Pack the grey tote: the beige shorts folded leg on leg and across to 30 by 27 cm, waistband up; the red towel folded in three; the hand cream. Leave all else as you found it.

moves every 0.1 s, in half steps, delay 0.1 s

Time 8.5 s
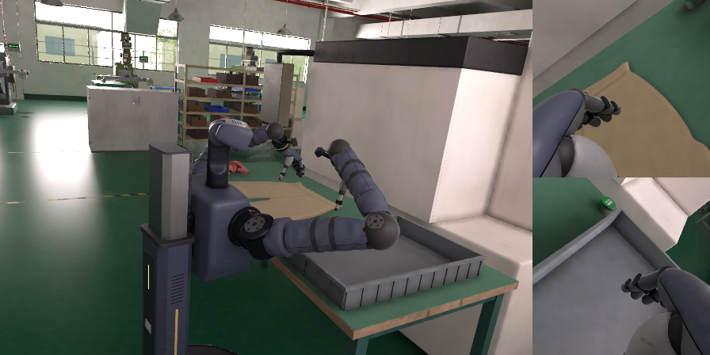C515 R575601557500600500579500561096t515488623i521606624m504606625r487607622l472604602e574588471 L533605649500600500421500439096t515512623i521394624m504394625r487393622l472396602e449589671

hold
R500498500 L500498500
R500492500e500492500 L500492500e500492500
R500484500e500484500 L500484500e500484500
R498478499e500478500 L498478499e500478500
R498472499e500472500 L498472499e500472500
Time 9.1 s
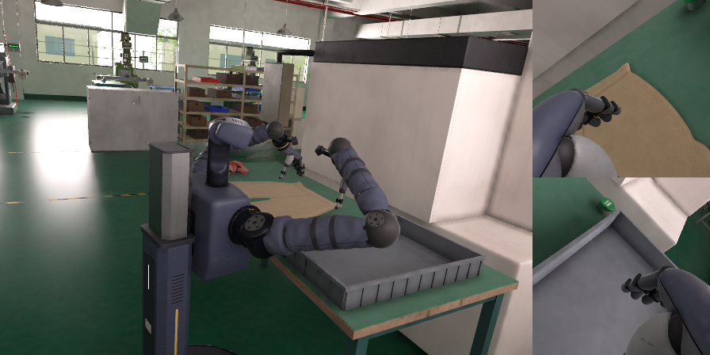C515 R575600557500600500579500561096t515488623i521606624m504606625r487607622l472604602e574586471 L533603649500600500421500439096t515512623i521394624m504394625r487393622l472396602e449587671

R500466500e500464500 L500464500e500464500
R500458500e500458500 L500458500e500458500
R500452500e499456502 L500452500e501456498
R500452500e500458503 L500452500e501458498
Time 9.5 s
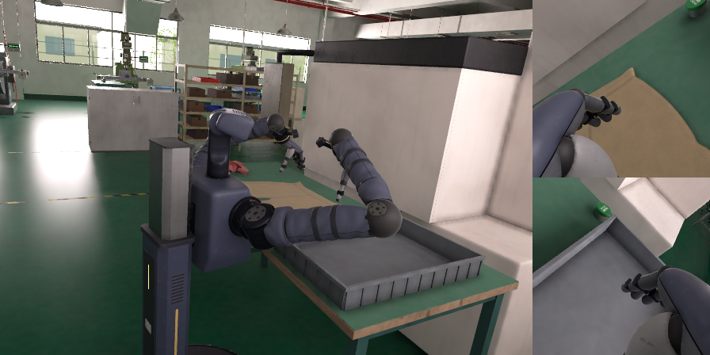C515 R575592557500600500579500561096t515488623i521606624m504606625r487607622l472604602e574579471 L533596649500600500421500439096t515512623i521394624m504394625r487393622l472396602e449579671

R500456500e500460503 L500456500e501460498
R500460500e502460501 L500460500e500462500
R500458500e500458500 L500458500e500460500
R500460500e500460500 L500462500e500460500
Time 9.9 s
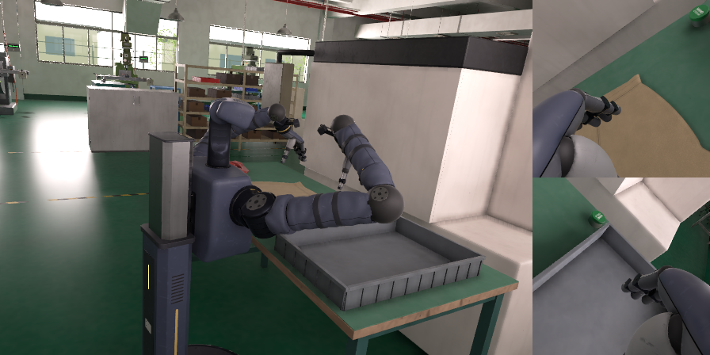C515 R575582557500600500579500561096t515488623i521606624m504606625r487607622l472604602e574569471 L533586649500600500421500439096t515512623i521394624m504394625r487393622l472396602e449570671

R498462499e500460500 L500462500e500460500
R500460500e500458500 L499460502e499458502
R500456500e500456500 L499456502e499456502
R499456502e500456500 L498456499e500456500
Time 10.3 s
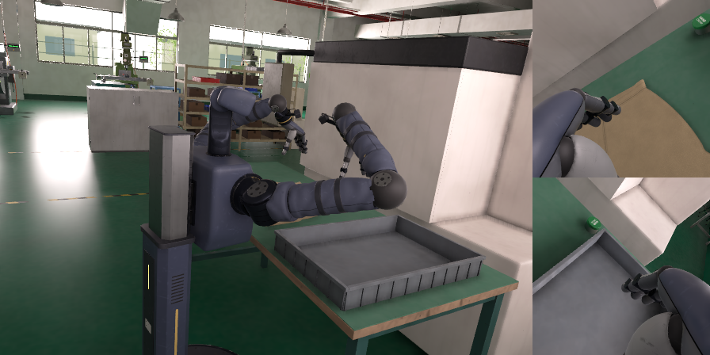C515 R575573557500600500579500561096t515488623i521606624m504606625r487607622l472604602e574560471 L533577649500600500421500439096t515512623i521394624m504394625r487393622l472396602e449561671

R499456502e500456500 L498454499e501456498
R500458500e500458500 L500458500e500458500
R501456498e500458500 L500458500e500458500
R500458500e500460500 L500460500e500458500
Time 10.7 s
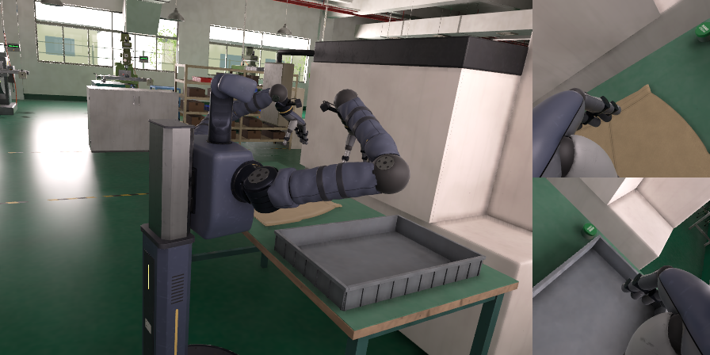C515 R575563557500600500579500561096t515488623i521606624m504606625r487607622l472604602e574551471 L533567649500600500421500439096t515512623i521394624m504394625r487393622l472396602e449551671

R498460499e500460500 L500460500e500460500
R498462499e500460500 L500460500e500460500
R500458500e500458500 L500458500e500458500
R500460500e500458500 L500458500e500458500
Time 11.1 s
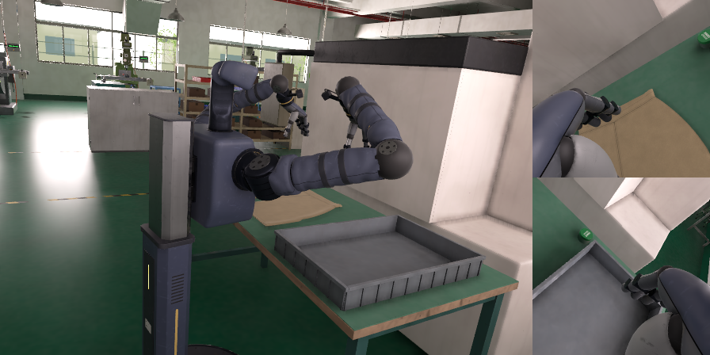C515 R575554557500600500579500561096t515488623i521606624m504606625r487607622l472604602e574542471 L533558649500600500421500439096t515512623i521394624m504394625r487393622l472396602e449542671

R500458500e500458500 L500458500e500458500
R500456500e500458500 L500456500e500458500
R500458500e500458500 L500458500e500460500
R500460500e500458500 L498460499e500460500
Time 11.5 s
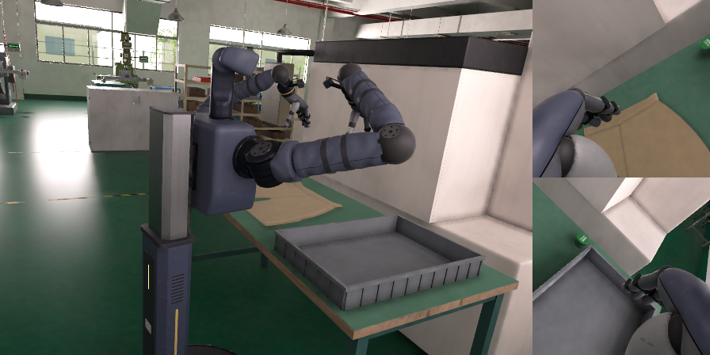C515 R575545557500600500579500561096t515488623i521606624m504606625r487607622l472604602e574532471 L533549649500600500421500439096t515512623i521394624m504394625r487393622l472396602e449533671

R500458500e500458500 L498460499e500458500
R500458500e500458500 L500458500e500458500
R500458500e500458500 L500456500e500458500
R500460500e500458500 L500458500e500458500
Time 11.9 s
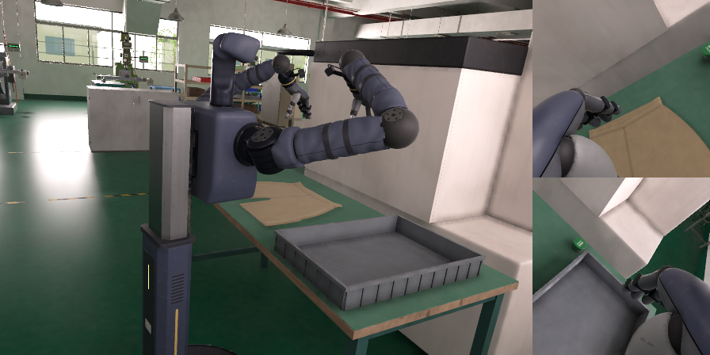C515 R575536557500600500579500561096t515488623i521606624m504606625r487607622l472604602e574523471 L533540649500600500421500439096t515512623i521394624m504394625r487393622l472396602e449524671

R498456499e500458500 L500458500e500458500
R498458499e500458500 L500460500e500458500
R499456502e500456500 L500456500e500458500
R500460500e500458500 L500458500e500458500
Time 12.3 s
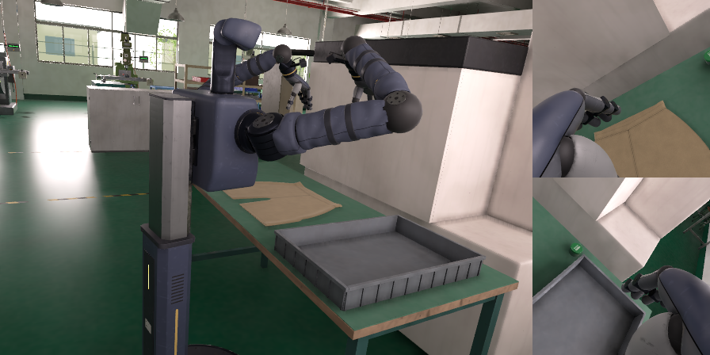C515 R575527557500600500579500561096t515488623i521606624m504606625r487607622l472604602e574514471 L533530649500600500421500439096t515512623i521394624m504394625r487393622l472396602e449515671

R500460500e500460500 L500460500e499458502
R500464500e501460498 L500464500e497460500
R500468500e500462497 L500470500e496464502
R500476500e500472497 L497476500e499472502
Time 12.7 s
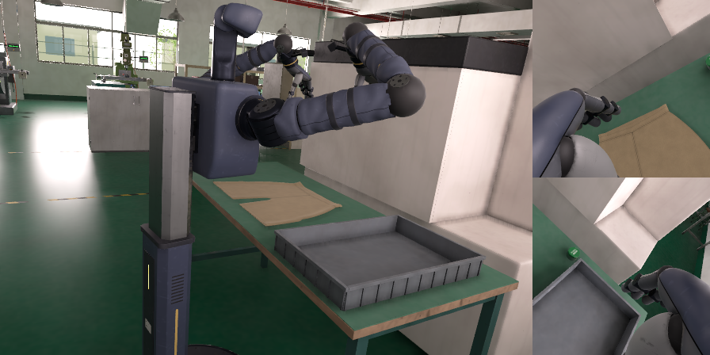C515 R575518557500600500579500561096t515488623i521606624m504606625r487607622l472604602e574505471 L533522649500600500421500439096t515512623i521394624m504394625r487393622l472396602e449505671

R500482500e500482500 L498482499e499482502
R500490500e500490500 L500490500
hold
hold
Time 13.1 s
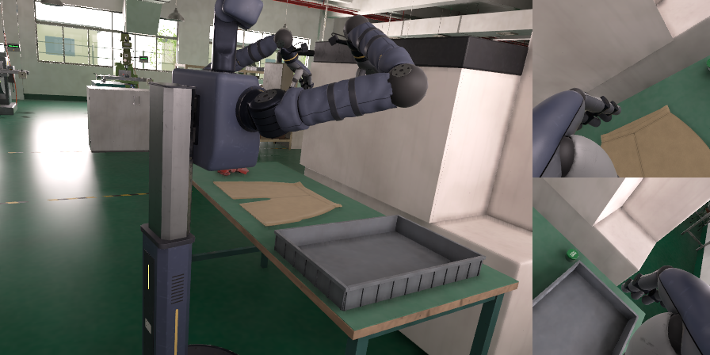C515 R575514557500600500579500561096t515488623i521606624m504606625r487607622l472604602e574500471 L533518649500600500421500439096t515512623i521394624m504394625r487393622l472396602e449501671

hold
hold
R506498492504506511500 L472496523496490502500
R512498484508512519500 L441496546491478505500
R515498481508514522500 L428496556489474507500
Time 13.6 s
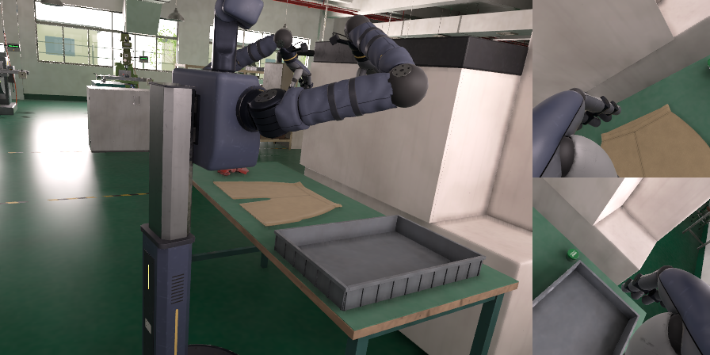C515 R576514556497600501580502560096t515488623i521606624m504606625r487607622l472604602e574501470 L531518651499600499423499437096t515512623i521394624m504394625r487393622l472396602e447501672

R514498483509514525500 L428496556489474507500
R516500482509514525500 L430496557489474507500
R519500482510514523500 L433498557491474508500e446504501
R519500482510514523500 L434498555491474508500e440494496
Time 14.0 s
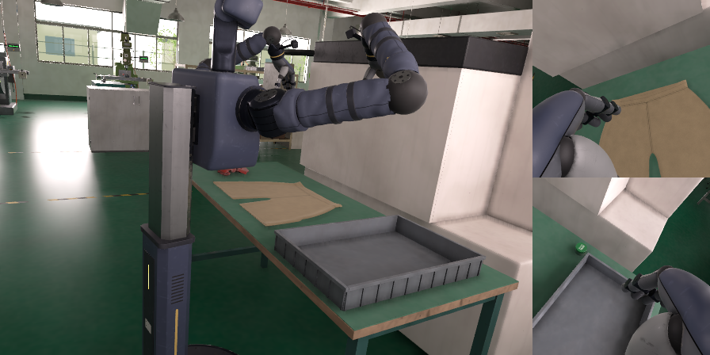C515 R578514553480597509585513551096t515488623i521606624m504606625r487607622l472604602e573505466 L515517663496599490437490423096t515512623i521394624m504394625r487393622l472396602e434504674

R518500481507512523500 L433496554489474507500e444496494
R515500481507512523500 L430496554491474505500e451504495
R514500483508514522500 L430498557492474507500e451500492
R516500482510514523500 L430498557491474508500e458500492
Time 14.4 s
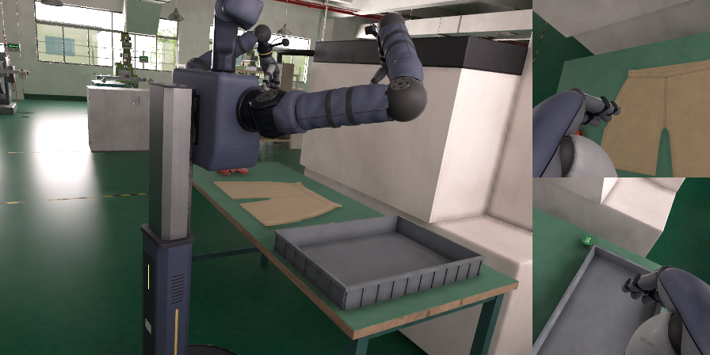C515 R582514549464591518586525544096t515488623i521606624m504606625r487607622l472604602e571508462 L500517674494598481454481413096t515512623i521394624m504394625r487393622l472396602e422504673

R518500481509514525500 L433496554489476507500e462504493
R518500481507514523500 L433498554489476507500e463502492
R514502483507512521500 L435498551492476507500e469500491
R509500489506508512500 L460498532496484505500
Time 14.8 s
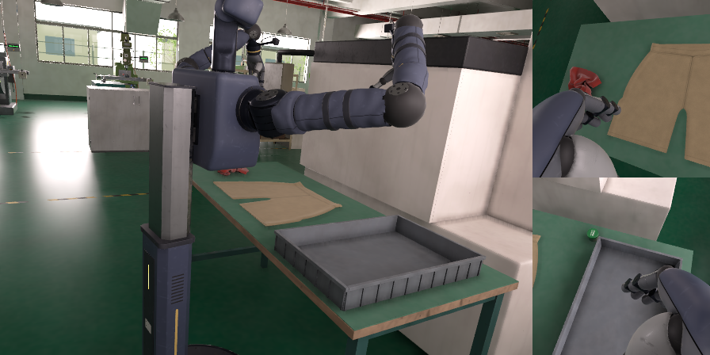C515 R585514545451582528585538537096t515488623i521606624m504606625r487607622l472604602e570511458 L485516686493596472472472408096t515512623i521394624m504394625r487393622l472396602e413505671

hold
hold
hold
hold
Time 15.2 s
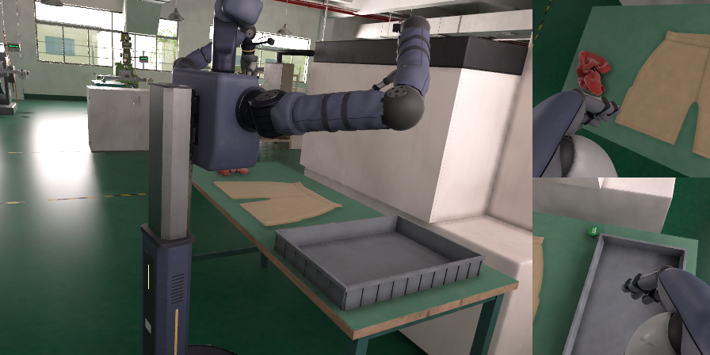C515 R586513544447579532584542535096t515488623i521606624m504606625r487607622l472604602e569512457 L480516690494595470480469407096t515512623i521394624m504394625r487393622l472396602e411505670

hold
R497500500
R497500500
L500500500
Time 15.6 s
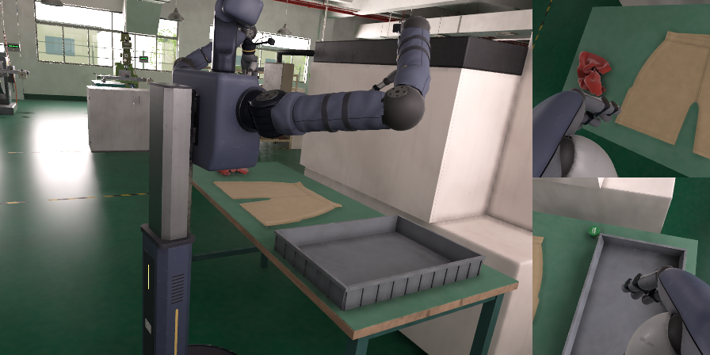C515 R586513544448579532584542535096t515488623i521606624m504606625r487607622l472604602e569512457 L480516690493595470480470407096t515512623i521394624m504394625r487393622l472396602e411505670

hold
hold
B500500502
B500500507
B500500515
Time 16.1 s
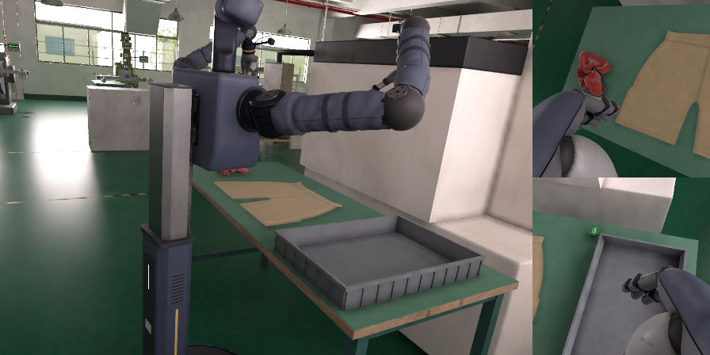C515 R586514545447579532584542535096t515488623i521606624m504606625r487607622l472604602e569512457 L479516690493595470480470407096t515512623i521394624m504394625r487393622l472396602e410505670

B500500523
L496500502 B500500530
R498498503 B500500537
B500500544
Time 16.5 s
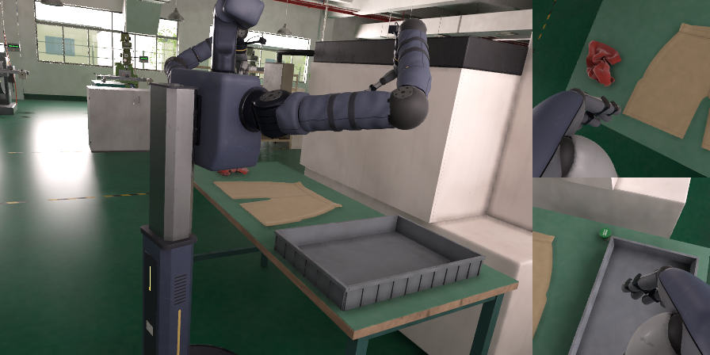C515 R585514554445579528581542541096t515488623i521606624m504606625r487607622l472604602e574512465 L468516692496595470487470406096t515512623i521394624m504394625r487393622l472396602e402505667

B500500550
B500500556
R499500502 L497500500 B500500562
B500500567
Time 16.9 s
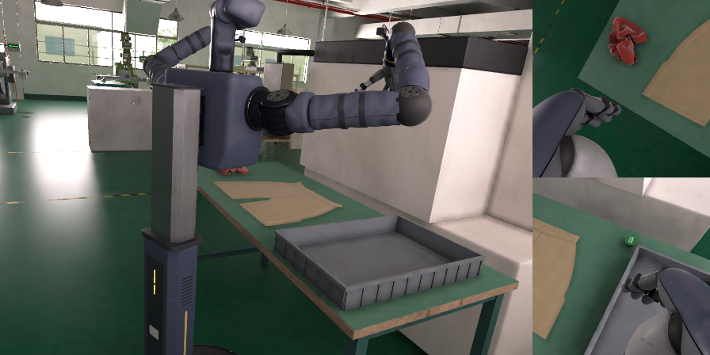C515 R580513575441579519573542554096t515488623i521606624m504606625r487607622l472604602e584512483 L443516692501595470502470405096t515512623i521394624m504394625r487393622l472396602e383505658

B500500571
B500500574
B500500578
B500500580
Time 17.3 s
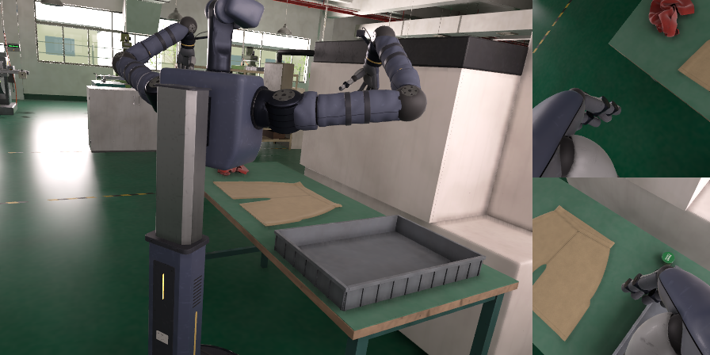C515 R569513602439579506560542569096t515488623i521606624m504606625r487607622l472604602e592512512 L409516686507595470523470408096t515512623i521394624m504394625r487393622l472396602e359505640

B500500582
L498500499 B500500583
B500500583
B500500583
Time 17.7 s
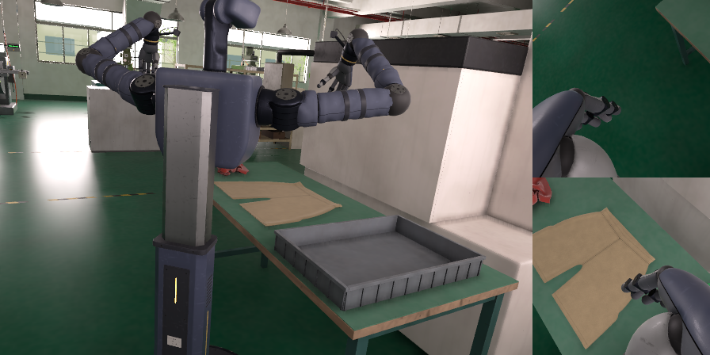C515 R550513629439579490541542581096t515488623i521606624m504606625r487607622l472604602e595512547 L374516670514595473545470416096t515512623i521394624m504394625r487393622l472396602e337505613

B500500582
B500500580
B500500577
B500500573
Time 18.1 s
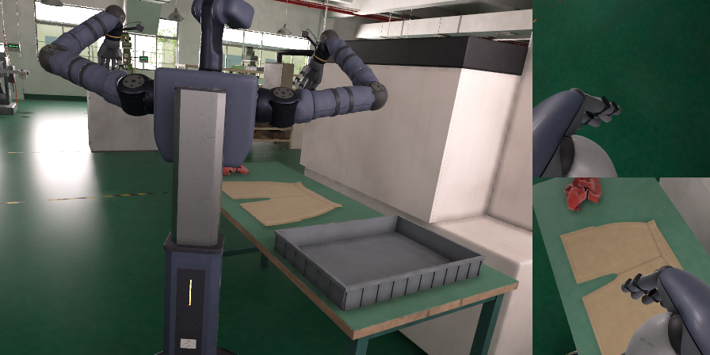C515 R525513649444579475520542589096t515488623i521606624m504606625r487607622l472604602e588512582 L344516646521595478564470430096t515512623i521394624m504394625r487393622l472396602e322505582

B500500569
B500500565
B500500560
B500500554
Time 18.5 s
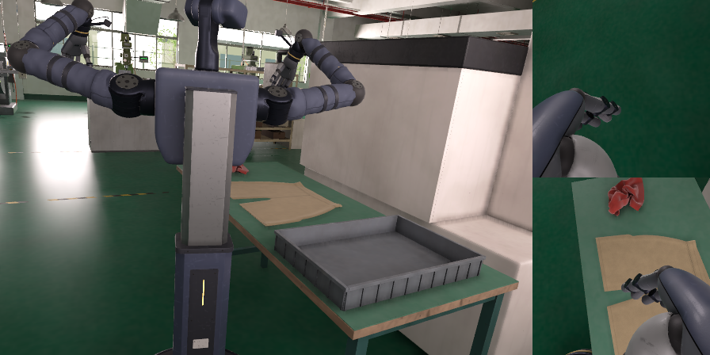C515 R500513661450579464501542591096t515488623i521606624m504606625r487607622l472604602e576512609 L324516621525595482577470445096t515512623i521394624m504394625r487393622l472396602e316505552

B500500548
L502498501 B500500542
R503500500 L503498502 B500500535
B500500527
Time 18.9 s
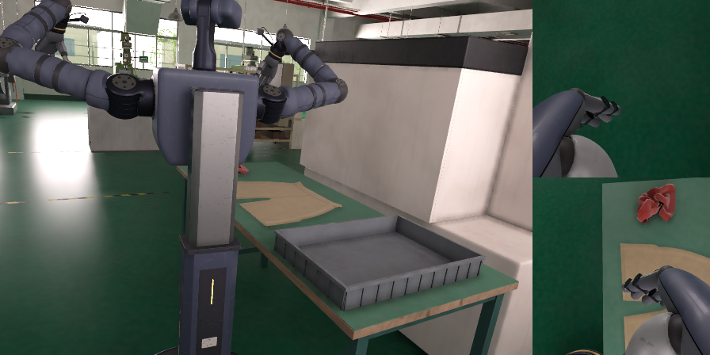C515 R482513666455579458488542590096t515488623i521606624m504606625r487607622l472604602e564512627 L314516602527595486585470456096t515512623i521394624m504394625r487393622l472396602e316505532

B500500520
R503500500 L502500501 B500500512
L503500502 B500500505
R503500500 B504500501
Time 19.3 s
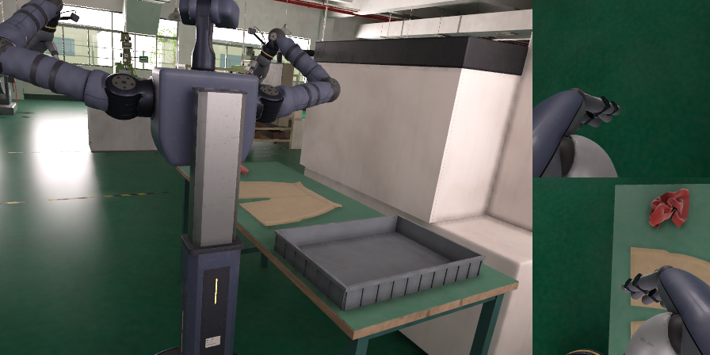C515 R476513668458579455483542589096t515488623i521606624m504606625r487607622l472604602e558512633 L311516594528595487587470461096t515512623i521394624m504394625r487393622l472396602e317505523

L502500501 B510500500
B517500499
B524500499
B530500499
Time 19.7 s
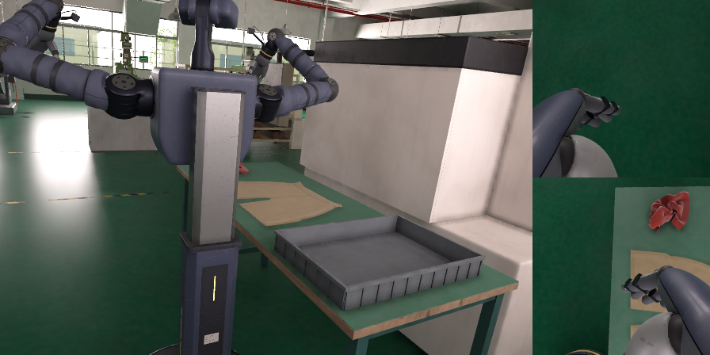C515 R474513672457579456483541590096t515488623i521606624m504606625r487607622l472604602e556512637 L309516599527595488587470461096t515512623i521394624m504394625r487393622l472396602e315505526

B537500500
B543500500
B548500500
B553500500
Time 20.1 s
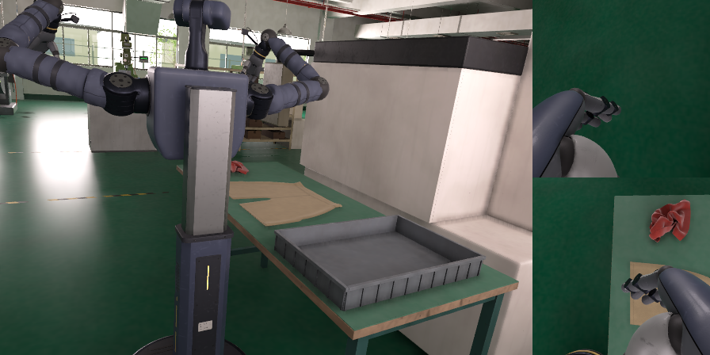C515 R467513687457579456483541590096t515488623i521606624m504606625r487607622l472604602e549512651 L302516614528595488587470461096t515512623i521394624m504394625r487393622l472396602e308505541

B558500500
B562500500
B565500500
B568500500
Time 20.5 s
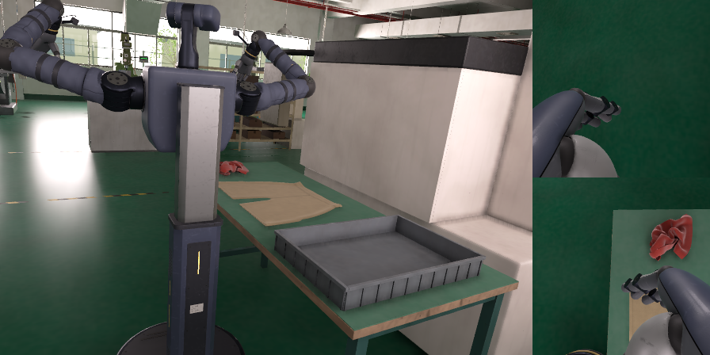C515 R455513711458579456483541589096t515488623i521606624m504606625r487607622l472604602e539512674 L290516638528595487587470461096t515512623i521394624m504394625r487393622l472396602e297505563

B570500500
B571500500
B572500500
B572500499
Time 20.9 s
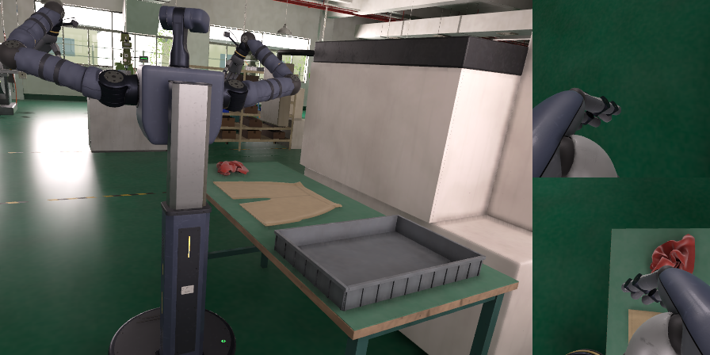C515 R442513739458579455483542589096t515488623i521606624m504606625r487607622l472604602e525512701 L277516666528595487587470461096t515512623i521394624m504394625r487393622l472396602e284505591

B571500499
B569500500
B567500500
B564500500
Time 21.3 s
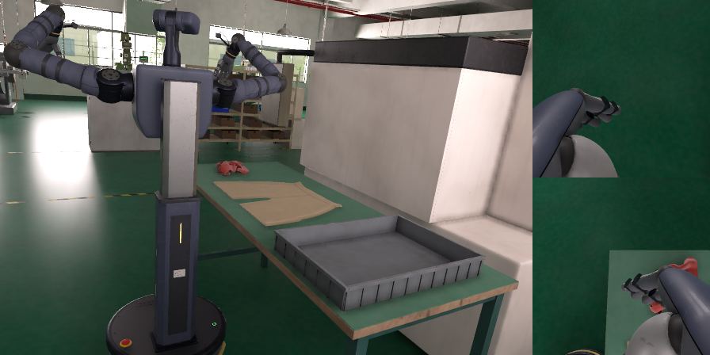C515 R429514767458579455483542589096t515488623i521606624m504606625r487607622l472604602e512512729 L264516694528595487587470461096t515512623i521394624m504394625r487393622l472396602e271505619

B560500500
B556500500
B552500500
B547500500
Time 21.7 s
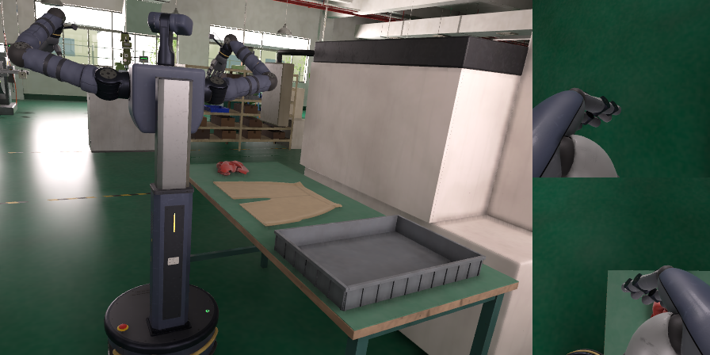C515 R417514791458579455483542589096t515488623i521606624m504606625r487607622l472604602e501512753 L252516718528595487587469461096t515512623i521394624m504394625r487393622l472396602e259505643

B541500500
B535500500
B528500500
B522500500
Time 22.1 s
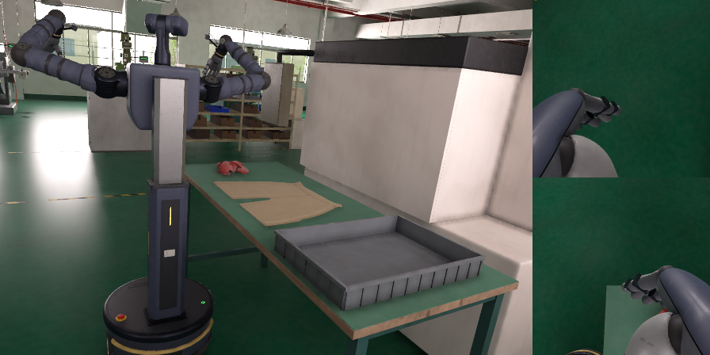C515 R410514806458579455483542589096t515488623i521606624m504606625r487607622l472604602e493512770 L245516734528595487587469461096t515512623i521394624m504394625r487393622l472396602e251505660

B515500500
B508500500
B502500499
B500500495
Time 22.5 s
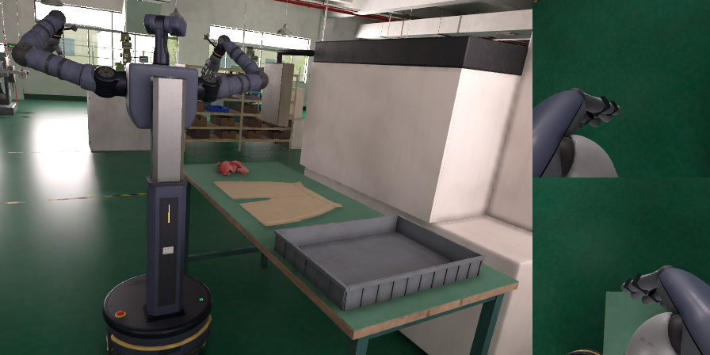C515 R408514811458579455483542589096t515488623i521606624m504606625r487607622l472604602e490512776 L242516739528595487587469461096t515512623i521394624m504394625r487393622l472396602e248505666

B499500489
B500500483
B500500478
B500500472
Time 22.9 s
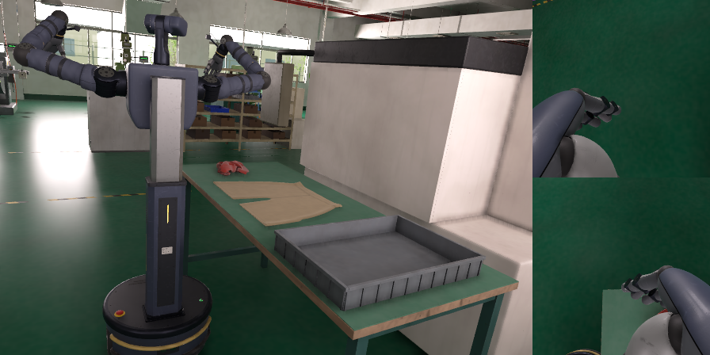C515 R413513810456579457487541590096t515488623i521606624m504606625r487607622l472604602e492512773 L245516743527595486585470457096t515512623i521394624m504394625r487393622l472396602e248505670

R502500501 B500500467
R504498498 L503498500 B500500462
B500500457
B500500452
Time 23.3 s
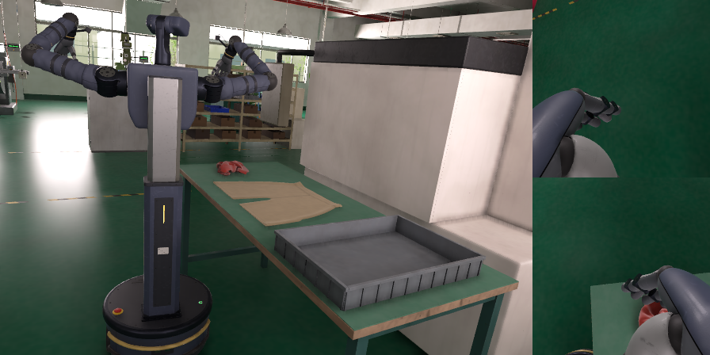C515 R426513806452579462496542591096t515488623i521606624m504606625r487607622l472604602e501512763 L252516758526595484580470448096t515512623i521394624m504394625r487393622l472396602e247505684

B500500448
B500500443
R501500498 B500500439
B500500435
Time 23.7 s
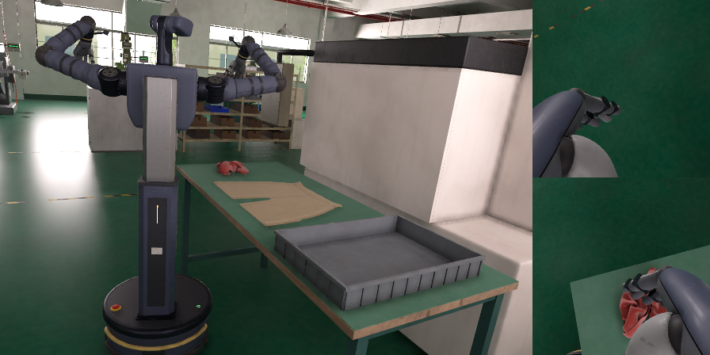C515 R446513798446579470511542590096t515488623i521606624m504606625r487607622l472604602e512512743 L267516779523595479571470436096t515512623i521394624m504394625r487393622l472396602e249505706

L503500500500502500500 B500500432
B500500429
B500500426
B500500423
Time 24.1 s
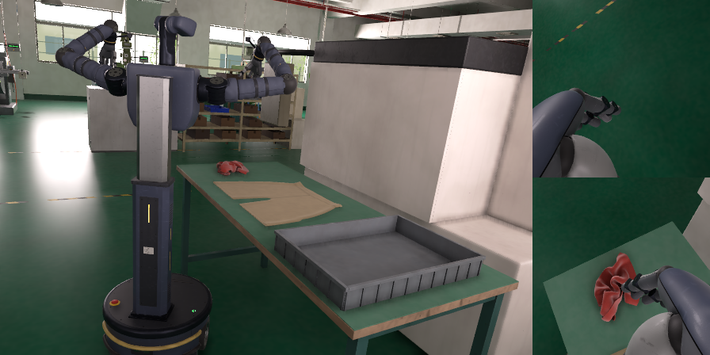C515 R470513783441579482530542586096t515488623i521606624m504606625r487607622l472604602e522512716 L290516802518595475555469422096t515512623i521394624m504394625r487393622l472396602e257505733

R501500498 L500498500 B500500421
R501500498499502502500 B500500419
B500500417
R501500498500500500500 B500500415
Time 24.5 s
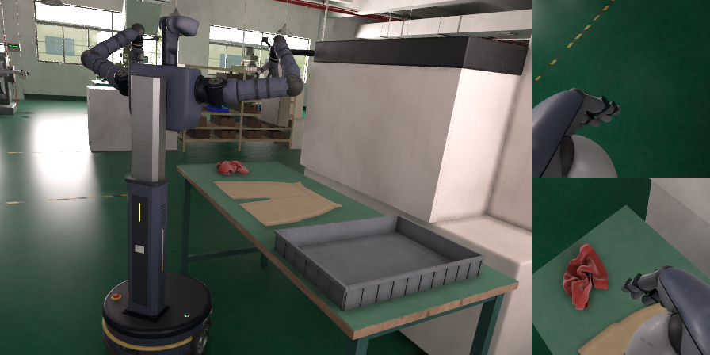C515 R492513760438578497550542575096t515488623i521606624m504606625r487607622l472604602e527512683 L322516822511595471534469411096t515512623i521394624m504394625r487393622l472396602e274505763

B500500415
B500500415
B500500414
B500500414
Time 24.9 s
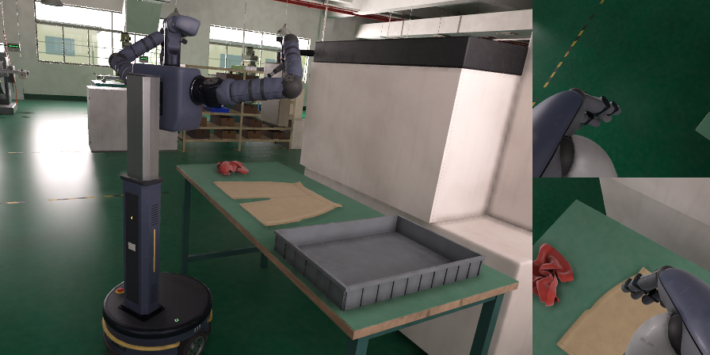C515 R508513730439578513568542560096t515488623i521606624m504606625r487607622l472604602e522512646 L361516834503595470510469405096t515512623i521394624m504394625r487393622l472396602e298505789

B500500415
B500500417
B500500418
L498500499 B500500419
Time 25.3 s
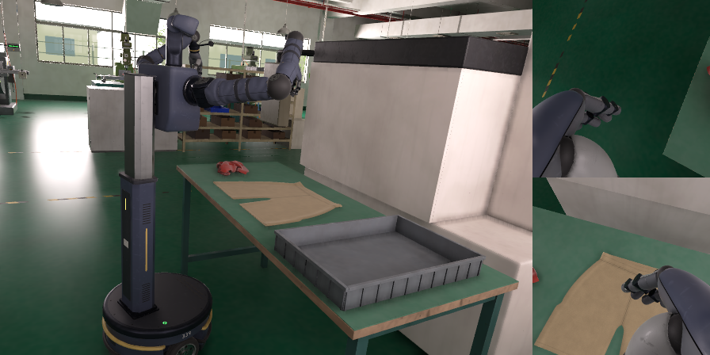C515 R517513697445578528581542541096t515488623i521606624m504606625r487607622l472604602e509512613 L400516835495595470486469406096t515512623i521394624m504394625r487393622l472396602e329505808

B500500421
B500500424
B500500427
B500500430
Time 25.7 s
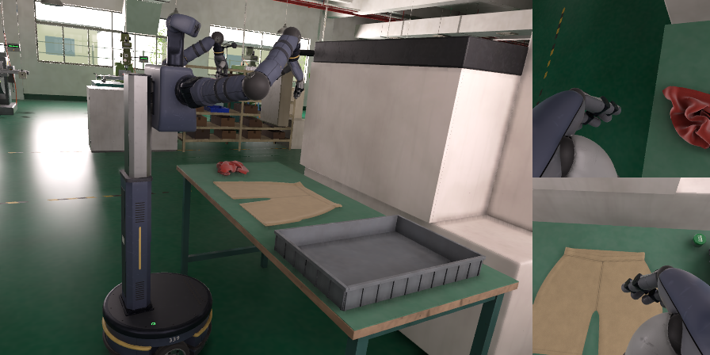C515 R516513665453578541588542520096t515488623i521606624m504606625r487607622l472604602e488512585 L436516827488595472464469412096t515512623i521394624m504394625r487393622l472396602e361505818

B500500434
R499500502 B500500438
B500500442
B500500445
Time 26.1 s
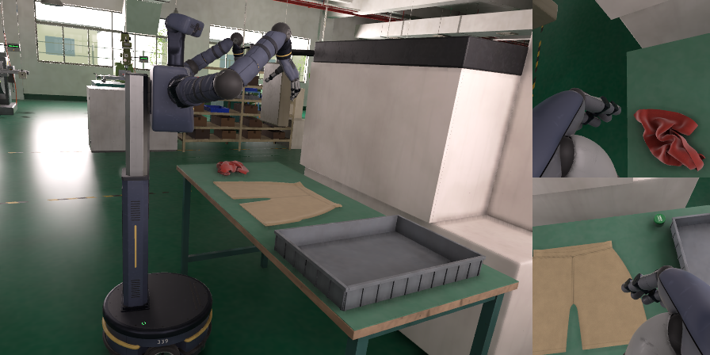C515 R511513640462578549591542503096t515488623i521606624m504606625r487607622l472604602e467512567 L464516814483595475447469421096t515512623i521394624m504394625r487393622l472396602e389505820

L499500502 B500500450
R499498502 B500500455
B500500460
B500500465
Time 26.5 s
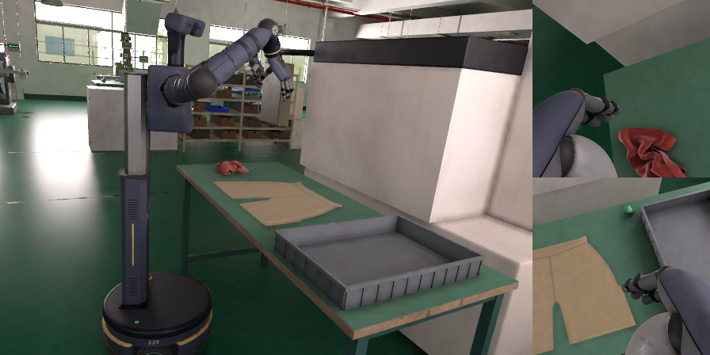C515 R503513622470578554590542489096t515488623i521606624m504606625r487607622l472604602e448512555 L483516801479595478436469429096t515512623i521394624m504394625r487393622l472396602e410505818

L498500503 B500500470
R500500503 B500500475
B500500481
B500500487
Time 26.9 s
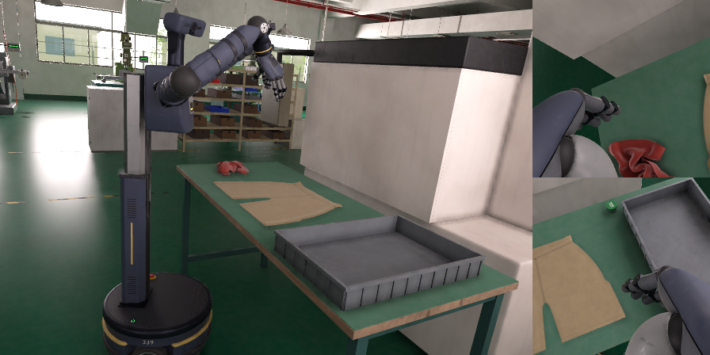C515 R498513612475578557589542481096t515488623i521606624m504606625r487607622l472604602e436512550 L493516793477595479430469435096t515512623i521394624m504394625r487393622l472396602e423505815

L497500500500498500500 B500500492
hold
L499500502
hold
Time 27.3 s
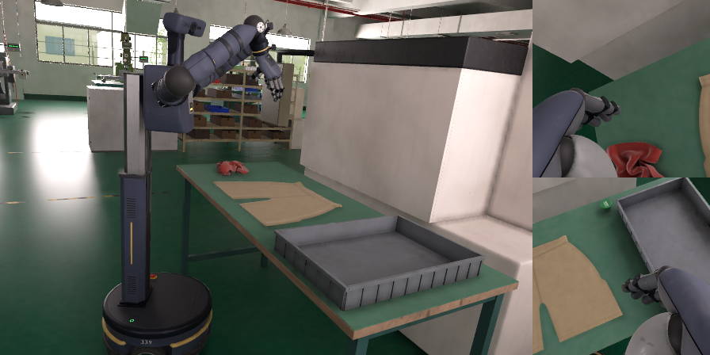C515 R496513610476578557588542479096t515488623i521606624m504606625r487607622l472604602e432512549 L495516791477595480429470436096t515512623i521394624m504394625r487393622l472396602e427505814

hold
hold
hold
R500506500e500506500 L500506500e500506500
R500516500e500516500 L500516500e500516500
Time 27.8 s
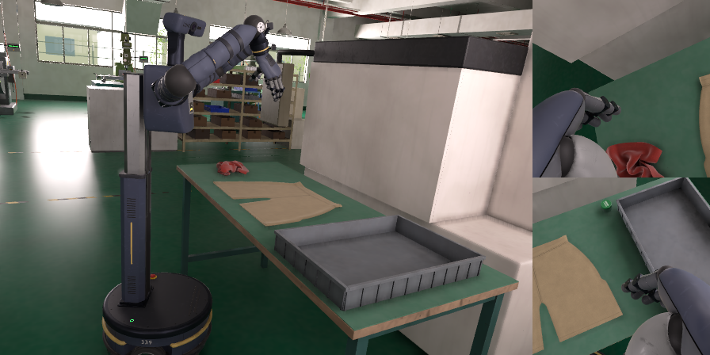C515 R496513610476579557588542480096t515488623i521606624m504606625r487607622l472604602e432512549 L495516791477595480429469436096t515512623i521394624m504394625r487393622l472396602e427505814

R500524500e500526500 L500524500e500526500
R500532500e500534500 L500532500e500532500
R500540500e498540499 L500540500e500538500
R500548500e497544498 L500548500e499544502
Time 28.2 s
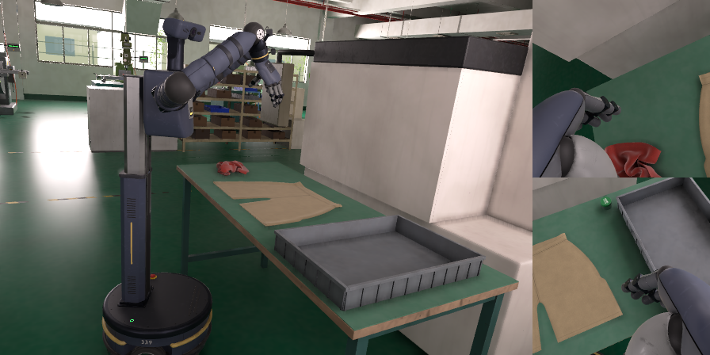C515 R496520611476579557588542480096t515488623i521606624m504606625r487607622l472604602e432517549 L495522791477595480429469436096t515512623i521394624m504394625r487393622l472396602e427510814

R500548500e497544498 L500548500e498544503
R500540500e498538499 L500540500e499538502
R498534499e497534500 L500534500e500534500
R498536499e500536500 L497536500e500536500
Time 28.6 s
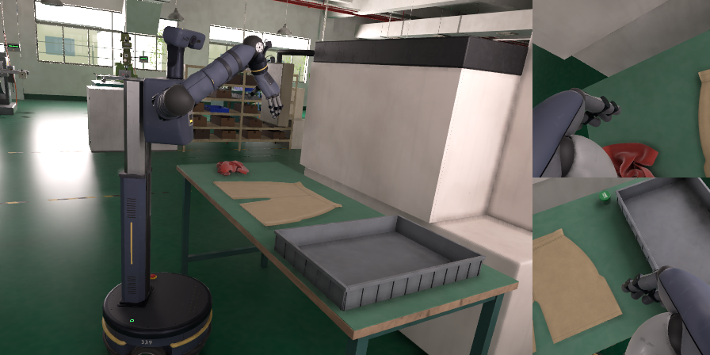C515 R496530611476579557588542480096t515488623i521606624m504606625r487607622l472604602e432526549 L495532791477595480429469436096t515512623i521394624m504394625r487393622l472396602e426519815

R500534500e500536500 L498534499e500536500
R500534500e500534500 L500534500e500536500
R500534500e500536500 L500536500e500536500
R500536500e500536500 L500536500e500536500
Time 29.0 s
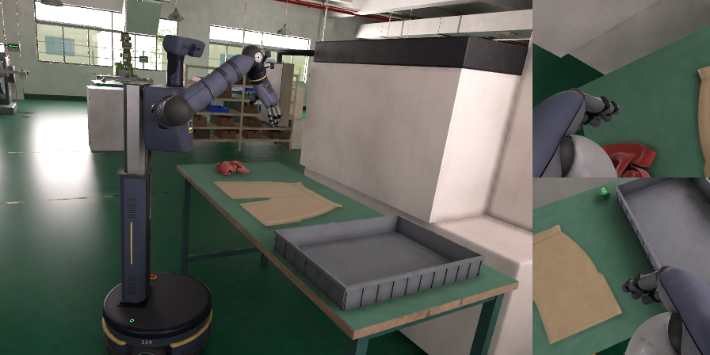C515 R496537610476578557588542480096t515488623i521606624m504606625r487607622l472604602e432534549 L495540791477595480429470436096t515512623i521394624m504394625r487393622l472396602e426527815

R500536500e500536500 L500536500e500536500
R500534500e500536500 L500534500e500534500
R500534500e500534500 L500534500e500534500
R499532502e500534500 L500532500e500534500
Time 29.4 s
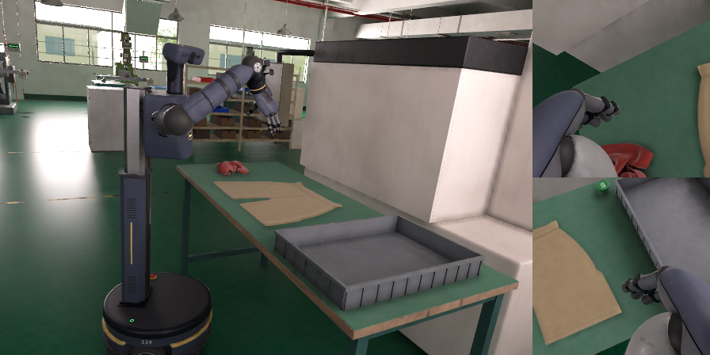C515 R496545610476578557588542480096t515488623i521606624m504606625r487607622l472604602e432542549 L495548791477595480429469436096t515512623i521394624m504394625r487393622l472396602e426535815

R499534502e500534500 L499534502e500534500
R500536500e500534500 L499534502e500536500
R500536500e500536500 L500536500e500536500
R498534499e500536500 L500536500e500536500
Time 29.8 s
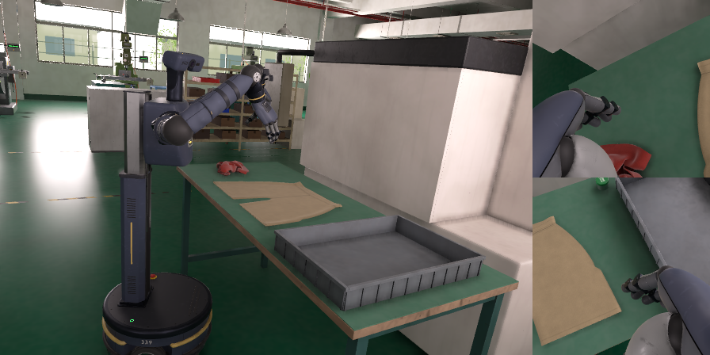C515 R496553611476579557588542480096t515488623i521606624m504606625r487607622l472604602e432550549 L495555791477595480429469436096t515512623i521394624m504394625r487393622l472396602e426543815

R500534500e500536500 L500534500e500534500
R500534500e500534500 L500534500e500534500
R500532500e500534500 L500532500e500534500
R500534500e500534500 L500534500e500534500
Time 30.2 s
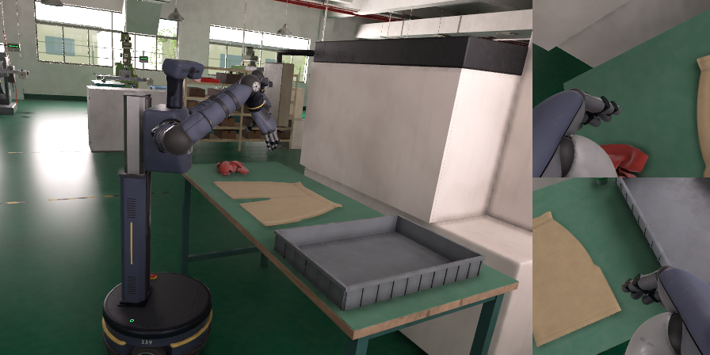C515 R496561611476579557588542480096t515488623i521606624m504606625r487607622l472604602e432557549 L495563791477595480429469436096t515512623i521394624m504394625r487393622l472396602e426550815

R500534500e500534500 L498536499e500534500
R500534500e500534500 L498534499e500534500
R500534500e500534500 L500534500e500534500
R500534500e500534500 L500532500e501534498
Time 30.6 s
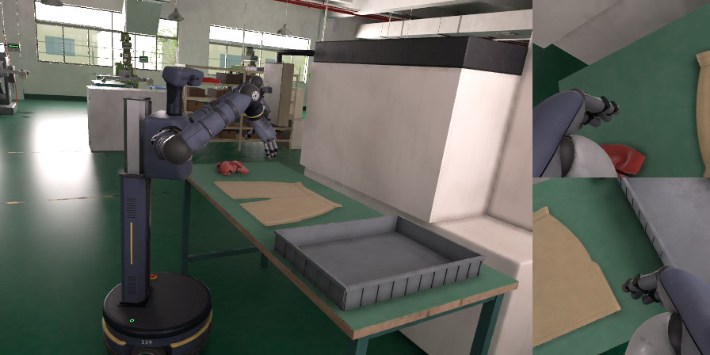C515 R496568611476578557588542480096t515488623i521606624m504606625r487607622l472604602e432565549 L495571791477595480429469436096t515512623i521394624m504394625r487393622l472396602e426558815

R500534500e500538500 L500534500e501536498
R500532500e503538502 L500532500e501536498
R500526500e503534502 L500526500e502532497
R498516499e502522501 L500516500e504522498
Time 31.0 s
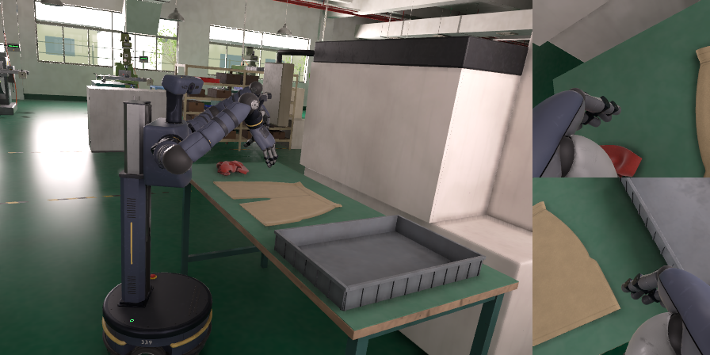C515 R496575611476578557588542480096t515488623i521606624m504606625r487607622l472604602e432573549 L495578791477595480430469436096t515512623i521394624m504394625r487393622l472396602e426566815

R498506499
R500502500
hold
hold
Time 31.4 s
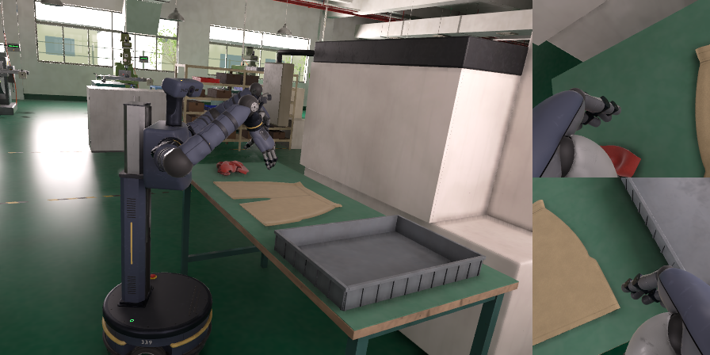C515 R496577610476578557588542480096t515488623i521606624m504606625r487607622l472604602e432575549 L495579791477595480429469436096t515512623i521394624m504394625r487393622l472396602e427568814

R499510530498486496500t500503501i500497501m500497500r500497500l500498501 L512512497501510498500t500497501i500503501m500503500r500503500l500502501
R497518559497472490500t500511501i500489501m500488500r500488500l500491504 L525520494501520496500t500489501i500511501m500512500r500512500l500509504
R499522570494466488500t500512501i500489501m500488500r500488500 L531524493501522496500t500488501i500511501m500512500r500512500l500508504
R498520567494468488500t500513500i500488500m500488500r500489500 L531524493501522496500t500487500i500512500m500512500r500512500
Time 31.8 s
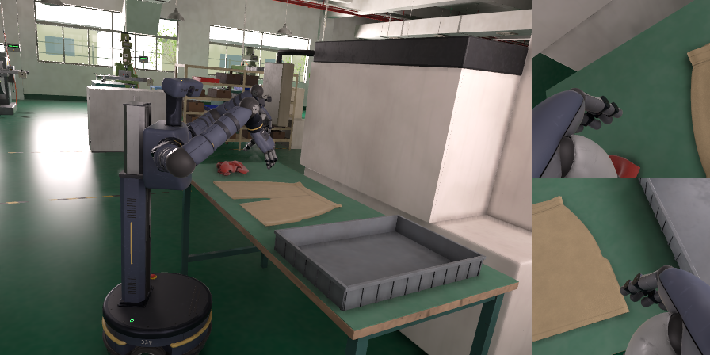C515 R496579618472581552592538491089t515495625i521598626m504599625r488599622l472599605e435575550 L498582790477596482423471443089t515505625i521402626m504401625r488401622l472401605e427569814

R497520566497468488500t500511500i500489500m500488500r500488500l501494503 L531522493501522496500t500489500i500511500m500512500r500512500l501507503
R497518566497468488500t500512500i500489500m500488500r500488500l501487503 L528522494501522496500t500488500i500511500m500512500r500512500l501513503
R495520568496466489500t500514500i500489500m500488500r500488500 L528522494501522496500t500486500i500511500m500512500r500512500
R497520569496466489500t500501500i500499500m500497500r500495500l500492501e534490519 L528524494501522496500t500499500i500501500m500503500r500505500
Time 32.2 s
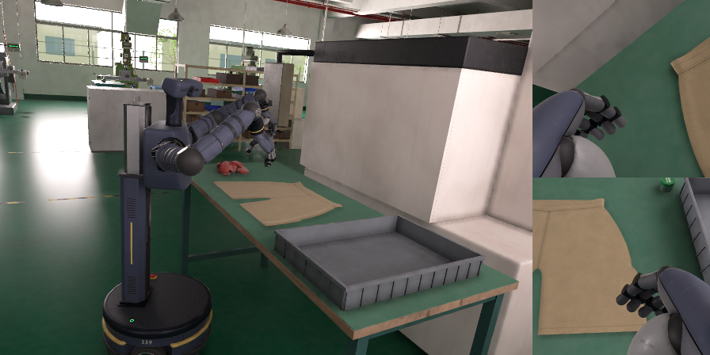C515 R495584633468585541595529513060t515509624i521584626m504584625r488585622l473587609e441574553 L505587789477597487414474457060t515491624i521416626m504416625r488416622l473413609e429571814

R497520569497468488500t500509500i500496500m500498500r500495500l500496500 L529522492501522496500t500491500i500504500m500502500r500505500l500505500
R495518568497468488500t500501500i500497500m500497500l500497500 L529522492501522496500t500499500i500503500m500503500r500503500l500503500
R495520568497468488500t500503500m500495500r500496500l500496500 L529522492501522496500t500497500m500505500r500504500l500504500
R497520566497468488500t500504500i500497500m500498500 L529522492501522496500t500497500m500501500r500502500
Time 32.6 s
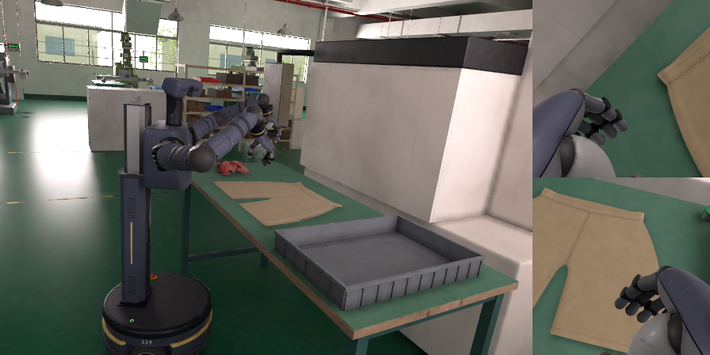C515 R494588647467589530591521537048t515516625i521579626m504580625r488578622l473581609e450573558 L511592787478597492407477472048t515484625i521421626m504420625r488422622l473419609e431572814

R497520566496468489500t501519497i500490499m500495499 L528522494499522494500t501482497i500509499m500504499
R495520568496468489500t500506499i500496499m500498499e543492539 L528522494499522494500t500499500i500502500m500501500
R495520568497468488500t500497500i500500499m500499500e540492539 L528522494501524496500t500491498i500507499m500505499
R495518568497468488500i500504500 L528522494501522496500t499509501i500497500m500500501
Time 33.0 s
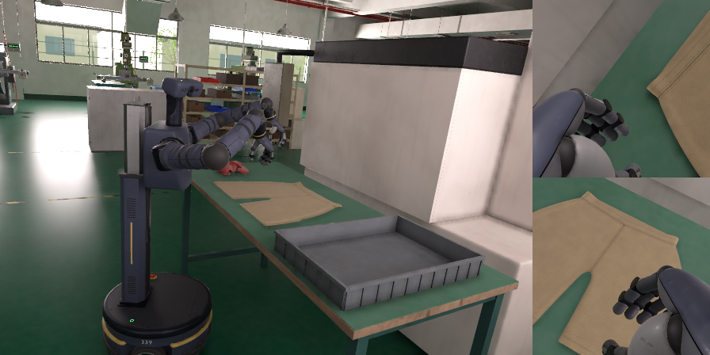C515 R493593662468593519580516557032t515527623i521572625m504575625r488577622l473579609e460571566 L518597786480598495403480488036t516476624i521426625m504424625r488423622l473421609e434574813

R495520568496468489500t500493501 L529522492502522494500
R495520568496468489500i500501501 L529524492502522494500e512498494
R495520568497468488500 L529522495501522496500e512500494
R494520566497468488500 L528520494501522496500
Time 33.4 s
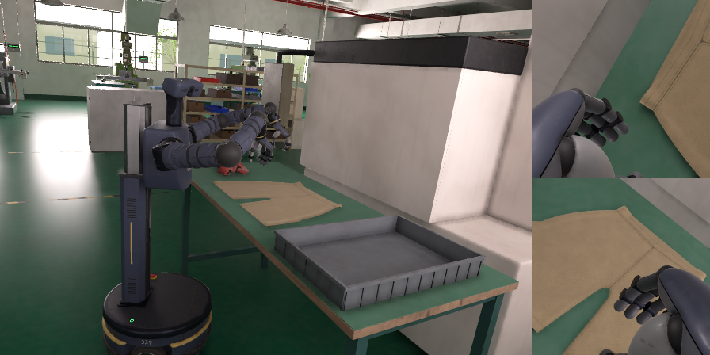C515 R493597676473596509565511575043t515518624i521576625m504576625r488577622l473579609e470571577 L524602785483599500402483505043t515482624i521424625m504424626r488423622l473421609e436575812

R494520566497468488500 L529522492501522496500
R491522567496468489500 L529524492501522496500
R474528569499468492500e528502555 L526528493499524494500
R455536571503470492500 L523532493497526495500
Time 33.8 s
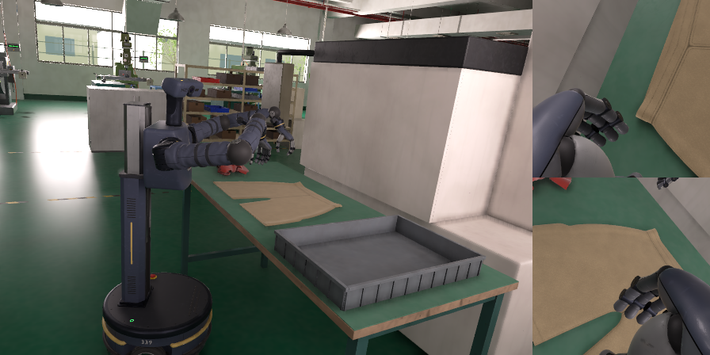C515 R491602691480598500545509589044t515518624i521576626m504576625r488577622l473579609e478572590 L531607783486599503403486522043t515482624i521424625m504424626r488423622l473421609e440576810

R445540571503470492500 L522534494497526495500
R443542570502470494500 L523534493498526496500
R445540571504470495500 L525536494498526496500
R446540572505472494500 L525536494498526496500
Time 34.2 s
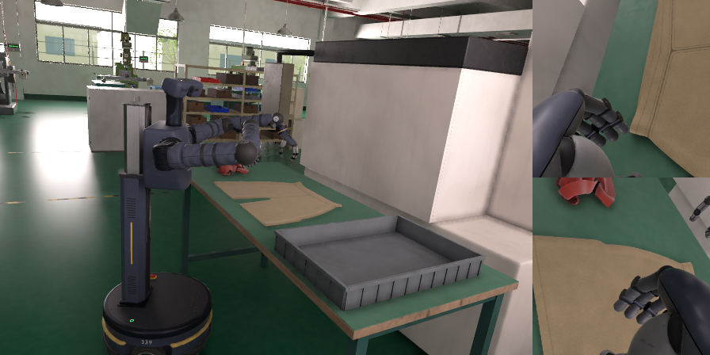C515 R479611706485599498524506597044t515518624i521576626m504576625r488577622l473579609e484574603 L536614782490599504410489541043t515482624i521424625m504424626r488423622l473421609e444580809

R445540571505472494500 L523534493497526495500
R443542570504470495500e512516575 L523534493495526496500
R445542571504470495500 L523536493497526498500
R446540572505470494500 L525536491498526496500
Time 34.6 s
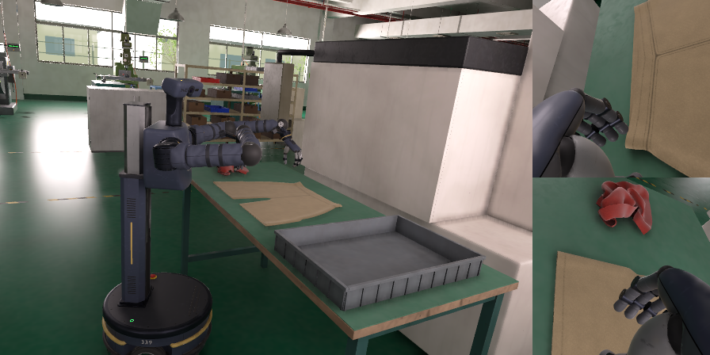C515 R467620722490599497502503600044t515518624i521576626m504576625r488577622l473579609e487578619 L542622780493600503419493559043t515483624i521424625m504424626r488423622l473421609e449584806

R446540569503472492500 L525536491498526496500
R446540569502472494500 L523534493497526495500
R445540571504470495500 L523534493497526495500
R445540571505470494500 L525536494498526496500e536510467
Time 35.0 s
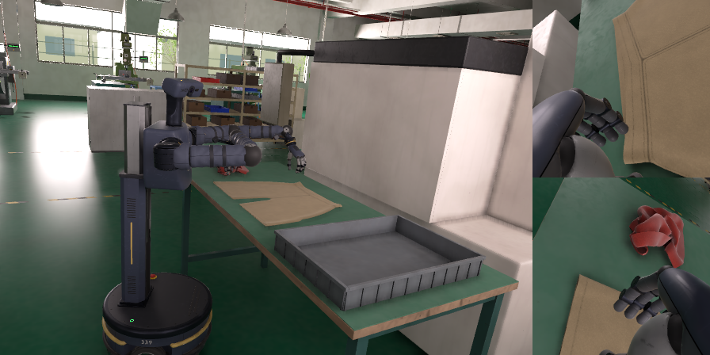C515 R456629738495600498479501598044t515518624i521576626m504576625r488577622l473579609e488583637 L547630779497600501433497574043t515483624i521424625m504424626r488423622l473421609e456588801

R446542569505470494500 L525534494498526496500
R450538565504474495500 L523530493498524496500
R468522541502484497500e483512548 L514520495500514497500
Re496496512 L504506498
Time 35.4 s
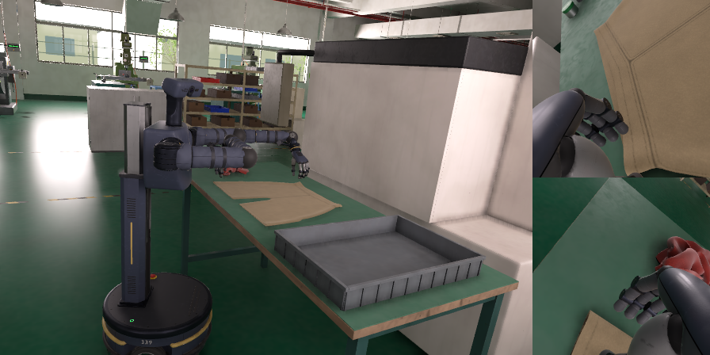C515 R444637753499600499459500591044t515518624i521576626m504576625r488577622l473579609e483590655 L552637777500600500447500585043t515482624i521424625m504424626r488423622l473421609e464591792

R498500499
R500498497 L498498499500500500500
hold
hold
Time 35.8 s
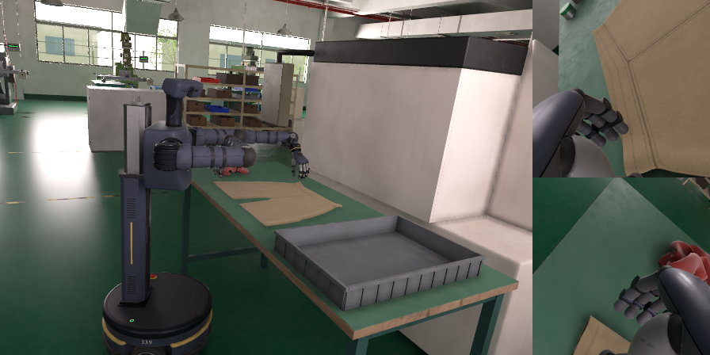C515 R444638753500600500459500591044t515518624i521576626m504576625r488577622l473579609e482590657 L552637777500600500448500585043t515483624i521424625m504424626r488423622l473421609e465592791

hold
R500500497
hold
R501500498
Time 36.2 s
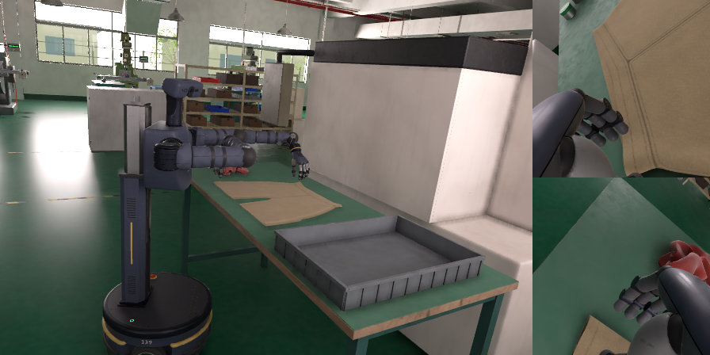C515 R444638753500600500459500591044t515518624i521576626m504576625r488577622l473579609e482590657 L552638777500600500448500585043t515483624i521424625m504424626r488423622l473421609e465592791

hold
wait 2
R497516500 L500516497
R494532501 L498532496
R494538501 L497540495
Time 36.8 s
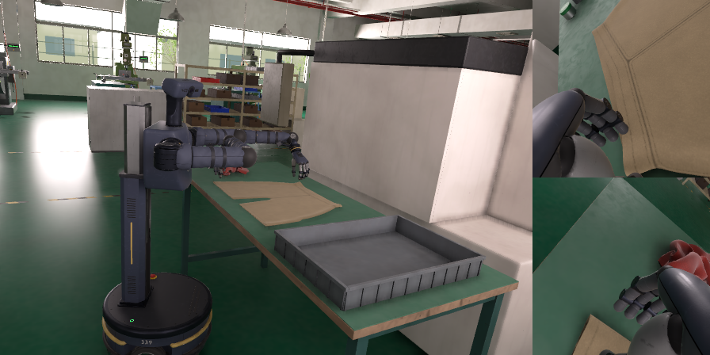C515 R444639753500600500459500591044t515518624i521576626m504576625r488577622l473579609e483591657 L552639777500600500448500585043t515483624i521424625m504424626r488423622l473421609e465592791

R494536501e498532499 L497536495
R496526499e497536500 L498526496
R498516499e497528500 L498514499
R500512500e498518499 L498510499
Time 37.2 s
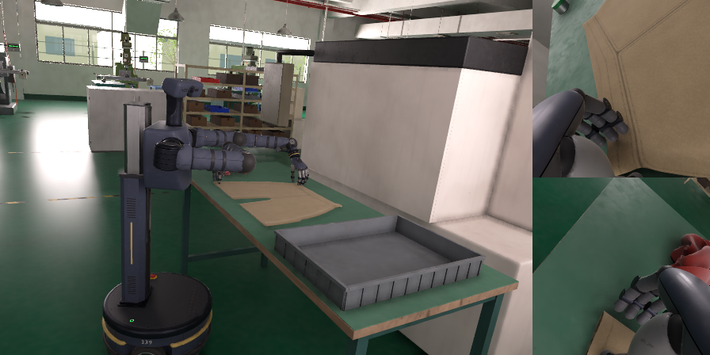C515 R443646753500600500459500591044t515518624i521576626m504576625r488577622l473579609e482597657 L552646776500600500448500585043t515483624i521424625m504424626r488423622l473421609e464596792

R500510500 L500510500
R500506500 L500508500m500500499
hold
L500506500m500499500
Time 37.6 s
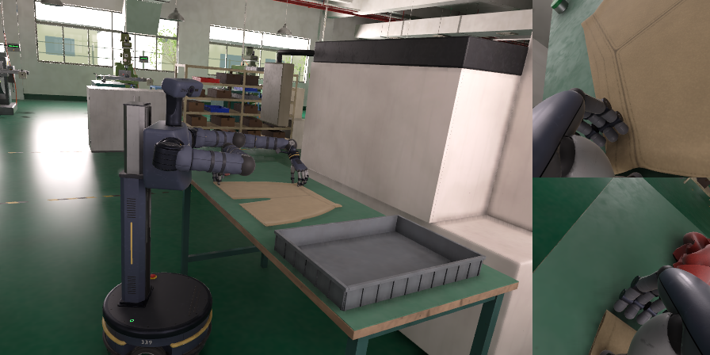C515 R443648753500600500459500591044t515517624i521576626m504576625r488577622l473579609e482599657 L552648776501600500448501585043t515483624i521424625m504424625r488423622l473421609e464597792

hold
Rt500505500i500495500m500496500r500496500l500496500 Lt500496500i500503501m500503501r500504500l500504500
R501506498i500494500m500495500r500495500l500495500 Lt500495500i500504501m500504501r500505500l500505500
R502506497t500505500i500494500m500495500r500495500 L501506498t500495500i500504500m500504500r500505500
R504506495t500505500i500494500m500495500r500495500l500495500 L502506497t500495500i500506500m500505500r500505500l500505500
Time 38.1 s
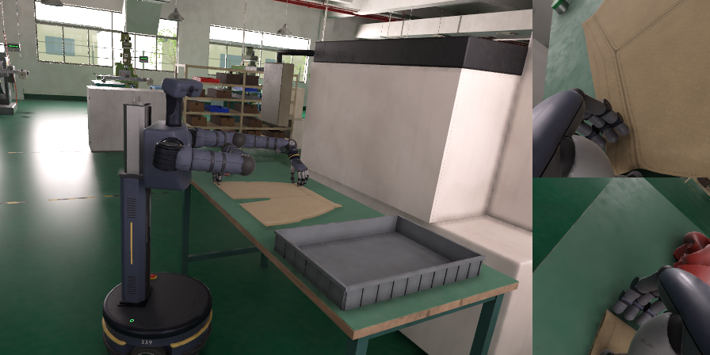C515 R443648753500600500459500591039t515519624i521572626m504573625r488574622l473576609e482599657 L552648776501600499448501585039t515480624i521426626m504426625r488426622l473424609e464597792

Rt500505500i500494500m500495500r500495500l500495500 L501506498t500496500i500506500m500505500r500505500l500505500
R502506497i500494500m500495500r500495500l500495500 L501506498t500496500m500505500r500505500l500505500
R502506497t500505500i500494500m500495500r500495500l500495500 L501506498t500496500i500506500m500505500r500505500l500505500
R502506497t500505500i500494500m500495500r500495500l500495500 Lt500495500i500507500m500505500r500505500l500505500
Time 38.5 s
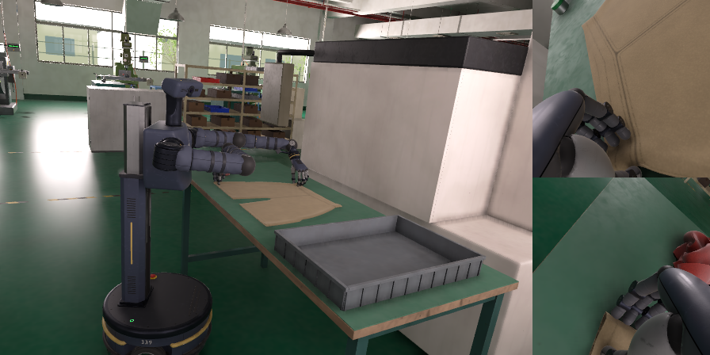C515 R443648752500600500459500591029t515522625i521565626m504567625r488568622l472570609e482599656 L552648775501600499448501585029t515476625i521432626m504432625r488432622l473430609e465597791

R504506495t500506500i500494500m500495500r500495500l500495500 L500508500t500495500i500507500m500505500r500505500l500505500
Rt500506500i500493500m500495500r500495500l500495500 L501508498t500495500i500507499m500505500r500505500l500505500
R504506498t500506500i500493500m500495500r500495500l500495500 L503508500t500495500i500508499m500505500r500505500l500505500
R505508497t501506500i500493500m500495500r500494500l500495500 L502508501t500494499i500507499m500505500r500505500l500505500
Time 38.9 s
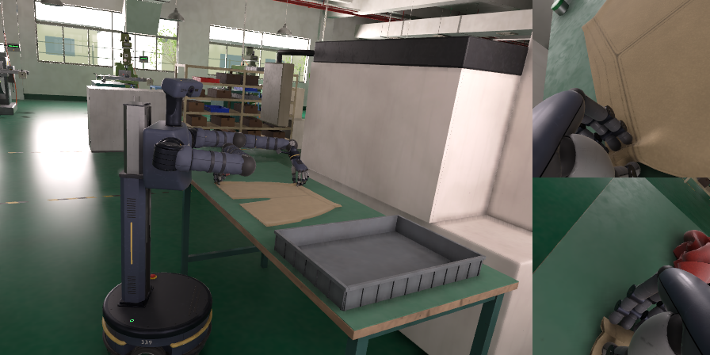C515 R444648751500600500459500591019t514526625i521559626m504562625r488562622l472564609e482599655 L553647774501600499448501585018t515471625i521438626m504437625r488438622l473436609e465597791

R504508495t500507500i500492499m500494500r500494500l500495500 L502508501t499494500i500506500m500505500r500505500l500505500
R502508497t500507499i500492498m500494499r500494500l500495500 L501508498t499494500i500506500m500505500r500505500l500505500
R502508497t500507500i500493498m500494500r500494500l500494500 Li500506500m500505500r500505500l500505500
R504508495t501507500m500494500r500494500l500494500 L502508501t500493499i500507499m500505500r500506500l500505500
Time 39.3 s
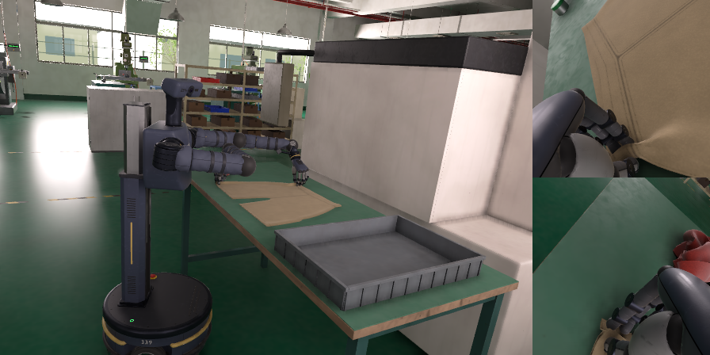C515 R444648750500600500459500591006t514532625i521551626m504556626r488555622l472558609e483599655 L553647773501600499448501585007t515466625i521444626m504443625r488444622l472442609e465597790

Rt501501500m500495500r500494500l501494500 L503508500t500492499i500508498m500505500r500506500l500505500
R504508495i499498499m500494499l501495500 L501508498t500495499i500504499m500506500r500506500l500505500
Rt502516494i498491496m500495497 L501510498t500496499m500506500l500504500
R505508497t504530488i498484493m501493495 L503510500t500493498i500504499m500502499
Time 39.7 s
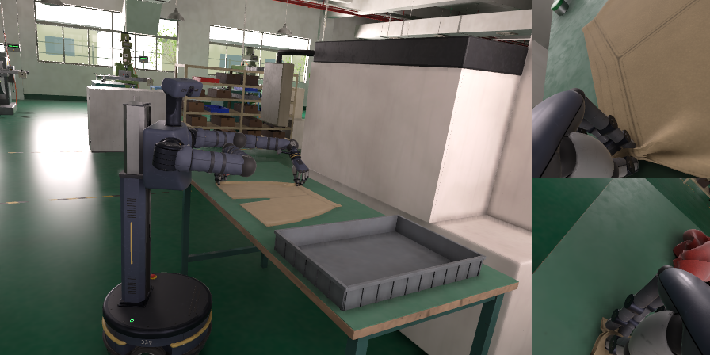C515 R444648750500600500459500591002t514534625i521550626m504551626r487548622l472551610e483599654 L554647773501600499448501585003t515466626i521448626m504448626r487451622l472448609e466597790

Rt506541481i498480490m501491494 Lt501479493i499511496m501504497
Lt503465485i498517492m501507495
Lt504457478i497522489m501510494
Ri498478489 Lt504458479
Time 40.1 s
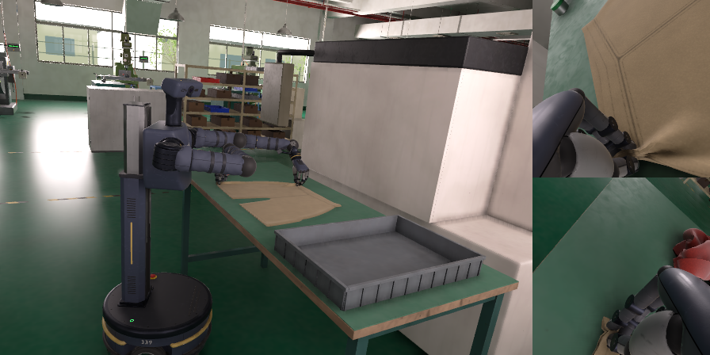C515 R445648749500600500459500591000t513537624i521550626m504550625r488547622l473549609e483599653 L554647772501600500448501585001t516465626i522449626m504449625r488453622l472451609e466597789

Li496522490
hold
L500510500
Li497523489
hold
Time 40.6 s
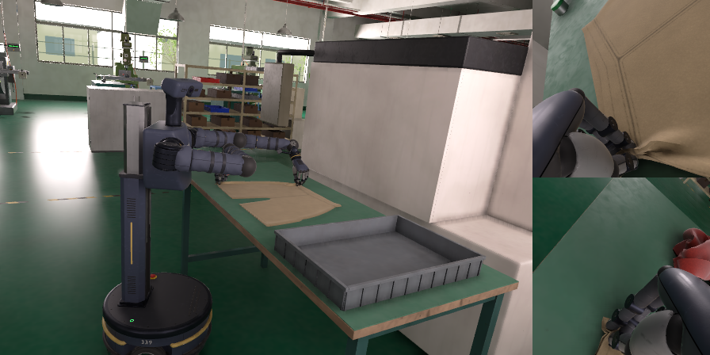C515 R445648749500600500459500591000t512539624i521550626m504551625r487547622l473549609e483599653 L554647772501600500448501585000t516463625i521448626m505450625r488453622l472451609e466597789

R500508500 L500510503
hold
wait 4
R503492500500500500500 L499500502
R506476499502500501500 L500490500501500498500
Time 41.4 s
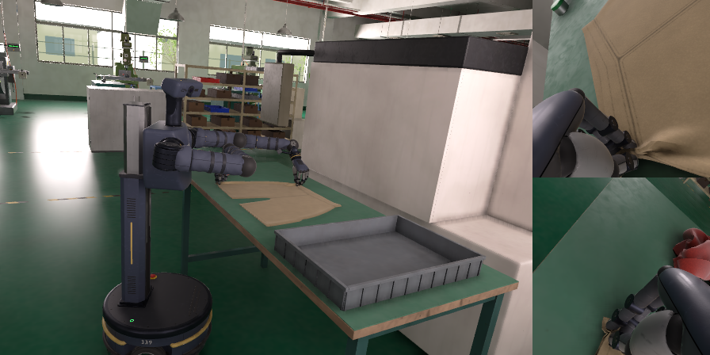C515 R445648749500600500459500591000t512539624i521550626m504551625r487547622l473549609e483599653 L554647772501600500448501585000t516463625i522448626m505450625r488453622l472451609e466597790

R504464498503502502500 L501482498502500497500
R504456495506502502500 L500474497502500497500m500510495
R503452492506500502500 L498470496501500496500
R505450491505500504500e508458483 L501468496501500496500
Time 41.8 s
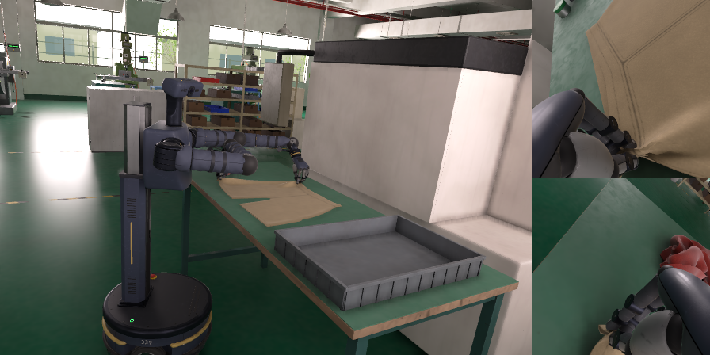C515 R446639749499600503460497591000t512539624i521550626m504551626r487547622l473549609e484597651 L554643772503600501448500585000t516463625i522448626m504451625r488453622l472451609e465595791

R507448491503502502500e509444482 L502470494501500496500t504459479
R509448489504502501500e505442481 L502470491501500496500
R507450485506502502500e504446475 L503468490501500496500e495482503
R509450482506500502500e503448474 L503470490501500496500
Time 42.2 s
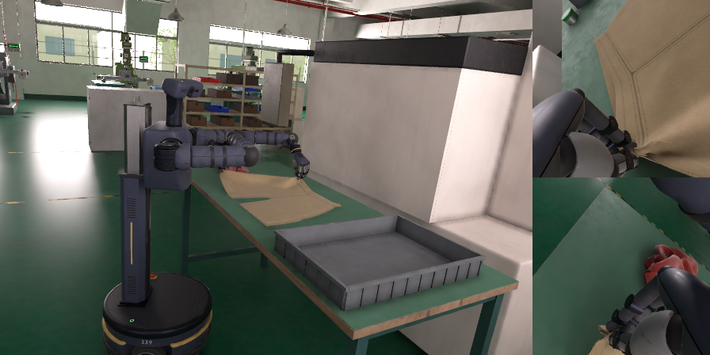C515 R448628747497600507461493592000t512539624i521550626m504551626r487547622l473549609e486587647 L554637770506600502448502585000t516462625i522448626m503451625r488453622l472451609e464593793

R510450480506500502500e502448468 L506470489502500494500i496524488
R512454479505502504500e499452469 L504474488
R513454477505502504500e499458466 L505472487502498497500
R514454475e500472464 L505474484502498494500
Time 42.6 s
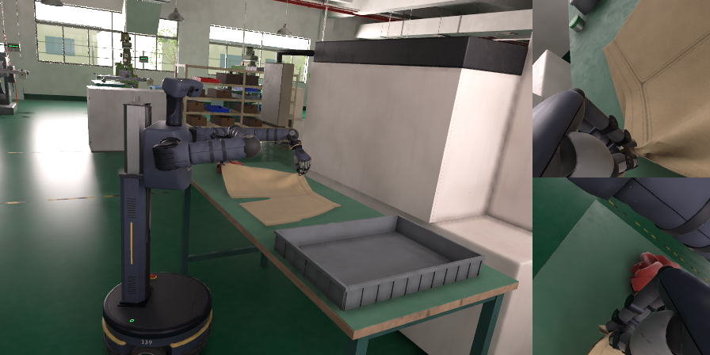C515 R450618742495599511462488592000t512539624i521550626m504551626r487547622l473549609e486575640 L556630768509600503448502585000t517462625i522447626m503451625r488453622l472451609e463589793

R514454473506500502500e501486466 L506472482
R514456473506502502500 L507474485501500496500
R516458470505502504500 L509476482501500496500
R516462470503500502500 L508478481501500496500
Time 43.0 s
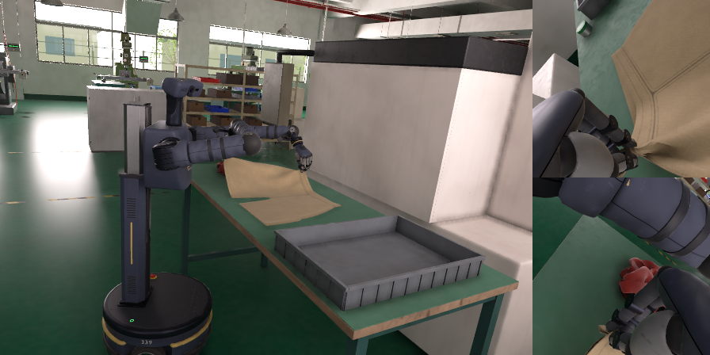C515 R453608737494599515463484592000t512539624i521550626m504551626r487547622l473549609e486571632 L557625764513599504447503585000t517462625i522447626m503451625r488453622l472451609e464587793

R509478482502500501500 L504486488
R502492494 L501494496501500498500
hold
hold
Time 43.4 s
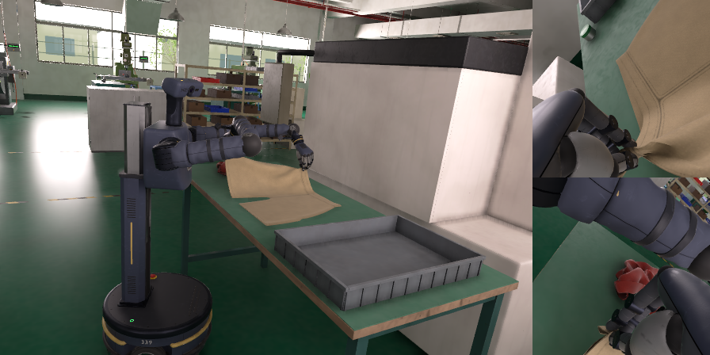C515 R455604733493598516463483591000t512539624i521550626m504551626r487547622l473549609e486571628 L558622762514599505447504585000t517462625i522447626m503451625r488453622l472451609e464586792

R500500500
L500500500
hold
hold
R500500500
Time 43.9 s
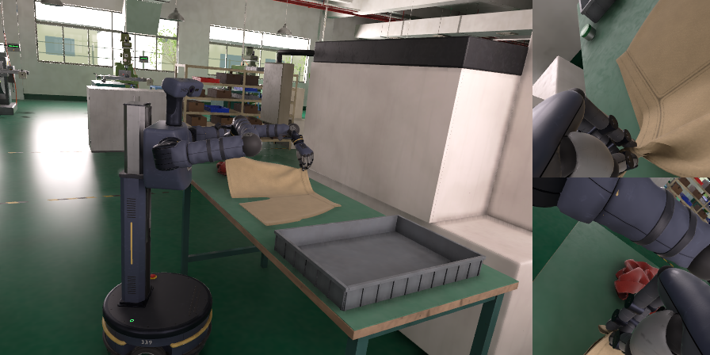C515 R455604733493598516463483591000t512539624i521550626m504551626r487547622l473549609e486571628 L558622762514599505447504585000t517462625i522447626m503451625r488453622l472451609e464586792

hold
hold
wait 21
R509480482504502501500 L504488488501500498500
R518462464506502502500 L510478477501500496500
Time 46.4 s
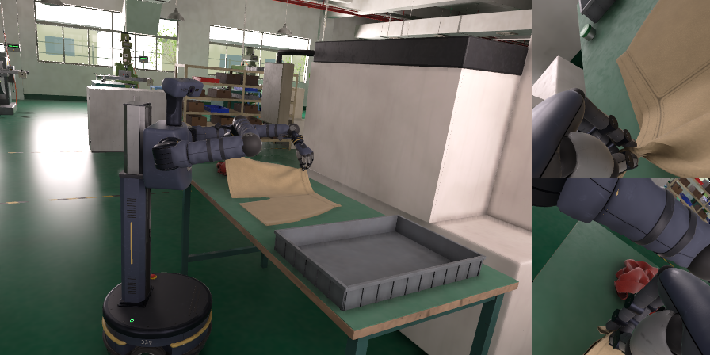C515 R455604733493598516463483591000t512539624i521550625m504551626r487547622l473549609e486571628 L558622762514599505447504585000t517462625i522447626m503451625r488453622l472451609e464586792

R524456453506502502500 L512474471502500494500
R524460450506500502500 L512474471502500494500
R525462451506500502500e495504445 L512476471502498494500
R525466451506502502500e492504445 L513480470502498494500
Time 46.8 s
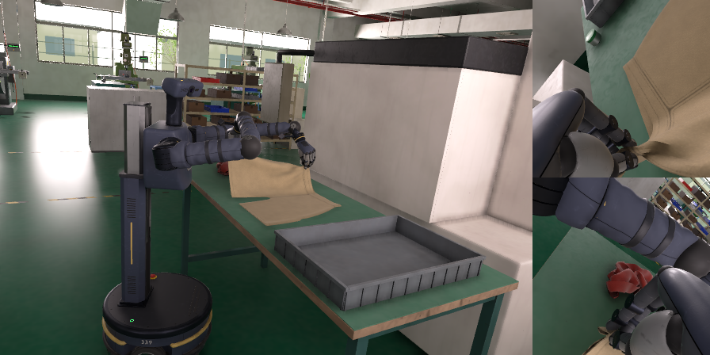C515 R460595724492597521465478591000t512539624i521550625m504551626r487547622l473549609e486572617 L561617757518598506447504585000t517462625i522447626m503451625r488453622l472451609e466584790

R528468448506502502500e492512448 L513482470502500494500
R527472445505500504500e492518448 L515482468502500494500
R527474445506500502500e489514449 L516484467502500494500
R529476444506502502500e487514449 L515486468502500494500
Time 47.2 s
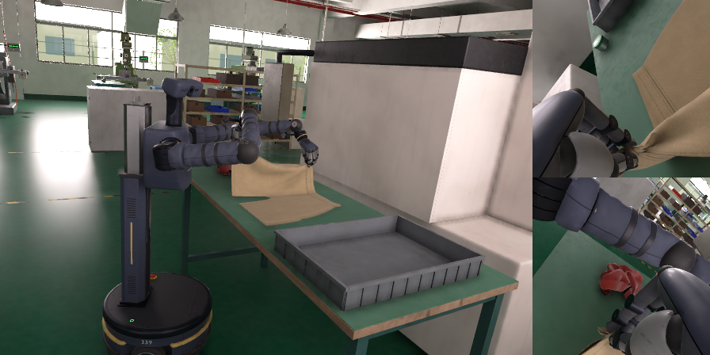C515 R466588713490596526466473590000t512539624i521550625m504551626r487547622l473549609e484574605 L564613751522597508447505585000t517462625i522447626m503451625r488453622l472451609e468582787

R529480444506502502500e485518450 L515488468502498494500
R530484442505502504500e484518452 L516490467502498494500
R530486442505502504500 L514490465502500494500
R530488442506500502500 L514492465502500494500
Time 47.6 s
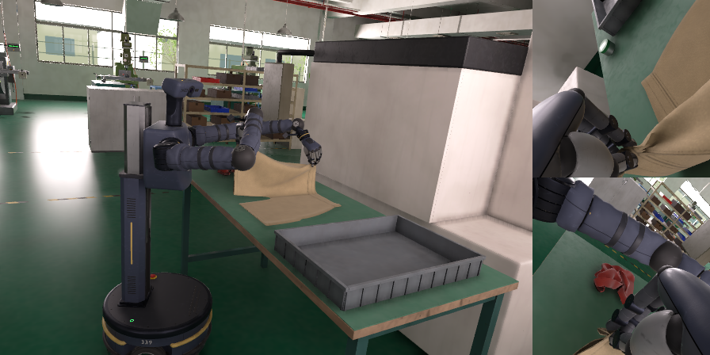C515 R472584701489595530468468589000t512540624i521550625m504551626r487547622l473549609e481578594 L568611744526596509447506584000t517462625i522447626m503451625r488453622l472451609e471580783

R530492439506500502500 L517496465
R530496439506502502500 L517498465501500496500
R531500441506500502500 L517498465502500494500
R531502441506498502500e477520462 L516500467503498492500e512492479
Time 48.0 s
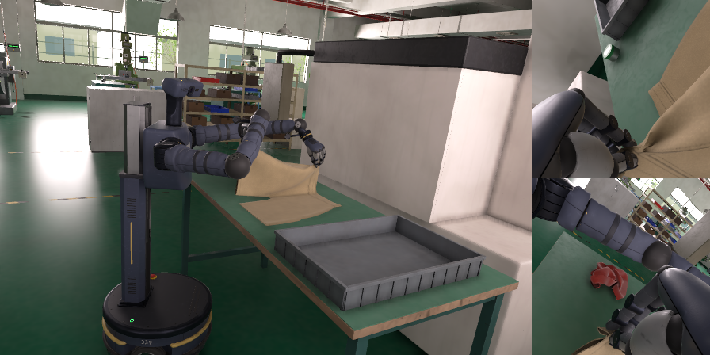C515 R479582688488593535469463588000t512540624i521550625m504552626r487547622l473549609e477584584 L572610736529595510447507584000t517462625i522447626m503451625r488453622l472451609e474579777

R528506441506498502500 L516502467501498493500e510494480
R528508441 L516504467501500493500e512498479
R530512442503498502500 L516508467501500493500
R529514444506498502500 L515510468501500493500
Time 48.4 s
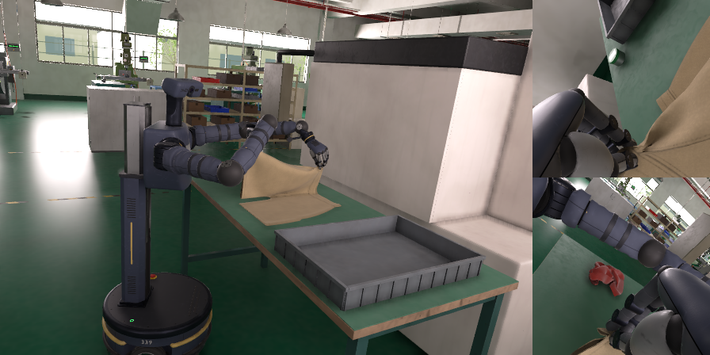C515 R486583675486591539469459586000t512540624i521550625m504552626r487547622l473549609e472588576 L575610728534593512447509584000t517462625i522447626m503451625r488453622l472451609e476579773

R529518444506498502500 L515510468502500494500
R527520443505498504500 L515510468502500494500
R526524444503498502500 L515512468501500493500
R526526447504498501500 L515514471501498493500
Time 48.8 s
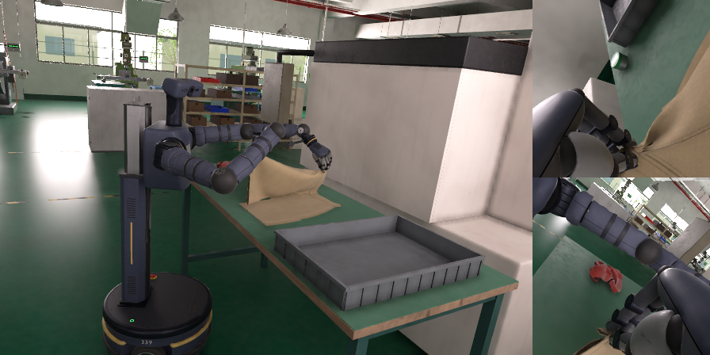C515 R492587663484589543469454583000t512540624i521550625m504552626r487547622l473549609e467594571 L579612721538592513447510584000t517462625i522447626m503451625r488453622l472451609e478580768

R524530450506500502500e479518481 L514516473502498494500
R524532450506500502500e479514481 L514518473502500494500
R524534450504498501500e481516485 L512520471501500493500
R521538453503498502500e486516489 L513522474501498493500
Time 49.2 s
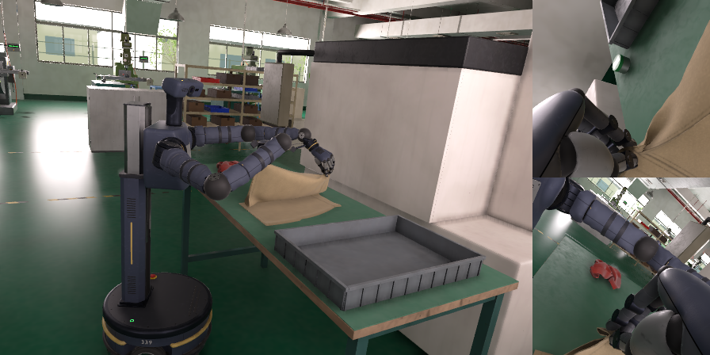C515 R497593651482587547469450581000t512540624i521550625m504552626r487547622l473549609e462598566 L582616715542590514447512584000t517462625i522447626m503451625r488453622l472451609e480582763

R520540458505498504500e487514490 L511522476502500494500
R520542458506498502500 L512524479502500494500
R519544459504498501500 L513524477501498493500
R517546462503498502500 L510526480501498493500
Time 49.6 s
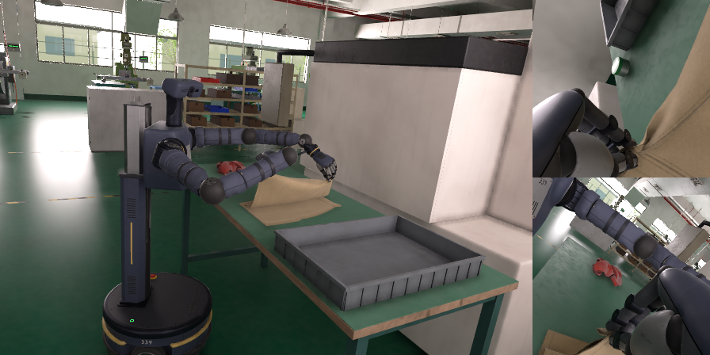C515 R502602642480584550469446578000t512540624i521550625m504552626r487547622l473549609e459602564 L585621710546588515447513584000t517462625i522447626m503451625r488453622l472451609e481584759

R514548465505498504500 L509526482502500494500
R513550467506498502500 L508528483502500494500
R513552470504498501500 L508530483501500493500
R512552471504498501500 L507530485501498493500
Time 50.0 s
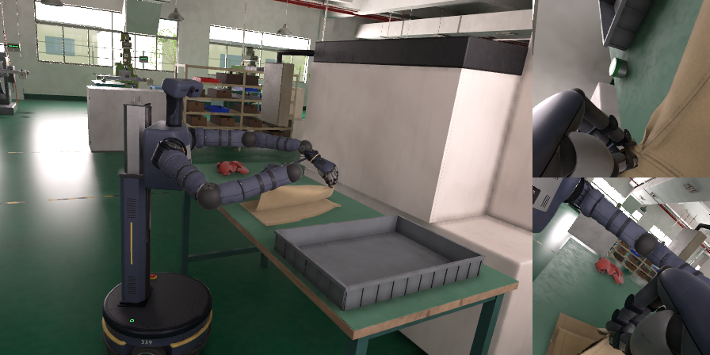C515 R506613634478582553469442575000t512540624i521550625m504552626r487547622l473549609e457607564 L588627705550585516447515584000t517461625i522447627m503451625r488453622l472451609e482588755

R511554476506498502500 L507530488502498494500
R509552479505500504500e498514503 L506528489502500494500e501508488
R504532488 L504518495
R501510496500500500500
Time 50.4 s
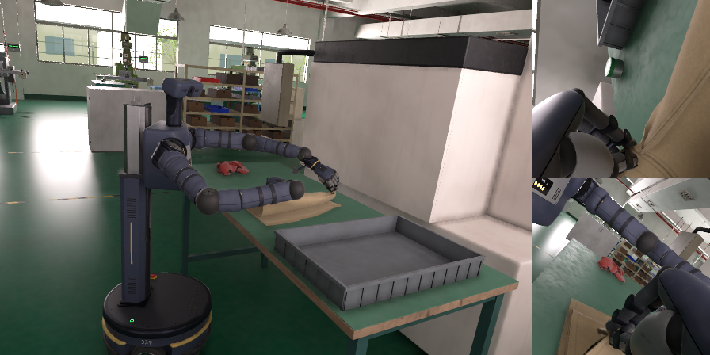C515 R508624629476579556469439573000t512540624i521550625m504552626r487547622l473549609e457611565 L589633702553583518447516583000t517461625i522447627m503451625r488453622l472451609e483591753

hold
hold
hold
hold
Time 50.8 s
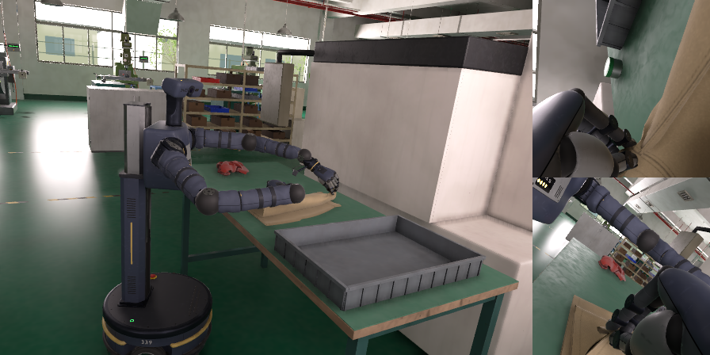C515 R508626628476579556469438573000t512540624i521550625m504552626r487547622l473549609e457611565 L589634702554582517448517584000t517461625i522447627m503451625r488453622l472451609e483591753

hold
hold
L500500500
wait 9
R499494502 L499496502
R494472511497500498500 L498482506499500502500
R488446521494502498500 L495468513498500506500
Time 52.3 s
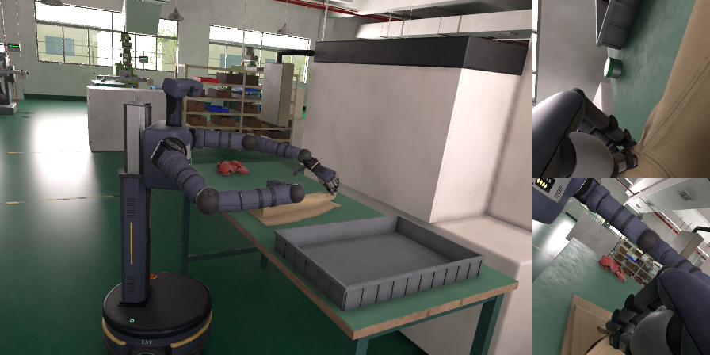C515 R508625628476579556469439573000t512540624i521550625m504552626r487547622l473549609e457611565 L589634702554582517448517584000t517461625i522447627m503451625r488453622l472451609e483591753

R485434529494502498500 L491462518498500506500
R484434533494502498500 L490464520499502507500
R483438538494502498500 L490466520499502507500
R482442539494502498500e510470500 L490466520499500507500
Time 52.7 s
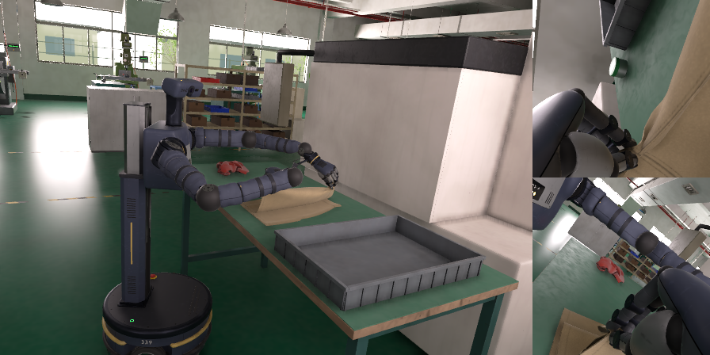C515 R506613634478582553469443576000t512540624i521550625m504552626r487547622l473549609e457607564 L587627705550585516447515584000t517461625i522447627m503451625r488453622l472451609e482588756

R480444542494502498500 L489468524498500506500
R477446546495502496500 L486470527498502506500
R475450552495502496500 L485470529499502507500
R474452553494502498500 L486472527498500509500
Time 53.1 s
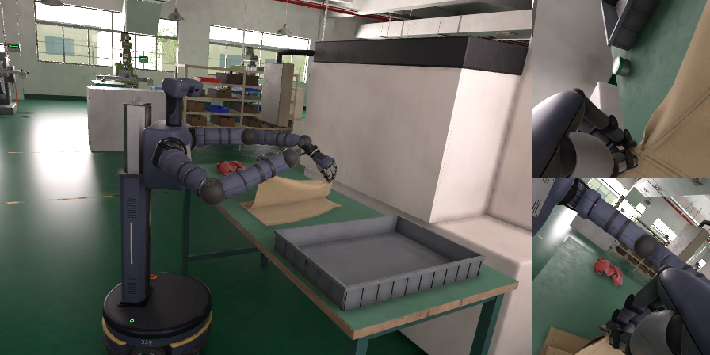C515 R501601643480585549469447579000t512540624i521550625m504552626r487547622l473549609e460602565 L585620711546587515447513584000t517461625i522447627m503451625r488453622l472451609e481584760

R473456555494502498500 L485476529498500509500
R471458556494502498500 L484478533498500506500
R470462561492502497500e519472515 L483478535498502506500
R468466564494502498500 L482480536499502507500e493484522
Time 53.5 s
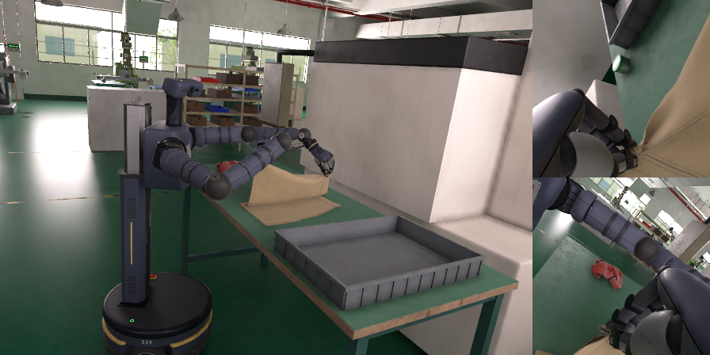C515 R496591655482588545469452582000t512540624i521550625m504552626r487547622l473549609e464597568 L581615717541590514447512584000t517461625i522447627m503451625r488453622l472451609e479582765

R468470564494502498500 L482482536498500509500e490482523
R468476561495502496500 L483486535499500507500
R466486557497500498500 L487498530
R466496550498500499500 L491506521500500503500
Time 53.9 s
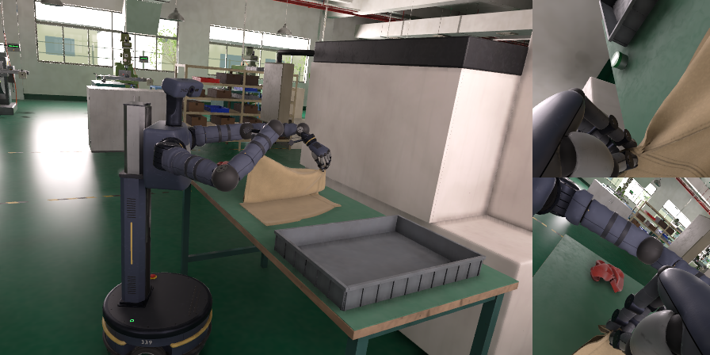C515 R489585669485590540469457585000t512540624i521550625m504552626r487547622l473549609e469591573 L577611725536592513447509584000t517462625i522447626m503451625r488453622l472451609e477579770

R466502544498500499500 L492512517
R469504537 L496512512502500501500
R487516510 L504522495502500497500
R508530481504500501500 L513534474502500494500
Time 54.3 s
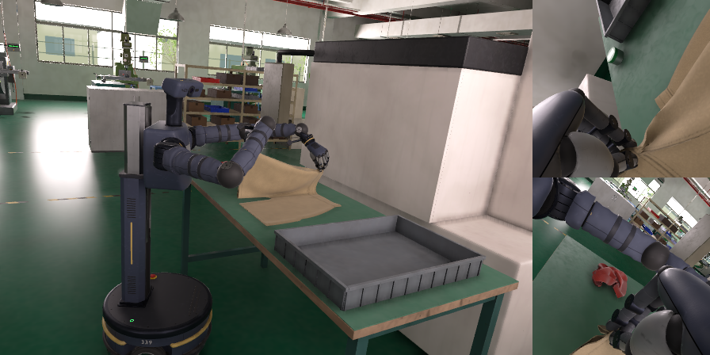C515 R482585679485591539468459585000t512540624i521550625m504552626r487547622l473549609e472589577 L576613729535593513447508584000t517462625i522447626m503451625r488453622l472451609e476580773

R519542459506498502500 L518542461502498491500
R521546453506498502500 L520544458503498487500
R520546458506498502500e471528469 L518546458503498487500
R520544462506498502500 L518546461503498487500
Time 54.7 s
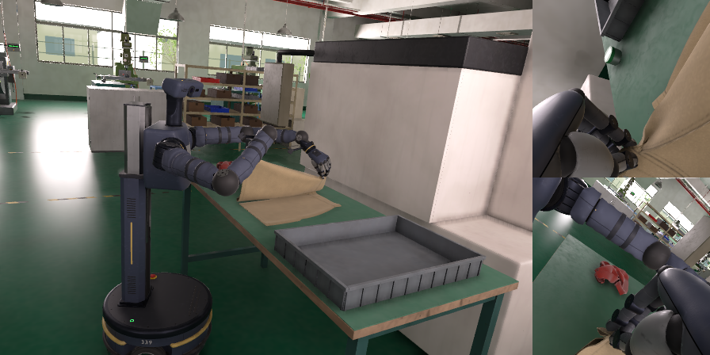C515 R485593672484589542468455584000t512540624i521550625m504552626r487547622l473549609e468596572 L579621722541590515447510584000t517461625i522447626m503451625r488453622l472451609e478584770

R521544460505498504500 L519544459501500486500
R520546458505498504500 L519548459501500488500e509518472
R520546458504498501500 L519546459501498488500
R520544458504498501500 L518544461503498487500
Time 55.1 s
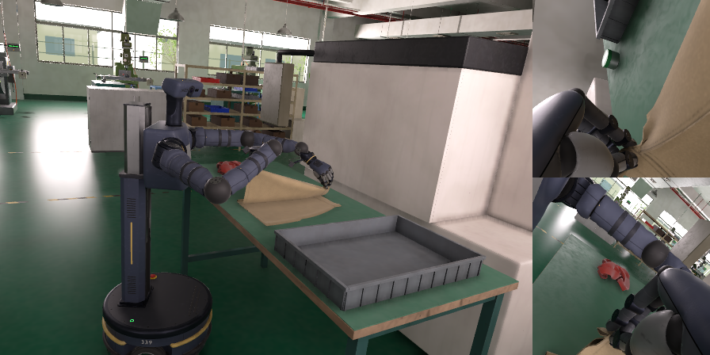C515 R489603664482587546468451581000t512540624i521550625m504552626r487547622l473549609e462602567 L584632713549586516447514584000t517461625i522447627m503451625r488453622l472451609e480589764

R519544459506500502500 L515538468501498488500
R521546460506498502500 L513528477502498491500
R522546459503498502500 L510522480501500493500
R520544458503498502500 L508518483499500494500
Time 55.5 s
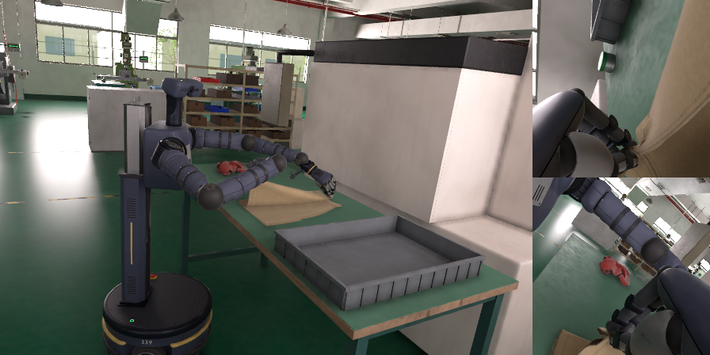C515 R494613655480585549468447578000t512540624i521550625m504552626r487547622l473549609e458608564 L587640706555582518447517583000t517461625i522447627m503451625r488453622l472451609e482593758

R519544459506498502500 L508518483501500496500
R521546460506498502500 L507516485502498494500
R521546460503498502500e494508498 L505512487
R520542462503500502500 L505508494
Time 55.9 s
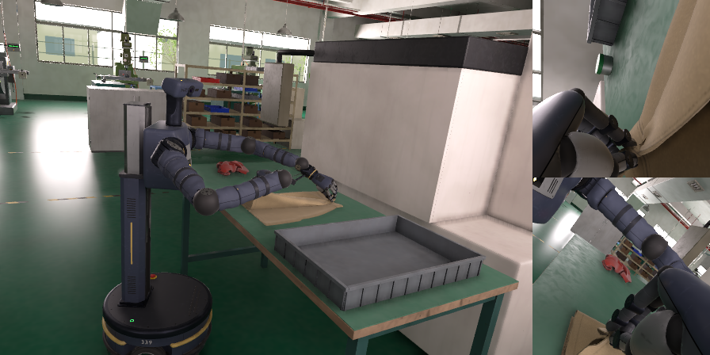C515 R498623645478582552468443576000t512540624i521550625m504552626r487547622l473549609e455612563 L589644702558579519448519583000t517461625i522447627m503451625r488453622l472451609e482596754

R511524476
L500502500
hold
hold
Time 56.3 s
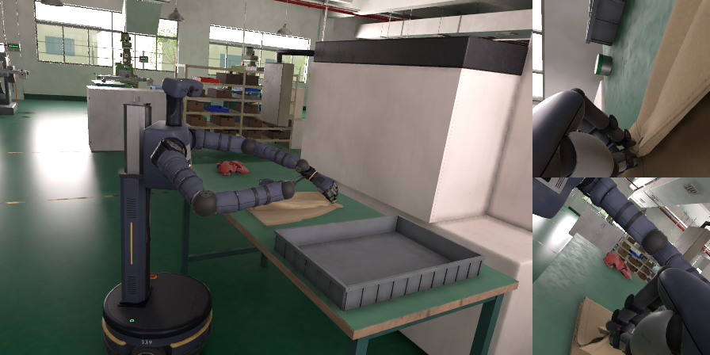C515 R501629640477581554469441575000t512540624i521550625m504552626r487547622l473549609e454613563 L590644701558579519447519583000t517461625i522447627m503451625r488453622l472451609e483597752

hold
hold
R500500500 L501502498
hold
hold
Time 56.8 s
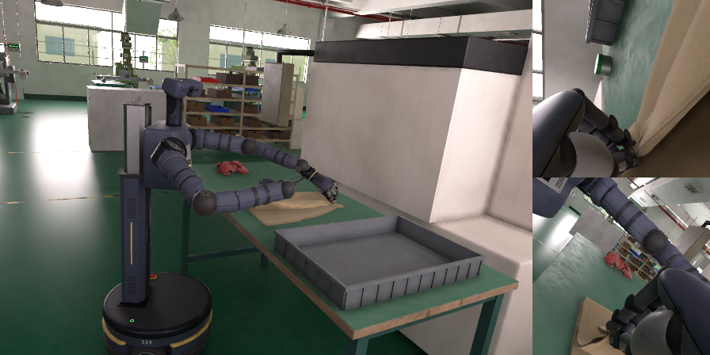C515 R501629640477581554469442575000t512540624i521550625m504552626r487547622l473549609e454613563 L590645701558579519447519583000t517461625i522447627m503451625r488453622l472451609e483597752

L500500500
hold
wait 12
R501502498
R507512488503498500500 L501502498
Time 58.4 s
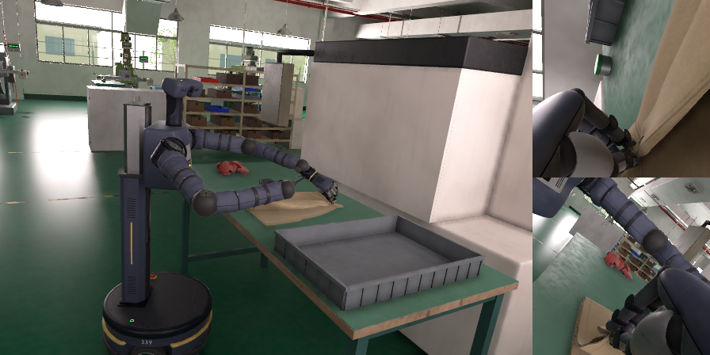C515 R501629640477581554469442575000t512540624i521550625m504552626r487547622l473549609e454613563 L590645701558579519447519583000t517461625i522447627m503451625r488453622l472451609e483597752

R513522474504498501500 L501502498500500497500
R515526468506500502500 L502502497
R515526468 L502502497
R512526471503500502500 L501502496
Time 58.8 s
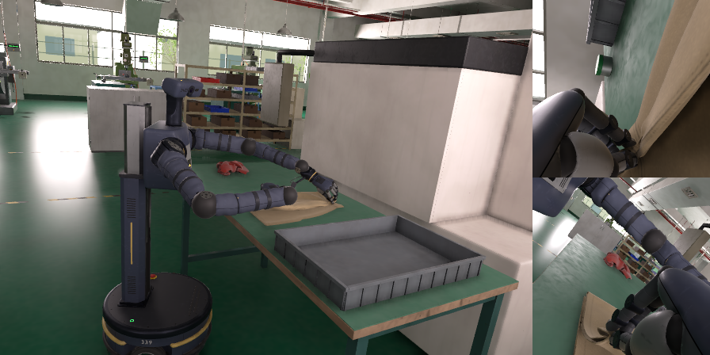C515 R503633636476579556469439573000t512540624i521550625m504552626r487547622l473549609e454614564 L590645701559578519448519583000t517461625i522447627m503451625r488453622l472451609e483597752

R512528471503500502500 L501502498
R512528471504500501500
R512526471504500501500 L501502498
R508524476 L501502498
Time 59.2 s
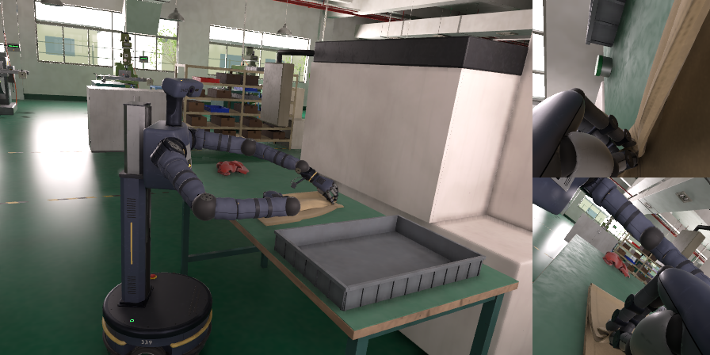C515 R506639629475577558470437571000t512540624i521550625m504552626r487547622l473549609e454617565 L590645700559578519448519583000t517461625i522447627m503451625r488453622l472451609e483597751

R508522481 L501502498
R508522483 L501502498
R507520485r500499499 L501502498
R503512490
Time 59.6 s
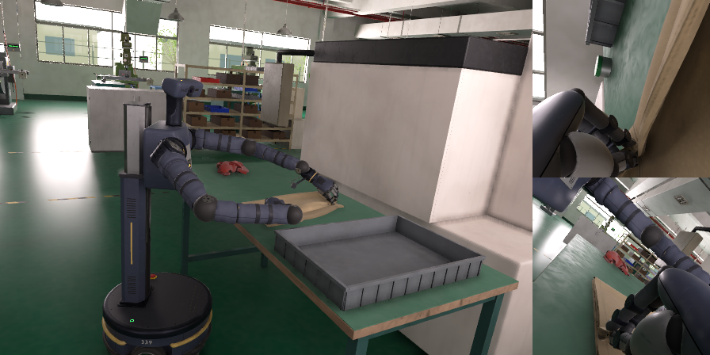C515 R508644625475576559470436570000t512540624i521550625m504552626r487548622l473549609e455619566 L591645699559578519448519583000t517461625i522447627m503451625r488453622l472451609e483598750

hold
hold
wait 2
R501498498t507530485i498482492m501491495r500502500l499502500 L503500500t503465482i497522490m502506496r500497500l500498500
R502496497t505511495i500501500m501503498r499511501l498511501 L501498498t500485493i498506497m501495499r499489501l499492501
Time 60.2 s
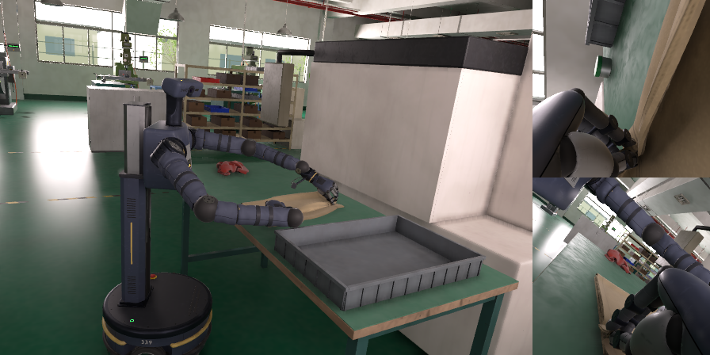C515 R508645624475577559470436570000t512540624i521550625m504552626r487548622l473549609e455619567 L591646699559578519448519583000t517461625i522447627m503451625r488453622l472451609e483598750

R502496497t504489500i500515501m501514500r500523502l499522501 L500498500t499509498i499487499m500481500r499480501l499481501
R501496498t504481500i500522500m501519500r499521500l500524500 L502496501t499519499i500482499m501477501r499476501l500479500
R501494498t504477501i499522499m500518500r501515499 L501494498t499523500i500482499m501481500r501484499l501486499
R501494498t501486501m500510500l501507499 L500494497t499516501i500488499m501491500l501493499
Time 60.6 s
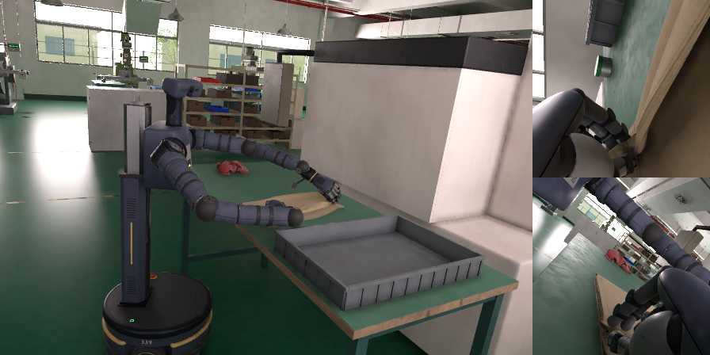C515 R509645623475577559470436570014t515533623i521560627m504564626r487567623l471568611e456619567 L591645699559578519448519583015t516466623i521437626m503435625r487435623l471435610e483598750

R501496498t500494501i500505500m500503500r501503499l501502499 L500496497t499505501i500496500m500498500r501497499l501495499
R500498497 L500496497
R500496497 L500496497t500498500i500501500l500497500
R501496498t500497500 L500496500
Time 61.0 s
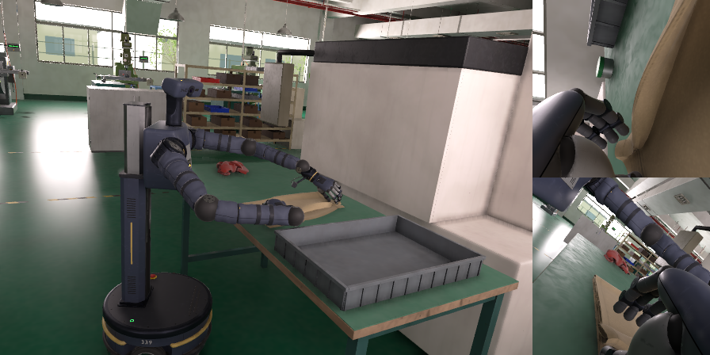C515 R509644623475577559470436570037t515521624i521574626m504573626r487573622l472575609e456618567 L591644699559578519448519583039t515481625i521426626m504427625r488427622l473426609e483597749

R501496498 L500496500
R501494498 L500494500
R502490494t499500500e502488497 L500488497
R505484491497500500500t500501500 L498482496
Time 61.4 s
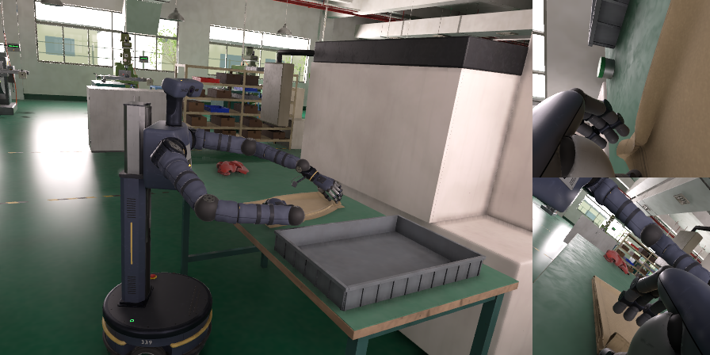C515 R509643622475577559470436570040t515519624i521574626m504573626r487574622l473575609e456618567 L591643699559578519448519583037t515479624i521427625m504427625r488426622l472425609e483597749

R505480491496500499500t500502500 L497478495
R505482491 L497478498
R506482489498500499500 L497478498
R506478489497502498500 L494478498500498503500
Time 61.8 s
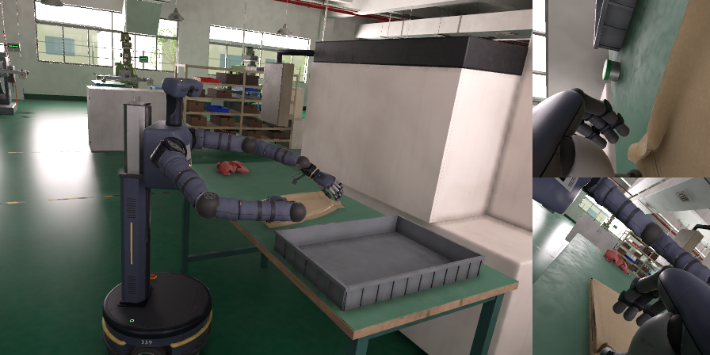C515 R510639620475578558470437572038t515520624i521574626m504573626r487574622l473575609e457615566 L590639698559578519448519583037t515479624i521427625m504427625r488426622l472425609e483594750

R510466490491508498500 L481468508498494509500e500466520
R515452491486516499500 L465456519498490516500
R516444492484522500500 L457452525497488520500
R518444494484524500500 L456452524497488520500
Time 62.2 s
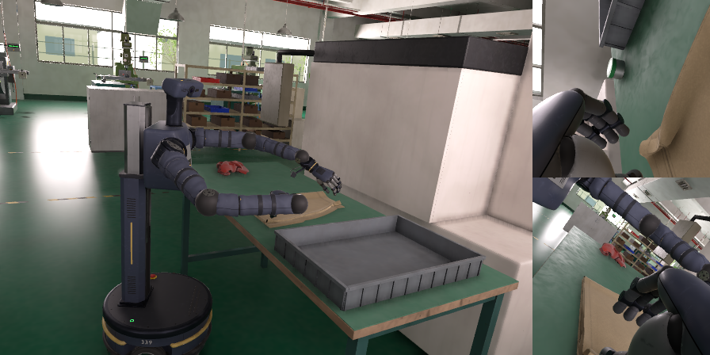C515 R513632618479582554473442577038t515520624i521574626m504573626r487574622l473575609e456611564 L586632699553582521443517581037t515479624i521427625m504427625r488426622l472425609e483588754

R519446492486522499500 L459454524497488520500
R519446492484522500500e493466487 L458454521494488521500
R519452495483524505500e496464489 L454460520492484519500
R520460498483528509500 L448466521489482517500
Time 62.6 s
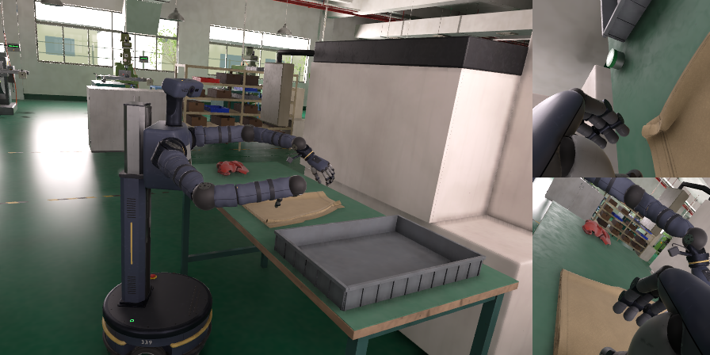C515 R517620616488588547488452587038t515520624i521574626m504573626r487574622l473575609e454604561 L576622704539590522434510574037t515479624i521427625m504427625r488426622l472425609e480580762

R518462499483528512500 L446470521488480519500
R520462498483528515500 L447470519488480519500
R522464497482530514500 L447470519486482517500
R521464499483530512500 L447470519486482517500e479474534
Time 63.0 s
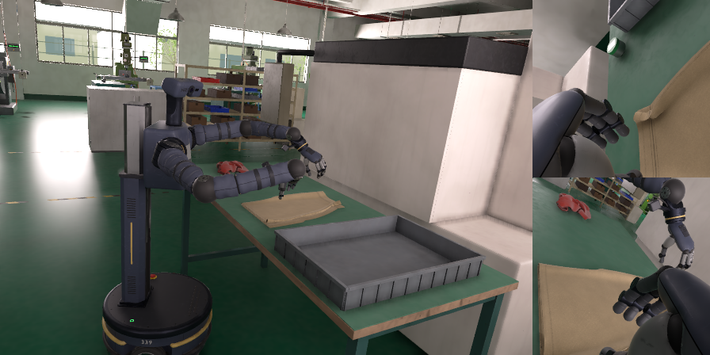C515 R522612615488592537511464593038t515520624i521574626m504573626r487574622l473575609e455598560 L564615709524595519423507563037t515479624i521427625m504427625r488426622l472425609e476574770

R520462500483528512500 L446468521489480517500
R520462498483528512500 L446470521489480517500
R520464498482528514500 L447472519488482519500
R521464499482528514500 L447470519488482519500
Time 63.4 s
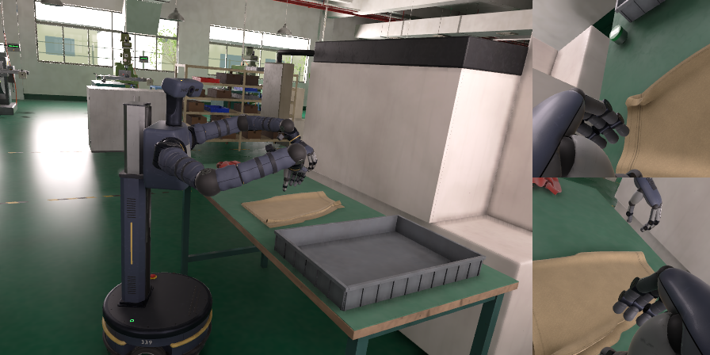C515 R526604614486595527534479591038t515520624i521574626m504573626r487574622l473575609e457592561 L552609713510599512414502551037t515479624i521427625m504427625r488426622l472425609e471569778

R521464499483530512500 L447470519488480516500
R521464499483530512500 L446470521488480516500
R521464496482528514500e520456520 L446470521488482519500
R520466498483526512500 L450472519489484517500
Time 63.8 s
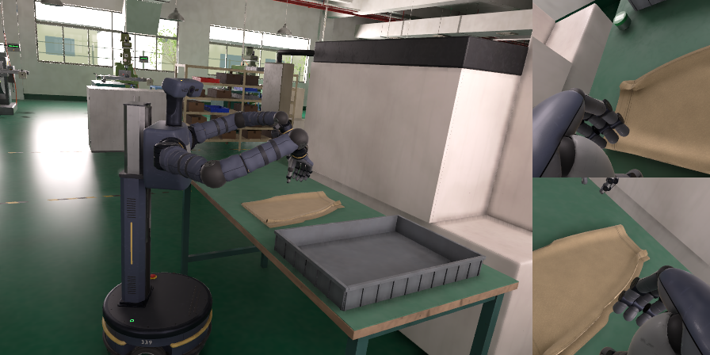C515 R531596613481596518555495583038t515520624i521574626m504573626r487574622l473575609e461585564 L539603717496600503407496538037t515479624i521427625m504427625r488426622l472425609e466566785

R511478499489516507500 L470484512493488509500e483488515
hold
R501500498 L500500497500500503500
hold
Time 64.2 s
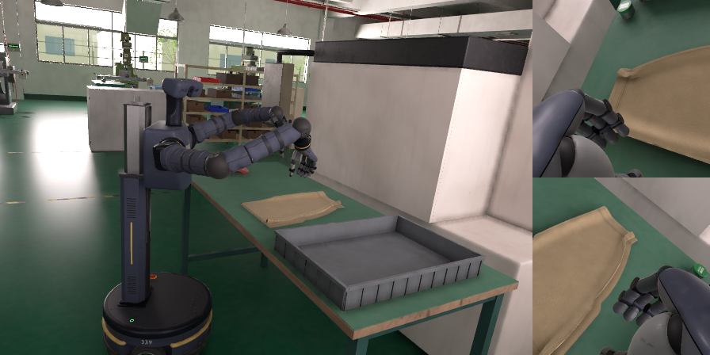C515 R533591613477596513565505576038t515520624i521574626m504573626r487574622l473575609e463580567 L532599719489599496405491530037t515479624i521427625m504427625r488426622l472425609e462564788

L500500500
hold
R499500502
R499502502 L500498500
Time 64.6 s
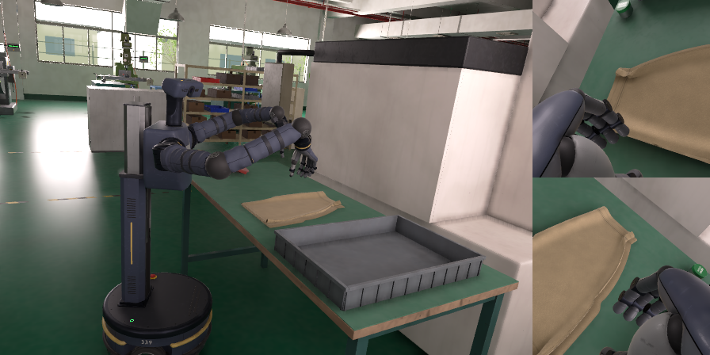C515 R533591613477596513565505576038t515520624i521574626m504573626r487574622l473575609e463580567 L532599719488599497405489530037t515479624i521427625m504427625r488426622l472425609e463564788

hold
L499498502
hold
hold
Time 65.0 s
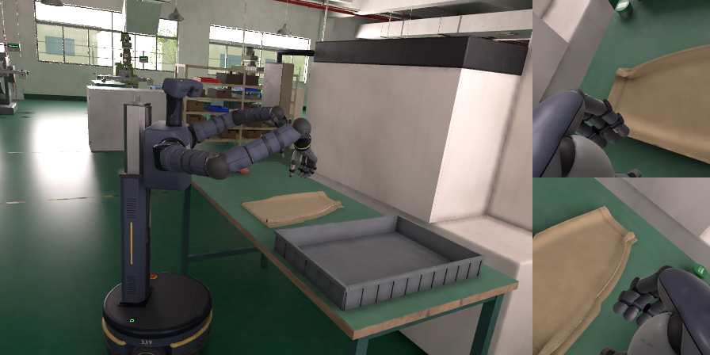C515 R533592613477596513565505576038t515520624i521574626m504573626r487574622l473575609e463580567 L532599719488599497405489530037t515479624i521427625m504427625r488426622l472425609e463564788

hold
R513522528498502496500t500492500i500507500m500508500r500508500l500506500 L503520492500492497500t500509500i500491500m500491500r500492500l500491500
R527544557496502492500t500486500i500514500m500514500r500514500l500515500 L504538485502484494500t500515500i500485500m500486500r500487500l501488500
R534556567493502492500r500513500 L505548481504482495500i500487500m500487500r500487500
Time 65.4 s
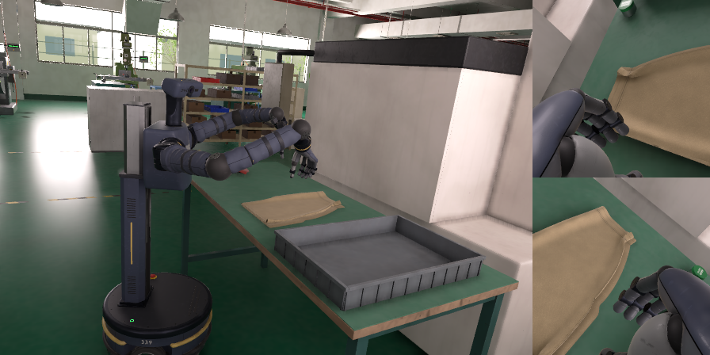C515 R535595617479597512566504575045t515517624i521577626m504577626r487577622l473579609e464580568 L532601718489599496404491526045t515483624i521423625m504423625r488422622l472420610e463565788

R535554566495504491500 L506546482504482495500t500508500
R532552566495504491500 L505544481502480494500
R531552565495502491500 L505544481502480494500l500499500
R532552566496502489500t500499500e523512528 L505546481501482496500l500498500e516502480
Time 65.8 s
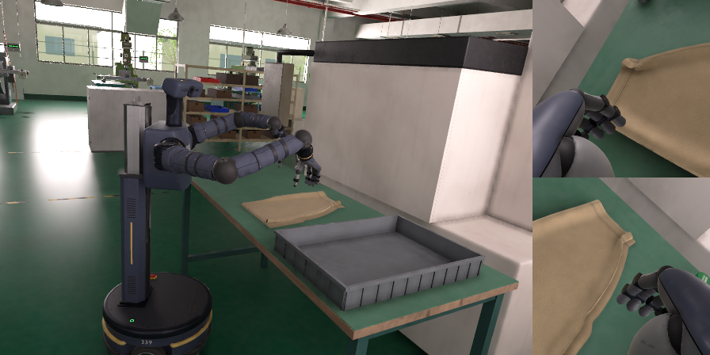C515 R543607631485599508568504574065t515507624i521587626m504587626r487588622l472590609e469585573 L534611714494600497401494512066t515494624i521413625m504413625r488412622l473412609e465566786

R534554567496504489500e523512528 L506546482502482497500
R532552566495504491500e526516535 L506544482504482495500l500499500
R532552566495502491500e528518539 L505546481502482494500
R534552564496502489500e526514541 L504548482502480494500
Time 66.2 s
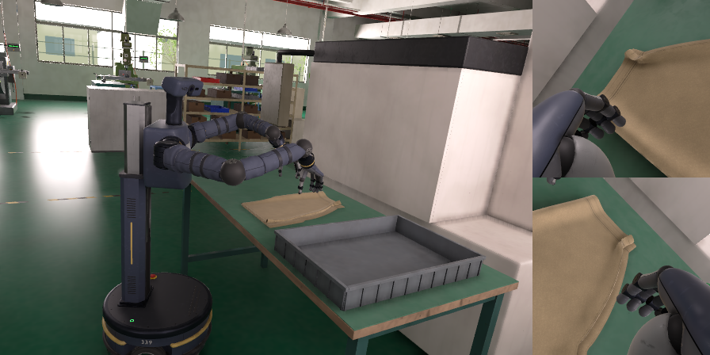C515 R550619646492600505569502572066t515506624i521587626m504587626r487588622l472590609e475588580 L535622710497600499400497498067t515494624i521413625m504413625r488412622l473410609e469567781

R533550561497502490500e525514543 L505542484504482495500e511508486
R524548547498502493500 L503540487502486497500e517512475
R515546530498502496500 L503538490501490498500
R511546521497500498500 L503538492500494500500
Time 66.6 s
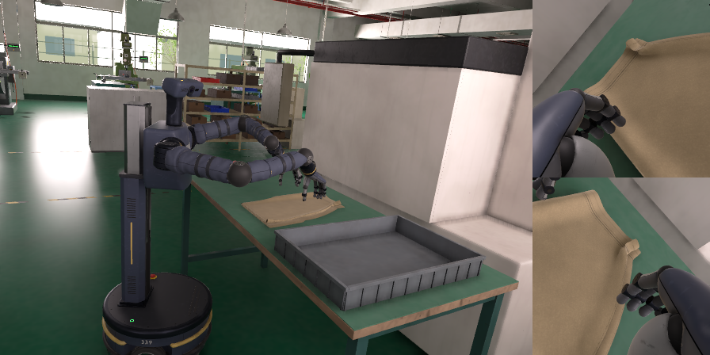C515 R557630657498600502570500571066t515506624i521587626m504587626r487588622l472590609e480591589 L536631707501600500401501486067t515494624i521413625m504413625r488412622l473410609e473570775

R513544523497500498500 L503538492500496500500
R512544524498500496500 L503538492500494500500
R512542520 L502536494500494500500
R506536512 L501528496
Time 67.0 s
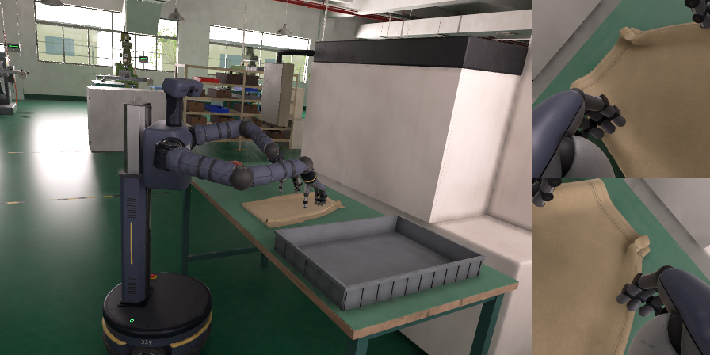C515 R560639662500600500570500571066t515506624i521587626m504587626r487588622l472590609e482596594 L537639705500600500402500481067t515494624i521413625m504413625r488412622l473410609e475575772

R502524504 L498522499
R500520500 L500518500
R500516500 L500518500
R500514500 L500516500
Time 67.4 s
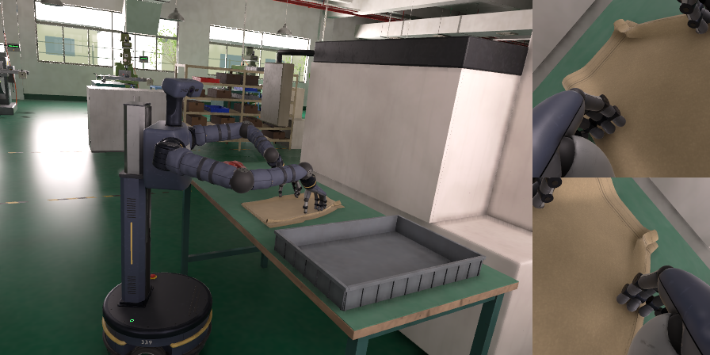C515 R560645663500600500570500571066t515506624i521587626m504587626r487588622l472590609e482599596 L537644705500600500402500481067t515494624i521413625m504413625r488412622l473410609e476578771

R500512500 L500512500
R497510500 L500508500
R497508500r500501500 L500508500
R500506500m500501500
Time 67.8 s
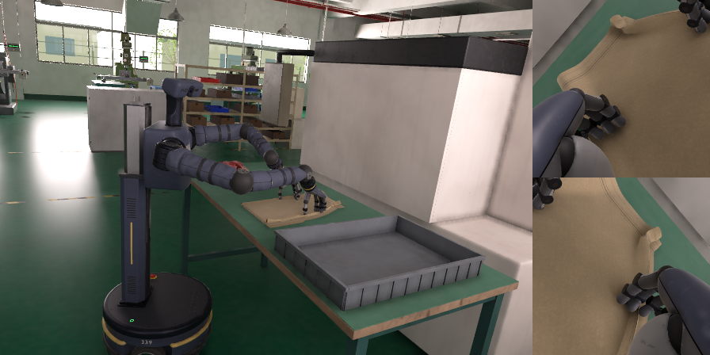C515 R560647663500600501570499571066t515506624i521587626m504587626r487588622l472590609e482601596 L537647705501600500402501481066t515494624i521413625m504413625r488412622l473410609e477580771

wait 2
R500508500t501504500i500498500m500496500r500496500l500496500 L500506500t500496500i500505500m500504500r500504500l500503500
R500510500t500505500i500497500m500495500r500495500 Lt500495500i500506500m500505500l500504500e501494496
Rr500495500l500496500 L500506500r500505500l500504500
Rt500505500i500496500m500495500r500495500l500495500 Lt500495500i500505500m500505500r500505500l499504500
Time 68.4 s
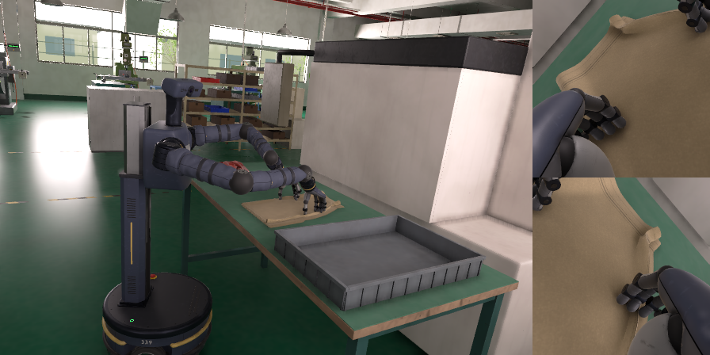C515 R560647663501600501570499571064t515507624i521586626m504585625r487585622l473586609e482601596 L537647705501600500402501481062t515493624i521416625m504415625r488415622l473414609e477579771

Rt501505500m500495500r500495500l500494500 Lt500495500i500505500m500505500r500505500l499505500
Ri500496500m500495500r500495500 Li500505500m500505500r500505500
Rt501505500i500496500m500495500r500495500l500495500 Lt500495500i500505500m500505500r500505500l500504500
Rt500505500i500496500m500495500r500495500l500495500 Lt500495500i500505500m500505500r500505500l500505500
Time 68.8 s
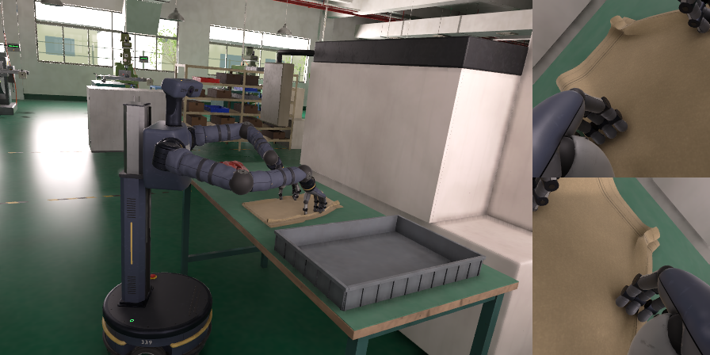C515 R560647663501600501570499571058t515509624i521583626m504581625r487579622l473580609e482601596 L537647705501600500402501481054t515489624i521421625m504420625r488420622l472419609e477579771

Rt500506500i500495500m500495500r500495500l500495500 Li500505500m500505500r500505500
Ri500495500m500495500r500495500l500495500 Lt500495500i500505500m500505500r500506500l500505500
Rt501506500i500495500m500495500r500495500l500495500 Lt501495500i500505500m500505500r500506500l500505500
Ri500494500m500495500r500495500l500495500 Lt501495500i500505500m500505500r500506500l500505500
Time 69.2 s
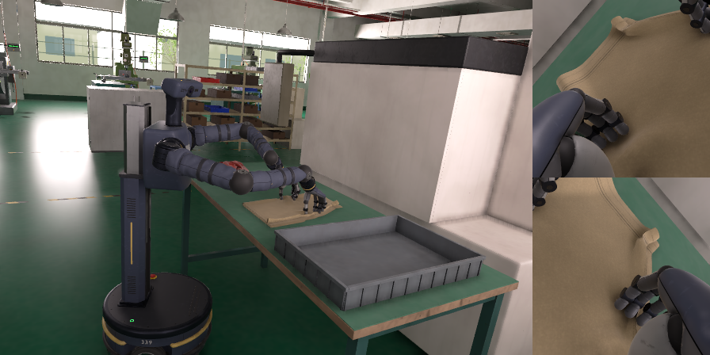C515 R560647663501600501570499571051t514512624i521579626m504577625r487573622l473575609e482601596 L537647705501600500402501481047t514487624i521425625m504425625r488426622l472424609e477579771

Rt501506500i500494500m500495500r500495500l500495500 Lt501495500i500505500m500505500r500506500l500505500
Rt500506500i500494500m500495500r500495500l500495500 Lt500494500i500505500m500505500r500506500l500505500
Rt500506500i500493499m500495500r500495500l500495500 Lt500494500i500506500m500505500r500506500l500505500
Rt500506500i500493499m500495500r500495500l500495500 Lt500494500i500506500m500505500r500506500l501506500
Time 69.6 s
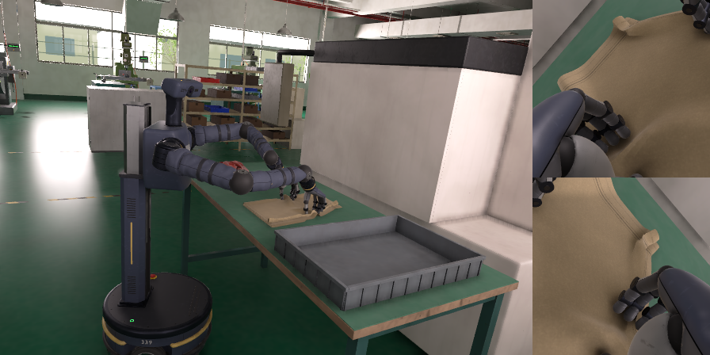C515 R560647664501600501570499571043t515515624i521573626m504572625r487567622l472568609e482601596 L537647705501600500402501481038t515483625i521430626m504430625r488434622l472431609e477579771

Rt500506500i500493500m500495500r500495500l500495500 Lt500494500i500506500m500506500r500506500l501506500
Rt500506500m500495500r500495500l500495500 Lt500493500i500506500m500506500r500506499l500506500
Rt500507500i500495500m499495500r500495500l500495500 Lt500493500i500507500m500506500r500506499l500505500
Rt500507500i500493500m499495500r500495500l500495500 Lt500493500i500507500m500506500r500506500l500505500
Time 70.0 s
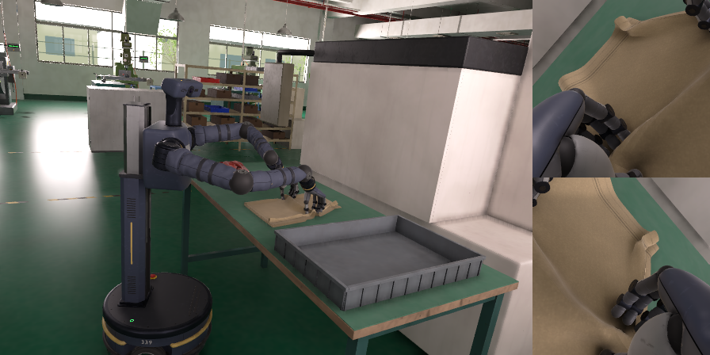C515 R560647664500600501570499571033t515519625i521567626m505567625r487561622l472562609e482601596 L537647705501600500402501481027t515478625i521436626m504436626r488441622l473438609e477579771

Rt500507500i500493500m500495500r500495500l500495500 Lt500492499i500508499m500506499r500505500l500505500
Rt500508500i499493500m500495500r500495500l500495500 Lt500492499i499509499m500506499r500505500l500505500
Rt500509500i499491499m500494500r500494500l500495500 Lt500491499i499509499m500506499r500506500l500506500
Rt500510499i499490499m500494500r500494500l500495500 Li499508499m500505500r500506500l500506500
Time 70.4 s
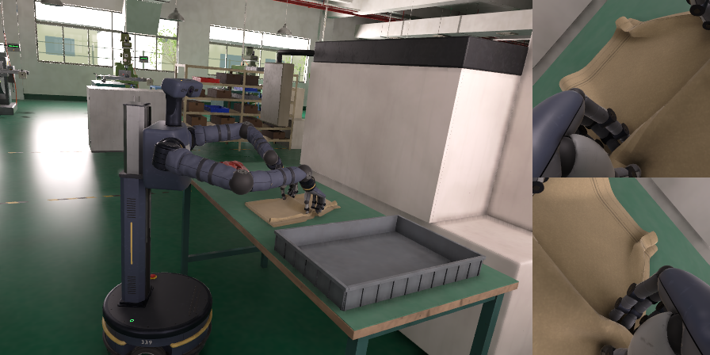C515 R560647664501600501570499571024t515523625i522563627m504562626r487556622l472556609e482601596 L537647705501600500402501481016t515473625i522442626m504442625r488447622l472444609e477579771

Rt500504499i500490499m500494500r500494500l501495500 Lt500497500i500509498m500505500l500506500
Ri500491499m500494500r500495499 Li500504499m500505500
Ri500490498m500493499 Lt500498499m500506499
Rm500493499l500499500 Lm500506499
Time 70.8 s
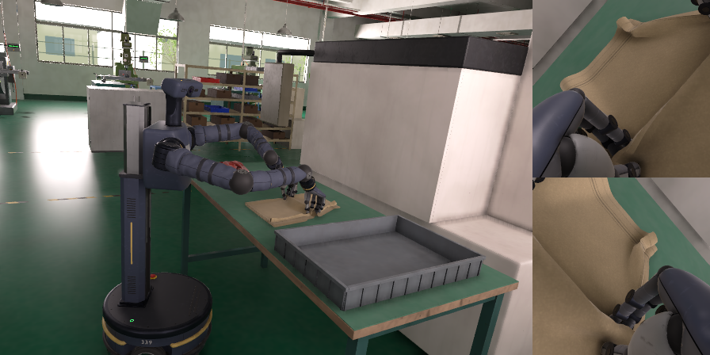C515 R560647664500600501570499571015t515525625i521555627m504556626r487549622l472550609e482601596 L537647705501600500402501481010t515472625i522447626m504447626r488452622l472451610e477579771

Rm500493499 Lt500486497i499508497m500503498
Rt500507499i499496499m500498499 Lt502472491i498516494m501506496
R501512493t501522495i498489496m501495497 Lt504461483i498522490m501509494
Rt503535488i498482492m501491495 Lt504461482i498522490
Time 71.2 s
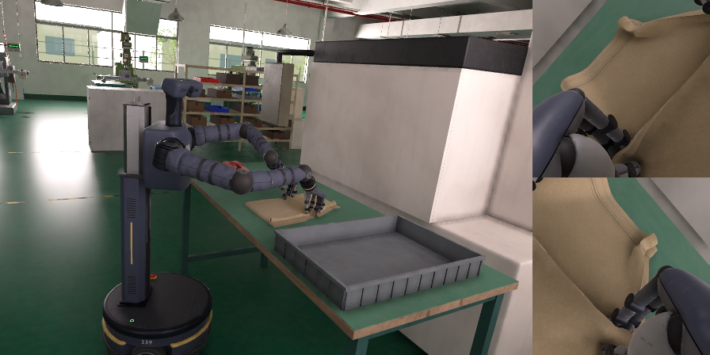C515 R560647664501600501570499571013t515524625i522551626m503552626r487548621l472549609e482601596 L537647705501600500402501481005t516469625i521448626m504449625r488453622l472452609e477579771

Rt504541482i497478489m501488494 Li499522489m501510495
R502510497 Lt504463482
Rt504537483i498478489m501490495 Lt504462482i497523489m501511495
hold
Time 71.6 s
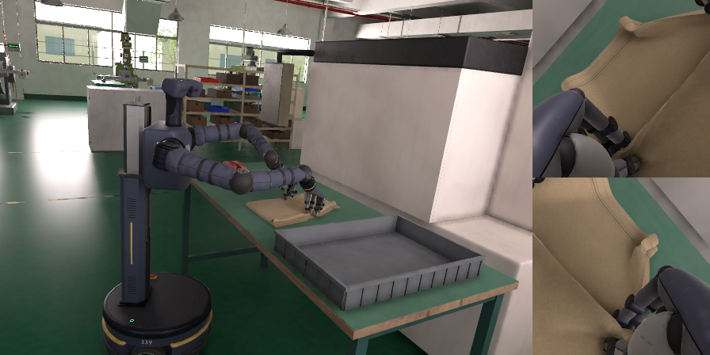C515 R560647664500600501570499571003t516532624i521550625m503550625r487548621l472549609e482601596 L537647705501600500402501481002t517466624i521449626m505449625r488453622l472452609e477579771

Rt503537483m502489495
Rt503538483m502488495 L500510503m499512494
Lt503462481
L500508503
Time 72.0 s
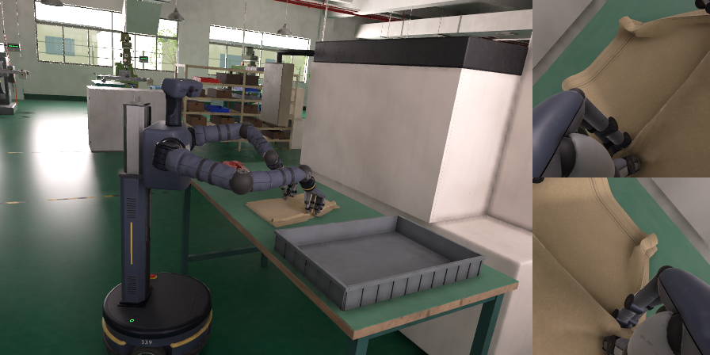C515 R560647664500600501570499571003t517532624i522550626m508550625r487548621l472549609e482601596 L537647705501600500402501481002t517466625i522449626m505449626r488453622l472452609e477579771

R502502497t502538482e500490497 L500502503t503461481m503512494
R502494497 L500494503
R502486497m497488494 L500486503
R500480497 L499480502t503461481
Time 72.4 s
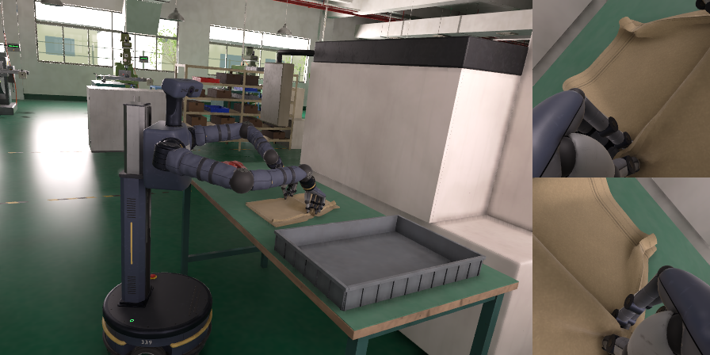C515 R560646663500600501570500571002t517532624i522550626m508550626r487547621l472549609e482599596 L537646705500600500402500481001t517466625i522449626m502450626r488453622l472452609e477578771

R500478497 L499478502
R501476498t503539482m503488494 L499476502t503461481
R501470498 L500470500
R501462498 L500462500
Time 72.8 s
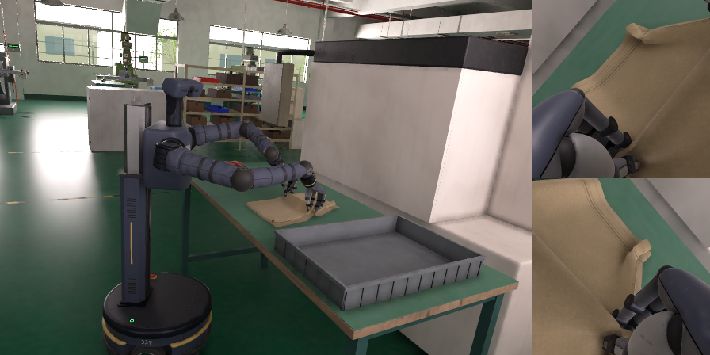C515 R560642663500600500570500571002t517533624i522550626m502549626r487547621l472549609e482597596 L537642705500600500402500481001t517466625i522449626m502450626r488453622l472452609e476576771

R500456497 L499458502
R500456497t503539481 L500458503
R500458497 L500458503e494476501
R501456498 L500458503e494476501
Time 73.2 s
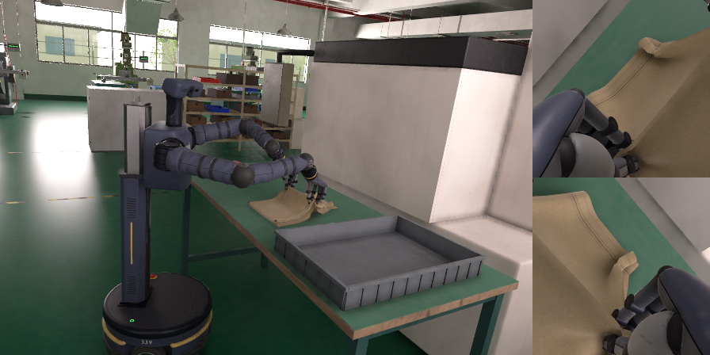C515 R560634663500600501570500571002t517533625i522550626m502549626r487547621l472549609e482594596 L537633705501600500402501481001t517466625i522449626m502450626r488453622l472452609e475573772

R500456497 L499458502e494478501
R500456497 L499458502e494480501
R500456497 L499456502e495478496
R501456498 L500458503
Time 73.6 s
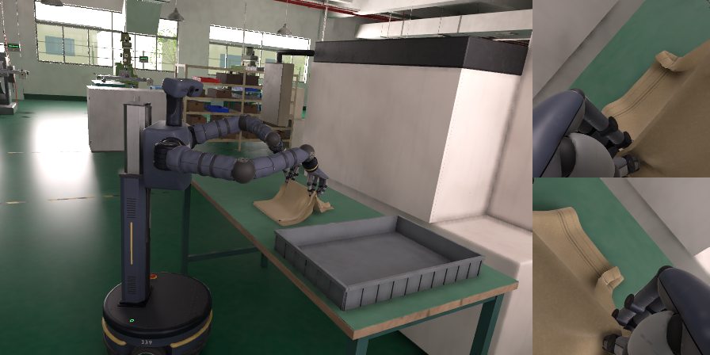C515 R560624663500600501570500571002t517533625i522550626m502549626r487547621l472549609e483589596 L537624705501600500402501481001t517466625i522449626m502450626r488453622l472452609e474568772

R501456498 L500458503
R500460497 L500460503
R501472496 L499474502
L499490502
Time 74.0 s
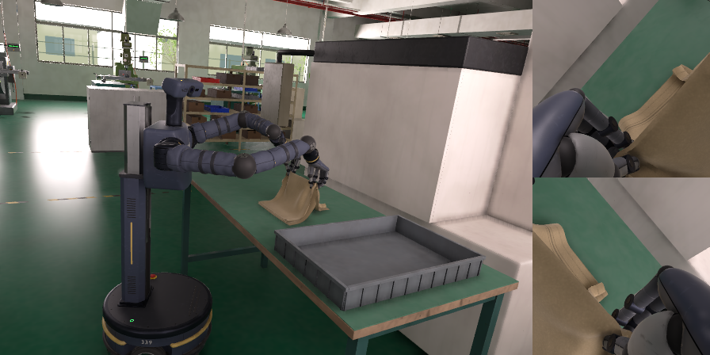C515 R560616663500600501570500571002t517533625i522550626m502549626r487548621l472549609e483585597 L537615705500600500402500481001t517465625i522449626m502450626r488453622l472452609e473564772

L500498500
Li496524488
hold
Rm503488493
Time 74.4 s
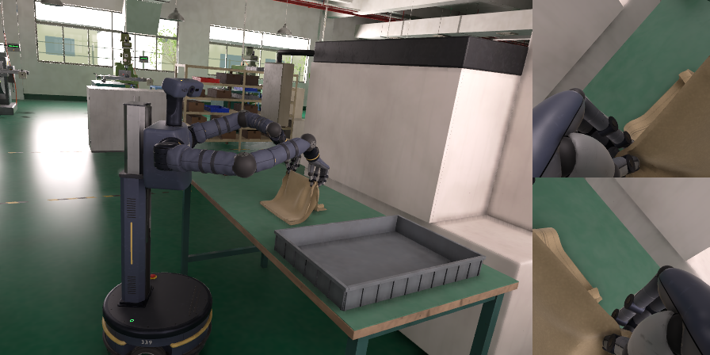C515 R560614663500600501570500571002t517533625i522550626m502549626r487548621l472549609e483584597 L538614705500600500402500481001t517465625i522449626m502450626r488453622l472452609e473563772

L499500502
hold
hold
hold
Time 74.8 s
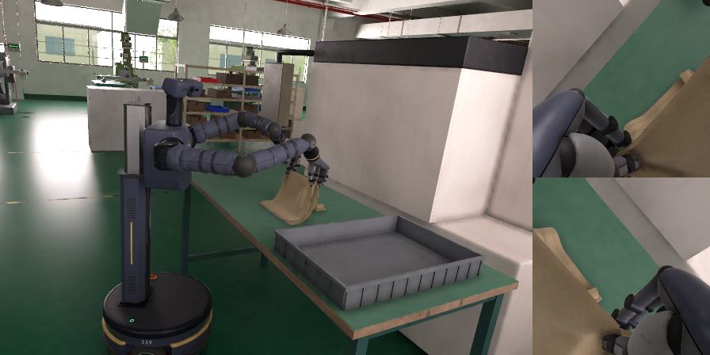C515 R560614663500600501570500571002t518533625i522550626m506549627r487548621l472549609e483584597 L537614705500600500402500481001t518465625i522448626m502450626r488453622l472452609e473563772

hold
hold
hold
hold
hold
hold
hold
hold
hold
hold
Lt502462481
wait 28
R500478497500500497500 L499480502501500498500
R500460497501500496500 L499460502502500497500
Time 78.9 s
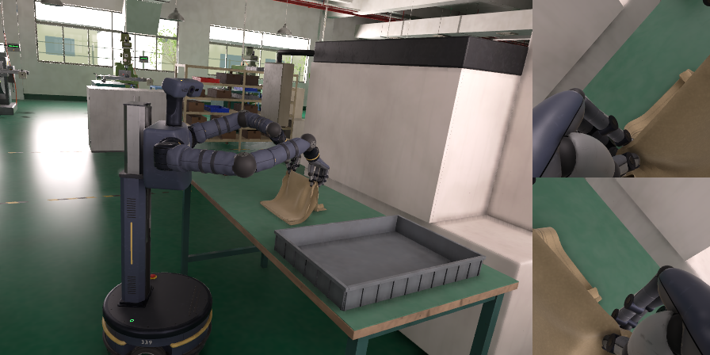C515 R560614663500600500570500571002t518533625i522550626m506549627r487548621l472549609e483584597 L537614705500600500402500481000t519463625i522447627m502450626r488453622l472452609e473563772

R498450496 L497452500501500496500
R498452496502502497500 L497452500501500496500
R498452499502500494500e497474498 L500454500502500497500e492474494
R500452497502500494500 L500452500504500495500e492472491
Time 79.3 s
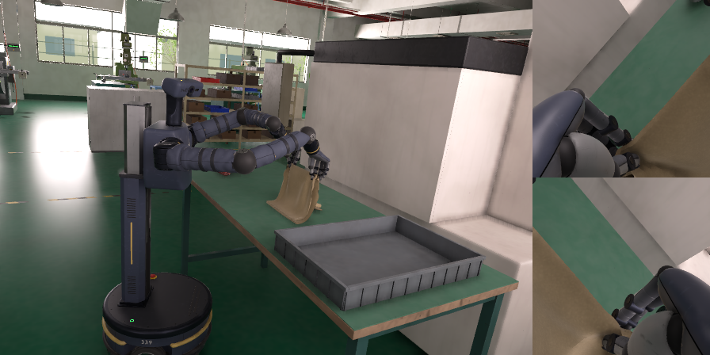C515 R560605663503600502570497571002t518533625i522550626m506549627r487548621l472549609e483581597 L537605706503600501402503481000t519463625i522447627m502450626r488453622l472452609e471560771

R498450496 L499452502e492476494
R498452496502500497500 L499452502502500497500
R498452499502500494500 L499454502502500494500
R498452499502502494500 L499454502502500494500
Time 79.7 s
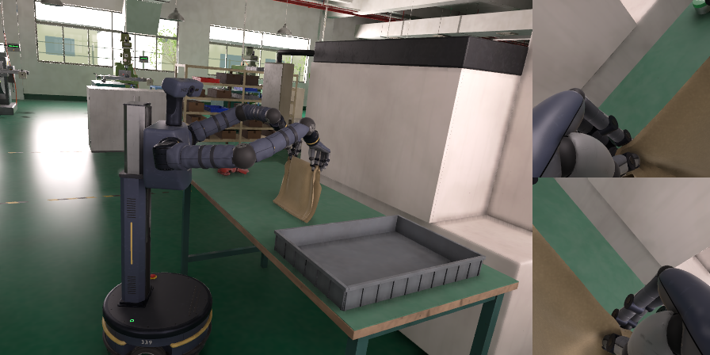C515 R560595663506600503570494571002t518533625i522550626m506549627r487548621l472549609e482576597 L537595706506600503402506481000t519463625i522447627m502450626r488453622l472452609e470554770

R492450497503504492500 L498452503503502492500
R485448496505508491500 L495450503505506491500
R481448498504510488500 L493450505506510489500
R480448500504510488500 L495450506504510488500e481478511
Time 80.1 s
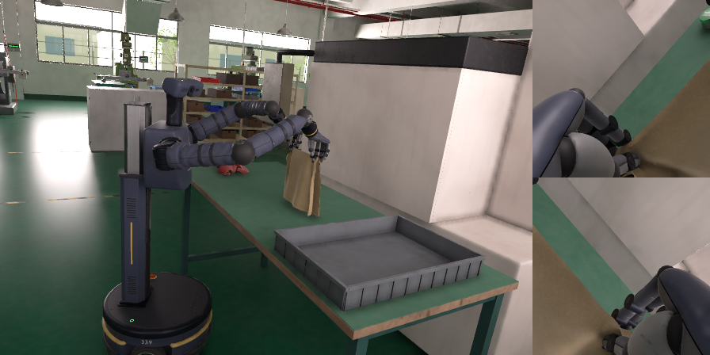C515 R558585662511599505572488569002t518533625i522550626m506549627r487548621l472549609e481572596 L537585706511599505402512483000t519463625i522447627m502450626r488453622l472452609e468551770

R481450498504510488500 L495450509504510488500
R481450498506508489500e487474485 L494450508504510488500
R480450500506508489500 L495450506504508488500
R480450500504510488500 L495450506504508488500
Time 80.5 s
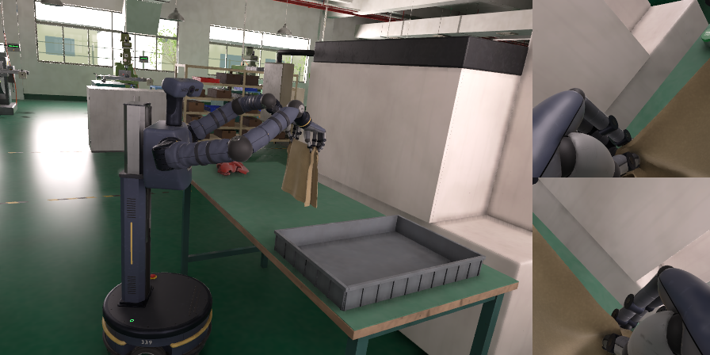C515 R554575663520598508575480563002t518533625i522550626m506549627r487548621l472549609e478568592 L537574708520598507403521491000t519463625i522446627m502450626r488453622l472452609e464547772

R481450498504510488500 L495450506506510489500
R483452499505508491500 L495454506506510489500
R488470499502506494500 L496470505
hold
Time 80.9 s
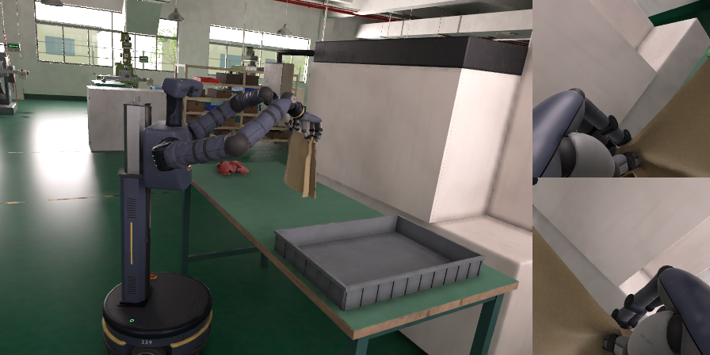C515 R551564663528595509577471557002t517533625i522550626m506549627r487548621l472549609e475564589 L536564709528595509404529499000t519463625i522446627m502450626r488453622l472452609e461544774

R501500498500500500500
hold
hold
hold
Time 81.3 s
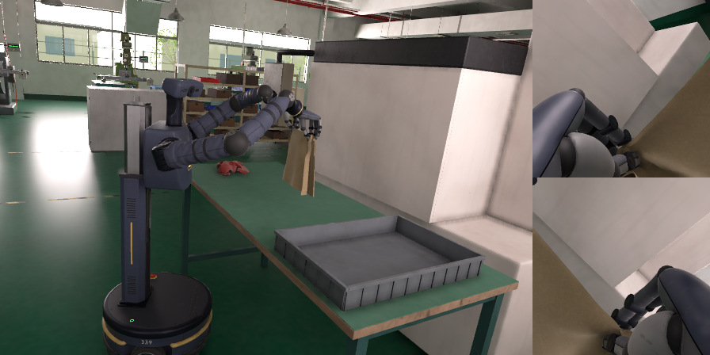C515 R550563663530595509577470556002t517533625i522550626m506549627r487548621l472549609e475563589 L536563709529595509404529499000t519463625i522446627m502451626r488453622l472452609e461544774

hold
hold
hold
hold
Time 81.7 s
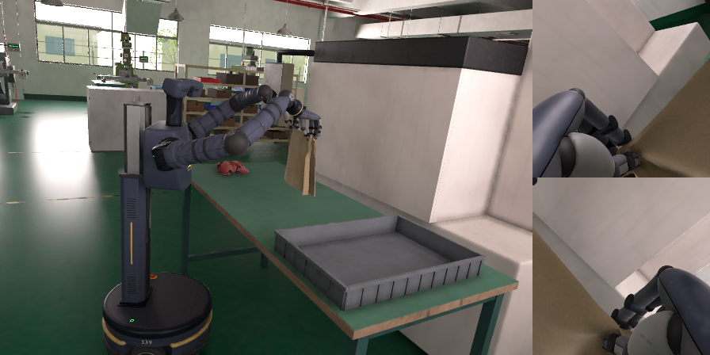C515 R550563663530595509577470556002t517533625i522550626m506549627r487548621l472549609e475563589 L536562709529595509404529499000t519463625i522446627m502451626r488453622l472452609e461544774

hold
hold
hold
hold
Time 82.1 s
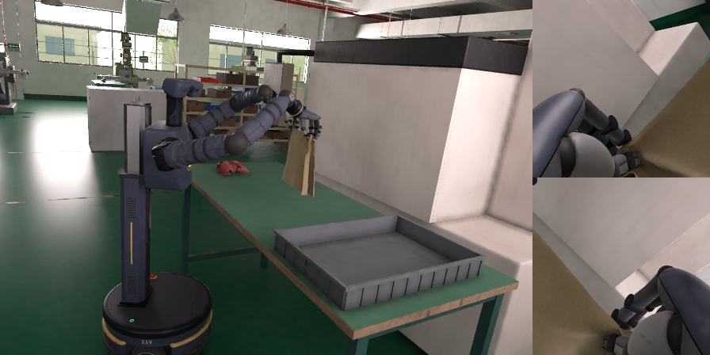C515 R550563663530595509577470556002t517533625i522550626m506549627r487548621l472549609e475563589 L536562709529595509404529499000t519463625i522446627m502451626r488453622l472452609e461544774

hold
hold
hold
hold
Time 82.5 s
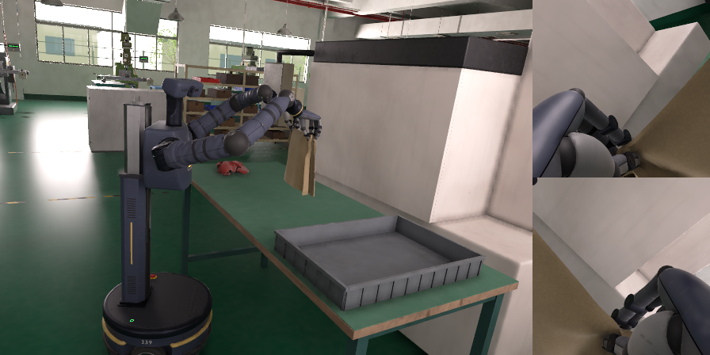C515 R550563663530595509577470556002t517533625i522550626m506549627r487548621l472549609e475563589 L536562709529595509404529499000t519463625i522446627m502451626r488453622l472452609e461544774

hold
hold
hold
hold
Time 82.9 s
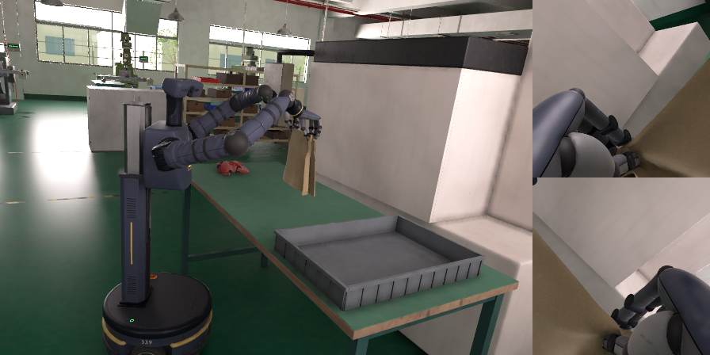C515 R550563663530595509577470556002t517533625i522550626m506549627r487548621l472549609e475563589 L536562709529595509404529499000t519463625i522446627m502451626r488453622l472452609e461544774

hold
hold
hold
hold
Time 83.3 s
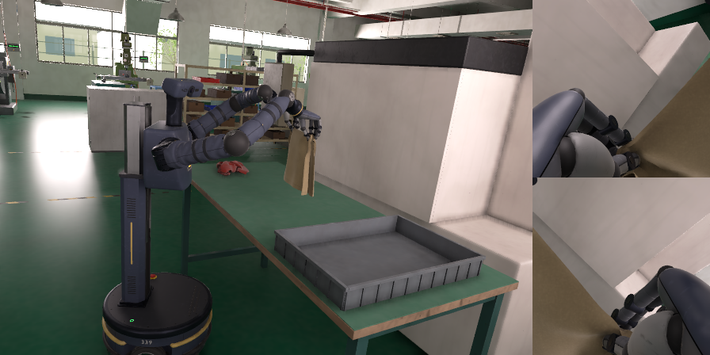C515 R550563663530595509577470556002t517533625i522550626m506549627r487548621l472549609e475563589 L536562709529595509404529499000t519463625i522446627m502451626r488453622l472452609e461544774

hold
hold
hold
hold
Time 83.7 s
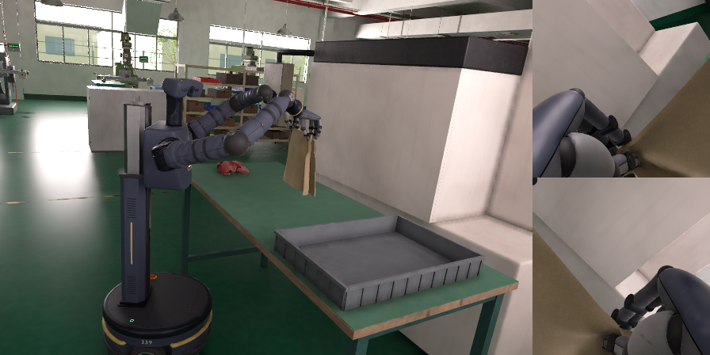C515 R550563663530595509577470556002t517533625i522550626m506549627r487548621l472549609e475563589 L536562709529595509404529499000t519463625i522446627m502451626r488453622l472452609e461544774

hold
hold
hold
hold
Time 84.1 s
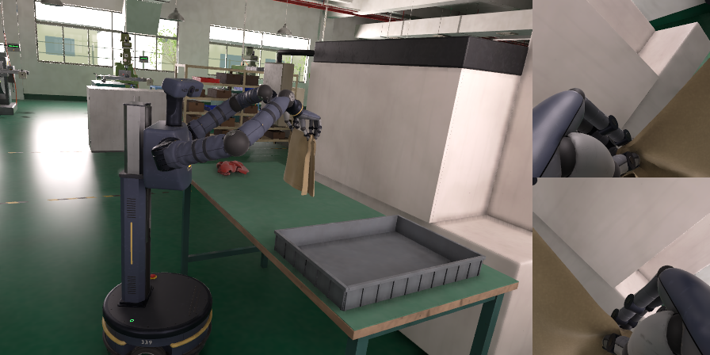C515 R550563663530595509577470556002t517533625i522550626m506549627r487548621l472549609e475563589 L536562709529595509404529499000t519463625i522446627m502451626r488453622l472452609e461544774

hold
hold
hold
hold
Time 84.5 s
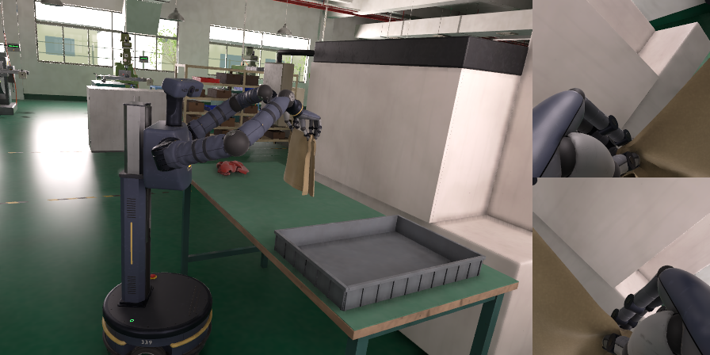C515 R550563663530595509577470556002t517533625i522550626m506549627r487548621l472549609e475563589 L536562709529595509404529499000t519463625i522446627m502451626r488453622l472452609e461544774

hold
B500500499
B500500496
B500500488
B500500479
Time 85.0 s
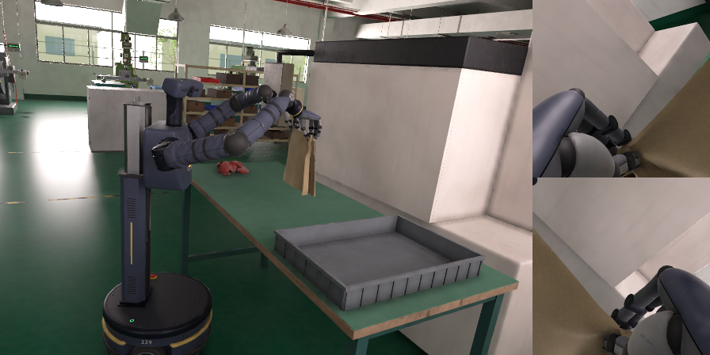C515 R550563662530595509577470556002t517533625i522550626m506549627r487548621l472549609e474563589 L536562708529595509404529500000t519463625i522446627m502451626r488453622l472452609e461544774

R499500494 B500500470
L500500497 B500500462
R499500494 L500500497 B500500453
B500500446
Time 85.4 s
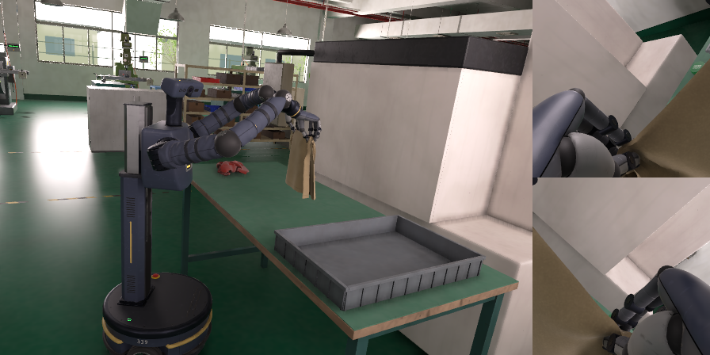C515 R548563648530595507582470549002t517533625i522550626m506549627r487548621l472549609e466563581 L538563696530595506405529508000t519463625i522446627m502451626r488453622l472452609e469544767

B500500440
R498498496 L498498499 B500500435
L498498499 B500500430
B500500426
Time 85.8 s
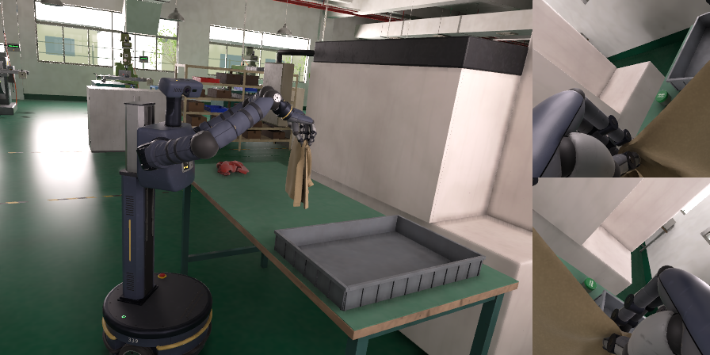C515 R539563619531595501589470534002t517533625i522550626m506550627r487548621l472549609e447563568 L538563668531595501408529525000t519462625i522446627m502451626r488453622l472452609e483544750

B500500422
B500500420
R497500498 L497500500m503511494 B500500419
B500500419
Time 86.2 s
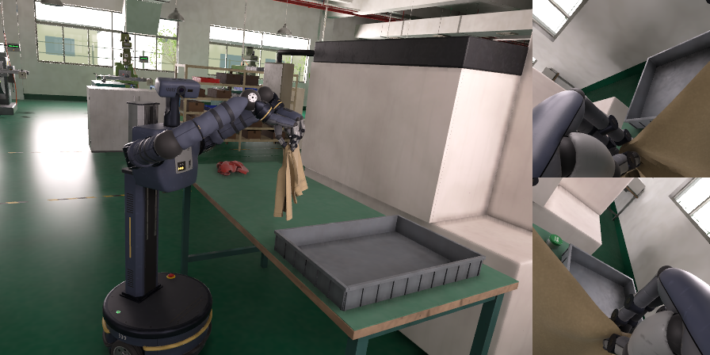C515 R521563585530595494595470512002t517533625i522550626m506550627r487548621l472549609e419563557 L531562633530595494416529546000t520462625i522446627m502451626r488453622l472452609e496544726

B500500419
L499498502 B500500421
L499498502498500499500 B500500424
Lt498464481 B500500428
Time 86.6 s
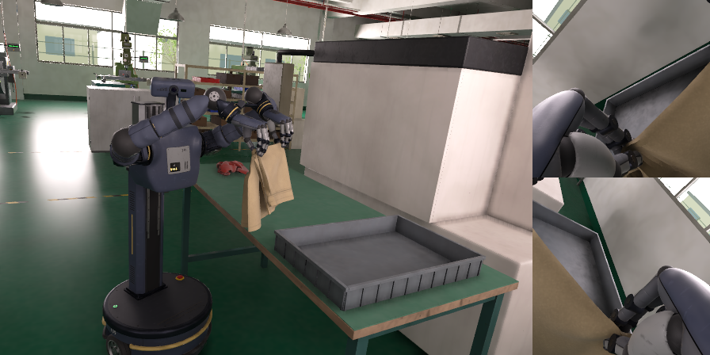C515 R493563555528595487595470488002t516533625i522550626m506550627r487548621l472549609e387563553 L514563599528595487430529565000t522463625i523446627m508451626r488453622l472452609e504544698

B500500433
R502498501 B500500439
B500500445
B500500452
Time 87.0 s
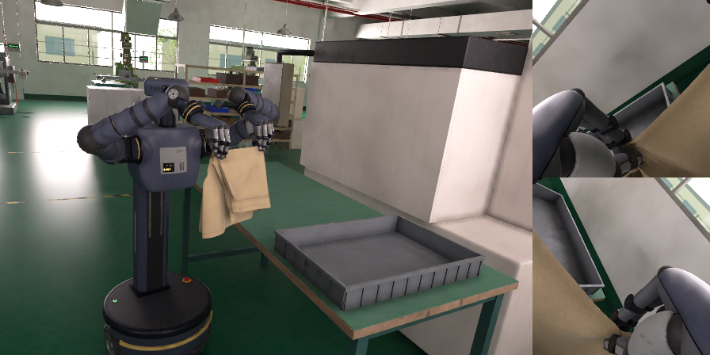C515 R464563536525595481590470469002t516533625i522550626m506550627r487548622l472549609e361564555 L494562574525595481445530578000t523463624i522446627m508452626r488453622l472452609e505544673

R500498503 L503498502 B500500460
B500500468
R503498502 L503500502 B500500477
B500500486
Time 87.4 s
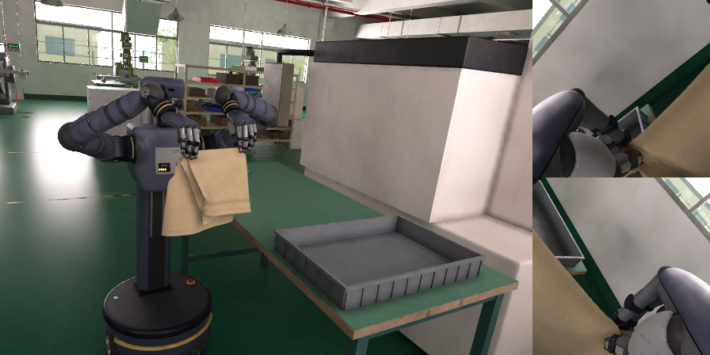C515 R445563527522595478586470458002t516533625i522550626m506550627r487548622l472549609e345563560 L480562561522595478455530584000t523463624i522446627m508452626r488453622l472452609e503544658

R503500502 L505500504 B500500494
B503500499
R502498501 B509500500
B516500500
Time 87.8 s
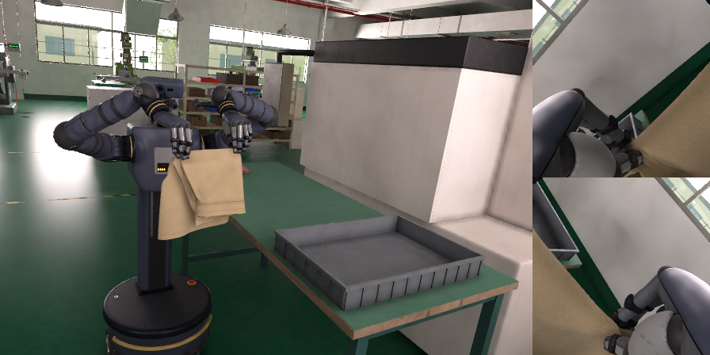C515 R442563526522595478585470456002t516533625i522550626m506550627r487548622l472549609e342563561 L477562559521595477457530585000t523462624i522446627m508452626r488453622l472452609e502544655

B522500501
L501502496 B529500501
B535500500
B540500500
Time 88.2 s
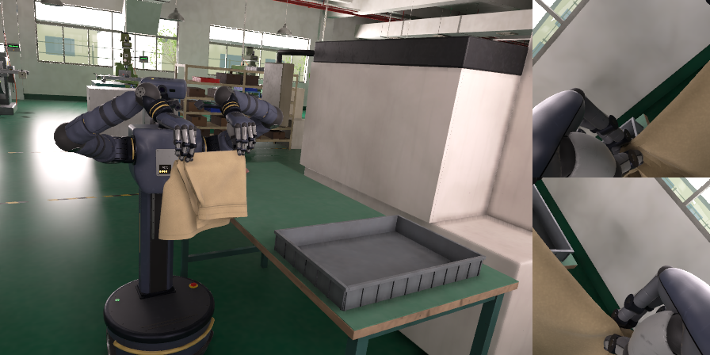C515 R446563517522595478585470456002t516533625i522550626m506550627r487548622l472549609e347563552 L482562551521595477457530585000t524462624i522446627m508452626r488453622l472452609e507544647

B545500500
B550500500
B555500500
B559500500
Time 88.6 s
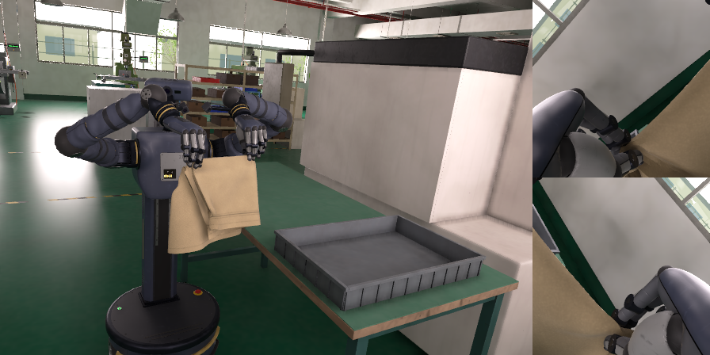C515 R456563500522595478585470456002t516533625i522550626m506550627r487548622l472549609e356563535 L491562534521595477457530585000t523462624i522446627m508452626r488453622l472452609e516544630

B563500499
B566500499
B568500500
B570500500
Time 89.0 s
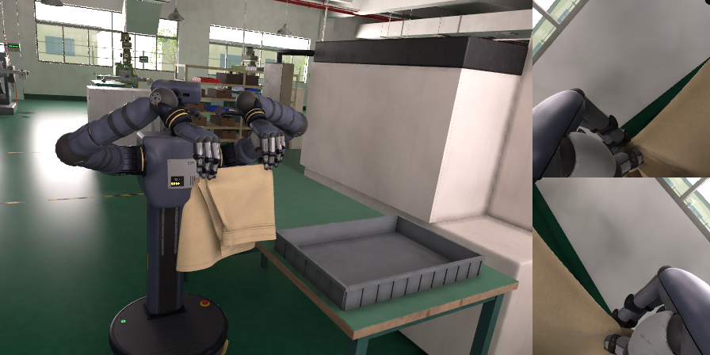C515 R469563476521595478585470456002t516533625i522550626m506550627r487548622l472549609e369563511 L504562510521595477457530585000t524462624i522446627m508452626r488453622l472452609e529544606

B572500500
B572500500
B572500500
B572500500
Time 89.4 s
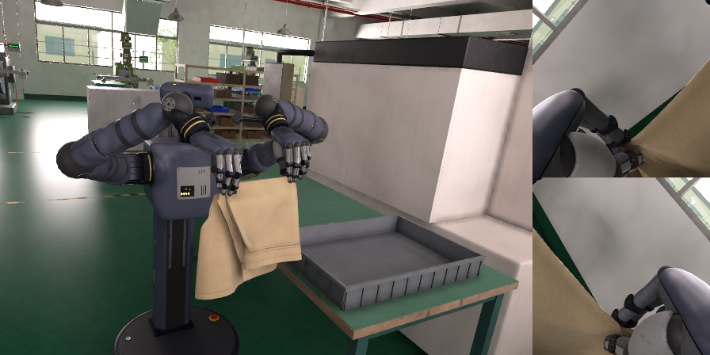C515 R484563449521595478585470456002t516533625i522550626m506550627r487548622l472549609e384563484 L519563482521595477457530585000t524462624i522446627m508452626r488453622l472452609e544544578

B571500499
B569500499
B567500500
B564500500
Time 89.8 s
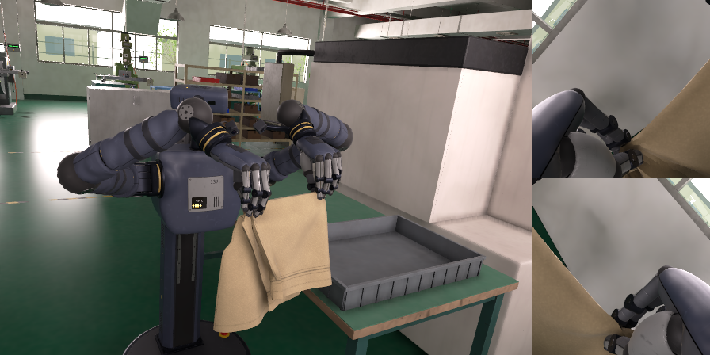C515 R498563421521595478585471455002t516533625i522550626m506550627r487548622l472549609e399563456 L534563454521595477457530585000t524462624i522446627m508452626r488453622l472452609e559544551

B561500500
B557500500
B553500500
B548500500
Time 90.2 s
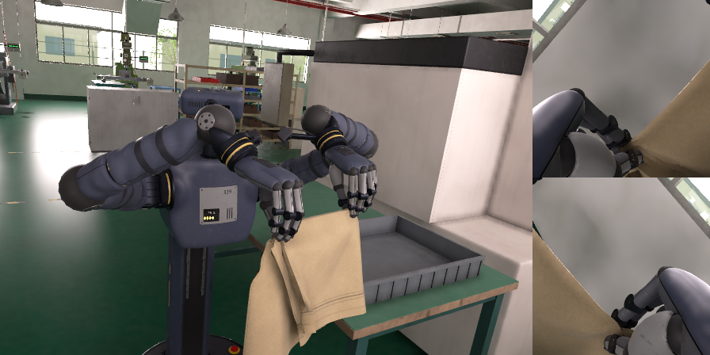C515 R511563397521595478585471455002t516533625i522550626m506550627r487548622l472549609e412563433 L547563430521595477457530585000t524462624i522446627m508452626r488453622l472452609e572544527

B542500500
B537500500
B531500500
B525500499
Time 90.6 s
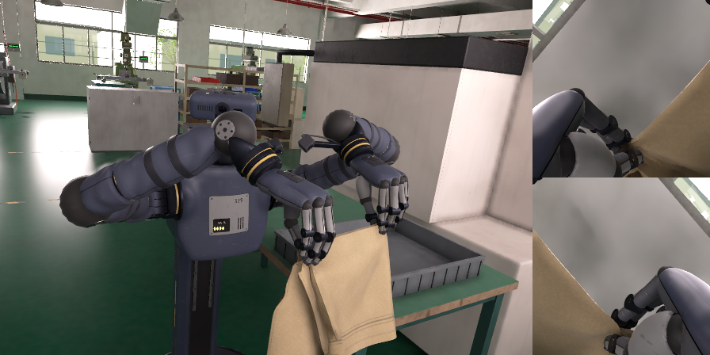C515 R520563380521595478585471455002t516533625i522550626m506550627r487548622l472549609e421563416 L556563413521595477457530585000t524462624i522446627m508452626r488453622l472452609e581544510

B519500499
R496496505 B513500500
B506500500
B501500503
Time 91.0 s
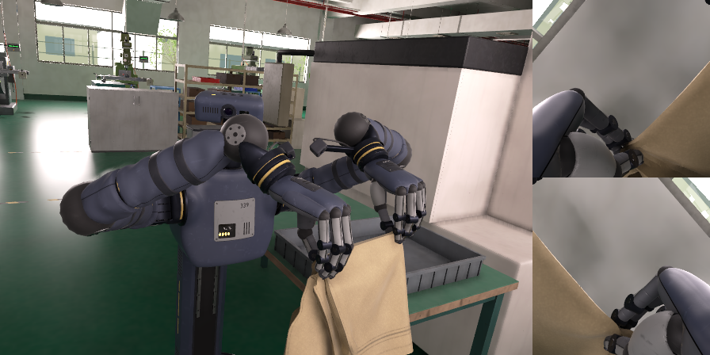C515 R524563372521595478584471455002t516533625i522550626m506550627r487548622l472549609e425563408 L559563406521595477458530585000t524462624i522446627m508452626r488453622l472452609e585544502

B500500509
B500500517
B500500526
R504500501 L504500501 B500500534
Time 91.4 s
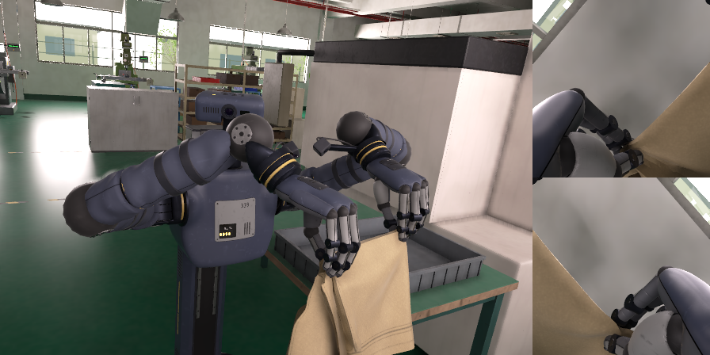C515 R528563374522595478585470457002t516533625i522550626m506550627r487548622l472549609e428563407 L562562408522595478455530584000t524462624i522446627m508452626r488453622l472452609e586544505

B500500541
L502498504 B500500547
B500500553
L500500503 B500500559
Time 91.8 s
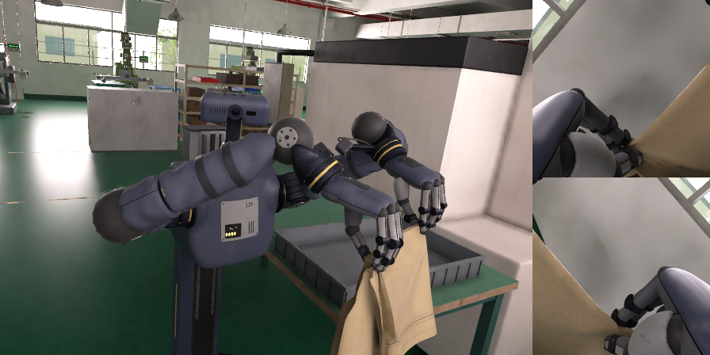C515 R546563382524595481590470468002t516533625i522550626m506550627r487548622l472549609e443563403 L577562420524595480446530578000t524462624i522446627m508452626r488453622l472452609e588544519

R502498501 B499500565
L502498504 B499500570
B500500574
B501500577
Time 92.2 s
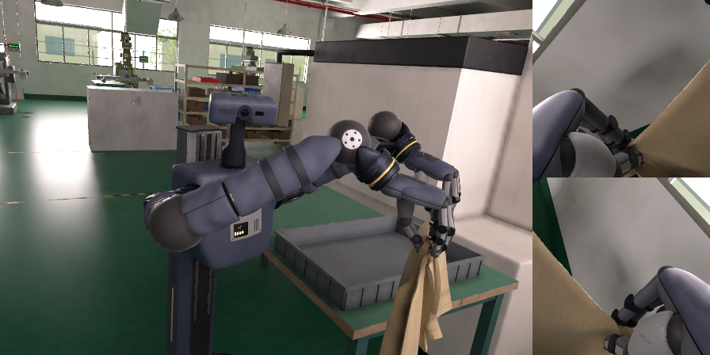C515 R573563400528595486595471486002t516533625i522550626m506550627r487548622l472549609e468563400 L596563443528595486431530566000t524462624i522446627m508452626r488453622l472452609e587544542

B500500579
B500500581
R498498503 L498498503 B500500582
L498498503500498500500 B500500583
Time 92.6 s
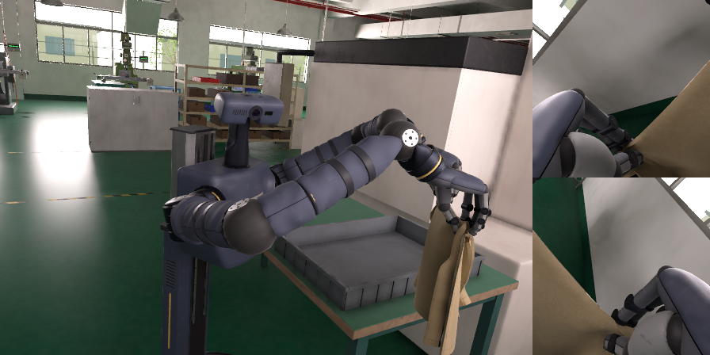C515 R601563428530595493595471509002t516533625i522550626m506550627r487548622l472549609e499563404 L612563476530595493418530548000t523462624i522446627m508452626r488453622l472452609e581545570

R499498502 B500500582
B500500581
B500500578
B500500575
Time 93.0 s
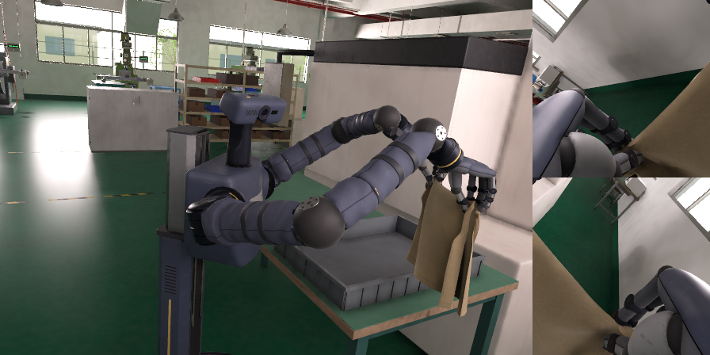C515 R622563465531595501590471532002t517534625i522550626m506550627r487548622l472549609e529563415 L621563513531595501408530525000t523462624i522446627m508452626r488453622l472452609e567544597

B500500572
B500500568
B500500562
L498498499 B500500556
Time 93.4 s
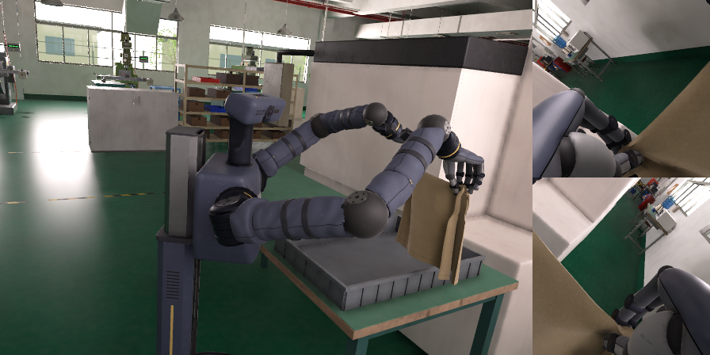C515 R632563500530595507581471551002t517534625i522550626m506550627r487548622l472549609e552563431 L620563547530595507405530504000t523462624i522446627m508452626r488453622l472452609e549544616

R498498496 B500500550
B500500543
B500500536
L500498497 B500500529
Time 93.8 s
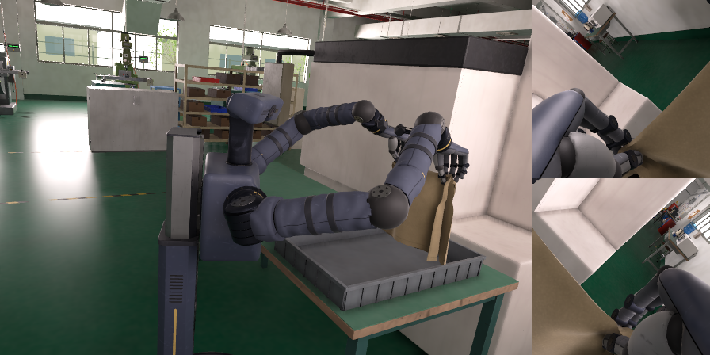C515 R634563526529595512572471563001t517534625i522550626m506550627r487548622l472549609e566563445 L616563570529595512405530490000t523462624i522446627m508452626r488453622l472452609e535544628

R498498496 B500500521
B500500513
R499498494 L498498496
hold
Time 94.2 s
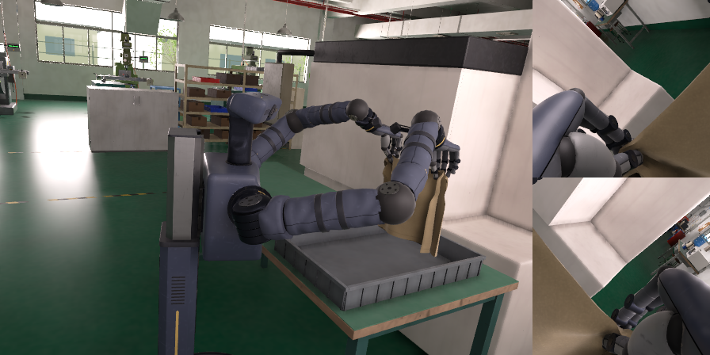C515 R634563537528595514567471568001t518534625i522550626m506550627r487548622l472549609e572563451 L613562580528595514406530483000t523462624i522446627m508452626r488453622l472452609e528544632

hold
hold
hold
hold
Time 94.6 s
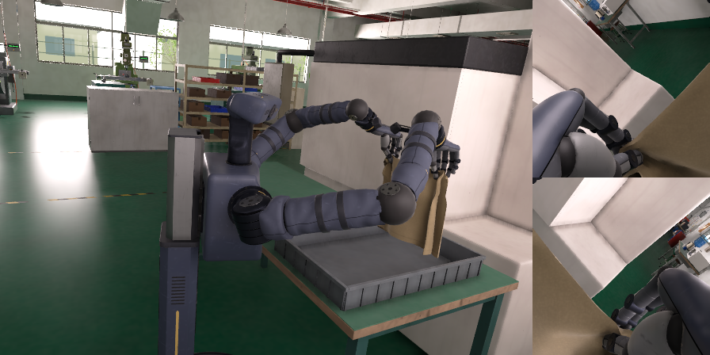C515 R634563536528595514567470568001t518534625i522550626m506550627r487548622l472549609e572563451 L612562580528595514406530483000t523462624i522446627m508452626r488453622l472452609e528544632

hold
hold
hold
hold
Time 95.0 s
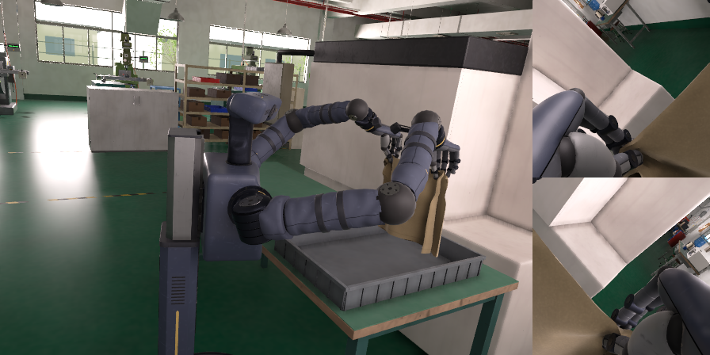C515 R634563536528595514567470568001t518534625i522550626m506550627r487548622l472549609e572563451 L612562580528595514406530483000t523462624i522446627m508452626r488453622l472452609e528544632

hold
hold
hold
hold
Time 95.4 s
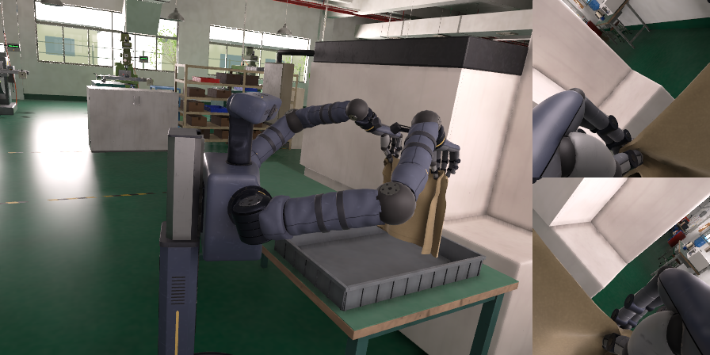C515 R634563536528595514567470568001t518534625i522550626m506550627r487548622l472549609e572563451 L612562580528595514406530483000t523462624i522446627m508452626r488453622l472452609e528544632

hold
hold
hold
hold
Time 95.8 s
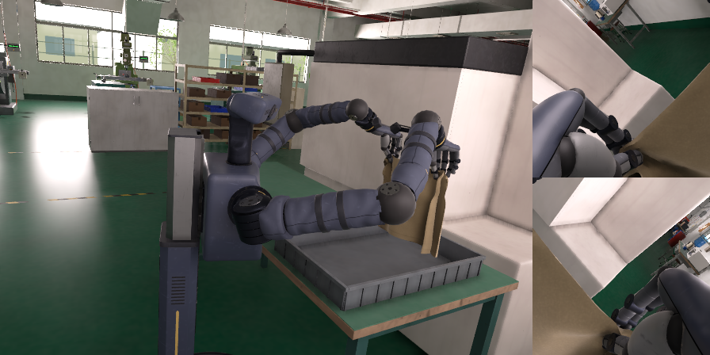C515 R634563536528595514567470568001t518534625i522550626m506550627r487548622l472549609e572563451 L612562580528595514406530483000t523462624i522446627m508452626r488453622l472452609e528544632

hold
hold
hold
hold
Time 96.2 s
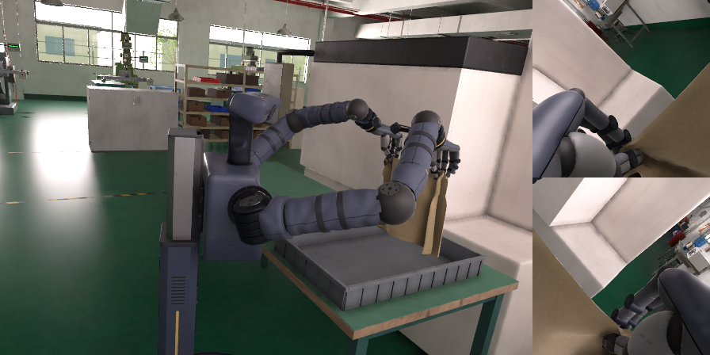C515 R634563536528595514567470568001t518534625i522550626m506550627r487548622l472549609e572563451 L612562580528595514406530483000t523462624i522446627m508452626r488453622l472452609e528544632

hold
hold
hold
hold
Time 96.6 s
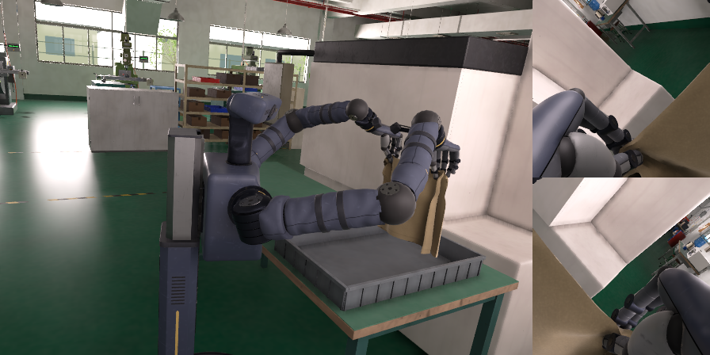C515 R634563536528595514567470568001t518534625i522550626m506550627r487548622l472549609e572563451 L612562580528595514406530483000t523462624i522446627m508452626r488453622l472452609e528544632

hold
hold
hold
hold
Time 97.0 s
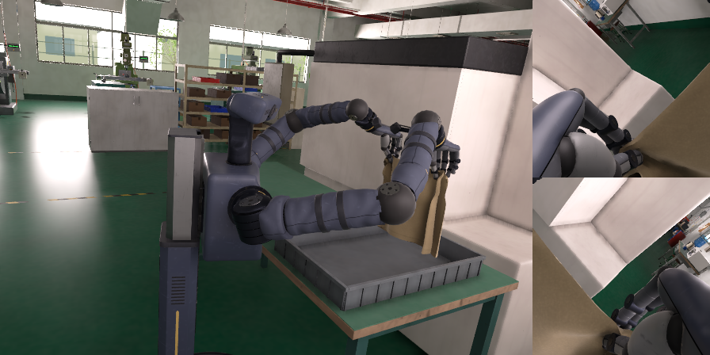C515 R634563536528595514567470568001t518534625i522550626m506550627r487548622l472549609e572563451 L612562580528595514406530483000t523462624i522446627m508452626r488453622l472452609e528544632

hold
hold
hold
hold
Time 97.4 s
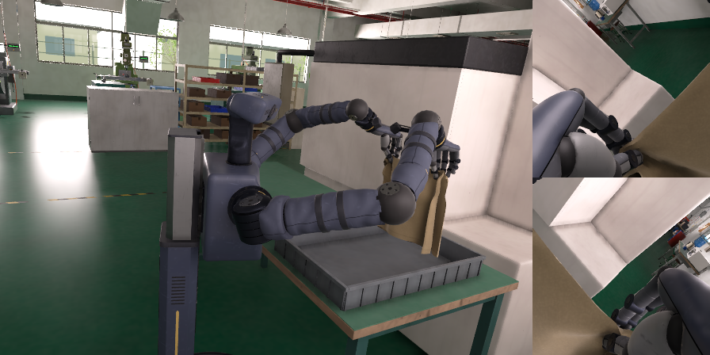C515 R634563536528595514567470568001t518534625i522550626m506550627r487548622l472549609e572563451 L612562580528595514406530483000t523462624i522446627m508452626r488453622l472452609e528544632

hold
hold
hold
hold
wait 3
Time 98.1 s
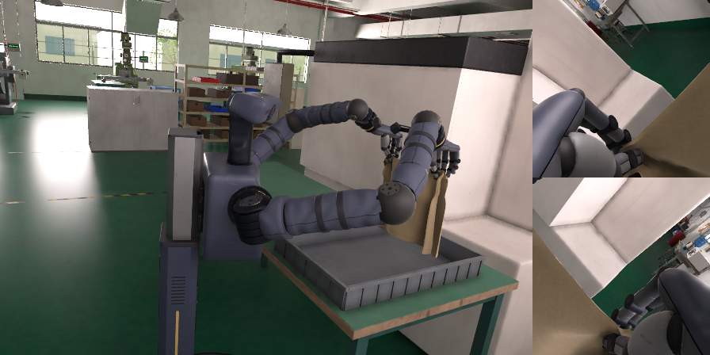C515 R634563536528595514567470568001t518534625i522550626m506550627r487548622l472549609e572563451 L612562580528595514406530483000t523462624i522446627m508452626r488453622l472452609e528544632

hold
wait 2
R513500513 L512500514
R525502527501500498500 L525502527501500498500
R531504535501498496500 L530506533
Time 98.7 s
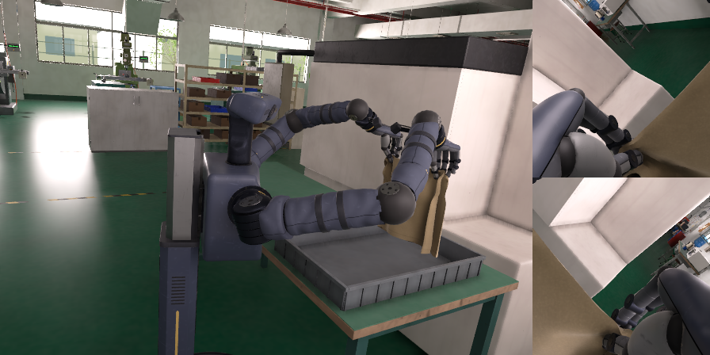C515 R635563537528595514567470568001t518534625i522550626m506550627r487548622l472549609e572563453 L613562581528595514406530483000t523462624i522446627m508452626r488453622l472452609e528545632

R531504535 L529506535502498497500
R531502532 L528502532
R529500531502500497500 L528502532501500496500
R529502531 L528504532501500496500
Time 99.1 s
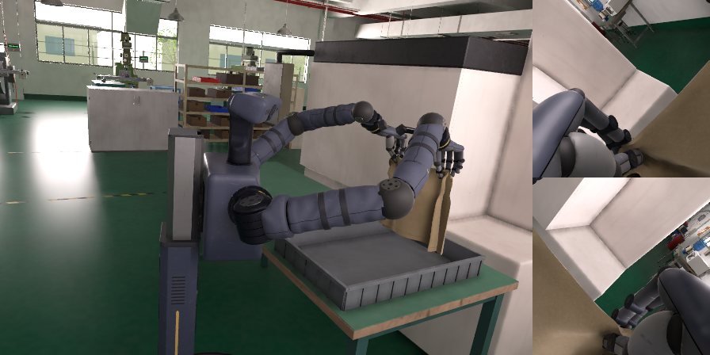C515 R642564545529595515566469568001t518534625i522550626m506550627r487548622l472549609e574563461 L620564588529594516407531483000t523462624i522446627m508452626r488453622l472452609e529547633

R531504532501498496500 L528504532
R531502532 L528504532501498498500
R531502529502500497500 L528504529502498497500e502506501
R527508524502500497500 L526508525502500494500e502506504
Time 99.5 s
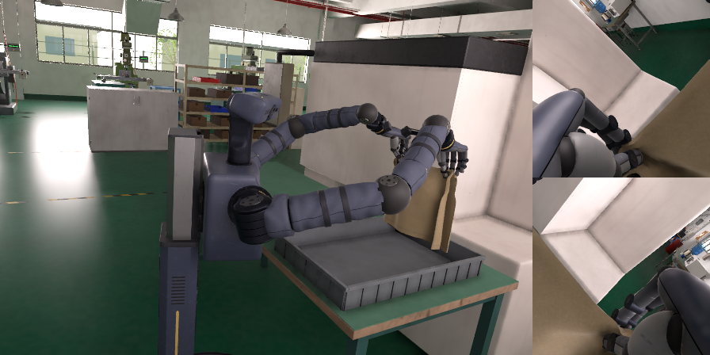C515 R649565552531594516565467569001t518534625i522550626m506550627r487548622l472549609e576564471 L627565595531594516407533483000t523462624i522446627m508452626r488453622l472452609e530550634

R525516520502500494500 L524514521e503510505
R525518517502500494500 L522520520502500497500
R523520516502500494500 L522520520504500495500
R523518516 L522518520502500494500
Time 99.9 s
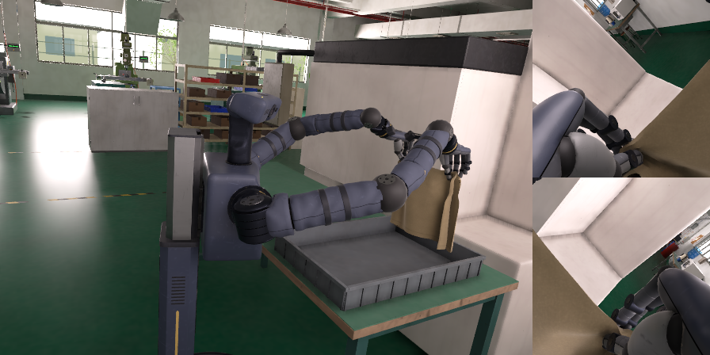C515 R655568557533593517564464568001t518534625i522550626m506550627r487548622l472549609e577565477 L633568600533593517408536483000t523462624i522446627m508452626r488453622l472452609e531552635

R525518517502500497500 L522518520501500496500
R524518518504500495500 L522518520502498497500
R523520516502500494500 L522518520504498495500
R518520509 L517522514
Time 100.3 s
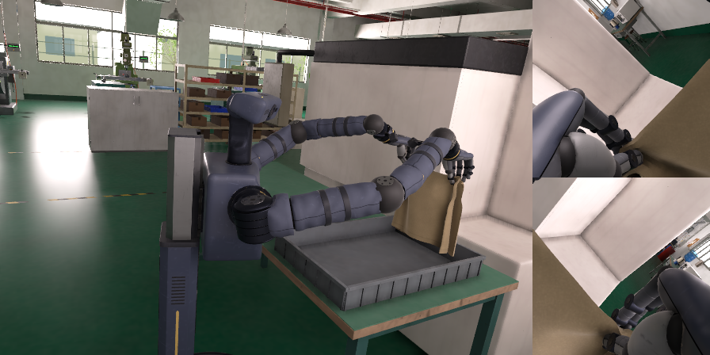C515 R661572561536591519562461568001t518534625i522551626m506550627r487548622l472549609e577568483 L638572605536591519409539484000t523462624i522446627m508452626r488453622l472452609e533556636

R510522503 L509524507
R506524502 L505524504
R506524502 L505524504
R506524502 L506524505
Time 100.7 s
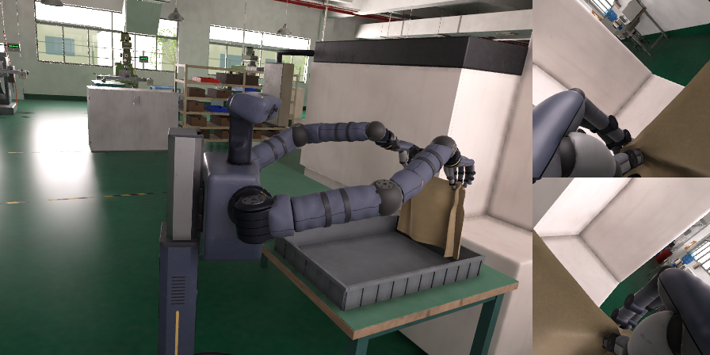C515 R664578563537591520562460568001t518534625i522551626m506550627r487548622l472549609e578571485 L641578606537591520410541484000t523462624i522446627m508452626r488453622l472452609e534559636

R506524502 L505524507
R507524501 L503524505e499506504
R506524502 L505524504e500508503
R500524497e503508487 L497524500e498508506
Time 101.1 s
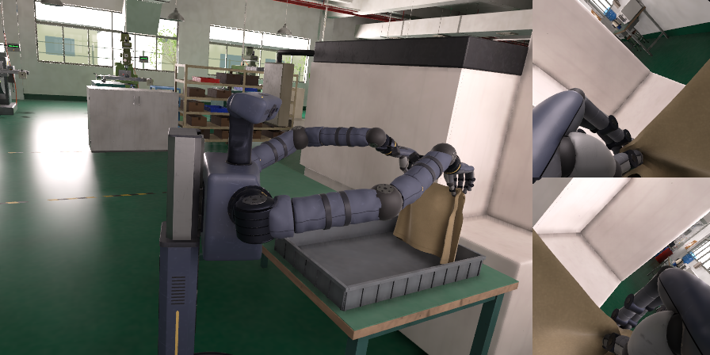C515 R666583564537591520562460568001t518534625i522551626m506550627r487548622l472549609e578574486 L643583607537591520410541484000t523462624i522446627m508452626r488453622l472452609e534561637

R492526494 L491526498e495508509
R489524491 L488526496e494508511
R487526490 L487526495
R485524490 L483524492
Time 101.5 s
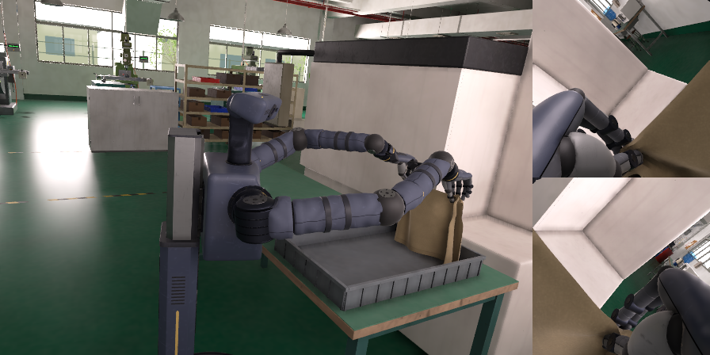C515 R665589563538591520562460568001t518534625i522551626m506550627r487548622l472549609e579577482 L642589607538590520410541484000t523462624i522446627m508452626r488453622l472452609e534563638

R481520488 L481520492
R480516487 L477516490
R478516486 L477516490
R478516486 L477516490
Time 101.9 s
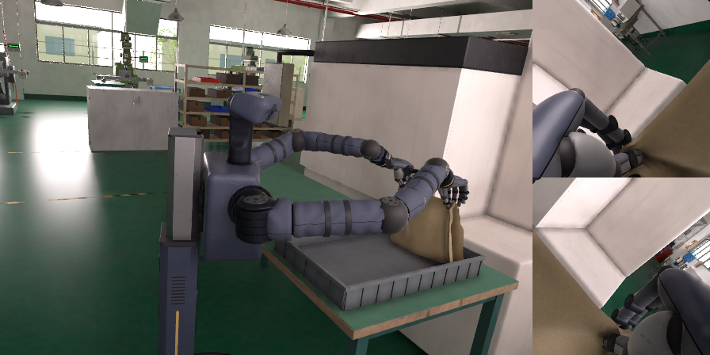C515 R661594562538591520562460568001t518534625i522551626m506550627r487548622l472549609e580580475 L638594605538590520410541484000t523462624i522446627m508452626r488453622l472452609e533565640

R478518486 L477518490
R477522487 L477520490
R475524486 L475524490
R477524484 L475526490
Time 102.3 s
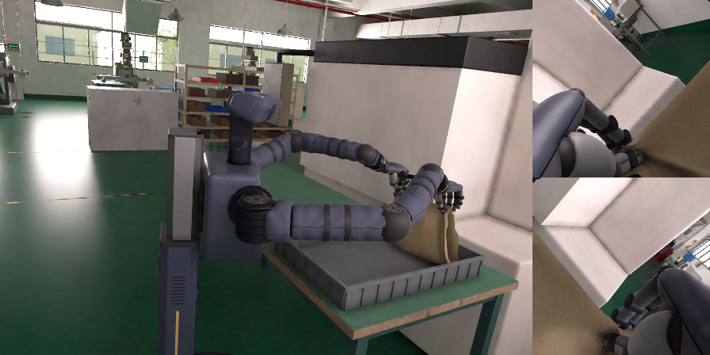C515 R656598559538591520562460568001t518534625i522551626m506550627r487548622l472549609e579582469 L634598603538590520410541484000t523462624i522446627m508452626r488453622l472452609e532566642

R477526484e496508469 L476526489e494506508
R477526484e496506469 L476526489e492500507
R475524486 L474526487500500500500
R475526486 L474526487
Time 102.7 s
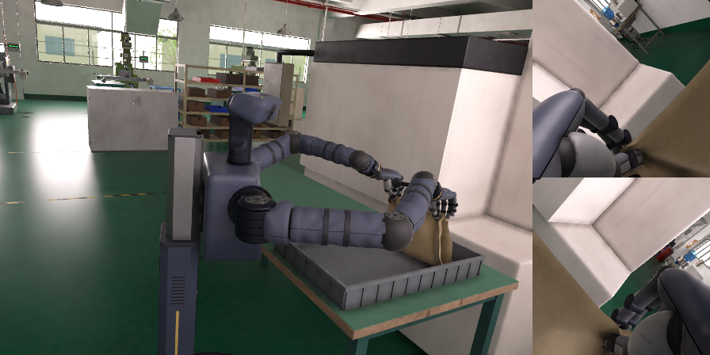C515 R652604556538591520562460568001t518534625i522551626m506550627r487548622l472549609e579585462 L629604600538590520410541484000t523462624i522446627m508452626r488453622l472452609e530568644

R477526484 L475526490
R477526484 L475526490
R477526484 L476526489
R475528486 L476526489
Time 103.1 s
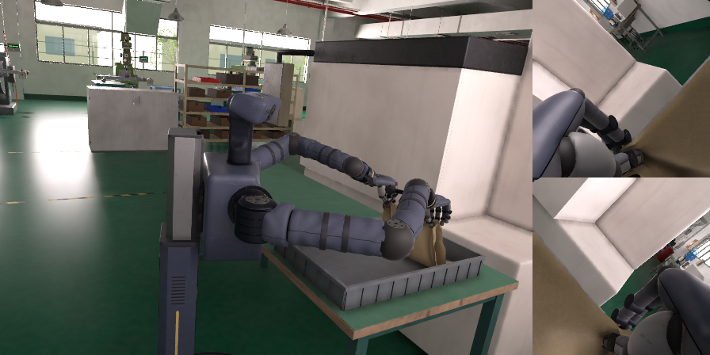C515 R646610554538590520562460568001t518534625i522551626m506550627r487548622l472549609e578588457 L623610597538590520410541484000t523462624i522446627m508452626r488453622l472452609e530570646

R477528484 L476526489
R477526484 L476526489
R478524486 L477524490
R485516490 L485516493
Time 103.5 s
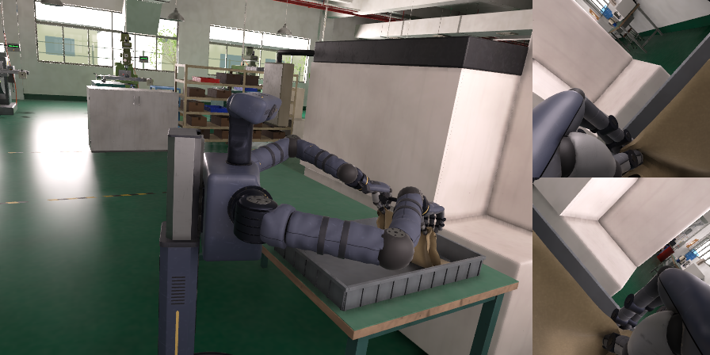C515 R641615551538590520562460568001t518534625i522551626m506550627r487548622l472549609e576591452 L618616595538590520410541484000t523462624i522446627m508452626r488453622l472452609e530572646

hold
hold
hold
hold
R491508493 L490508497
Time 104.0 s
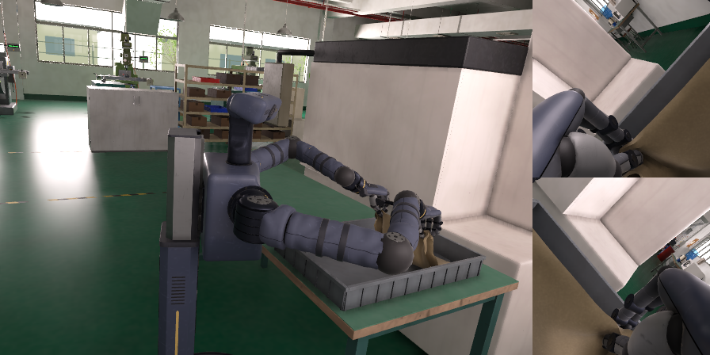C515 R640618550538591520562460568001t518534625i522551626m506550627r487548621l472549609e576593450 L617618594538590520410541484000t523462624i522446627m508452626r488453622l472452609e530573647

R481518488501500498500 L481518492501500498500e499502502
R477522484 L476522489e501502498
R477522484501500498500 L476520489501500498500
R475522486501500498500 L476522489501500498500
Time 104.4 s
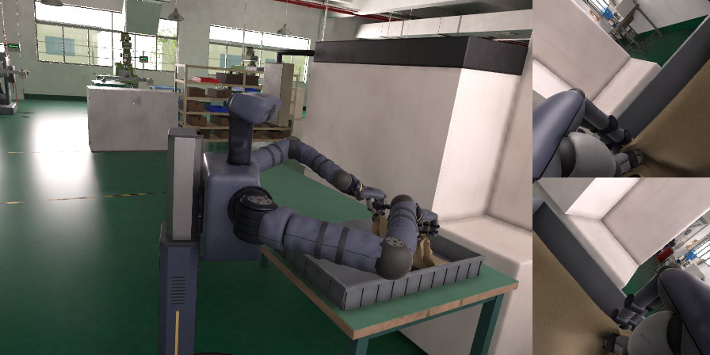C515 R636621548538590520561459567001t518534625i522551626m506550627r487548621l472549609e574595447 L614621592539590520411542484000t523462624i522446627m508452626r488453622l472452609e530574647

R477522487501502496500e488512476 L476524489502500497500
R478522486 L476522489
R477522484501500498500 L476522489501498498500
R477522484501500498500 L476522489501498498500
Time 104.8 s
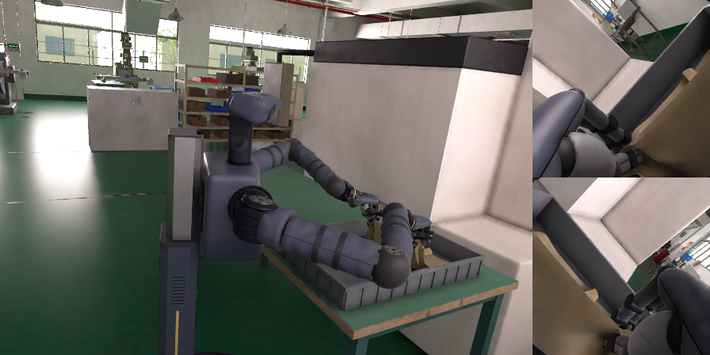C515 R632626546541589521561457567001t518534625i522551626m506550627r487548621l472549609e572598443 L609626590540589521411544485000t523462624i522446627m508452626r488453622l472452609e530576647

R477522487501500498500 L476522489502500497500
R479522488501500498500 L477522490
R480522487500500497500 L479522491501500498500
R480522487 L481522492
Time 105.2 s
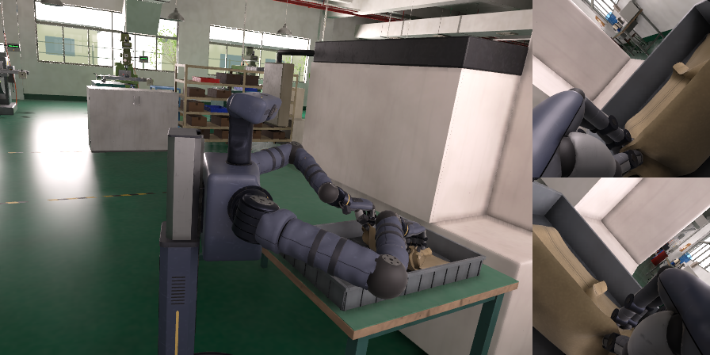C515 R627630544542588522560455566001t518534625i522551626m506550627r487548621l472549609e570602439 L604630587542588522412546485000t523462624i522446627m508452626r488453622l472452609e532579646

R480520487501500498500 L479522491501500498500
R481520488 L480522490e509506492
R481520488501500498500 L480522490501498498500
R480522487 L479522491
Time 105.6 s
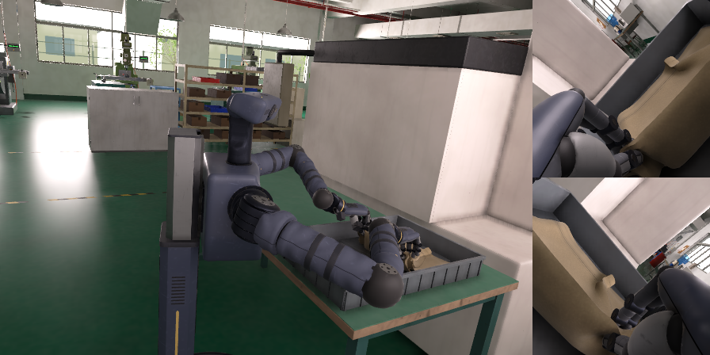C515 R623635541543587523559454566001t518534625i522551626m506550627r487548621l472549609e567606436 L600635585543587522413547486000t523462624i522446627m508452626r488453622l472452609e533582645

R481520488501500498500 L481522492501500498500
R485516490 L485516493
R487514490 L487514495
R489512491 L488512496
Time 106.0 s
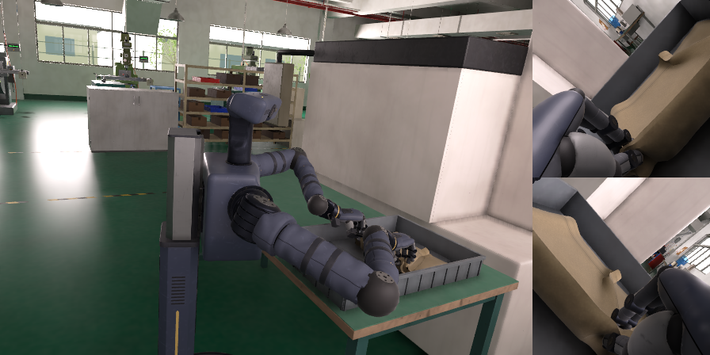C515 R619639539544587524559453566001t518534625i522551626m506550627r487548621l472549609e565609433 L596639583545587523414548486000t523462624i522446627m508452626r488453622l472452609e535585644

R491512493 L488512496
R491512493 L488512496
R491512493 L489512494
R494506495 L492508497
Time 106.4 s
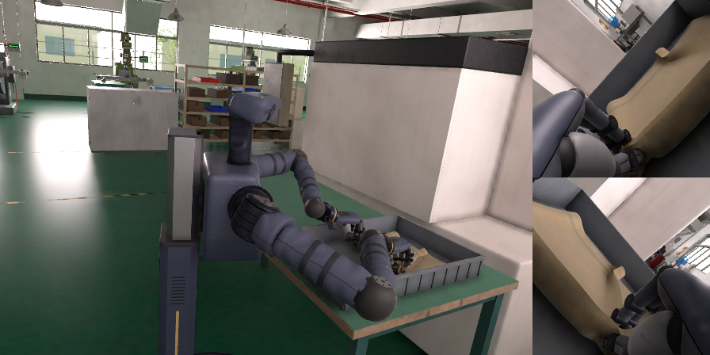C515 R617642538544587524558453566001t518534625i522551626m506550627r487548621l472549609e563611432 L594642582545586523414548486000t523462624i522446627m508452626r488453622l472452609e536587643

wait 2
R500502497
Rt502536483i496477489 Lt497465482i496523489l500499500
Rt500525490i498488495m498495496r500507501l498507501 Lt495477490i498512495m497502497r499493501l499494501
R498500496t498502498i499508500m498514500r499517502l498519501 Lt493502499i500495499m496486500r499481501l498481501
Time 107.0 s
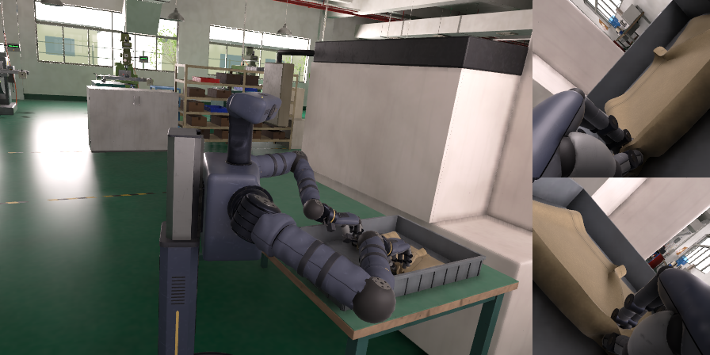C515 R616643538544587524558452566001t518534625i522551626m506550627r487548621l472549609e563612431 L593642581545586523414548486000t523462624i523446627m508452626r488453622l472451609e536587643

R498498496t497485500i500521500m498524499r500525501l500526500 L497500500t492520501i500479500m497476500r499473500l499474500
Rt497480500i499524499m499521499r500518500 L497498500t492523501i498481499m498474501r500477500l501480499
R497496500t498479500i498522497m500514498r501509499 L498496499t495522500i498481498m499482500r501489499l501489499
R497496500t500492500i499509499m500506499r501507499l501506499 Lt499508499i498493498m500493499r501495499l502494499
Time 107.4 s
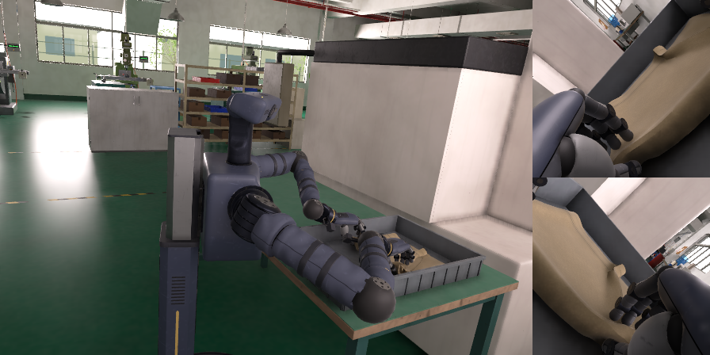C515 R616642537544587523559453566030t515524624i522568626m504570626r487570623l471573610e562611431 L592643581544587523413548486030t516476625i522430627m504431626r487428622l471428610e536587643

R497496500t500499500i500501500 L498496499t500501499i500498499m500499499
R498496499 L498494499t501498500
R498496499t500502500
R498498499 L498496499l500499500
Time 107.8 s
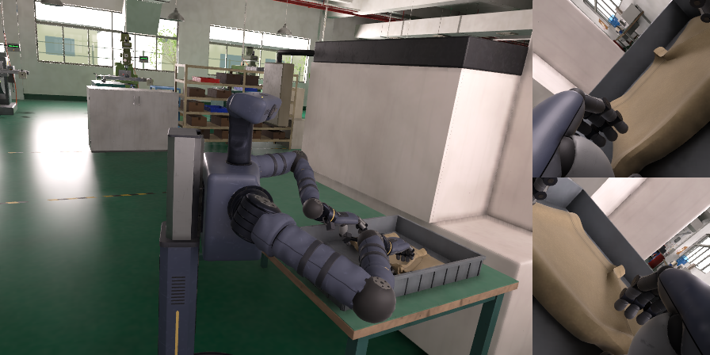C515 R615642537544587523559453566045t515516624i521577625m504576625r488576622l472579609e562611430 L592642581544587523413548486045t515483624i521423625m504424625r487423622l473422609e536587643

R497498500 L498496499
R497496500 L498496499
R498496499
R498496499 L498496499
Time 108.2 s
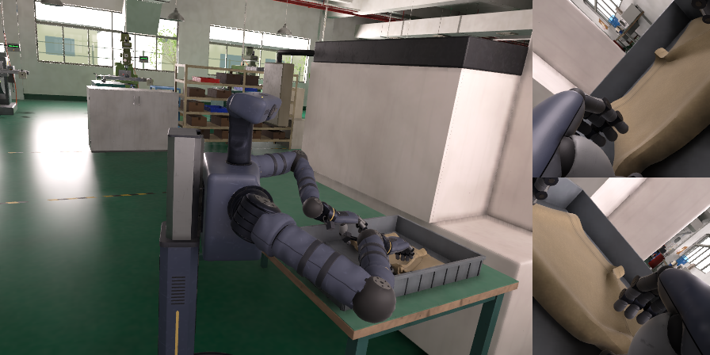C515 R615641537544587523559453566044t515517624i521576625m504576625r488577622l472579609e562611430 L592641581544587523413548486044t515483624i521423625m504424625r487423622l473421609e536587643

R494488498 L494488495
R489478494499500502500e502480494 L489478494499500502500e500482500
R488474493e502474491 L487474495499500504500
R488474493498500503500e501480493 L488474496
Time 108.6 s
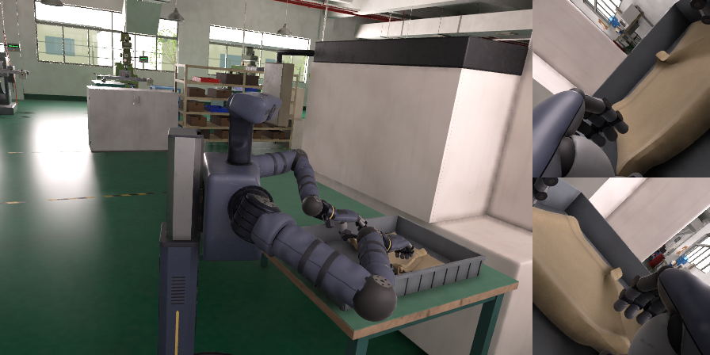C515 R614638536543587523559453566044t515517624i521576625m504576625r488577622l472579609e562609429 L591639580544587523413548486044t515483624i521423625m504424625r487423622l473421609e536585643

R488474493e499484494 L489476494499500502500
R489472494498500503500e502476497 L489472494498500503500
R492458491495500509500e505462497 L486456499495500509500
R493440487493500515500 L483442502493500515500
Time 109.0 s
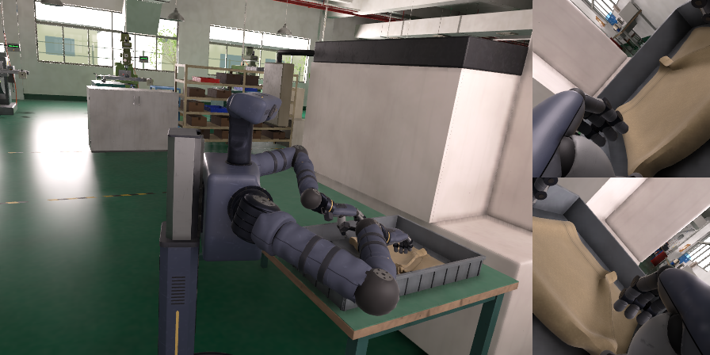C515 R611633535542588522560455566044t515517624i521576625m504576625r488577622l472579609e563604428 L588633579542588522412545485044t515483624i521423625m504424625r487423622l473421609e535581643

R494434482491500518500 L482434504491500518500
R495434483489500517500 L483434505491500518500
R495434483491500518500 L485434506491500518500e469458517
R497432485491500518500 L485432506489502517500e468460515
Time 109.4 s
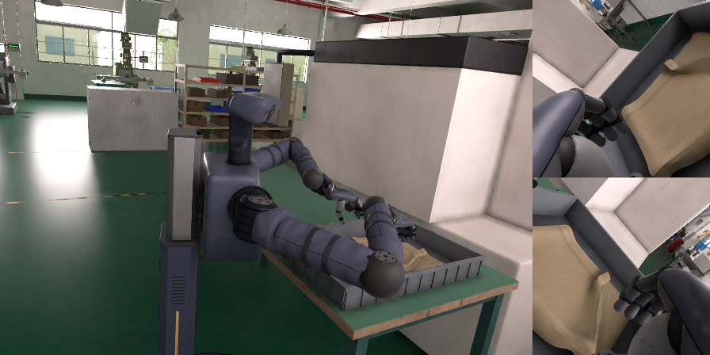C515 R609620531531594516565467569044t515517624i521576625m504576625r488577622l472579609e564593428 L584619580531594516407533483044t515483624i521423625m504424625r487423622l473421609e530573647

R500426480491494521500 L484426510488506519500e459468524
R506420477492490524500 L485420516487512520500e452476529
R508416476492488524500 L486416517486516522500e453480527
R508414476492486524500 L489416517484516520500e461484520
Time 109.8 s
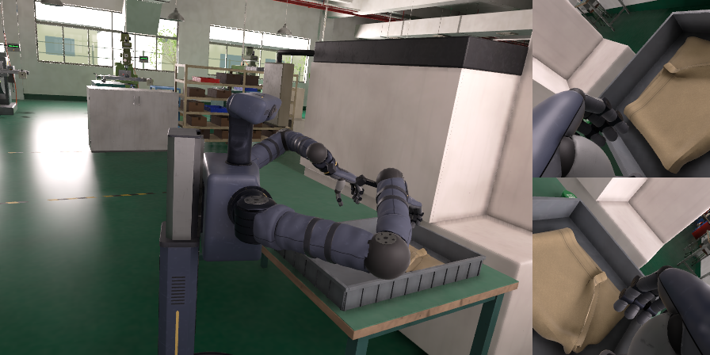C515 R609604526515598510566482573044t515517624i521576625m504576625r488577622l472579609e565583429 L580604581517598507403518485044t515483624i521423625m504424625r487423622l473421609e521566651

R508416476492486524500 L488416516484516520500e470484512
R507422478493488522500 L488422516487516520500e479486507
R504452485496492515500 L493452509491510511500e489490501
R501484496498498506500 L498484503
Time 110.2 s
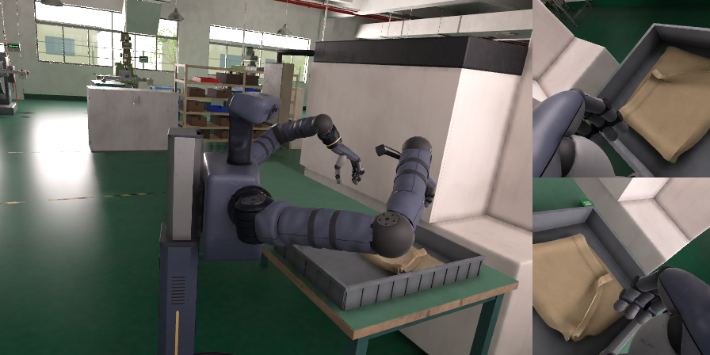C515 R610586521497600505560498580044t515517624i521576625m504576625r488577622l472579609e567574434 L577586585502600494400502496044t515483624i521423625m504424625r487423622l473421609e514562654

hold
hold
L500502500
hold
R503500500 L500502500
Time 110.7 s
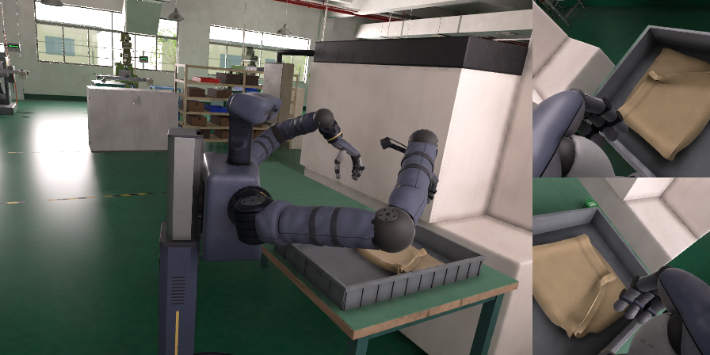C515 R610583520494600504559500581044t515517624i521576625m504576625r488577622l472579609e567573436 L576584585501600493400501497044t515483624i521423625m504424625r487423622l473421609e514562655

L500504500
hold
L499500502
hold
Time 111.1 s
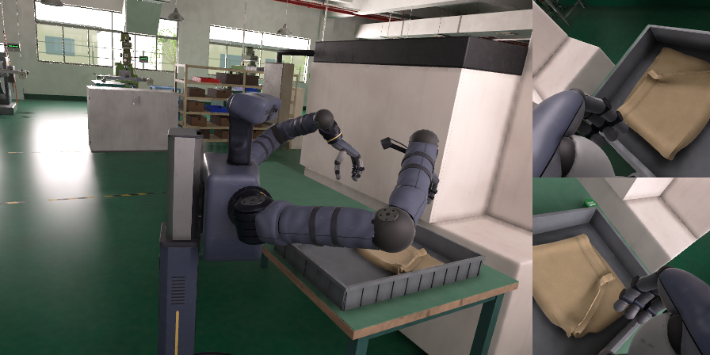C515 R610584520494600504559500581044t515517624i521576625m504576625r488577622l472579609e567573436 L577584585501600493400501497044t515483624i521423625m504424625r487423622l473421609e514562655

hold
B500500502
B500500506
B500500511
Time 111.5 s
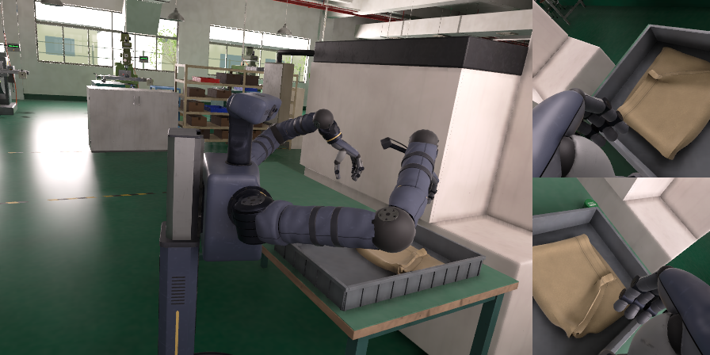C515 R610584521494600504559500581044t515517624i521576625m504576625r488577622l472579609e567573436 L576584585501600493400501497044t515483624i521423625m504424625r487423622l473421609e513562655

B500500518
B500500524
R500500503 B500500529
B500500534
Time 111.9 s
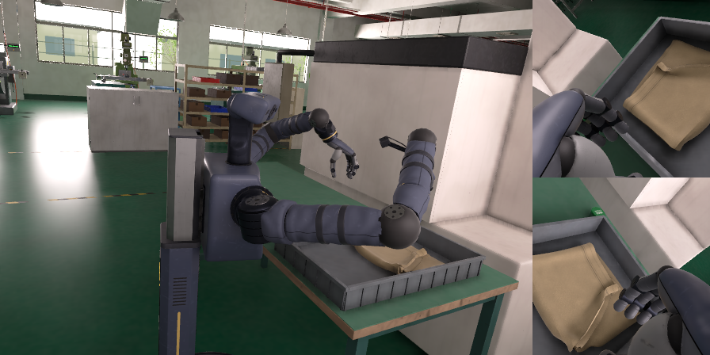C515 R611584529494600504554500584044t515517624i521576625m504576625r488577622l472579609e572573441 L573584592501600493400501491044t515483624i521423625m504424625r487423622l473421609e507562657

L499500502 B500500540
R499500502 B500500545
B500500550
L499500502 B500500555
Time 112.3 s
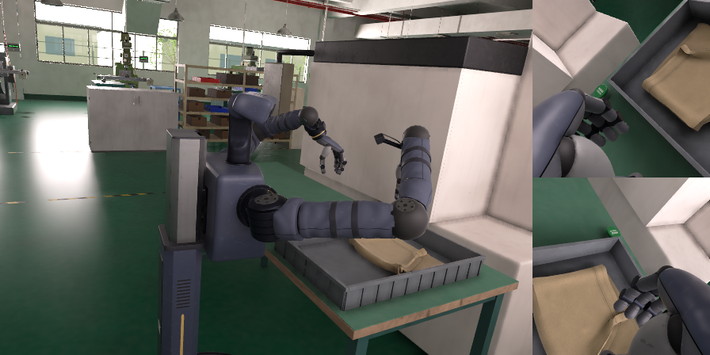C515 R609584547494600503543500590044t515517624i521576625m504576625r488577622l472579609e582573454 L564584604502600493402501479044t515483624i521423625m504424625r487423622l473421609e491562661

B500500559
B500500563
B500500567
B500500571
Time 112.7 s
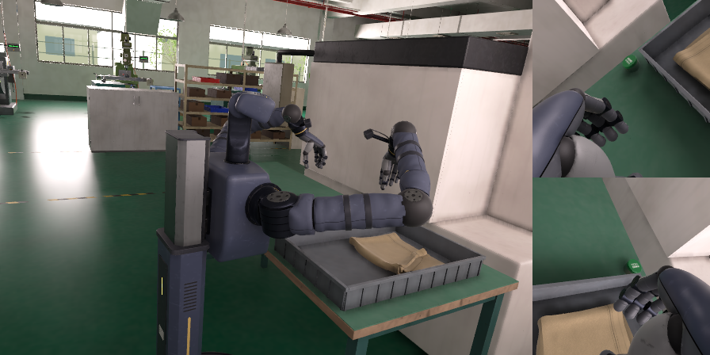C515 R604584573493600502526500597044t515517624i521576625m504576625r488577622l472579609e593573475 L548584621503600494408501461044t515483624i521423625m504424625r487423622l473421609e467562662

B500500574
R499500502 B500500577
L499500502499498502500 B500500579
B500500581
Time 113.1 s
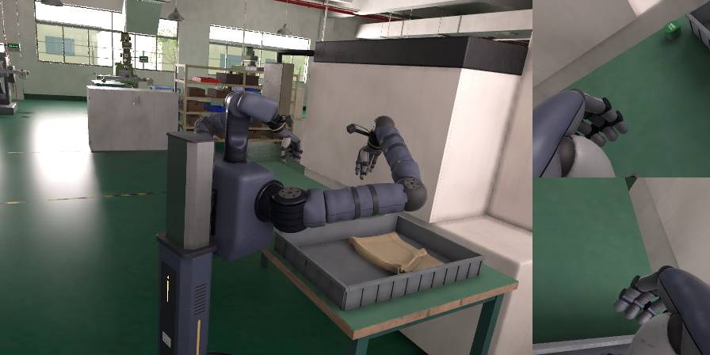C515 R590584603493600500503500600044t515517624i521576625m504576625r488577622l472579609e602573504 L525584636505600494419500441044t515483624i521423625m504424625r487423622l473421609e437563659

L498500499500500500500 B500500582
R498498499 B500500584
B500500585
B500500586
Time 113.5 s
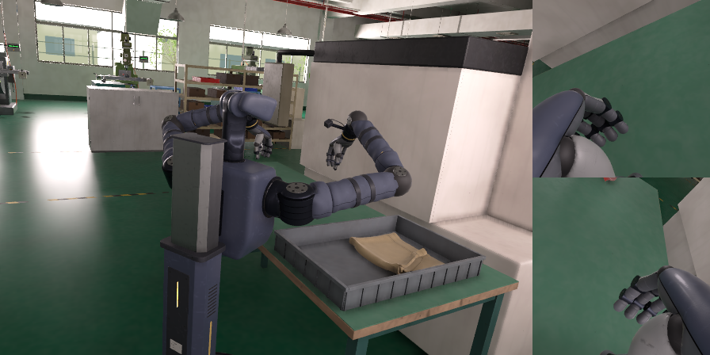C515 R567584631493600498478500597044t515517624i521576625m504576625r488577622l472579609e604573538 L496584647506600495437500422044t515483624i521423625m504424625r487423622l473421609e406562647

B500500585
B500500585
B500500584
B500500583
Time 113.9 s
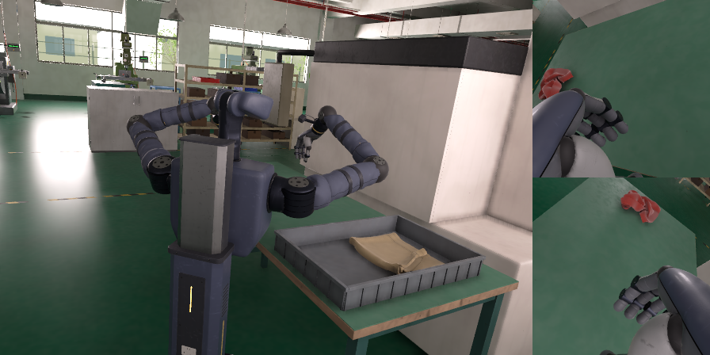C515 R537584652494600497453500588044t515517624i521576625m504576625r488577622l472579609e596573573 L464584650507600497459500409044t515483624i521423625m504424625r487423622l473421609e378563626

B500500581
B500500579
B500500576
B500500573
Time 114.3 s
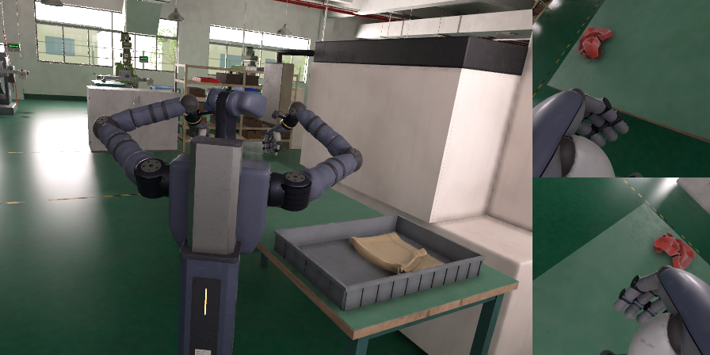C515 R505584665495600495433500574044t515517624i521576625m504576625r488577622l472579609e581573603 L435584645507600499483500402044t515483624i521423625m504424625r487423622l473421609e356563601

B500500570
B500500566
B500500562
B500500558
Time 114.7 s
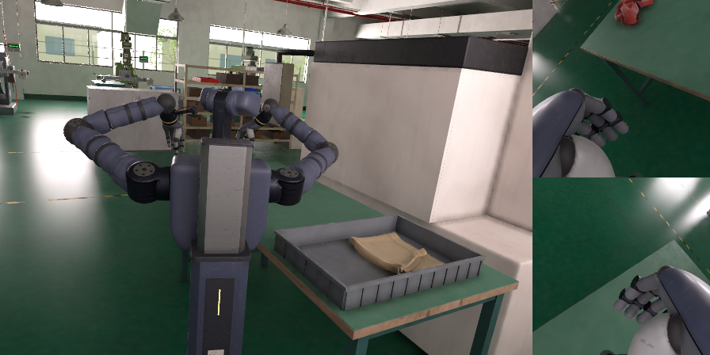C515 R476584670496600494419500559044t515517624i521576625m504576625r488577622l472579609e563573625 L411584635507600500504500400044t515483624i521423625m504424625r487423622l473421609e343563575

R503500500 L502498501 B500500554
B500500549
B500500544
L503500500 B500500538
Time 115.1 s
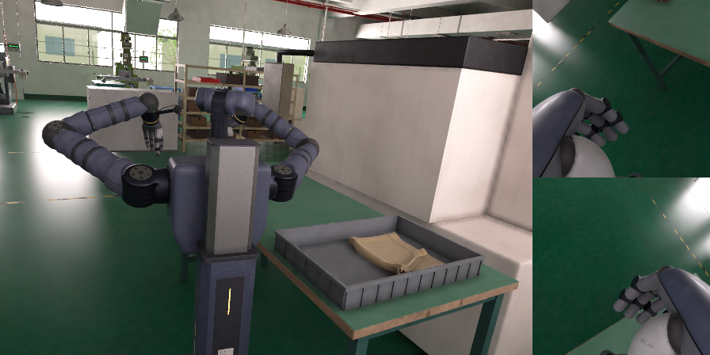C515 R453584669497600494411500545044t515517624i521576625m504576625r488577622l472579609e546573639 L395584625507600501520500402044t515483624i521423625m504424625r487423622l473421609e337562554

B500500533
B500500527
R503500500 B500500522
B500500516
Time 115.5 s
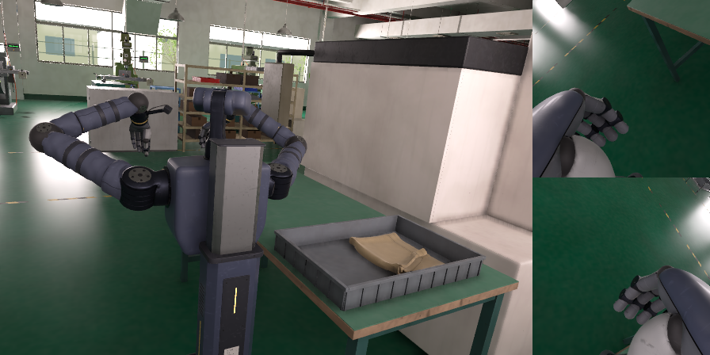C515 R440584667498600494407500536044t515517624i521576625m504576625r488577622l472579609e534573647 L386584617507600502529500404044t515483624i521423625m504424625r487423622l473421609e335562540

L502500501 B500500510
R502500501 B500500504
B502500501
B507500500
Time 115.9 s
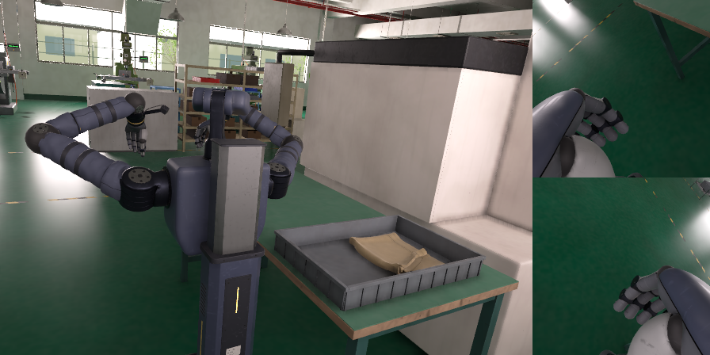C515 R437584666498600494406500534044t515517624i521576625m504576625r488577622l472579609e530573649 L384584615507600502531500405044t515483624i521423625m504424625r487423622l473421609e335562535

B513500499
B518500499
B524500500
B529500500
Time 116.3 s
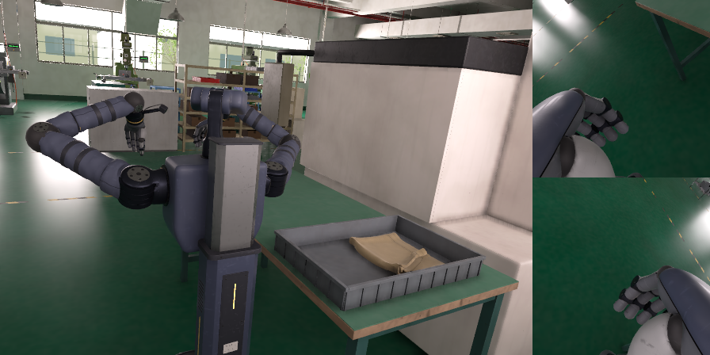C515 R434584672498600494406500534044t515517624i521576625m504576625r488577622l472579609e528573653 L381584621507600502531500405044t515483624i521423625m504424625r487423622l473421609e333562540

B534500500
B538500500
B543500500
B547500499
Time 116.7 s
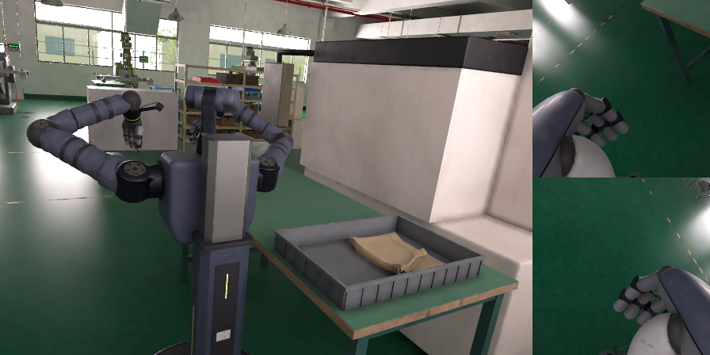C515 R427584685498600494406500534044t515517624i521576625m504576625r488577622l472579609e521573666 L374584635507600502531500405044t515483624i521423625m504424625r487423622l473421609e326562553

B552500499
B556500500
B559500500
B562500500
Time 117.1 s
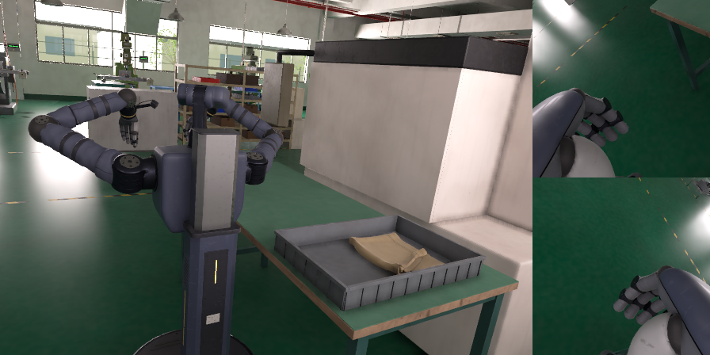C515 R416584706498600494406500534044t515517624i521576625m504576625r488577622l472579609e510573686 L363584655507600502531500405044t515483624i521423625m504424625r487423622l473421609e316562573

B565500500
R500500500 B567500500
B569500499
B571500499
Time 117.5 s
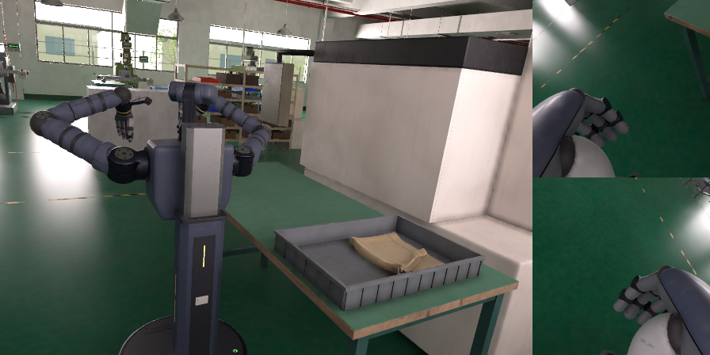C515 R402584731498600494406500534044t515517624i521576625m504576625r488577622l472579609e497573711 L350584681507600502531500405044t515483624i521423625m504424625r487423622l473421609e302562598

B573500500
B573500500
B574500500
B574500500
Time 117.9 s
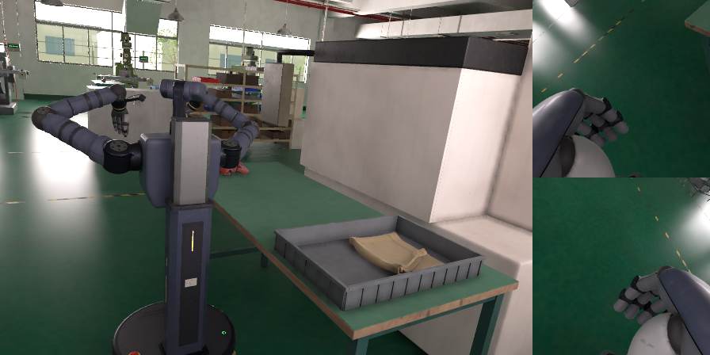C515 R387584760498600493406500534044t515517624i521576625m504576625r488577622l472579609e483573739 L335584709507600502531500405044t515483624i521423625m504424625r487423622l473421609e288562626

B573500500
B572500499
B571500499
B570500500
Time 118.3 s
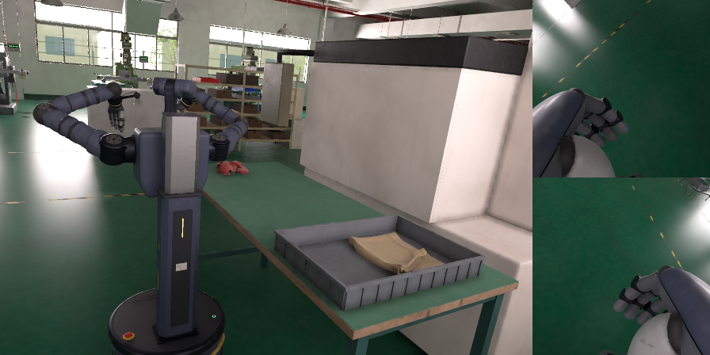C515 R373584788498600493406500534044t515517624i521576625m504576625r488577622l472579609e468573767 L320584738507600502531500405044t515483624i521423625m504424625r487423622l473421609e273562654

B568500500
B566500500
B563500500
B559500500
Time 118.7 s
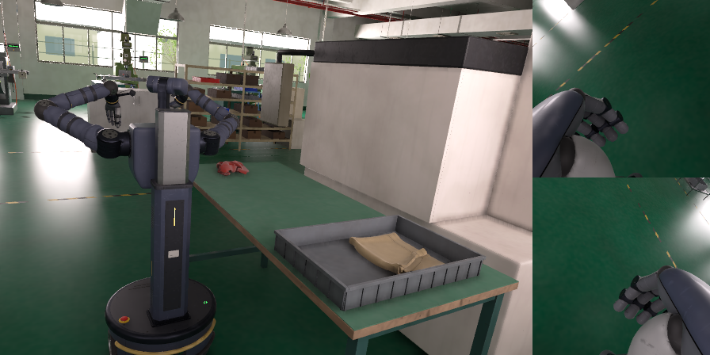C515 R359584815498600493406500534044t515517624i521576625m504576625r488577622l472579609e454573794 L306584764507600502531500405044t515483624i521423625m504424625r487423622l473421609e259562681

B556500499
B552500499
B548500500
B544500500
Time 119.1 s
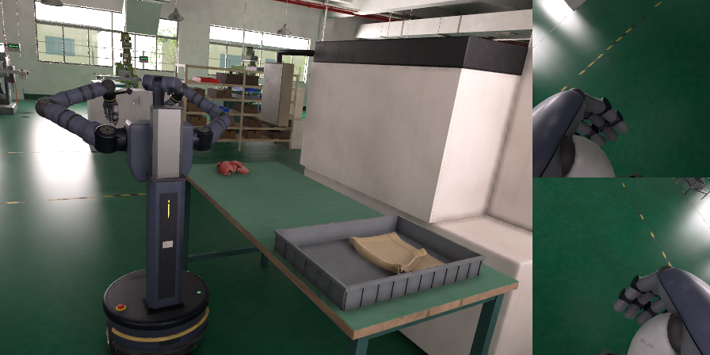C515 R348584836498600493406500535044t515517624i521576625m504576625r488577622l472579609e442573816 L295584786507600502531500405044t515483624i521423625m504424625r487423622l473421609e247562703

B540500500
B534500500
B529500500
B524500500
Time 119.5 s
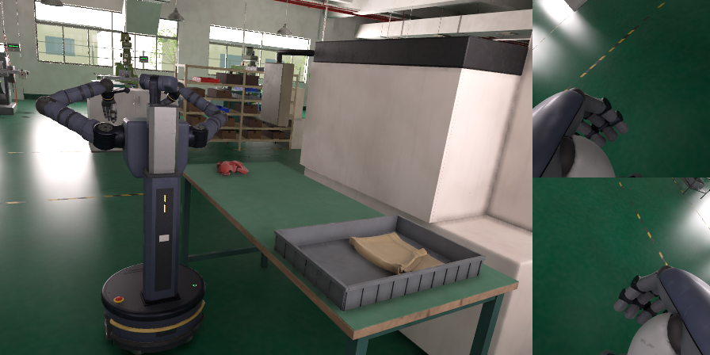C515 R340584851498600493406500535044t515517624i521576625m504576625r488577622l472579609e434573831 L287584800507600502531500405044t515483624i521423625m504424625r487423622l473421609e239562719

B519500500
B514500500
B509500500
hold
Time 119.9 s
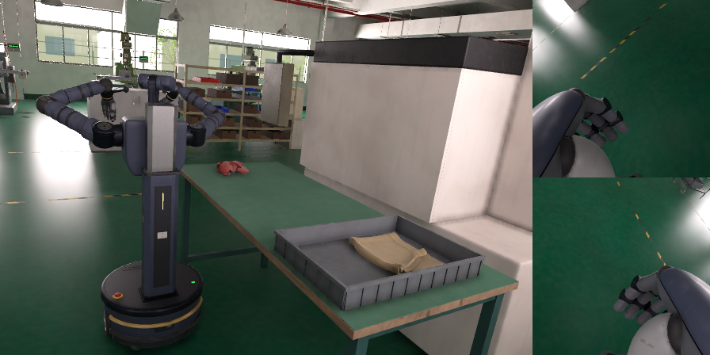C515 R337584858498600493406500535044t515517624i521576625m504576625r488577622l472579609e430573839 L284584807507600502531500405044t515483624i521423625m504424625r487423622l473421609e235562727

B500500496
B499500488
B500500480
R503500502 L503500502 B500500473
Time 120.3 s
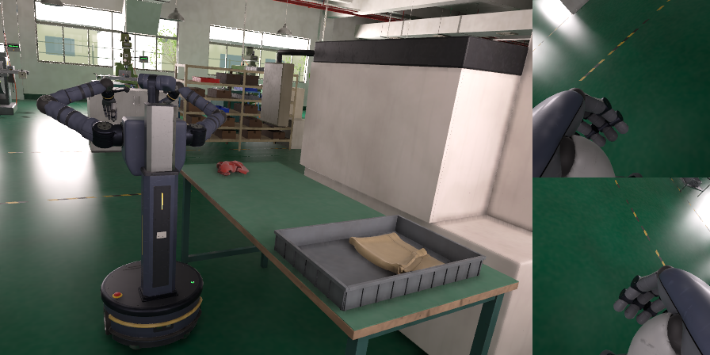C515 R340583858498600494407500537044t515517624i521576625m504576625r488577622l472579609e431573839 L286584809507600502529500404044t515483624i521423625m504424625r487423622l473421609e234562729

B500500465
B500500458
B500500452
R503500500 L502500501500502500500 B500500446
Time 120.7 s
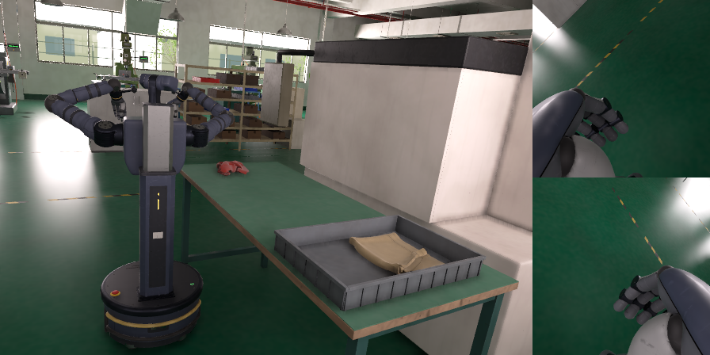C515 R355584861497600494412500547044t515517624i521576625m504576625r488577622l472579609e443573832 L296584818507600501518500402044t515483624i521423625m504424625r487423622l473421609e236562743

L502500501 B500500440
B500500435
B500500431
B500500427
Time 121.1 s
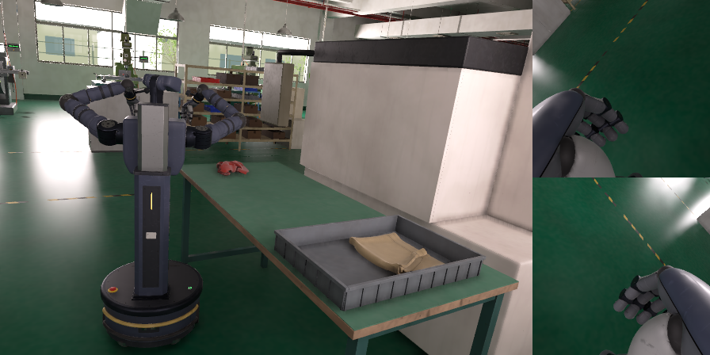C515 R382584861496600495422500563044t515517624i521576625m504576625r488577622l472579609e462573816 L316584830507600500498500400044t515483624i521423625m504424625r487423622l473421609e243562766

B500500423
B500500420
R503500500 B500500419
B500500418
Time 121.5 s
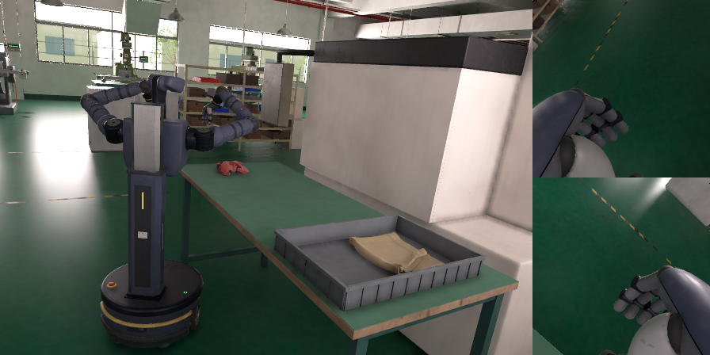C515 R415584853495600496439500579044t515517624i521576625m504576625r488577622l472579609e482573792 L344584839507600498475500403044t515483624i521423625m504424625r487423622l473421609e257562794

B500500417
B500500417
B500500418
B500500420
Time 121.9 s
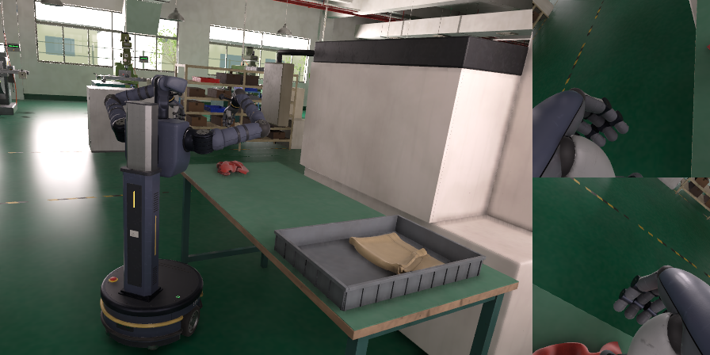C515 R447584837494600497461500592044t515517624i521576625m504576625r488577622l472579609e497573761 L374584841506600496451500413044t515483624i521423625m504424625r487423622l473421609e279562820

B500500422
B500500425
B500500429
B500500434
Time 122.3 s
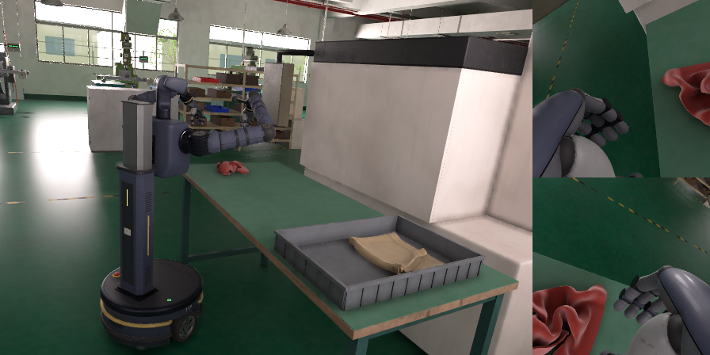C515 R473584815493600499483500599044t515517624i521576625m504576625r488577622l472579609e503573729 L402584836505600495432500427044t515483624i521423625m504424625r487423622l473421609e305562838

R497498500 B500500439
B500500445
B500500451
R499500502 B500500457
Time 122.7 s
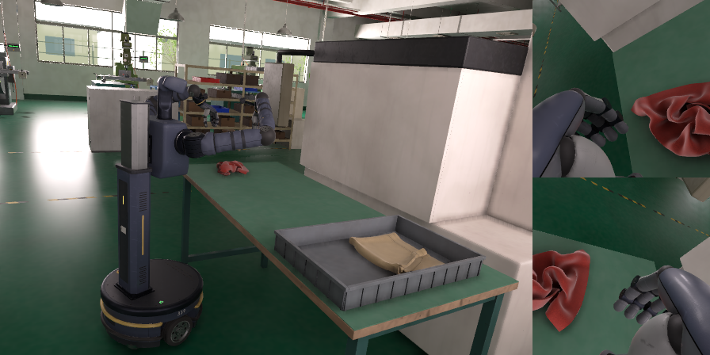C515 R488584795493600500501500600044t515517624i521576625m504576625r488577622l472579609e502573704 L423584828504600494420500440044t515483624i521423625m504424625r487423622l473421609e329562848

B500500463
B500500471
B500500479
B500500486
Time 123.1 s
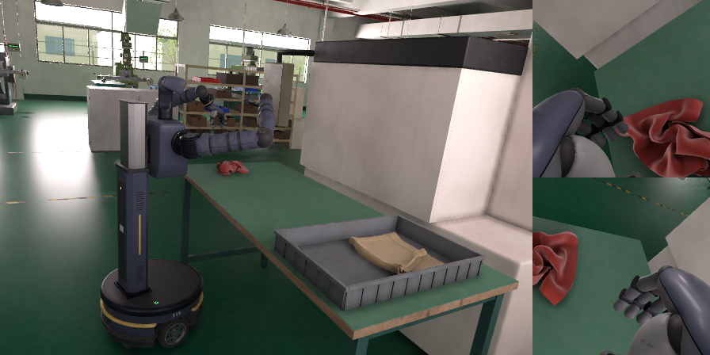C515 R495584782493600501512500599044t515517624i521576625m504576625r488577622l472579609e499573689 L434584822504600494414500449044t515483624i521423625m504424625r487423622l473421609e344562851

R498500503 L498500503
hold
hold
hold
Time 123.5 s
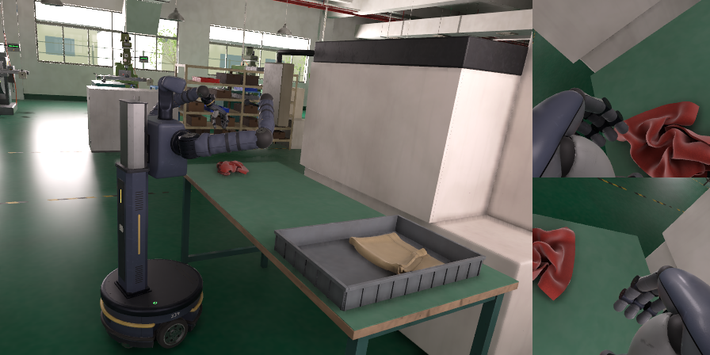C515 R496584780493600501513500599044t515517624i521576625m504576625r488577622l472579609e499573686 L435584821504600494413500450044t515483624i521423625m504424625r487423622l473421609e347562852

hold
R492516514500502500500t500502500i500498500m500498500r500497500l500497500 L514516518500514500500t500497500i500502500m500502500r500502500l500503500
R481532531500504497500t500505500m500499500 L525530540503528500500t500496499i500501500m500501500r500503500
R478538541t501516497i499492499m500496499l500497500 L529538551503532500500t501484497i500507499m500504499
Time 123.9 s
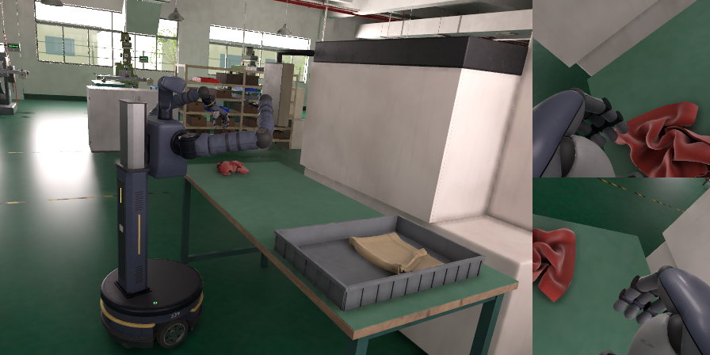C515 R495586782493600501514500599042t515518624i521575625m504575625r488575622l472578609e499573686 L437586823503600494410500456042t515482624i521424625m504425625r488424622l473423609e346564852

R478536538500504497500t500505500i500497500m500499500 L530538549503532500500t500497499i500501500m500501500
R479536534t501514497i500491499m500495499 L531536545503534500500t501487497i500507499m500504499
R479536534501504498500t500492502i500503501m500500501 L531536545503534500500t499507502i500499501m500500501
R480538535500504497500 L530536546503532500500
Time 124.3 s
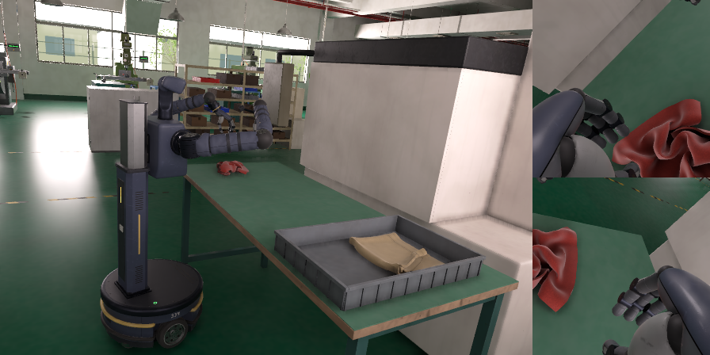C515 R490594791495600501517500599025t516530623i521568625m504572625r488574622l472576609e499575692 L444594834501600495402500480027t516471622i521429624m504427624r488426622l473424609e347572855

R479538537500504497500 L530536546501532498500
R479536537500504497500 L530536546501534498500e519520502
R477536536500504497500e497504530 L530536546503532500500
R477536536500504497500e495502532 L530536543504532498500
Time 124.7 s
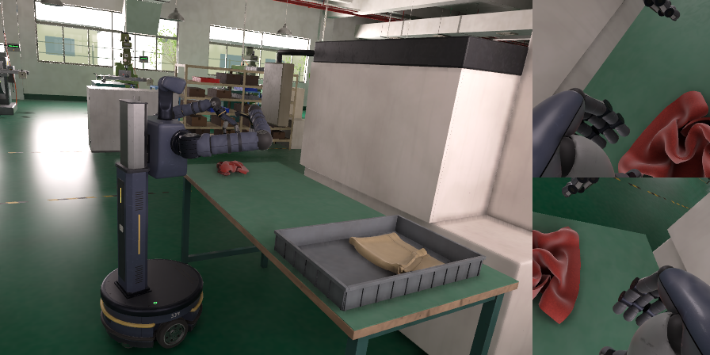C515 R485602799497600500520500598037t515521625i521573626m504573626r488574622l472576609e499578699 L450603845500600496400500505037t514479625i521427625m504427625r488426622l473424609e350578855

R480536535501504498500e495506532 L531536545504534498500
R480538535501504498500 L530536546503534500500
R480536535500504497500 L530536546503532500500
R477536536500504497500 L530536546503532500500
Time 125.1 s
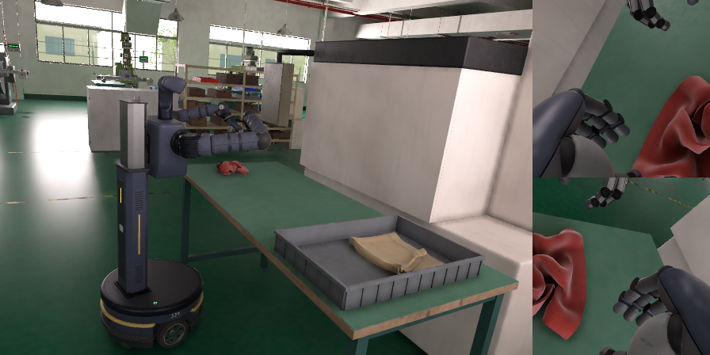C515 R481611807499600500523500597038t515520625i521573626m504573626r488574622l472576609e498579706 L457610855500600498405500530037t514479625i521427625m504427625r488426622l473424609e358582855

R479536534500504497500 L527536544504532501500
R486544527 L519542530503524500500
R492550519500498500500 L510550516501516498500
R495552516 L507552511501512498500
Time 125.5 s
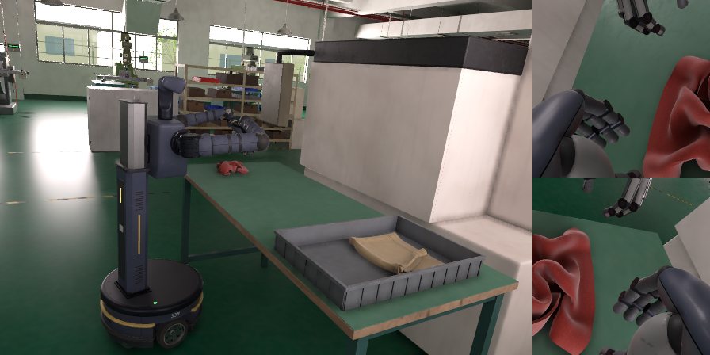C515 R477620813500600499525500597038t515520625i521573626m504573626r488574622l472576609e496582713 L462620863500600499413500549037t514479625i521427625m504427625r488426622l473424609e370587853

R495552516500498500500 L507552511503512500500
R495552516500496500500e497522510 L505552509502512501500
R498550516e497520510 L505550509500510500500
R498530509 L503530505500506500500
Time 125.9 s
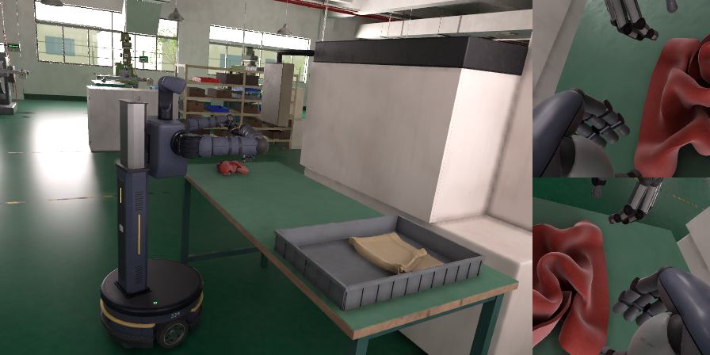C515 R476631817500600499522501597038t515520625i521573626m504573626r488574622l472576609e495588716 L463631865499600500418500557037t514479625i521427625m504427625r488426622l473424609e374592851

R498508503
hold
hold
L500500500
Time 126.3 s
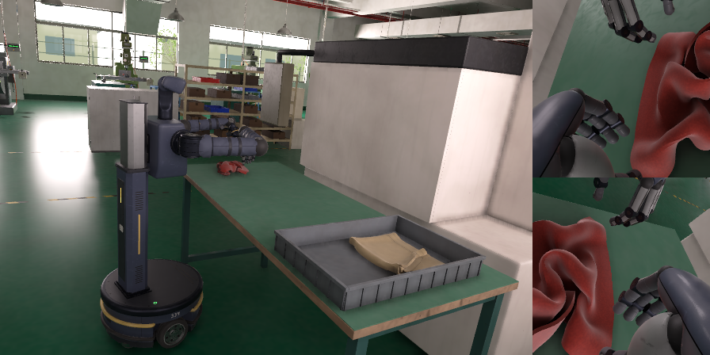C515 R476634818500600499522501597038t515520625i521573626m504573626r488574622l472576609e495589717 L464634865499600500419500558037t514479625i521427625m504427625r488426622l473424609e375594851

hold
L501498498
R501498498 L503498500
hold
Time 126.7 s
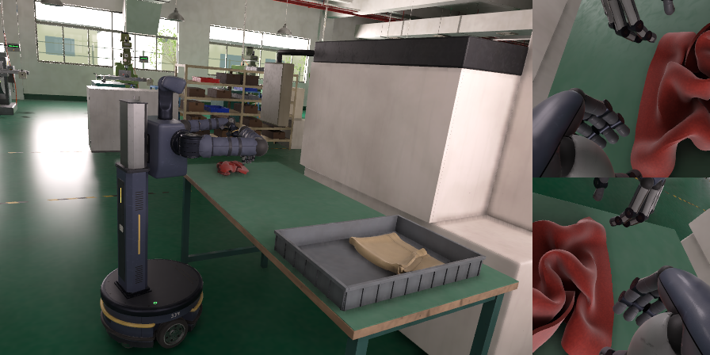C515 R476634818500600499522501597038t515520625i521573626m504573626r488574622l472576609e495589717 L464633865499600500419500558037t514479625i521427625m504427625r488426622l473424609e375594851

hold
hold
R500516500 L500514497
R500530500 L501530498
R500538500 L501538498
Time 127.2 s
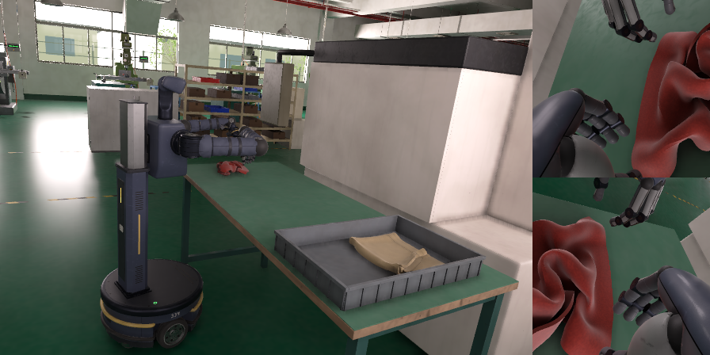C515 R476635818500600500522500597038t515520625i521573626m504573626r488574622l472576609e495590717 L464634865500600500419500558037t514479625i521427625m504427625r488426622l473424609e376594850

R500536503 L501536498
R499536502 L501534498
R499532502 L500532500e498510499
R500526500 L500526500e500504500
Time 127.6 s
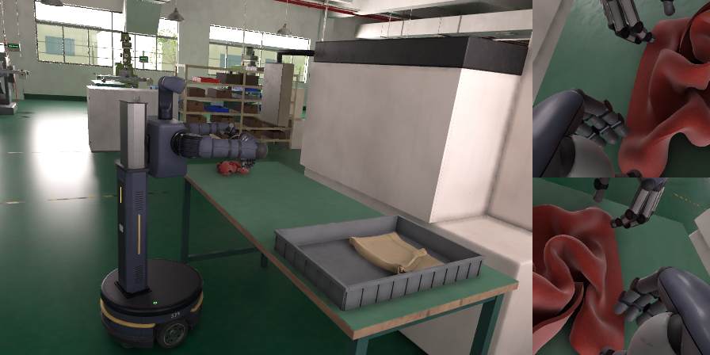C515 R476643818500600499522501597038t515520625i521573626m504573626r488574622l472576609e495594717 L465643865499600500419500558037t514479625i521427625m504427625r488426622l473424609e376599850

R502518501 L500518500
R501514498 L501514498
R498512499 L501512498
R500508500 L500508500
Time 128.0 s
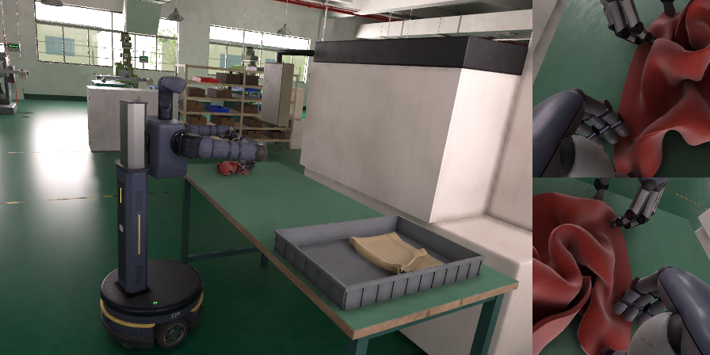C515 R476647819500600500522500597038t515520625i521573626m504573626r488574622l472576609e495597717 L465647865499600500419500558037t514479625i521427625m504427625r488426622l473424609e376600850

Lt501500500
Rt500500499i500500499 L500506500i500499500
hold
Rt500506500i500494500m500496500r500496500l500495500 Lt501495500i500503500m500504500r500504500l500504500
R501506498t500505500i500496500m500495500r500495500 Lt500494500i500504500m500505500r500505500l500505500
Rm500495500r500495500l500495500 Lr500505500l500505500
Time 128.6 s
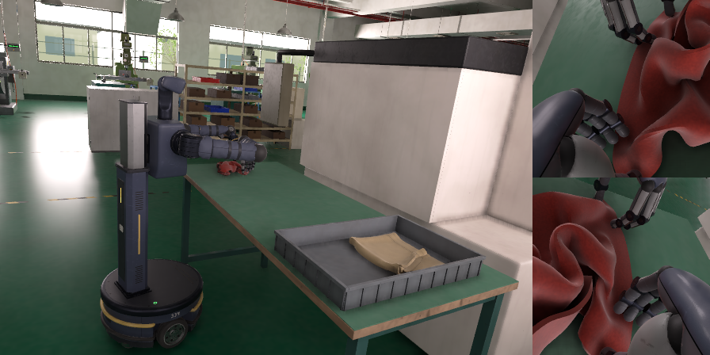C515 R476647819500600500522500597036t515521624i521573625m504572625r488573622l472575609e495597718 L465647865500600500419500558036t515479625i521428625m504428625r488427622l473425609e376600850

R501506498500500500500t500504500i500495500m500495500r500495500l500495500 Lt500495500i500504500m500505500r500505500l500505500
Rt500504500m500495500r500495500l500495500 Lt500495500i500504500m500505500r500505500l500505500
Rt500504500m500495500r500495500l500495500 Lt500495500i500504500m500505500r500505500l500505500
Rt500504500i500495500m500495500r500495500l500495500 Lt500495500i500504500m500505500r500505500l500505500
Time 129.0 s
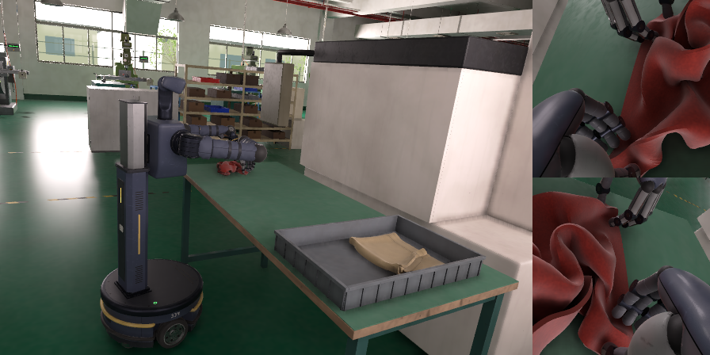C515 R476647818500600500522499597025t515526624i521566625m504567626r488566622l472568609e495597717 L465647865500600500419500558024t515472625i521433625m504433625r488434622l472432609e376600850

Rt500504500i500495500m500494500r500495500l500495500 Lt500495500i500504500m500505500r500505500l500505500
Rt500504500i500495500m500494500r500495500l500495500 L499506502500500500500t500495500i500505500m500505500r500505500l500505500
Rt500504500i500495500m500494499r500495500l500495500 Lt500495500i500505500m500506500r500505500l500505500
Rt500505500i500494500m500493499r500495500l501495500 Lt500494500i500505500m500506500r500505500l500505500
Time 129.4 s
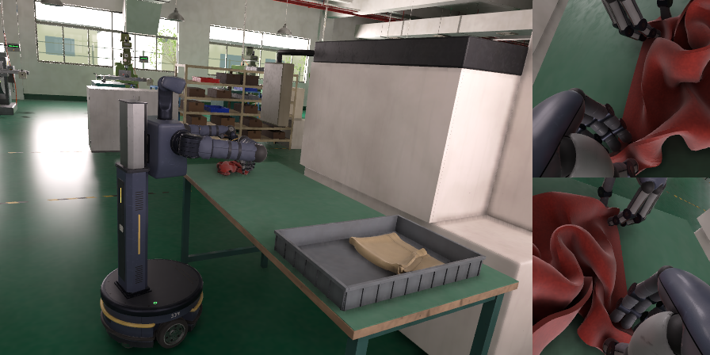C515 R476647819500600501522499597017t515530624i521562626m504563626r488560622l472562609e495597717 L465647864500600500419500558015t515467625i521436626m504438626r488440622l472438609e376600850

Rt500505500i500494500m500493499r500495500l501495500 Lt500494500i500506500m500506500r500505500l500505500
Rt500505500i500493500m500494500r500495500l500495500 Lt500494499i500507499m500507499r500505500l500505500
Rt500505500i500492499m500496499r500494500l500495500 Lt501492499i500508499m500508499r500505500l500505500
R501508498t500506500i500491499m500498499r500494500l500495500 Lt501491499i500508499m500502499r500505500l500505500
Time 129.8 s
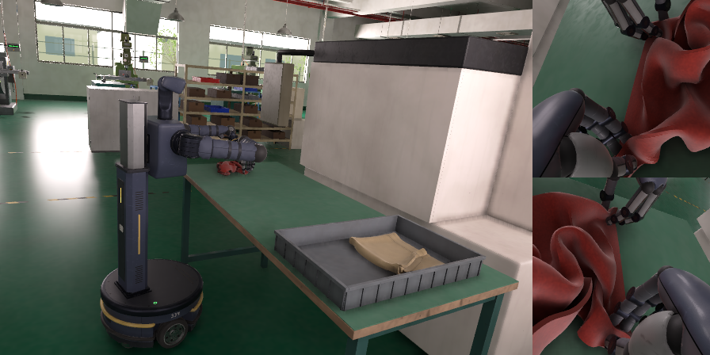C515 R476647819500600501522499598008t515535625i521557627m504558627r488554622l473556609e495597717 L465647864501600500419501558007t514463625i521440626m504442627r487446622l472444609e375600850

Rt500507499i500491497r500494500l500495500 Lt501496499i500507499r500505500l500505500
Rt500508499 L498508506i499508499r500505500l501504500
Rt501517494i499489496m500492497 Lt502483494i499510496m501508497r500502500l501502500
Rt503530487i498484493m500489495r500499499 Lt503469487i498516493m501512496
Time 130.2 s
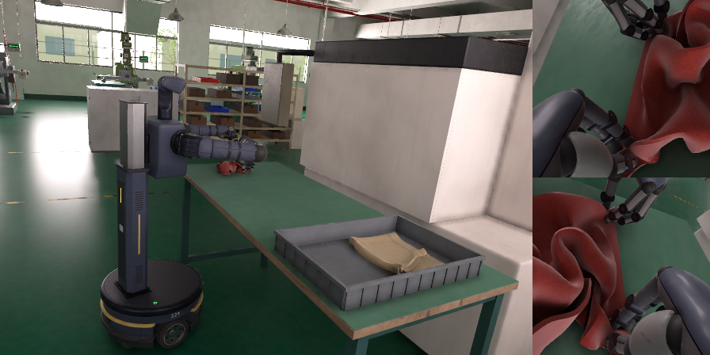C515 R476647819500600501522499598005t515535626i521552626m504559627r488548622l472550609e495597717 L465647864501600500419501558005t515463626i522444627m504442626r487452622l472450609e375600850

Rt505541478i497477489m500485493 Lt505459479i498521489m501515494
Rt505540479
Rm501487494
hold
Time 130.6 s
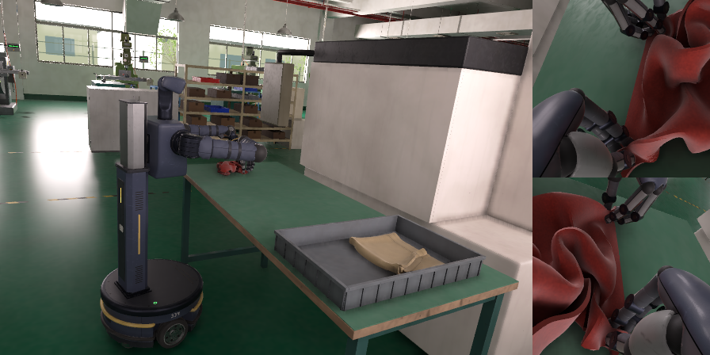C515 R476647819500600501522499598002t515537625i522552626m502557626r488547621l472549609e495597717 L465647864501600500419501558000t514459625i521443626m504443626r487452622l473450609e375600850

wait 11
R501496498 L498496506
R501486498 L498486506
R501478498 L499478504
R502474497e502480497 L499472502
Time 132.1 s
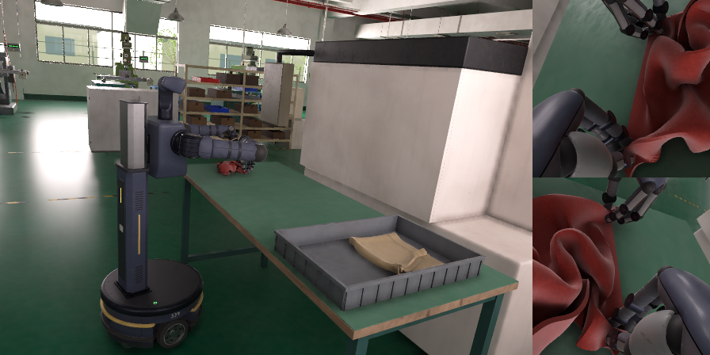C515 R476646819500600500522500598002t515538625i522552626m503557626r488547621l472549609e495597717 L465646864500600500419500558000t514458625i521443626m504443627r487452622l473450609e375600850

R501472496e502480497 L498470503m501514493
R501470498e501484498 L498470503
R502464494498496499500e503480492 L494464498501500498500
R505456491500494497500e505474491 L491456493502500497500
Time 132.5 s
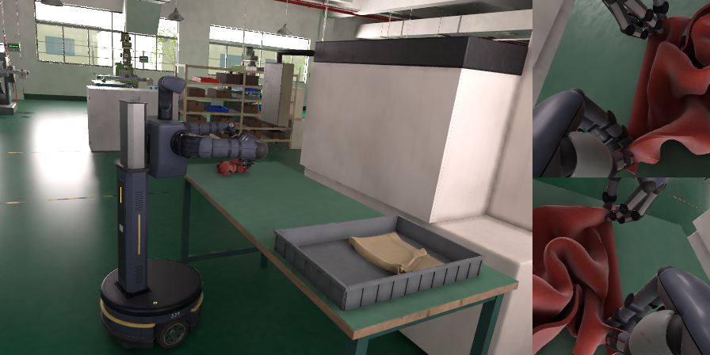C515 R476640819500600500522500598002t515538625i522552626m503557626r488547621l472549609e495593717 L465640864500600500419500558000t514458625i521443626m503443627r487452622l473450609e375597850

R504450488501494496500 L487452487502500497500
R505450487501494496500 L487448487502498497500
R507450488501494496500 L489450489502498497500
R507452488501494496500 L489450489501500496500
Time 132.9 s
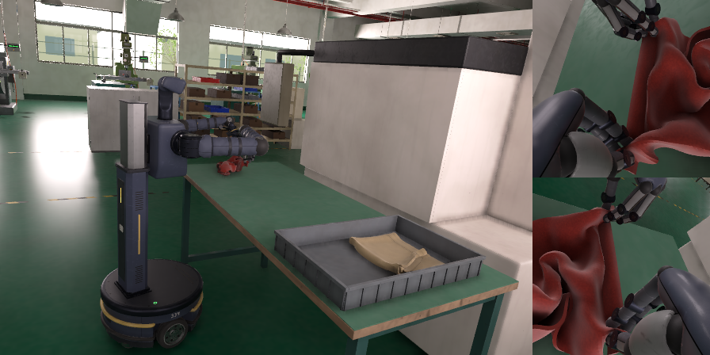C515 R477630817503600501517498598002t515538625i522552626m503557626r488547621l472549609e496588715 L463630862503600501419501558000t514458625i521443626m503443627r487452622l473450609e371594852

R504450488501494496500 L489450489502500494500e478476508
R504450488501494496500 L489450489
R504450488501494496500 L487450487502498497500
R505452487501492496500 L488450486504498495500
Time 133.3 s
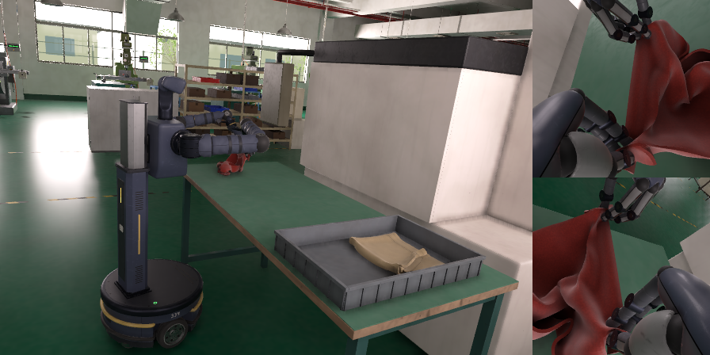C515 R478620815506600503513496599002t515538625i522552626m503557626r488547621l472549609e496583713 L461620859506600502419503559000t514458625i521443626m503443627r487452622l473450609e367589854

R511448486503490492500 L492446484505498494500
R514444483505488491500 L495444481506494492500
R515442481503486490500e502472478 L497442478506492492500
R515442481503486490500e502474478 L497442478507494491500
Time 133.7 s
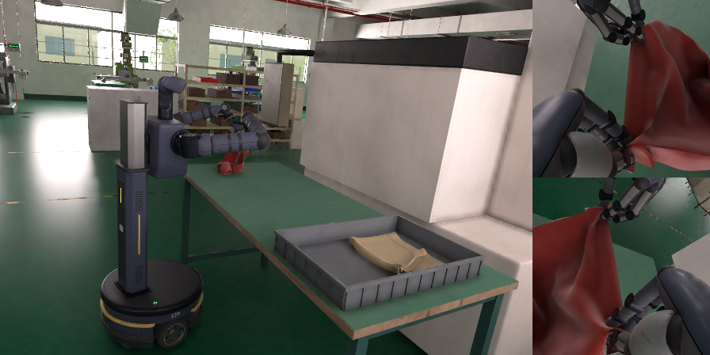C515 R480609812511599506505493600002t515538625i522552626m503557626r488547621l472549609e497579710 L460609855511599506418505557000t514458625i521443626m503443627r487452622l473450609e363585854

R515442484506486489500e502478478 L497442478507494491500
R516444482506486489500 L497444478507492491500
R516444482505486491500 L497444478507492491500
R515444481505486491500 L496442476506492492500e491470498
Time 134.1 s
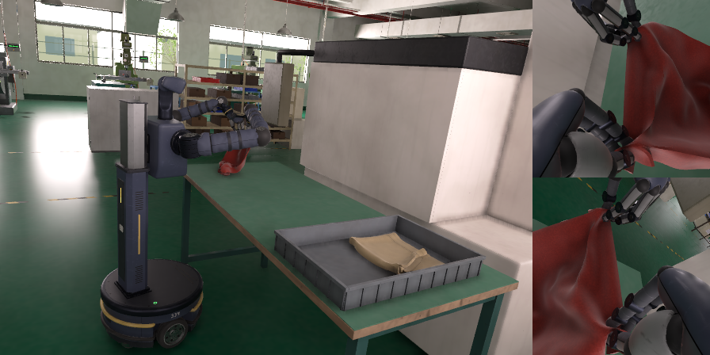C515 R484597809518598511494490599002t515538625i522553626m503557626r488547621l472549609e497574705 L460597849517598512416508553000t514458625i521443626m503443627r487452622l473450609e360581855

R514442483506486489500 L496442476506492492500e490468497
R514442483506486489500 L497444478507492491500e492472497
R515444481503486490500 L497444478507494491500e494472495
R516444482503486490500 L497442478507494491500e497472495
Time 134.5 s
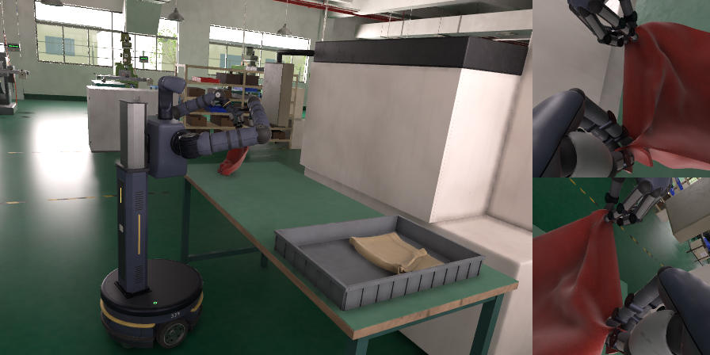C515 R487584805523596518482486597002t515538625i522553626m503557626r488547621l472549609e497571702 L460584844522596518414511549000t514458625i521443626m503443627r487452622l473450609e359575854

R515444484506486489500 L497442478507492491500
R515448484505488491500 L497446478506492492500
R510468487502492494500 L498466486504496495500
hold
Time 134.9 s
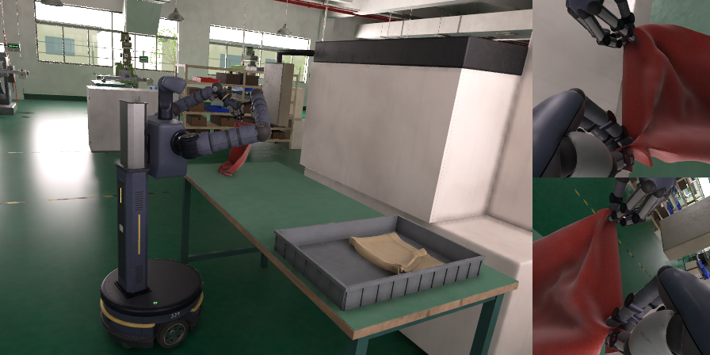C515 R490572802528593523471485595002t516538625i522553626m503557626r488547621l472549609e497568700 L460572839528593523412515546000t514458625i521443626m503443627r487452622l473450609e358569853

R502500501
hold
hold
L497498500
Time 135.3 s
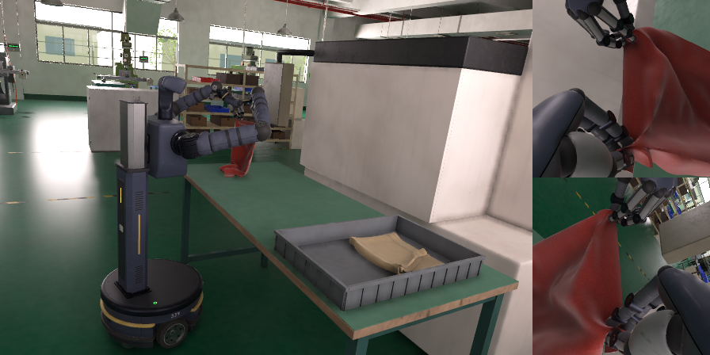C515 R491571802529593524469485594002t516538625i522553626m503557626r488547621l472549609e497567700 L460571839528593524412515546000t514458625i521443626m503443627r487452622l473450609e359568853

hold
hold
hold
hold
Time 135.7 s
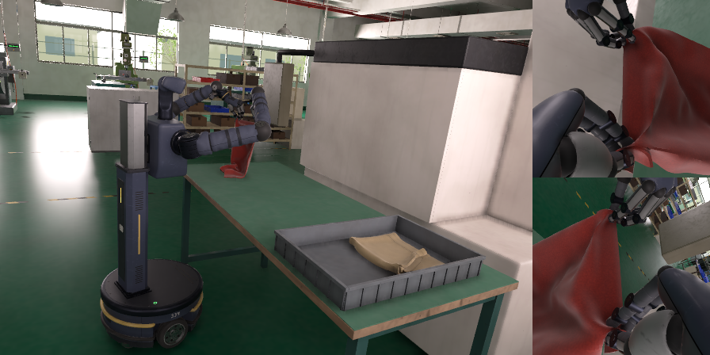C515 R491571802529593524469485594002t516538625i522553626m503557626r488547621l472549609e497567700 L460571839528593524412515546000t514458625i521443626m503443627r487452622l473450609e359568853

hold
hold
hold
hold
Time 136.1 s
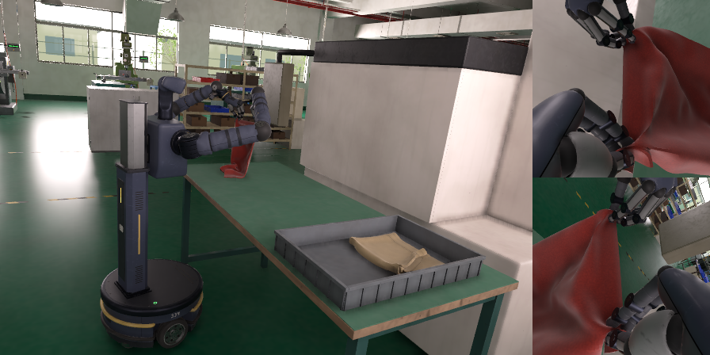C515 R491571802529593524469485594002t516538625i522553626m503557626r488547621l472549609e497567700 L460571839528593524412515546000t514458625i521443626m503443627r487452622l473450609e359568853

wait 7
R501494498 L499492502
R501484498e500482497 L499484502e496482499
R500474500e501470496 L497472500e494470501
R498464499e501462496 L496462502e496462502
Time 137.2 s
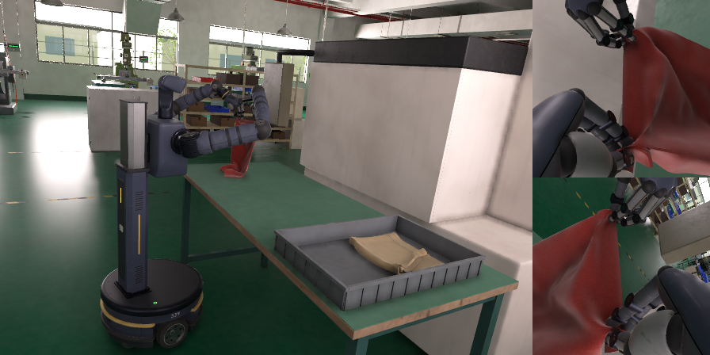C515 R491569802529593524469485594002t516538625i522553626m503557626r488547621l472549609e496566700 L460569839528593524412515546000t514458625i521443626m503443627r487452622l473450609e359567852

R498458499e501458498 L496456502e497458500
R501448498e500452500 L499448502e500452500
R501444498e499450502 L499442502e501450498
R500448500e499452502 L499446502e501452498
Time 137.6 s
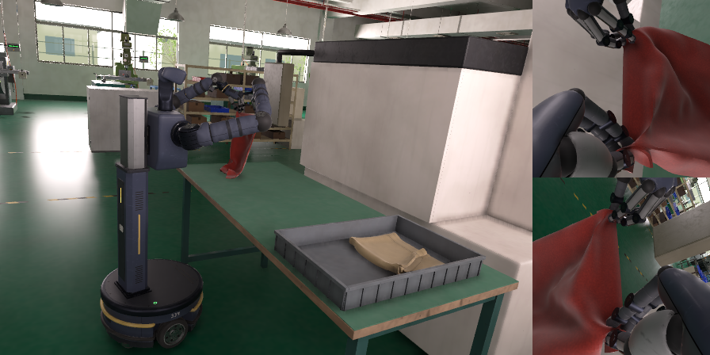C515 R491558802529593524469485594002t516538625i522553626m503557626r488547621l472549609e496556700 L460558839528593524412515546000t514458625i521443626m503443627r487452622l473450609e359557852

R500454500e500456500 L497454500e498454499
R501458498e500458497 L498456503e497456500
R501458498e500458497 L498456503e497458500
R501460498e500460497 L499460502e497460500
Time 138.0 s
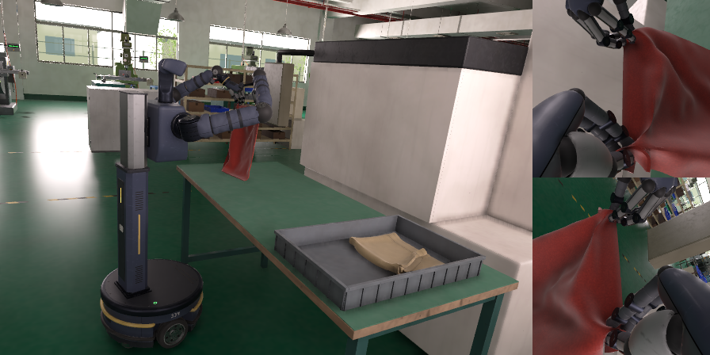C515 R491548802529593524469485594002t516538625i522553626m503557626r488547621l472549609e496546700 L460548839528593524412515546000t514458625i521443626m503443627r487452622l473450609e359547852

R501462498e501462498 L499462502e497462500
R501462498e501460498 L498460503e497460500
R500460500e501460498 L498458503e497458500
R500458500e501458498 L499458502e497458500
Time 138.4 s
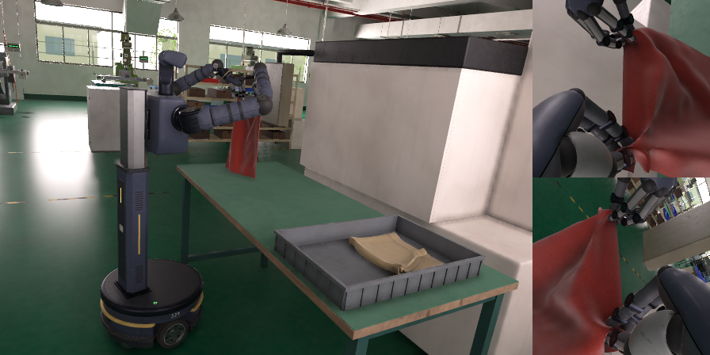C515 R491539802529593524469485594002t516538625i522553626m503557626r488547621l472549609e496537700 L460539839528593524412515546000t514458625i521443626m503443627r487452622l473450609e359538852

R500456497e501456498 L499456502e499458502
R500456497e500456497 L499454502e497456500
R501458498e500458497 L497456500e497458500
R501458498e500458500 L496458502e497460500
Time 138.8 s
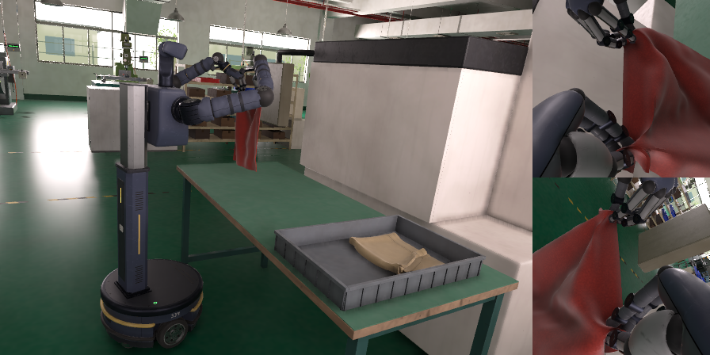C515 R491530802529593524469485594002t516538625i522553626m503557626r488547621l472549609e496528700 L460530838529593524412515546000t514458625i521443626m503443627r487452622l473450609e359529852

R500458500e500460500 L498458503e497460500
R500460500e501460498 L498460503e497460500
R501468498e501462496 L499466502e496462502
R501478498e502470494 L499476502e496470502
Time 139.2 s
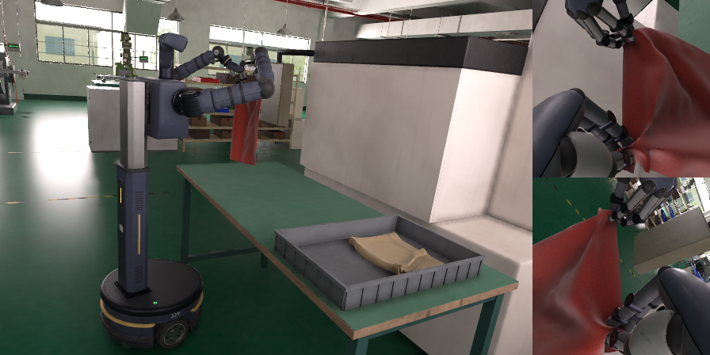C515 R491521802529593524469485594002t516538625i522553626m503557626r488547621l472549609e496518700 L460521839529593524412515546000t514458625i521443626m503443627r487452622l473450609e359520852

R501488498 L499486502e496486502
Le497496500
hold
hold
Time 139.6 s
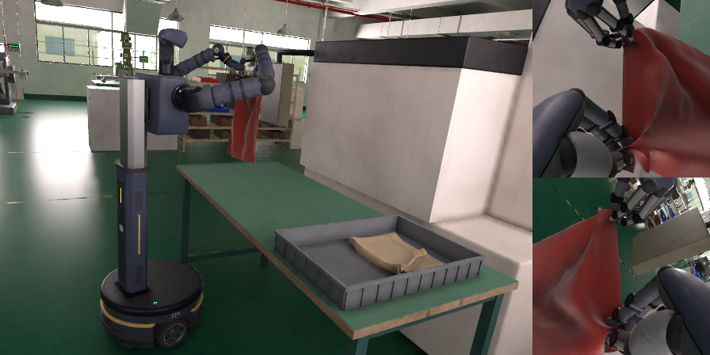C515 R491519802529593524470485594002t516538625i522553626m503557626r488547621l472549609e496514699 L460519838528593524412515546000t514458625i521443626m503443627r487452622l473450609e358516853

hold
hold
hold
hold
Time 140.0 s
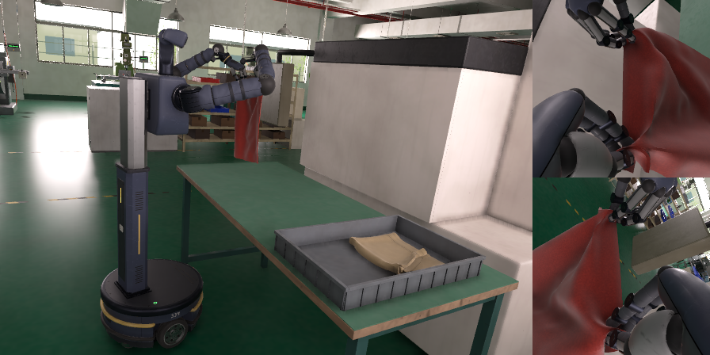C515 R491518802529593524470485594002t516538625i522553626m503557626r488547621l472549609e496514699 L460519838528593524412515546000t514458625i521443626m503443627r487452622l473450609e358516853

hold
hold
hold
hold
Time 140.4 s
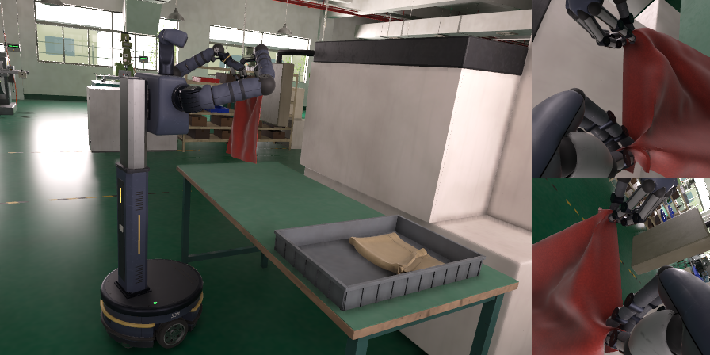C515 R491519802529593524470485594002t516538625i522553626m503557626r488547621l472549609e496514699 L460519839528593524412515546000t514458625i521443626m503443627r487452622l473450609e358516853

hold
hold
hold
hold
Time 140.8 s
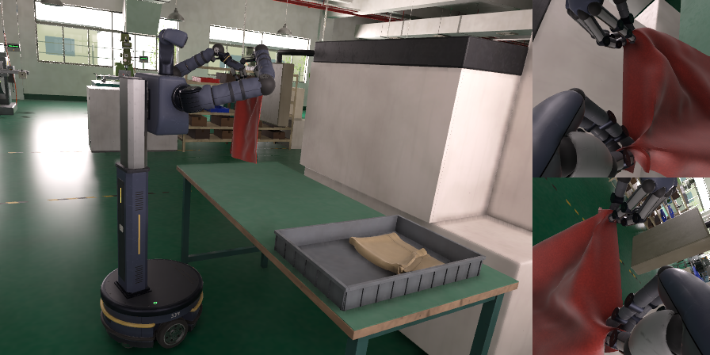C515 R491518802529593524470485594002t516538625i522553626m503557626r488547621l472549609e496514699 L460519838528593524412515546000t514458625i521443626m503443627r487452622l473450609e358516853

hold
hold
hold
hold
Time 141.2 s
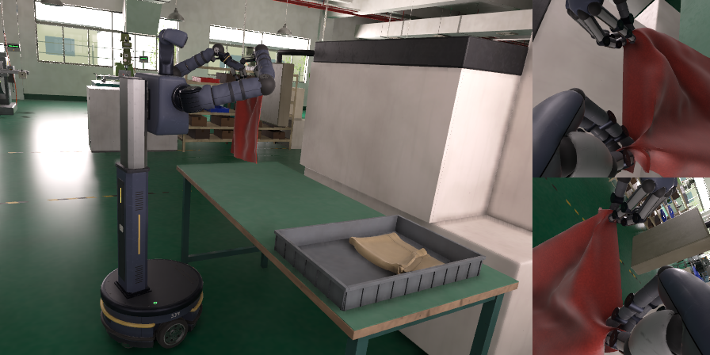C515 R491518802529593524470485594002t516538625i522553626m503557626r488547621l472549609e496514699 L460519838528593524412515546000t514458625i521443626m503443627r487452622l473450609e358516853

hold
hold
hold
hold
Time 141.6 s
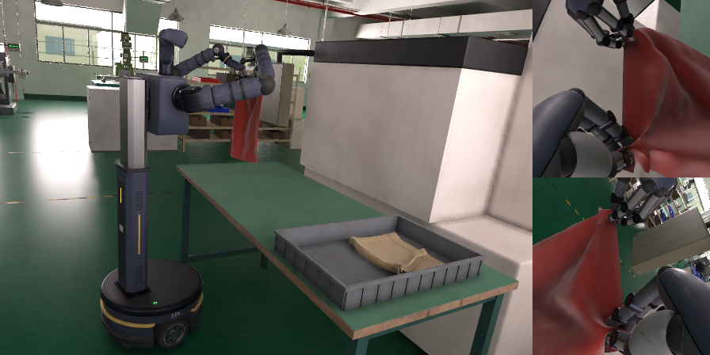C515 R491518802529593524470485594002t516538625i522553626m503557626r488547621l472549609e496514699 L460519838528593524412515546000t514458625i521443626m503443627r487452622l473450609e358516853

hold
hold
hold
hold
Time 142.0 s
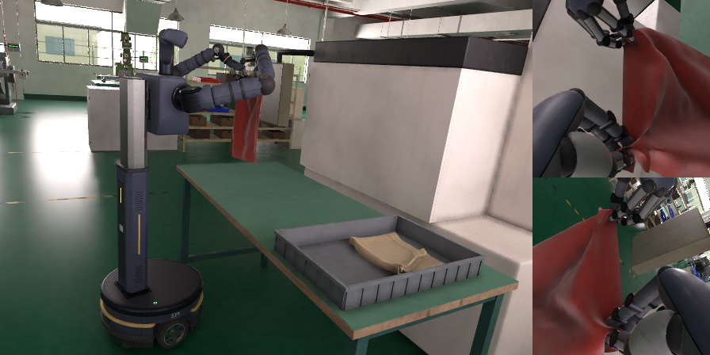C515 R491518802529593524470485594002t516538625i522553626m503557626r488547621l472549609e496514699 L460519838528593524412515546000t514458625i521443626m503443627r487452622l473450609e358516853

hold
hold
hold
hold
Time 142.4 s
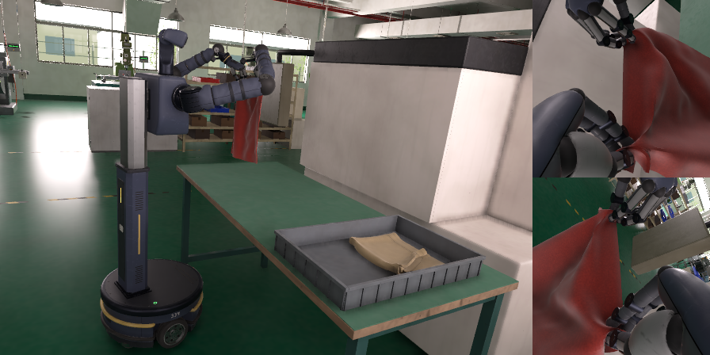C515 R491518802529593524470485594002t516538625i522553626m503557626r488547621l472549609e496514699 L460519838528593524412515546000t514458625i521443626m503443627r487452622l473450609e358516853

hold
hold
hold
hold
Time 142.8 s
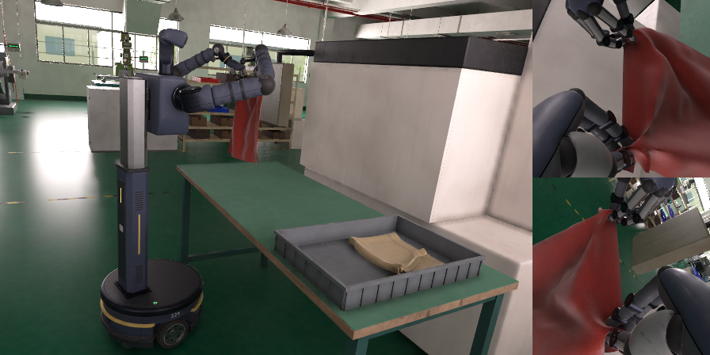C515 R491518802529593524470485594002t516538625i522553626m503557626r488547621l472549609e496514699 L460519838528593524412515546000t513458625i521443626m503443627r487452622l473450609e358516853

hold
hold
hold
hold
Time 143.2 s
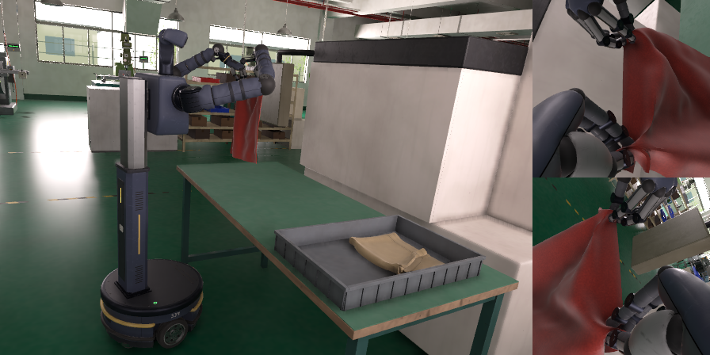C515 R491518802529593524470485594002t516538625i522553626m503557626r488547621l472549609e496514699 L460519838528593524412515546000t513458625i520443626m503443627r487452622l473450609e358516853

hold
hold
hold
hold
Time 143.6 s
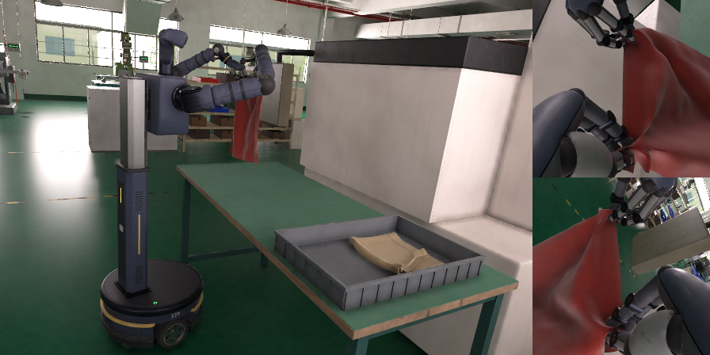C515 R491518802529593524469485594002t516538625i522553626m503557626r488547621l472549609e496514699 L460519838528593524412515546000t513458625i520443626m503443627r487452622l473450609e358516853

hold
hold
hold
R517500508501500498500 L514500511502498497500
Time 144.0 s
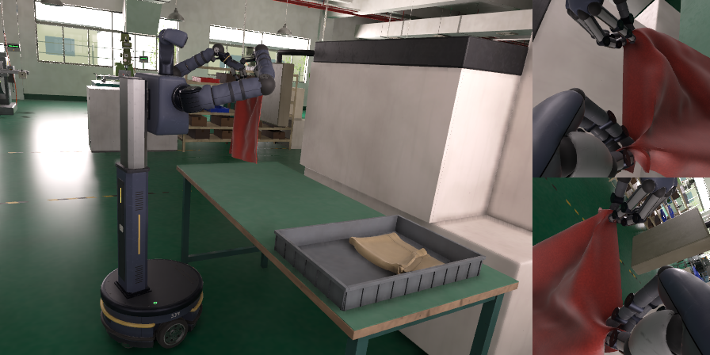C515 R491518802529593524469485594002t516538625i522553626m503557626r488547621l472549609e496514699 L460519838528593524412515546000t513458625i520443626m503443627r487452622l473450609e358516853

R534502519502500497500 L531500522504498495500
R543502523504500495500 L539500525505498497500
R544502522504502495500 L540500526505498497500
R542502520504502495500 L539500525504500495500
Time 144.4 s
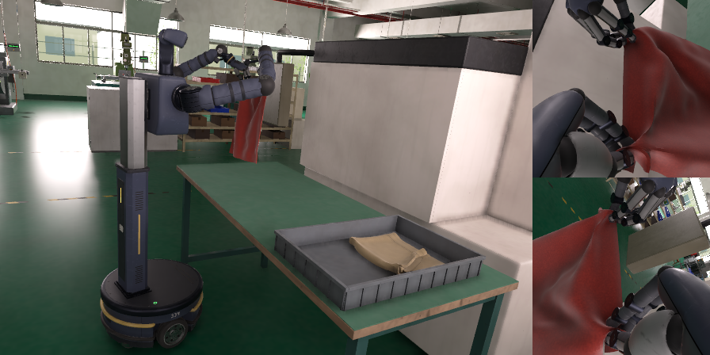C515 R498518806531591526469484594002t516538625i522553626m503557626r488547621l472549609e496515702 L466518842531591526412516546000t513458625i521443626m503443627r487452622l473450609e362516852

R540500521504500495500 L536498526504500495500
R540500521504500495500 L536498526505498497500
R541502522504502495500 L537500527507498495500
R544502522504502495500 L537500527505498494500
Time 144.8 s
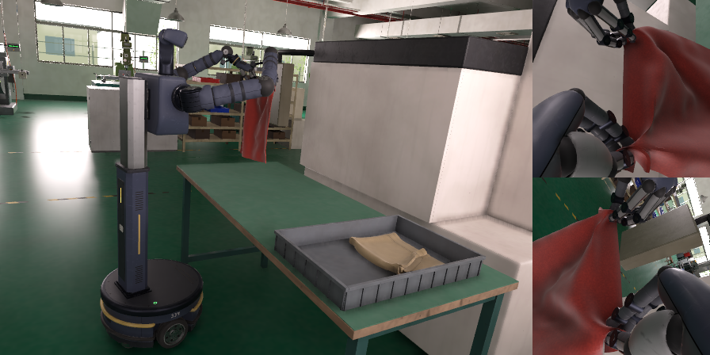C515 R506518811534590528468482593002t516538625i522553626m503557626r488547621l472549609e496517706 L475518847533590529413518546000t513458625i521443626m503443627r487452622l473450609e369516850

R542502520505500497500 L536500526504498495500e523494490
R535502520507500495500 L533500523504498495500
R530502516505502494500 L527500521505500494500
R529504515502502494500 L524502518505500497500
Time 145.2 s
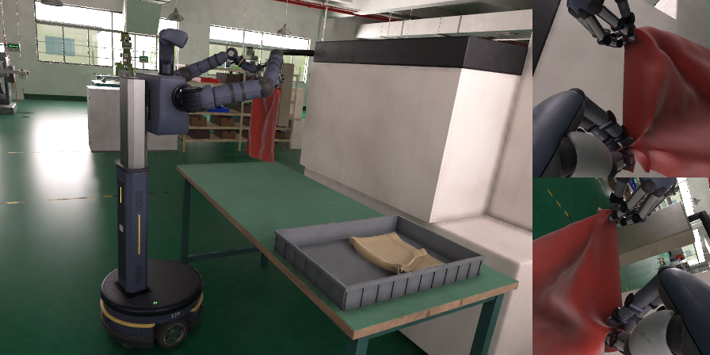C515 R514519815536588532468480593002t516538625i522553626m503557626r488547621l472549609e495518710 L483519852536588531414520546000t513458625i520443626m503443627r487452622l473450609e375516848

R528506517504500495500 L524504521505498497500
R529506515504500495500e497500510 L526504523504498495500
R529506515504502495500 L526504523504498495500
R529506515504502495500 L525504520505500494500
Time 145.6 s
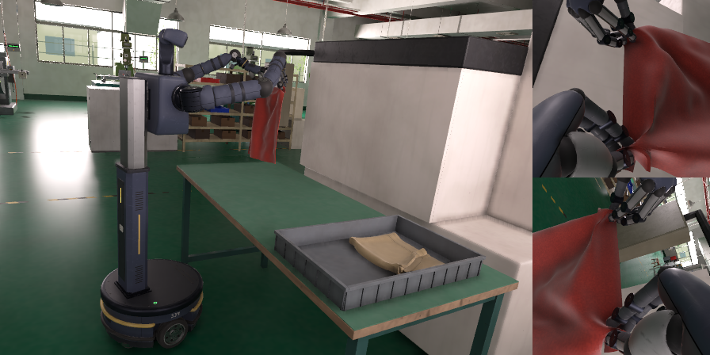C515 R520520819539586534467479592002t516538625i522553626m503557626r488547621l472549609e494518713 L489520856539586533414521547000t513458625i521443626m503443627r487452622l473450609e380517846

R529506515504500495500 L522504520505500494500
R529504515504500495500 L522504520504498495500
R526506515504502495500 L522504520505498497500
R520512510 L516510515
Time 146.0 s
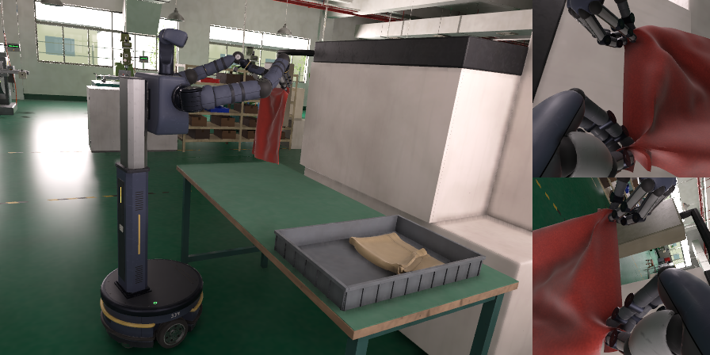C515 R526521823541584536466477591002t516538625i522553626m503557626r488547621l472549609e493519717 L495521860542583536415523547000t513458625i521443626m503443627r487452622l473450609e384518844

R512516504 L509516512
R508520503501500498500 L504518508501498498500
R508520503 L502516507502498497500
R508520503501502498500 L503518510
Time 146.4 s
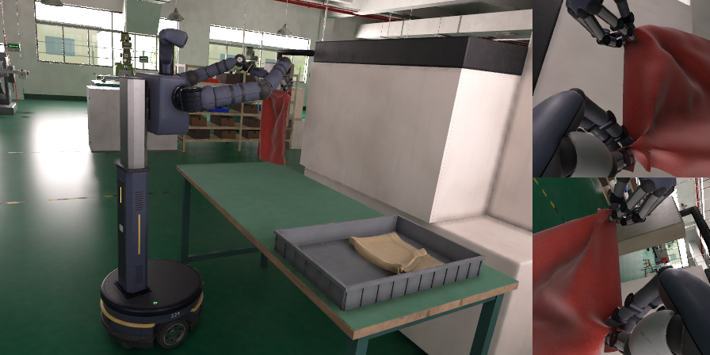C515 R529525824542583537466477591002t516538625i522553626m503557626r488547621l472549609e493521718 L497524861543582537415523548000t513458625i520443626m503443627r487452622l473450609e386520843

R506518502501502498500 L503518510501500498500
R500520497 L496518502
R493520492 L488518496
R489520489 L485518493
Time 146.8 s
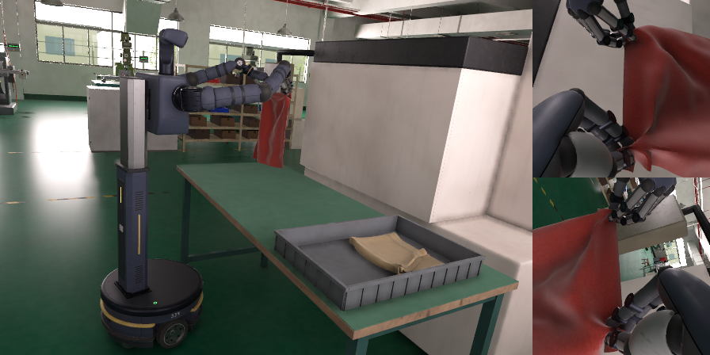C515 R529529825543582537466476591002t516538625i522553626m503557626r488547621l472549609e494524717 L498529861544582537416523548000t514458625i520443626m503443627r487452622l473450609e385522844

R488520486 L485516493
R490520487 L485518493e480504512
R490520487e508506476 L485520493e476504512
R484520485 L480518490
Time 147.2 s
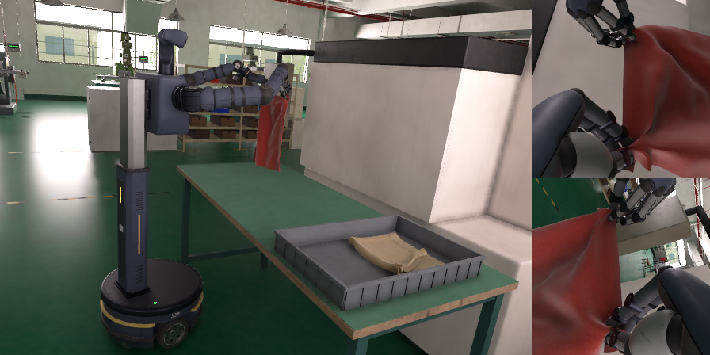C515 R526533822543582537466476591002t516538625i522553626m503557626r488547621l472549609e496527713 L495533859544582537416523548000t514458625i520443626m503443627r487452622l473450609e381525847

R478520480 L474520485
R476520476 L471520482
R476522476 L472520481
R477522477 L474518482
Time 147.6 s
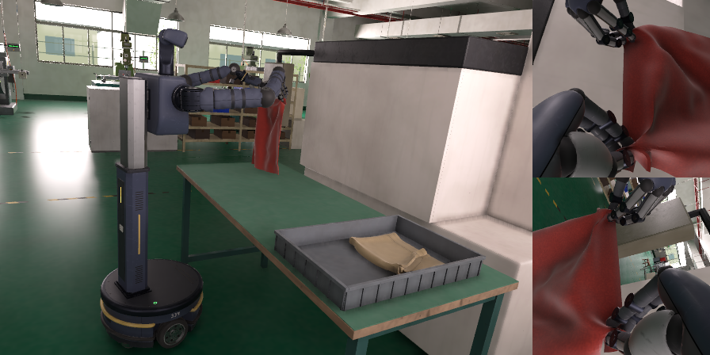C515 R521537818543582537466476591002t516538625i522553626m503557626r488547621l472549609e498529707 L490537855544582537416523548000t514458625i520443626m503443627r487452622l473450609e375527850

R477522477 L474520485
R476522479 L472520483
R476522479 L471520482
R477522477 L472520483
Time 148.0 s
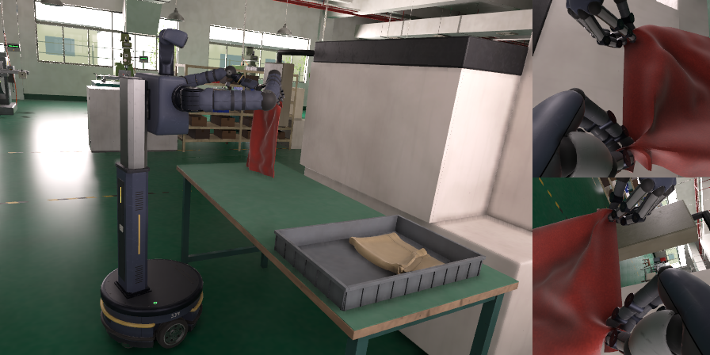C515 R516542814543582537466476591002t516538625i522553626m503557626r488547621l472549609e499531700 L485541851544582537416523548000t514458625i520443626m503443627r487452622l473450609e369529852

R476522476500500500500 L474522482
R476526476e503506467 L474526482
R474532477 L472530481e468508508
R474534477 L472532481e469504507
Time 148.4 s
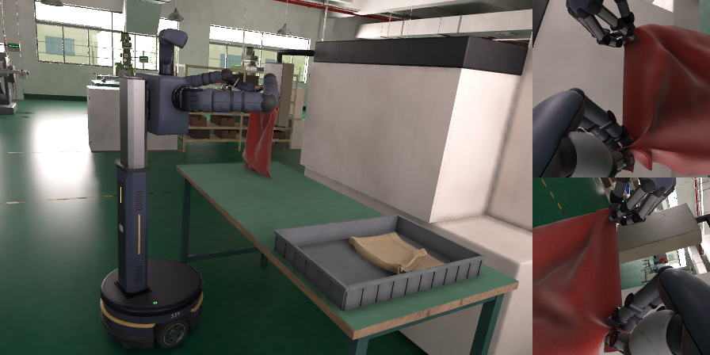C515 R511547809544582538466476591002t516538625i522553626m503557626r488547621l472549609e500533694 L480547846544582537416523548000t513458625i520443626m503443627r487452622l473450609e364531854

R474536477 L471532482e469510507
R476534476 L472532483
R477532477 L474532482
R474536477 L472536481
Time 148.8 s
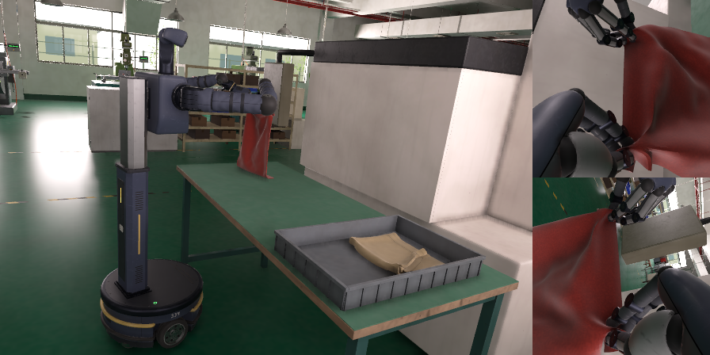C515 R505554805544582538466476591002t516538625i522553626m503557626r488547621l472549609e500536688 L474554842544582537416523548000t513458625i520443626m503443627r487452622l473450609e358533855

R474536477 L472534481
R474534477 L472534481
R476534476 L474532482
R474534477 L474532482
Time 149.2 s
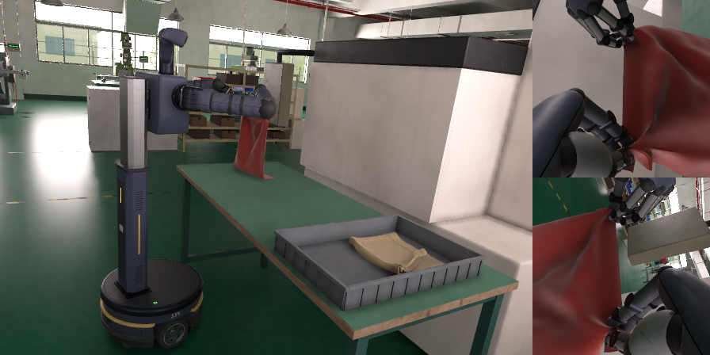C515 R500561800544582538466476591002t516538625i522553626m503557626r488547621l472549609e500539683 L468561837544582537416524548000t513458625i520443626m503443627r487452622l473450609e353537856

R474534477 L472532481
R474534477 L472534481
R473534476 L474534482
R473534476 L472534481
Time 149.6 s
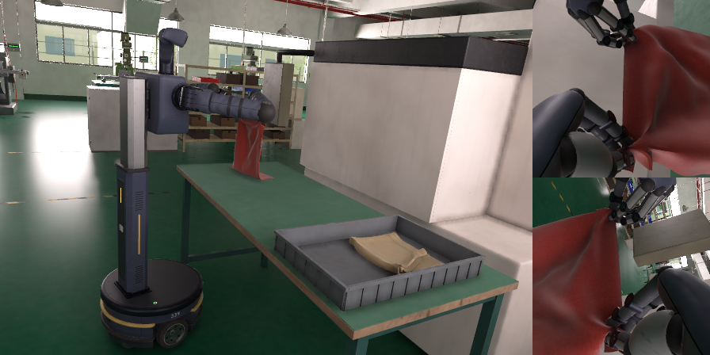C515 R494568795544582538466476591002t516538625i522553626m503557626r488547621l472549609e500543679 L463568832544582537416523548000t513458625i520443626m503443627r487452622l473450609e349541856

R474534477 L472534481
R474534477 L474532482
R476532479 L475530483e483510499
R485520486 L482518491e487502500
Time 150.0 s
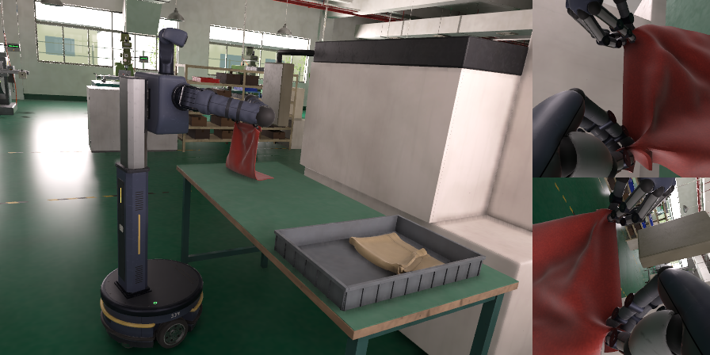C515 R489576791544582538466476591002t516538625i522553626m503557626r488547621l472549609e499547675 L458576827544582537416524548000t513458625i520443626m503443627r487452622l473450609e345545856

L493506499
hold
hold
hold
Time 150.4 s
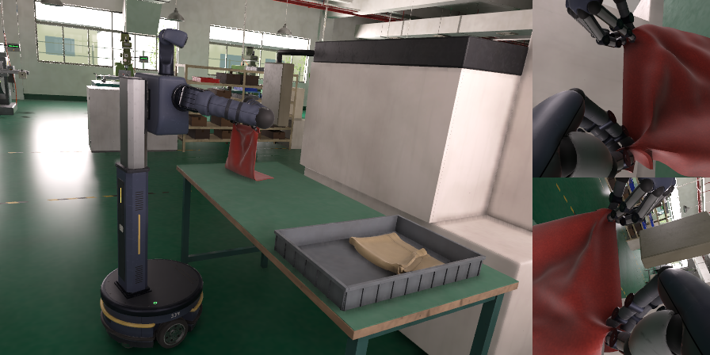C515 R488577790543582538466476591002t516538625i522553626m503557626r488547621l472549609e498549673 L456577827544582537416523548000t513458625i520443626m503443627r487452622l473450609e343545856

hold
R489516489 L488512493
R478530480499500502500 L477526484499498502500
R473534476498500503500 L472534481498498503500
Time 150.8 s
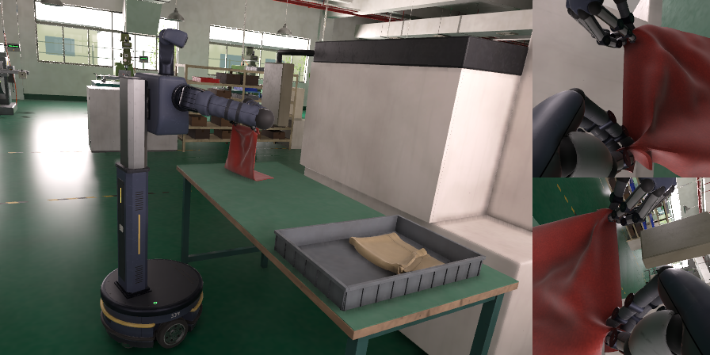C515 R486580788543582537466476591002t516538625i522553626m503557626r488547621l472549609e498550673 L455579825544582537415523548000t513458625i520443626m503443627r487452622l473450609e343546856

R473532476e494506488 L472532481
R473534476498500503500e494510485 L472532481499500502500
R473534476e492518484 L472534481498500503500
R473534476498502503500e493516487 L472534481
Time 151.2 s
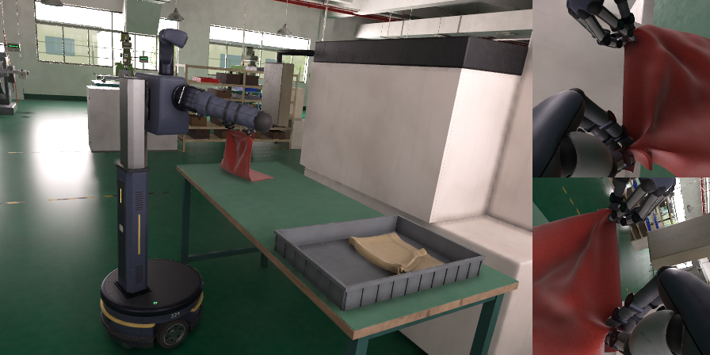C515 R480587783542583536466477591002t516538625i522553626m503557626r488547621l472549609e497552669 L449586820543583536415523548000t513458625i520443626m503443627r487452622l473450609e339550855

R473534476 L472532481500498503500
R473534476496500502500 L472532481498498503500
R473534476 L473534479
R474534477498500503500 L472534481499500502500
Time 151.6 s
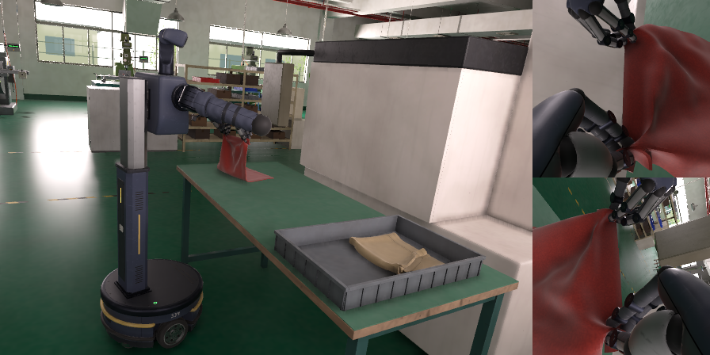C515 R474594779541585535467478592002t516538625i522553626m503557626r488547621l472549609e495556667 L443593815541585534415522547000t513458625i520443626m503443627r487452622l473450609e336553854

R473534476 L472534481500500503500
R473534476498500503500 L474532482499498504500
R473534476 L473532479498498503500
R474534477498500503500 L472534481
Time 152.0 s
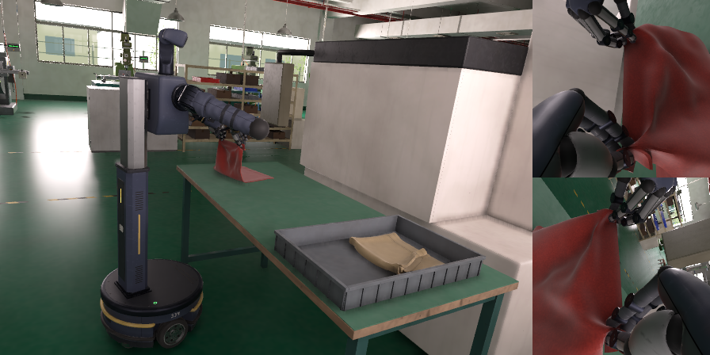C515 R469601774539586534467479592002t516538625i522553626m503557626r488547621l472549609e493560664 L438601811539586533414521547000t513458625i520443626m503443627r487452622l473450609e333558853

R474530477 L474532482499500502500
R484518485 L483518489
R495508493 L494506498
hold
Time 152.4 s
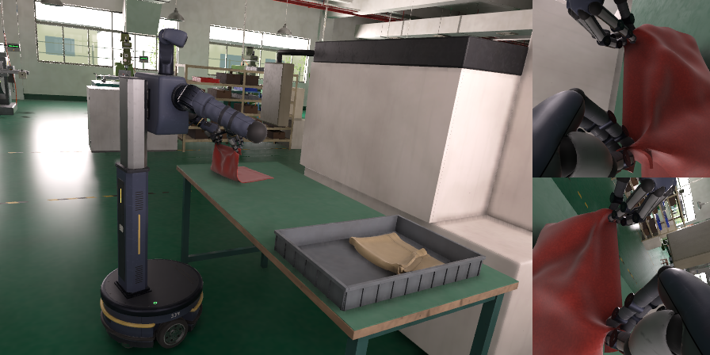C515 R465606770538586533467479592002t516538625i522553626m503557626r488547621l472549609e491563661 L433606807539586532414521547000t513458625i520443626m503443627r487452622l473450609e330561851

hold
hold
hold
hold
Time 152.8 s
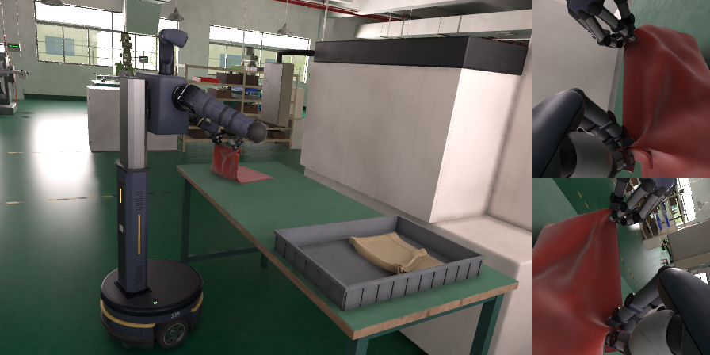C515 R465606770538586533467479592002t516538625i522553626m503557626r488547621l472549609e491563661 L434606807539586532414521547000t513458625i520443626m503443627r487452622l473450609e330561851

hold
hold
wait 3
R491510493496502505500 L490510497498498506500
R481522488493502509500 L482522491494498508500
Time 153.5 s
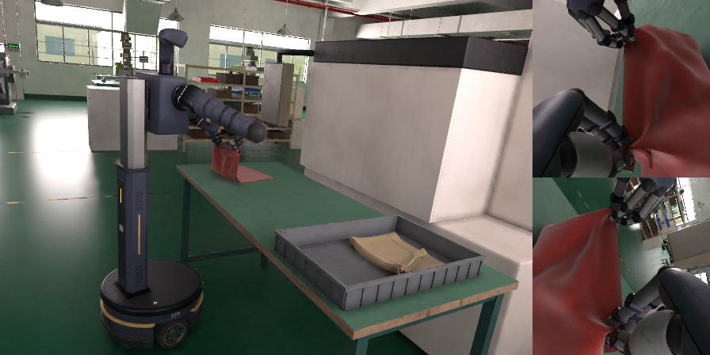C515 R465606770538586533467479592002t516538625i522553626m503557626r488547621l472549609e491563661 L433606807539586532414521547000t513458625i520443626m503443627r487452622l473450609e330561851

R478526486493500509500 L479526488493500509500
R478526486493500509500 L477526490493500509500
R477526484491500511500 L477526490493498509500
R478526486490500510500 L479524488491498511500
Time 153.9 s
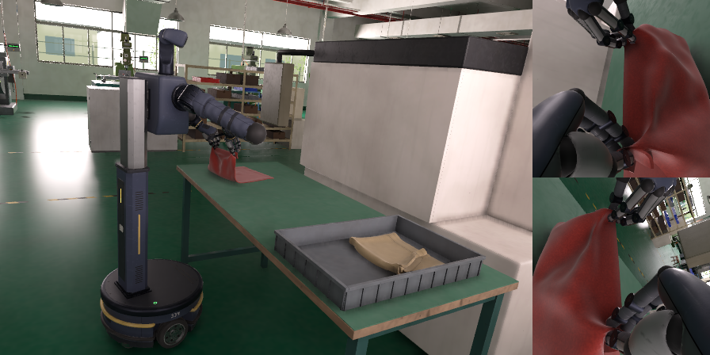C515 R460611767533590528469482593002t516538625i522553626m503557626r488547621l472549609e491565661 L429611804533590528413518546000t513458625i520443626m503443627r487452622l473450609e329562851

R483524486490500510500 L480522490491500511500
R487520487491500511500 L483522492491500511500
R487518487491500511500 L488520493491498511500e505494504
R490520490490500513500 L491518495491498511500
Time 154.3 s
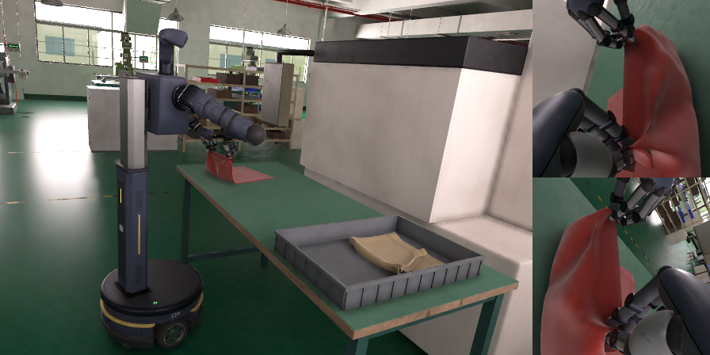C515 R456616765526594522470486594002t516538625i522553626m503557626r488547621l472549609e490566661 L425616801526594521412514545000t513458625i521443626m503443627r487452622l473450609e328563851

R503520502486500515500 L502518507489502517500
R516518515484498518500m502487494 L515518517487504520500
R522516520486496515500 L523516523488502516500
R524516518490496510500e514484524 L523516523491502511500
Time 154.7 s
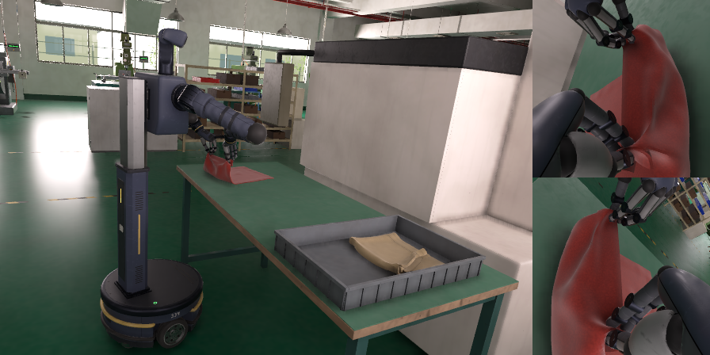C515 R456620765515598513470492595002t516538625i522553626m503557626r488547621l472549609e492565664 L425620801515598513411508545000t513458625i521443626m503443627r487452622l473450609e332560852

R520518516493498509500 L520518520494502508500
R519518515494498508500 L519518518495502506500
R519518515494496508500 L520518520494502508500
R520520516494496508500 L520518520494502508500
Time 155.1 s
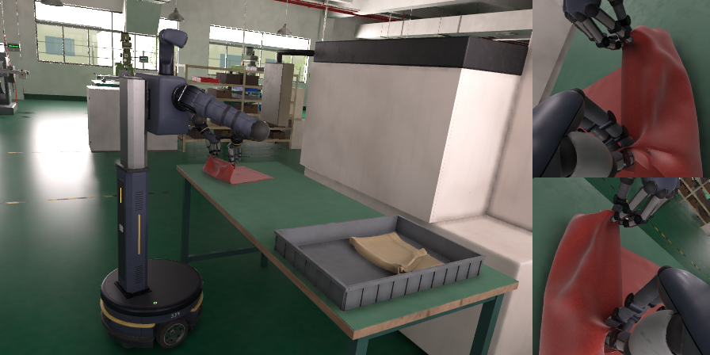C515 R461624768508599508468495595002t516538625i522553626m505556626r488547621l472549609e494563669 L430624805509599507412505547000t514458625i520443626m503443627r487452622l473450609e337559853

R520522516495498506500 L520520520497502508500
R519522515495498503500 L518522519499504504500
R516522515496496502500 L516522518498504503500
R516522515498496503500 L516522518498502503500
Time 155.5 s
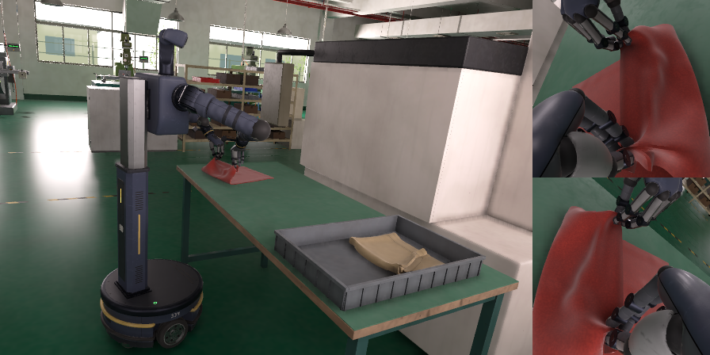C515 R465629772504600504466498594002t516538625i522553626m505556626r488547621l472549609e495563674 L434629809504600504413502549000t514458625i520443626m503443627r487452622l473450609e343559853

R519522515498496503500 L518522519498502503500
R519524515498498503500 L518522519498504503500
R517524514496498505500 L516522518498504503500
R516524512496496505500 L516522518499502504500
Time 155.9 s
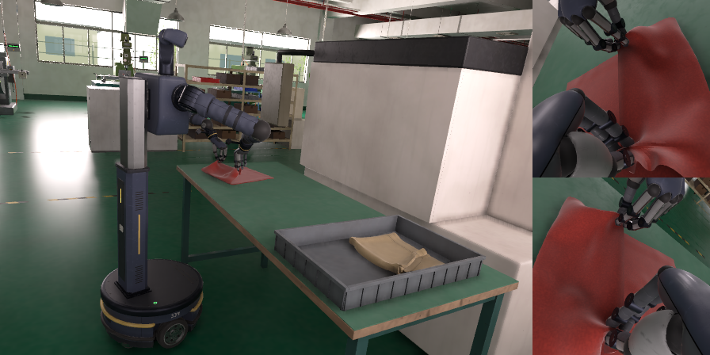C515 R469633775502600502464499593002t516538625i522553626m505556626r488547621l472549609e495564678 L438633812502600501414501551000t514458625i520443626m503443627r487452622l473450609e347560853

R516522512499496502500 L516522515500502503500
R514522511500496500500 L513522515500504500500
R513520510498496499500 L512520514500504500500
R513520510498496499500 L512520514502504501500e517502498
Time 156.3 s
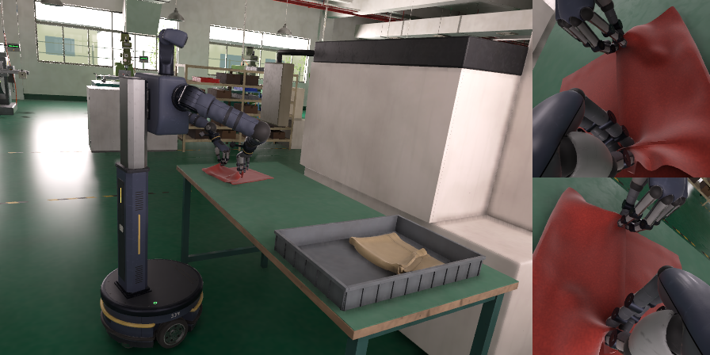C515 R472638778499600501461499592002t516538625i522553626m505556626r488547621l472549609e495565682 L441638815501600500415501553000t514458625i520443626m503443627r487452622l473450609e351562852

R513522510500496500500 L512520514502504501500
R513520510500496500500 L513518513500504500500
R509518507500496500500 L510518510500504500500
R506516505500496500500e499502512 L505516509
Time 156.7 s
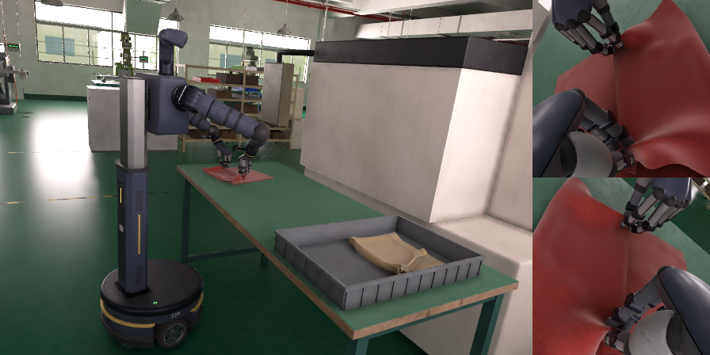C515 R475643780500600500458500591002t516538625i522553626m505556626r488547621l472549609e495567685 L444642817500600500417500556000t514458625i520443626m503443627r487452622l473450609e355564852

R505516504 L504516508500502500500
R505514504500498500500 L503514505
R503508502 L502508504
hold
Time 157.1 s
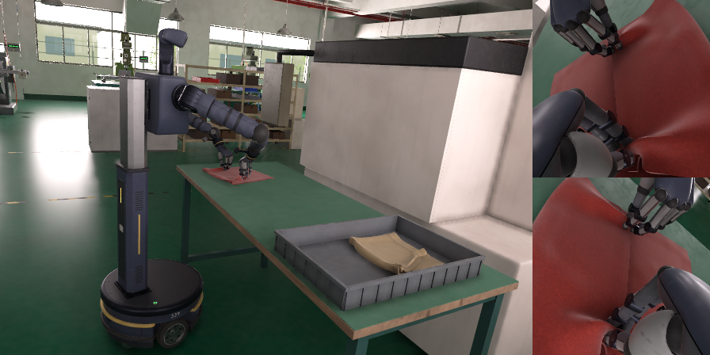C515 R476646782499600500456499590001t516538625i522553626m505556626r488547621l472549609e494569687 L445646818500600499418501558000t514458625i520443626m503443626r487452622l473450609e356566850

hold
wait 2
R502502497t503534483i497479491m500490495r500502501l500502500 L498502503t505468483i499519491m502511494r500498500l499498500
R504502495t501515493i499495497m499500498r499511501l498509501 L496502505t503487493i500506496m502501497r499489501l498492501
R505502494t499493498i499511499m499511499r499524502l499520501 L493502505t502511499i501491499m501489499r499477502l497481501
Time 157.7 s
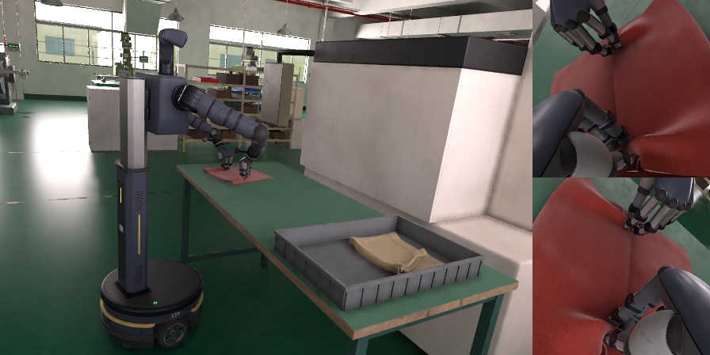C515 R476646781499600501456499590002t516538625i522553626m505556626r488548622l472550609e494569687 L445646819500600500418501558000t513458624i519443626m503443626r487451622l472449609e356566850

R505502491t499484499i499517499m500512499r500519501l500522500 L492500507502500501500t502521500i502487499m501488499r500483500l500482500
R503502492t499481500i499518498m500514500r501510499l502515499 L493500505t501523501i501486500m500487500r501491499
R502500497t499486501i499515498m500509500r501506498l501507499 L496500505t500515501i501488500m500490500r501494498l501493499
R502500497t500495501i499511499l501503500 L496500505t500504500i500492500m500496500l501495499
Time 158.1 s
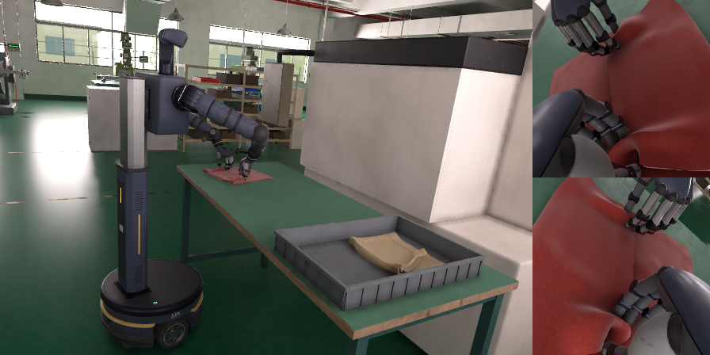C515 R477646780499600500456499590032t515523624i521569625m504570625r487568622l472572609e494569686 L444646820500600500418500558033t515477624i521429625m504430625r487433622l472431610e355565851

R504500495t500500501m500502500 L496500505t500499500m501500500
R502500494i500499501m500501501 L496500502i500498500m500502500
R502500494i501496501 L496500502i500501500m500502500
R504500495i501495501m500499501 L495500503
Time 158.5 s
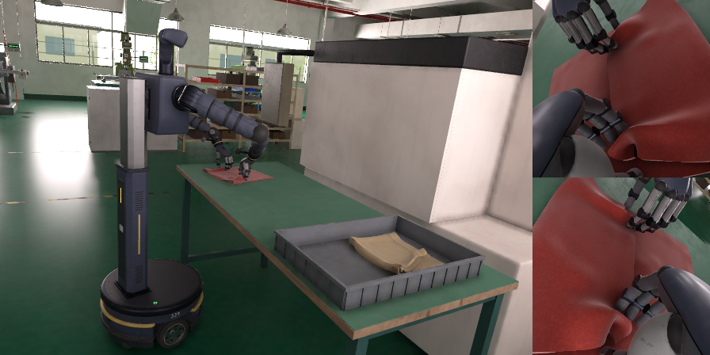C515 R478646779499600500456499590039t515521625i520576625m504574625r488572621l472574610e494568685 L443646821500600500418500558037t515478624i521424625m504427625r488428621l472427609e354565851

R504500495i501496500 L495500503i500502500
R502500494i500497500m500498500 L495500503i500502500m500501500
R502500494 L495500503i500503500
R505492494500502500500 L495490506m500502500
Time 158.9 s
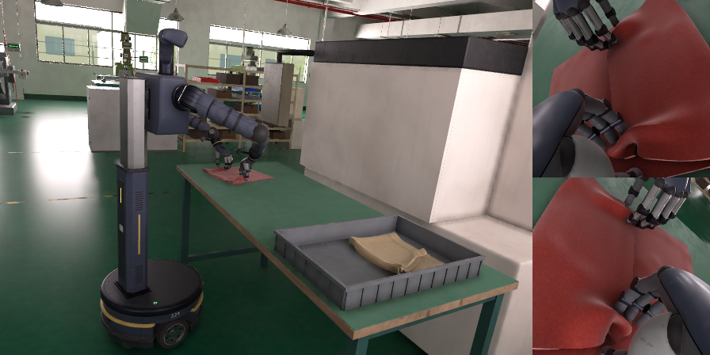C515 R479646778500600500456499590036t515522625i521572625m504573626r488572621l472574610e494568684 L442646822500600500418500558036t515478624i521426625m504428625r488428621l472426609e353565851

R507482495m500498499 L497482508500498500500i500503500
R508476496500502500500 L498476509500496500500i500503500
R508476496500504500500 L497476508m500499500
R508476496 L497476508500498500500i500500501
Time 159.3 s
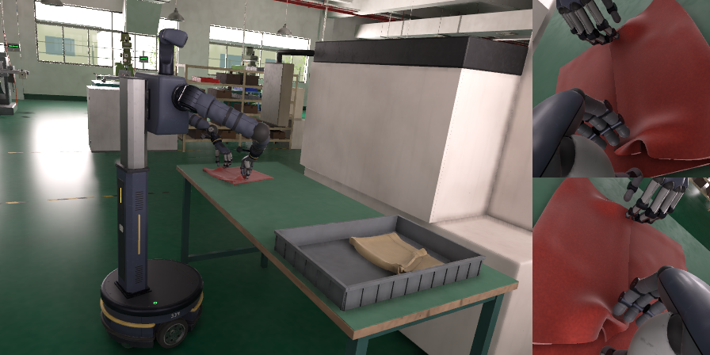C515 R480642777500600501457499590035t515522625i521571625m504572625r488572621l472574610e495567682 L441642823500600500417500556034t515478624i521429625m504430625r488428621l472426609e351563852

R505476497500502500500 L498478506500496500500i500499500
R504486498 L499486504
hold
R500500500
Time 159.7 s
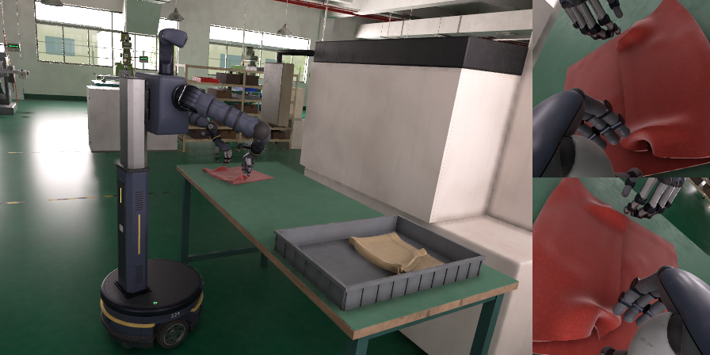C515 R481639776500600501459499591035t515522625i521571625m504571625r488572621l472574610e495564680 L441638824500600500416500555035t515478624i521428625m504428625r488428621l472426609e349561853

hold
R502496501500502500500 L502496501500498500500
R509480505500514500500 L505480509500486500500e498482506
R519462508500528500500 L511462519500474500500
R525454510500534500500e509470492 L513454523500468500500
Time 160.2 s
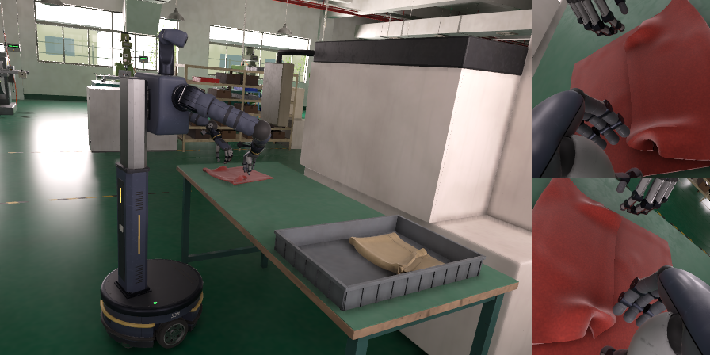C515 R483636777500600500465499594035t515522625i521571625m504571625r488572621l472574610e496564680 L442636826500600500413500549035t515478624i521428625m504428625r488428621l472426609e349560853

R525454510500534500500 L513454523500466500500
R525454510500532500500 L513456523500466500500
R525454510500532500500 L514456524500468500500
R524454511500534500500i500501500 L516454522500468500500
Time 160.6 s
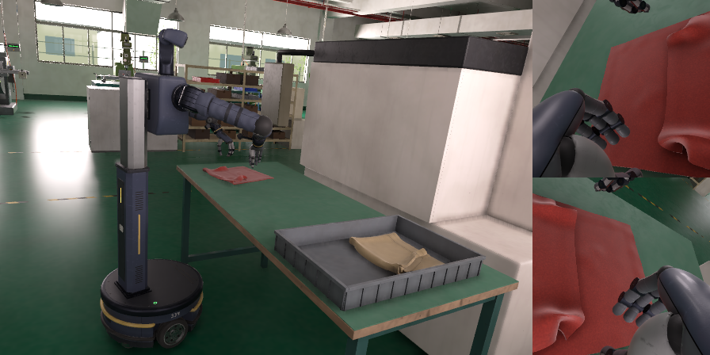C515 R488626779500600501490499600035t515522625i521571625m504571625r488572621l472574610e497558678 L445626831500600500403500525035t515478624i521428625m504428625r488428621l472426609e347555855

R524460511500534500500 L516458522500466500500
R525480520500532500500 L522478520500468500500
R526502528500532500500 L530502521500468500500
R525514533498532499500 L537514521500468500500
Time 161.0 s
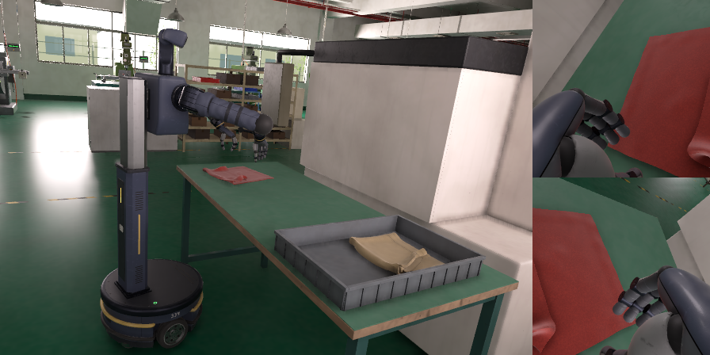C515 R494619783500600501515499599035t515522625i521572625m504571625r488572621l472574610e498557679 L449619836500600500400500501035t515478624i521428625m504428625r488428621l472426609e348553855

R526514535500532500500 L538516522500468500500e538512494
R524514534500532500500 L537514521500468500500
R524514531500532500500 L535512520501468498500
R524514531500532500500 L534514519501468498500
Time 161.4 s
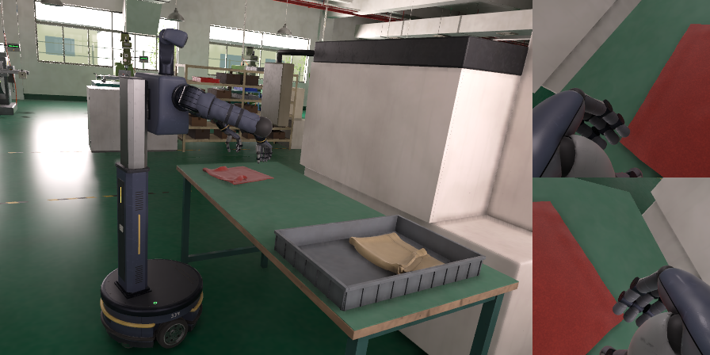C515 R499623790499600500539500592035t515522625i521572625m504571625r488572621l472574610e497560687 L457622841500600500403500476035t515478624i521428625m504428625r488428621l472426609e356556854

R525512533501532498500e495510542 L535514520500468500500
R525514533500530497500 L537514521500468500500
R524512531498528499500 L534512519502470501500
R514508518500518500500 L520506510502482501500
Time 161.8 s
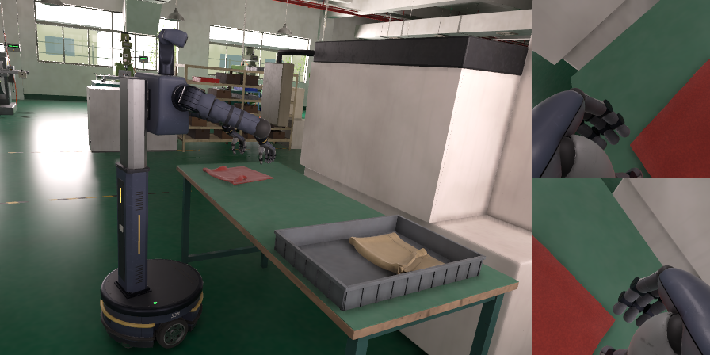C515 R505626797500600500560500580035t515522625i521572625m504571625r488572621l472574610e496563696 L465625845500600499411500453035t515478624i521428625m504428625r488428621l472426609e364560851

R503502505 L506500502501494498500
L498500499
R498498499
hold
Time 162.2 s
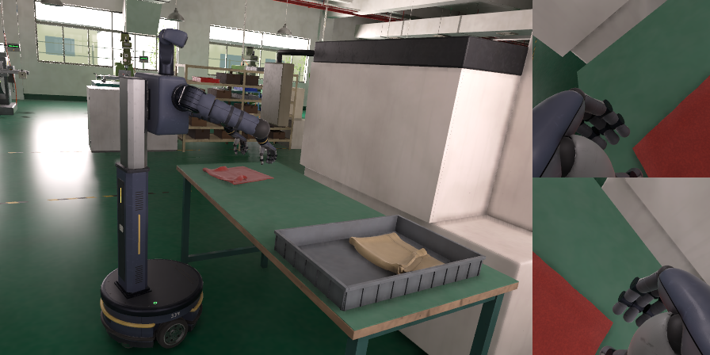C515 R506626799500600500564500577035t515522625i521572625m504571625r488572621l472574610e495565699 L467626846501600500414501449035t515478624i521428625m504428625r488428621l472426609e367561850

hold
hold
R501500498
hold
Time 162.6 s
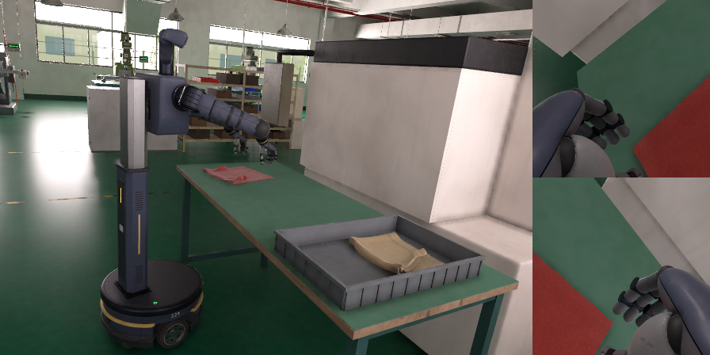C515 R506626799500600500564500577035t515522625i521572625m504571625r488572621l472574610e495565699 L467626846500600500414500449035t515478624i521428625m504428625r488428621l472426609e367561850

hold
R500502500
hold
R502510504500502500500 L503510502
R508528509500504500500 L509528507500498500500
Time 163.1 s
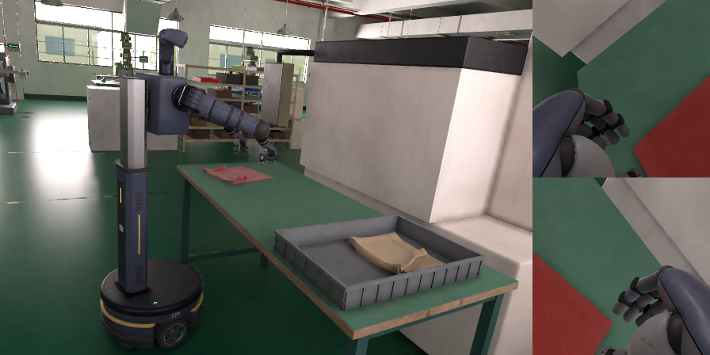C515 R506626799500600500564500577035t515522625i521572625m504571625r488572621l472574610e495565699 L467626846500600500414500449035t515478624i521428625m504428625r488428621l472426609e367561850

R515542514500504500500 L513542513500496500500
R516546515500504500500 L516546512500496500500
R516546515500504500500 L514546511500494500500e521516486
R515544514500504500500 L513546510
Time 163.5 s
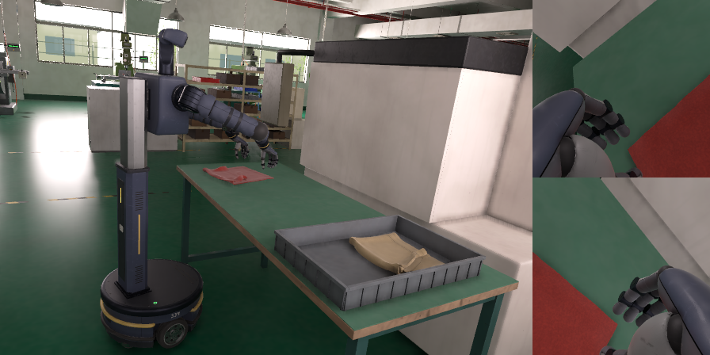C515 R509634801500600500566500575035t515522625i521572625m504571625r488572621l472574610e493569703 L469634848500600500415500447035t515478624i521428625m504428625r488428621l472426609e370565847

R513542510501504498500 L510542510500496500500
R506542505 L505542504
R500534503 L502534501
R498522499 L500522500
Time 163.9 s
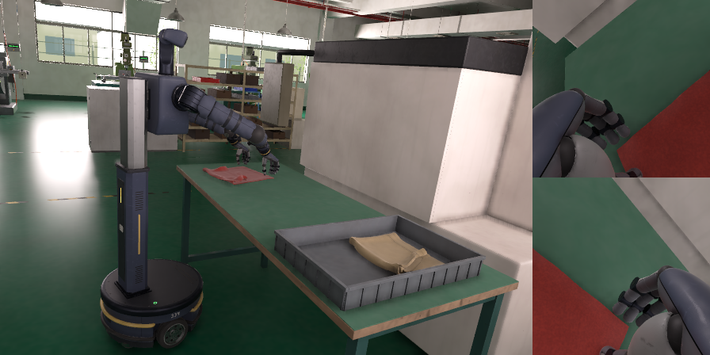C515 R512644804500600500568500574035t515522625i521572625m504571625r488572621l472574610e489573707 L471644850500600499417500445035t515478624i521428625m504428625r488428621l472426609e374569844

R498512499 L498512499
R500510500 L498510499
R500510500 L500508500
Rt500501499
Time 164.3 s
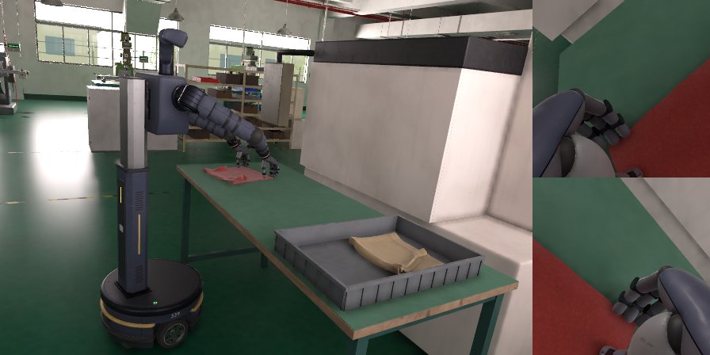C515 R512647804500600501568499574035t515521625i521572625m504571625r488572621l472574610e488575708 L471647850500600500417500445035t515478624i521428625m504428625r488428621l472426609e375571843

hold
Ri500500501m500500501
hold
R498506499t500504500i500496500m500496500r500496500l500496500 L500504500t500495500i500504500m500505500r500505500l500506500
R497508498i500494500m500495500 L498504499
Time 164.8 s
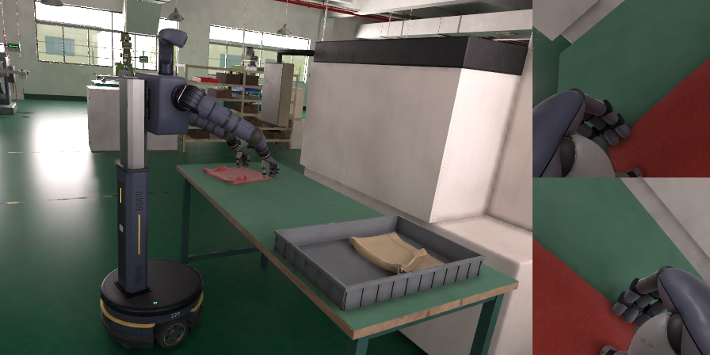C515 R512647804500600501568499574034t515522624i521571626m504571625r488572621l472574610e488575708 L471647850500600500417500444034t515478624i521428625m504428625r488428621l472427609e375572843

R497508495i500493500m500495500r500496500 L497504498i500504500m500505500
R497506495t501503500i500494500m500495500r500496500l500495500 L494504498t500496500i500504500m500505500r500505500l500505500
R497508495t501503500i500494499m500495500r500496500l500495500 L494504498t500496500i500504500m500505500l500505500
R497508495i500494499m500495500r500496500l500495499e504496498 L496504499t500496500i500504500m500505500r500505500l500505500
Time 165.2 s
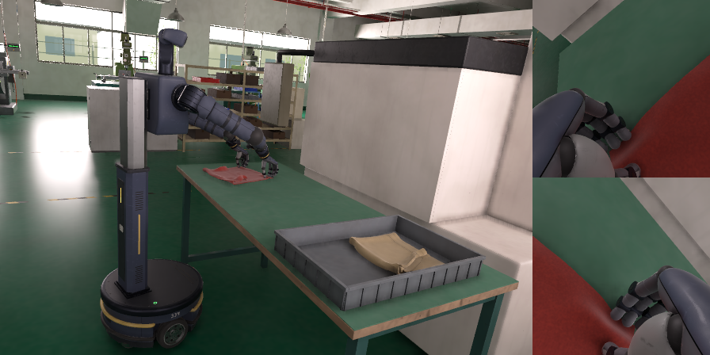C515 R511647803500600501568499574023t515526624i521564626m504565625r488567621l472569610e488575708 L470647849500600500417500445023t515472624i521434625m504435625r488434621l472434609e374572843

R495506493t500503500i500495500m500496500r500496500l500494499 L494504498t500496500i500504500m500505500r500505500l500505500
R495506493t500503500i500496500m500496500r500496500l500494500 L494504498t500496500i500504500m500505500r500505500l500504500
Ri500496500m500496500r500496500 L496504499t500496500i500505500m500505500r500505500l500504500
R498506493t500503501i500495500m500496500r500496500l500495500 L496504499t500496500i500505500m500506500r500505500l500505500
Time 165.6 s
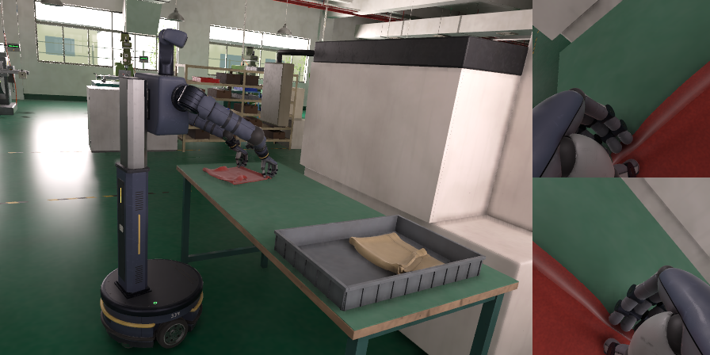C515 R510647802500600501568499574014t515530624i521558625m504559625r488562621l472561609e489575707 L470647849500600500417500445014t515468624i521438625m504440626r488440621l472440609e373572843

R496506492m500496500r500496500l500494500 L494504498t500496500i500505500m500506500r500505500
Rt500503500i500495500m500496500r500496500l500494500 L494504498t500495500i500505500m500506499r500505500l501505500
R497508495t500504501i500495500m500496501r500496500l500495500 L495506496t499495500i500506500m500507499r500505500l501505500
R495508493t500504500i500494499m500496500r500496500l501494500 L494506498t499495500i500506500m500507499r500505500l500505500
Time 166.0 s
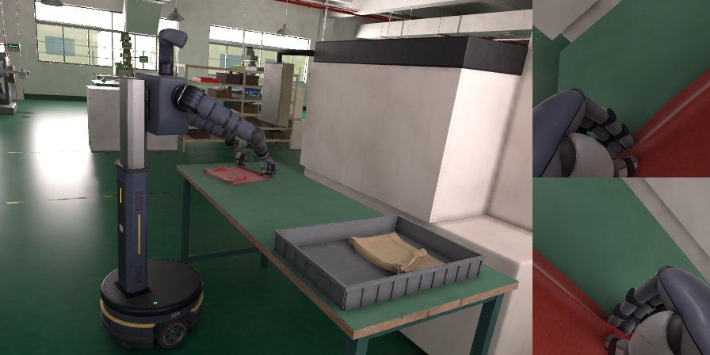C515 R510647802500600501568499574005t515534624i521554626m504554625r488557621l472555609e489575706 L469647848500600500417500445005t516464624i521443626m504445626r487446622l472445609e372572844

Rt500505500i500493498m500495500r500495500l501495500 Lt499495500i500507499m500506499r500505500l500505500
Rt500507499m500494499r500495500 Lt499494499i500508498m500506499r500505500
Rt500502499i500498499r500495500 Lt500492497m500504498r500503500
Rt501513496i499492497m500497498r500495500 L497508500t501478491i498515494m501508496
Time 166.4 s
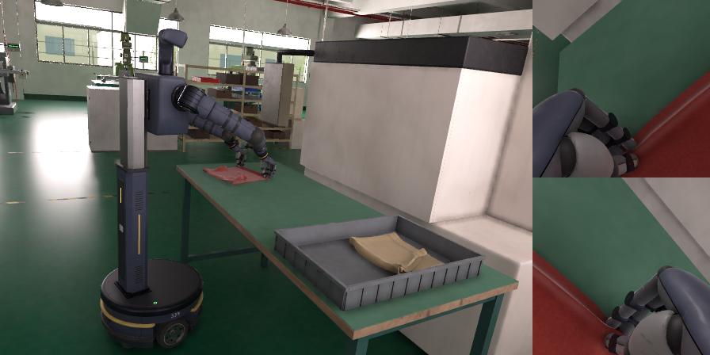C515 R509647801500600501568499574001t515535625i522552626m504551626r488551622l473549609e489575705 L468647848501600500417500445000t516463625i522446627m504449627r487452622l472451609e372572844

Rt503525490i498485494m501493496 Lt503465483i497521491m501511494
Rt505537482i497479490m501490494 Lt504461480i497523489m501512494
R500508497t505538481i497478490m501489494 L499506502
R500502497 L497500500
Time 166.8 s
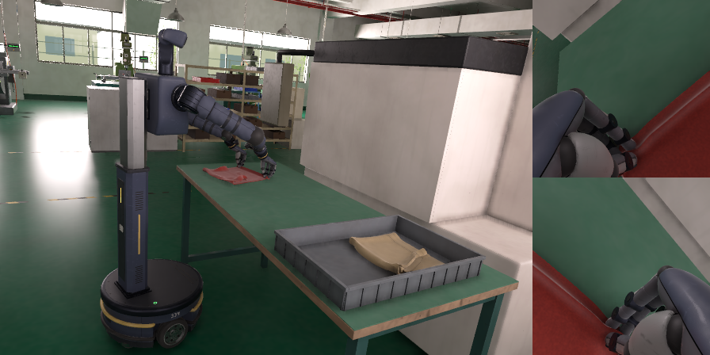C515 R509647801500600501568499574000t515537625i522551626m504551626r488547622l473549609e489575705 L468647847501600500417500445000t516461625i521446627m503452625r487453622l472451609e372572844

R498494496 L497492500i498524489e498490506
R498488496t505537481i497478489 L497488500m501511494e497486508
R499484494 L496482499
R498480496 L495480496i498525489
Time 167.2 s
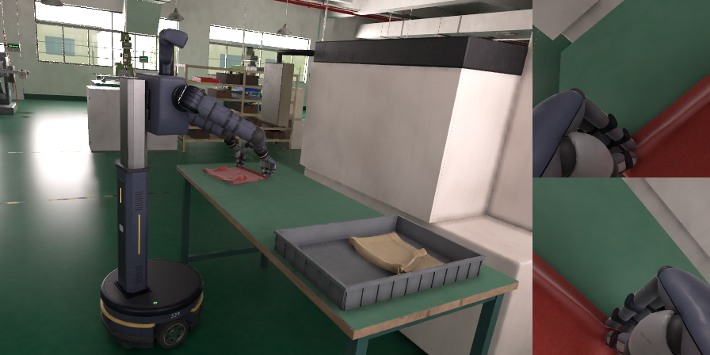C515 R508646800500600501568500574000t515538624i522552626m503551626r488547621l473549609e490574704 L468645847500600500417500445000t516460625i521446627m505451626r487453622l472451609e371571845

R498480496 L497480498
R495476496 L495478496
R491472493 L491472493t504462480
R490470490 L489470491
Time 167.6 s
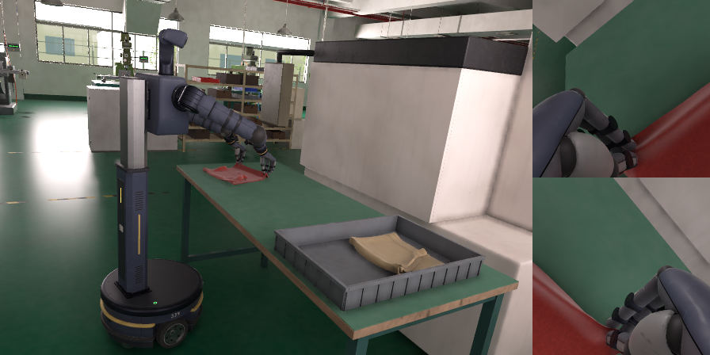C515 R508641800500600501568499574000t515538624i521552626m503551626r488547621l473549609e491572703 L467640846500600500417500445000t516461625i521447626m506452626r487453622l472451609e370569846

R489470489 L487468490
R487470490 L489470489
R487470490 L489470489
R481466485 L482466484
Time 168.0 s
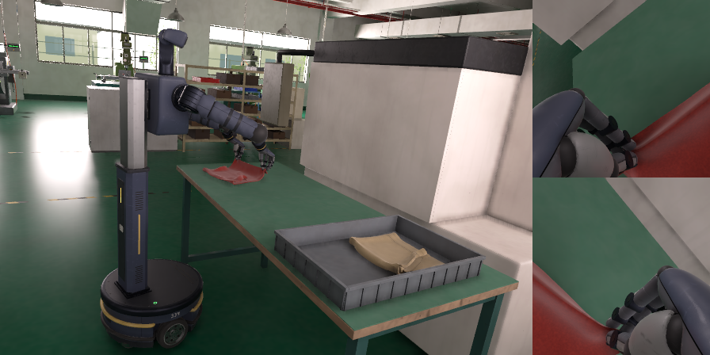C515 R505634797500600501568499574000t515538624i521552626m503551626r488547621l473549609e493570699 L464634844500600500417500444000t517461625i521447626m506452626r487453622l472451609e367566848

R473462476e510480477 L472462478
R469460471 L467460471
R467460471 L465462470
R467470471500500500500 L467472471501500498500e477486510
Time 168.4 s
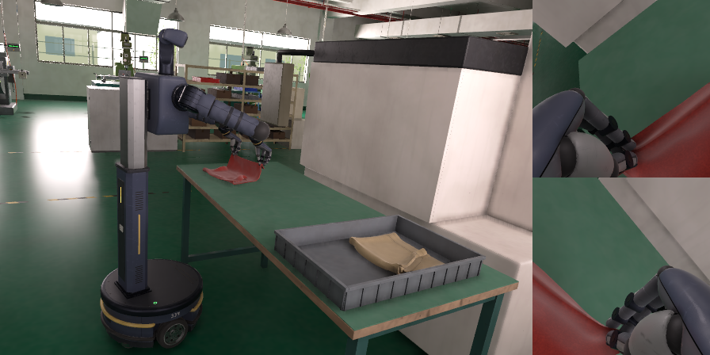C515 R499626792500600501568499574000t515538624i521552626m503551626r488547621l473549609e495566694 L458625839500600500417500445000t517461625i521447626m506452626r487453622l472451609e362563850

R468482473501500498500 L468482473
R467490474502500497500 L468488473504500498500
R468488473502500497500 L468488473
R467488471502500497500 L467488474502500497500
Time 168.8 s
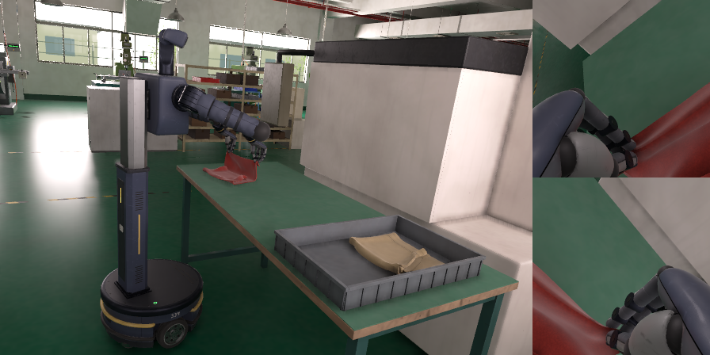C515 R492622786502600502568497573000t515538624i521552626m503551626r488547621l473549609e495566689 L451621833502600502417503444000t517461625i521447626m506452626r487453622l472451609e357561852

R468490473502500497500e500496480 L468490473502500497500
R467500474504500495500e499500482 L468500473504500495500
R468510473505500494500 L468512473506500492500
R468518473506500492500m502488494 L468518473506500492500
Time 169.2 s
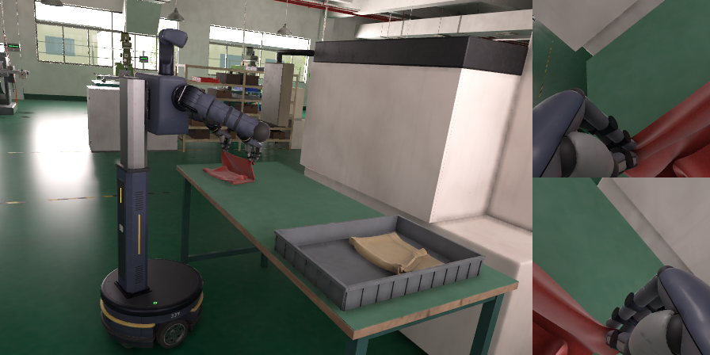C515 R485621780506600505568492573000t515538624i521552626m503551626r488547621l473549609e495566684 L444620827506600505417508445000t517461625i521447626m506452626r487453622l472451609e352562852

R470516474506500492500 L470516474508500493500
R480510484504500495500 L481510482
L492504494501500498500
hold
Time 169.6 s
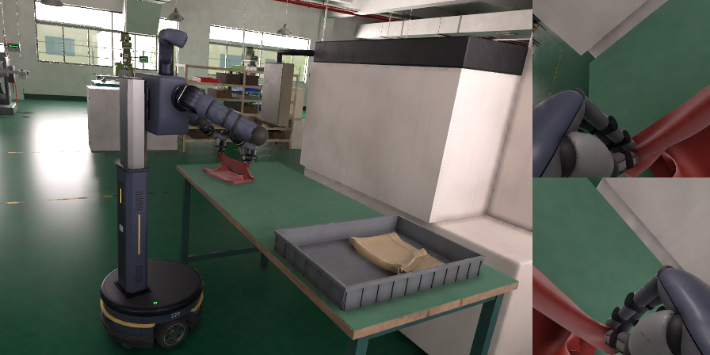C515 R480623776510599509567486573000t516539624i522552626m506552626r488547621l473549609e493570680 L439623823510599509418514445000t517461625i521447626m506452626r487453622l472451609e348566851

hold
hold
hold
R498498499 L500498500
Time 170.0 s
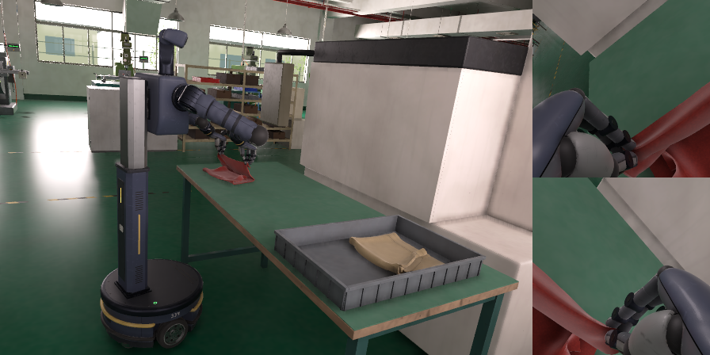C515 R480623776510599509567487573000t516538624i522552626m506552626r488547621l473549609e493570680 L439623823511599509418514445000t517461625i521447626m506452626r487453622l472451609e347566851

R498498499 L500498500
hold
R498500499
hold
hold
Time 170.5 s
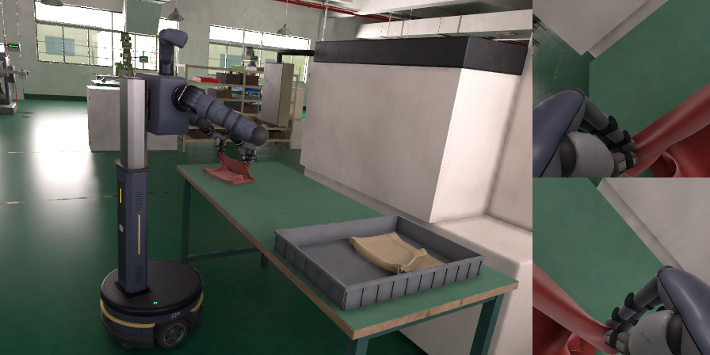C515 R480623776510599509567487573000t516538624i522552626m506552626r488547621l473549609e493570680 L439623823510599509418514445000t517461625i521447626m506452626r487453622l472451609e347566851

hold
R489512491506500492500 L489512491506500492500
R479524481512500484500 L478524483513500487500e483522492
R473528476515500484500 L471530475515500484500e481530488
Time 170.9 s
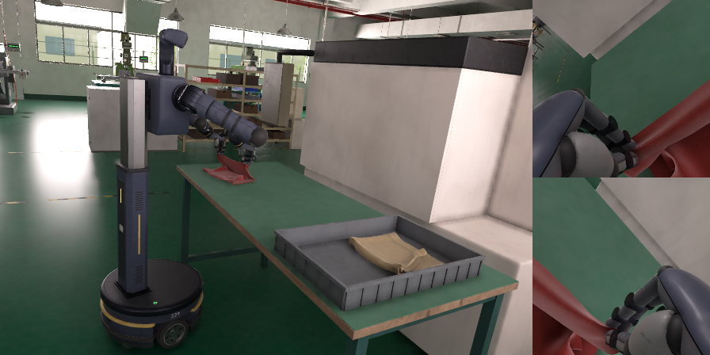C515 R478625775514598512567482572000t516539624i522552626m506552626r488547621l473549609e493571679 L438625822514598512418518445000t517461625i521447626m506452626r487453622l472451609e347567851

R473528476515500484500 L473528476514500483500e481532485
R474530477514500483500 L474530477514500483500
R475530480514500483500 L476530479515500484500
R476528482514500485500 L478528480514500485500
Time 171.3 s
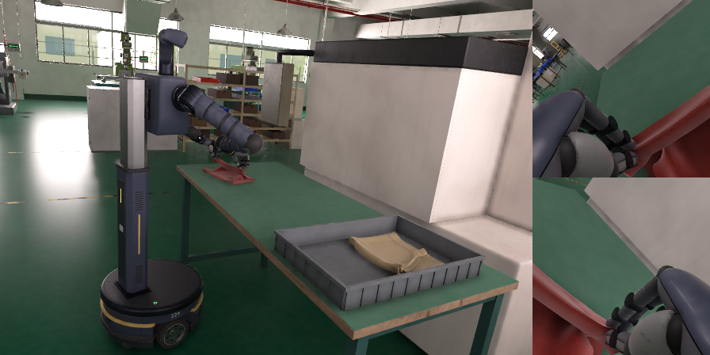C515 R473631770526594522563466570000t516539624i522552626m506552626r488547621l473549609e488578675 L433631817526594523422534448000t517461625i521447627m506451626r487453622l472451609e342574848

R480526484514500485500e482524491 L480526484512500484500
R484526485512500484500 L482526484512500484500
R483528486512500484500 L484526485514500485500
R481528485512500484500 L484528485514500485500
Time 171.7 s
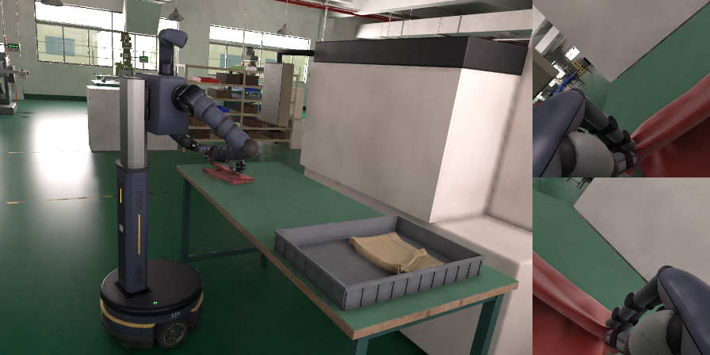C515 R469637767537588531558452565000t516539624i522552626m506552626r488547621l473549609e484584672 L429636814537587532426548452000t517461625i521447627m506451626r487453622l472451609e339581844

R481526485511500486500 L483526486512500484500
R485522486511500489500 L484522488510500487500
R489518489510500490500 L486520489507500491500
R489518491507500491500 L489520489509500492500e503514490
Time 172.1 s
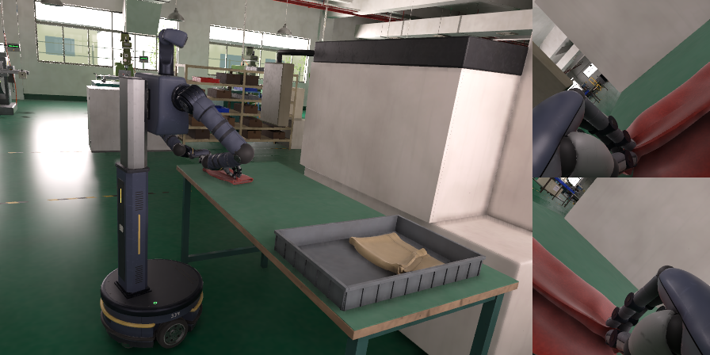C515 R466641764545580539553441561000t516539624i522552626m506552627r488547621l473549609e479589671 L425641811545580539432559457000t517461625i521447627m506451626r487453622l472451609e337587839

R489518491506500492500 L490516490508500493500
R492512494 L494510495504500495500
R497504498
hold
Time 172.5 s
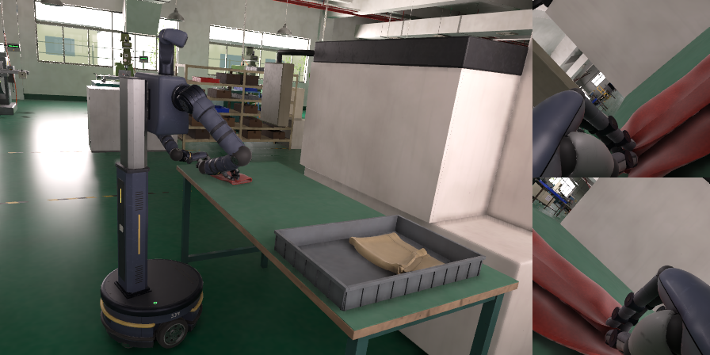C515 R464644763549577542550436558000t516539624i522552626m506552627r488547621l473549609e477592670 L424644810549576542435564460000t517461625i521447627m506451626r487453622l472451609e338589837

hold
hold
hold
R500502500
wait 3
R498498499t503532484i497480491m499490494r500502500l499502500 L498500499t503466482i498521490m498509494r500498500l499498501
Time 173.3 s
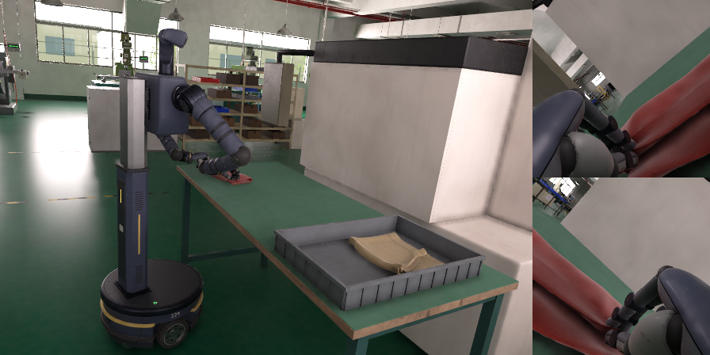C515 R464644763548577542550436558000t516539624i522552626m506552627r488547621l473549609e477592670 L424644810549576542435564460000t517461625i521447627m506451626r487453622l472451609e338589837

Rt501514493i499495497m498501497r499508501l498508501 L497498498t500485493i499507497m498498498r499489501l498492501
R498496496t499493499i499512500m498512500r499518501l497518501 L495496496t499508499i500490500m499487500r499485501l499482501
R497496498t499485500i499516500m498515499r500521500l500517500 L497496498t499517500i500485500m501482500r500481501l500479500
R497496498t499482501i499518500m499515500r501516500 L497496498t499519500i500483499m501484499r501489499l501486499
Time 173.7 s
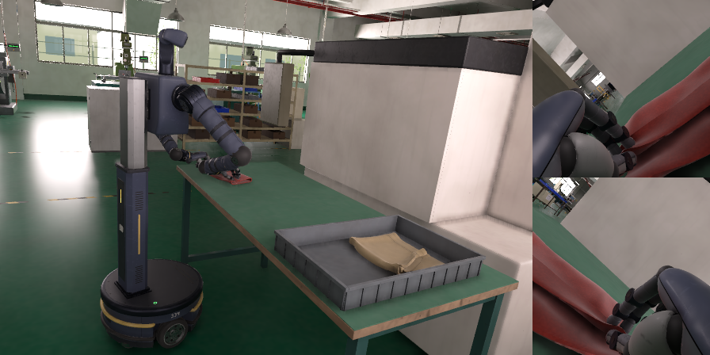C515 R464644763548577542550436559005t516538623i521558626m505558625r487559622l470561610e477592670 L423643809549577542435564460003t516462624i521442626m504444625r487442622l471439610e337589837

R497494498t499488501i499511499m499510499r501508499l501507499 L497494498t499513501i500489499m500488500r501492499l501493499
R498494496i500503499m500504500l501505499 L497496498t500504500i500497499m500494500r500495499l501497499
R497496498t500497500 L497496498
R497496498l501502500 L495496496r500498500
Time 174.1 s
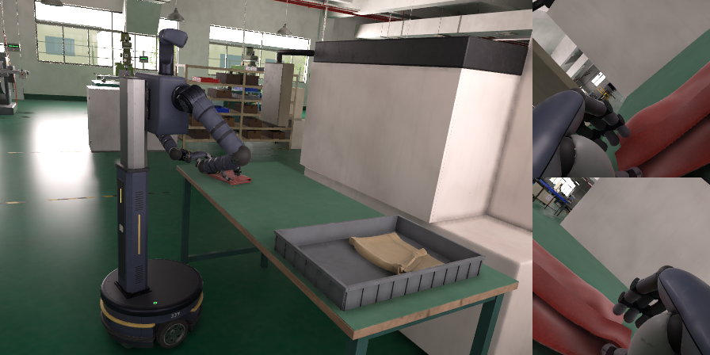C515 R463643762548577542550436559032t515524624i521571625m504571625r488570621l472571609e477592670 L423642809549576542435564460032t515477624i521429626m504430625r487430622l472428609e337589837

R497496498m500499500 L495496496i500501500
R497496498t500500501 L497496498m500501500
R495496496t500501500e505498504 L497496498
R491496493498500503500 L492496494498500503500
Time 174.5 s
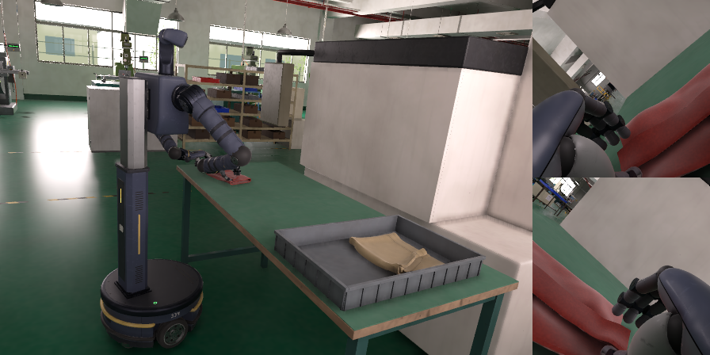C515 R463642761548577542550436559033t515522624i521570625m504570625r488571621l473572609e476592669 L422641808549577542435564460032t515477624i521430626m504430625r487429622l472427609e336589837

R487494490494500508500t500501500 L486496489494500508500
R485496486491500508500 L485494486493500509500
R485496486493500509500 L485494486493500509500
R484496488493500509500 L485496486493500509500
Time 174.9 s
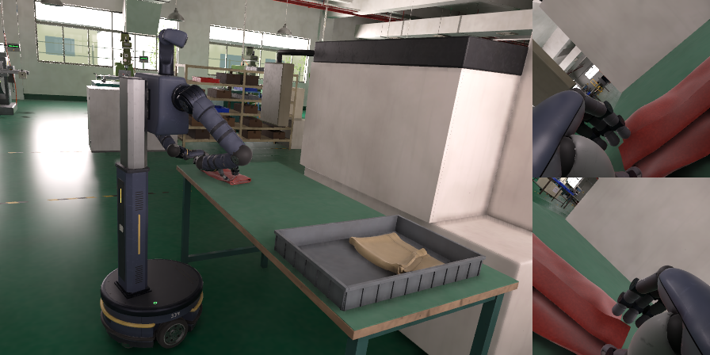C515 R460641759544581538553442561032t515523624i521570625m504570625r488571621l473572609e477591668 L419641806545581539431558457032t515477624i521430626m504430625r487429622l472427609e335589838

R486494489491500511500 L486494489490500510500
R489486489486500515500 L487486490485500516500e497482513
R490476490481500521500 L489478491481500521500e502474520
R489472491479500524500 L490474490480500525500
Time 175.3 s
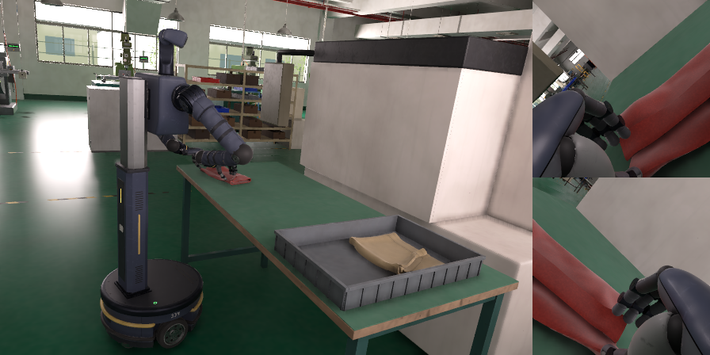C515 R457639756536588531559453566032t515523625i521570625m504570625r488571621l473572609e478590667 L416639803536588530426547452032t515477624i521430626m504430625r487429622l472427609e334587839

R491474493479500524500 L491472493480500525500
R498474499482500524500 L498472499480500522500
R508474506483500522500e526472515 L506476505481500521500
R511476509481500521500e527470521 L513476510481500521500
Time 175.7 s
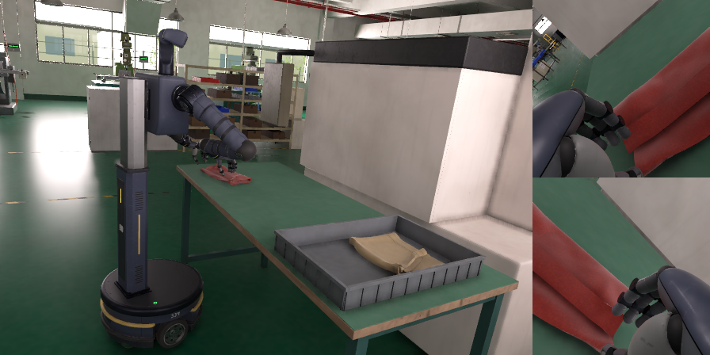C515 R455633755519597517565475571032t515523625i521570625m504570625r488571621l473572609e482585667 L414633801519597516419525446031t515477624i521430626m504430625r487429622l472427609e334581843

R513478510481500521500 L513476513483500522500
R513478510481500521500 L511476511483500522500
R511478509484500520500 L509478507482500519500
R505484507490500513500 L506486505489500511500
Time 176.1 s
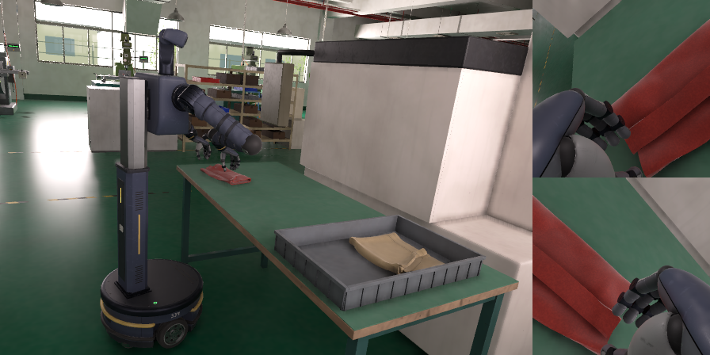C515 R457629756503600503568495573032t515523625i521570625m504570625r488571621l473572609e487579671 L416628803503600503417505444031t515477624i521430626m504430625r487429622l472427609e338575847

hold
R500500500
hold
hold
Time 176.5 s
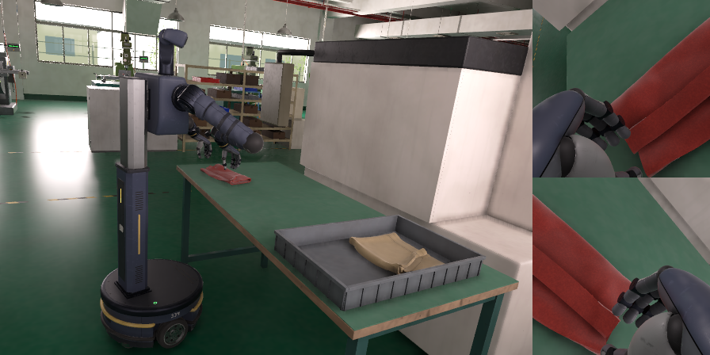C515 R457627757500600500568500573032t515523625i521570625m504570625r488571621l473572609e488577672 L416627804500600500417500444031t515477624i521430626m504430625r487429622l472427609e339573848

R500500500
hold
L500502500
hold
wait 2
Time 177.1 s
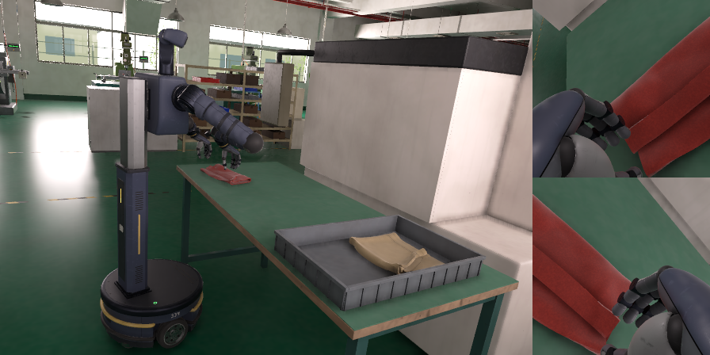C515 R457627757500600500568500573032t515523625i521570625m504570625r488571621l473572609e488577672 L416627804500600500417500444031t515477624i521430626m504430625r487429622l472427609e339573848

R514512518500496500500t500505500i500495500m500495500r500496500l500495500 L524510511500504500500t500495500i500505500m500504500r500505500l500505500e513496503
R526522538500494500500 L547522521500508500500e525496504
R533526549500494500500t500505500r500496500 L557528527500508500500m500504500e529498502
R533526549500492500500t501508498i500496499m500498499r500498500 L558526530500506500500t500496499i500503499m500501500r500502500
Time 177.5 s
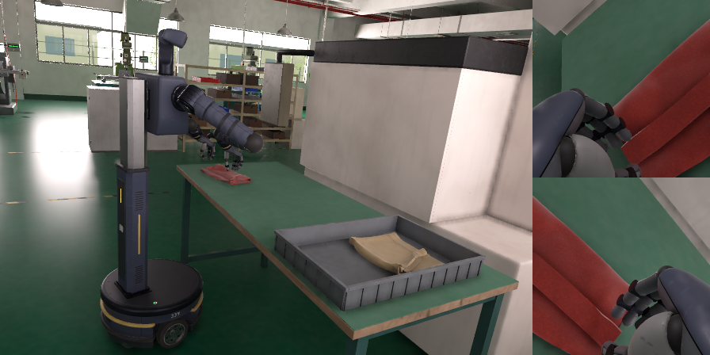C515 R461631762500600500566500575023t515527625i521566625m504566625r488567621l472568609e489577674 L423630807500600500415500448024t515473624i521434626m504434625r487434622l472432609e341572849

R531526545500492500500t500501500i499500500m501500500 L555524527500508500500t501487497i500507498m500503499
R528526539503492500500i500500501m500500501r500499500 L550526524501508498500t500497500i500502500m500501500
R517530524i500501501m500500501 L532530515t500492498i500505499m500503499
R507534508e497506508 L512534504t499507502i500496501m500499501
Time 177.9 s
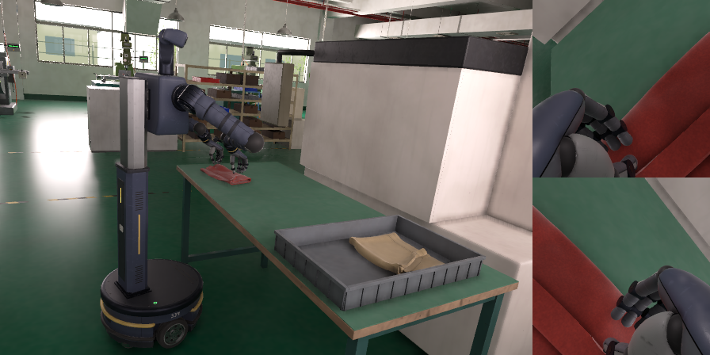C515 R467637771500600500561500579020t515530624i521565626m504565626r488566621l473568609e489578679 L434636812500600500412500452013t516465623i521439625m504436625r487435622l472432609e348573848

R500536500500500500500e495508503 L500534500
R498532499 L497534500
R498526499 L498526499
R500518500 L498516499t500501500
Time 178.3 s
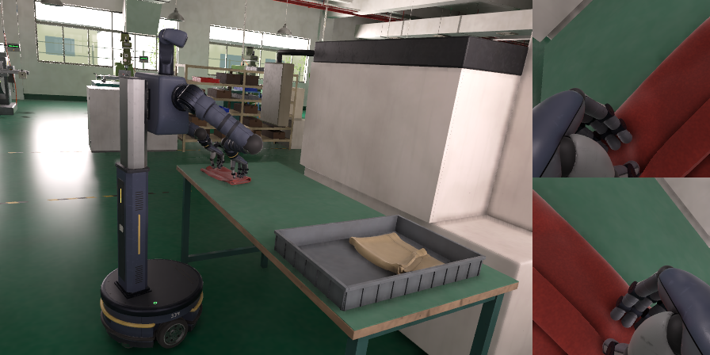C515 R467644772500600500561500579020t515529624i521565626m504565626r488565621l473567609e488580680 L435644813500600500412500452019t515470624i521436625m504435625r487435622l472432609e348576846

R500512500 L500512500
R498514499i500501500 L500514500
Li500498501
R501510498m500501500 L500508500499500502500
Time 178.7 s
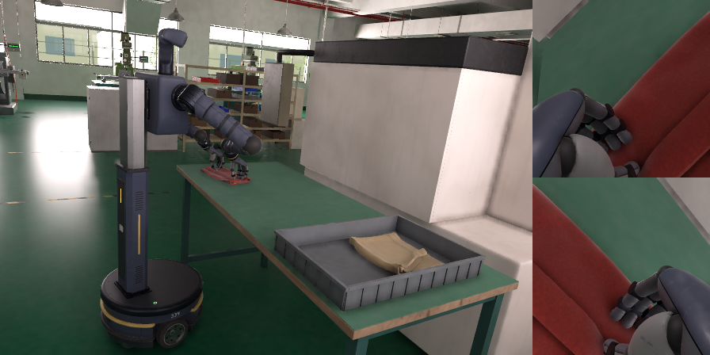C515 R467645772500600501561499579020t515529624i521564625m504564625r488565621l473567609e487581680 L435646812501600501412501452020t515471624i521437625m504435625r487435622l472432609e348578846

Ri500501500 Li500497501
hold
Rt501495500i500506500m500505500r500504500l500504500 Lt501505500i500492501m500495500r500496500l500496500
R500510497t501485500i500516500m500515500r500511500l500512500 L496508499t501515500i501482500m500485500r500489500l500489500
R497510495t501473499i500527499m500525499r500515501l499520500 L494508498t501526499i501470499m500476499r500485500l499480500
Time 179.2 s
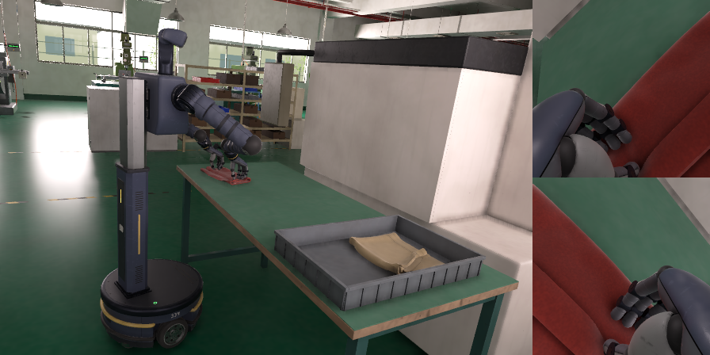C515 R467646772500600501561499579022t515529624i521565625m504566625r488567621l472569609e487581680 L435646812501600501412501452022t515472624i521436625m504434625r487433622l472430609e348578846

R495510493t501461498i500537497m500535498r500520501l500520499 L494508498t501537498i501460497m500467499r500480501l500480499
R498508493t502455496i499544494m500538497r500523500l501519496 L494508501t501543495i500454493m500461496r500475500l500480496
R498508493t501458492i499535492m500534494r500519499l501512495 L494508501t500538492i500462491m500465495r500480500l501488496
R496508492t500471491i500519493m500524495r500517499l500509496 L494506501t500524492i500477491m499475494r500486499l501492496
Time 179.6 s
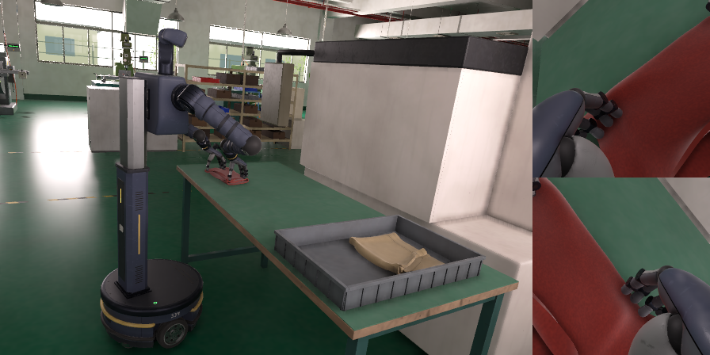C515 R467646771500600501561500579096t518492624i520610622m504606623r488592622l472594607e487581679 L434646812501600500412501452096t516512623i522391622m504395623r487407623l472405607e347578846

R496506492t498485492i501492503m500497502r500509499l499506497 L496502499t499497501i499495497m499489497l500495498
R496502492t498496497i501486506m500486505r500504500 L495498496t499486506i499508505m500508504e502494504
R495498493t499504501i501488505m500484505 L494498495t499484507i500514508m500515506
R497498495t499509505i500496502m500491503 L494498498i500517508m500517506
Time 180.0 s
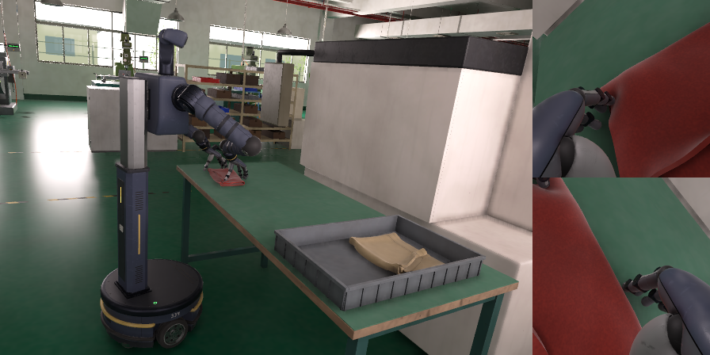C515 R466647769500600500561500579096t517472615i521604625m504608624r488603621l472600605e487582678 L433647811500600500412500452096t515515622i521383619m504384621r487398622l472399604e347578846

R497500495t499523510i500496502m500495502r500495500l500499501 L494500498
R497502495t499537511i500489503m500493502 L494500498m500505501
R497502495t500544508i499482502m500489500r500493500l500497502 L494500495t500497501m500501500r500502500
R497502495t501540504i499483502m500490500 L495500496t500490502i500503501m500502500r500504500l500503501
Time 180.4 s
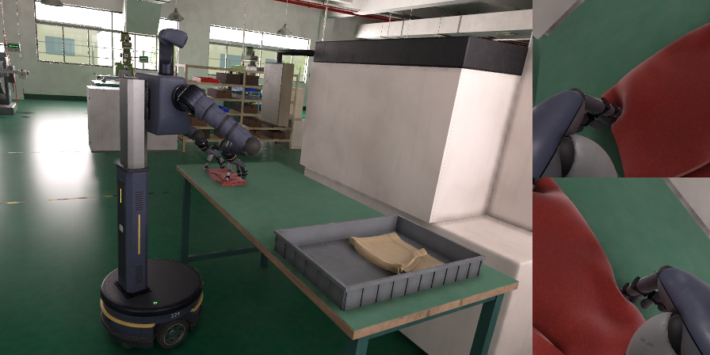C515 R465646768499600500561500579089t515493625i521595627m504599626r488599621l472599605e486582678 L431646811500600500412500452096t515509624i521397625m504397626r487398622l472398604e346577846

R498506496t501523502i500493500m500495500 L497502498t500484503i500506502m500503500
R500508497t501506500i500502499r500497500l500498501 L496502499t500487502l500502501
R499510494t501495499i501506498m500502499r500497500l500498501 L494502498t500495501i500503501
R498510493t501490498i500507498m500503499 L495502496t500502499r500501500l500501501
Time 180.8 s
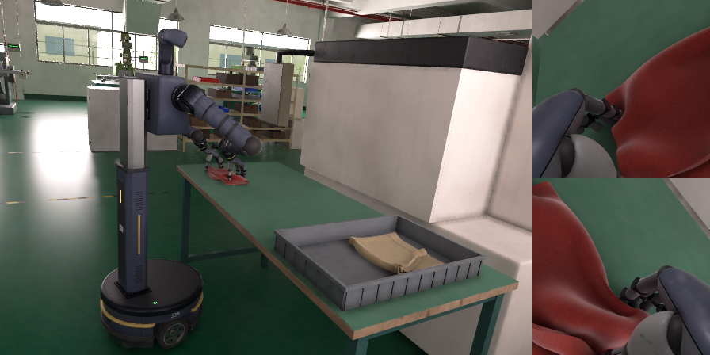C515 R464645768499600500561501579059t514515628i520586628m504592626r488594621l473594607e487581677 L430646810500600500412500452079t515495627i521401626m504400626r487401622l472401605e346578846

R496510492t501489498m500502499r500497500 L495500496t500505499i500499500m500499500
R495510491r500496500l500498501 L495500496t500506499i500499500r500501500
R495508491t501493499m500499500r500496500l500497501 L494500498t500505499r500501500
R495508493t501495499m500498500r500496500l500497501 L494500498t500504499i500499500
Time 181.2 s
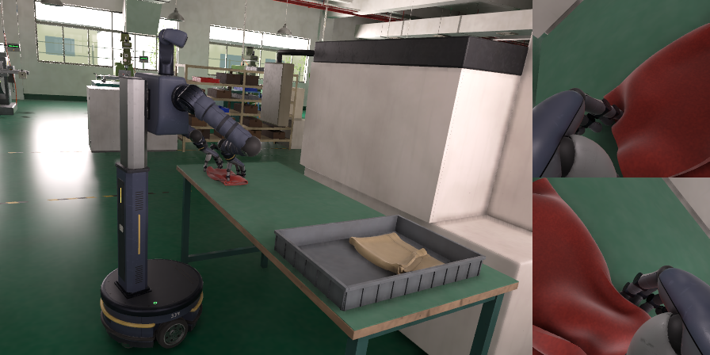C515 R463646767499600500561500579071t514507626i521592626m504594625r488591621l473592608e486582676 L429646809500600500412500452085t515500626i521400626m504399626r487402622l472402606e345578846

R495508493t501495499 L495500496t500503499i500499500
R495506493l500499500 L495500496m500499500
R496506492t501498500i500499500m500499500r500498500l500498500 L495500496
R496506492 L495500496t500501500
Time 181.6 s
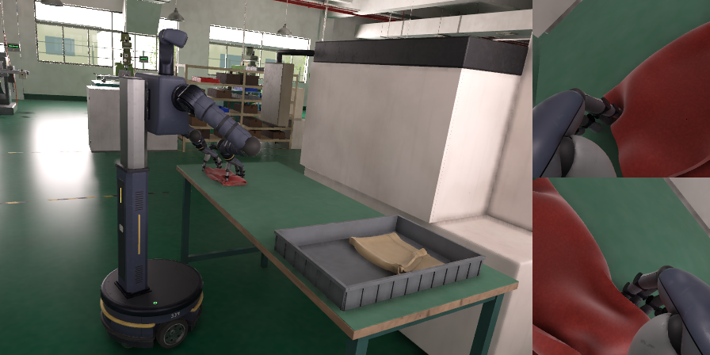C515 R463646766499600500561500579074t515503625i520592626m504592625r488588621l473589609e486582675 L428646809500600500412500452090t515503625i521398626m504399626r487403622l472402606e344578846

R496506492t500499500 L494500498
R495506493m500499500 L496500499
R497506495 L498500499
hold
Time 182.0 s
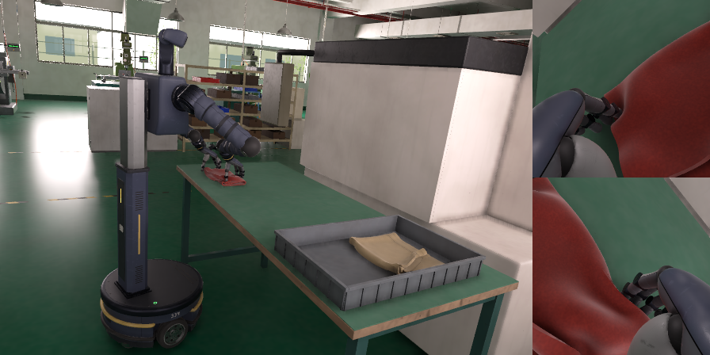C515 R462646765499600500561500579073t515503625i520591626m504592625r488586621l473588609e486582675 L427646808500600500412500452091t515504625i521398625m504398626r487403622l472402606e343578846

hold
R500496497e503494502 L500492500
R500488497r500501500l500501500 L500482500
R498484499i500500499m500501500r500504500 L500478500
R500480500t500499500i501501500r500506500l500505499 L500480500
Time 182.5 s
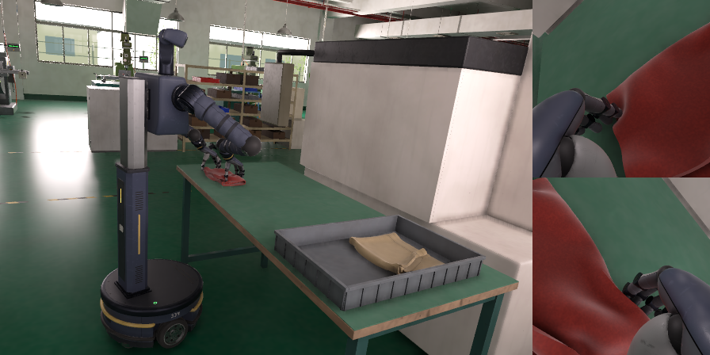C515 R462644764499600500561500579074t515503625i520591626m504591625r488586621l473588609e487581675 L427644808500600500412500452091t515504625i521398626m504398626r487403622l472402606e343577846

R500478500l500503499 L500480500
R500478500i500501500l500503499 L500480500
R500480500l500502499 L500478500t500504500i500499500r500495500l500496498
R501478498l500501500 L497478500500502500500
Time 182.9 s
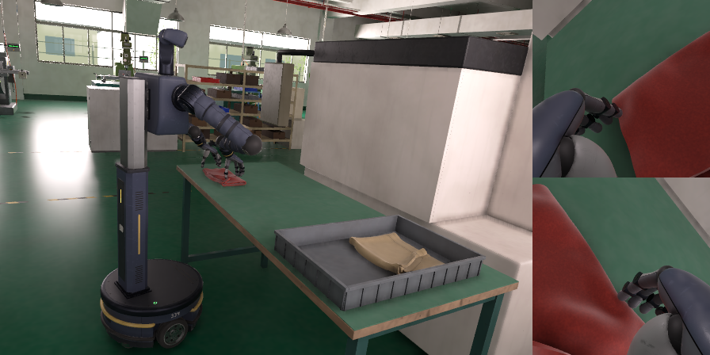C515 R462640764500600500561500579075t515502625i521592626m504592625r488592621l472592608e487580674 L426640808500600500412500452091t515504625i521398626m504398626r487403622l472402606e343576847

R500472490504492498500 L488474499501508496500e484478510
R500468480509484495500l500501500 L477468500505516491500t500501500
R499468472511480493500 L472466501506520489500
R498466470511480493500 L470466499504520488500
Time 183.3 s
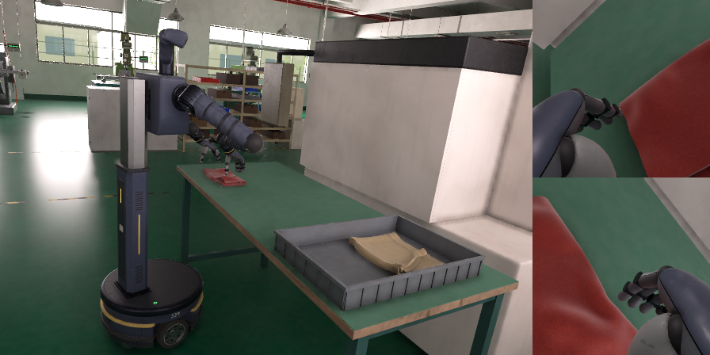C515 R462634762501600504556496582076t515502625i521592625m504592625r488592621l472593608e488576670 L424634808504600502409504458094t515508624i521399626m504398626r487398622l472398604e339571849

R501466473511480493500 L472466501504520488500
R501470476509482495500 L474470500503518490500
R500482484505488497500 L484482500502510494500
hold
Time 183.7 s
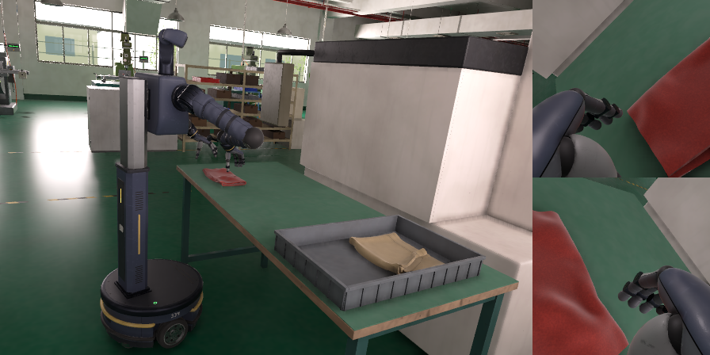C515 R462627756505599512543487589076t515502625i521592625m504592625r488592621l472594607e488569658 L418627808513599504405513472095t515509624i521399626m504398626r487398622l472398604e327565850

R503500500
hold
L500500500
hold
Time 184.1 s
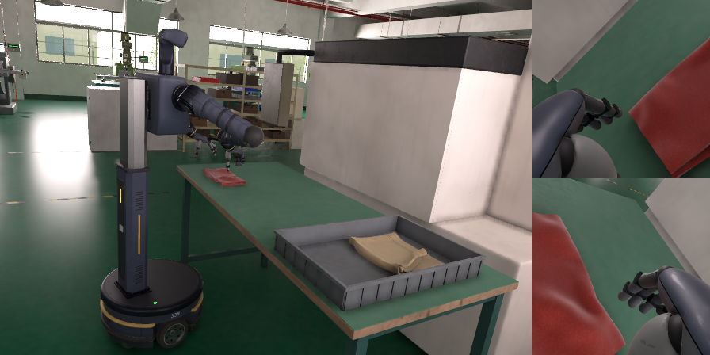C515 R462626756506599513541486590076t515502625i521592625m504592625r488592621l472594607e488568657 L418626808513599504405514473095t515509624i521399626m504398626r487398622l472398604e326564850

R494504498500506500500t500507500i500492500m500492500r500491500l500492502 L501502496t500492501i500505500m500508500r500508500l500506503
R488510496499516502500t500511500i500488500m500488500r500488500l500489502e499518514 L506510492500498500500t500488501i500509500m500511500r500512500l500509504
R483516492499522502500t500511500i500488500m500488500r500488500l500489501e495528519 L509516489499496502500t500489500m500511500r500512500l501510504
R482518491500524500500t500510500i500494500m500494500r500495500l500495500 L507518488499496502500i500504498m500512500r500512500l501509503
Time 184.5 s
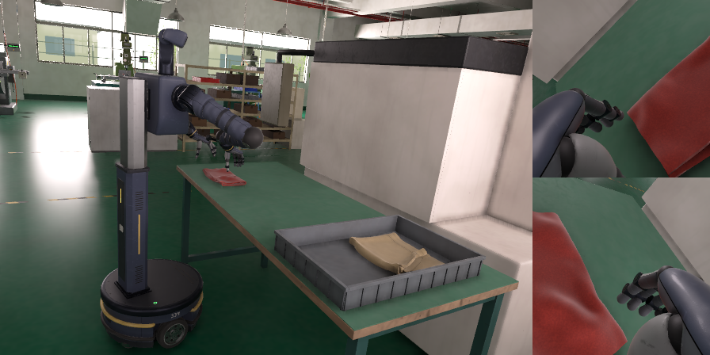C515 R461627755506599512546487588064t515507625i521585625m504586625r488585621l472587609e488569658 L418627807513599504405514473083t515503626i521404627m504405626r487405622l472403606e327565849

R479518491499524502500t500503500i500495500m500495500r500495500l500496500 L505518487500496503500t500496499i500506499m500512500r500512500l500511502
R477516490497524500500t500502500m500496500l500497500 L505518487502494501500t500491500i500510500m500512500r500512500l500508501
R480516490497524500500t500498500i501500500m499500500l500497500 L508516486500496500500t500489500i500511500m500505500r500505500
R480518490497524500500t500509499i500495500m500498500 L507516488499496502500i500511500m500505500r500504500l500503500
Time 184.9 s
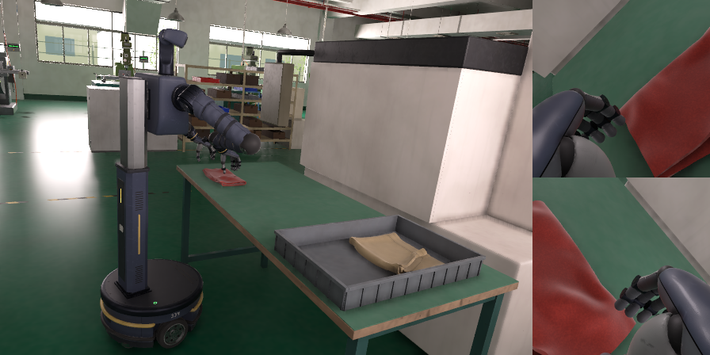C515 R457631753507599510562488578048t515515625i521577625m504577625r488578621l472580609e485578663 L420631805512599505406513469062t515494625i521413626m504419626r487420622l472417610e331570848

R481518492497524500500t500503500i500499500m500499500 L507516488500496503500t500493500i500504500l500504500
R479516491499524502500t501509499i500494500m500496500 L507516488502496501500t500498500i500504500
R482516491500526500500t500498500i500501500m500499500 L507518488500496500500t500498499i500503499
R482518491498526499500m500501500e477536526 L508518486499494502500t501490498i500507499m500503499e522516494
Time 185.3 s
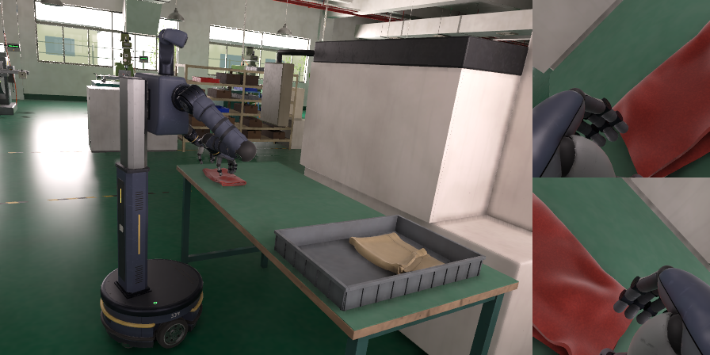C515 R453635751508599507575489565041t515519624i521575626m504576625r488577621l472579609e481587667 L421634802511599505407512466046t515484625i521422626m504424626r487423622l473421609e335575847

R485518493497518500500 L506518489t500499500i500501500m500500499
R492520497m500501500 L502520497i500498501m500499500
R498522499 L500522500
R500522500 L498520499
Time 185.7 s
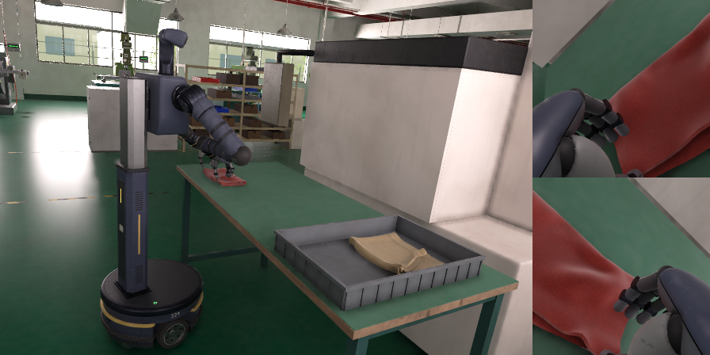C515 R450639749509599505583490555043t515518624i521576626m504576625r488577621l472579609e477592670 L423639800510599505407511464041t515481624i521425625m504425625r487423622l473421609e338578845

R500522500500500500500 L498520499
R500522500 L500522500
R500520500 L500520500
R500516500 L500516500
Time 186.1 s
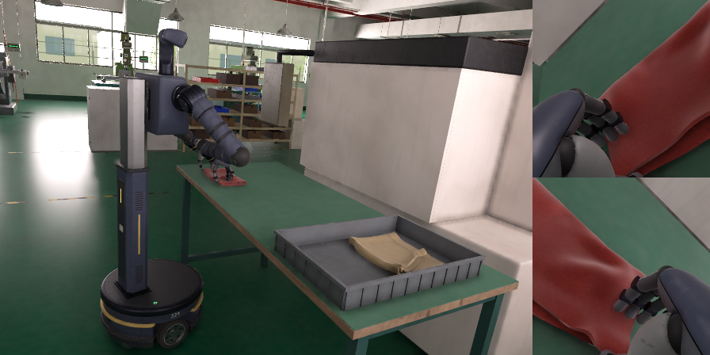C515 R450644749509599505583490555044t515518624i521576626m504576625r488577621l472579609e475593670 L422643800510599505407511464044t515482625i521424626m504424625r487423622l473421609e338580844

R500512500 L500514500
R500512500 L500512500
R498510499 L500510500
Li500500499
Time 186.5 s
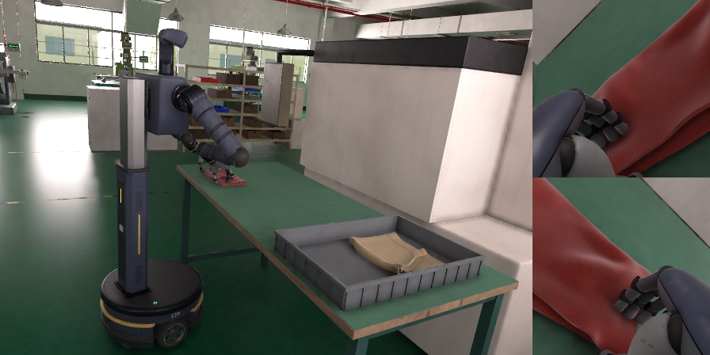C515 R450647749509599505583490555044t515517624i521576625m504576625r488577621l472579609e475594669 L422646800510599505407511464044t515482625i521424626m504424625r487423622l473421609e338581843

hold
R500506500 L500504500
hold
R500504500t500505500i500495500m500495500r500495500l500495500 Lt500494499i500504500m500505500r500505500l500504500
R502504501 L502504501
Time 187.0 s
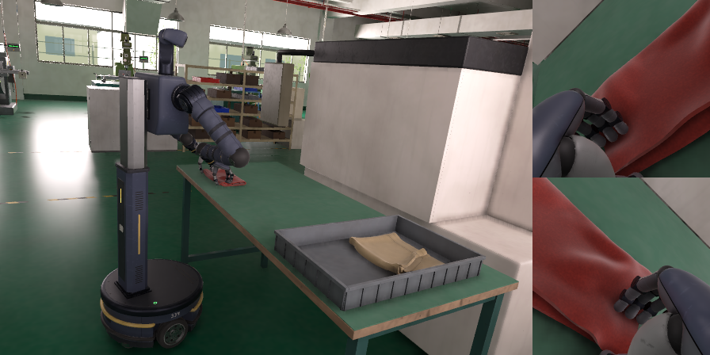C515 R450647749510599505583489555044t515517624i521576625m504576625r488577621l472579609e475594669 L423647800510599505408511464044t515483625i521424625m504424625r487423622l473421609e338581843

R503504502i500495500r500495500l500495500 L503504502t500495500r500505500l500504500
Rt500504500i500494500m500496500r500495500l500495500 L503504502500500503500t500497500i500504500m500505500r500505500l500504500
R502504501t500504500i500494500m500496500r500495500l500495500 L503504502t500497500i500504500r500505500l500504500
R503504500t500504500i500494500m500496501r500495500l500495500 Lt500496500m500504500r500505500l500505500
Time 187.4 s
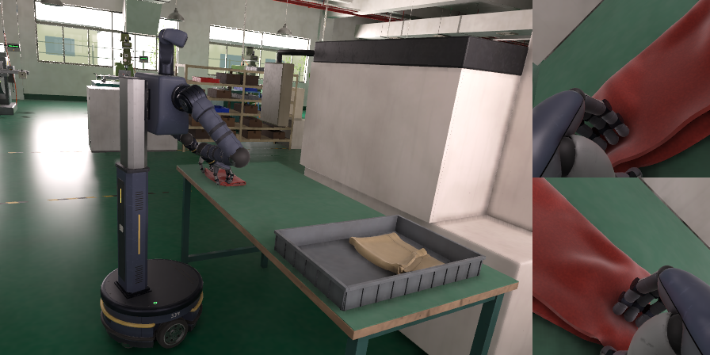C515 R450647750510599506583489555035t515522624i521572626m504572625r488571621l472573609e475594669 L423647800510599505407511464034t515477624i521428625m504429625r488429622l472426609e338581843

R503504500t500504500i500494500m500496501r500495500l500495500e506496505 L502504501i500504500m500504500r500505500l500505500
R503504500498500503500t500504500i500493500m500496501r500495500l500495500 L503504502t500496500m500504500r500505500l500505500
R503506500t500505500i500493499m500495500r500495500l500495500 L503504502498500503500t500496500i500504500m500504500r500506500l500505500
R503506500t500505500i500492499m500494500r500495500l501495500 L503504502t500496500i500504500m500504500r500506500l500506500
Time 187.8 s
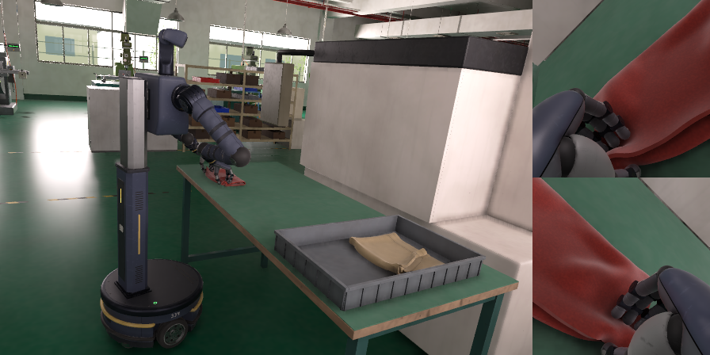C515 R451647750509599505583489555027t515526625i521567626m504568626r488564622l472566609e476593670 L424647801510599505407511464026t515474624i521432625m504433625r488436622l472432609e339581843

R503506500t500506500i500492499m500495500r500495500l501495500 Lt500496500m500504500r500506500l500506500e508494503
R503506500t500506500m500495500r500495500l500495500 L502504501t500496500i500504500m500504500r500506500l500506500
R503506500t501507500i500493500m500495500r500495500l500495500 L502504501t500496500i500504500m500504500r500506500l500506500
R503506500t501504499i500498499m500495500r500495500l500495500 L503504502t500495500m500504501r500506500l500506500
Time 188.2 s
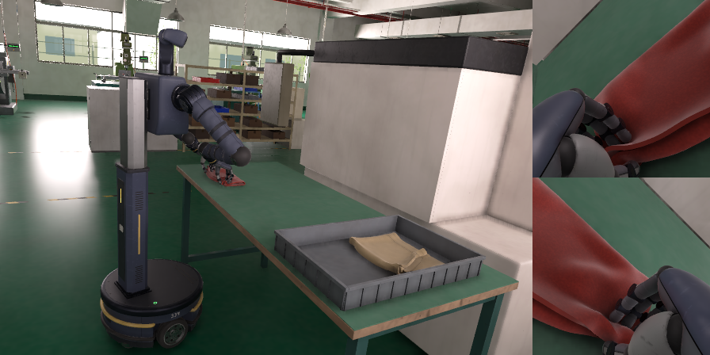C515 R452646751509599505583490555019t514528625i521561626m504562625r488559622l473560609e476593670 L425646801509599505407510464018t515469624i521435625m504437625r487443622l472439610e340580844

R503506500m500494500r500495500l500495500 Lt500495500i500504500m500504501r500506499l500506500
R503508500m500494500r500495500l500495500 L503506502t500495500i500504500m500504500r500506499l500506500
R504508501t501514497i500492499m500498499r500498500l500499500 Lt500494500i501504500m500505500r500505500l501506500
R504506501498500503500t502528491i499486496m501495497 L502506504t500492499i501505500m500505500
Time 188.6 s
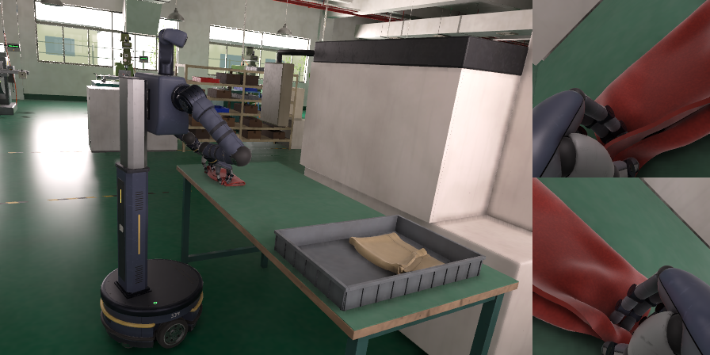C515 R453646751509599505583490555017t515527625i521560625m504559626r488553622l472554609e476592670 L426646801509599504407510464012t515467625i520439625m504441625r487449622l472446610e341580844

Rt504540483i499480492m501492495 Lt500497499i500505500m500505500r500502500
Rt505540481i499480491 L500506503i500506500m500501500
Rt504537482m500492497 Li500507499m500500499
R503506500 Li500507499
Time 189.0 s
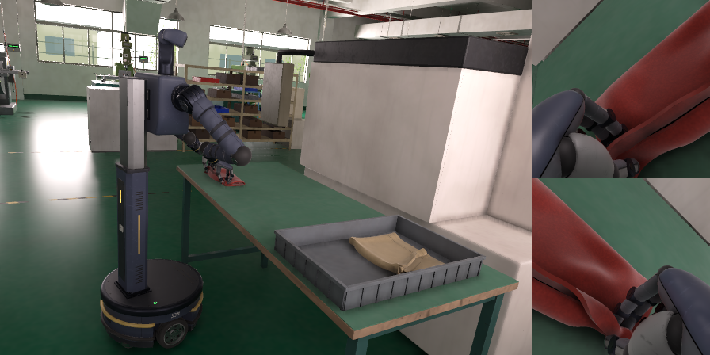C515 R453646751508600505583491555006t516535624i521555625m504557624r488553622l472555609e477592670 L426646801509599504407510464010t515468626i521443626m504444626r487452622l473451610e341580844

Rr500498499l500499500 Lt500494499m500501500r500499500
Ri498481492m500491497 Lt501480494i499509497m500505499r500498500l500498500
Lt503467487i498516493m501508497
R503502500t504536482l500499500 L500502503500500503500t505459480i498521490m501511495r500500499l500499500
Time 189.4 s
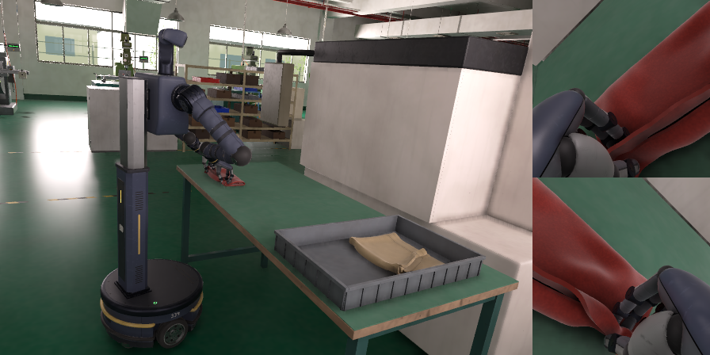C515 R453646751508600505583491555006t516535624i520555625m504557624r488553622l472554609e477592670 L426646801509599504407510464008t515467626i521445626m504443625r487452622l473450610e341580844

R503494500500502500500r500498500 L503494502t505460480m501511495r500501500
R506488499 L506488505
R504486501500502500500 L506486505l500501500
R503484500i503481491m501491497l500499500 L506484505500502500500
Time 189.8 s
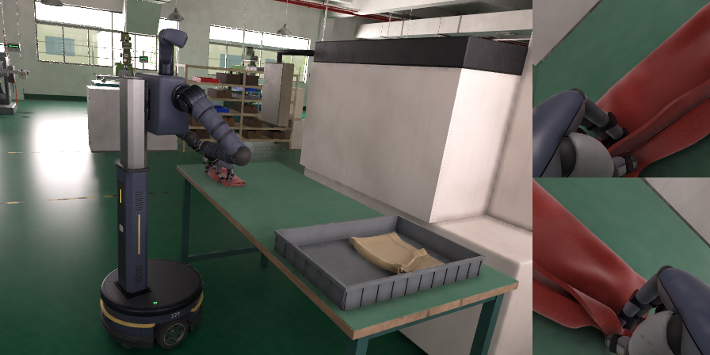C515 R453645751508600505583491554005t514535624i516554625m503557624r487552622l472553609e477592670 L427645802508600504407509464003t515464625i521447626m505445625r487451622l473449610e342580845

R502482501 L506482502i498520490
R502482501500502500500t505537482i502480491r500498499 L506482502
R502482501m501490496 L508484503m500511495
R508480503 L511480506
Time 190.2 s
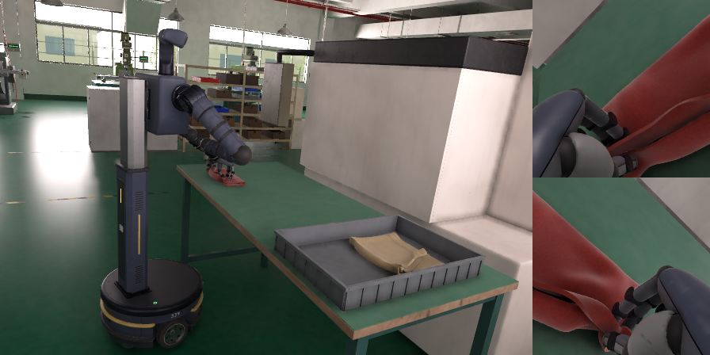C515 R454641751508600504584491554005t518536624i523555625m503557625r487551622l472552609e478591671 L428641803508600504407509465003t515463625i522447626m505444625r487452622l473450610e342578846

R515476507i498479491r500498500l500499500 L514474508
R518472509 L515472510
R519472512500498500500t503537481i498478490e518482509 L517472511
R519472512m501489495 L517472511e515482510
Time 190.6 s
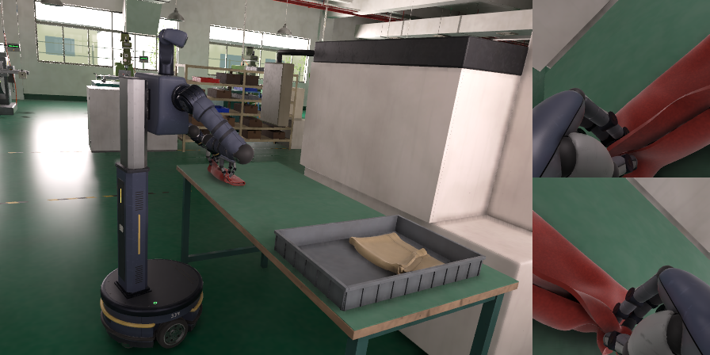C515 R456636753508600504584491553005t518536624i522555626m503557625r487550622l472551609e479590671 L431636804508600504407509465003t515463625i522447626m504445625r487452622l473450610e344576847

R520472510 L517472511500498500500e515482510
R520472510 L518470509
R520472510500498500500 L518470509
R520470513500496500500 L517472511500498500500
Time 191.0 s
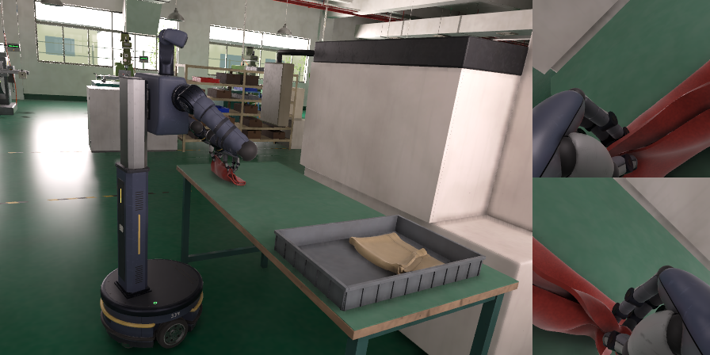C515 R461630755508600504584491554004t518536624i522555626m503556625r487550622l472551609e483586673 L435630807508600504407509464003t515463625i522447626m504445625r487452622l473450610e347572849

R523470516500496500500 L516472512500496500500
R525470517500496500500 L516470512500496500500
R525472517500496500500 L516470512500496500500
R525470517500496500500 L516470512500494500500
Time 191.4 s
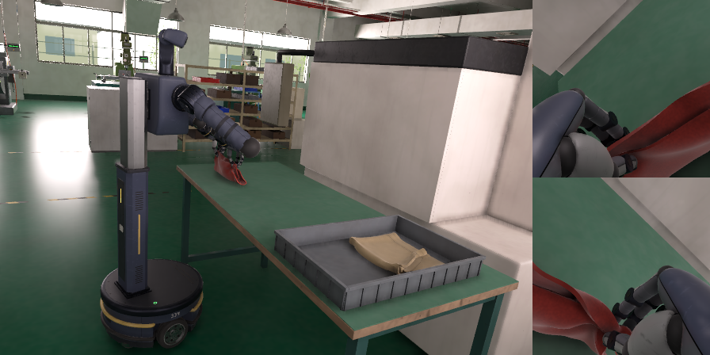C515 R466623758507600505582491556004t518536624i522555626m503556625r487549622l472551609e486582674 L438623809508600504408509462003t515463625i522447626m504445625r487452622l473450610e349570850

R523470516500496500500 L517470511500494500500
R523470516500494500500l501499500 L517470511500496500500
R526470515 L516470512500496500500e516480505
R526470515500496500500 L516470512500496500500
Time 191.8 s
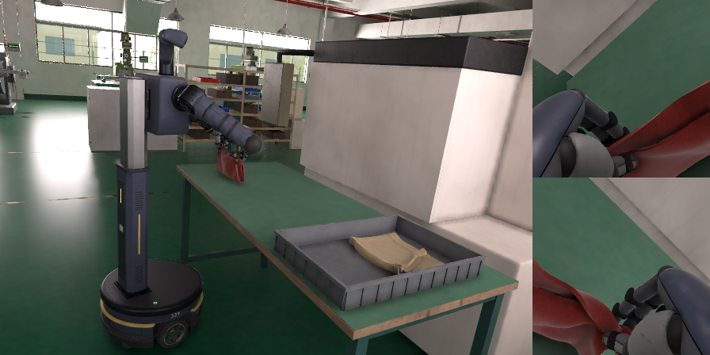C515 R471617762507600505580492559004t518536624i522555626m503556625r487549622l472551609e488578675 L442617812508600505409509458003t515463625i522447626m504445625r487452622l473450610e352567851

R525470517500494500500 L517470511500496500500
R525468517501492498500i497478490e515472504 L515468510500492500500
R526462518501490498500 L512462507500490500500
R528458519500490500500 L509460505500488500500
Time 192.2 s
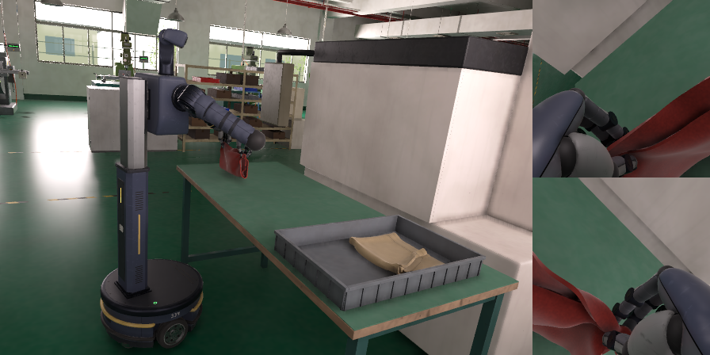C515 R477610766507600505577491563004t518536624i522555626m503556625r487549622l473550609e491573676 L445610814508600505411509455003t515463625i522447626m504444625r487452622l473450610e356563851

R528458519500488500500 L509458505501488498500
R529460518501488498500r500499500 L509458505501488498500
R528460519503488500500 L509458505501488498500
R528458519503488500500 L510458503502488501500
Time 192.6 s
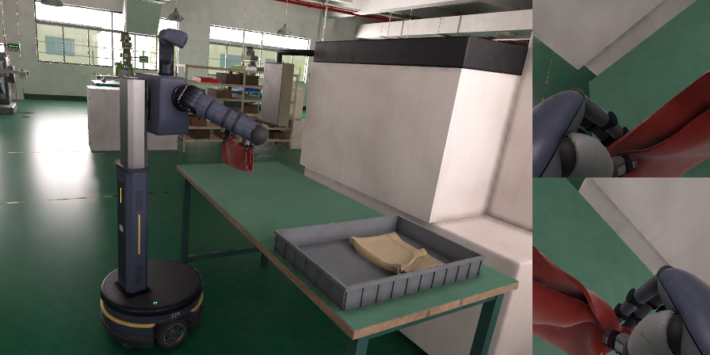C515 R483601770507600506572491569004t518537624i520556626m502556625r487549622l473550609e494568676 L448601815508600506416510447003t514463625i522447626m504444625r487452622l473450610e360561852

R528458519501488498500 L512460504502488501500e527476501
R529458518500488500500 L511460506500488500500
R528460519500488500500 L509460505501490498500
R519472512501492498500 L506472502501492498500
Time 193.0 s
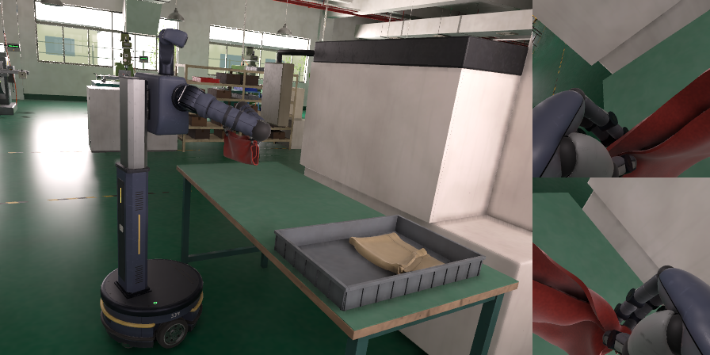C515 R489592774507599507565490575004t519537624i520556626m502556625r487548622l473550609e496562676 L450592816507599507421510439003t514463625i522447626m504444625r487452622l473450610e366556851

R506486505 L502486501500496500500
hold
R500500500
hold
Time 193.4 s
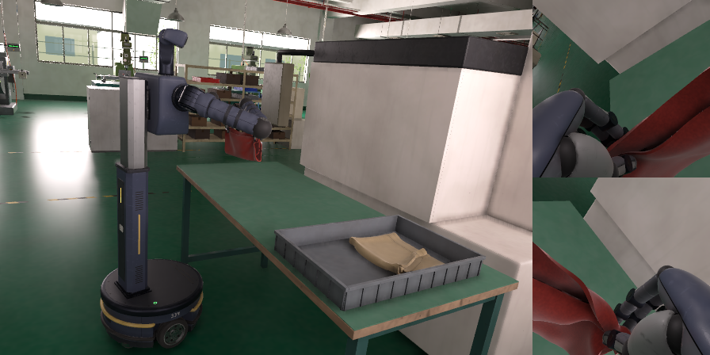C515 R492588776507599508562489578004t519537624i520556626m502556625r487548622l473550609e496561677 L451588817507599508423511437003t514463625i522447626m504444625r487451622l473450610e368555851

L500502500
hold
hold
hold
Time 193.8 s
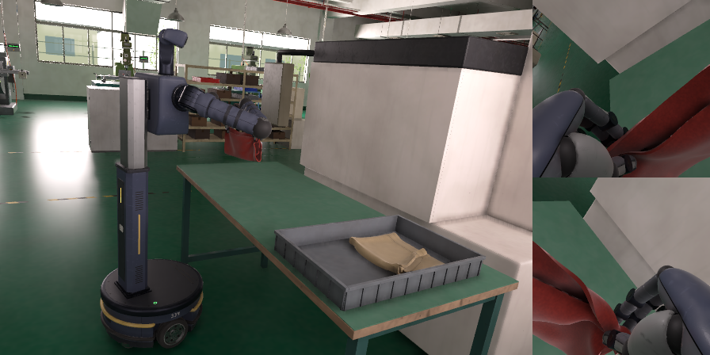C515 R492589776507599508562489577004t519537624i520556626m502556625r487548622l473550609e496561677 L451588817507599508423510437003t514463625i522447626m504444625r487451622l473450610e368555851

hold
hold
hold
hold
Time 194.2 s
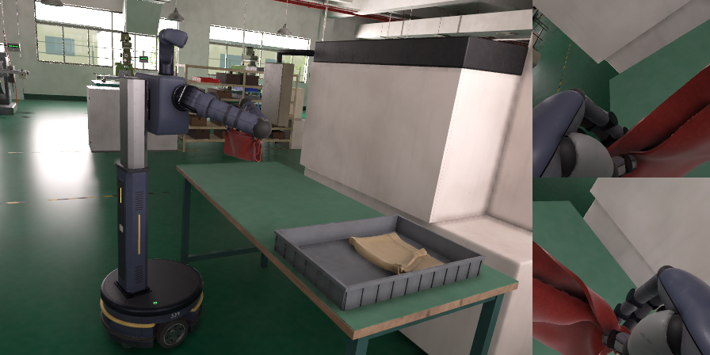C515 R492589776507599508562489577004t519537624i520556626m502556625r487548622l473550609e496561677 L451588817507599508423510437003t514463625i522447626m504444625r487451622l473450610e368555851

hold
hold
B500500499
B500500495
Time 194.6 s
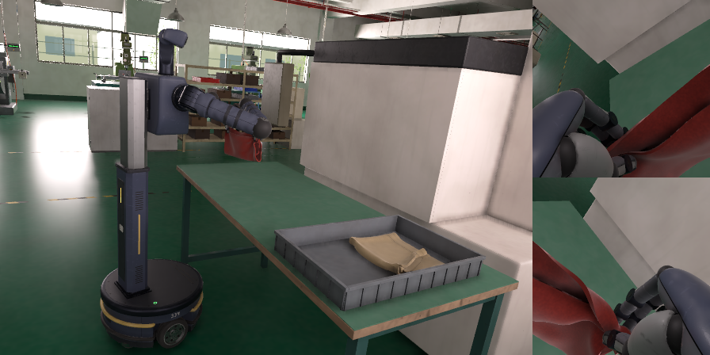C515 R492589776507599508562489577004t519537624i520556626m502556625r487548622l473550609e496561677 L451588817507599508423510437003t514463625i522447626m504444625r487451622l473450610e368555851

B500500489
B500500483
B500500477
B500500471
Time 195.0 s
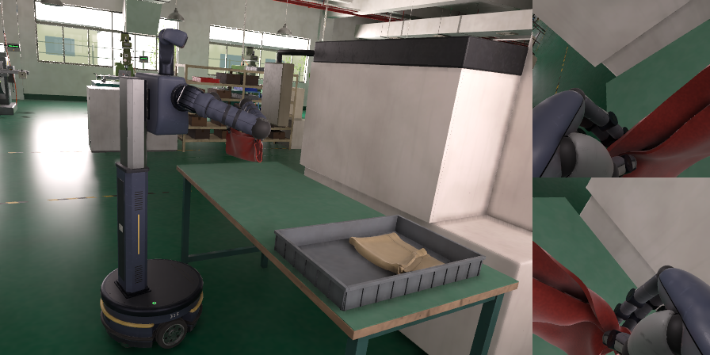C515 R493589773508599508565489576004t519537624i520556626m502556625r487548622l473550609e495561673 L453588815508599507421510439003t514463625i522447626m504444625r487451622l473450610e372555851

L501498498 B500500465
B500500460
R500500497 B500500455
Rt502537481 B500500450
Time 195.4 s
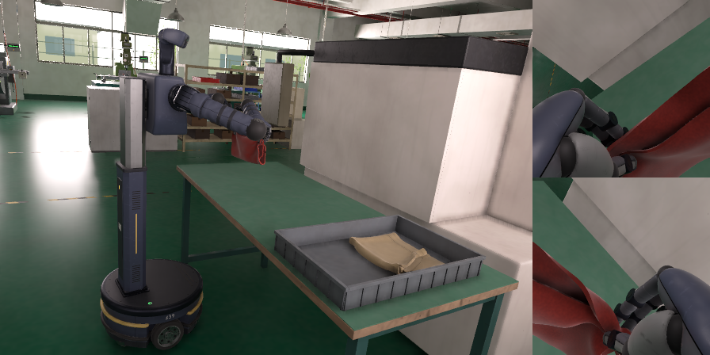C515 R498589759508599507572489569004t518537624i520556626m502556625r487549622l473550609e489561660 L463588805508599506416510447003t514463625i522447626m504444625r487451622l473450610e385555850

L500500497 B500500444
B500500440
B500500436
R500498497 B500500432
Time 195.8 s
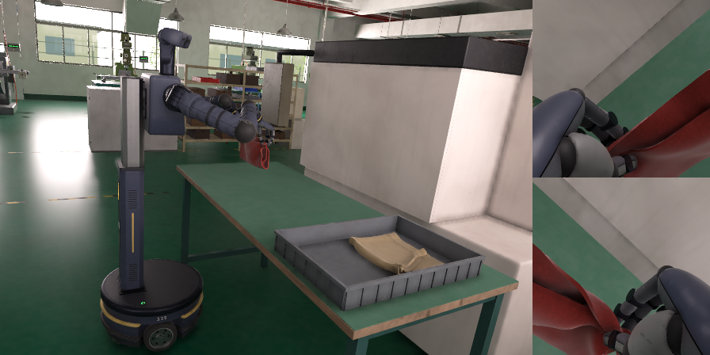C515 R503589737509599506582489556004t517537624i520556626m502556625r487549622l473550609e478561641 L476588788509599505408510462003t515463625i522447626m504444625r487452622l473450610e407555845

B500500428
B500500426
Rm502489495 B500500423
B500500420
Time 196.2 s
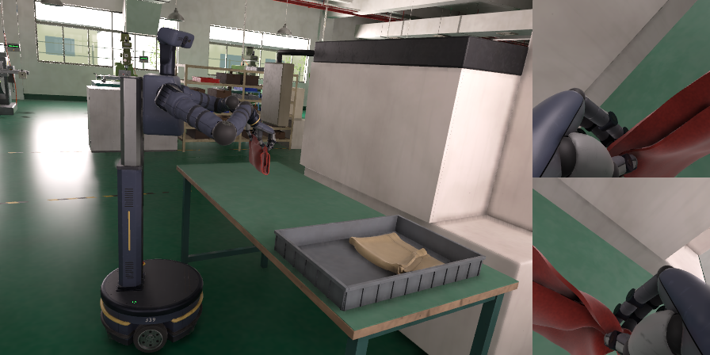C515 R503589707510599503592489537004t516537624i520555626m502556625r487549622l473550609e458561619 L488588763510599503402510483002t515463625i522447626m504444625r487452622l473450610e433555834

B500500418
Ri499477490 B500500417
B500500416
B500500415
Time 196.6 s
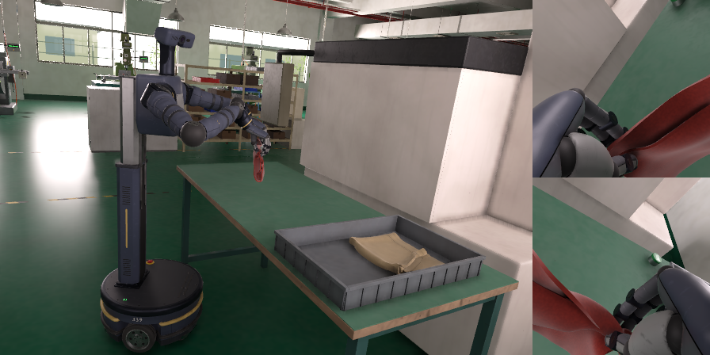C515 R496589674511599501599489513004t515537624i520555626m503557625r487549622l473550609e431561600 L495588732510599500401510507002t516463625i522447626m504445625r487452622l473450610e459555814

B500500415
Rr501498499 B500500415
B500500416
B500500417
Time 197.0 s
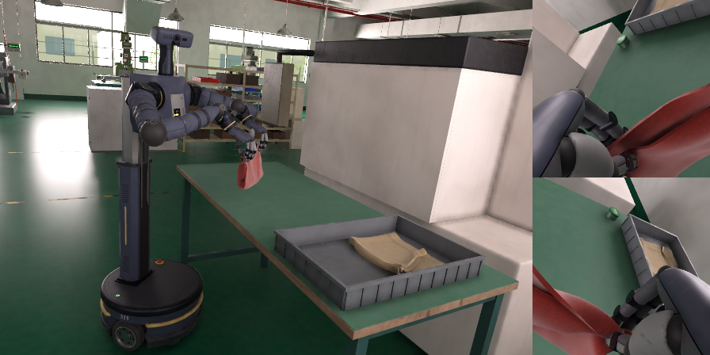C515 R480589643511599498599489487004t514536625i520554626m503557625r487550623l473550609e398561588 L494588699510599498406510533002t516463625i522447626m504445625r487452622l473450610e481555788

B500500419
Rt506538481 L500500500 B500500421
B500500424
B500500427
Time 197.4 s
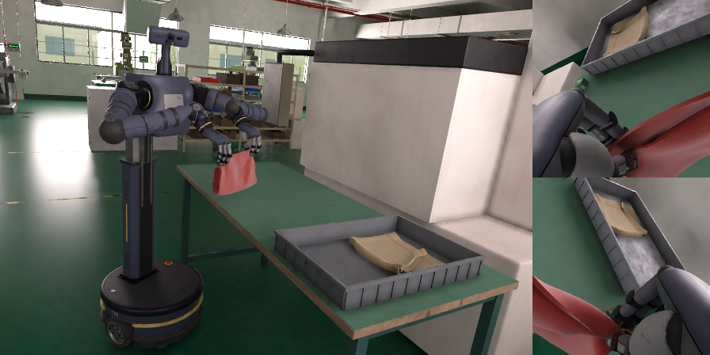C515 R458589618510599496592489463004t513536624i520554626m503557625r487550623l473550609e364561584 L485588669509599495417510555002t516463625i522447626m504445625r487452622l473450610e494555758

B500500430
B500500433
B500500438
B500500442
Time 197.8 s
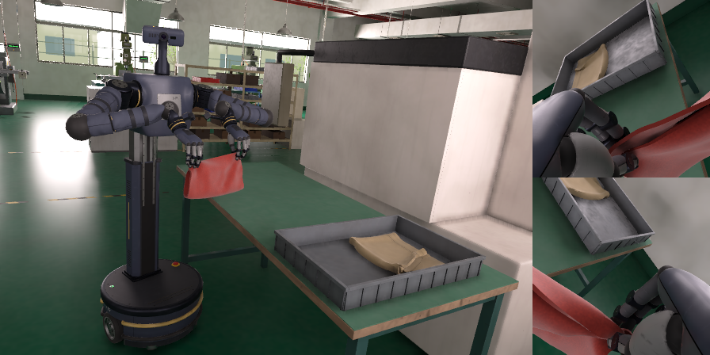C515 R434589601509599494582489444004t512536625i520554626m503557625r487550623l473550609e335561588 L471588645508599493431510571002t517463625i522447626m504445625r487452622l473450610e499555730

R502500501 L500498503 B500500447
B500500452
B500500457
B500500462
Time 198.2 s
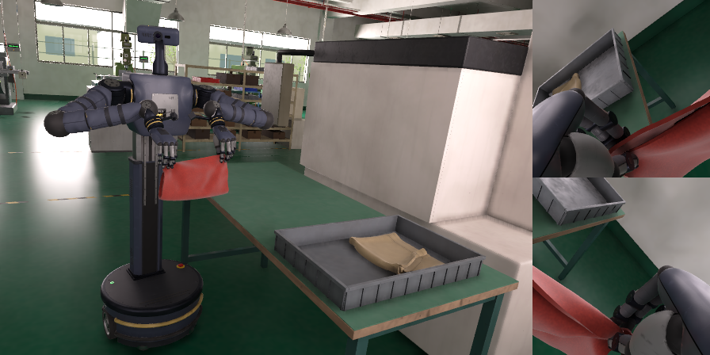C515 R414589591508599492572489432004t512536624i520553626m503557625r487550623l473550609e314561596 L458588629507599492443510582002t517463625i522447626m504445625r487452622l473450610e499555708

L502500501 B500500468
B500500474
B500500480
B500500486
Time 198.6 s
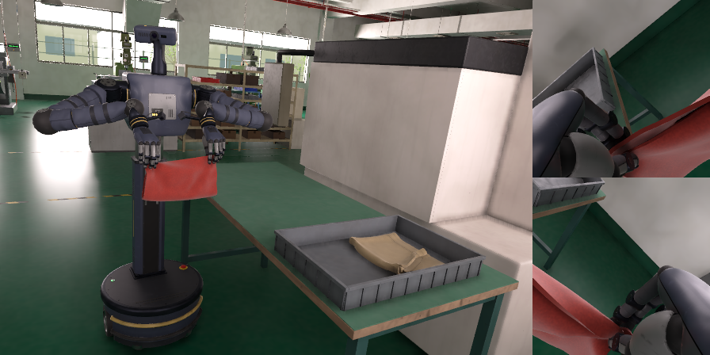C515 R400589588507599491565489425003t511536624i520553626m503557625r487550623l473550609e302561602 L448588620506599491452510587002t517463625i522446626m504445625r487452622l473450610e497555695

R503500502 L502500501 B500500492
hold
B504500500
R500498500 B509500501
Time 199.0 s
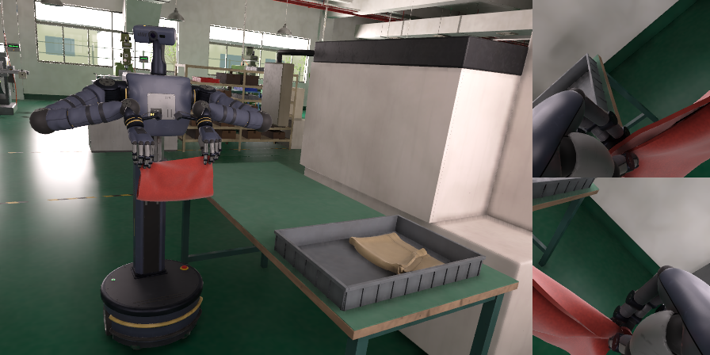C515 R397589587506599491562489423003t511536624i520553626m503557625r487550623l473550609e299561604 L445588618506599491455510588002t517463625i522446626m504445625r487452622l473450610e496555691

L501500498 B514500501
R502502494502500501500 B518500501
B523500501
B528500500
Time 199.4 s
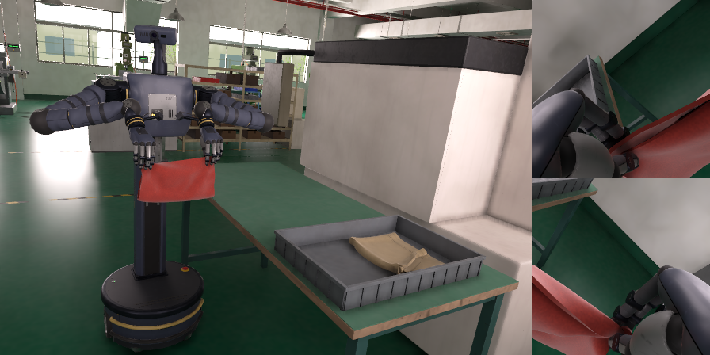C515 R400589582506599491563489423003t511536624i520553626m503557625r487550623l473550609e302561598 L448588613506599491454511588002t517463625i522446626m504445625r487452622l473450610e499555687

B533500500
B537500500
B541500501
B545500501
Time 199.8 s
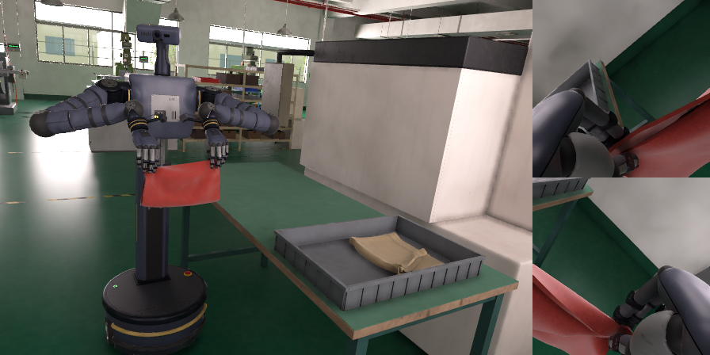C515 R406588570506599492563490423003t511536624i520553626m503557625r487550623l473550609e309561586 L455588601506599491454511588002t517463625i522446626m504445625r487452622l473450610e506555675

B550500501
B553500500
B556500500
B560500501
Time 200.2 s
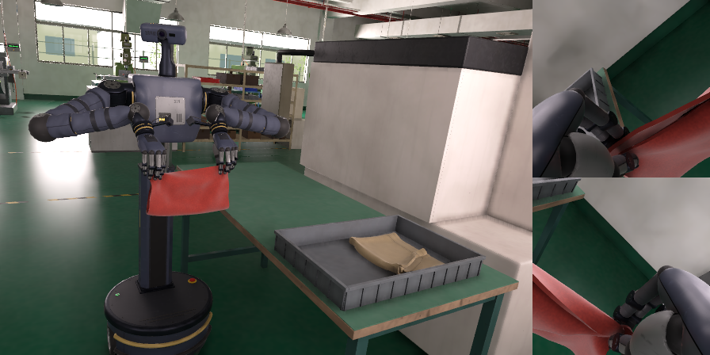C515 R417589551506599492563490423003t511536624i520553626m503557625r487550623l473550609e319561567 L465588582506599491454511588002t517463625i522446626m504445625r487452622l473450610e516555656

B563500501
B565500501
B567500501
B569500501
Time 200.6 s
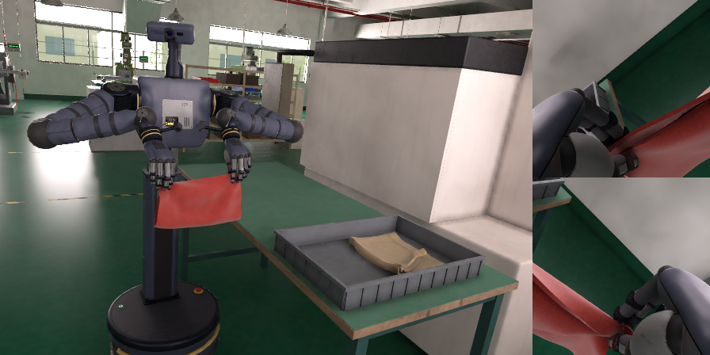C515 R430589527506599492563490423003t511536624i520553626m503557625r487550623l473550609e332561543 L478588558506599491454511588002t517463625i522446626m504445625r487452622l473450610e529555632

B571500501
B572500501
R500500500 B573500501
B574500500
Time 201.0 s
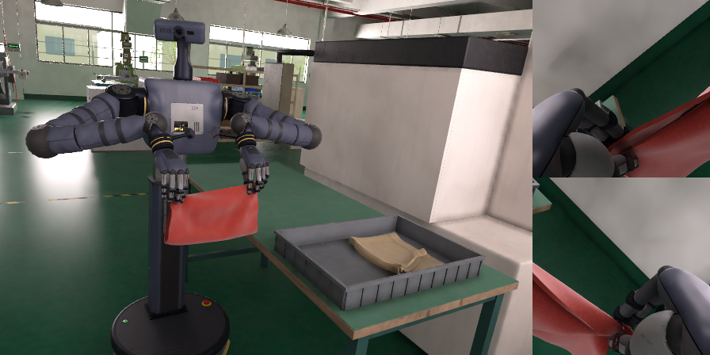C515 R445589500506599492563490423003t511536624i520553626m503557625r487550623l473550609e347561515 L493588531506599491454510588002t517463625i522446626m504445625r487452622l473450610e544555605

B574500500
B574500501
B574500501
B573500501
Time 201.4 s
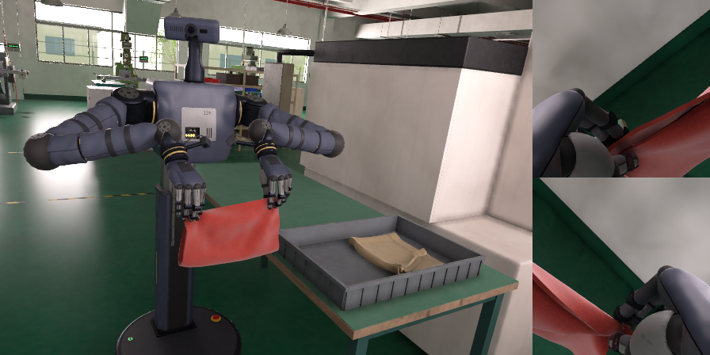C515 R461589471506599492563490423003t511536624i520553626m503557625r487550623l473550609e363561487 L509588503506599491454510588002t517463625i522446626m504445625r487452622l473450610e559555577

B572500501
B571500501
B569500501
B567500501
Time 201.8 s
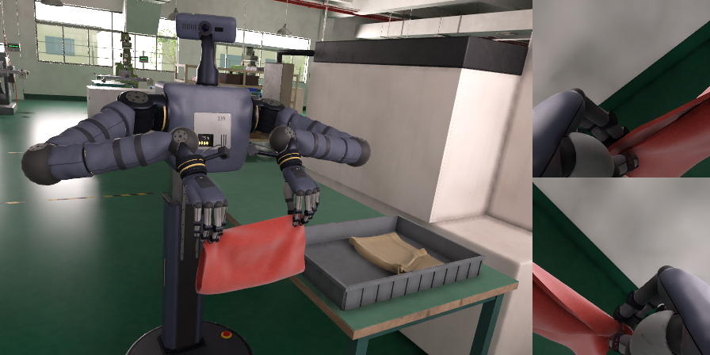C515 R476589443506599492564490424003t511536624i520553626m503557625r487550623l473550609e378561459 L524588475506599491453510588002t517463625i522446626m504445625r487452622l473450610e575555549

B565500501
B562500500
B559500500
B556500501
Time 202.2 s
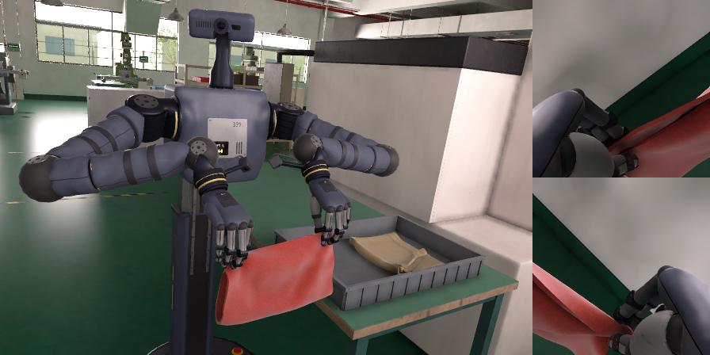C515 R490589418506599492564490424003t511536624i520553626m503557625r487550623l473550609e392561433 L538588450506599491453510588002t517463625i522446626m504445625r487452622l473450610e588555524

B553500501
B549500500
B545500500
B541500501
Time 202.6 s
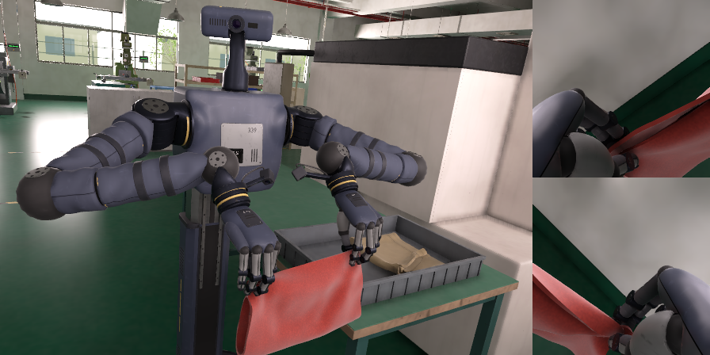C515 R502589397506599492564490424003t511536624i520553626m503557625r487550623l473550609e404561413 L550588429506599491453510588002t517463625i522446626m504445625r487452622l473450610e600555504

B536500501
B532500500
B528500500
B523500500
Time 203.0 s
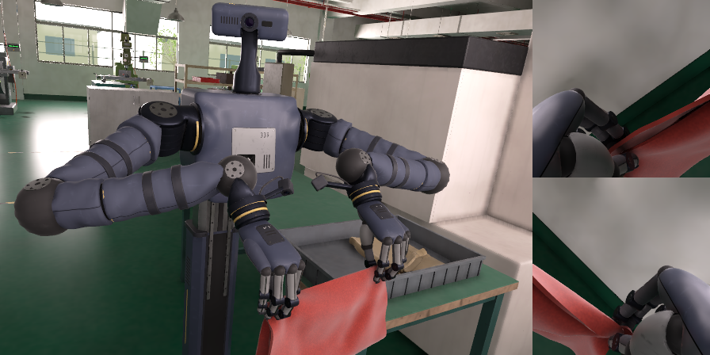C515 R510589383506599492564490424003t511536624i520553626m503557625r487550623l473550609e412561398 L558588415506599492453510588002t517463625i522446626m504445625r487452622l473450610e608555490

B517500500
B513500500
B508500500
hold
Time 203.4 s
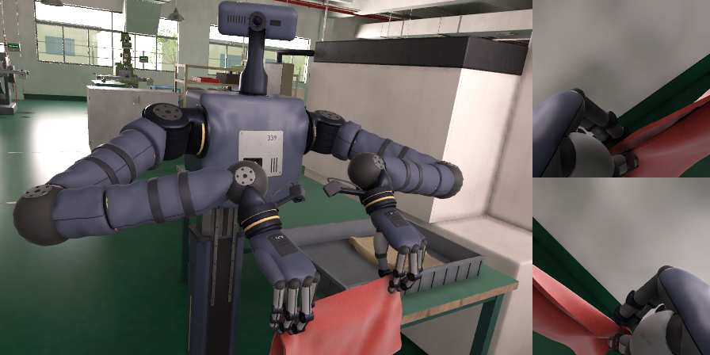C515 R514589376506599492564490424003t511536624i520553626m503557625r487550623l473550609e416561391 L562588408506599492453510588002t517463625i522446626m504445625r487452622l473450610e612555483

B500500503
B500500510
B500500518
B500500525
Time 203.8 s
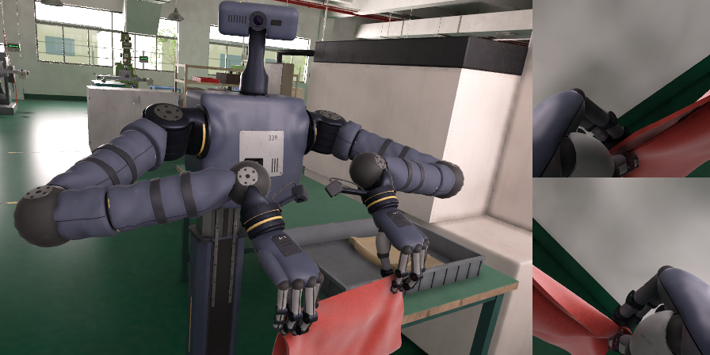C515 R516589376506599492565490425003t511536624i520553626m503557625r487550623l473550609e418561390 L563588409506599491452511587002t517463625i522446626m504445625r487452622l473450610e612555484

R504500501 L504500501 B500500531
L503500502 B500500538
B500500544
B500500550
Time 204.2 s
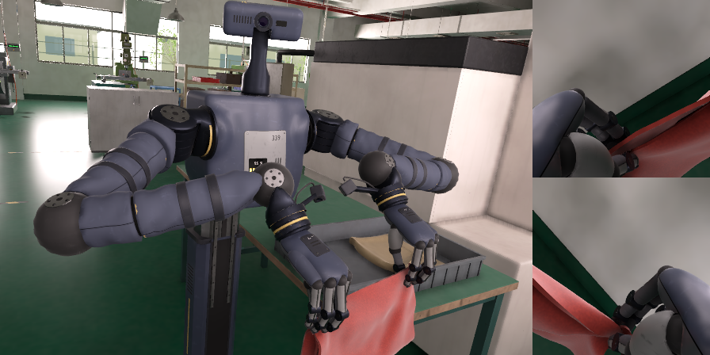C515 R528589379507599493572490431004t512536625i520553626m503557625r487550623l473550609e429561384 L573588416507599492444510582002t517463625i522446626m504445625r487452622l473450610e614555496

B500500555
B500500561
R502500501 B500500566
L500500503 B500500570
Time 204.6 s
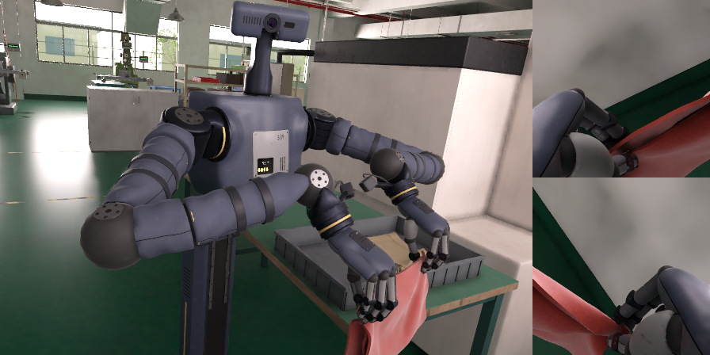C515 R549589389508599494582490444004t512536625i520553626m503556625r487550622l473550609e451561377 L586588433508599493431510572002t517463625i522446626m504445625r487452622l473450610e614555518

B500500573
R500498503 B500500576
B500500579
B500500582
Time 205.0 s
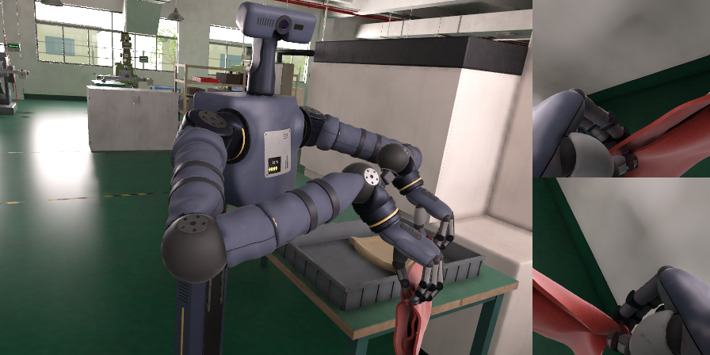C515 R574589406509599496592490463004t513536625i520554626m503556625r488549622l473550609e481561373 L601588457509599495417510555002t516463625i522446626m504445625r487452622l473450610e609555547

B500500583
L499498502 B500500584
L499498502 B500500584
B500500583
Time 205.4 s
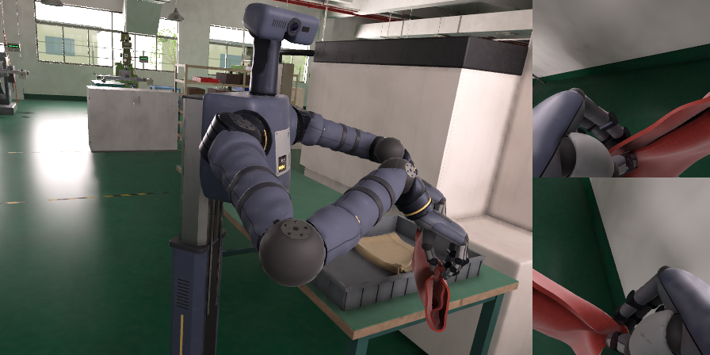C515 R596589432510599498599490487004t514537625i520554626m503556625r488548622l473550609e514561377 L609588488510599498406510532002t516463625i522447626m504445625r487452622l473450610e595555577

B500500582
B500500581
B500500579
B500500576
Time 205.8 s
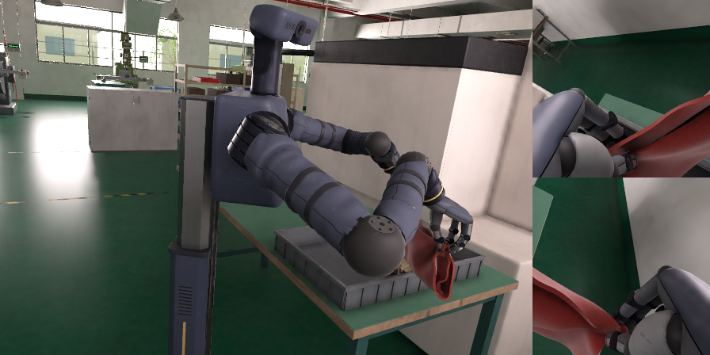C515 R611589463510599501599490512003t515537625i520554626m503556625r488548622l473550609e546561389 L610588521510599500401510508002t516463625i522447626m504445625r487452622l473450610e574555603

B500500572
B500500568
B500500563
B500500558
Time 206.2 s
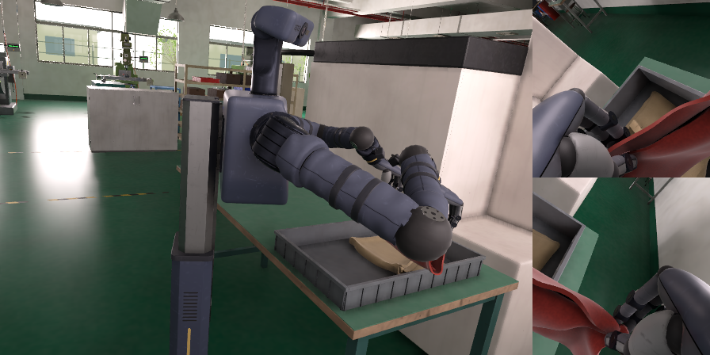C515 R618589492510599503594490534003t516537625i520554626m503556625r488548622l473550609e571561405 L604588549510599503402510486002t515463625i522447626m504445625r487452622l473450610e551555621

R500500497 B500500553
Ri499477489 B500500548
L500500497 B500500542
B500500535
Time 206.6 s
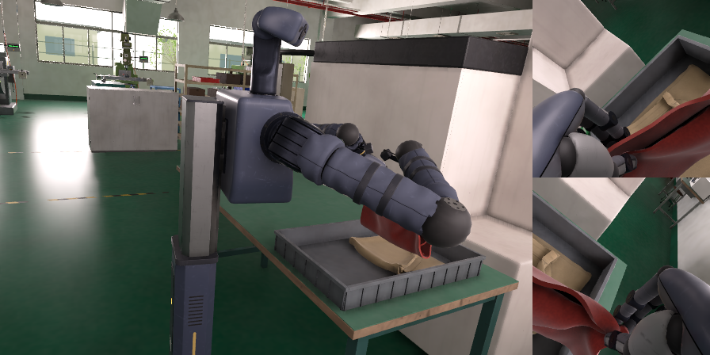C515 R619589515509599504587490549003t516537625i520554626m503555625r488548622l473550609e587561421 L596588568510599504405510470002t515463625i522447626m504444625r487452622l473450610e531555630

B500500528
Rt503538480 L501498498 B500500521
R500500497 B500500514
B500500507
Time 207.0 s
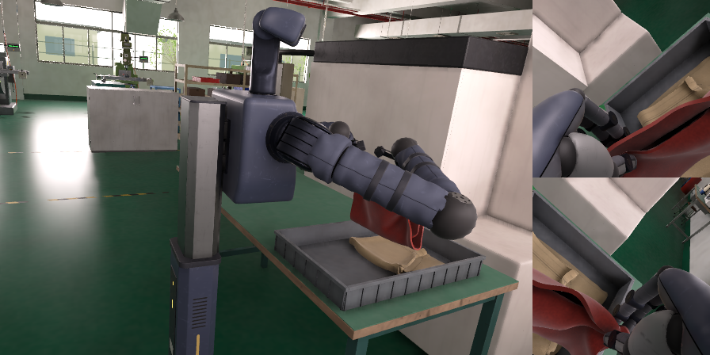C515 R618589527509599505582490557003t517537625i521555626m503555625r488548622l473550609e594561431 L590588578509599505408510461002t515463625i522447626m504444625r487452622l473450610e520555634

R500498497 L501500498
hold
hold
R500500500
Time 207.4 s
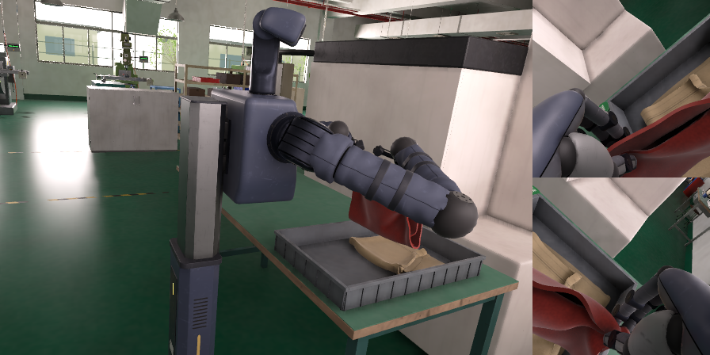C515 R617589528509599505581490558003t517537625i521555626m503555625r488548622l473550609e595561432 L589588579509599505409511460002t515463625i522447626m504444625r487452622l473450610e519555634

hold
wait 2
R489508494 L491510495
R479518491501502498500 L482520494500502500500
R475524490 L478522493501504498500
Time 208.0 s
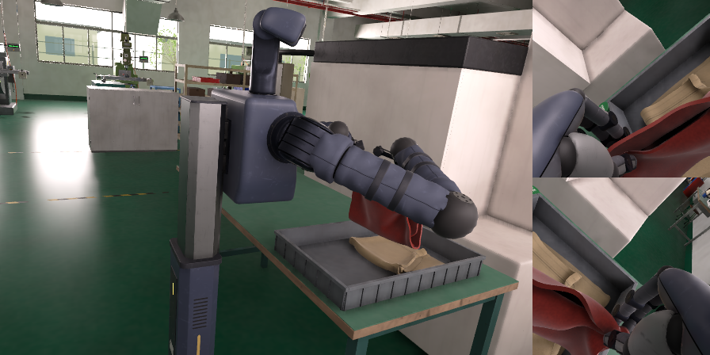C515 R617589528509599505581490558003t517537625i521555626m503555625r488548622l473550609e594561431 L589589578509599505409510460002t515463625i522447626m504444625r487452622l473450610e519556634

R475522490 L477522490
R475522490500502500500 L477524490
R476522489 L479524491500502500500
R477524490500502497500 L481522492501504498500
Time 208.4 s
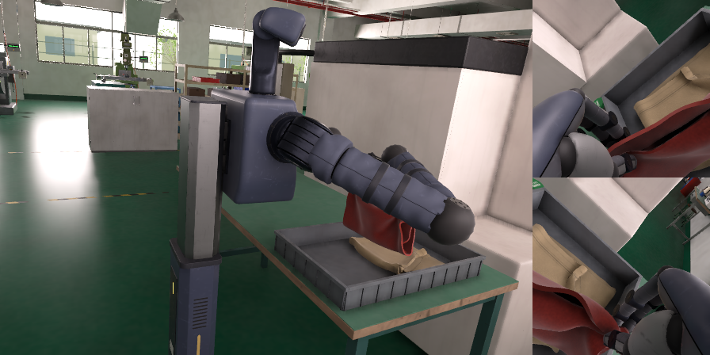C515 R611594526510599506582489556003t517537625i521555626m503555625r488548622l473550609e592564429 L584594576510599506408511462002t515463625i522447626m504444625r487452622l473450610e517559635

R477524490 L481524492
R485528493 L487530495
R494534498 L494534498
R498538499501500498500 L498536499501500498500
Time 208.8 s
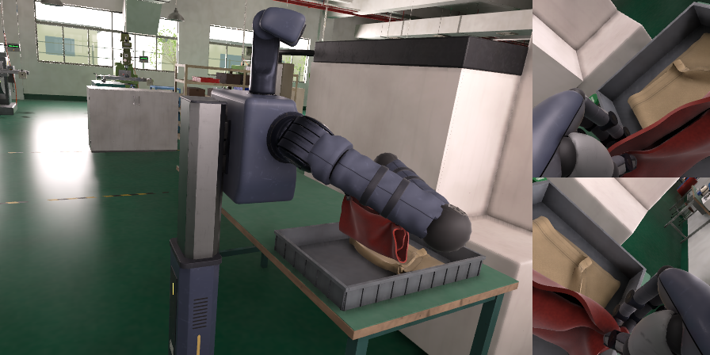C515 R607600524511599506582488555003t517537625i521555626m503555625r488548622l473550609e590567427 L580600575511599506408512464002t515463625i522447626m504444625r487452622l473450610e514563635

R498538499 L498538499e493514499
R498538499 L498538499500500497500e493512499
R497536500501500498500 L498536499
R494528498 L494528498501500498500
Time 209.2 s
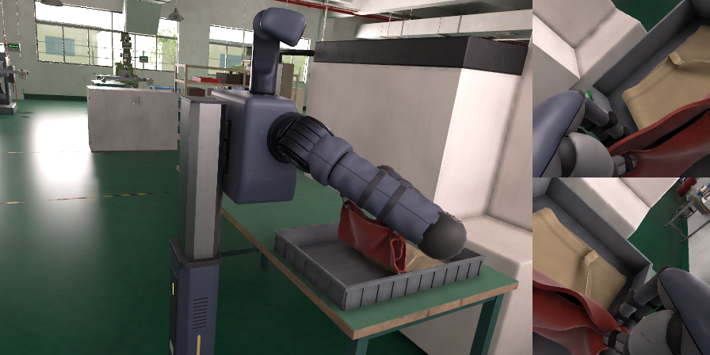C515 R607608523512599506582487555003t517537625i521555626m503555625r488548622l473550609e588570426 L580608575512599506408514464002t515463625i522447626m504444625r487452622l473450610e512566634

R491520495502500497500 L491520495502500497500
R491516495e493502492 L489516494
R489516494502500497500e494500495 L489516494501500498500
R491514495501500496500 L491516495501500496500
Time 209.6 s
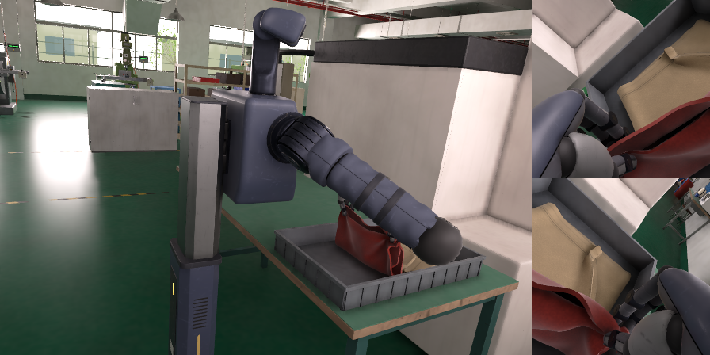C515 R605614523513599508582485555003t517537625i521555626m503555625r488548622l473550609e586572424 L578614574514599507408515464002t515463625i522447626m504444625r487452622l473450610e511569634

R489516494 L491518495
R485520493501500498500 L485520493501500498500
R480524490502500497500 L480522490501500498500
R477524487 L477524487502500497500
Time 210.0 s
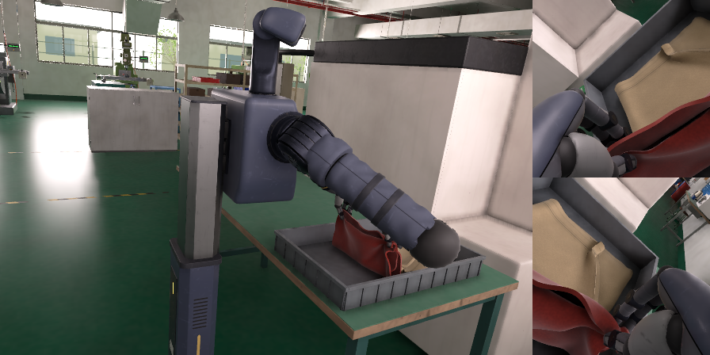C515 R603618522515598508582483555003t517537625i521555626m503555625r488548622l473550609e584574423 L576618573516598508408517464002t515463625i522447626m504444625r487452622l473450610e510572633

R477524487501500498500 L477524487
R476526489501500498500 L477524487501500498500
R476526489502500497500 L476526489501500498500
R477524487 L477526490501500496500
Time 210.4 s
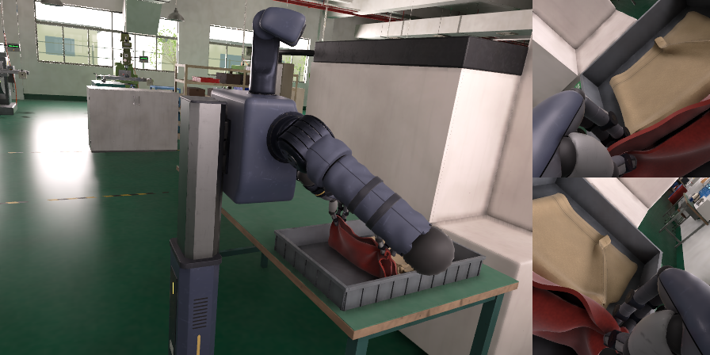C515 R598623519517598509582481554003t517537625i521555626m503556625r488548622l473550609e580576420 L571623570517598509409519464002t515463625i522447626m504444625r487452622l473450610e508576631

R479524488500500497500 L479524488e495514493
R477524490500500497500 L477524487501500498500e498514493
R477524490502500497500 L477524487501500498500e495516491
R479524488501500498500 L477524490
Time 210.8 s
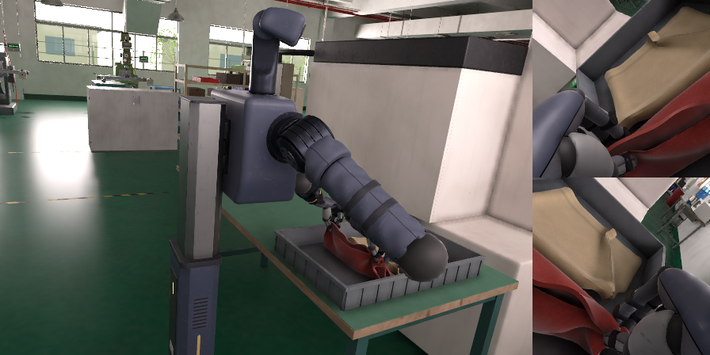C515 R593628517519598510581479554003t517537625i521555626m503556625r488548622l473550609e577579418 L566628567519598510409522464002t515463625i522447626m504444625r487452622l473450610e506580630

R479522488 L479522491
R479522488499500502500l500499500 L479522488
R479522488 L479520488
R479520488 L480520490499500502500
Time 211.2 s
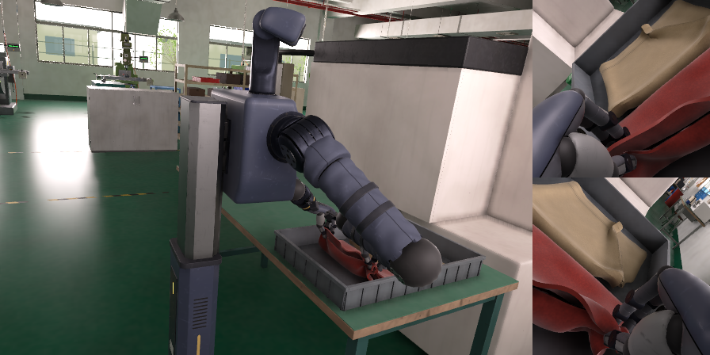C515 R588633514519598510581478554003t517537625i521555626m503556625r488548622l473550609e574581416 L562634565520597510409522465002t515463625i522447626m504444625r487452622l473450610e504583628

R479520488 L480522490
R479520488499500502500 L479522488
R480520490e495502496 L479520488499500502500e498510493
R485518493499500504500 L485516493499500504500
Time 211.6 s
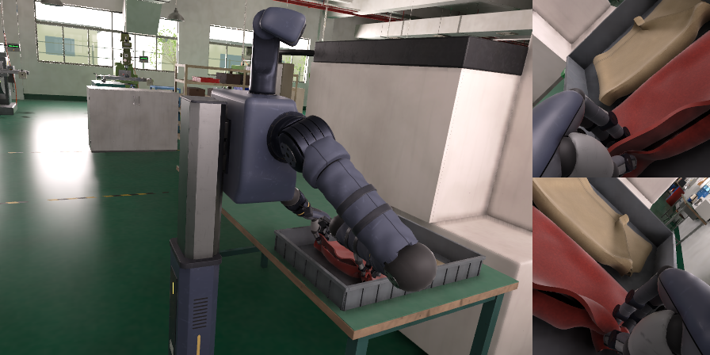C515 R584638512519598510581479554003t517537625i521555626m503556625r488548622l473549609e571582415 L557638563519598510409521464002t515463625i522447626m504444625r487452622l473450610e502587627

R492514497498500506500 L492512497498500506500
R495512496498500506500 L494512498497500508500
R496510499496500505500 L496512499498500506500
R500510500495500506500 L500510500498500506500
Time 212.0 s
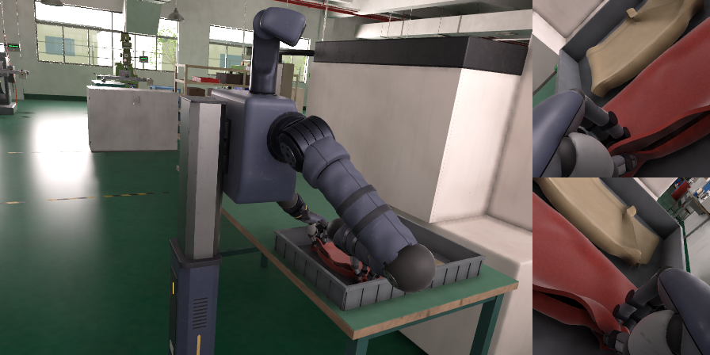C515 R581641510515598509582482555003t517537625i521555626m503555625r488548622l473549609e571582415 L555641561515599508408517464002t515463625i522447626m504444625r487451622l473450610e502587626

R506510502497500508500 L506510502495500506500
R509512505498500506500 L509510505495500506500
R508510506498500506500 L508510506498500506500
R505506504 L505506504
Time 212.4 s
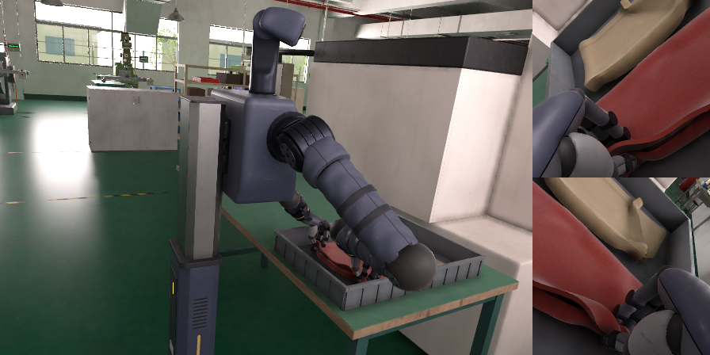C515 R582644511511599506583488555003t517537625i521555626m503555625r488548622l473549609e572582416 L555644562511599505408512464002t515463625i522447626m504444625r487451622l473450610e502587627

L502504501499500502500
hold
hold
Rt503537481i498478490l500501500 L498502499t505464481i497519491
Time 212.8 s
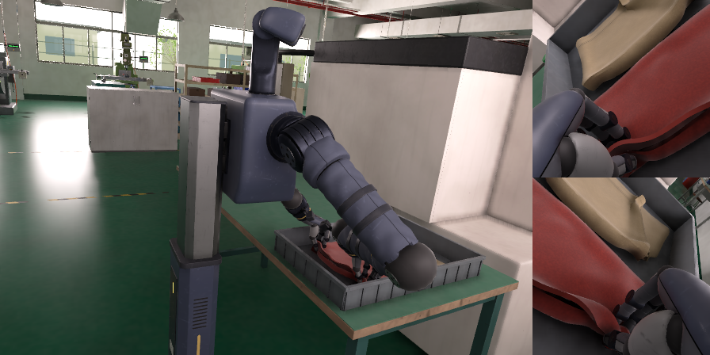C515 R582644511509599505583489555003t517537625i521554626m503555625r488548622l473549609e572582416 L556644562509599505407510464002t515463625i522447626m504444625r487451622l473450610e502587627

R498502499t501525489i499488494m501498498r499507501l498507501 L497502498t503476488i498510495m501503497r500493501l498494501
R497502498t498499498i500511500m501512500r499516501l496518502 L495502496t501500498i499490500m500489500r499483501l497480501
R495502496t498481500i500518500m501518501r499525501l500528500 L495502496500500500500t500519500i499476501m500482500r500471501l500473500
Rt498477500i499521499m501516501r500519500l501522499 Lt500523500i499480499m500484500r500479500l501478499
R496502499t499477500i499519498m500517500r501510499 L496500499t500522501i499479499m500482500r501490498
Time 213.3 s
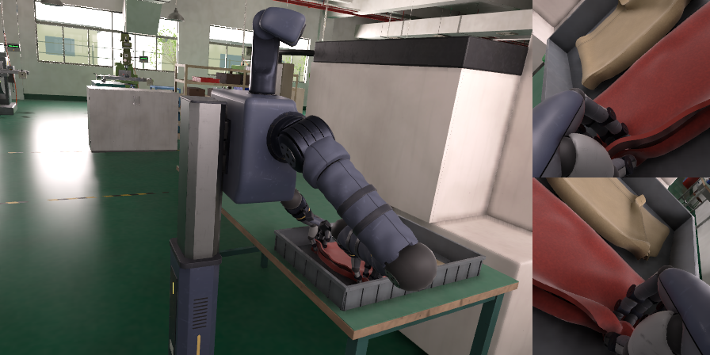C515 R582644511509599505583489555015t516534624i521563626m504565625r487562623l470566611e572582416 L555644562509599505407510464013t515465623i521438626m504436625r486436623l470433611e502587627

R496500499t499491499i499514497m500513499r501508499l501506499 Lt500509500i499486498m500486500r501495498l501495499
Rt500499500i500509498m500510499 L498500499i500494500m500489500
R497500498i500499500m500504499 L497500498t500499500i500502501
R497500498i501495502m500497501r500502500 Li501505501m500503501l500499500
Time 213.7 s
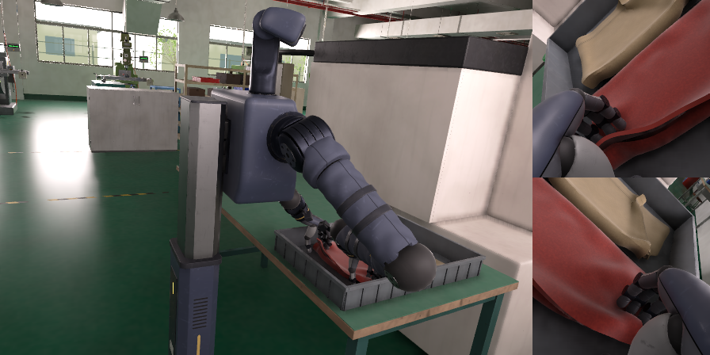C515 R581644510509599505583489555054t515514624i520583624m504583625r488576622l472580609e572583416 L554645561509599505407510464053t515485624i520417624m504417625r488423621l472421609e501587626

R497500498m500494501 L497498498m500506501
R496498499 L497498498
R496498499i500498500 L497500498i500501500m500504500
R496500499 L496500499
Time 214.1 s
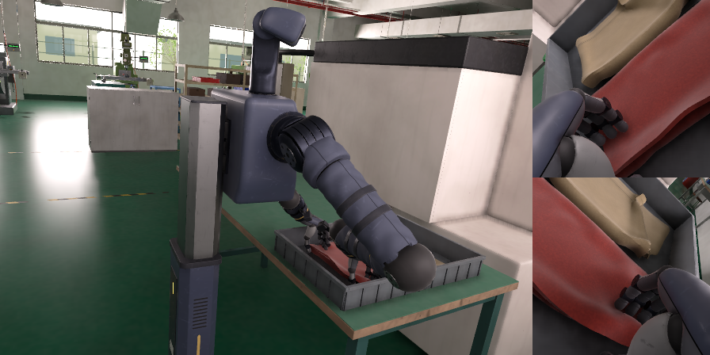C515 R580644510509599505583489555048t515516625i521579626m504579625r488578622l472580609e571583415 L554644561509599505407511464048t515485624i521422625m504420626r488422621l472420609e501588626

R497500498 L496500499
R497500498 L496500499
R496500499 L497498498
R496498499 L497498498
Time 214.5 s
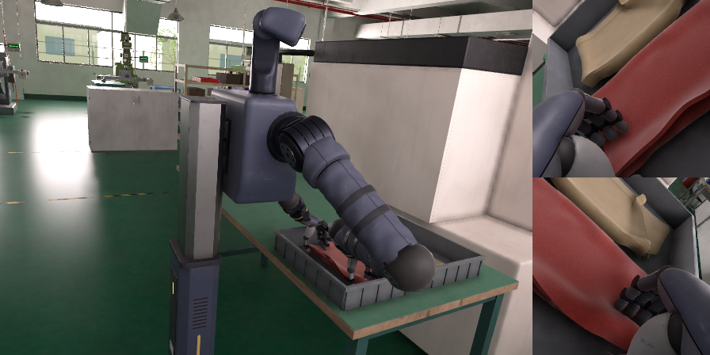C515 R580644510509599505583489555047t515516625i521578625m504578625r488578622l472580609e571583415 L553644561509599505407511464047t515485624i521422625m504422625r488422621l472420609e501588626

R496488499 L495490496
R495480496 L494480498e509494502
R495476496 L496476499
R497476498 L497476498
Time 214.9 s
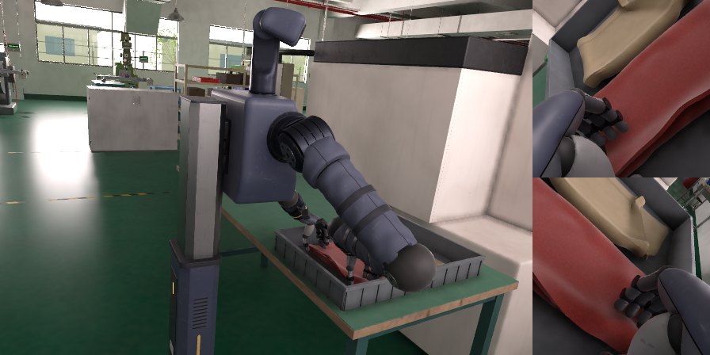C515 R579642509509599505583489555047t515516625i521578625m504578625r488578622l472580609e571582414 L552642560509599505407511464047t515485624i521422625m504422625r488422621l472420609e502588626

R498476499 L497476498
R498474499500498500500 L497474500500502500500
R506466499497492500500 L501466506502508501500
R514458498497486500500e520460488 L505458514500514503500
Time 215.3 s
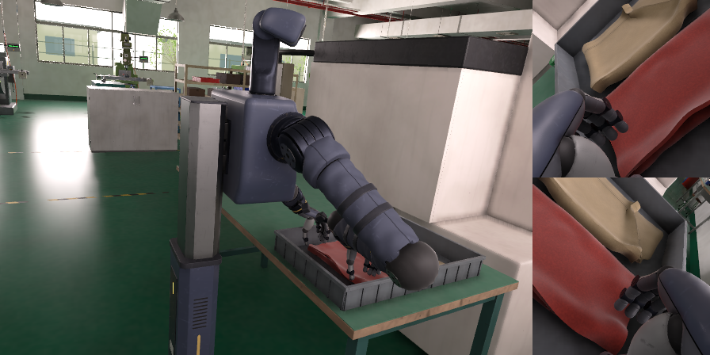C515 R578636509509599506583489555047t515516625i521578625m504578625r488578622l472580609e572580413 L551637560510599505407511464047t515485624i521422625m504422625r488422621l472420609e502586627

R517454498499482502500 L509454517500518503500
R520456498496482502500 L511454519500518503500
R520454498496482502500 L509456517500518503500e495450532
R518454499499482502500 L506454518500518503500e494448531
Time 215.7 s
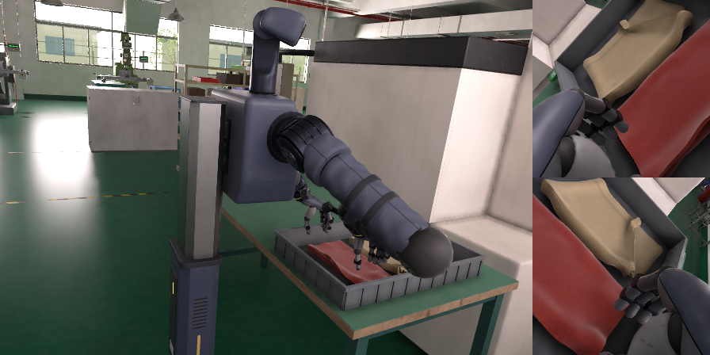C515 R581627508508600504575491565047t515516625i521578625m504578625r488578622l472580609e575571411 L553627563508600504403509476047t515485624i521422625m504422625r488422621l472420609e502578633

R517454498499482502500 L506454518500518503500e489450530
R517458498499482502500 L509460517500516503500
R511474499 L507476511499510502500
R506492499500496500500 L503492502
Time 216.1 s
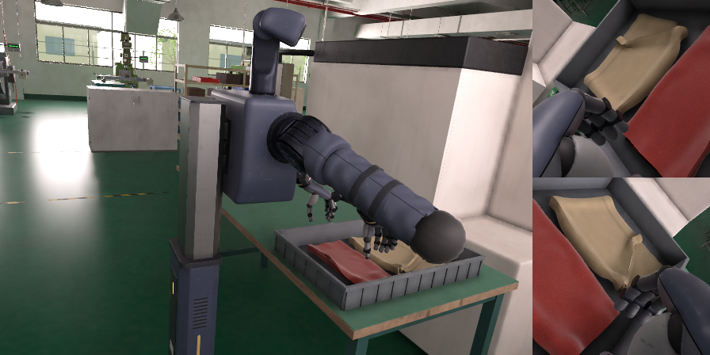C515 R585617508506600504566493575047t515516625i521578625m504578625r488578622l472580609e577562407 L555617567507600504401507489047t515485624i521422625m504422625r488422621l472420609e500567639

hold
hold
hold
hold
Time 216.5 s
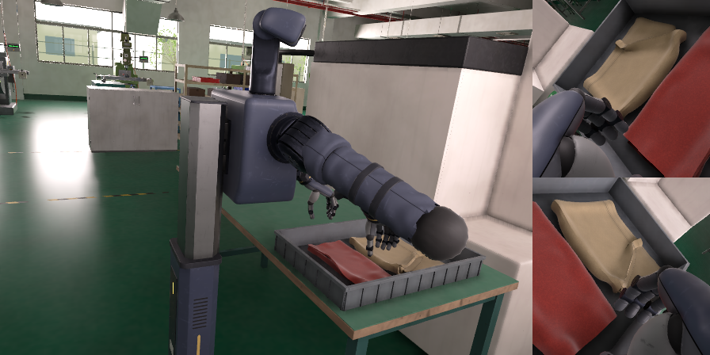C515 R586616508506600504564493576047t515516625i521578625m504578625r488578622l472580609e577561407 L555616567506600503401507490047t515485624i521422625m504422625r488422621l472420609e499566640

B500500496
B500500483
B500500466
R500500497 B500500450
R499500494500502500500 L502500497502502501500 B500500440
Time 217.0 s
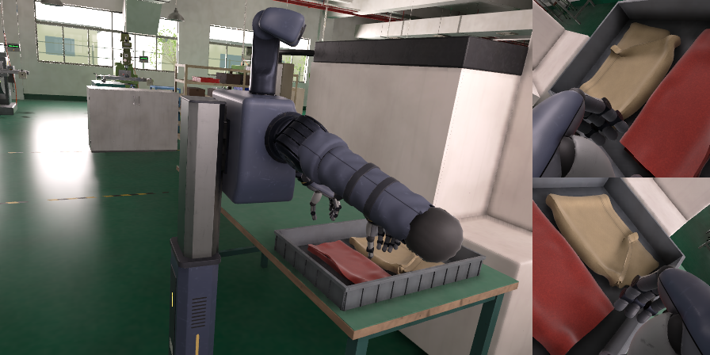C515 R586616503506600503568493573047t515516625i521578625m504578625r488578622l472580609e572561402 L558616564507600502400507495047t515485624i521422625m504422625r488422621l472420609e506566639

B500500436
B500500438
B500500446
B500500459
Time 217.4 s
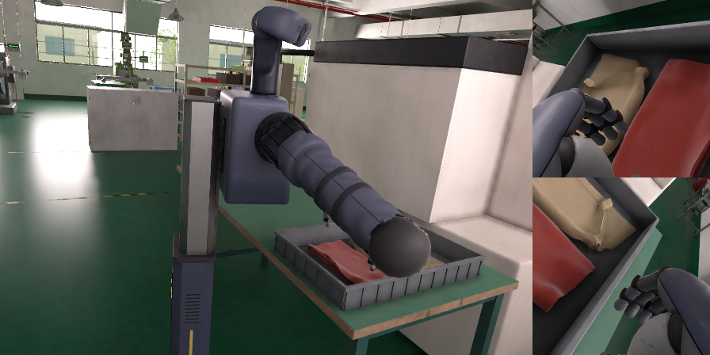C515 R583616483507600502581493558047t515516625i521578625m504578625r488578622l472580609e551561387 L567616548506600502401506515047t515485624i521422625m504422625r488422621l472420609e530566632

B500500475
R500500503 L499500502
L498500503
hold
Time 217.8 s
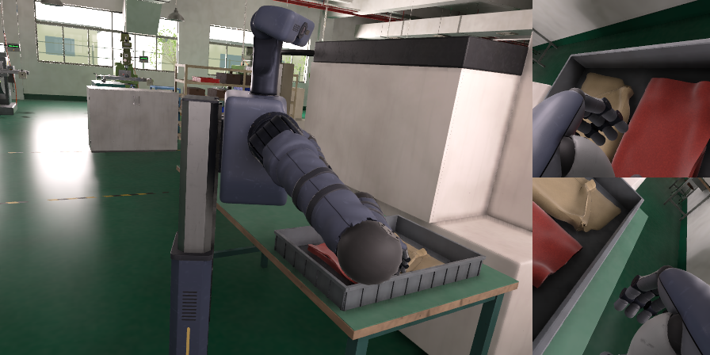C515 R580616475507600502586493551047t515516625i521578625m504578625r488578622l472580609e540561382 L570616541507600501403506523047t515485624i521422625m504422625r488422621l472420609e541566628

hold
R500500500
R500500500500498500500
hold
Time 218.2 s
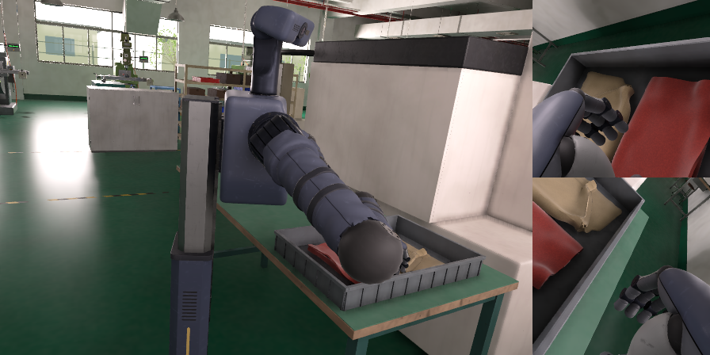C515 R581616475507600501586493551047t515516625i521578625m504578625r488578622l472580609e541561382 L570616542507600501403506523047t515485624i521422625m504422625r488422621l472420609e540566628

hold
L530496516498498499500t500507500i500493500m500493500r500493500l500493500
L561494532498494499500t500515500i500485500m500484500r500485500l500486498
L573494539497494498500t500518500i500482500m500482500r500483500l500485496
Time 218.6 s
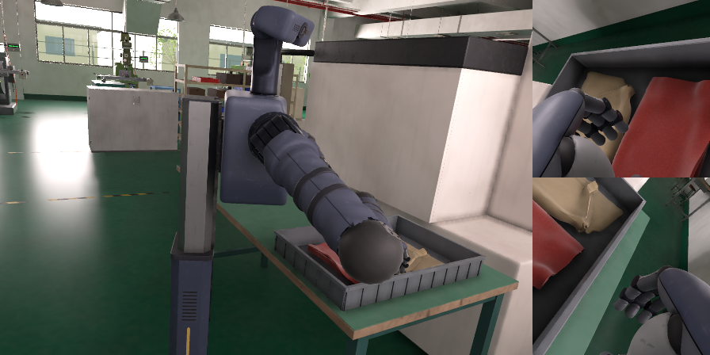C515 R581616475507600501585493552047t515516625i521578625m504578625r488578622l472580609e541561382 L572616543507600501403507522049t515485624i521421625m504421625r488420621l472418610e539565629

L574494538497494498500r500487500
L572492538498494496500r500494500l500495498e494474511
L572492538498494496500e495478509
L572494538497492498500e497482508
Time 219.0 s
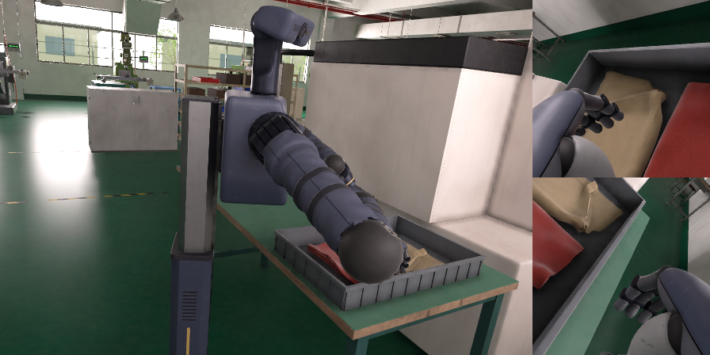C515 R581616475507600501585493552047t515516625i521578625m504578625r488578622l472580609e541561382 L589615551509600500402508517084t515503624i521403626m504404626r488403622l472403606e537559633

L569494541497492498500e498484506
L558496556500488497500e489486511
L547498573500484497500e478486516
L543498582498482499500
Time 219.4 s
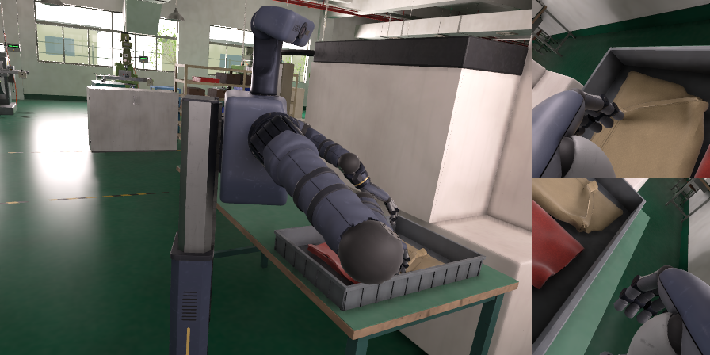C515 R581616475507600501585493552047t515516625i521578625m504578625r488578622l472580609e541561382 L603614561510600499401510510085t515504624i521403626m504404625r488403622l472402606e535556635

L542498583500480500500
L541500580500480500500
L544500580501480498500
L543500582501480498500
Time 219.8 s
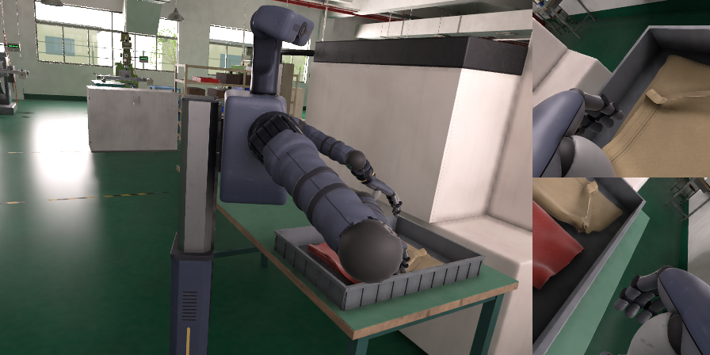C515 R581616475507600501585493552047t515516625i521578625m504578625r488578622l472580609e540561382 L613614579510599500401510496085t515504624i521403626m504404625r488403622l472402606e530553638

L541500580500482500500
L542500583500482500500e500488503
L543500582500480500500
L543498582501480498500
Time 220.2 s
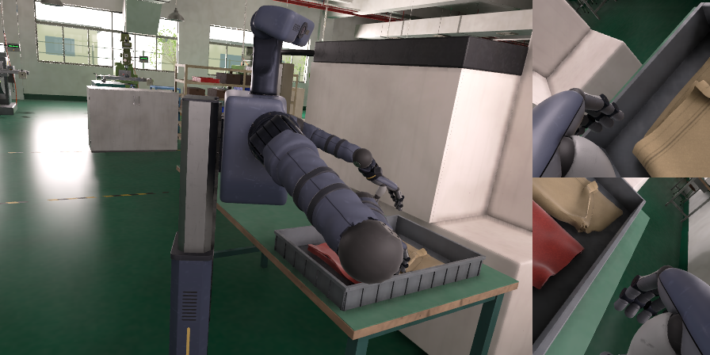C515 R581616475507600501585493552047t515516625i521578625m504578625r488578622l472580609e541561382 L622614597510599501402510482085t515504624i521403626m504404625r488403622l472402606e529551639

L542500579501482498500
L535506576500484500500
L529512573500486500500
L526518571501488498500
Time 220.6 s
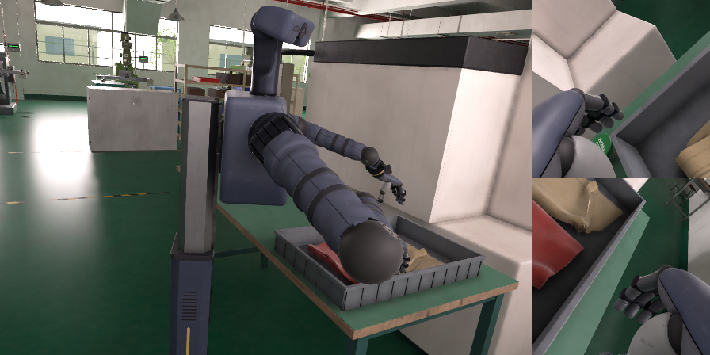C515 R581616475507600501585493552047t515516625i521578625m504578625r488578622l472580609e541561382 L631614615510600503406510469085t515504624i521403626m504404625r488403622l472402606e531551638

L527518569501490498500
L527516569501488498500e517500491
L526516571500488500500
L526516571500488500500
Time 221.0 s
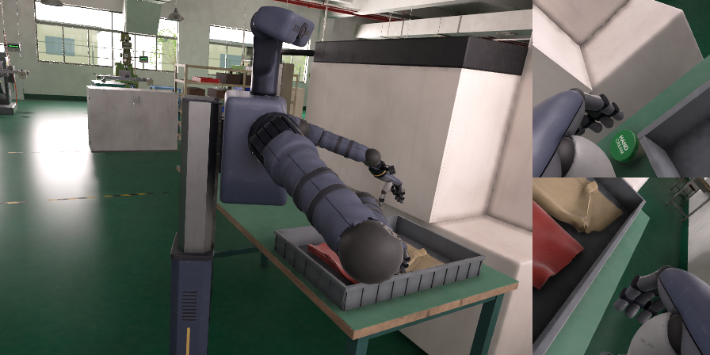C515 R581616475507600501585493552047t515516625i521578625m504578625r488578622l472580609e541561382 L637618630510599504409510460085t515504624i521403626m504404625r488403622l472402606e533552637

L524516567501490498500
L516508541501494498500
hold
hold
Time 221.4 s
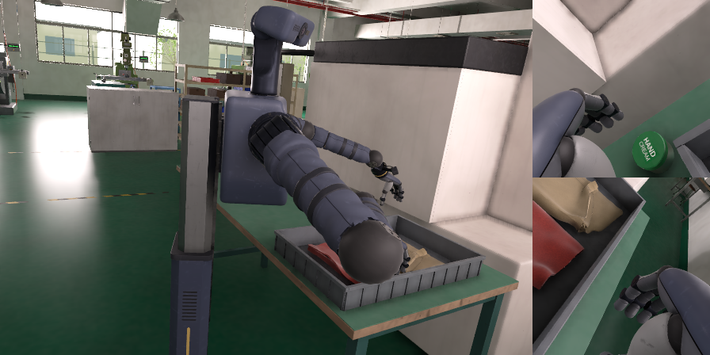C515 R581616475507600501585493552047t515516625i521578625m504578625r488578622l472580609e541561382 L642621643509599504412510454085t515504624i521403625m504404625r488403622l472402606e538554634

hold
hold
hold
L514518508
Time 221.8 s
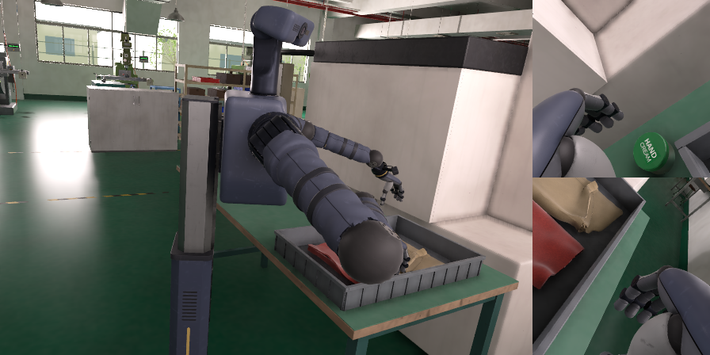C515 R581616475507600501585493552047t515516625i521578625m504578625r488578622l472580609e541561382 L642621643510599504412510454085t515504624i521403625m504404625r488403622l472402606e538554634

L529534515
L536542516
L535542514
L518544509
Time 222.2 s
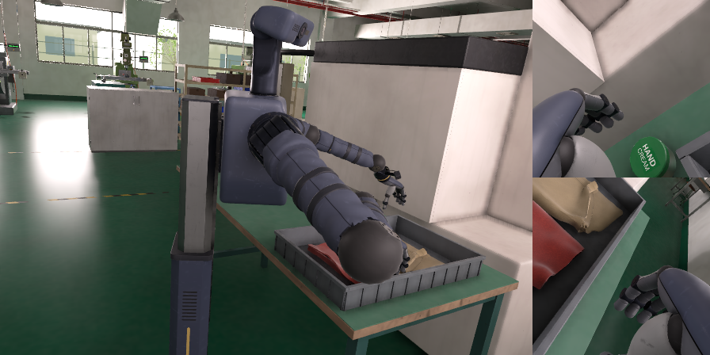C515 R581616475507600501585493552047t515516625i521578625m504578625r488578622l472580609e541561382 L647627646509599504412510454085t515504624i521403626m504404625r488403622l472402606e544558629

L505548504
L499550502
L500548500
L500536500
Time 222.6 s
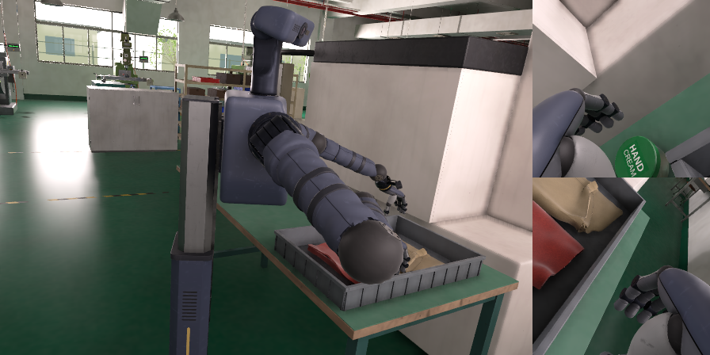C515 R581616475507600501585493552047t515516625i521578625m504578625r488578622l472580609e541561382 L649637647509599504412510454085t515504624i521403625m504404625r488403622l472402606e549564622

L500524500
L500518500
L500516500
L500510500
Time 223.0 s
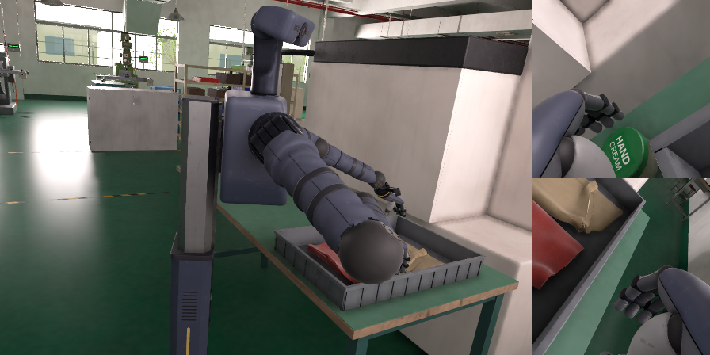C515 R581616475507600501585493552047t515516625i521578625m504578625r488578622l472580609e541561382 L649644647509599504412510454085t515504624i521403625m504404625r488403622l472402606e551567618

hold
hold
hold
Lt500495500i500505500m500505500r500505500l500504502
hold
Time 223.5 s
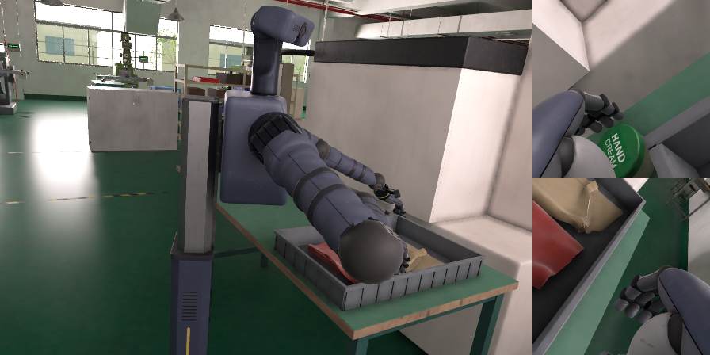C515 R581616475507600501585493552047t515516625i521578625m504578625r488578622l472580609e541561382 L649645647509599504412510454085t515504624i521403625m504404625r488403622l472402606e552568617

Lm500505500l500504502
Lt500496500i500504500m500505500r500505500l500504502
Lt500496500i500505500m500505500r500505500l500504502
Lt500496500m500505500r500505500l501504501
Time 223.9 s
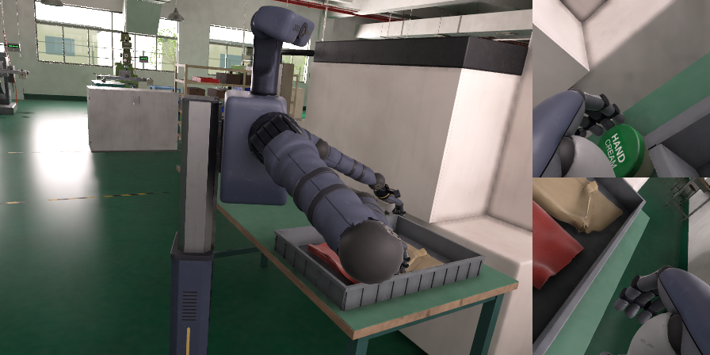C515 R581616475507600501585493552047t515516625i521578625m504578625r488578622l472580609e541561382 L649645647509599504412510454074t515498624i521408625m504409625r488408622l472407608e552568617

Lt500496500i500505500m500505500r500505500l501506501
Lt500496500i500505500m500505500r500505500l500503500
Lt500496500i500505500m500505500r500505500l499500499
Lt500496500i500505500m500505500r500505500
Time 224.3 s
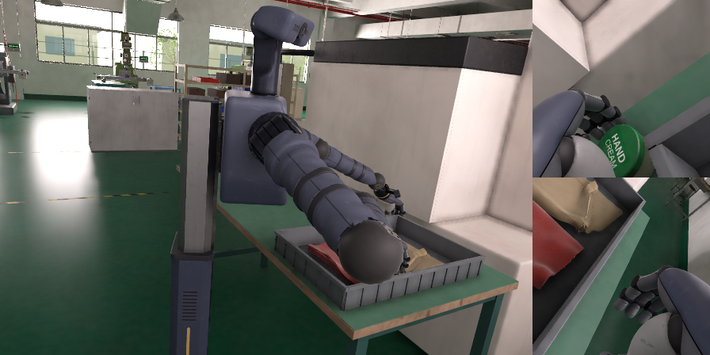C515 R581616475507600501585493552047t515516625i521578625m504578625r488578622l472580609e541561382 L649645647509599504412510454063t515493624i521415625m504416625r488415622l474417611e552568617

Lt500496500i500505500m500505500r500505500l499497498
Lt500496500i500505500m500505500r500505500l499497498
Lt500496500i500505500m500505500r500505500l499496498
Lt500501500i500505500m500500499r500505500l499492498
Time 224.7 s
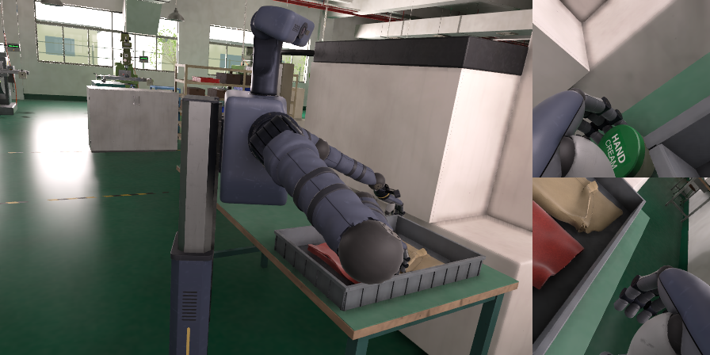C515 R581616475507600501585493552047t515516625i521578625m504578625r488578622l472580609e541561382 L649645647509599504412510454053t515489624i521421626m504421626r488421622l473417611e552568617

Lt500495500i500502500m500501500r500505500
Lt501486499i500505499m500503499
Lt501476497i499509499m500506499l500498499
Li499510498
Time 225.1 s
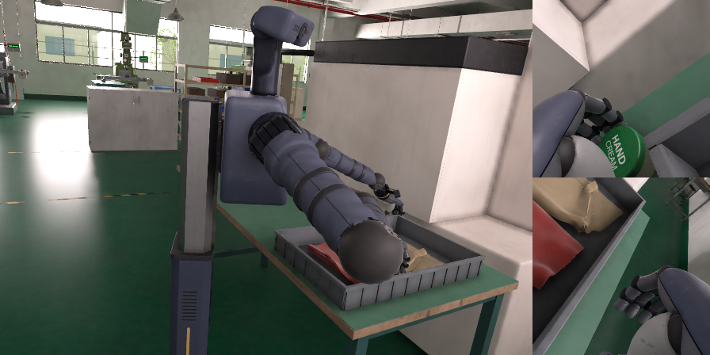C515 R581616475507600501585493552047t515516625i521578625m504578625r488578622l472580609e541561382 L649645647509599504412510454051t515489625i521422626m504422625r488427622l472410609e552568617

Lt501477496i499513498m500509498r500502500l500501500
Ll500502501
hold
hold
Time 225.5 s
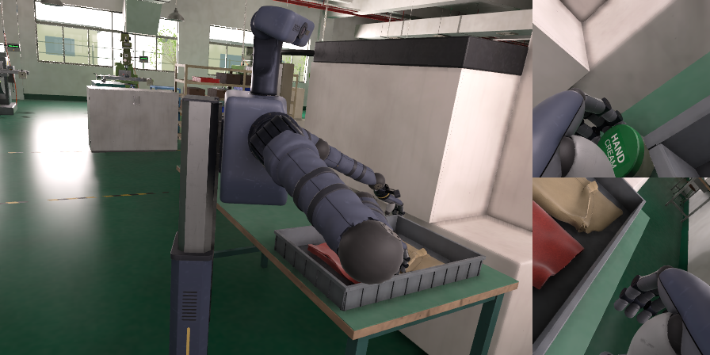C515 R581616475507600501585493552047t515516625i521578625m504578625r488578622l472580609e541561382 L649645647509599504412510454049t515486624i521422625m503422625r488428622l472411609e552568617

Lr500503499l500499500
hold
L500500500
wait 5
L500492500
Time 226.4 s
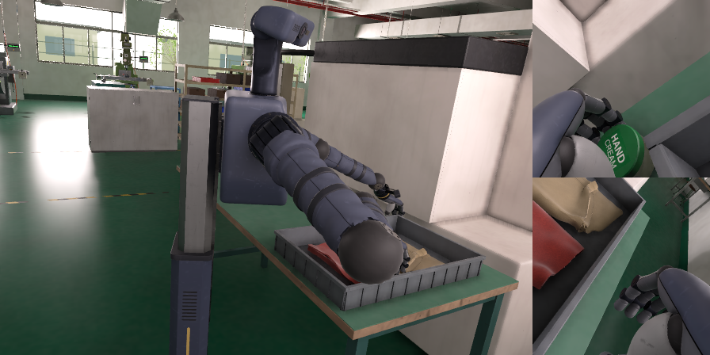C515 R581616475507600501585493552047t515516625i521578625m504578625r488578622l472580609e541561382 L649645647509599504412510454049t515486625i521422625m503422625r487429621l473412609e552568617

L500484500
L500480500
L499478502
L496472499e490476523
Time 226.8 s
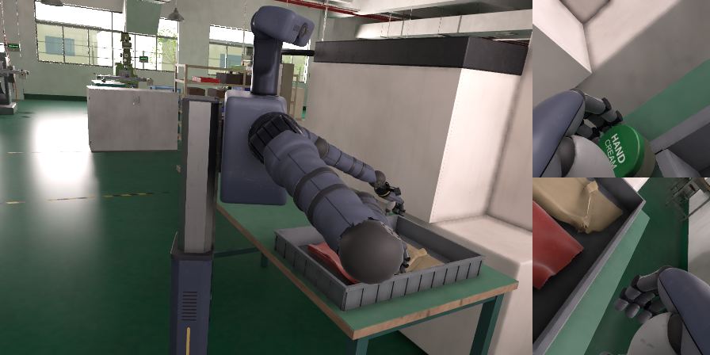C515 R581616475507600501585493552047t515516625i521578625m504578625r488578622l472580609e541561382 L649642647509599505412511454049t515486625i521422625m503422625r487429621l473412609e551567619

L495464496
L494460498
L494460498
L492460497
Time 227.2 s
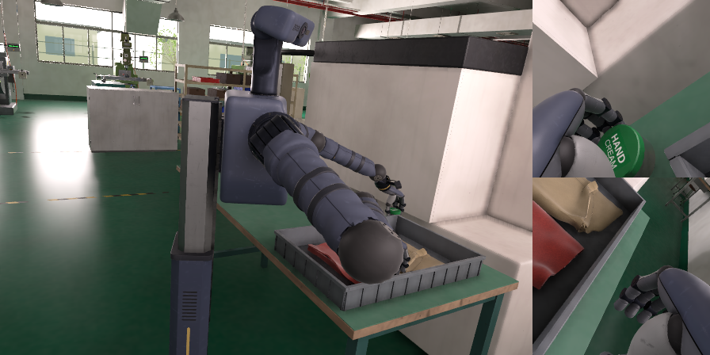C515 R581616475507600501585493552047t515516625i521578625m504578625r488578622l472580609e541561382 L648635647510599505412511454049t515486625i521422625m503422625r487429621l473412609e548562624

L492460494
L483452489500504500500
L471446482500510500500t500478496i500513498m501509498r500501500
L466442479500512500500
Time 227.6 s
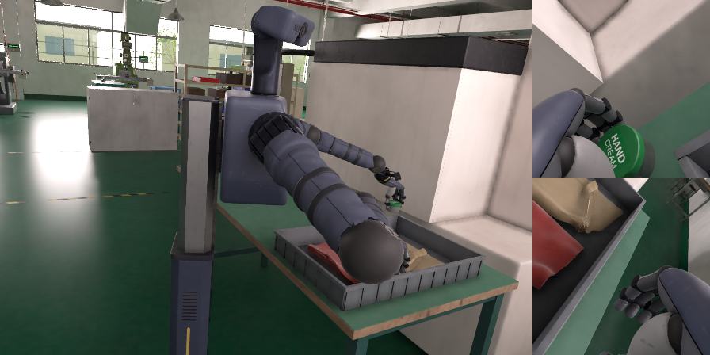C515 R581616475507600501585493552047t515516625i521578625m504578625r488578622l472580609e541561382 L646625645510599505411511456049t515486625i521422625m503422625r487429621l473412609e543557629

L468446480499512502500
L480468487
L494488495
hold
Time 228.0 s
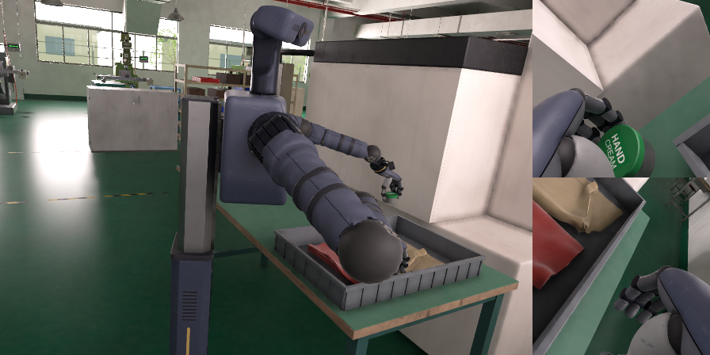C515 R580616475507600501585493552047t515516625i521578625m504578625r488578622l472580609e541561382 L640616641510599504408511462049t515487624i521423625m504422625r487429621l473412609e535552636

hold
L481500465500512500500
L461500429500522500500e467488520
L453498417500526500500
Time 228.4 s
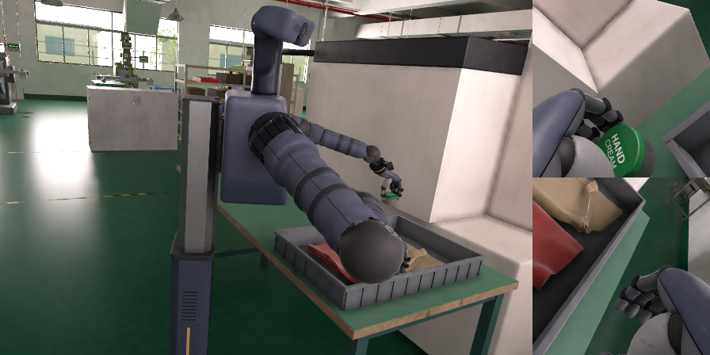C515 R581616475507600501585493552047t515516625i521578625m504578625r488578622l472580609e541561382 L638616636510599503406510467049t515487624i521423625m504422625r487429621l473412609e533552637

L456498417500526500500
L456502417500526500500
L456502417499526502500
L456500417499526502500
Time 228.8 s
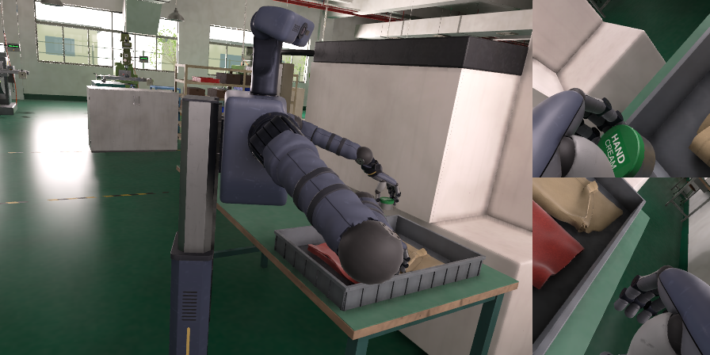C515 R581616475507600501585493552047t515516625i521578625m504578625r488578622l472580609e541561382 L628616618511599502402511486049t515487624i521423625m504422625r487429621l473412609e526550641

L454498419500526500500
L454498419500526500500
L457500418499526502500e492496504
L457500418499526502500e500496500
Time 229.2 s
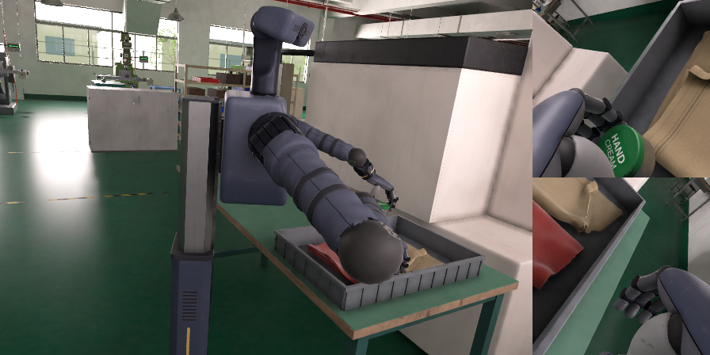C515 R581616475507600501585493552047t515516625i521578625m504578625r488578622l472580609e541561382 L618616600511599500401511506049t515487624i521423625m504422625r487429621l473412609e522550642

L457500418497526500500
L457500418497526500500
L456500417500526500500
L454500419500526500500
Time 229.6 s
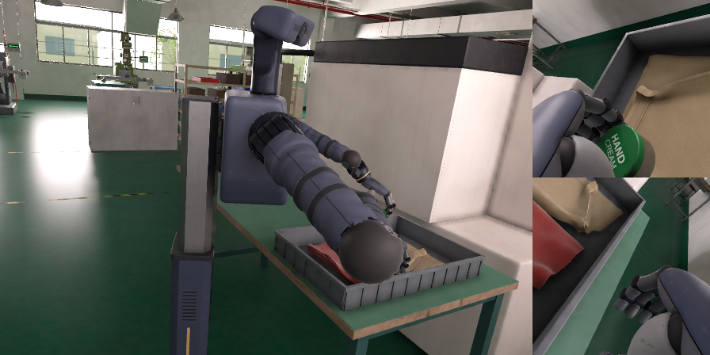C515 R581616475507600501585493552047t515516625i521578625m504578625r488578622l472580609e541561382 L609616582510599497404511525049t515487624i521423625m504422625r487429621l473412609e522550642

L456500420500526500500
L453504427500526500500e516502492
L448510434499526502500e511502496
L448512439499526502500
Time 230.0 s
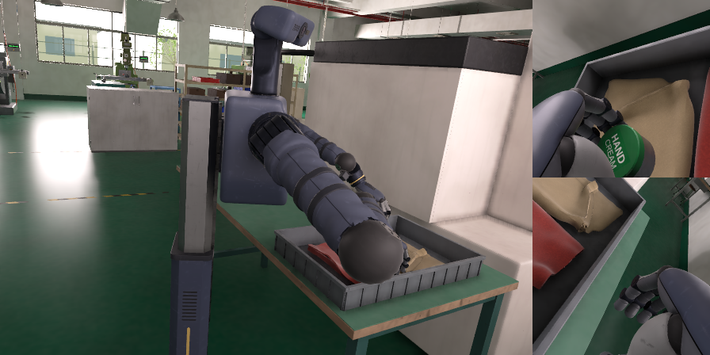C515 R581616475507600501585493552047t515516625i521578625m504578625r488578622l472580609e541561382 L598617565510599496411511544049t515487624i521423625m504422625r487429621l473412609e525552641

L446514440500526500500
L447512438500526500500
L447512438499526502500
L447512438500528500500
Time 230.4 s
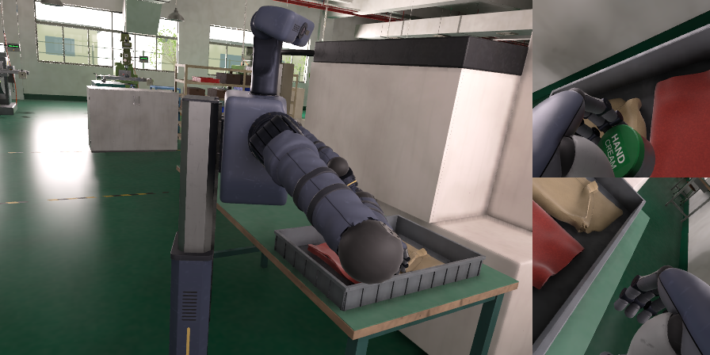C515 R581616475507600501585493552047t515516625i521578625m504578625r488578622l472580609e541561382 L587620552508599494421510560049t515487624i521423625m504422625r487429621l473412609e527555639

L447512438500528500500
L447514438499526502500
L447514438500526500500
L447512438500526500500e533520475
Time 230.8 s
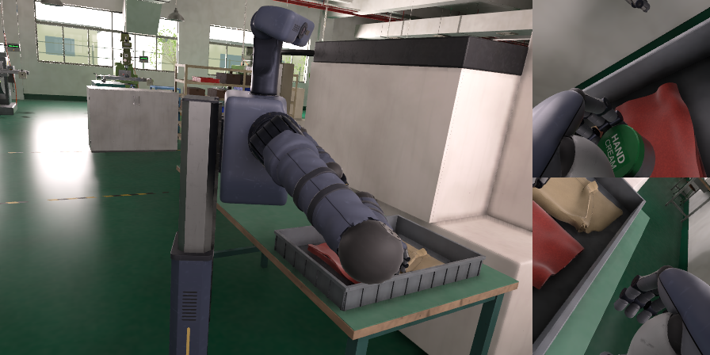C515 R581616475507600501585493552047t515516625i521578625m504578625r488578622l472580609e541561382 L575623538507599492435510575049t515487624i521423625m504422625r487429621l473412609e531560636

L449512442500526500500e533518475
L455516457500518500500e519524479
L460520474499508502500e503528487
L462520480497504500500t502478496e496528489
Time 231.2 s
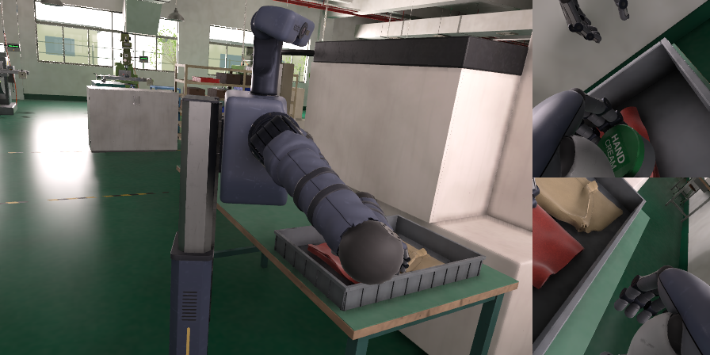C515 R581616475507600501585493552047t515516625i521578625m504578625r488578622l472580609e541561382 L564626527506599491448510585049t515487624i521423625m504422625r487429621l473412609e537565631

L462522483498504499500
L464522482500504500500
L466524481500504500500
L477530487500504500500
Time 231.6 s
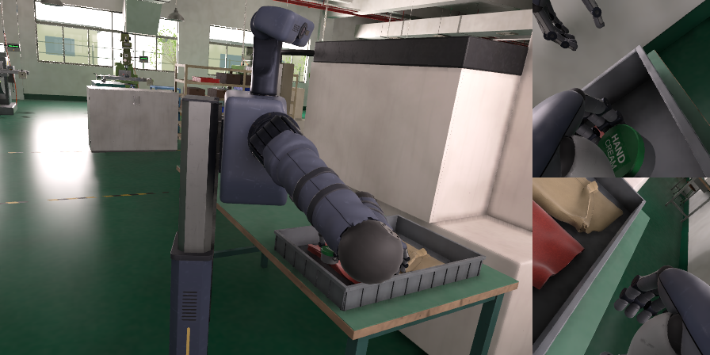C515 R581616475507600501585493552047t515516625i521578625m504578625r488578622l472580609e541561382 L556631523505599490450511586049t515487624i521423625m504422625r487429621l473412609e536571628

L491536495
L497538500
L499536502
L500526500
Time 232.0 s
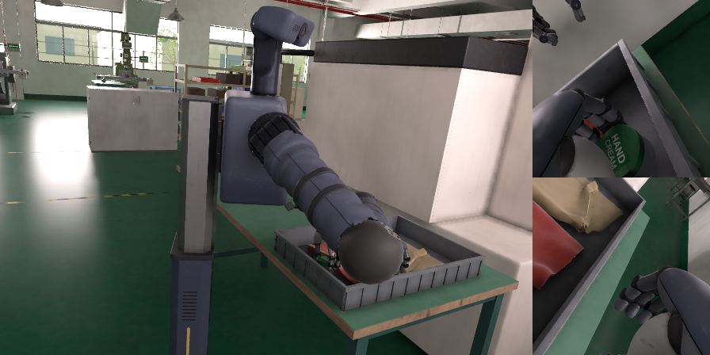C515 R581616475507600501585493552047t515516625i521578625m504578625r488578622l472580609e541561382 L554639522505599491451511587049t515487624i521423625m504422625r487429621l473412609e534576626

L501514498
L500510500
L500508500
L500508500
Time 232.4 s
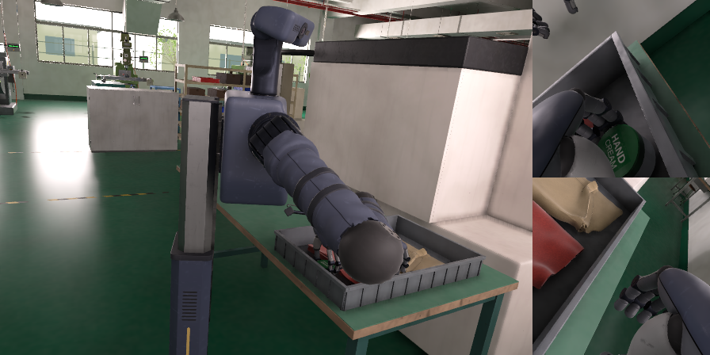C515 R581616475507600501585493552047t515516625i521578625m504578625r488578622l472580609e541561382 L554643522505599491451511587049t515487624i521423625m504422625r487429621l473412609e533578626

L500508500
hold
hold
hold
Rt500492500i500509500m500508500r500509500l500508500 L500500500t500489499i500507499m500505499
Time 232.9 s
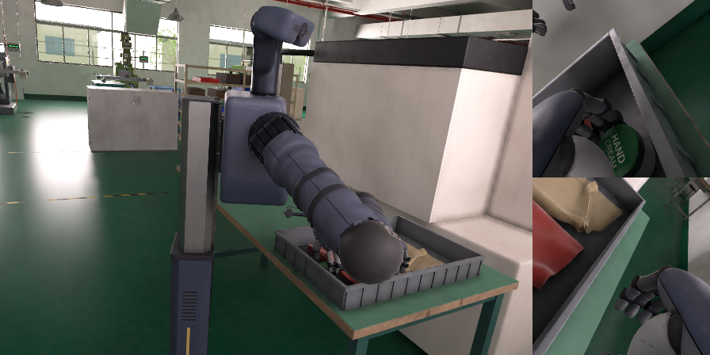C515 R581616475507600501585493552047t515516625i521578625m504578625r488578622l472580609e541561382 L554644522505599490451511587049t515487624i521423625m504422625r487429621l473412609e533579625

Rt500484500i500516500m500516500r500516500l500514498 Lt500501500i500501500m500501500r500501500l500499500
Lt500501500i500498500m500498500r500498500
Rl501507498 Lt500502500i500497500m500497500r500496500l500497499
Lt500503500i500496500m500496500r500495500l500496499
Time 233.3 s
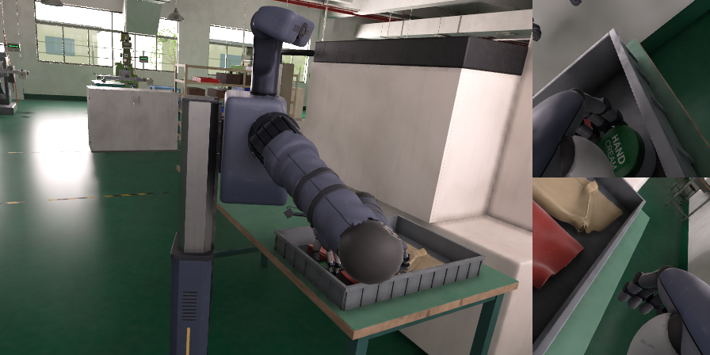C515 R581616475507600501585493552076t515502625i521592625m504592625r488593622l472594608e541561382 L554644522505599491451511587053t515489624i521421625m504421625r487428622l472411609e533579625

Lt500507500i500491500m500492500r500488500l500493497
Lt500512500i500486500m500486500r500484501l500492496
Lt500509500r500484500
Lm500493500r500489500
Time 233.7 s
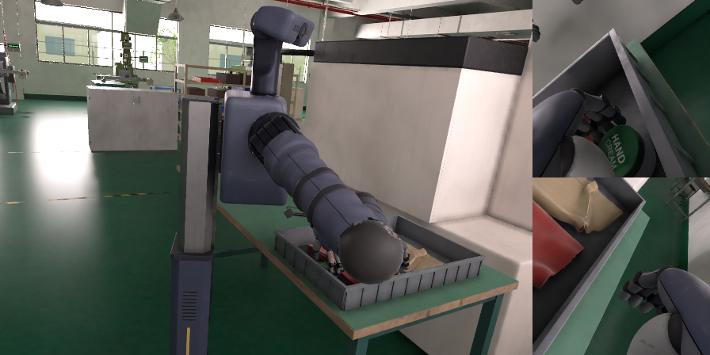C515 R581616475507600501585493552079t515500625i521593625m504594625r488594622l473594607e541561382 L554644522505599490451511587073t515498625i521410626m504410626r487414622l473406607e533579625

Ll499497499
Ll499499500
Ll499501500
L500502500
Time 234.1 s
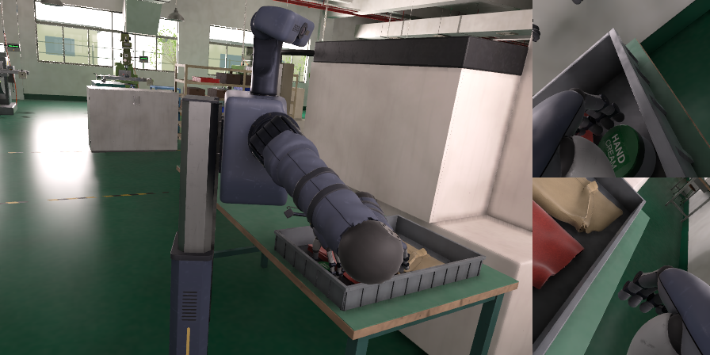C515 R581616475507600501585493552079t515500625i521593625m504594625r488594622l473594607e541561382 L554644522505599490451511587080t515501624i522406625m504406626r487406622l472403606e533579625

hold
Ll500499500
hold
L500490500
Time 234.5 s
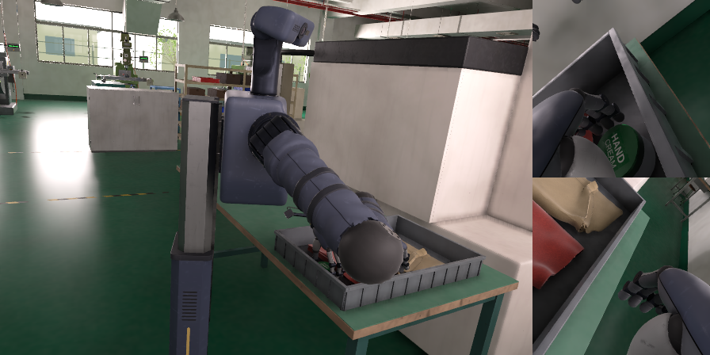C515 R581616475507600501585493552079t515500625i521593625m504594625r488594622l473594607e541561382 L554644522505599490451511587080t515501624i522406625m504406626r487406622l472404607e533579625

L499472502
L499458502
L500454500e515476504
L500456500
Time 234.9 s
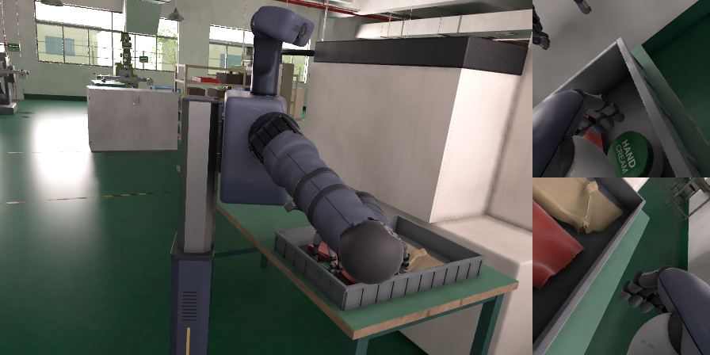C515 R581616475507600501585493552079t515500625i521593625m504594625r488594622l473594607e541561382 L554638522505599490451511587080t515501624i521406625m504406626r487406622l472404607e534577626

L500456500
R503494502500498500500 L508454506502498501500
R510482503502496501500 L521454519502494501500
R515472504502494501500 L532454527502492501500
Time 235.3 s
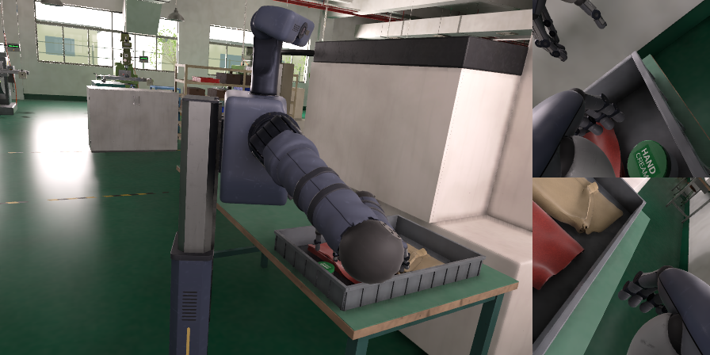C515 R581615476507600502585493553079t515500625i521593625m504594625r488594622l473594607e541561382 L555628523505599491450510586080t515501624i521406625m504406626r487406622l472404607e536572628

R516470505502492501500 L534452531502490501500
R516470505502492501500 L532452530502490501500
R515470504502494501500 L532452527502492501500
R515472504500494500500 L533450529503492502500
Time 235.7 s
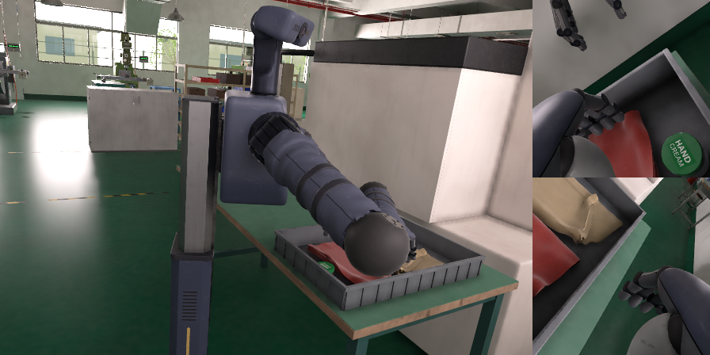C515 R585609477506600503582493557079t515500625i521593625m504594625r488594622l473594607e542558382 L563618530505600492444509582080t515501624i521406625m504406626r487406622l472404607e536563632

R518472504500492500500 L533450529503490502500e499450517
R521468506503492502500 L530450536503490502500
R525462510507494508500 L525450550505490504500
R527456514507492511500 L520446559506490505500
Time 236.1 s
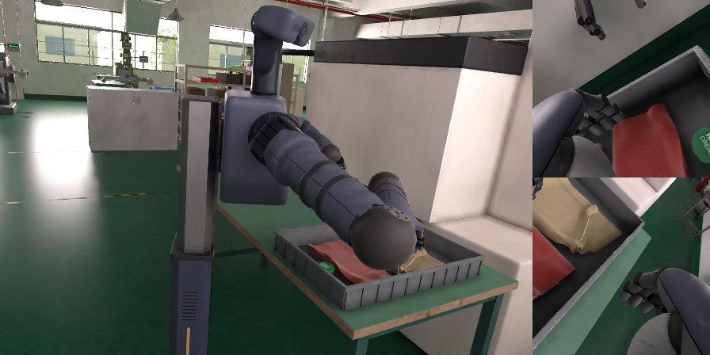C515 R589602478504600505579494562079t515500625i521593625m504594625r488594622l473594607e544555382 L569607537504600495438506578080t515501625i521406625m504406626r487406622l472404607e535552636

R529452515507492511500 L520446562508490506500
R530454513507492511500 L522446560507488508500
R530456513509492512500 L522446560507488508500
R530456513509494512500 L522446560508490506500
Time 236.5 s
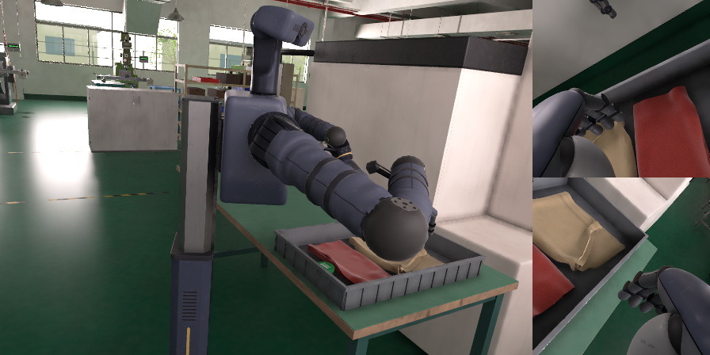C515 R595592481495599510575497566079t515500625i521593625m504594625r488594622l473594607e549552385 L574595551499600500431499573080t515501624i521406625m504406626r487406622l472404607e526542642

R530454513507494511500 L520446559508490506500
R530454513507492511500 L519446560507488508500
R532454515507492511500 L520446562507488508500
R523466510505494509500 L517458546505492504500
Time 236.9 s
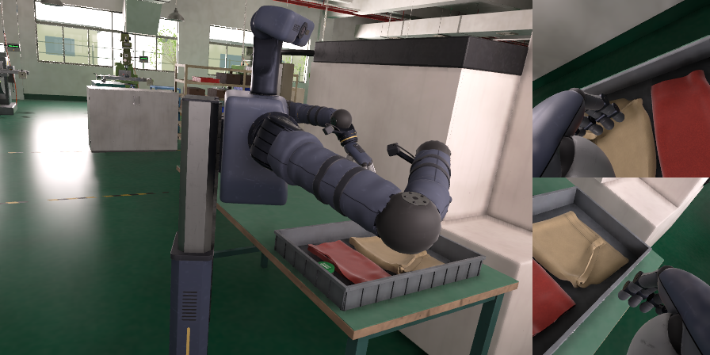C515 R601582484486598515571499570079t515500625i521593625m504594625r488594622l473594607e555551388 L578583564494600505426492567080t515501625i521406625m504406626r487406622l472404607e519537644

R511484506e511490506 L507480521
L500496503502500501500
hold
hold
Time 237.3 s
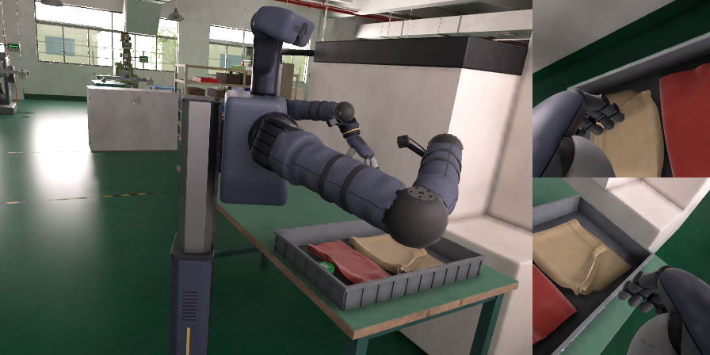C515 R603579486483597517570500571079t515500625i521593625m504594625r488594622l473594607e558549390 L579579569492599506425490565080t515501625i521406625m504406626r487406622l472404607e517535645

L500500500
R500500500
hold
hold
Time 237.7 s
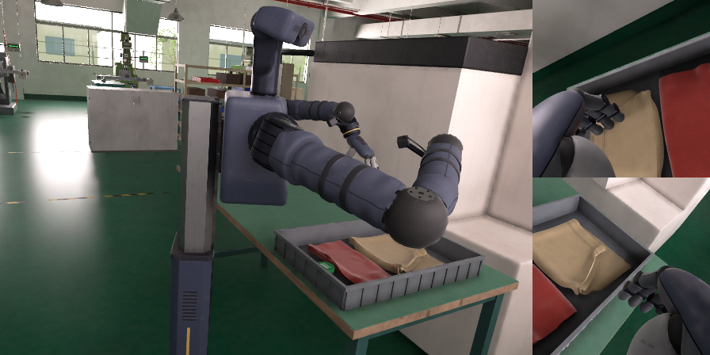C515 R603579485483597517570500571079t515500625i521593625m504594625r488594622l473594607e558549390 L579579569492599506425490565080t515501625i521406625m504406626r487406622l472404607e517535645

hold
hold
hold
hold
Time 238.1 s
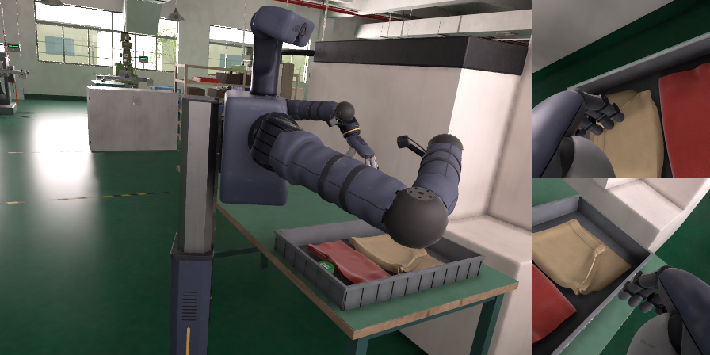C515 R603579485483597517570500571079t515500625i521593625m504594625r488594622l473594607e558549390 L579579569492599506425490565080t515501625i521406625m504406626r487406622l472404607e517535645

done
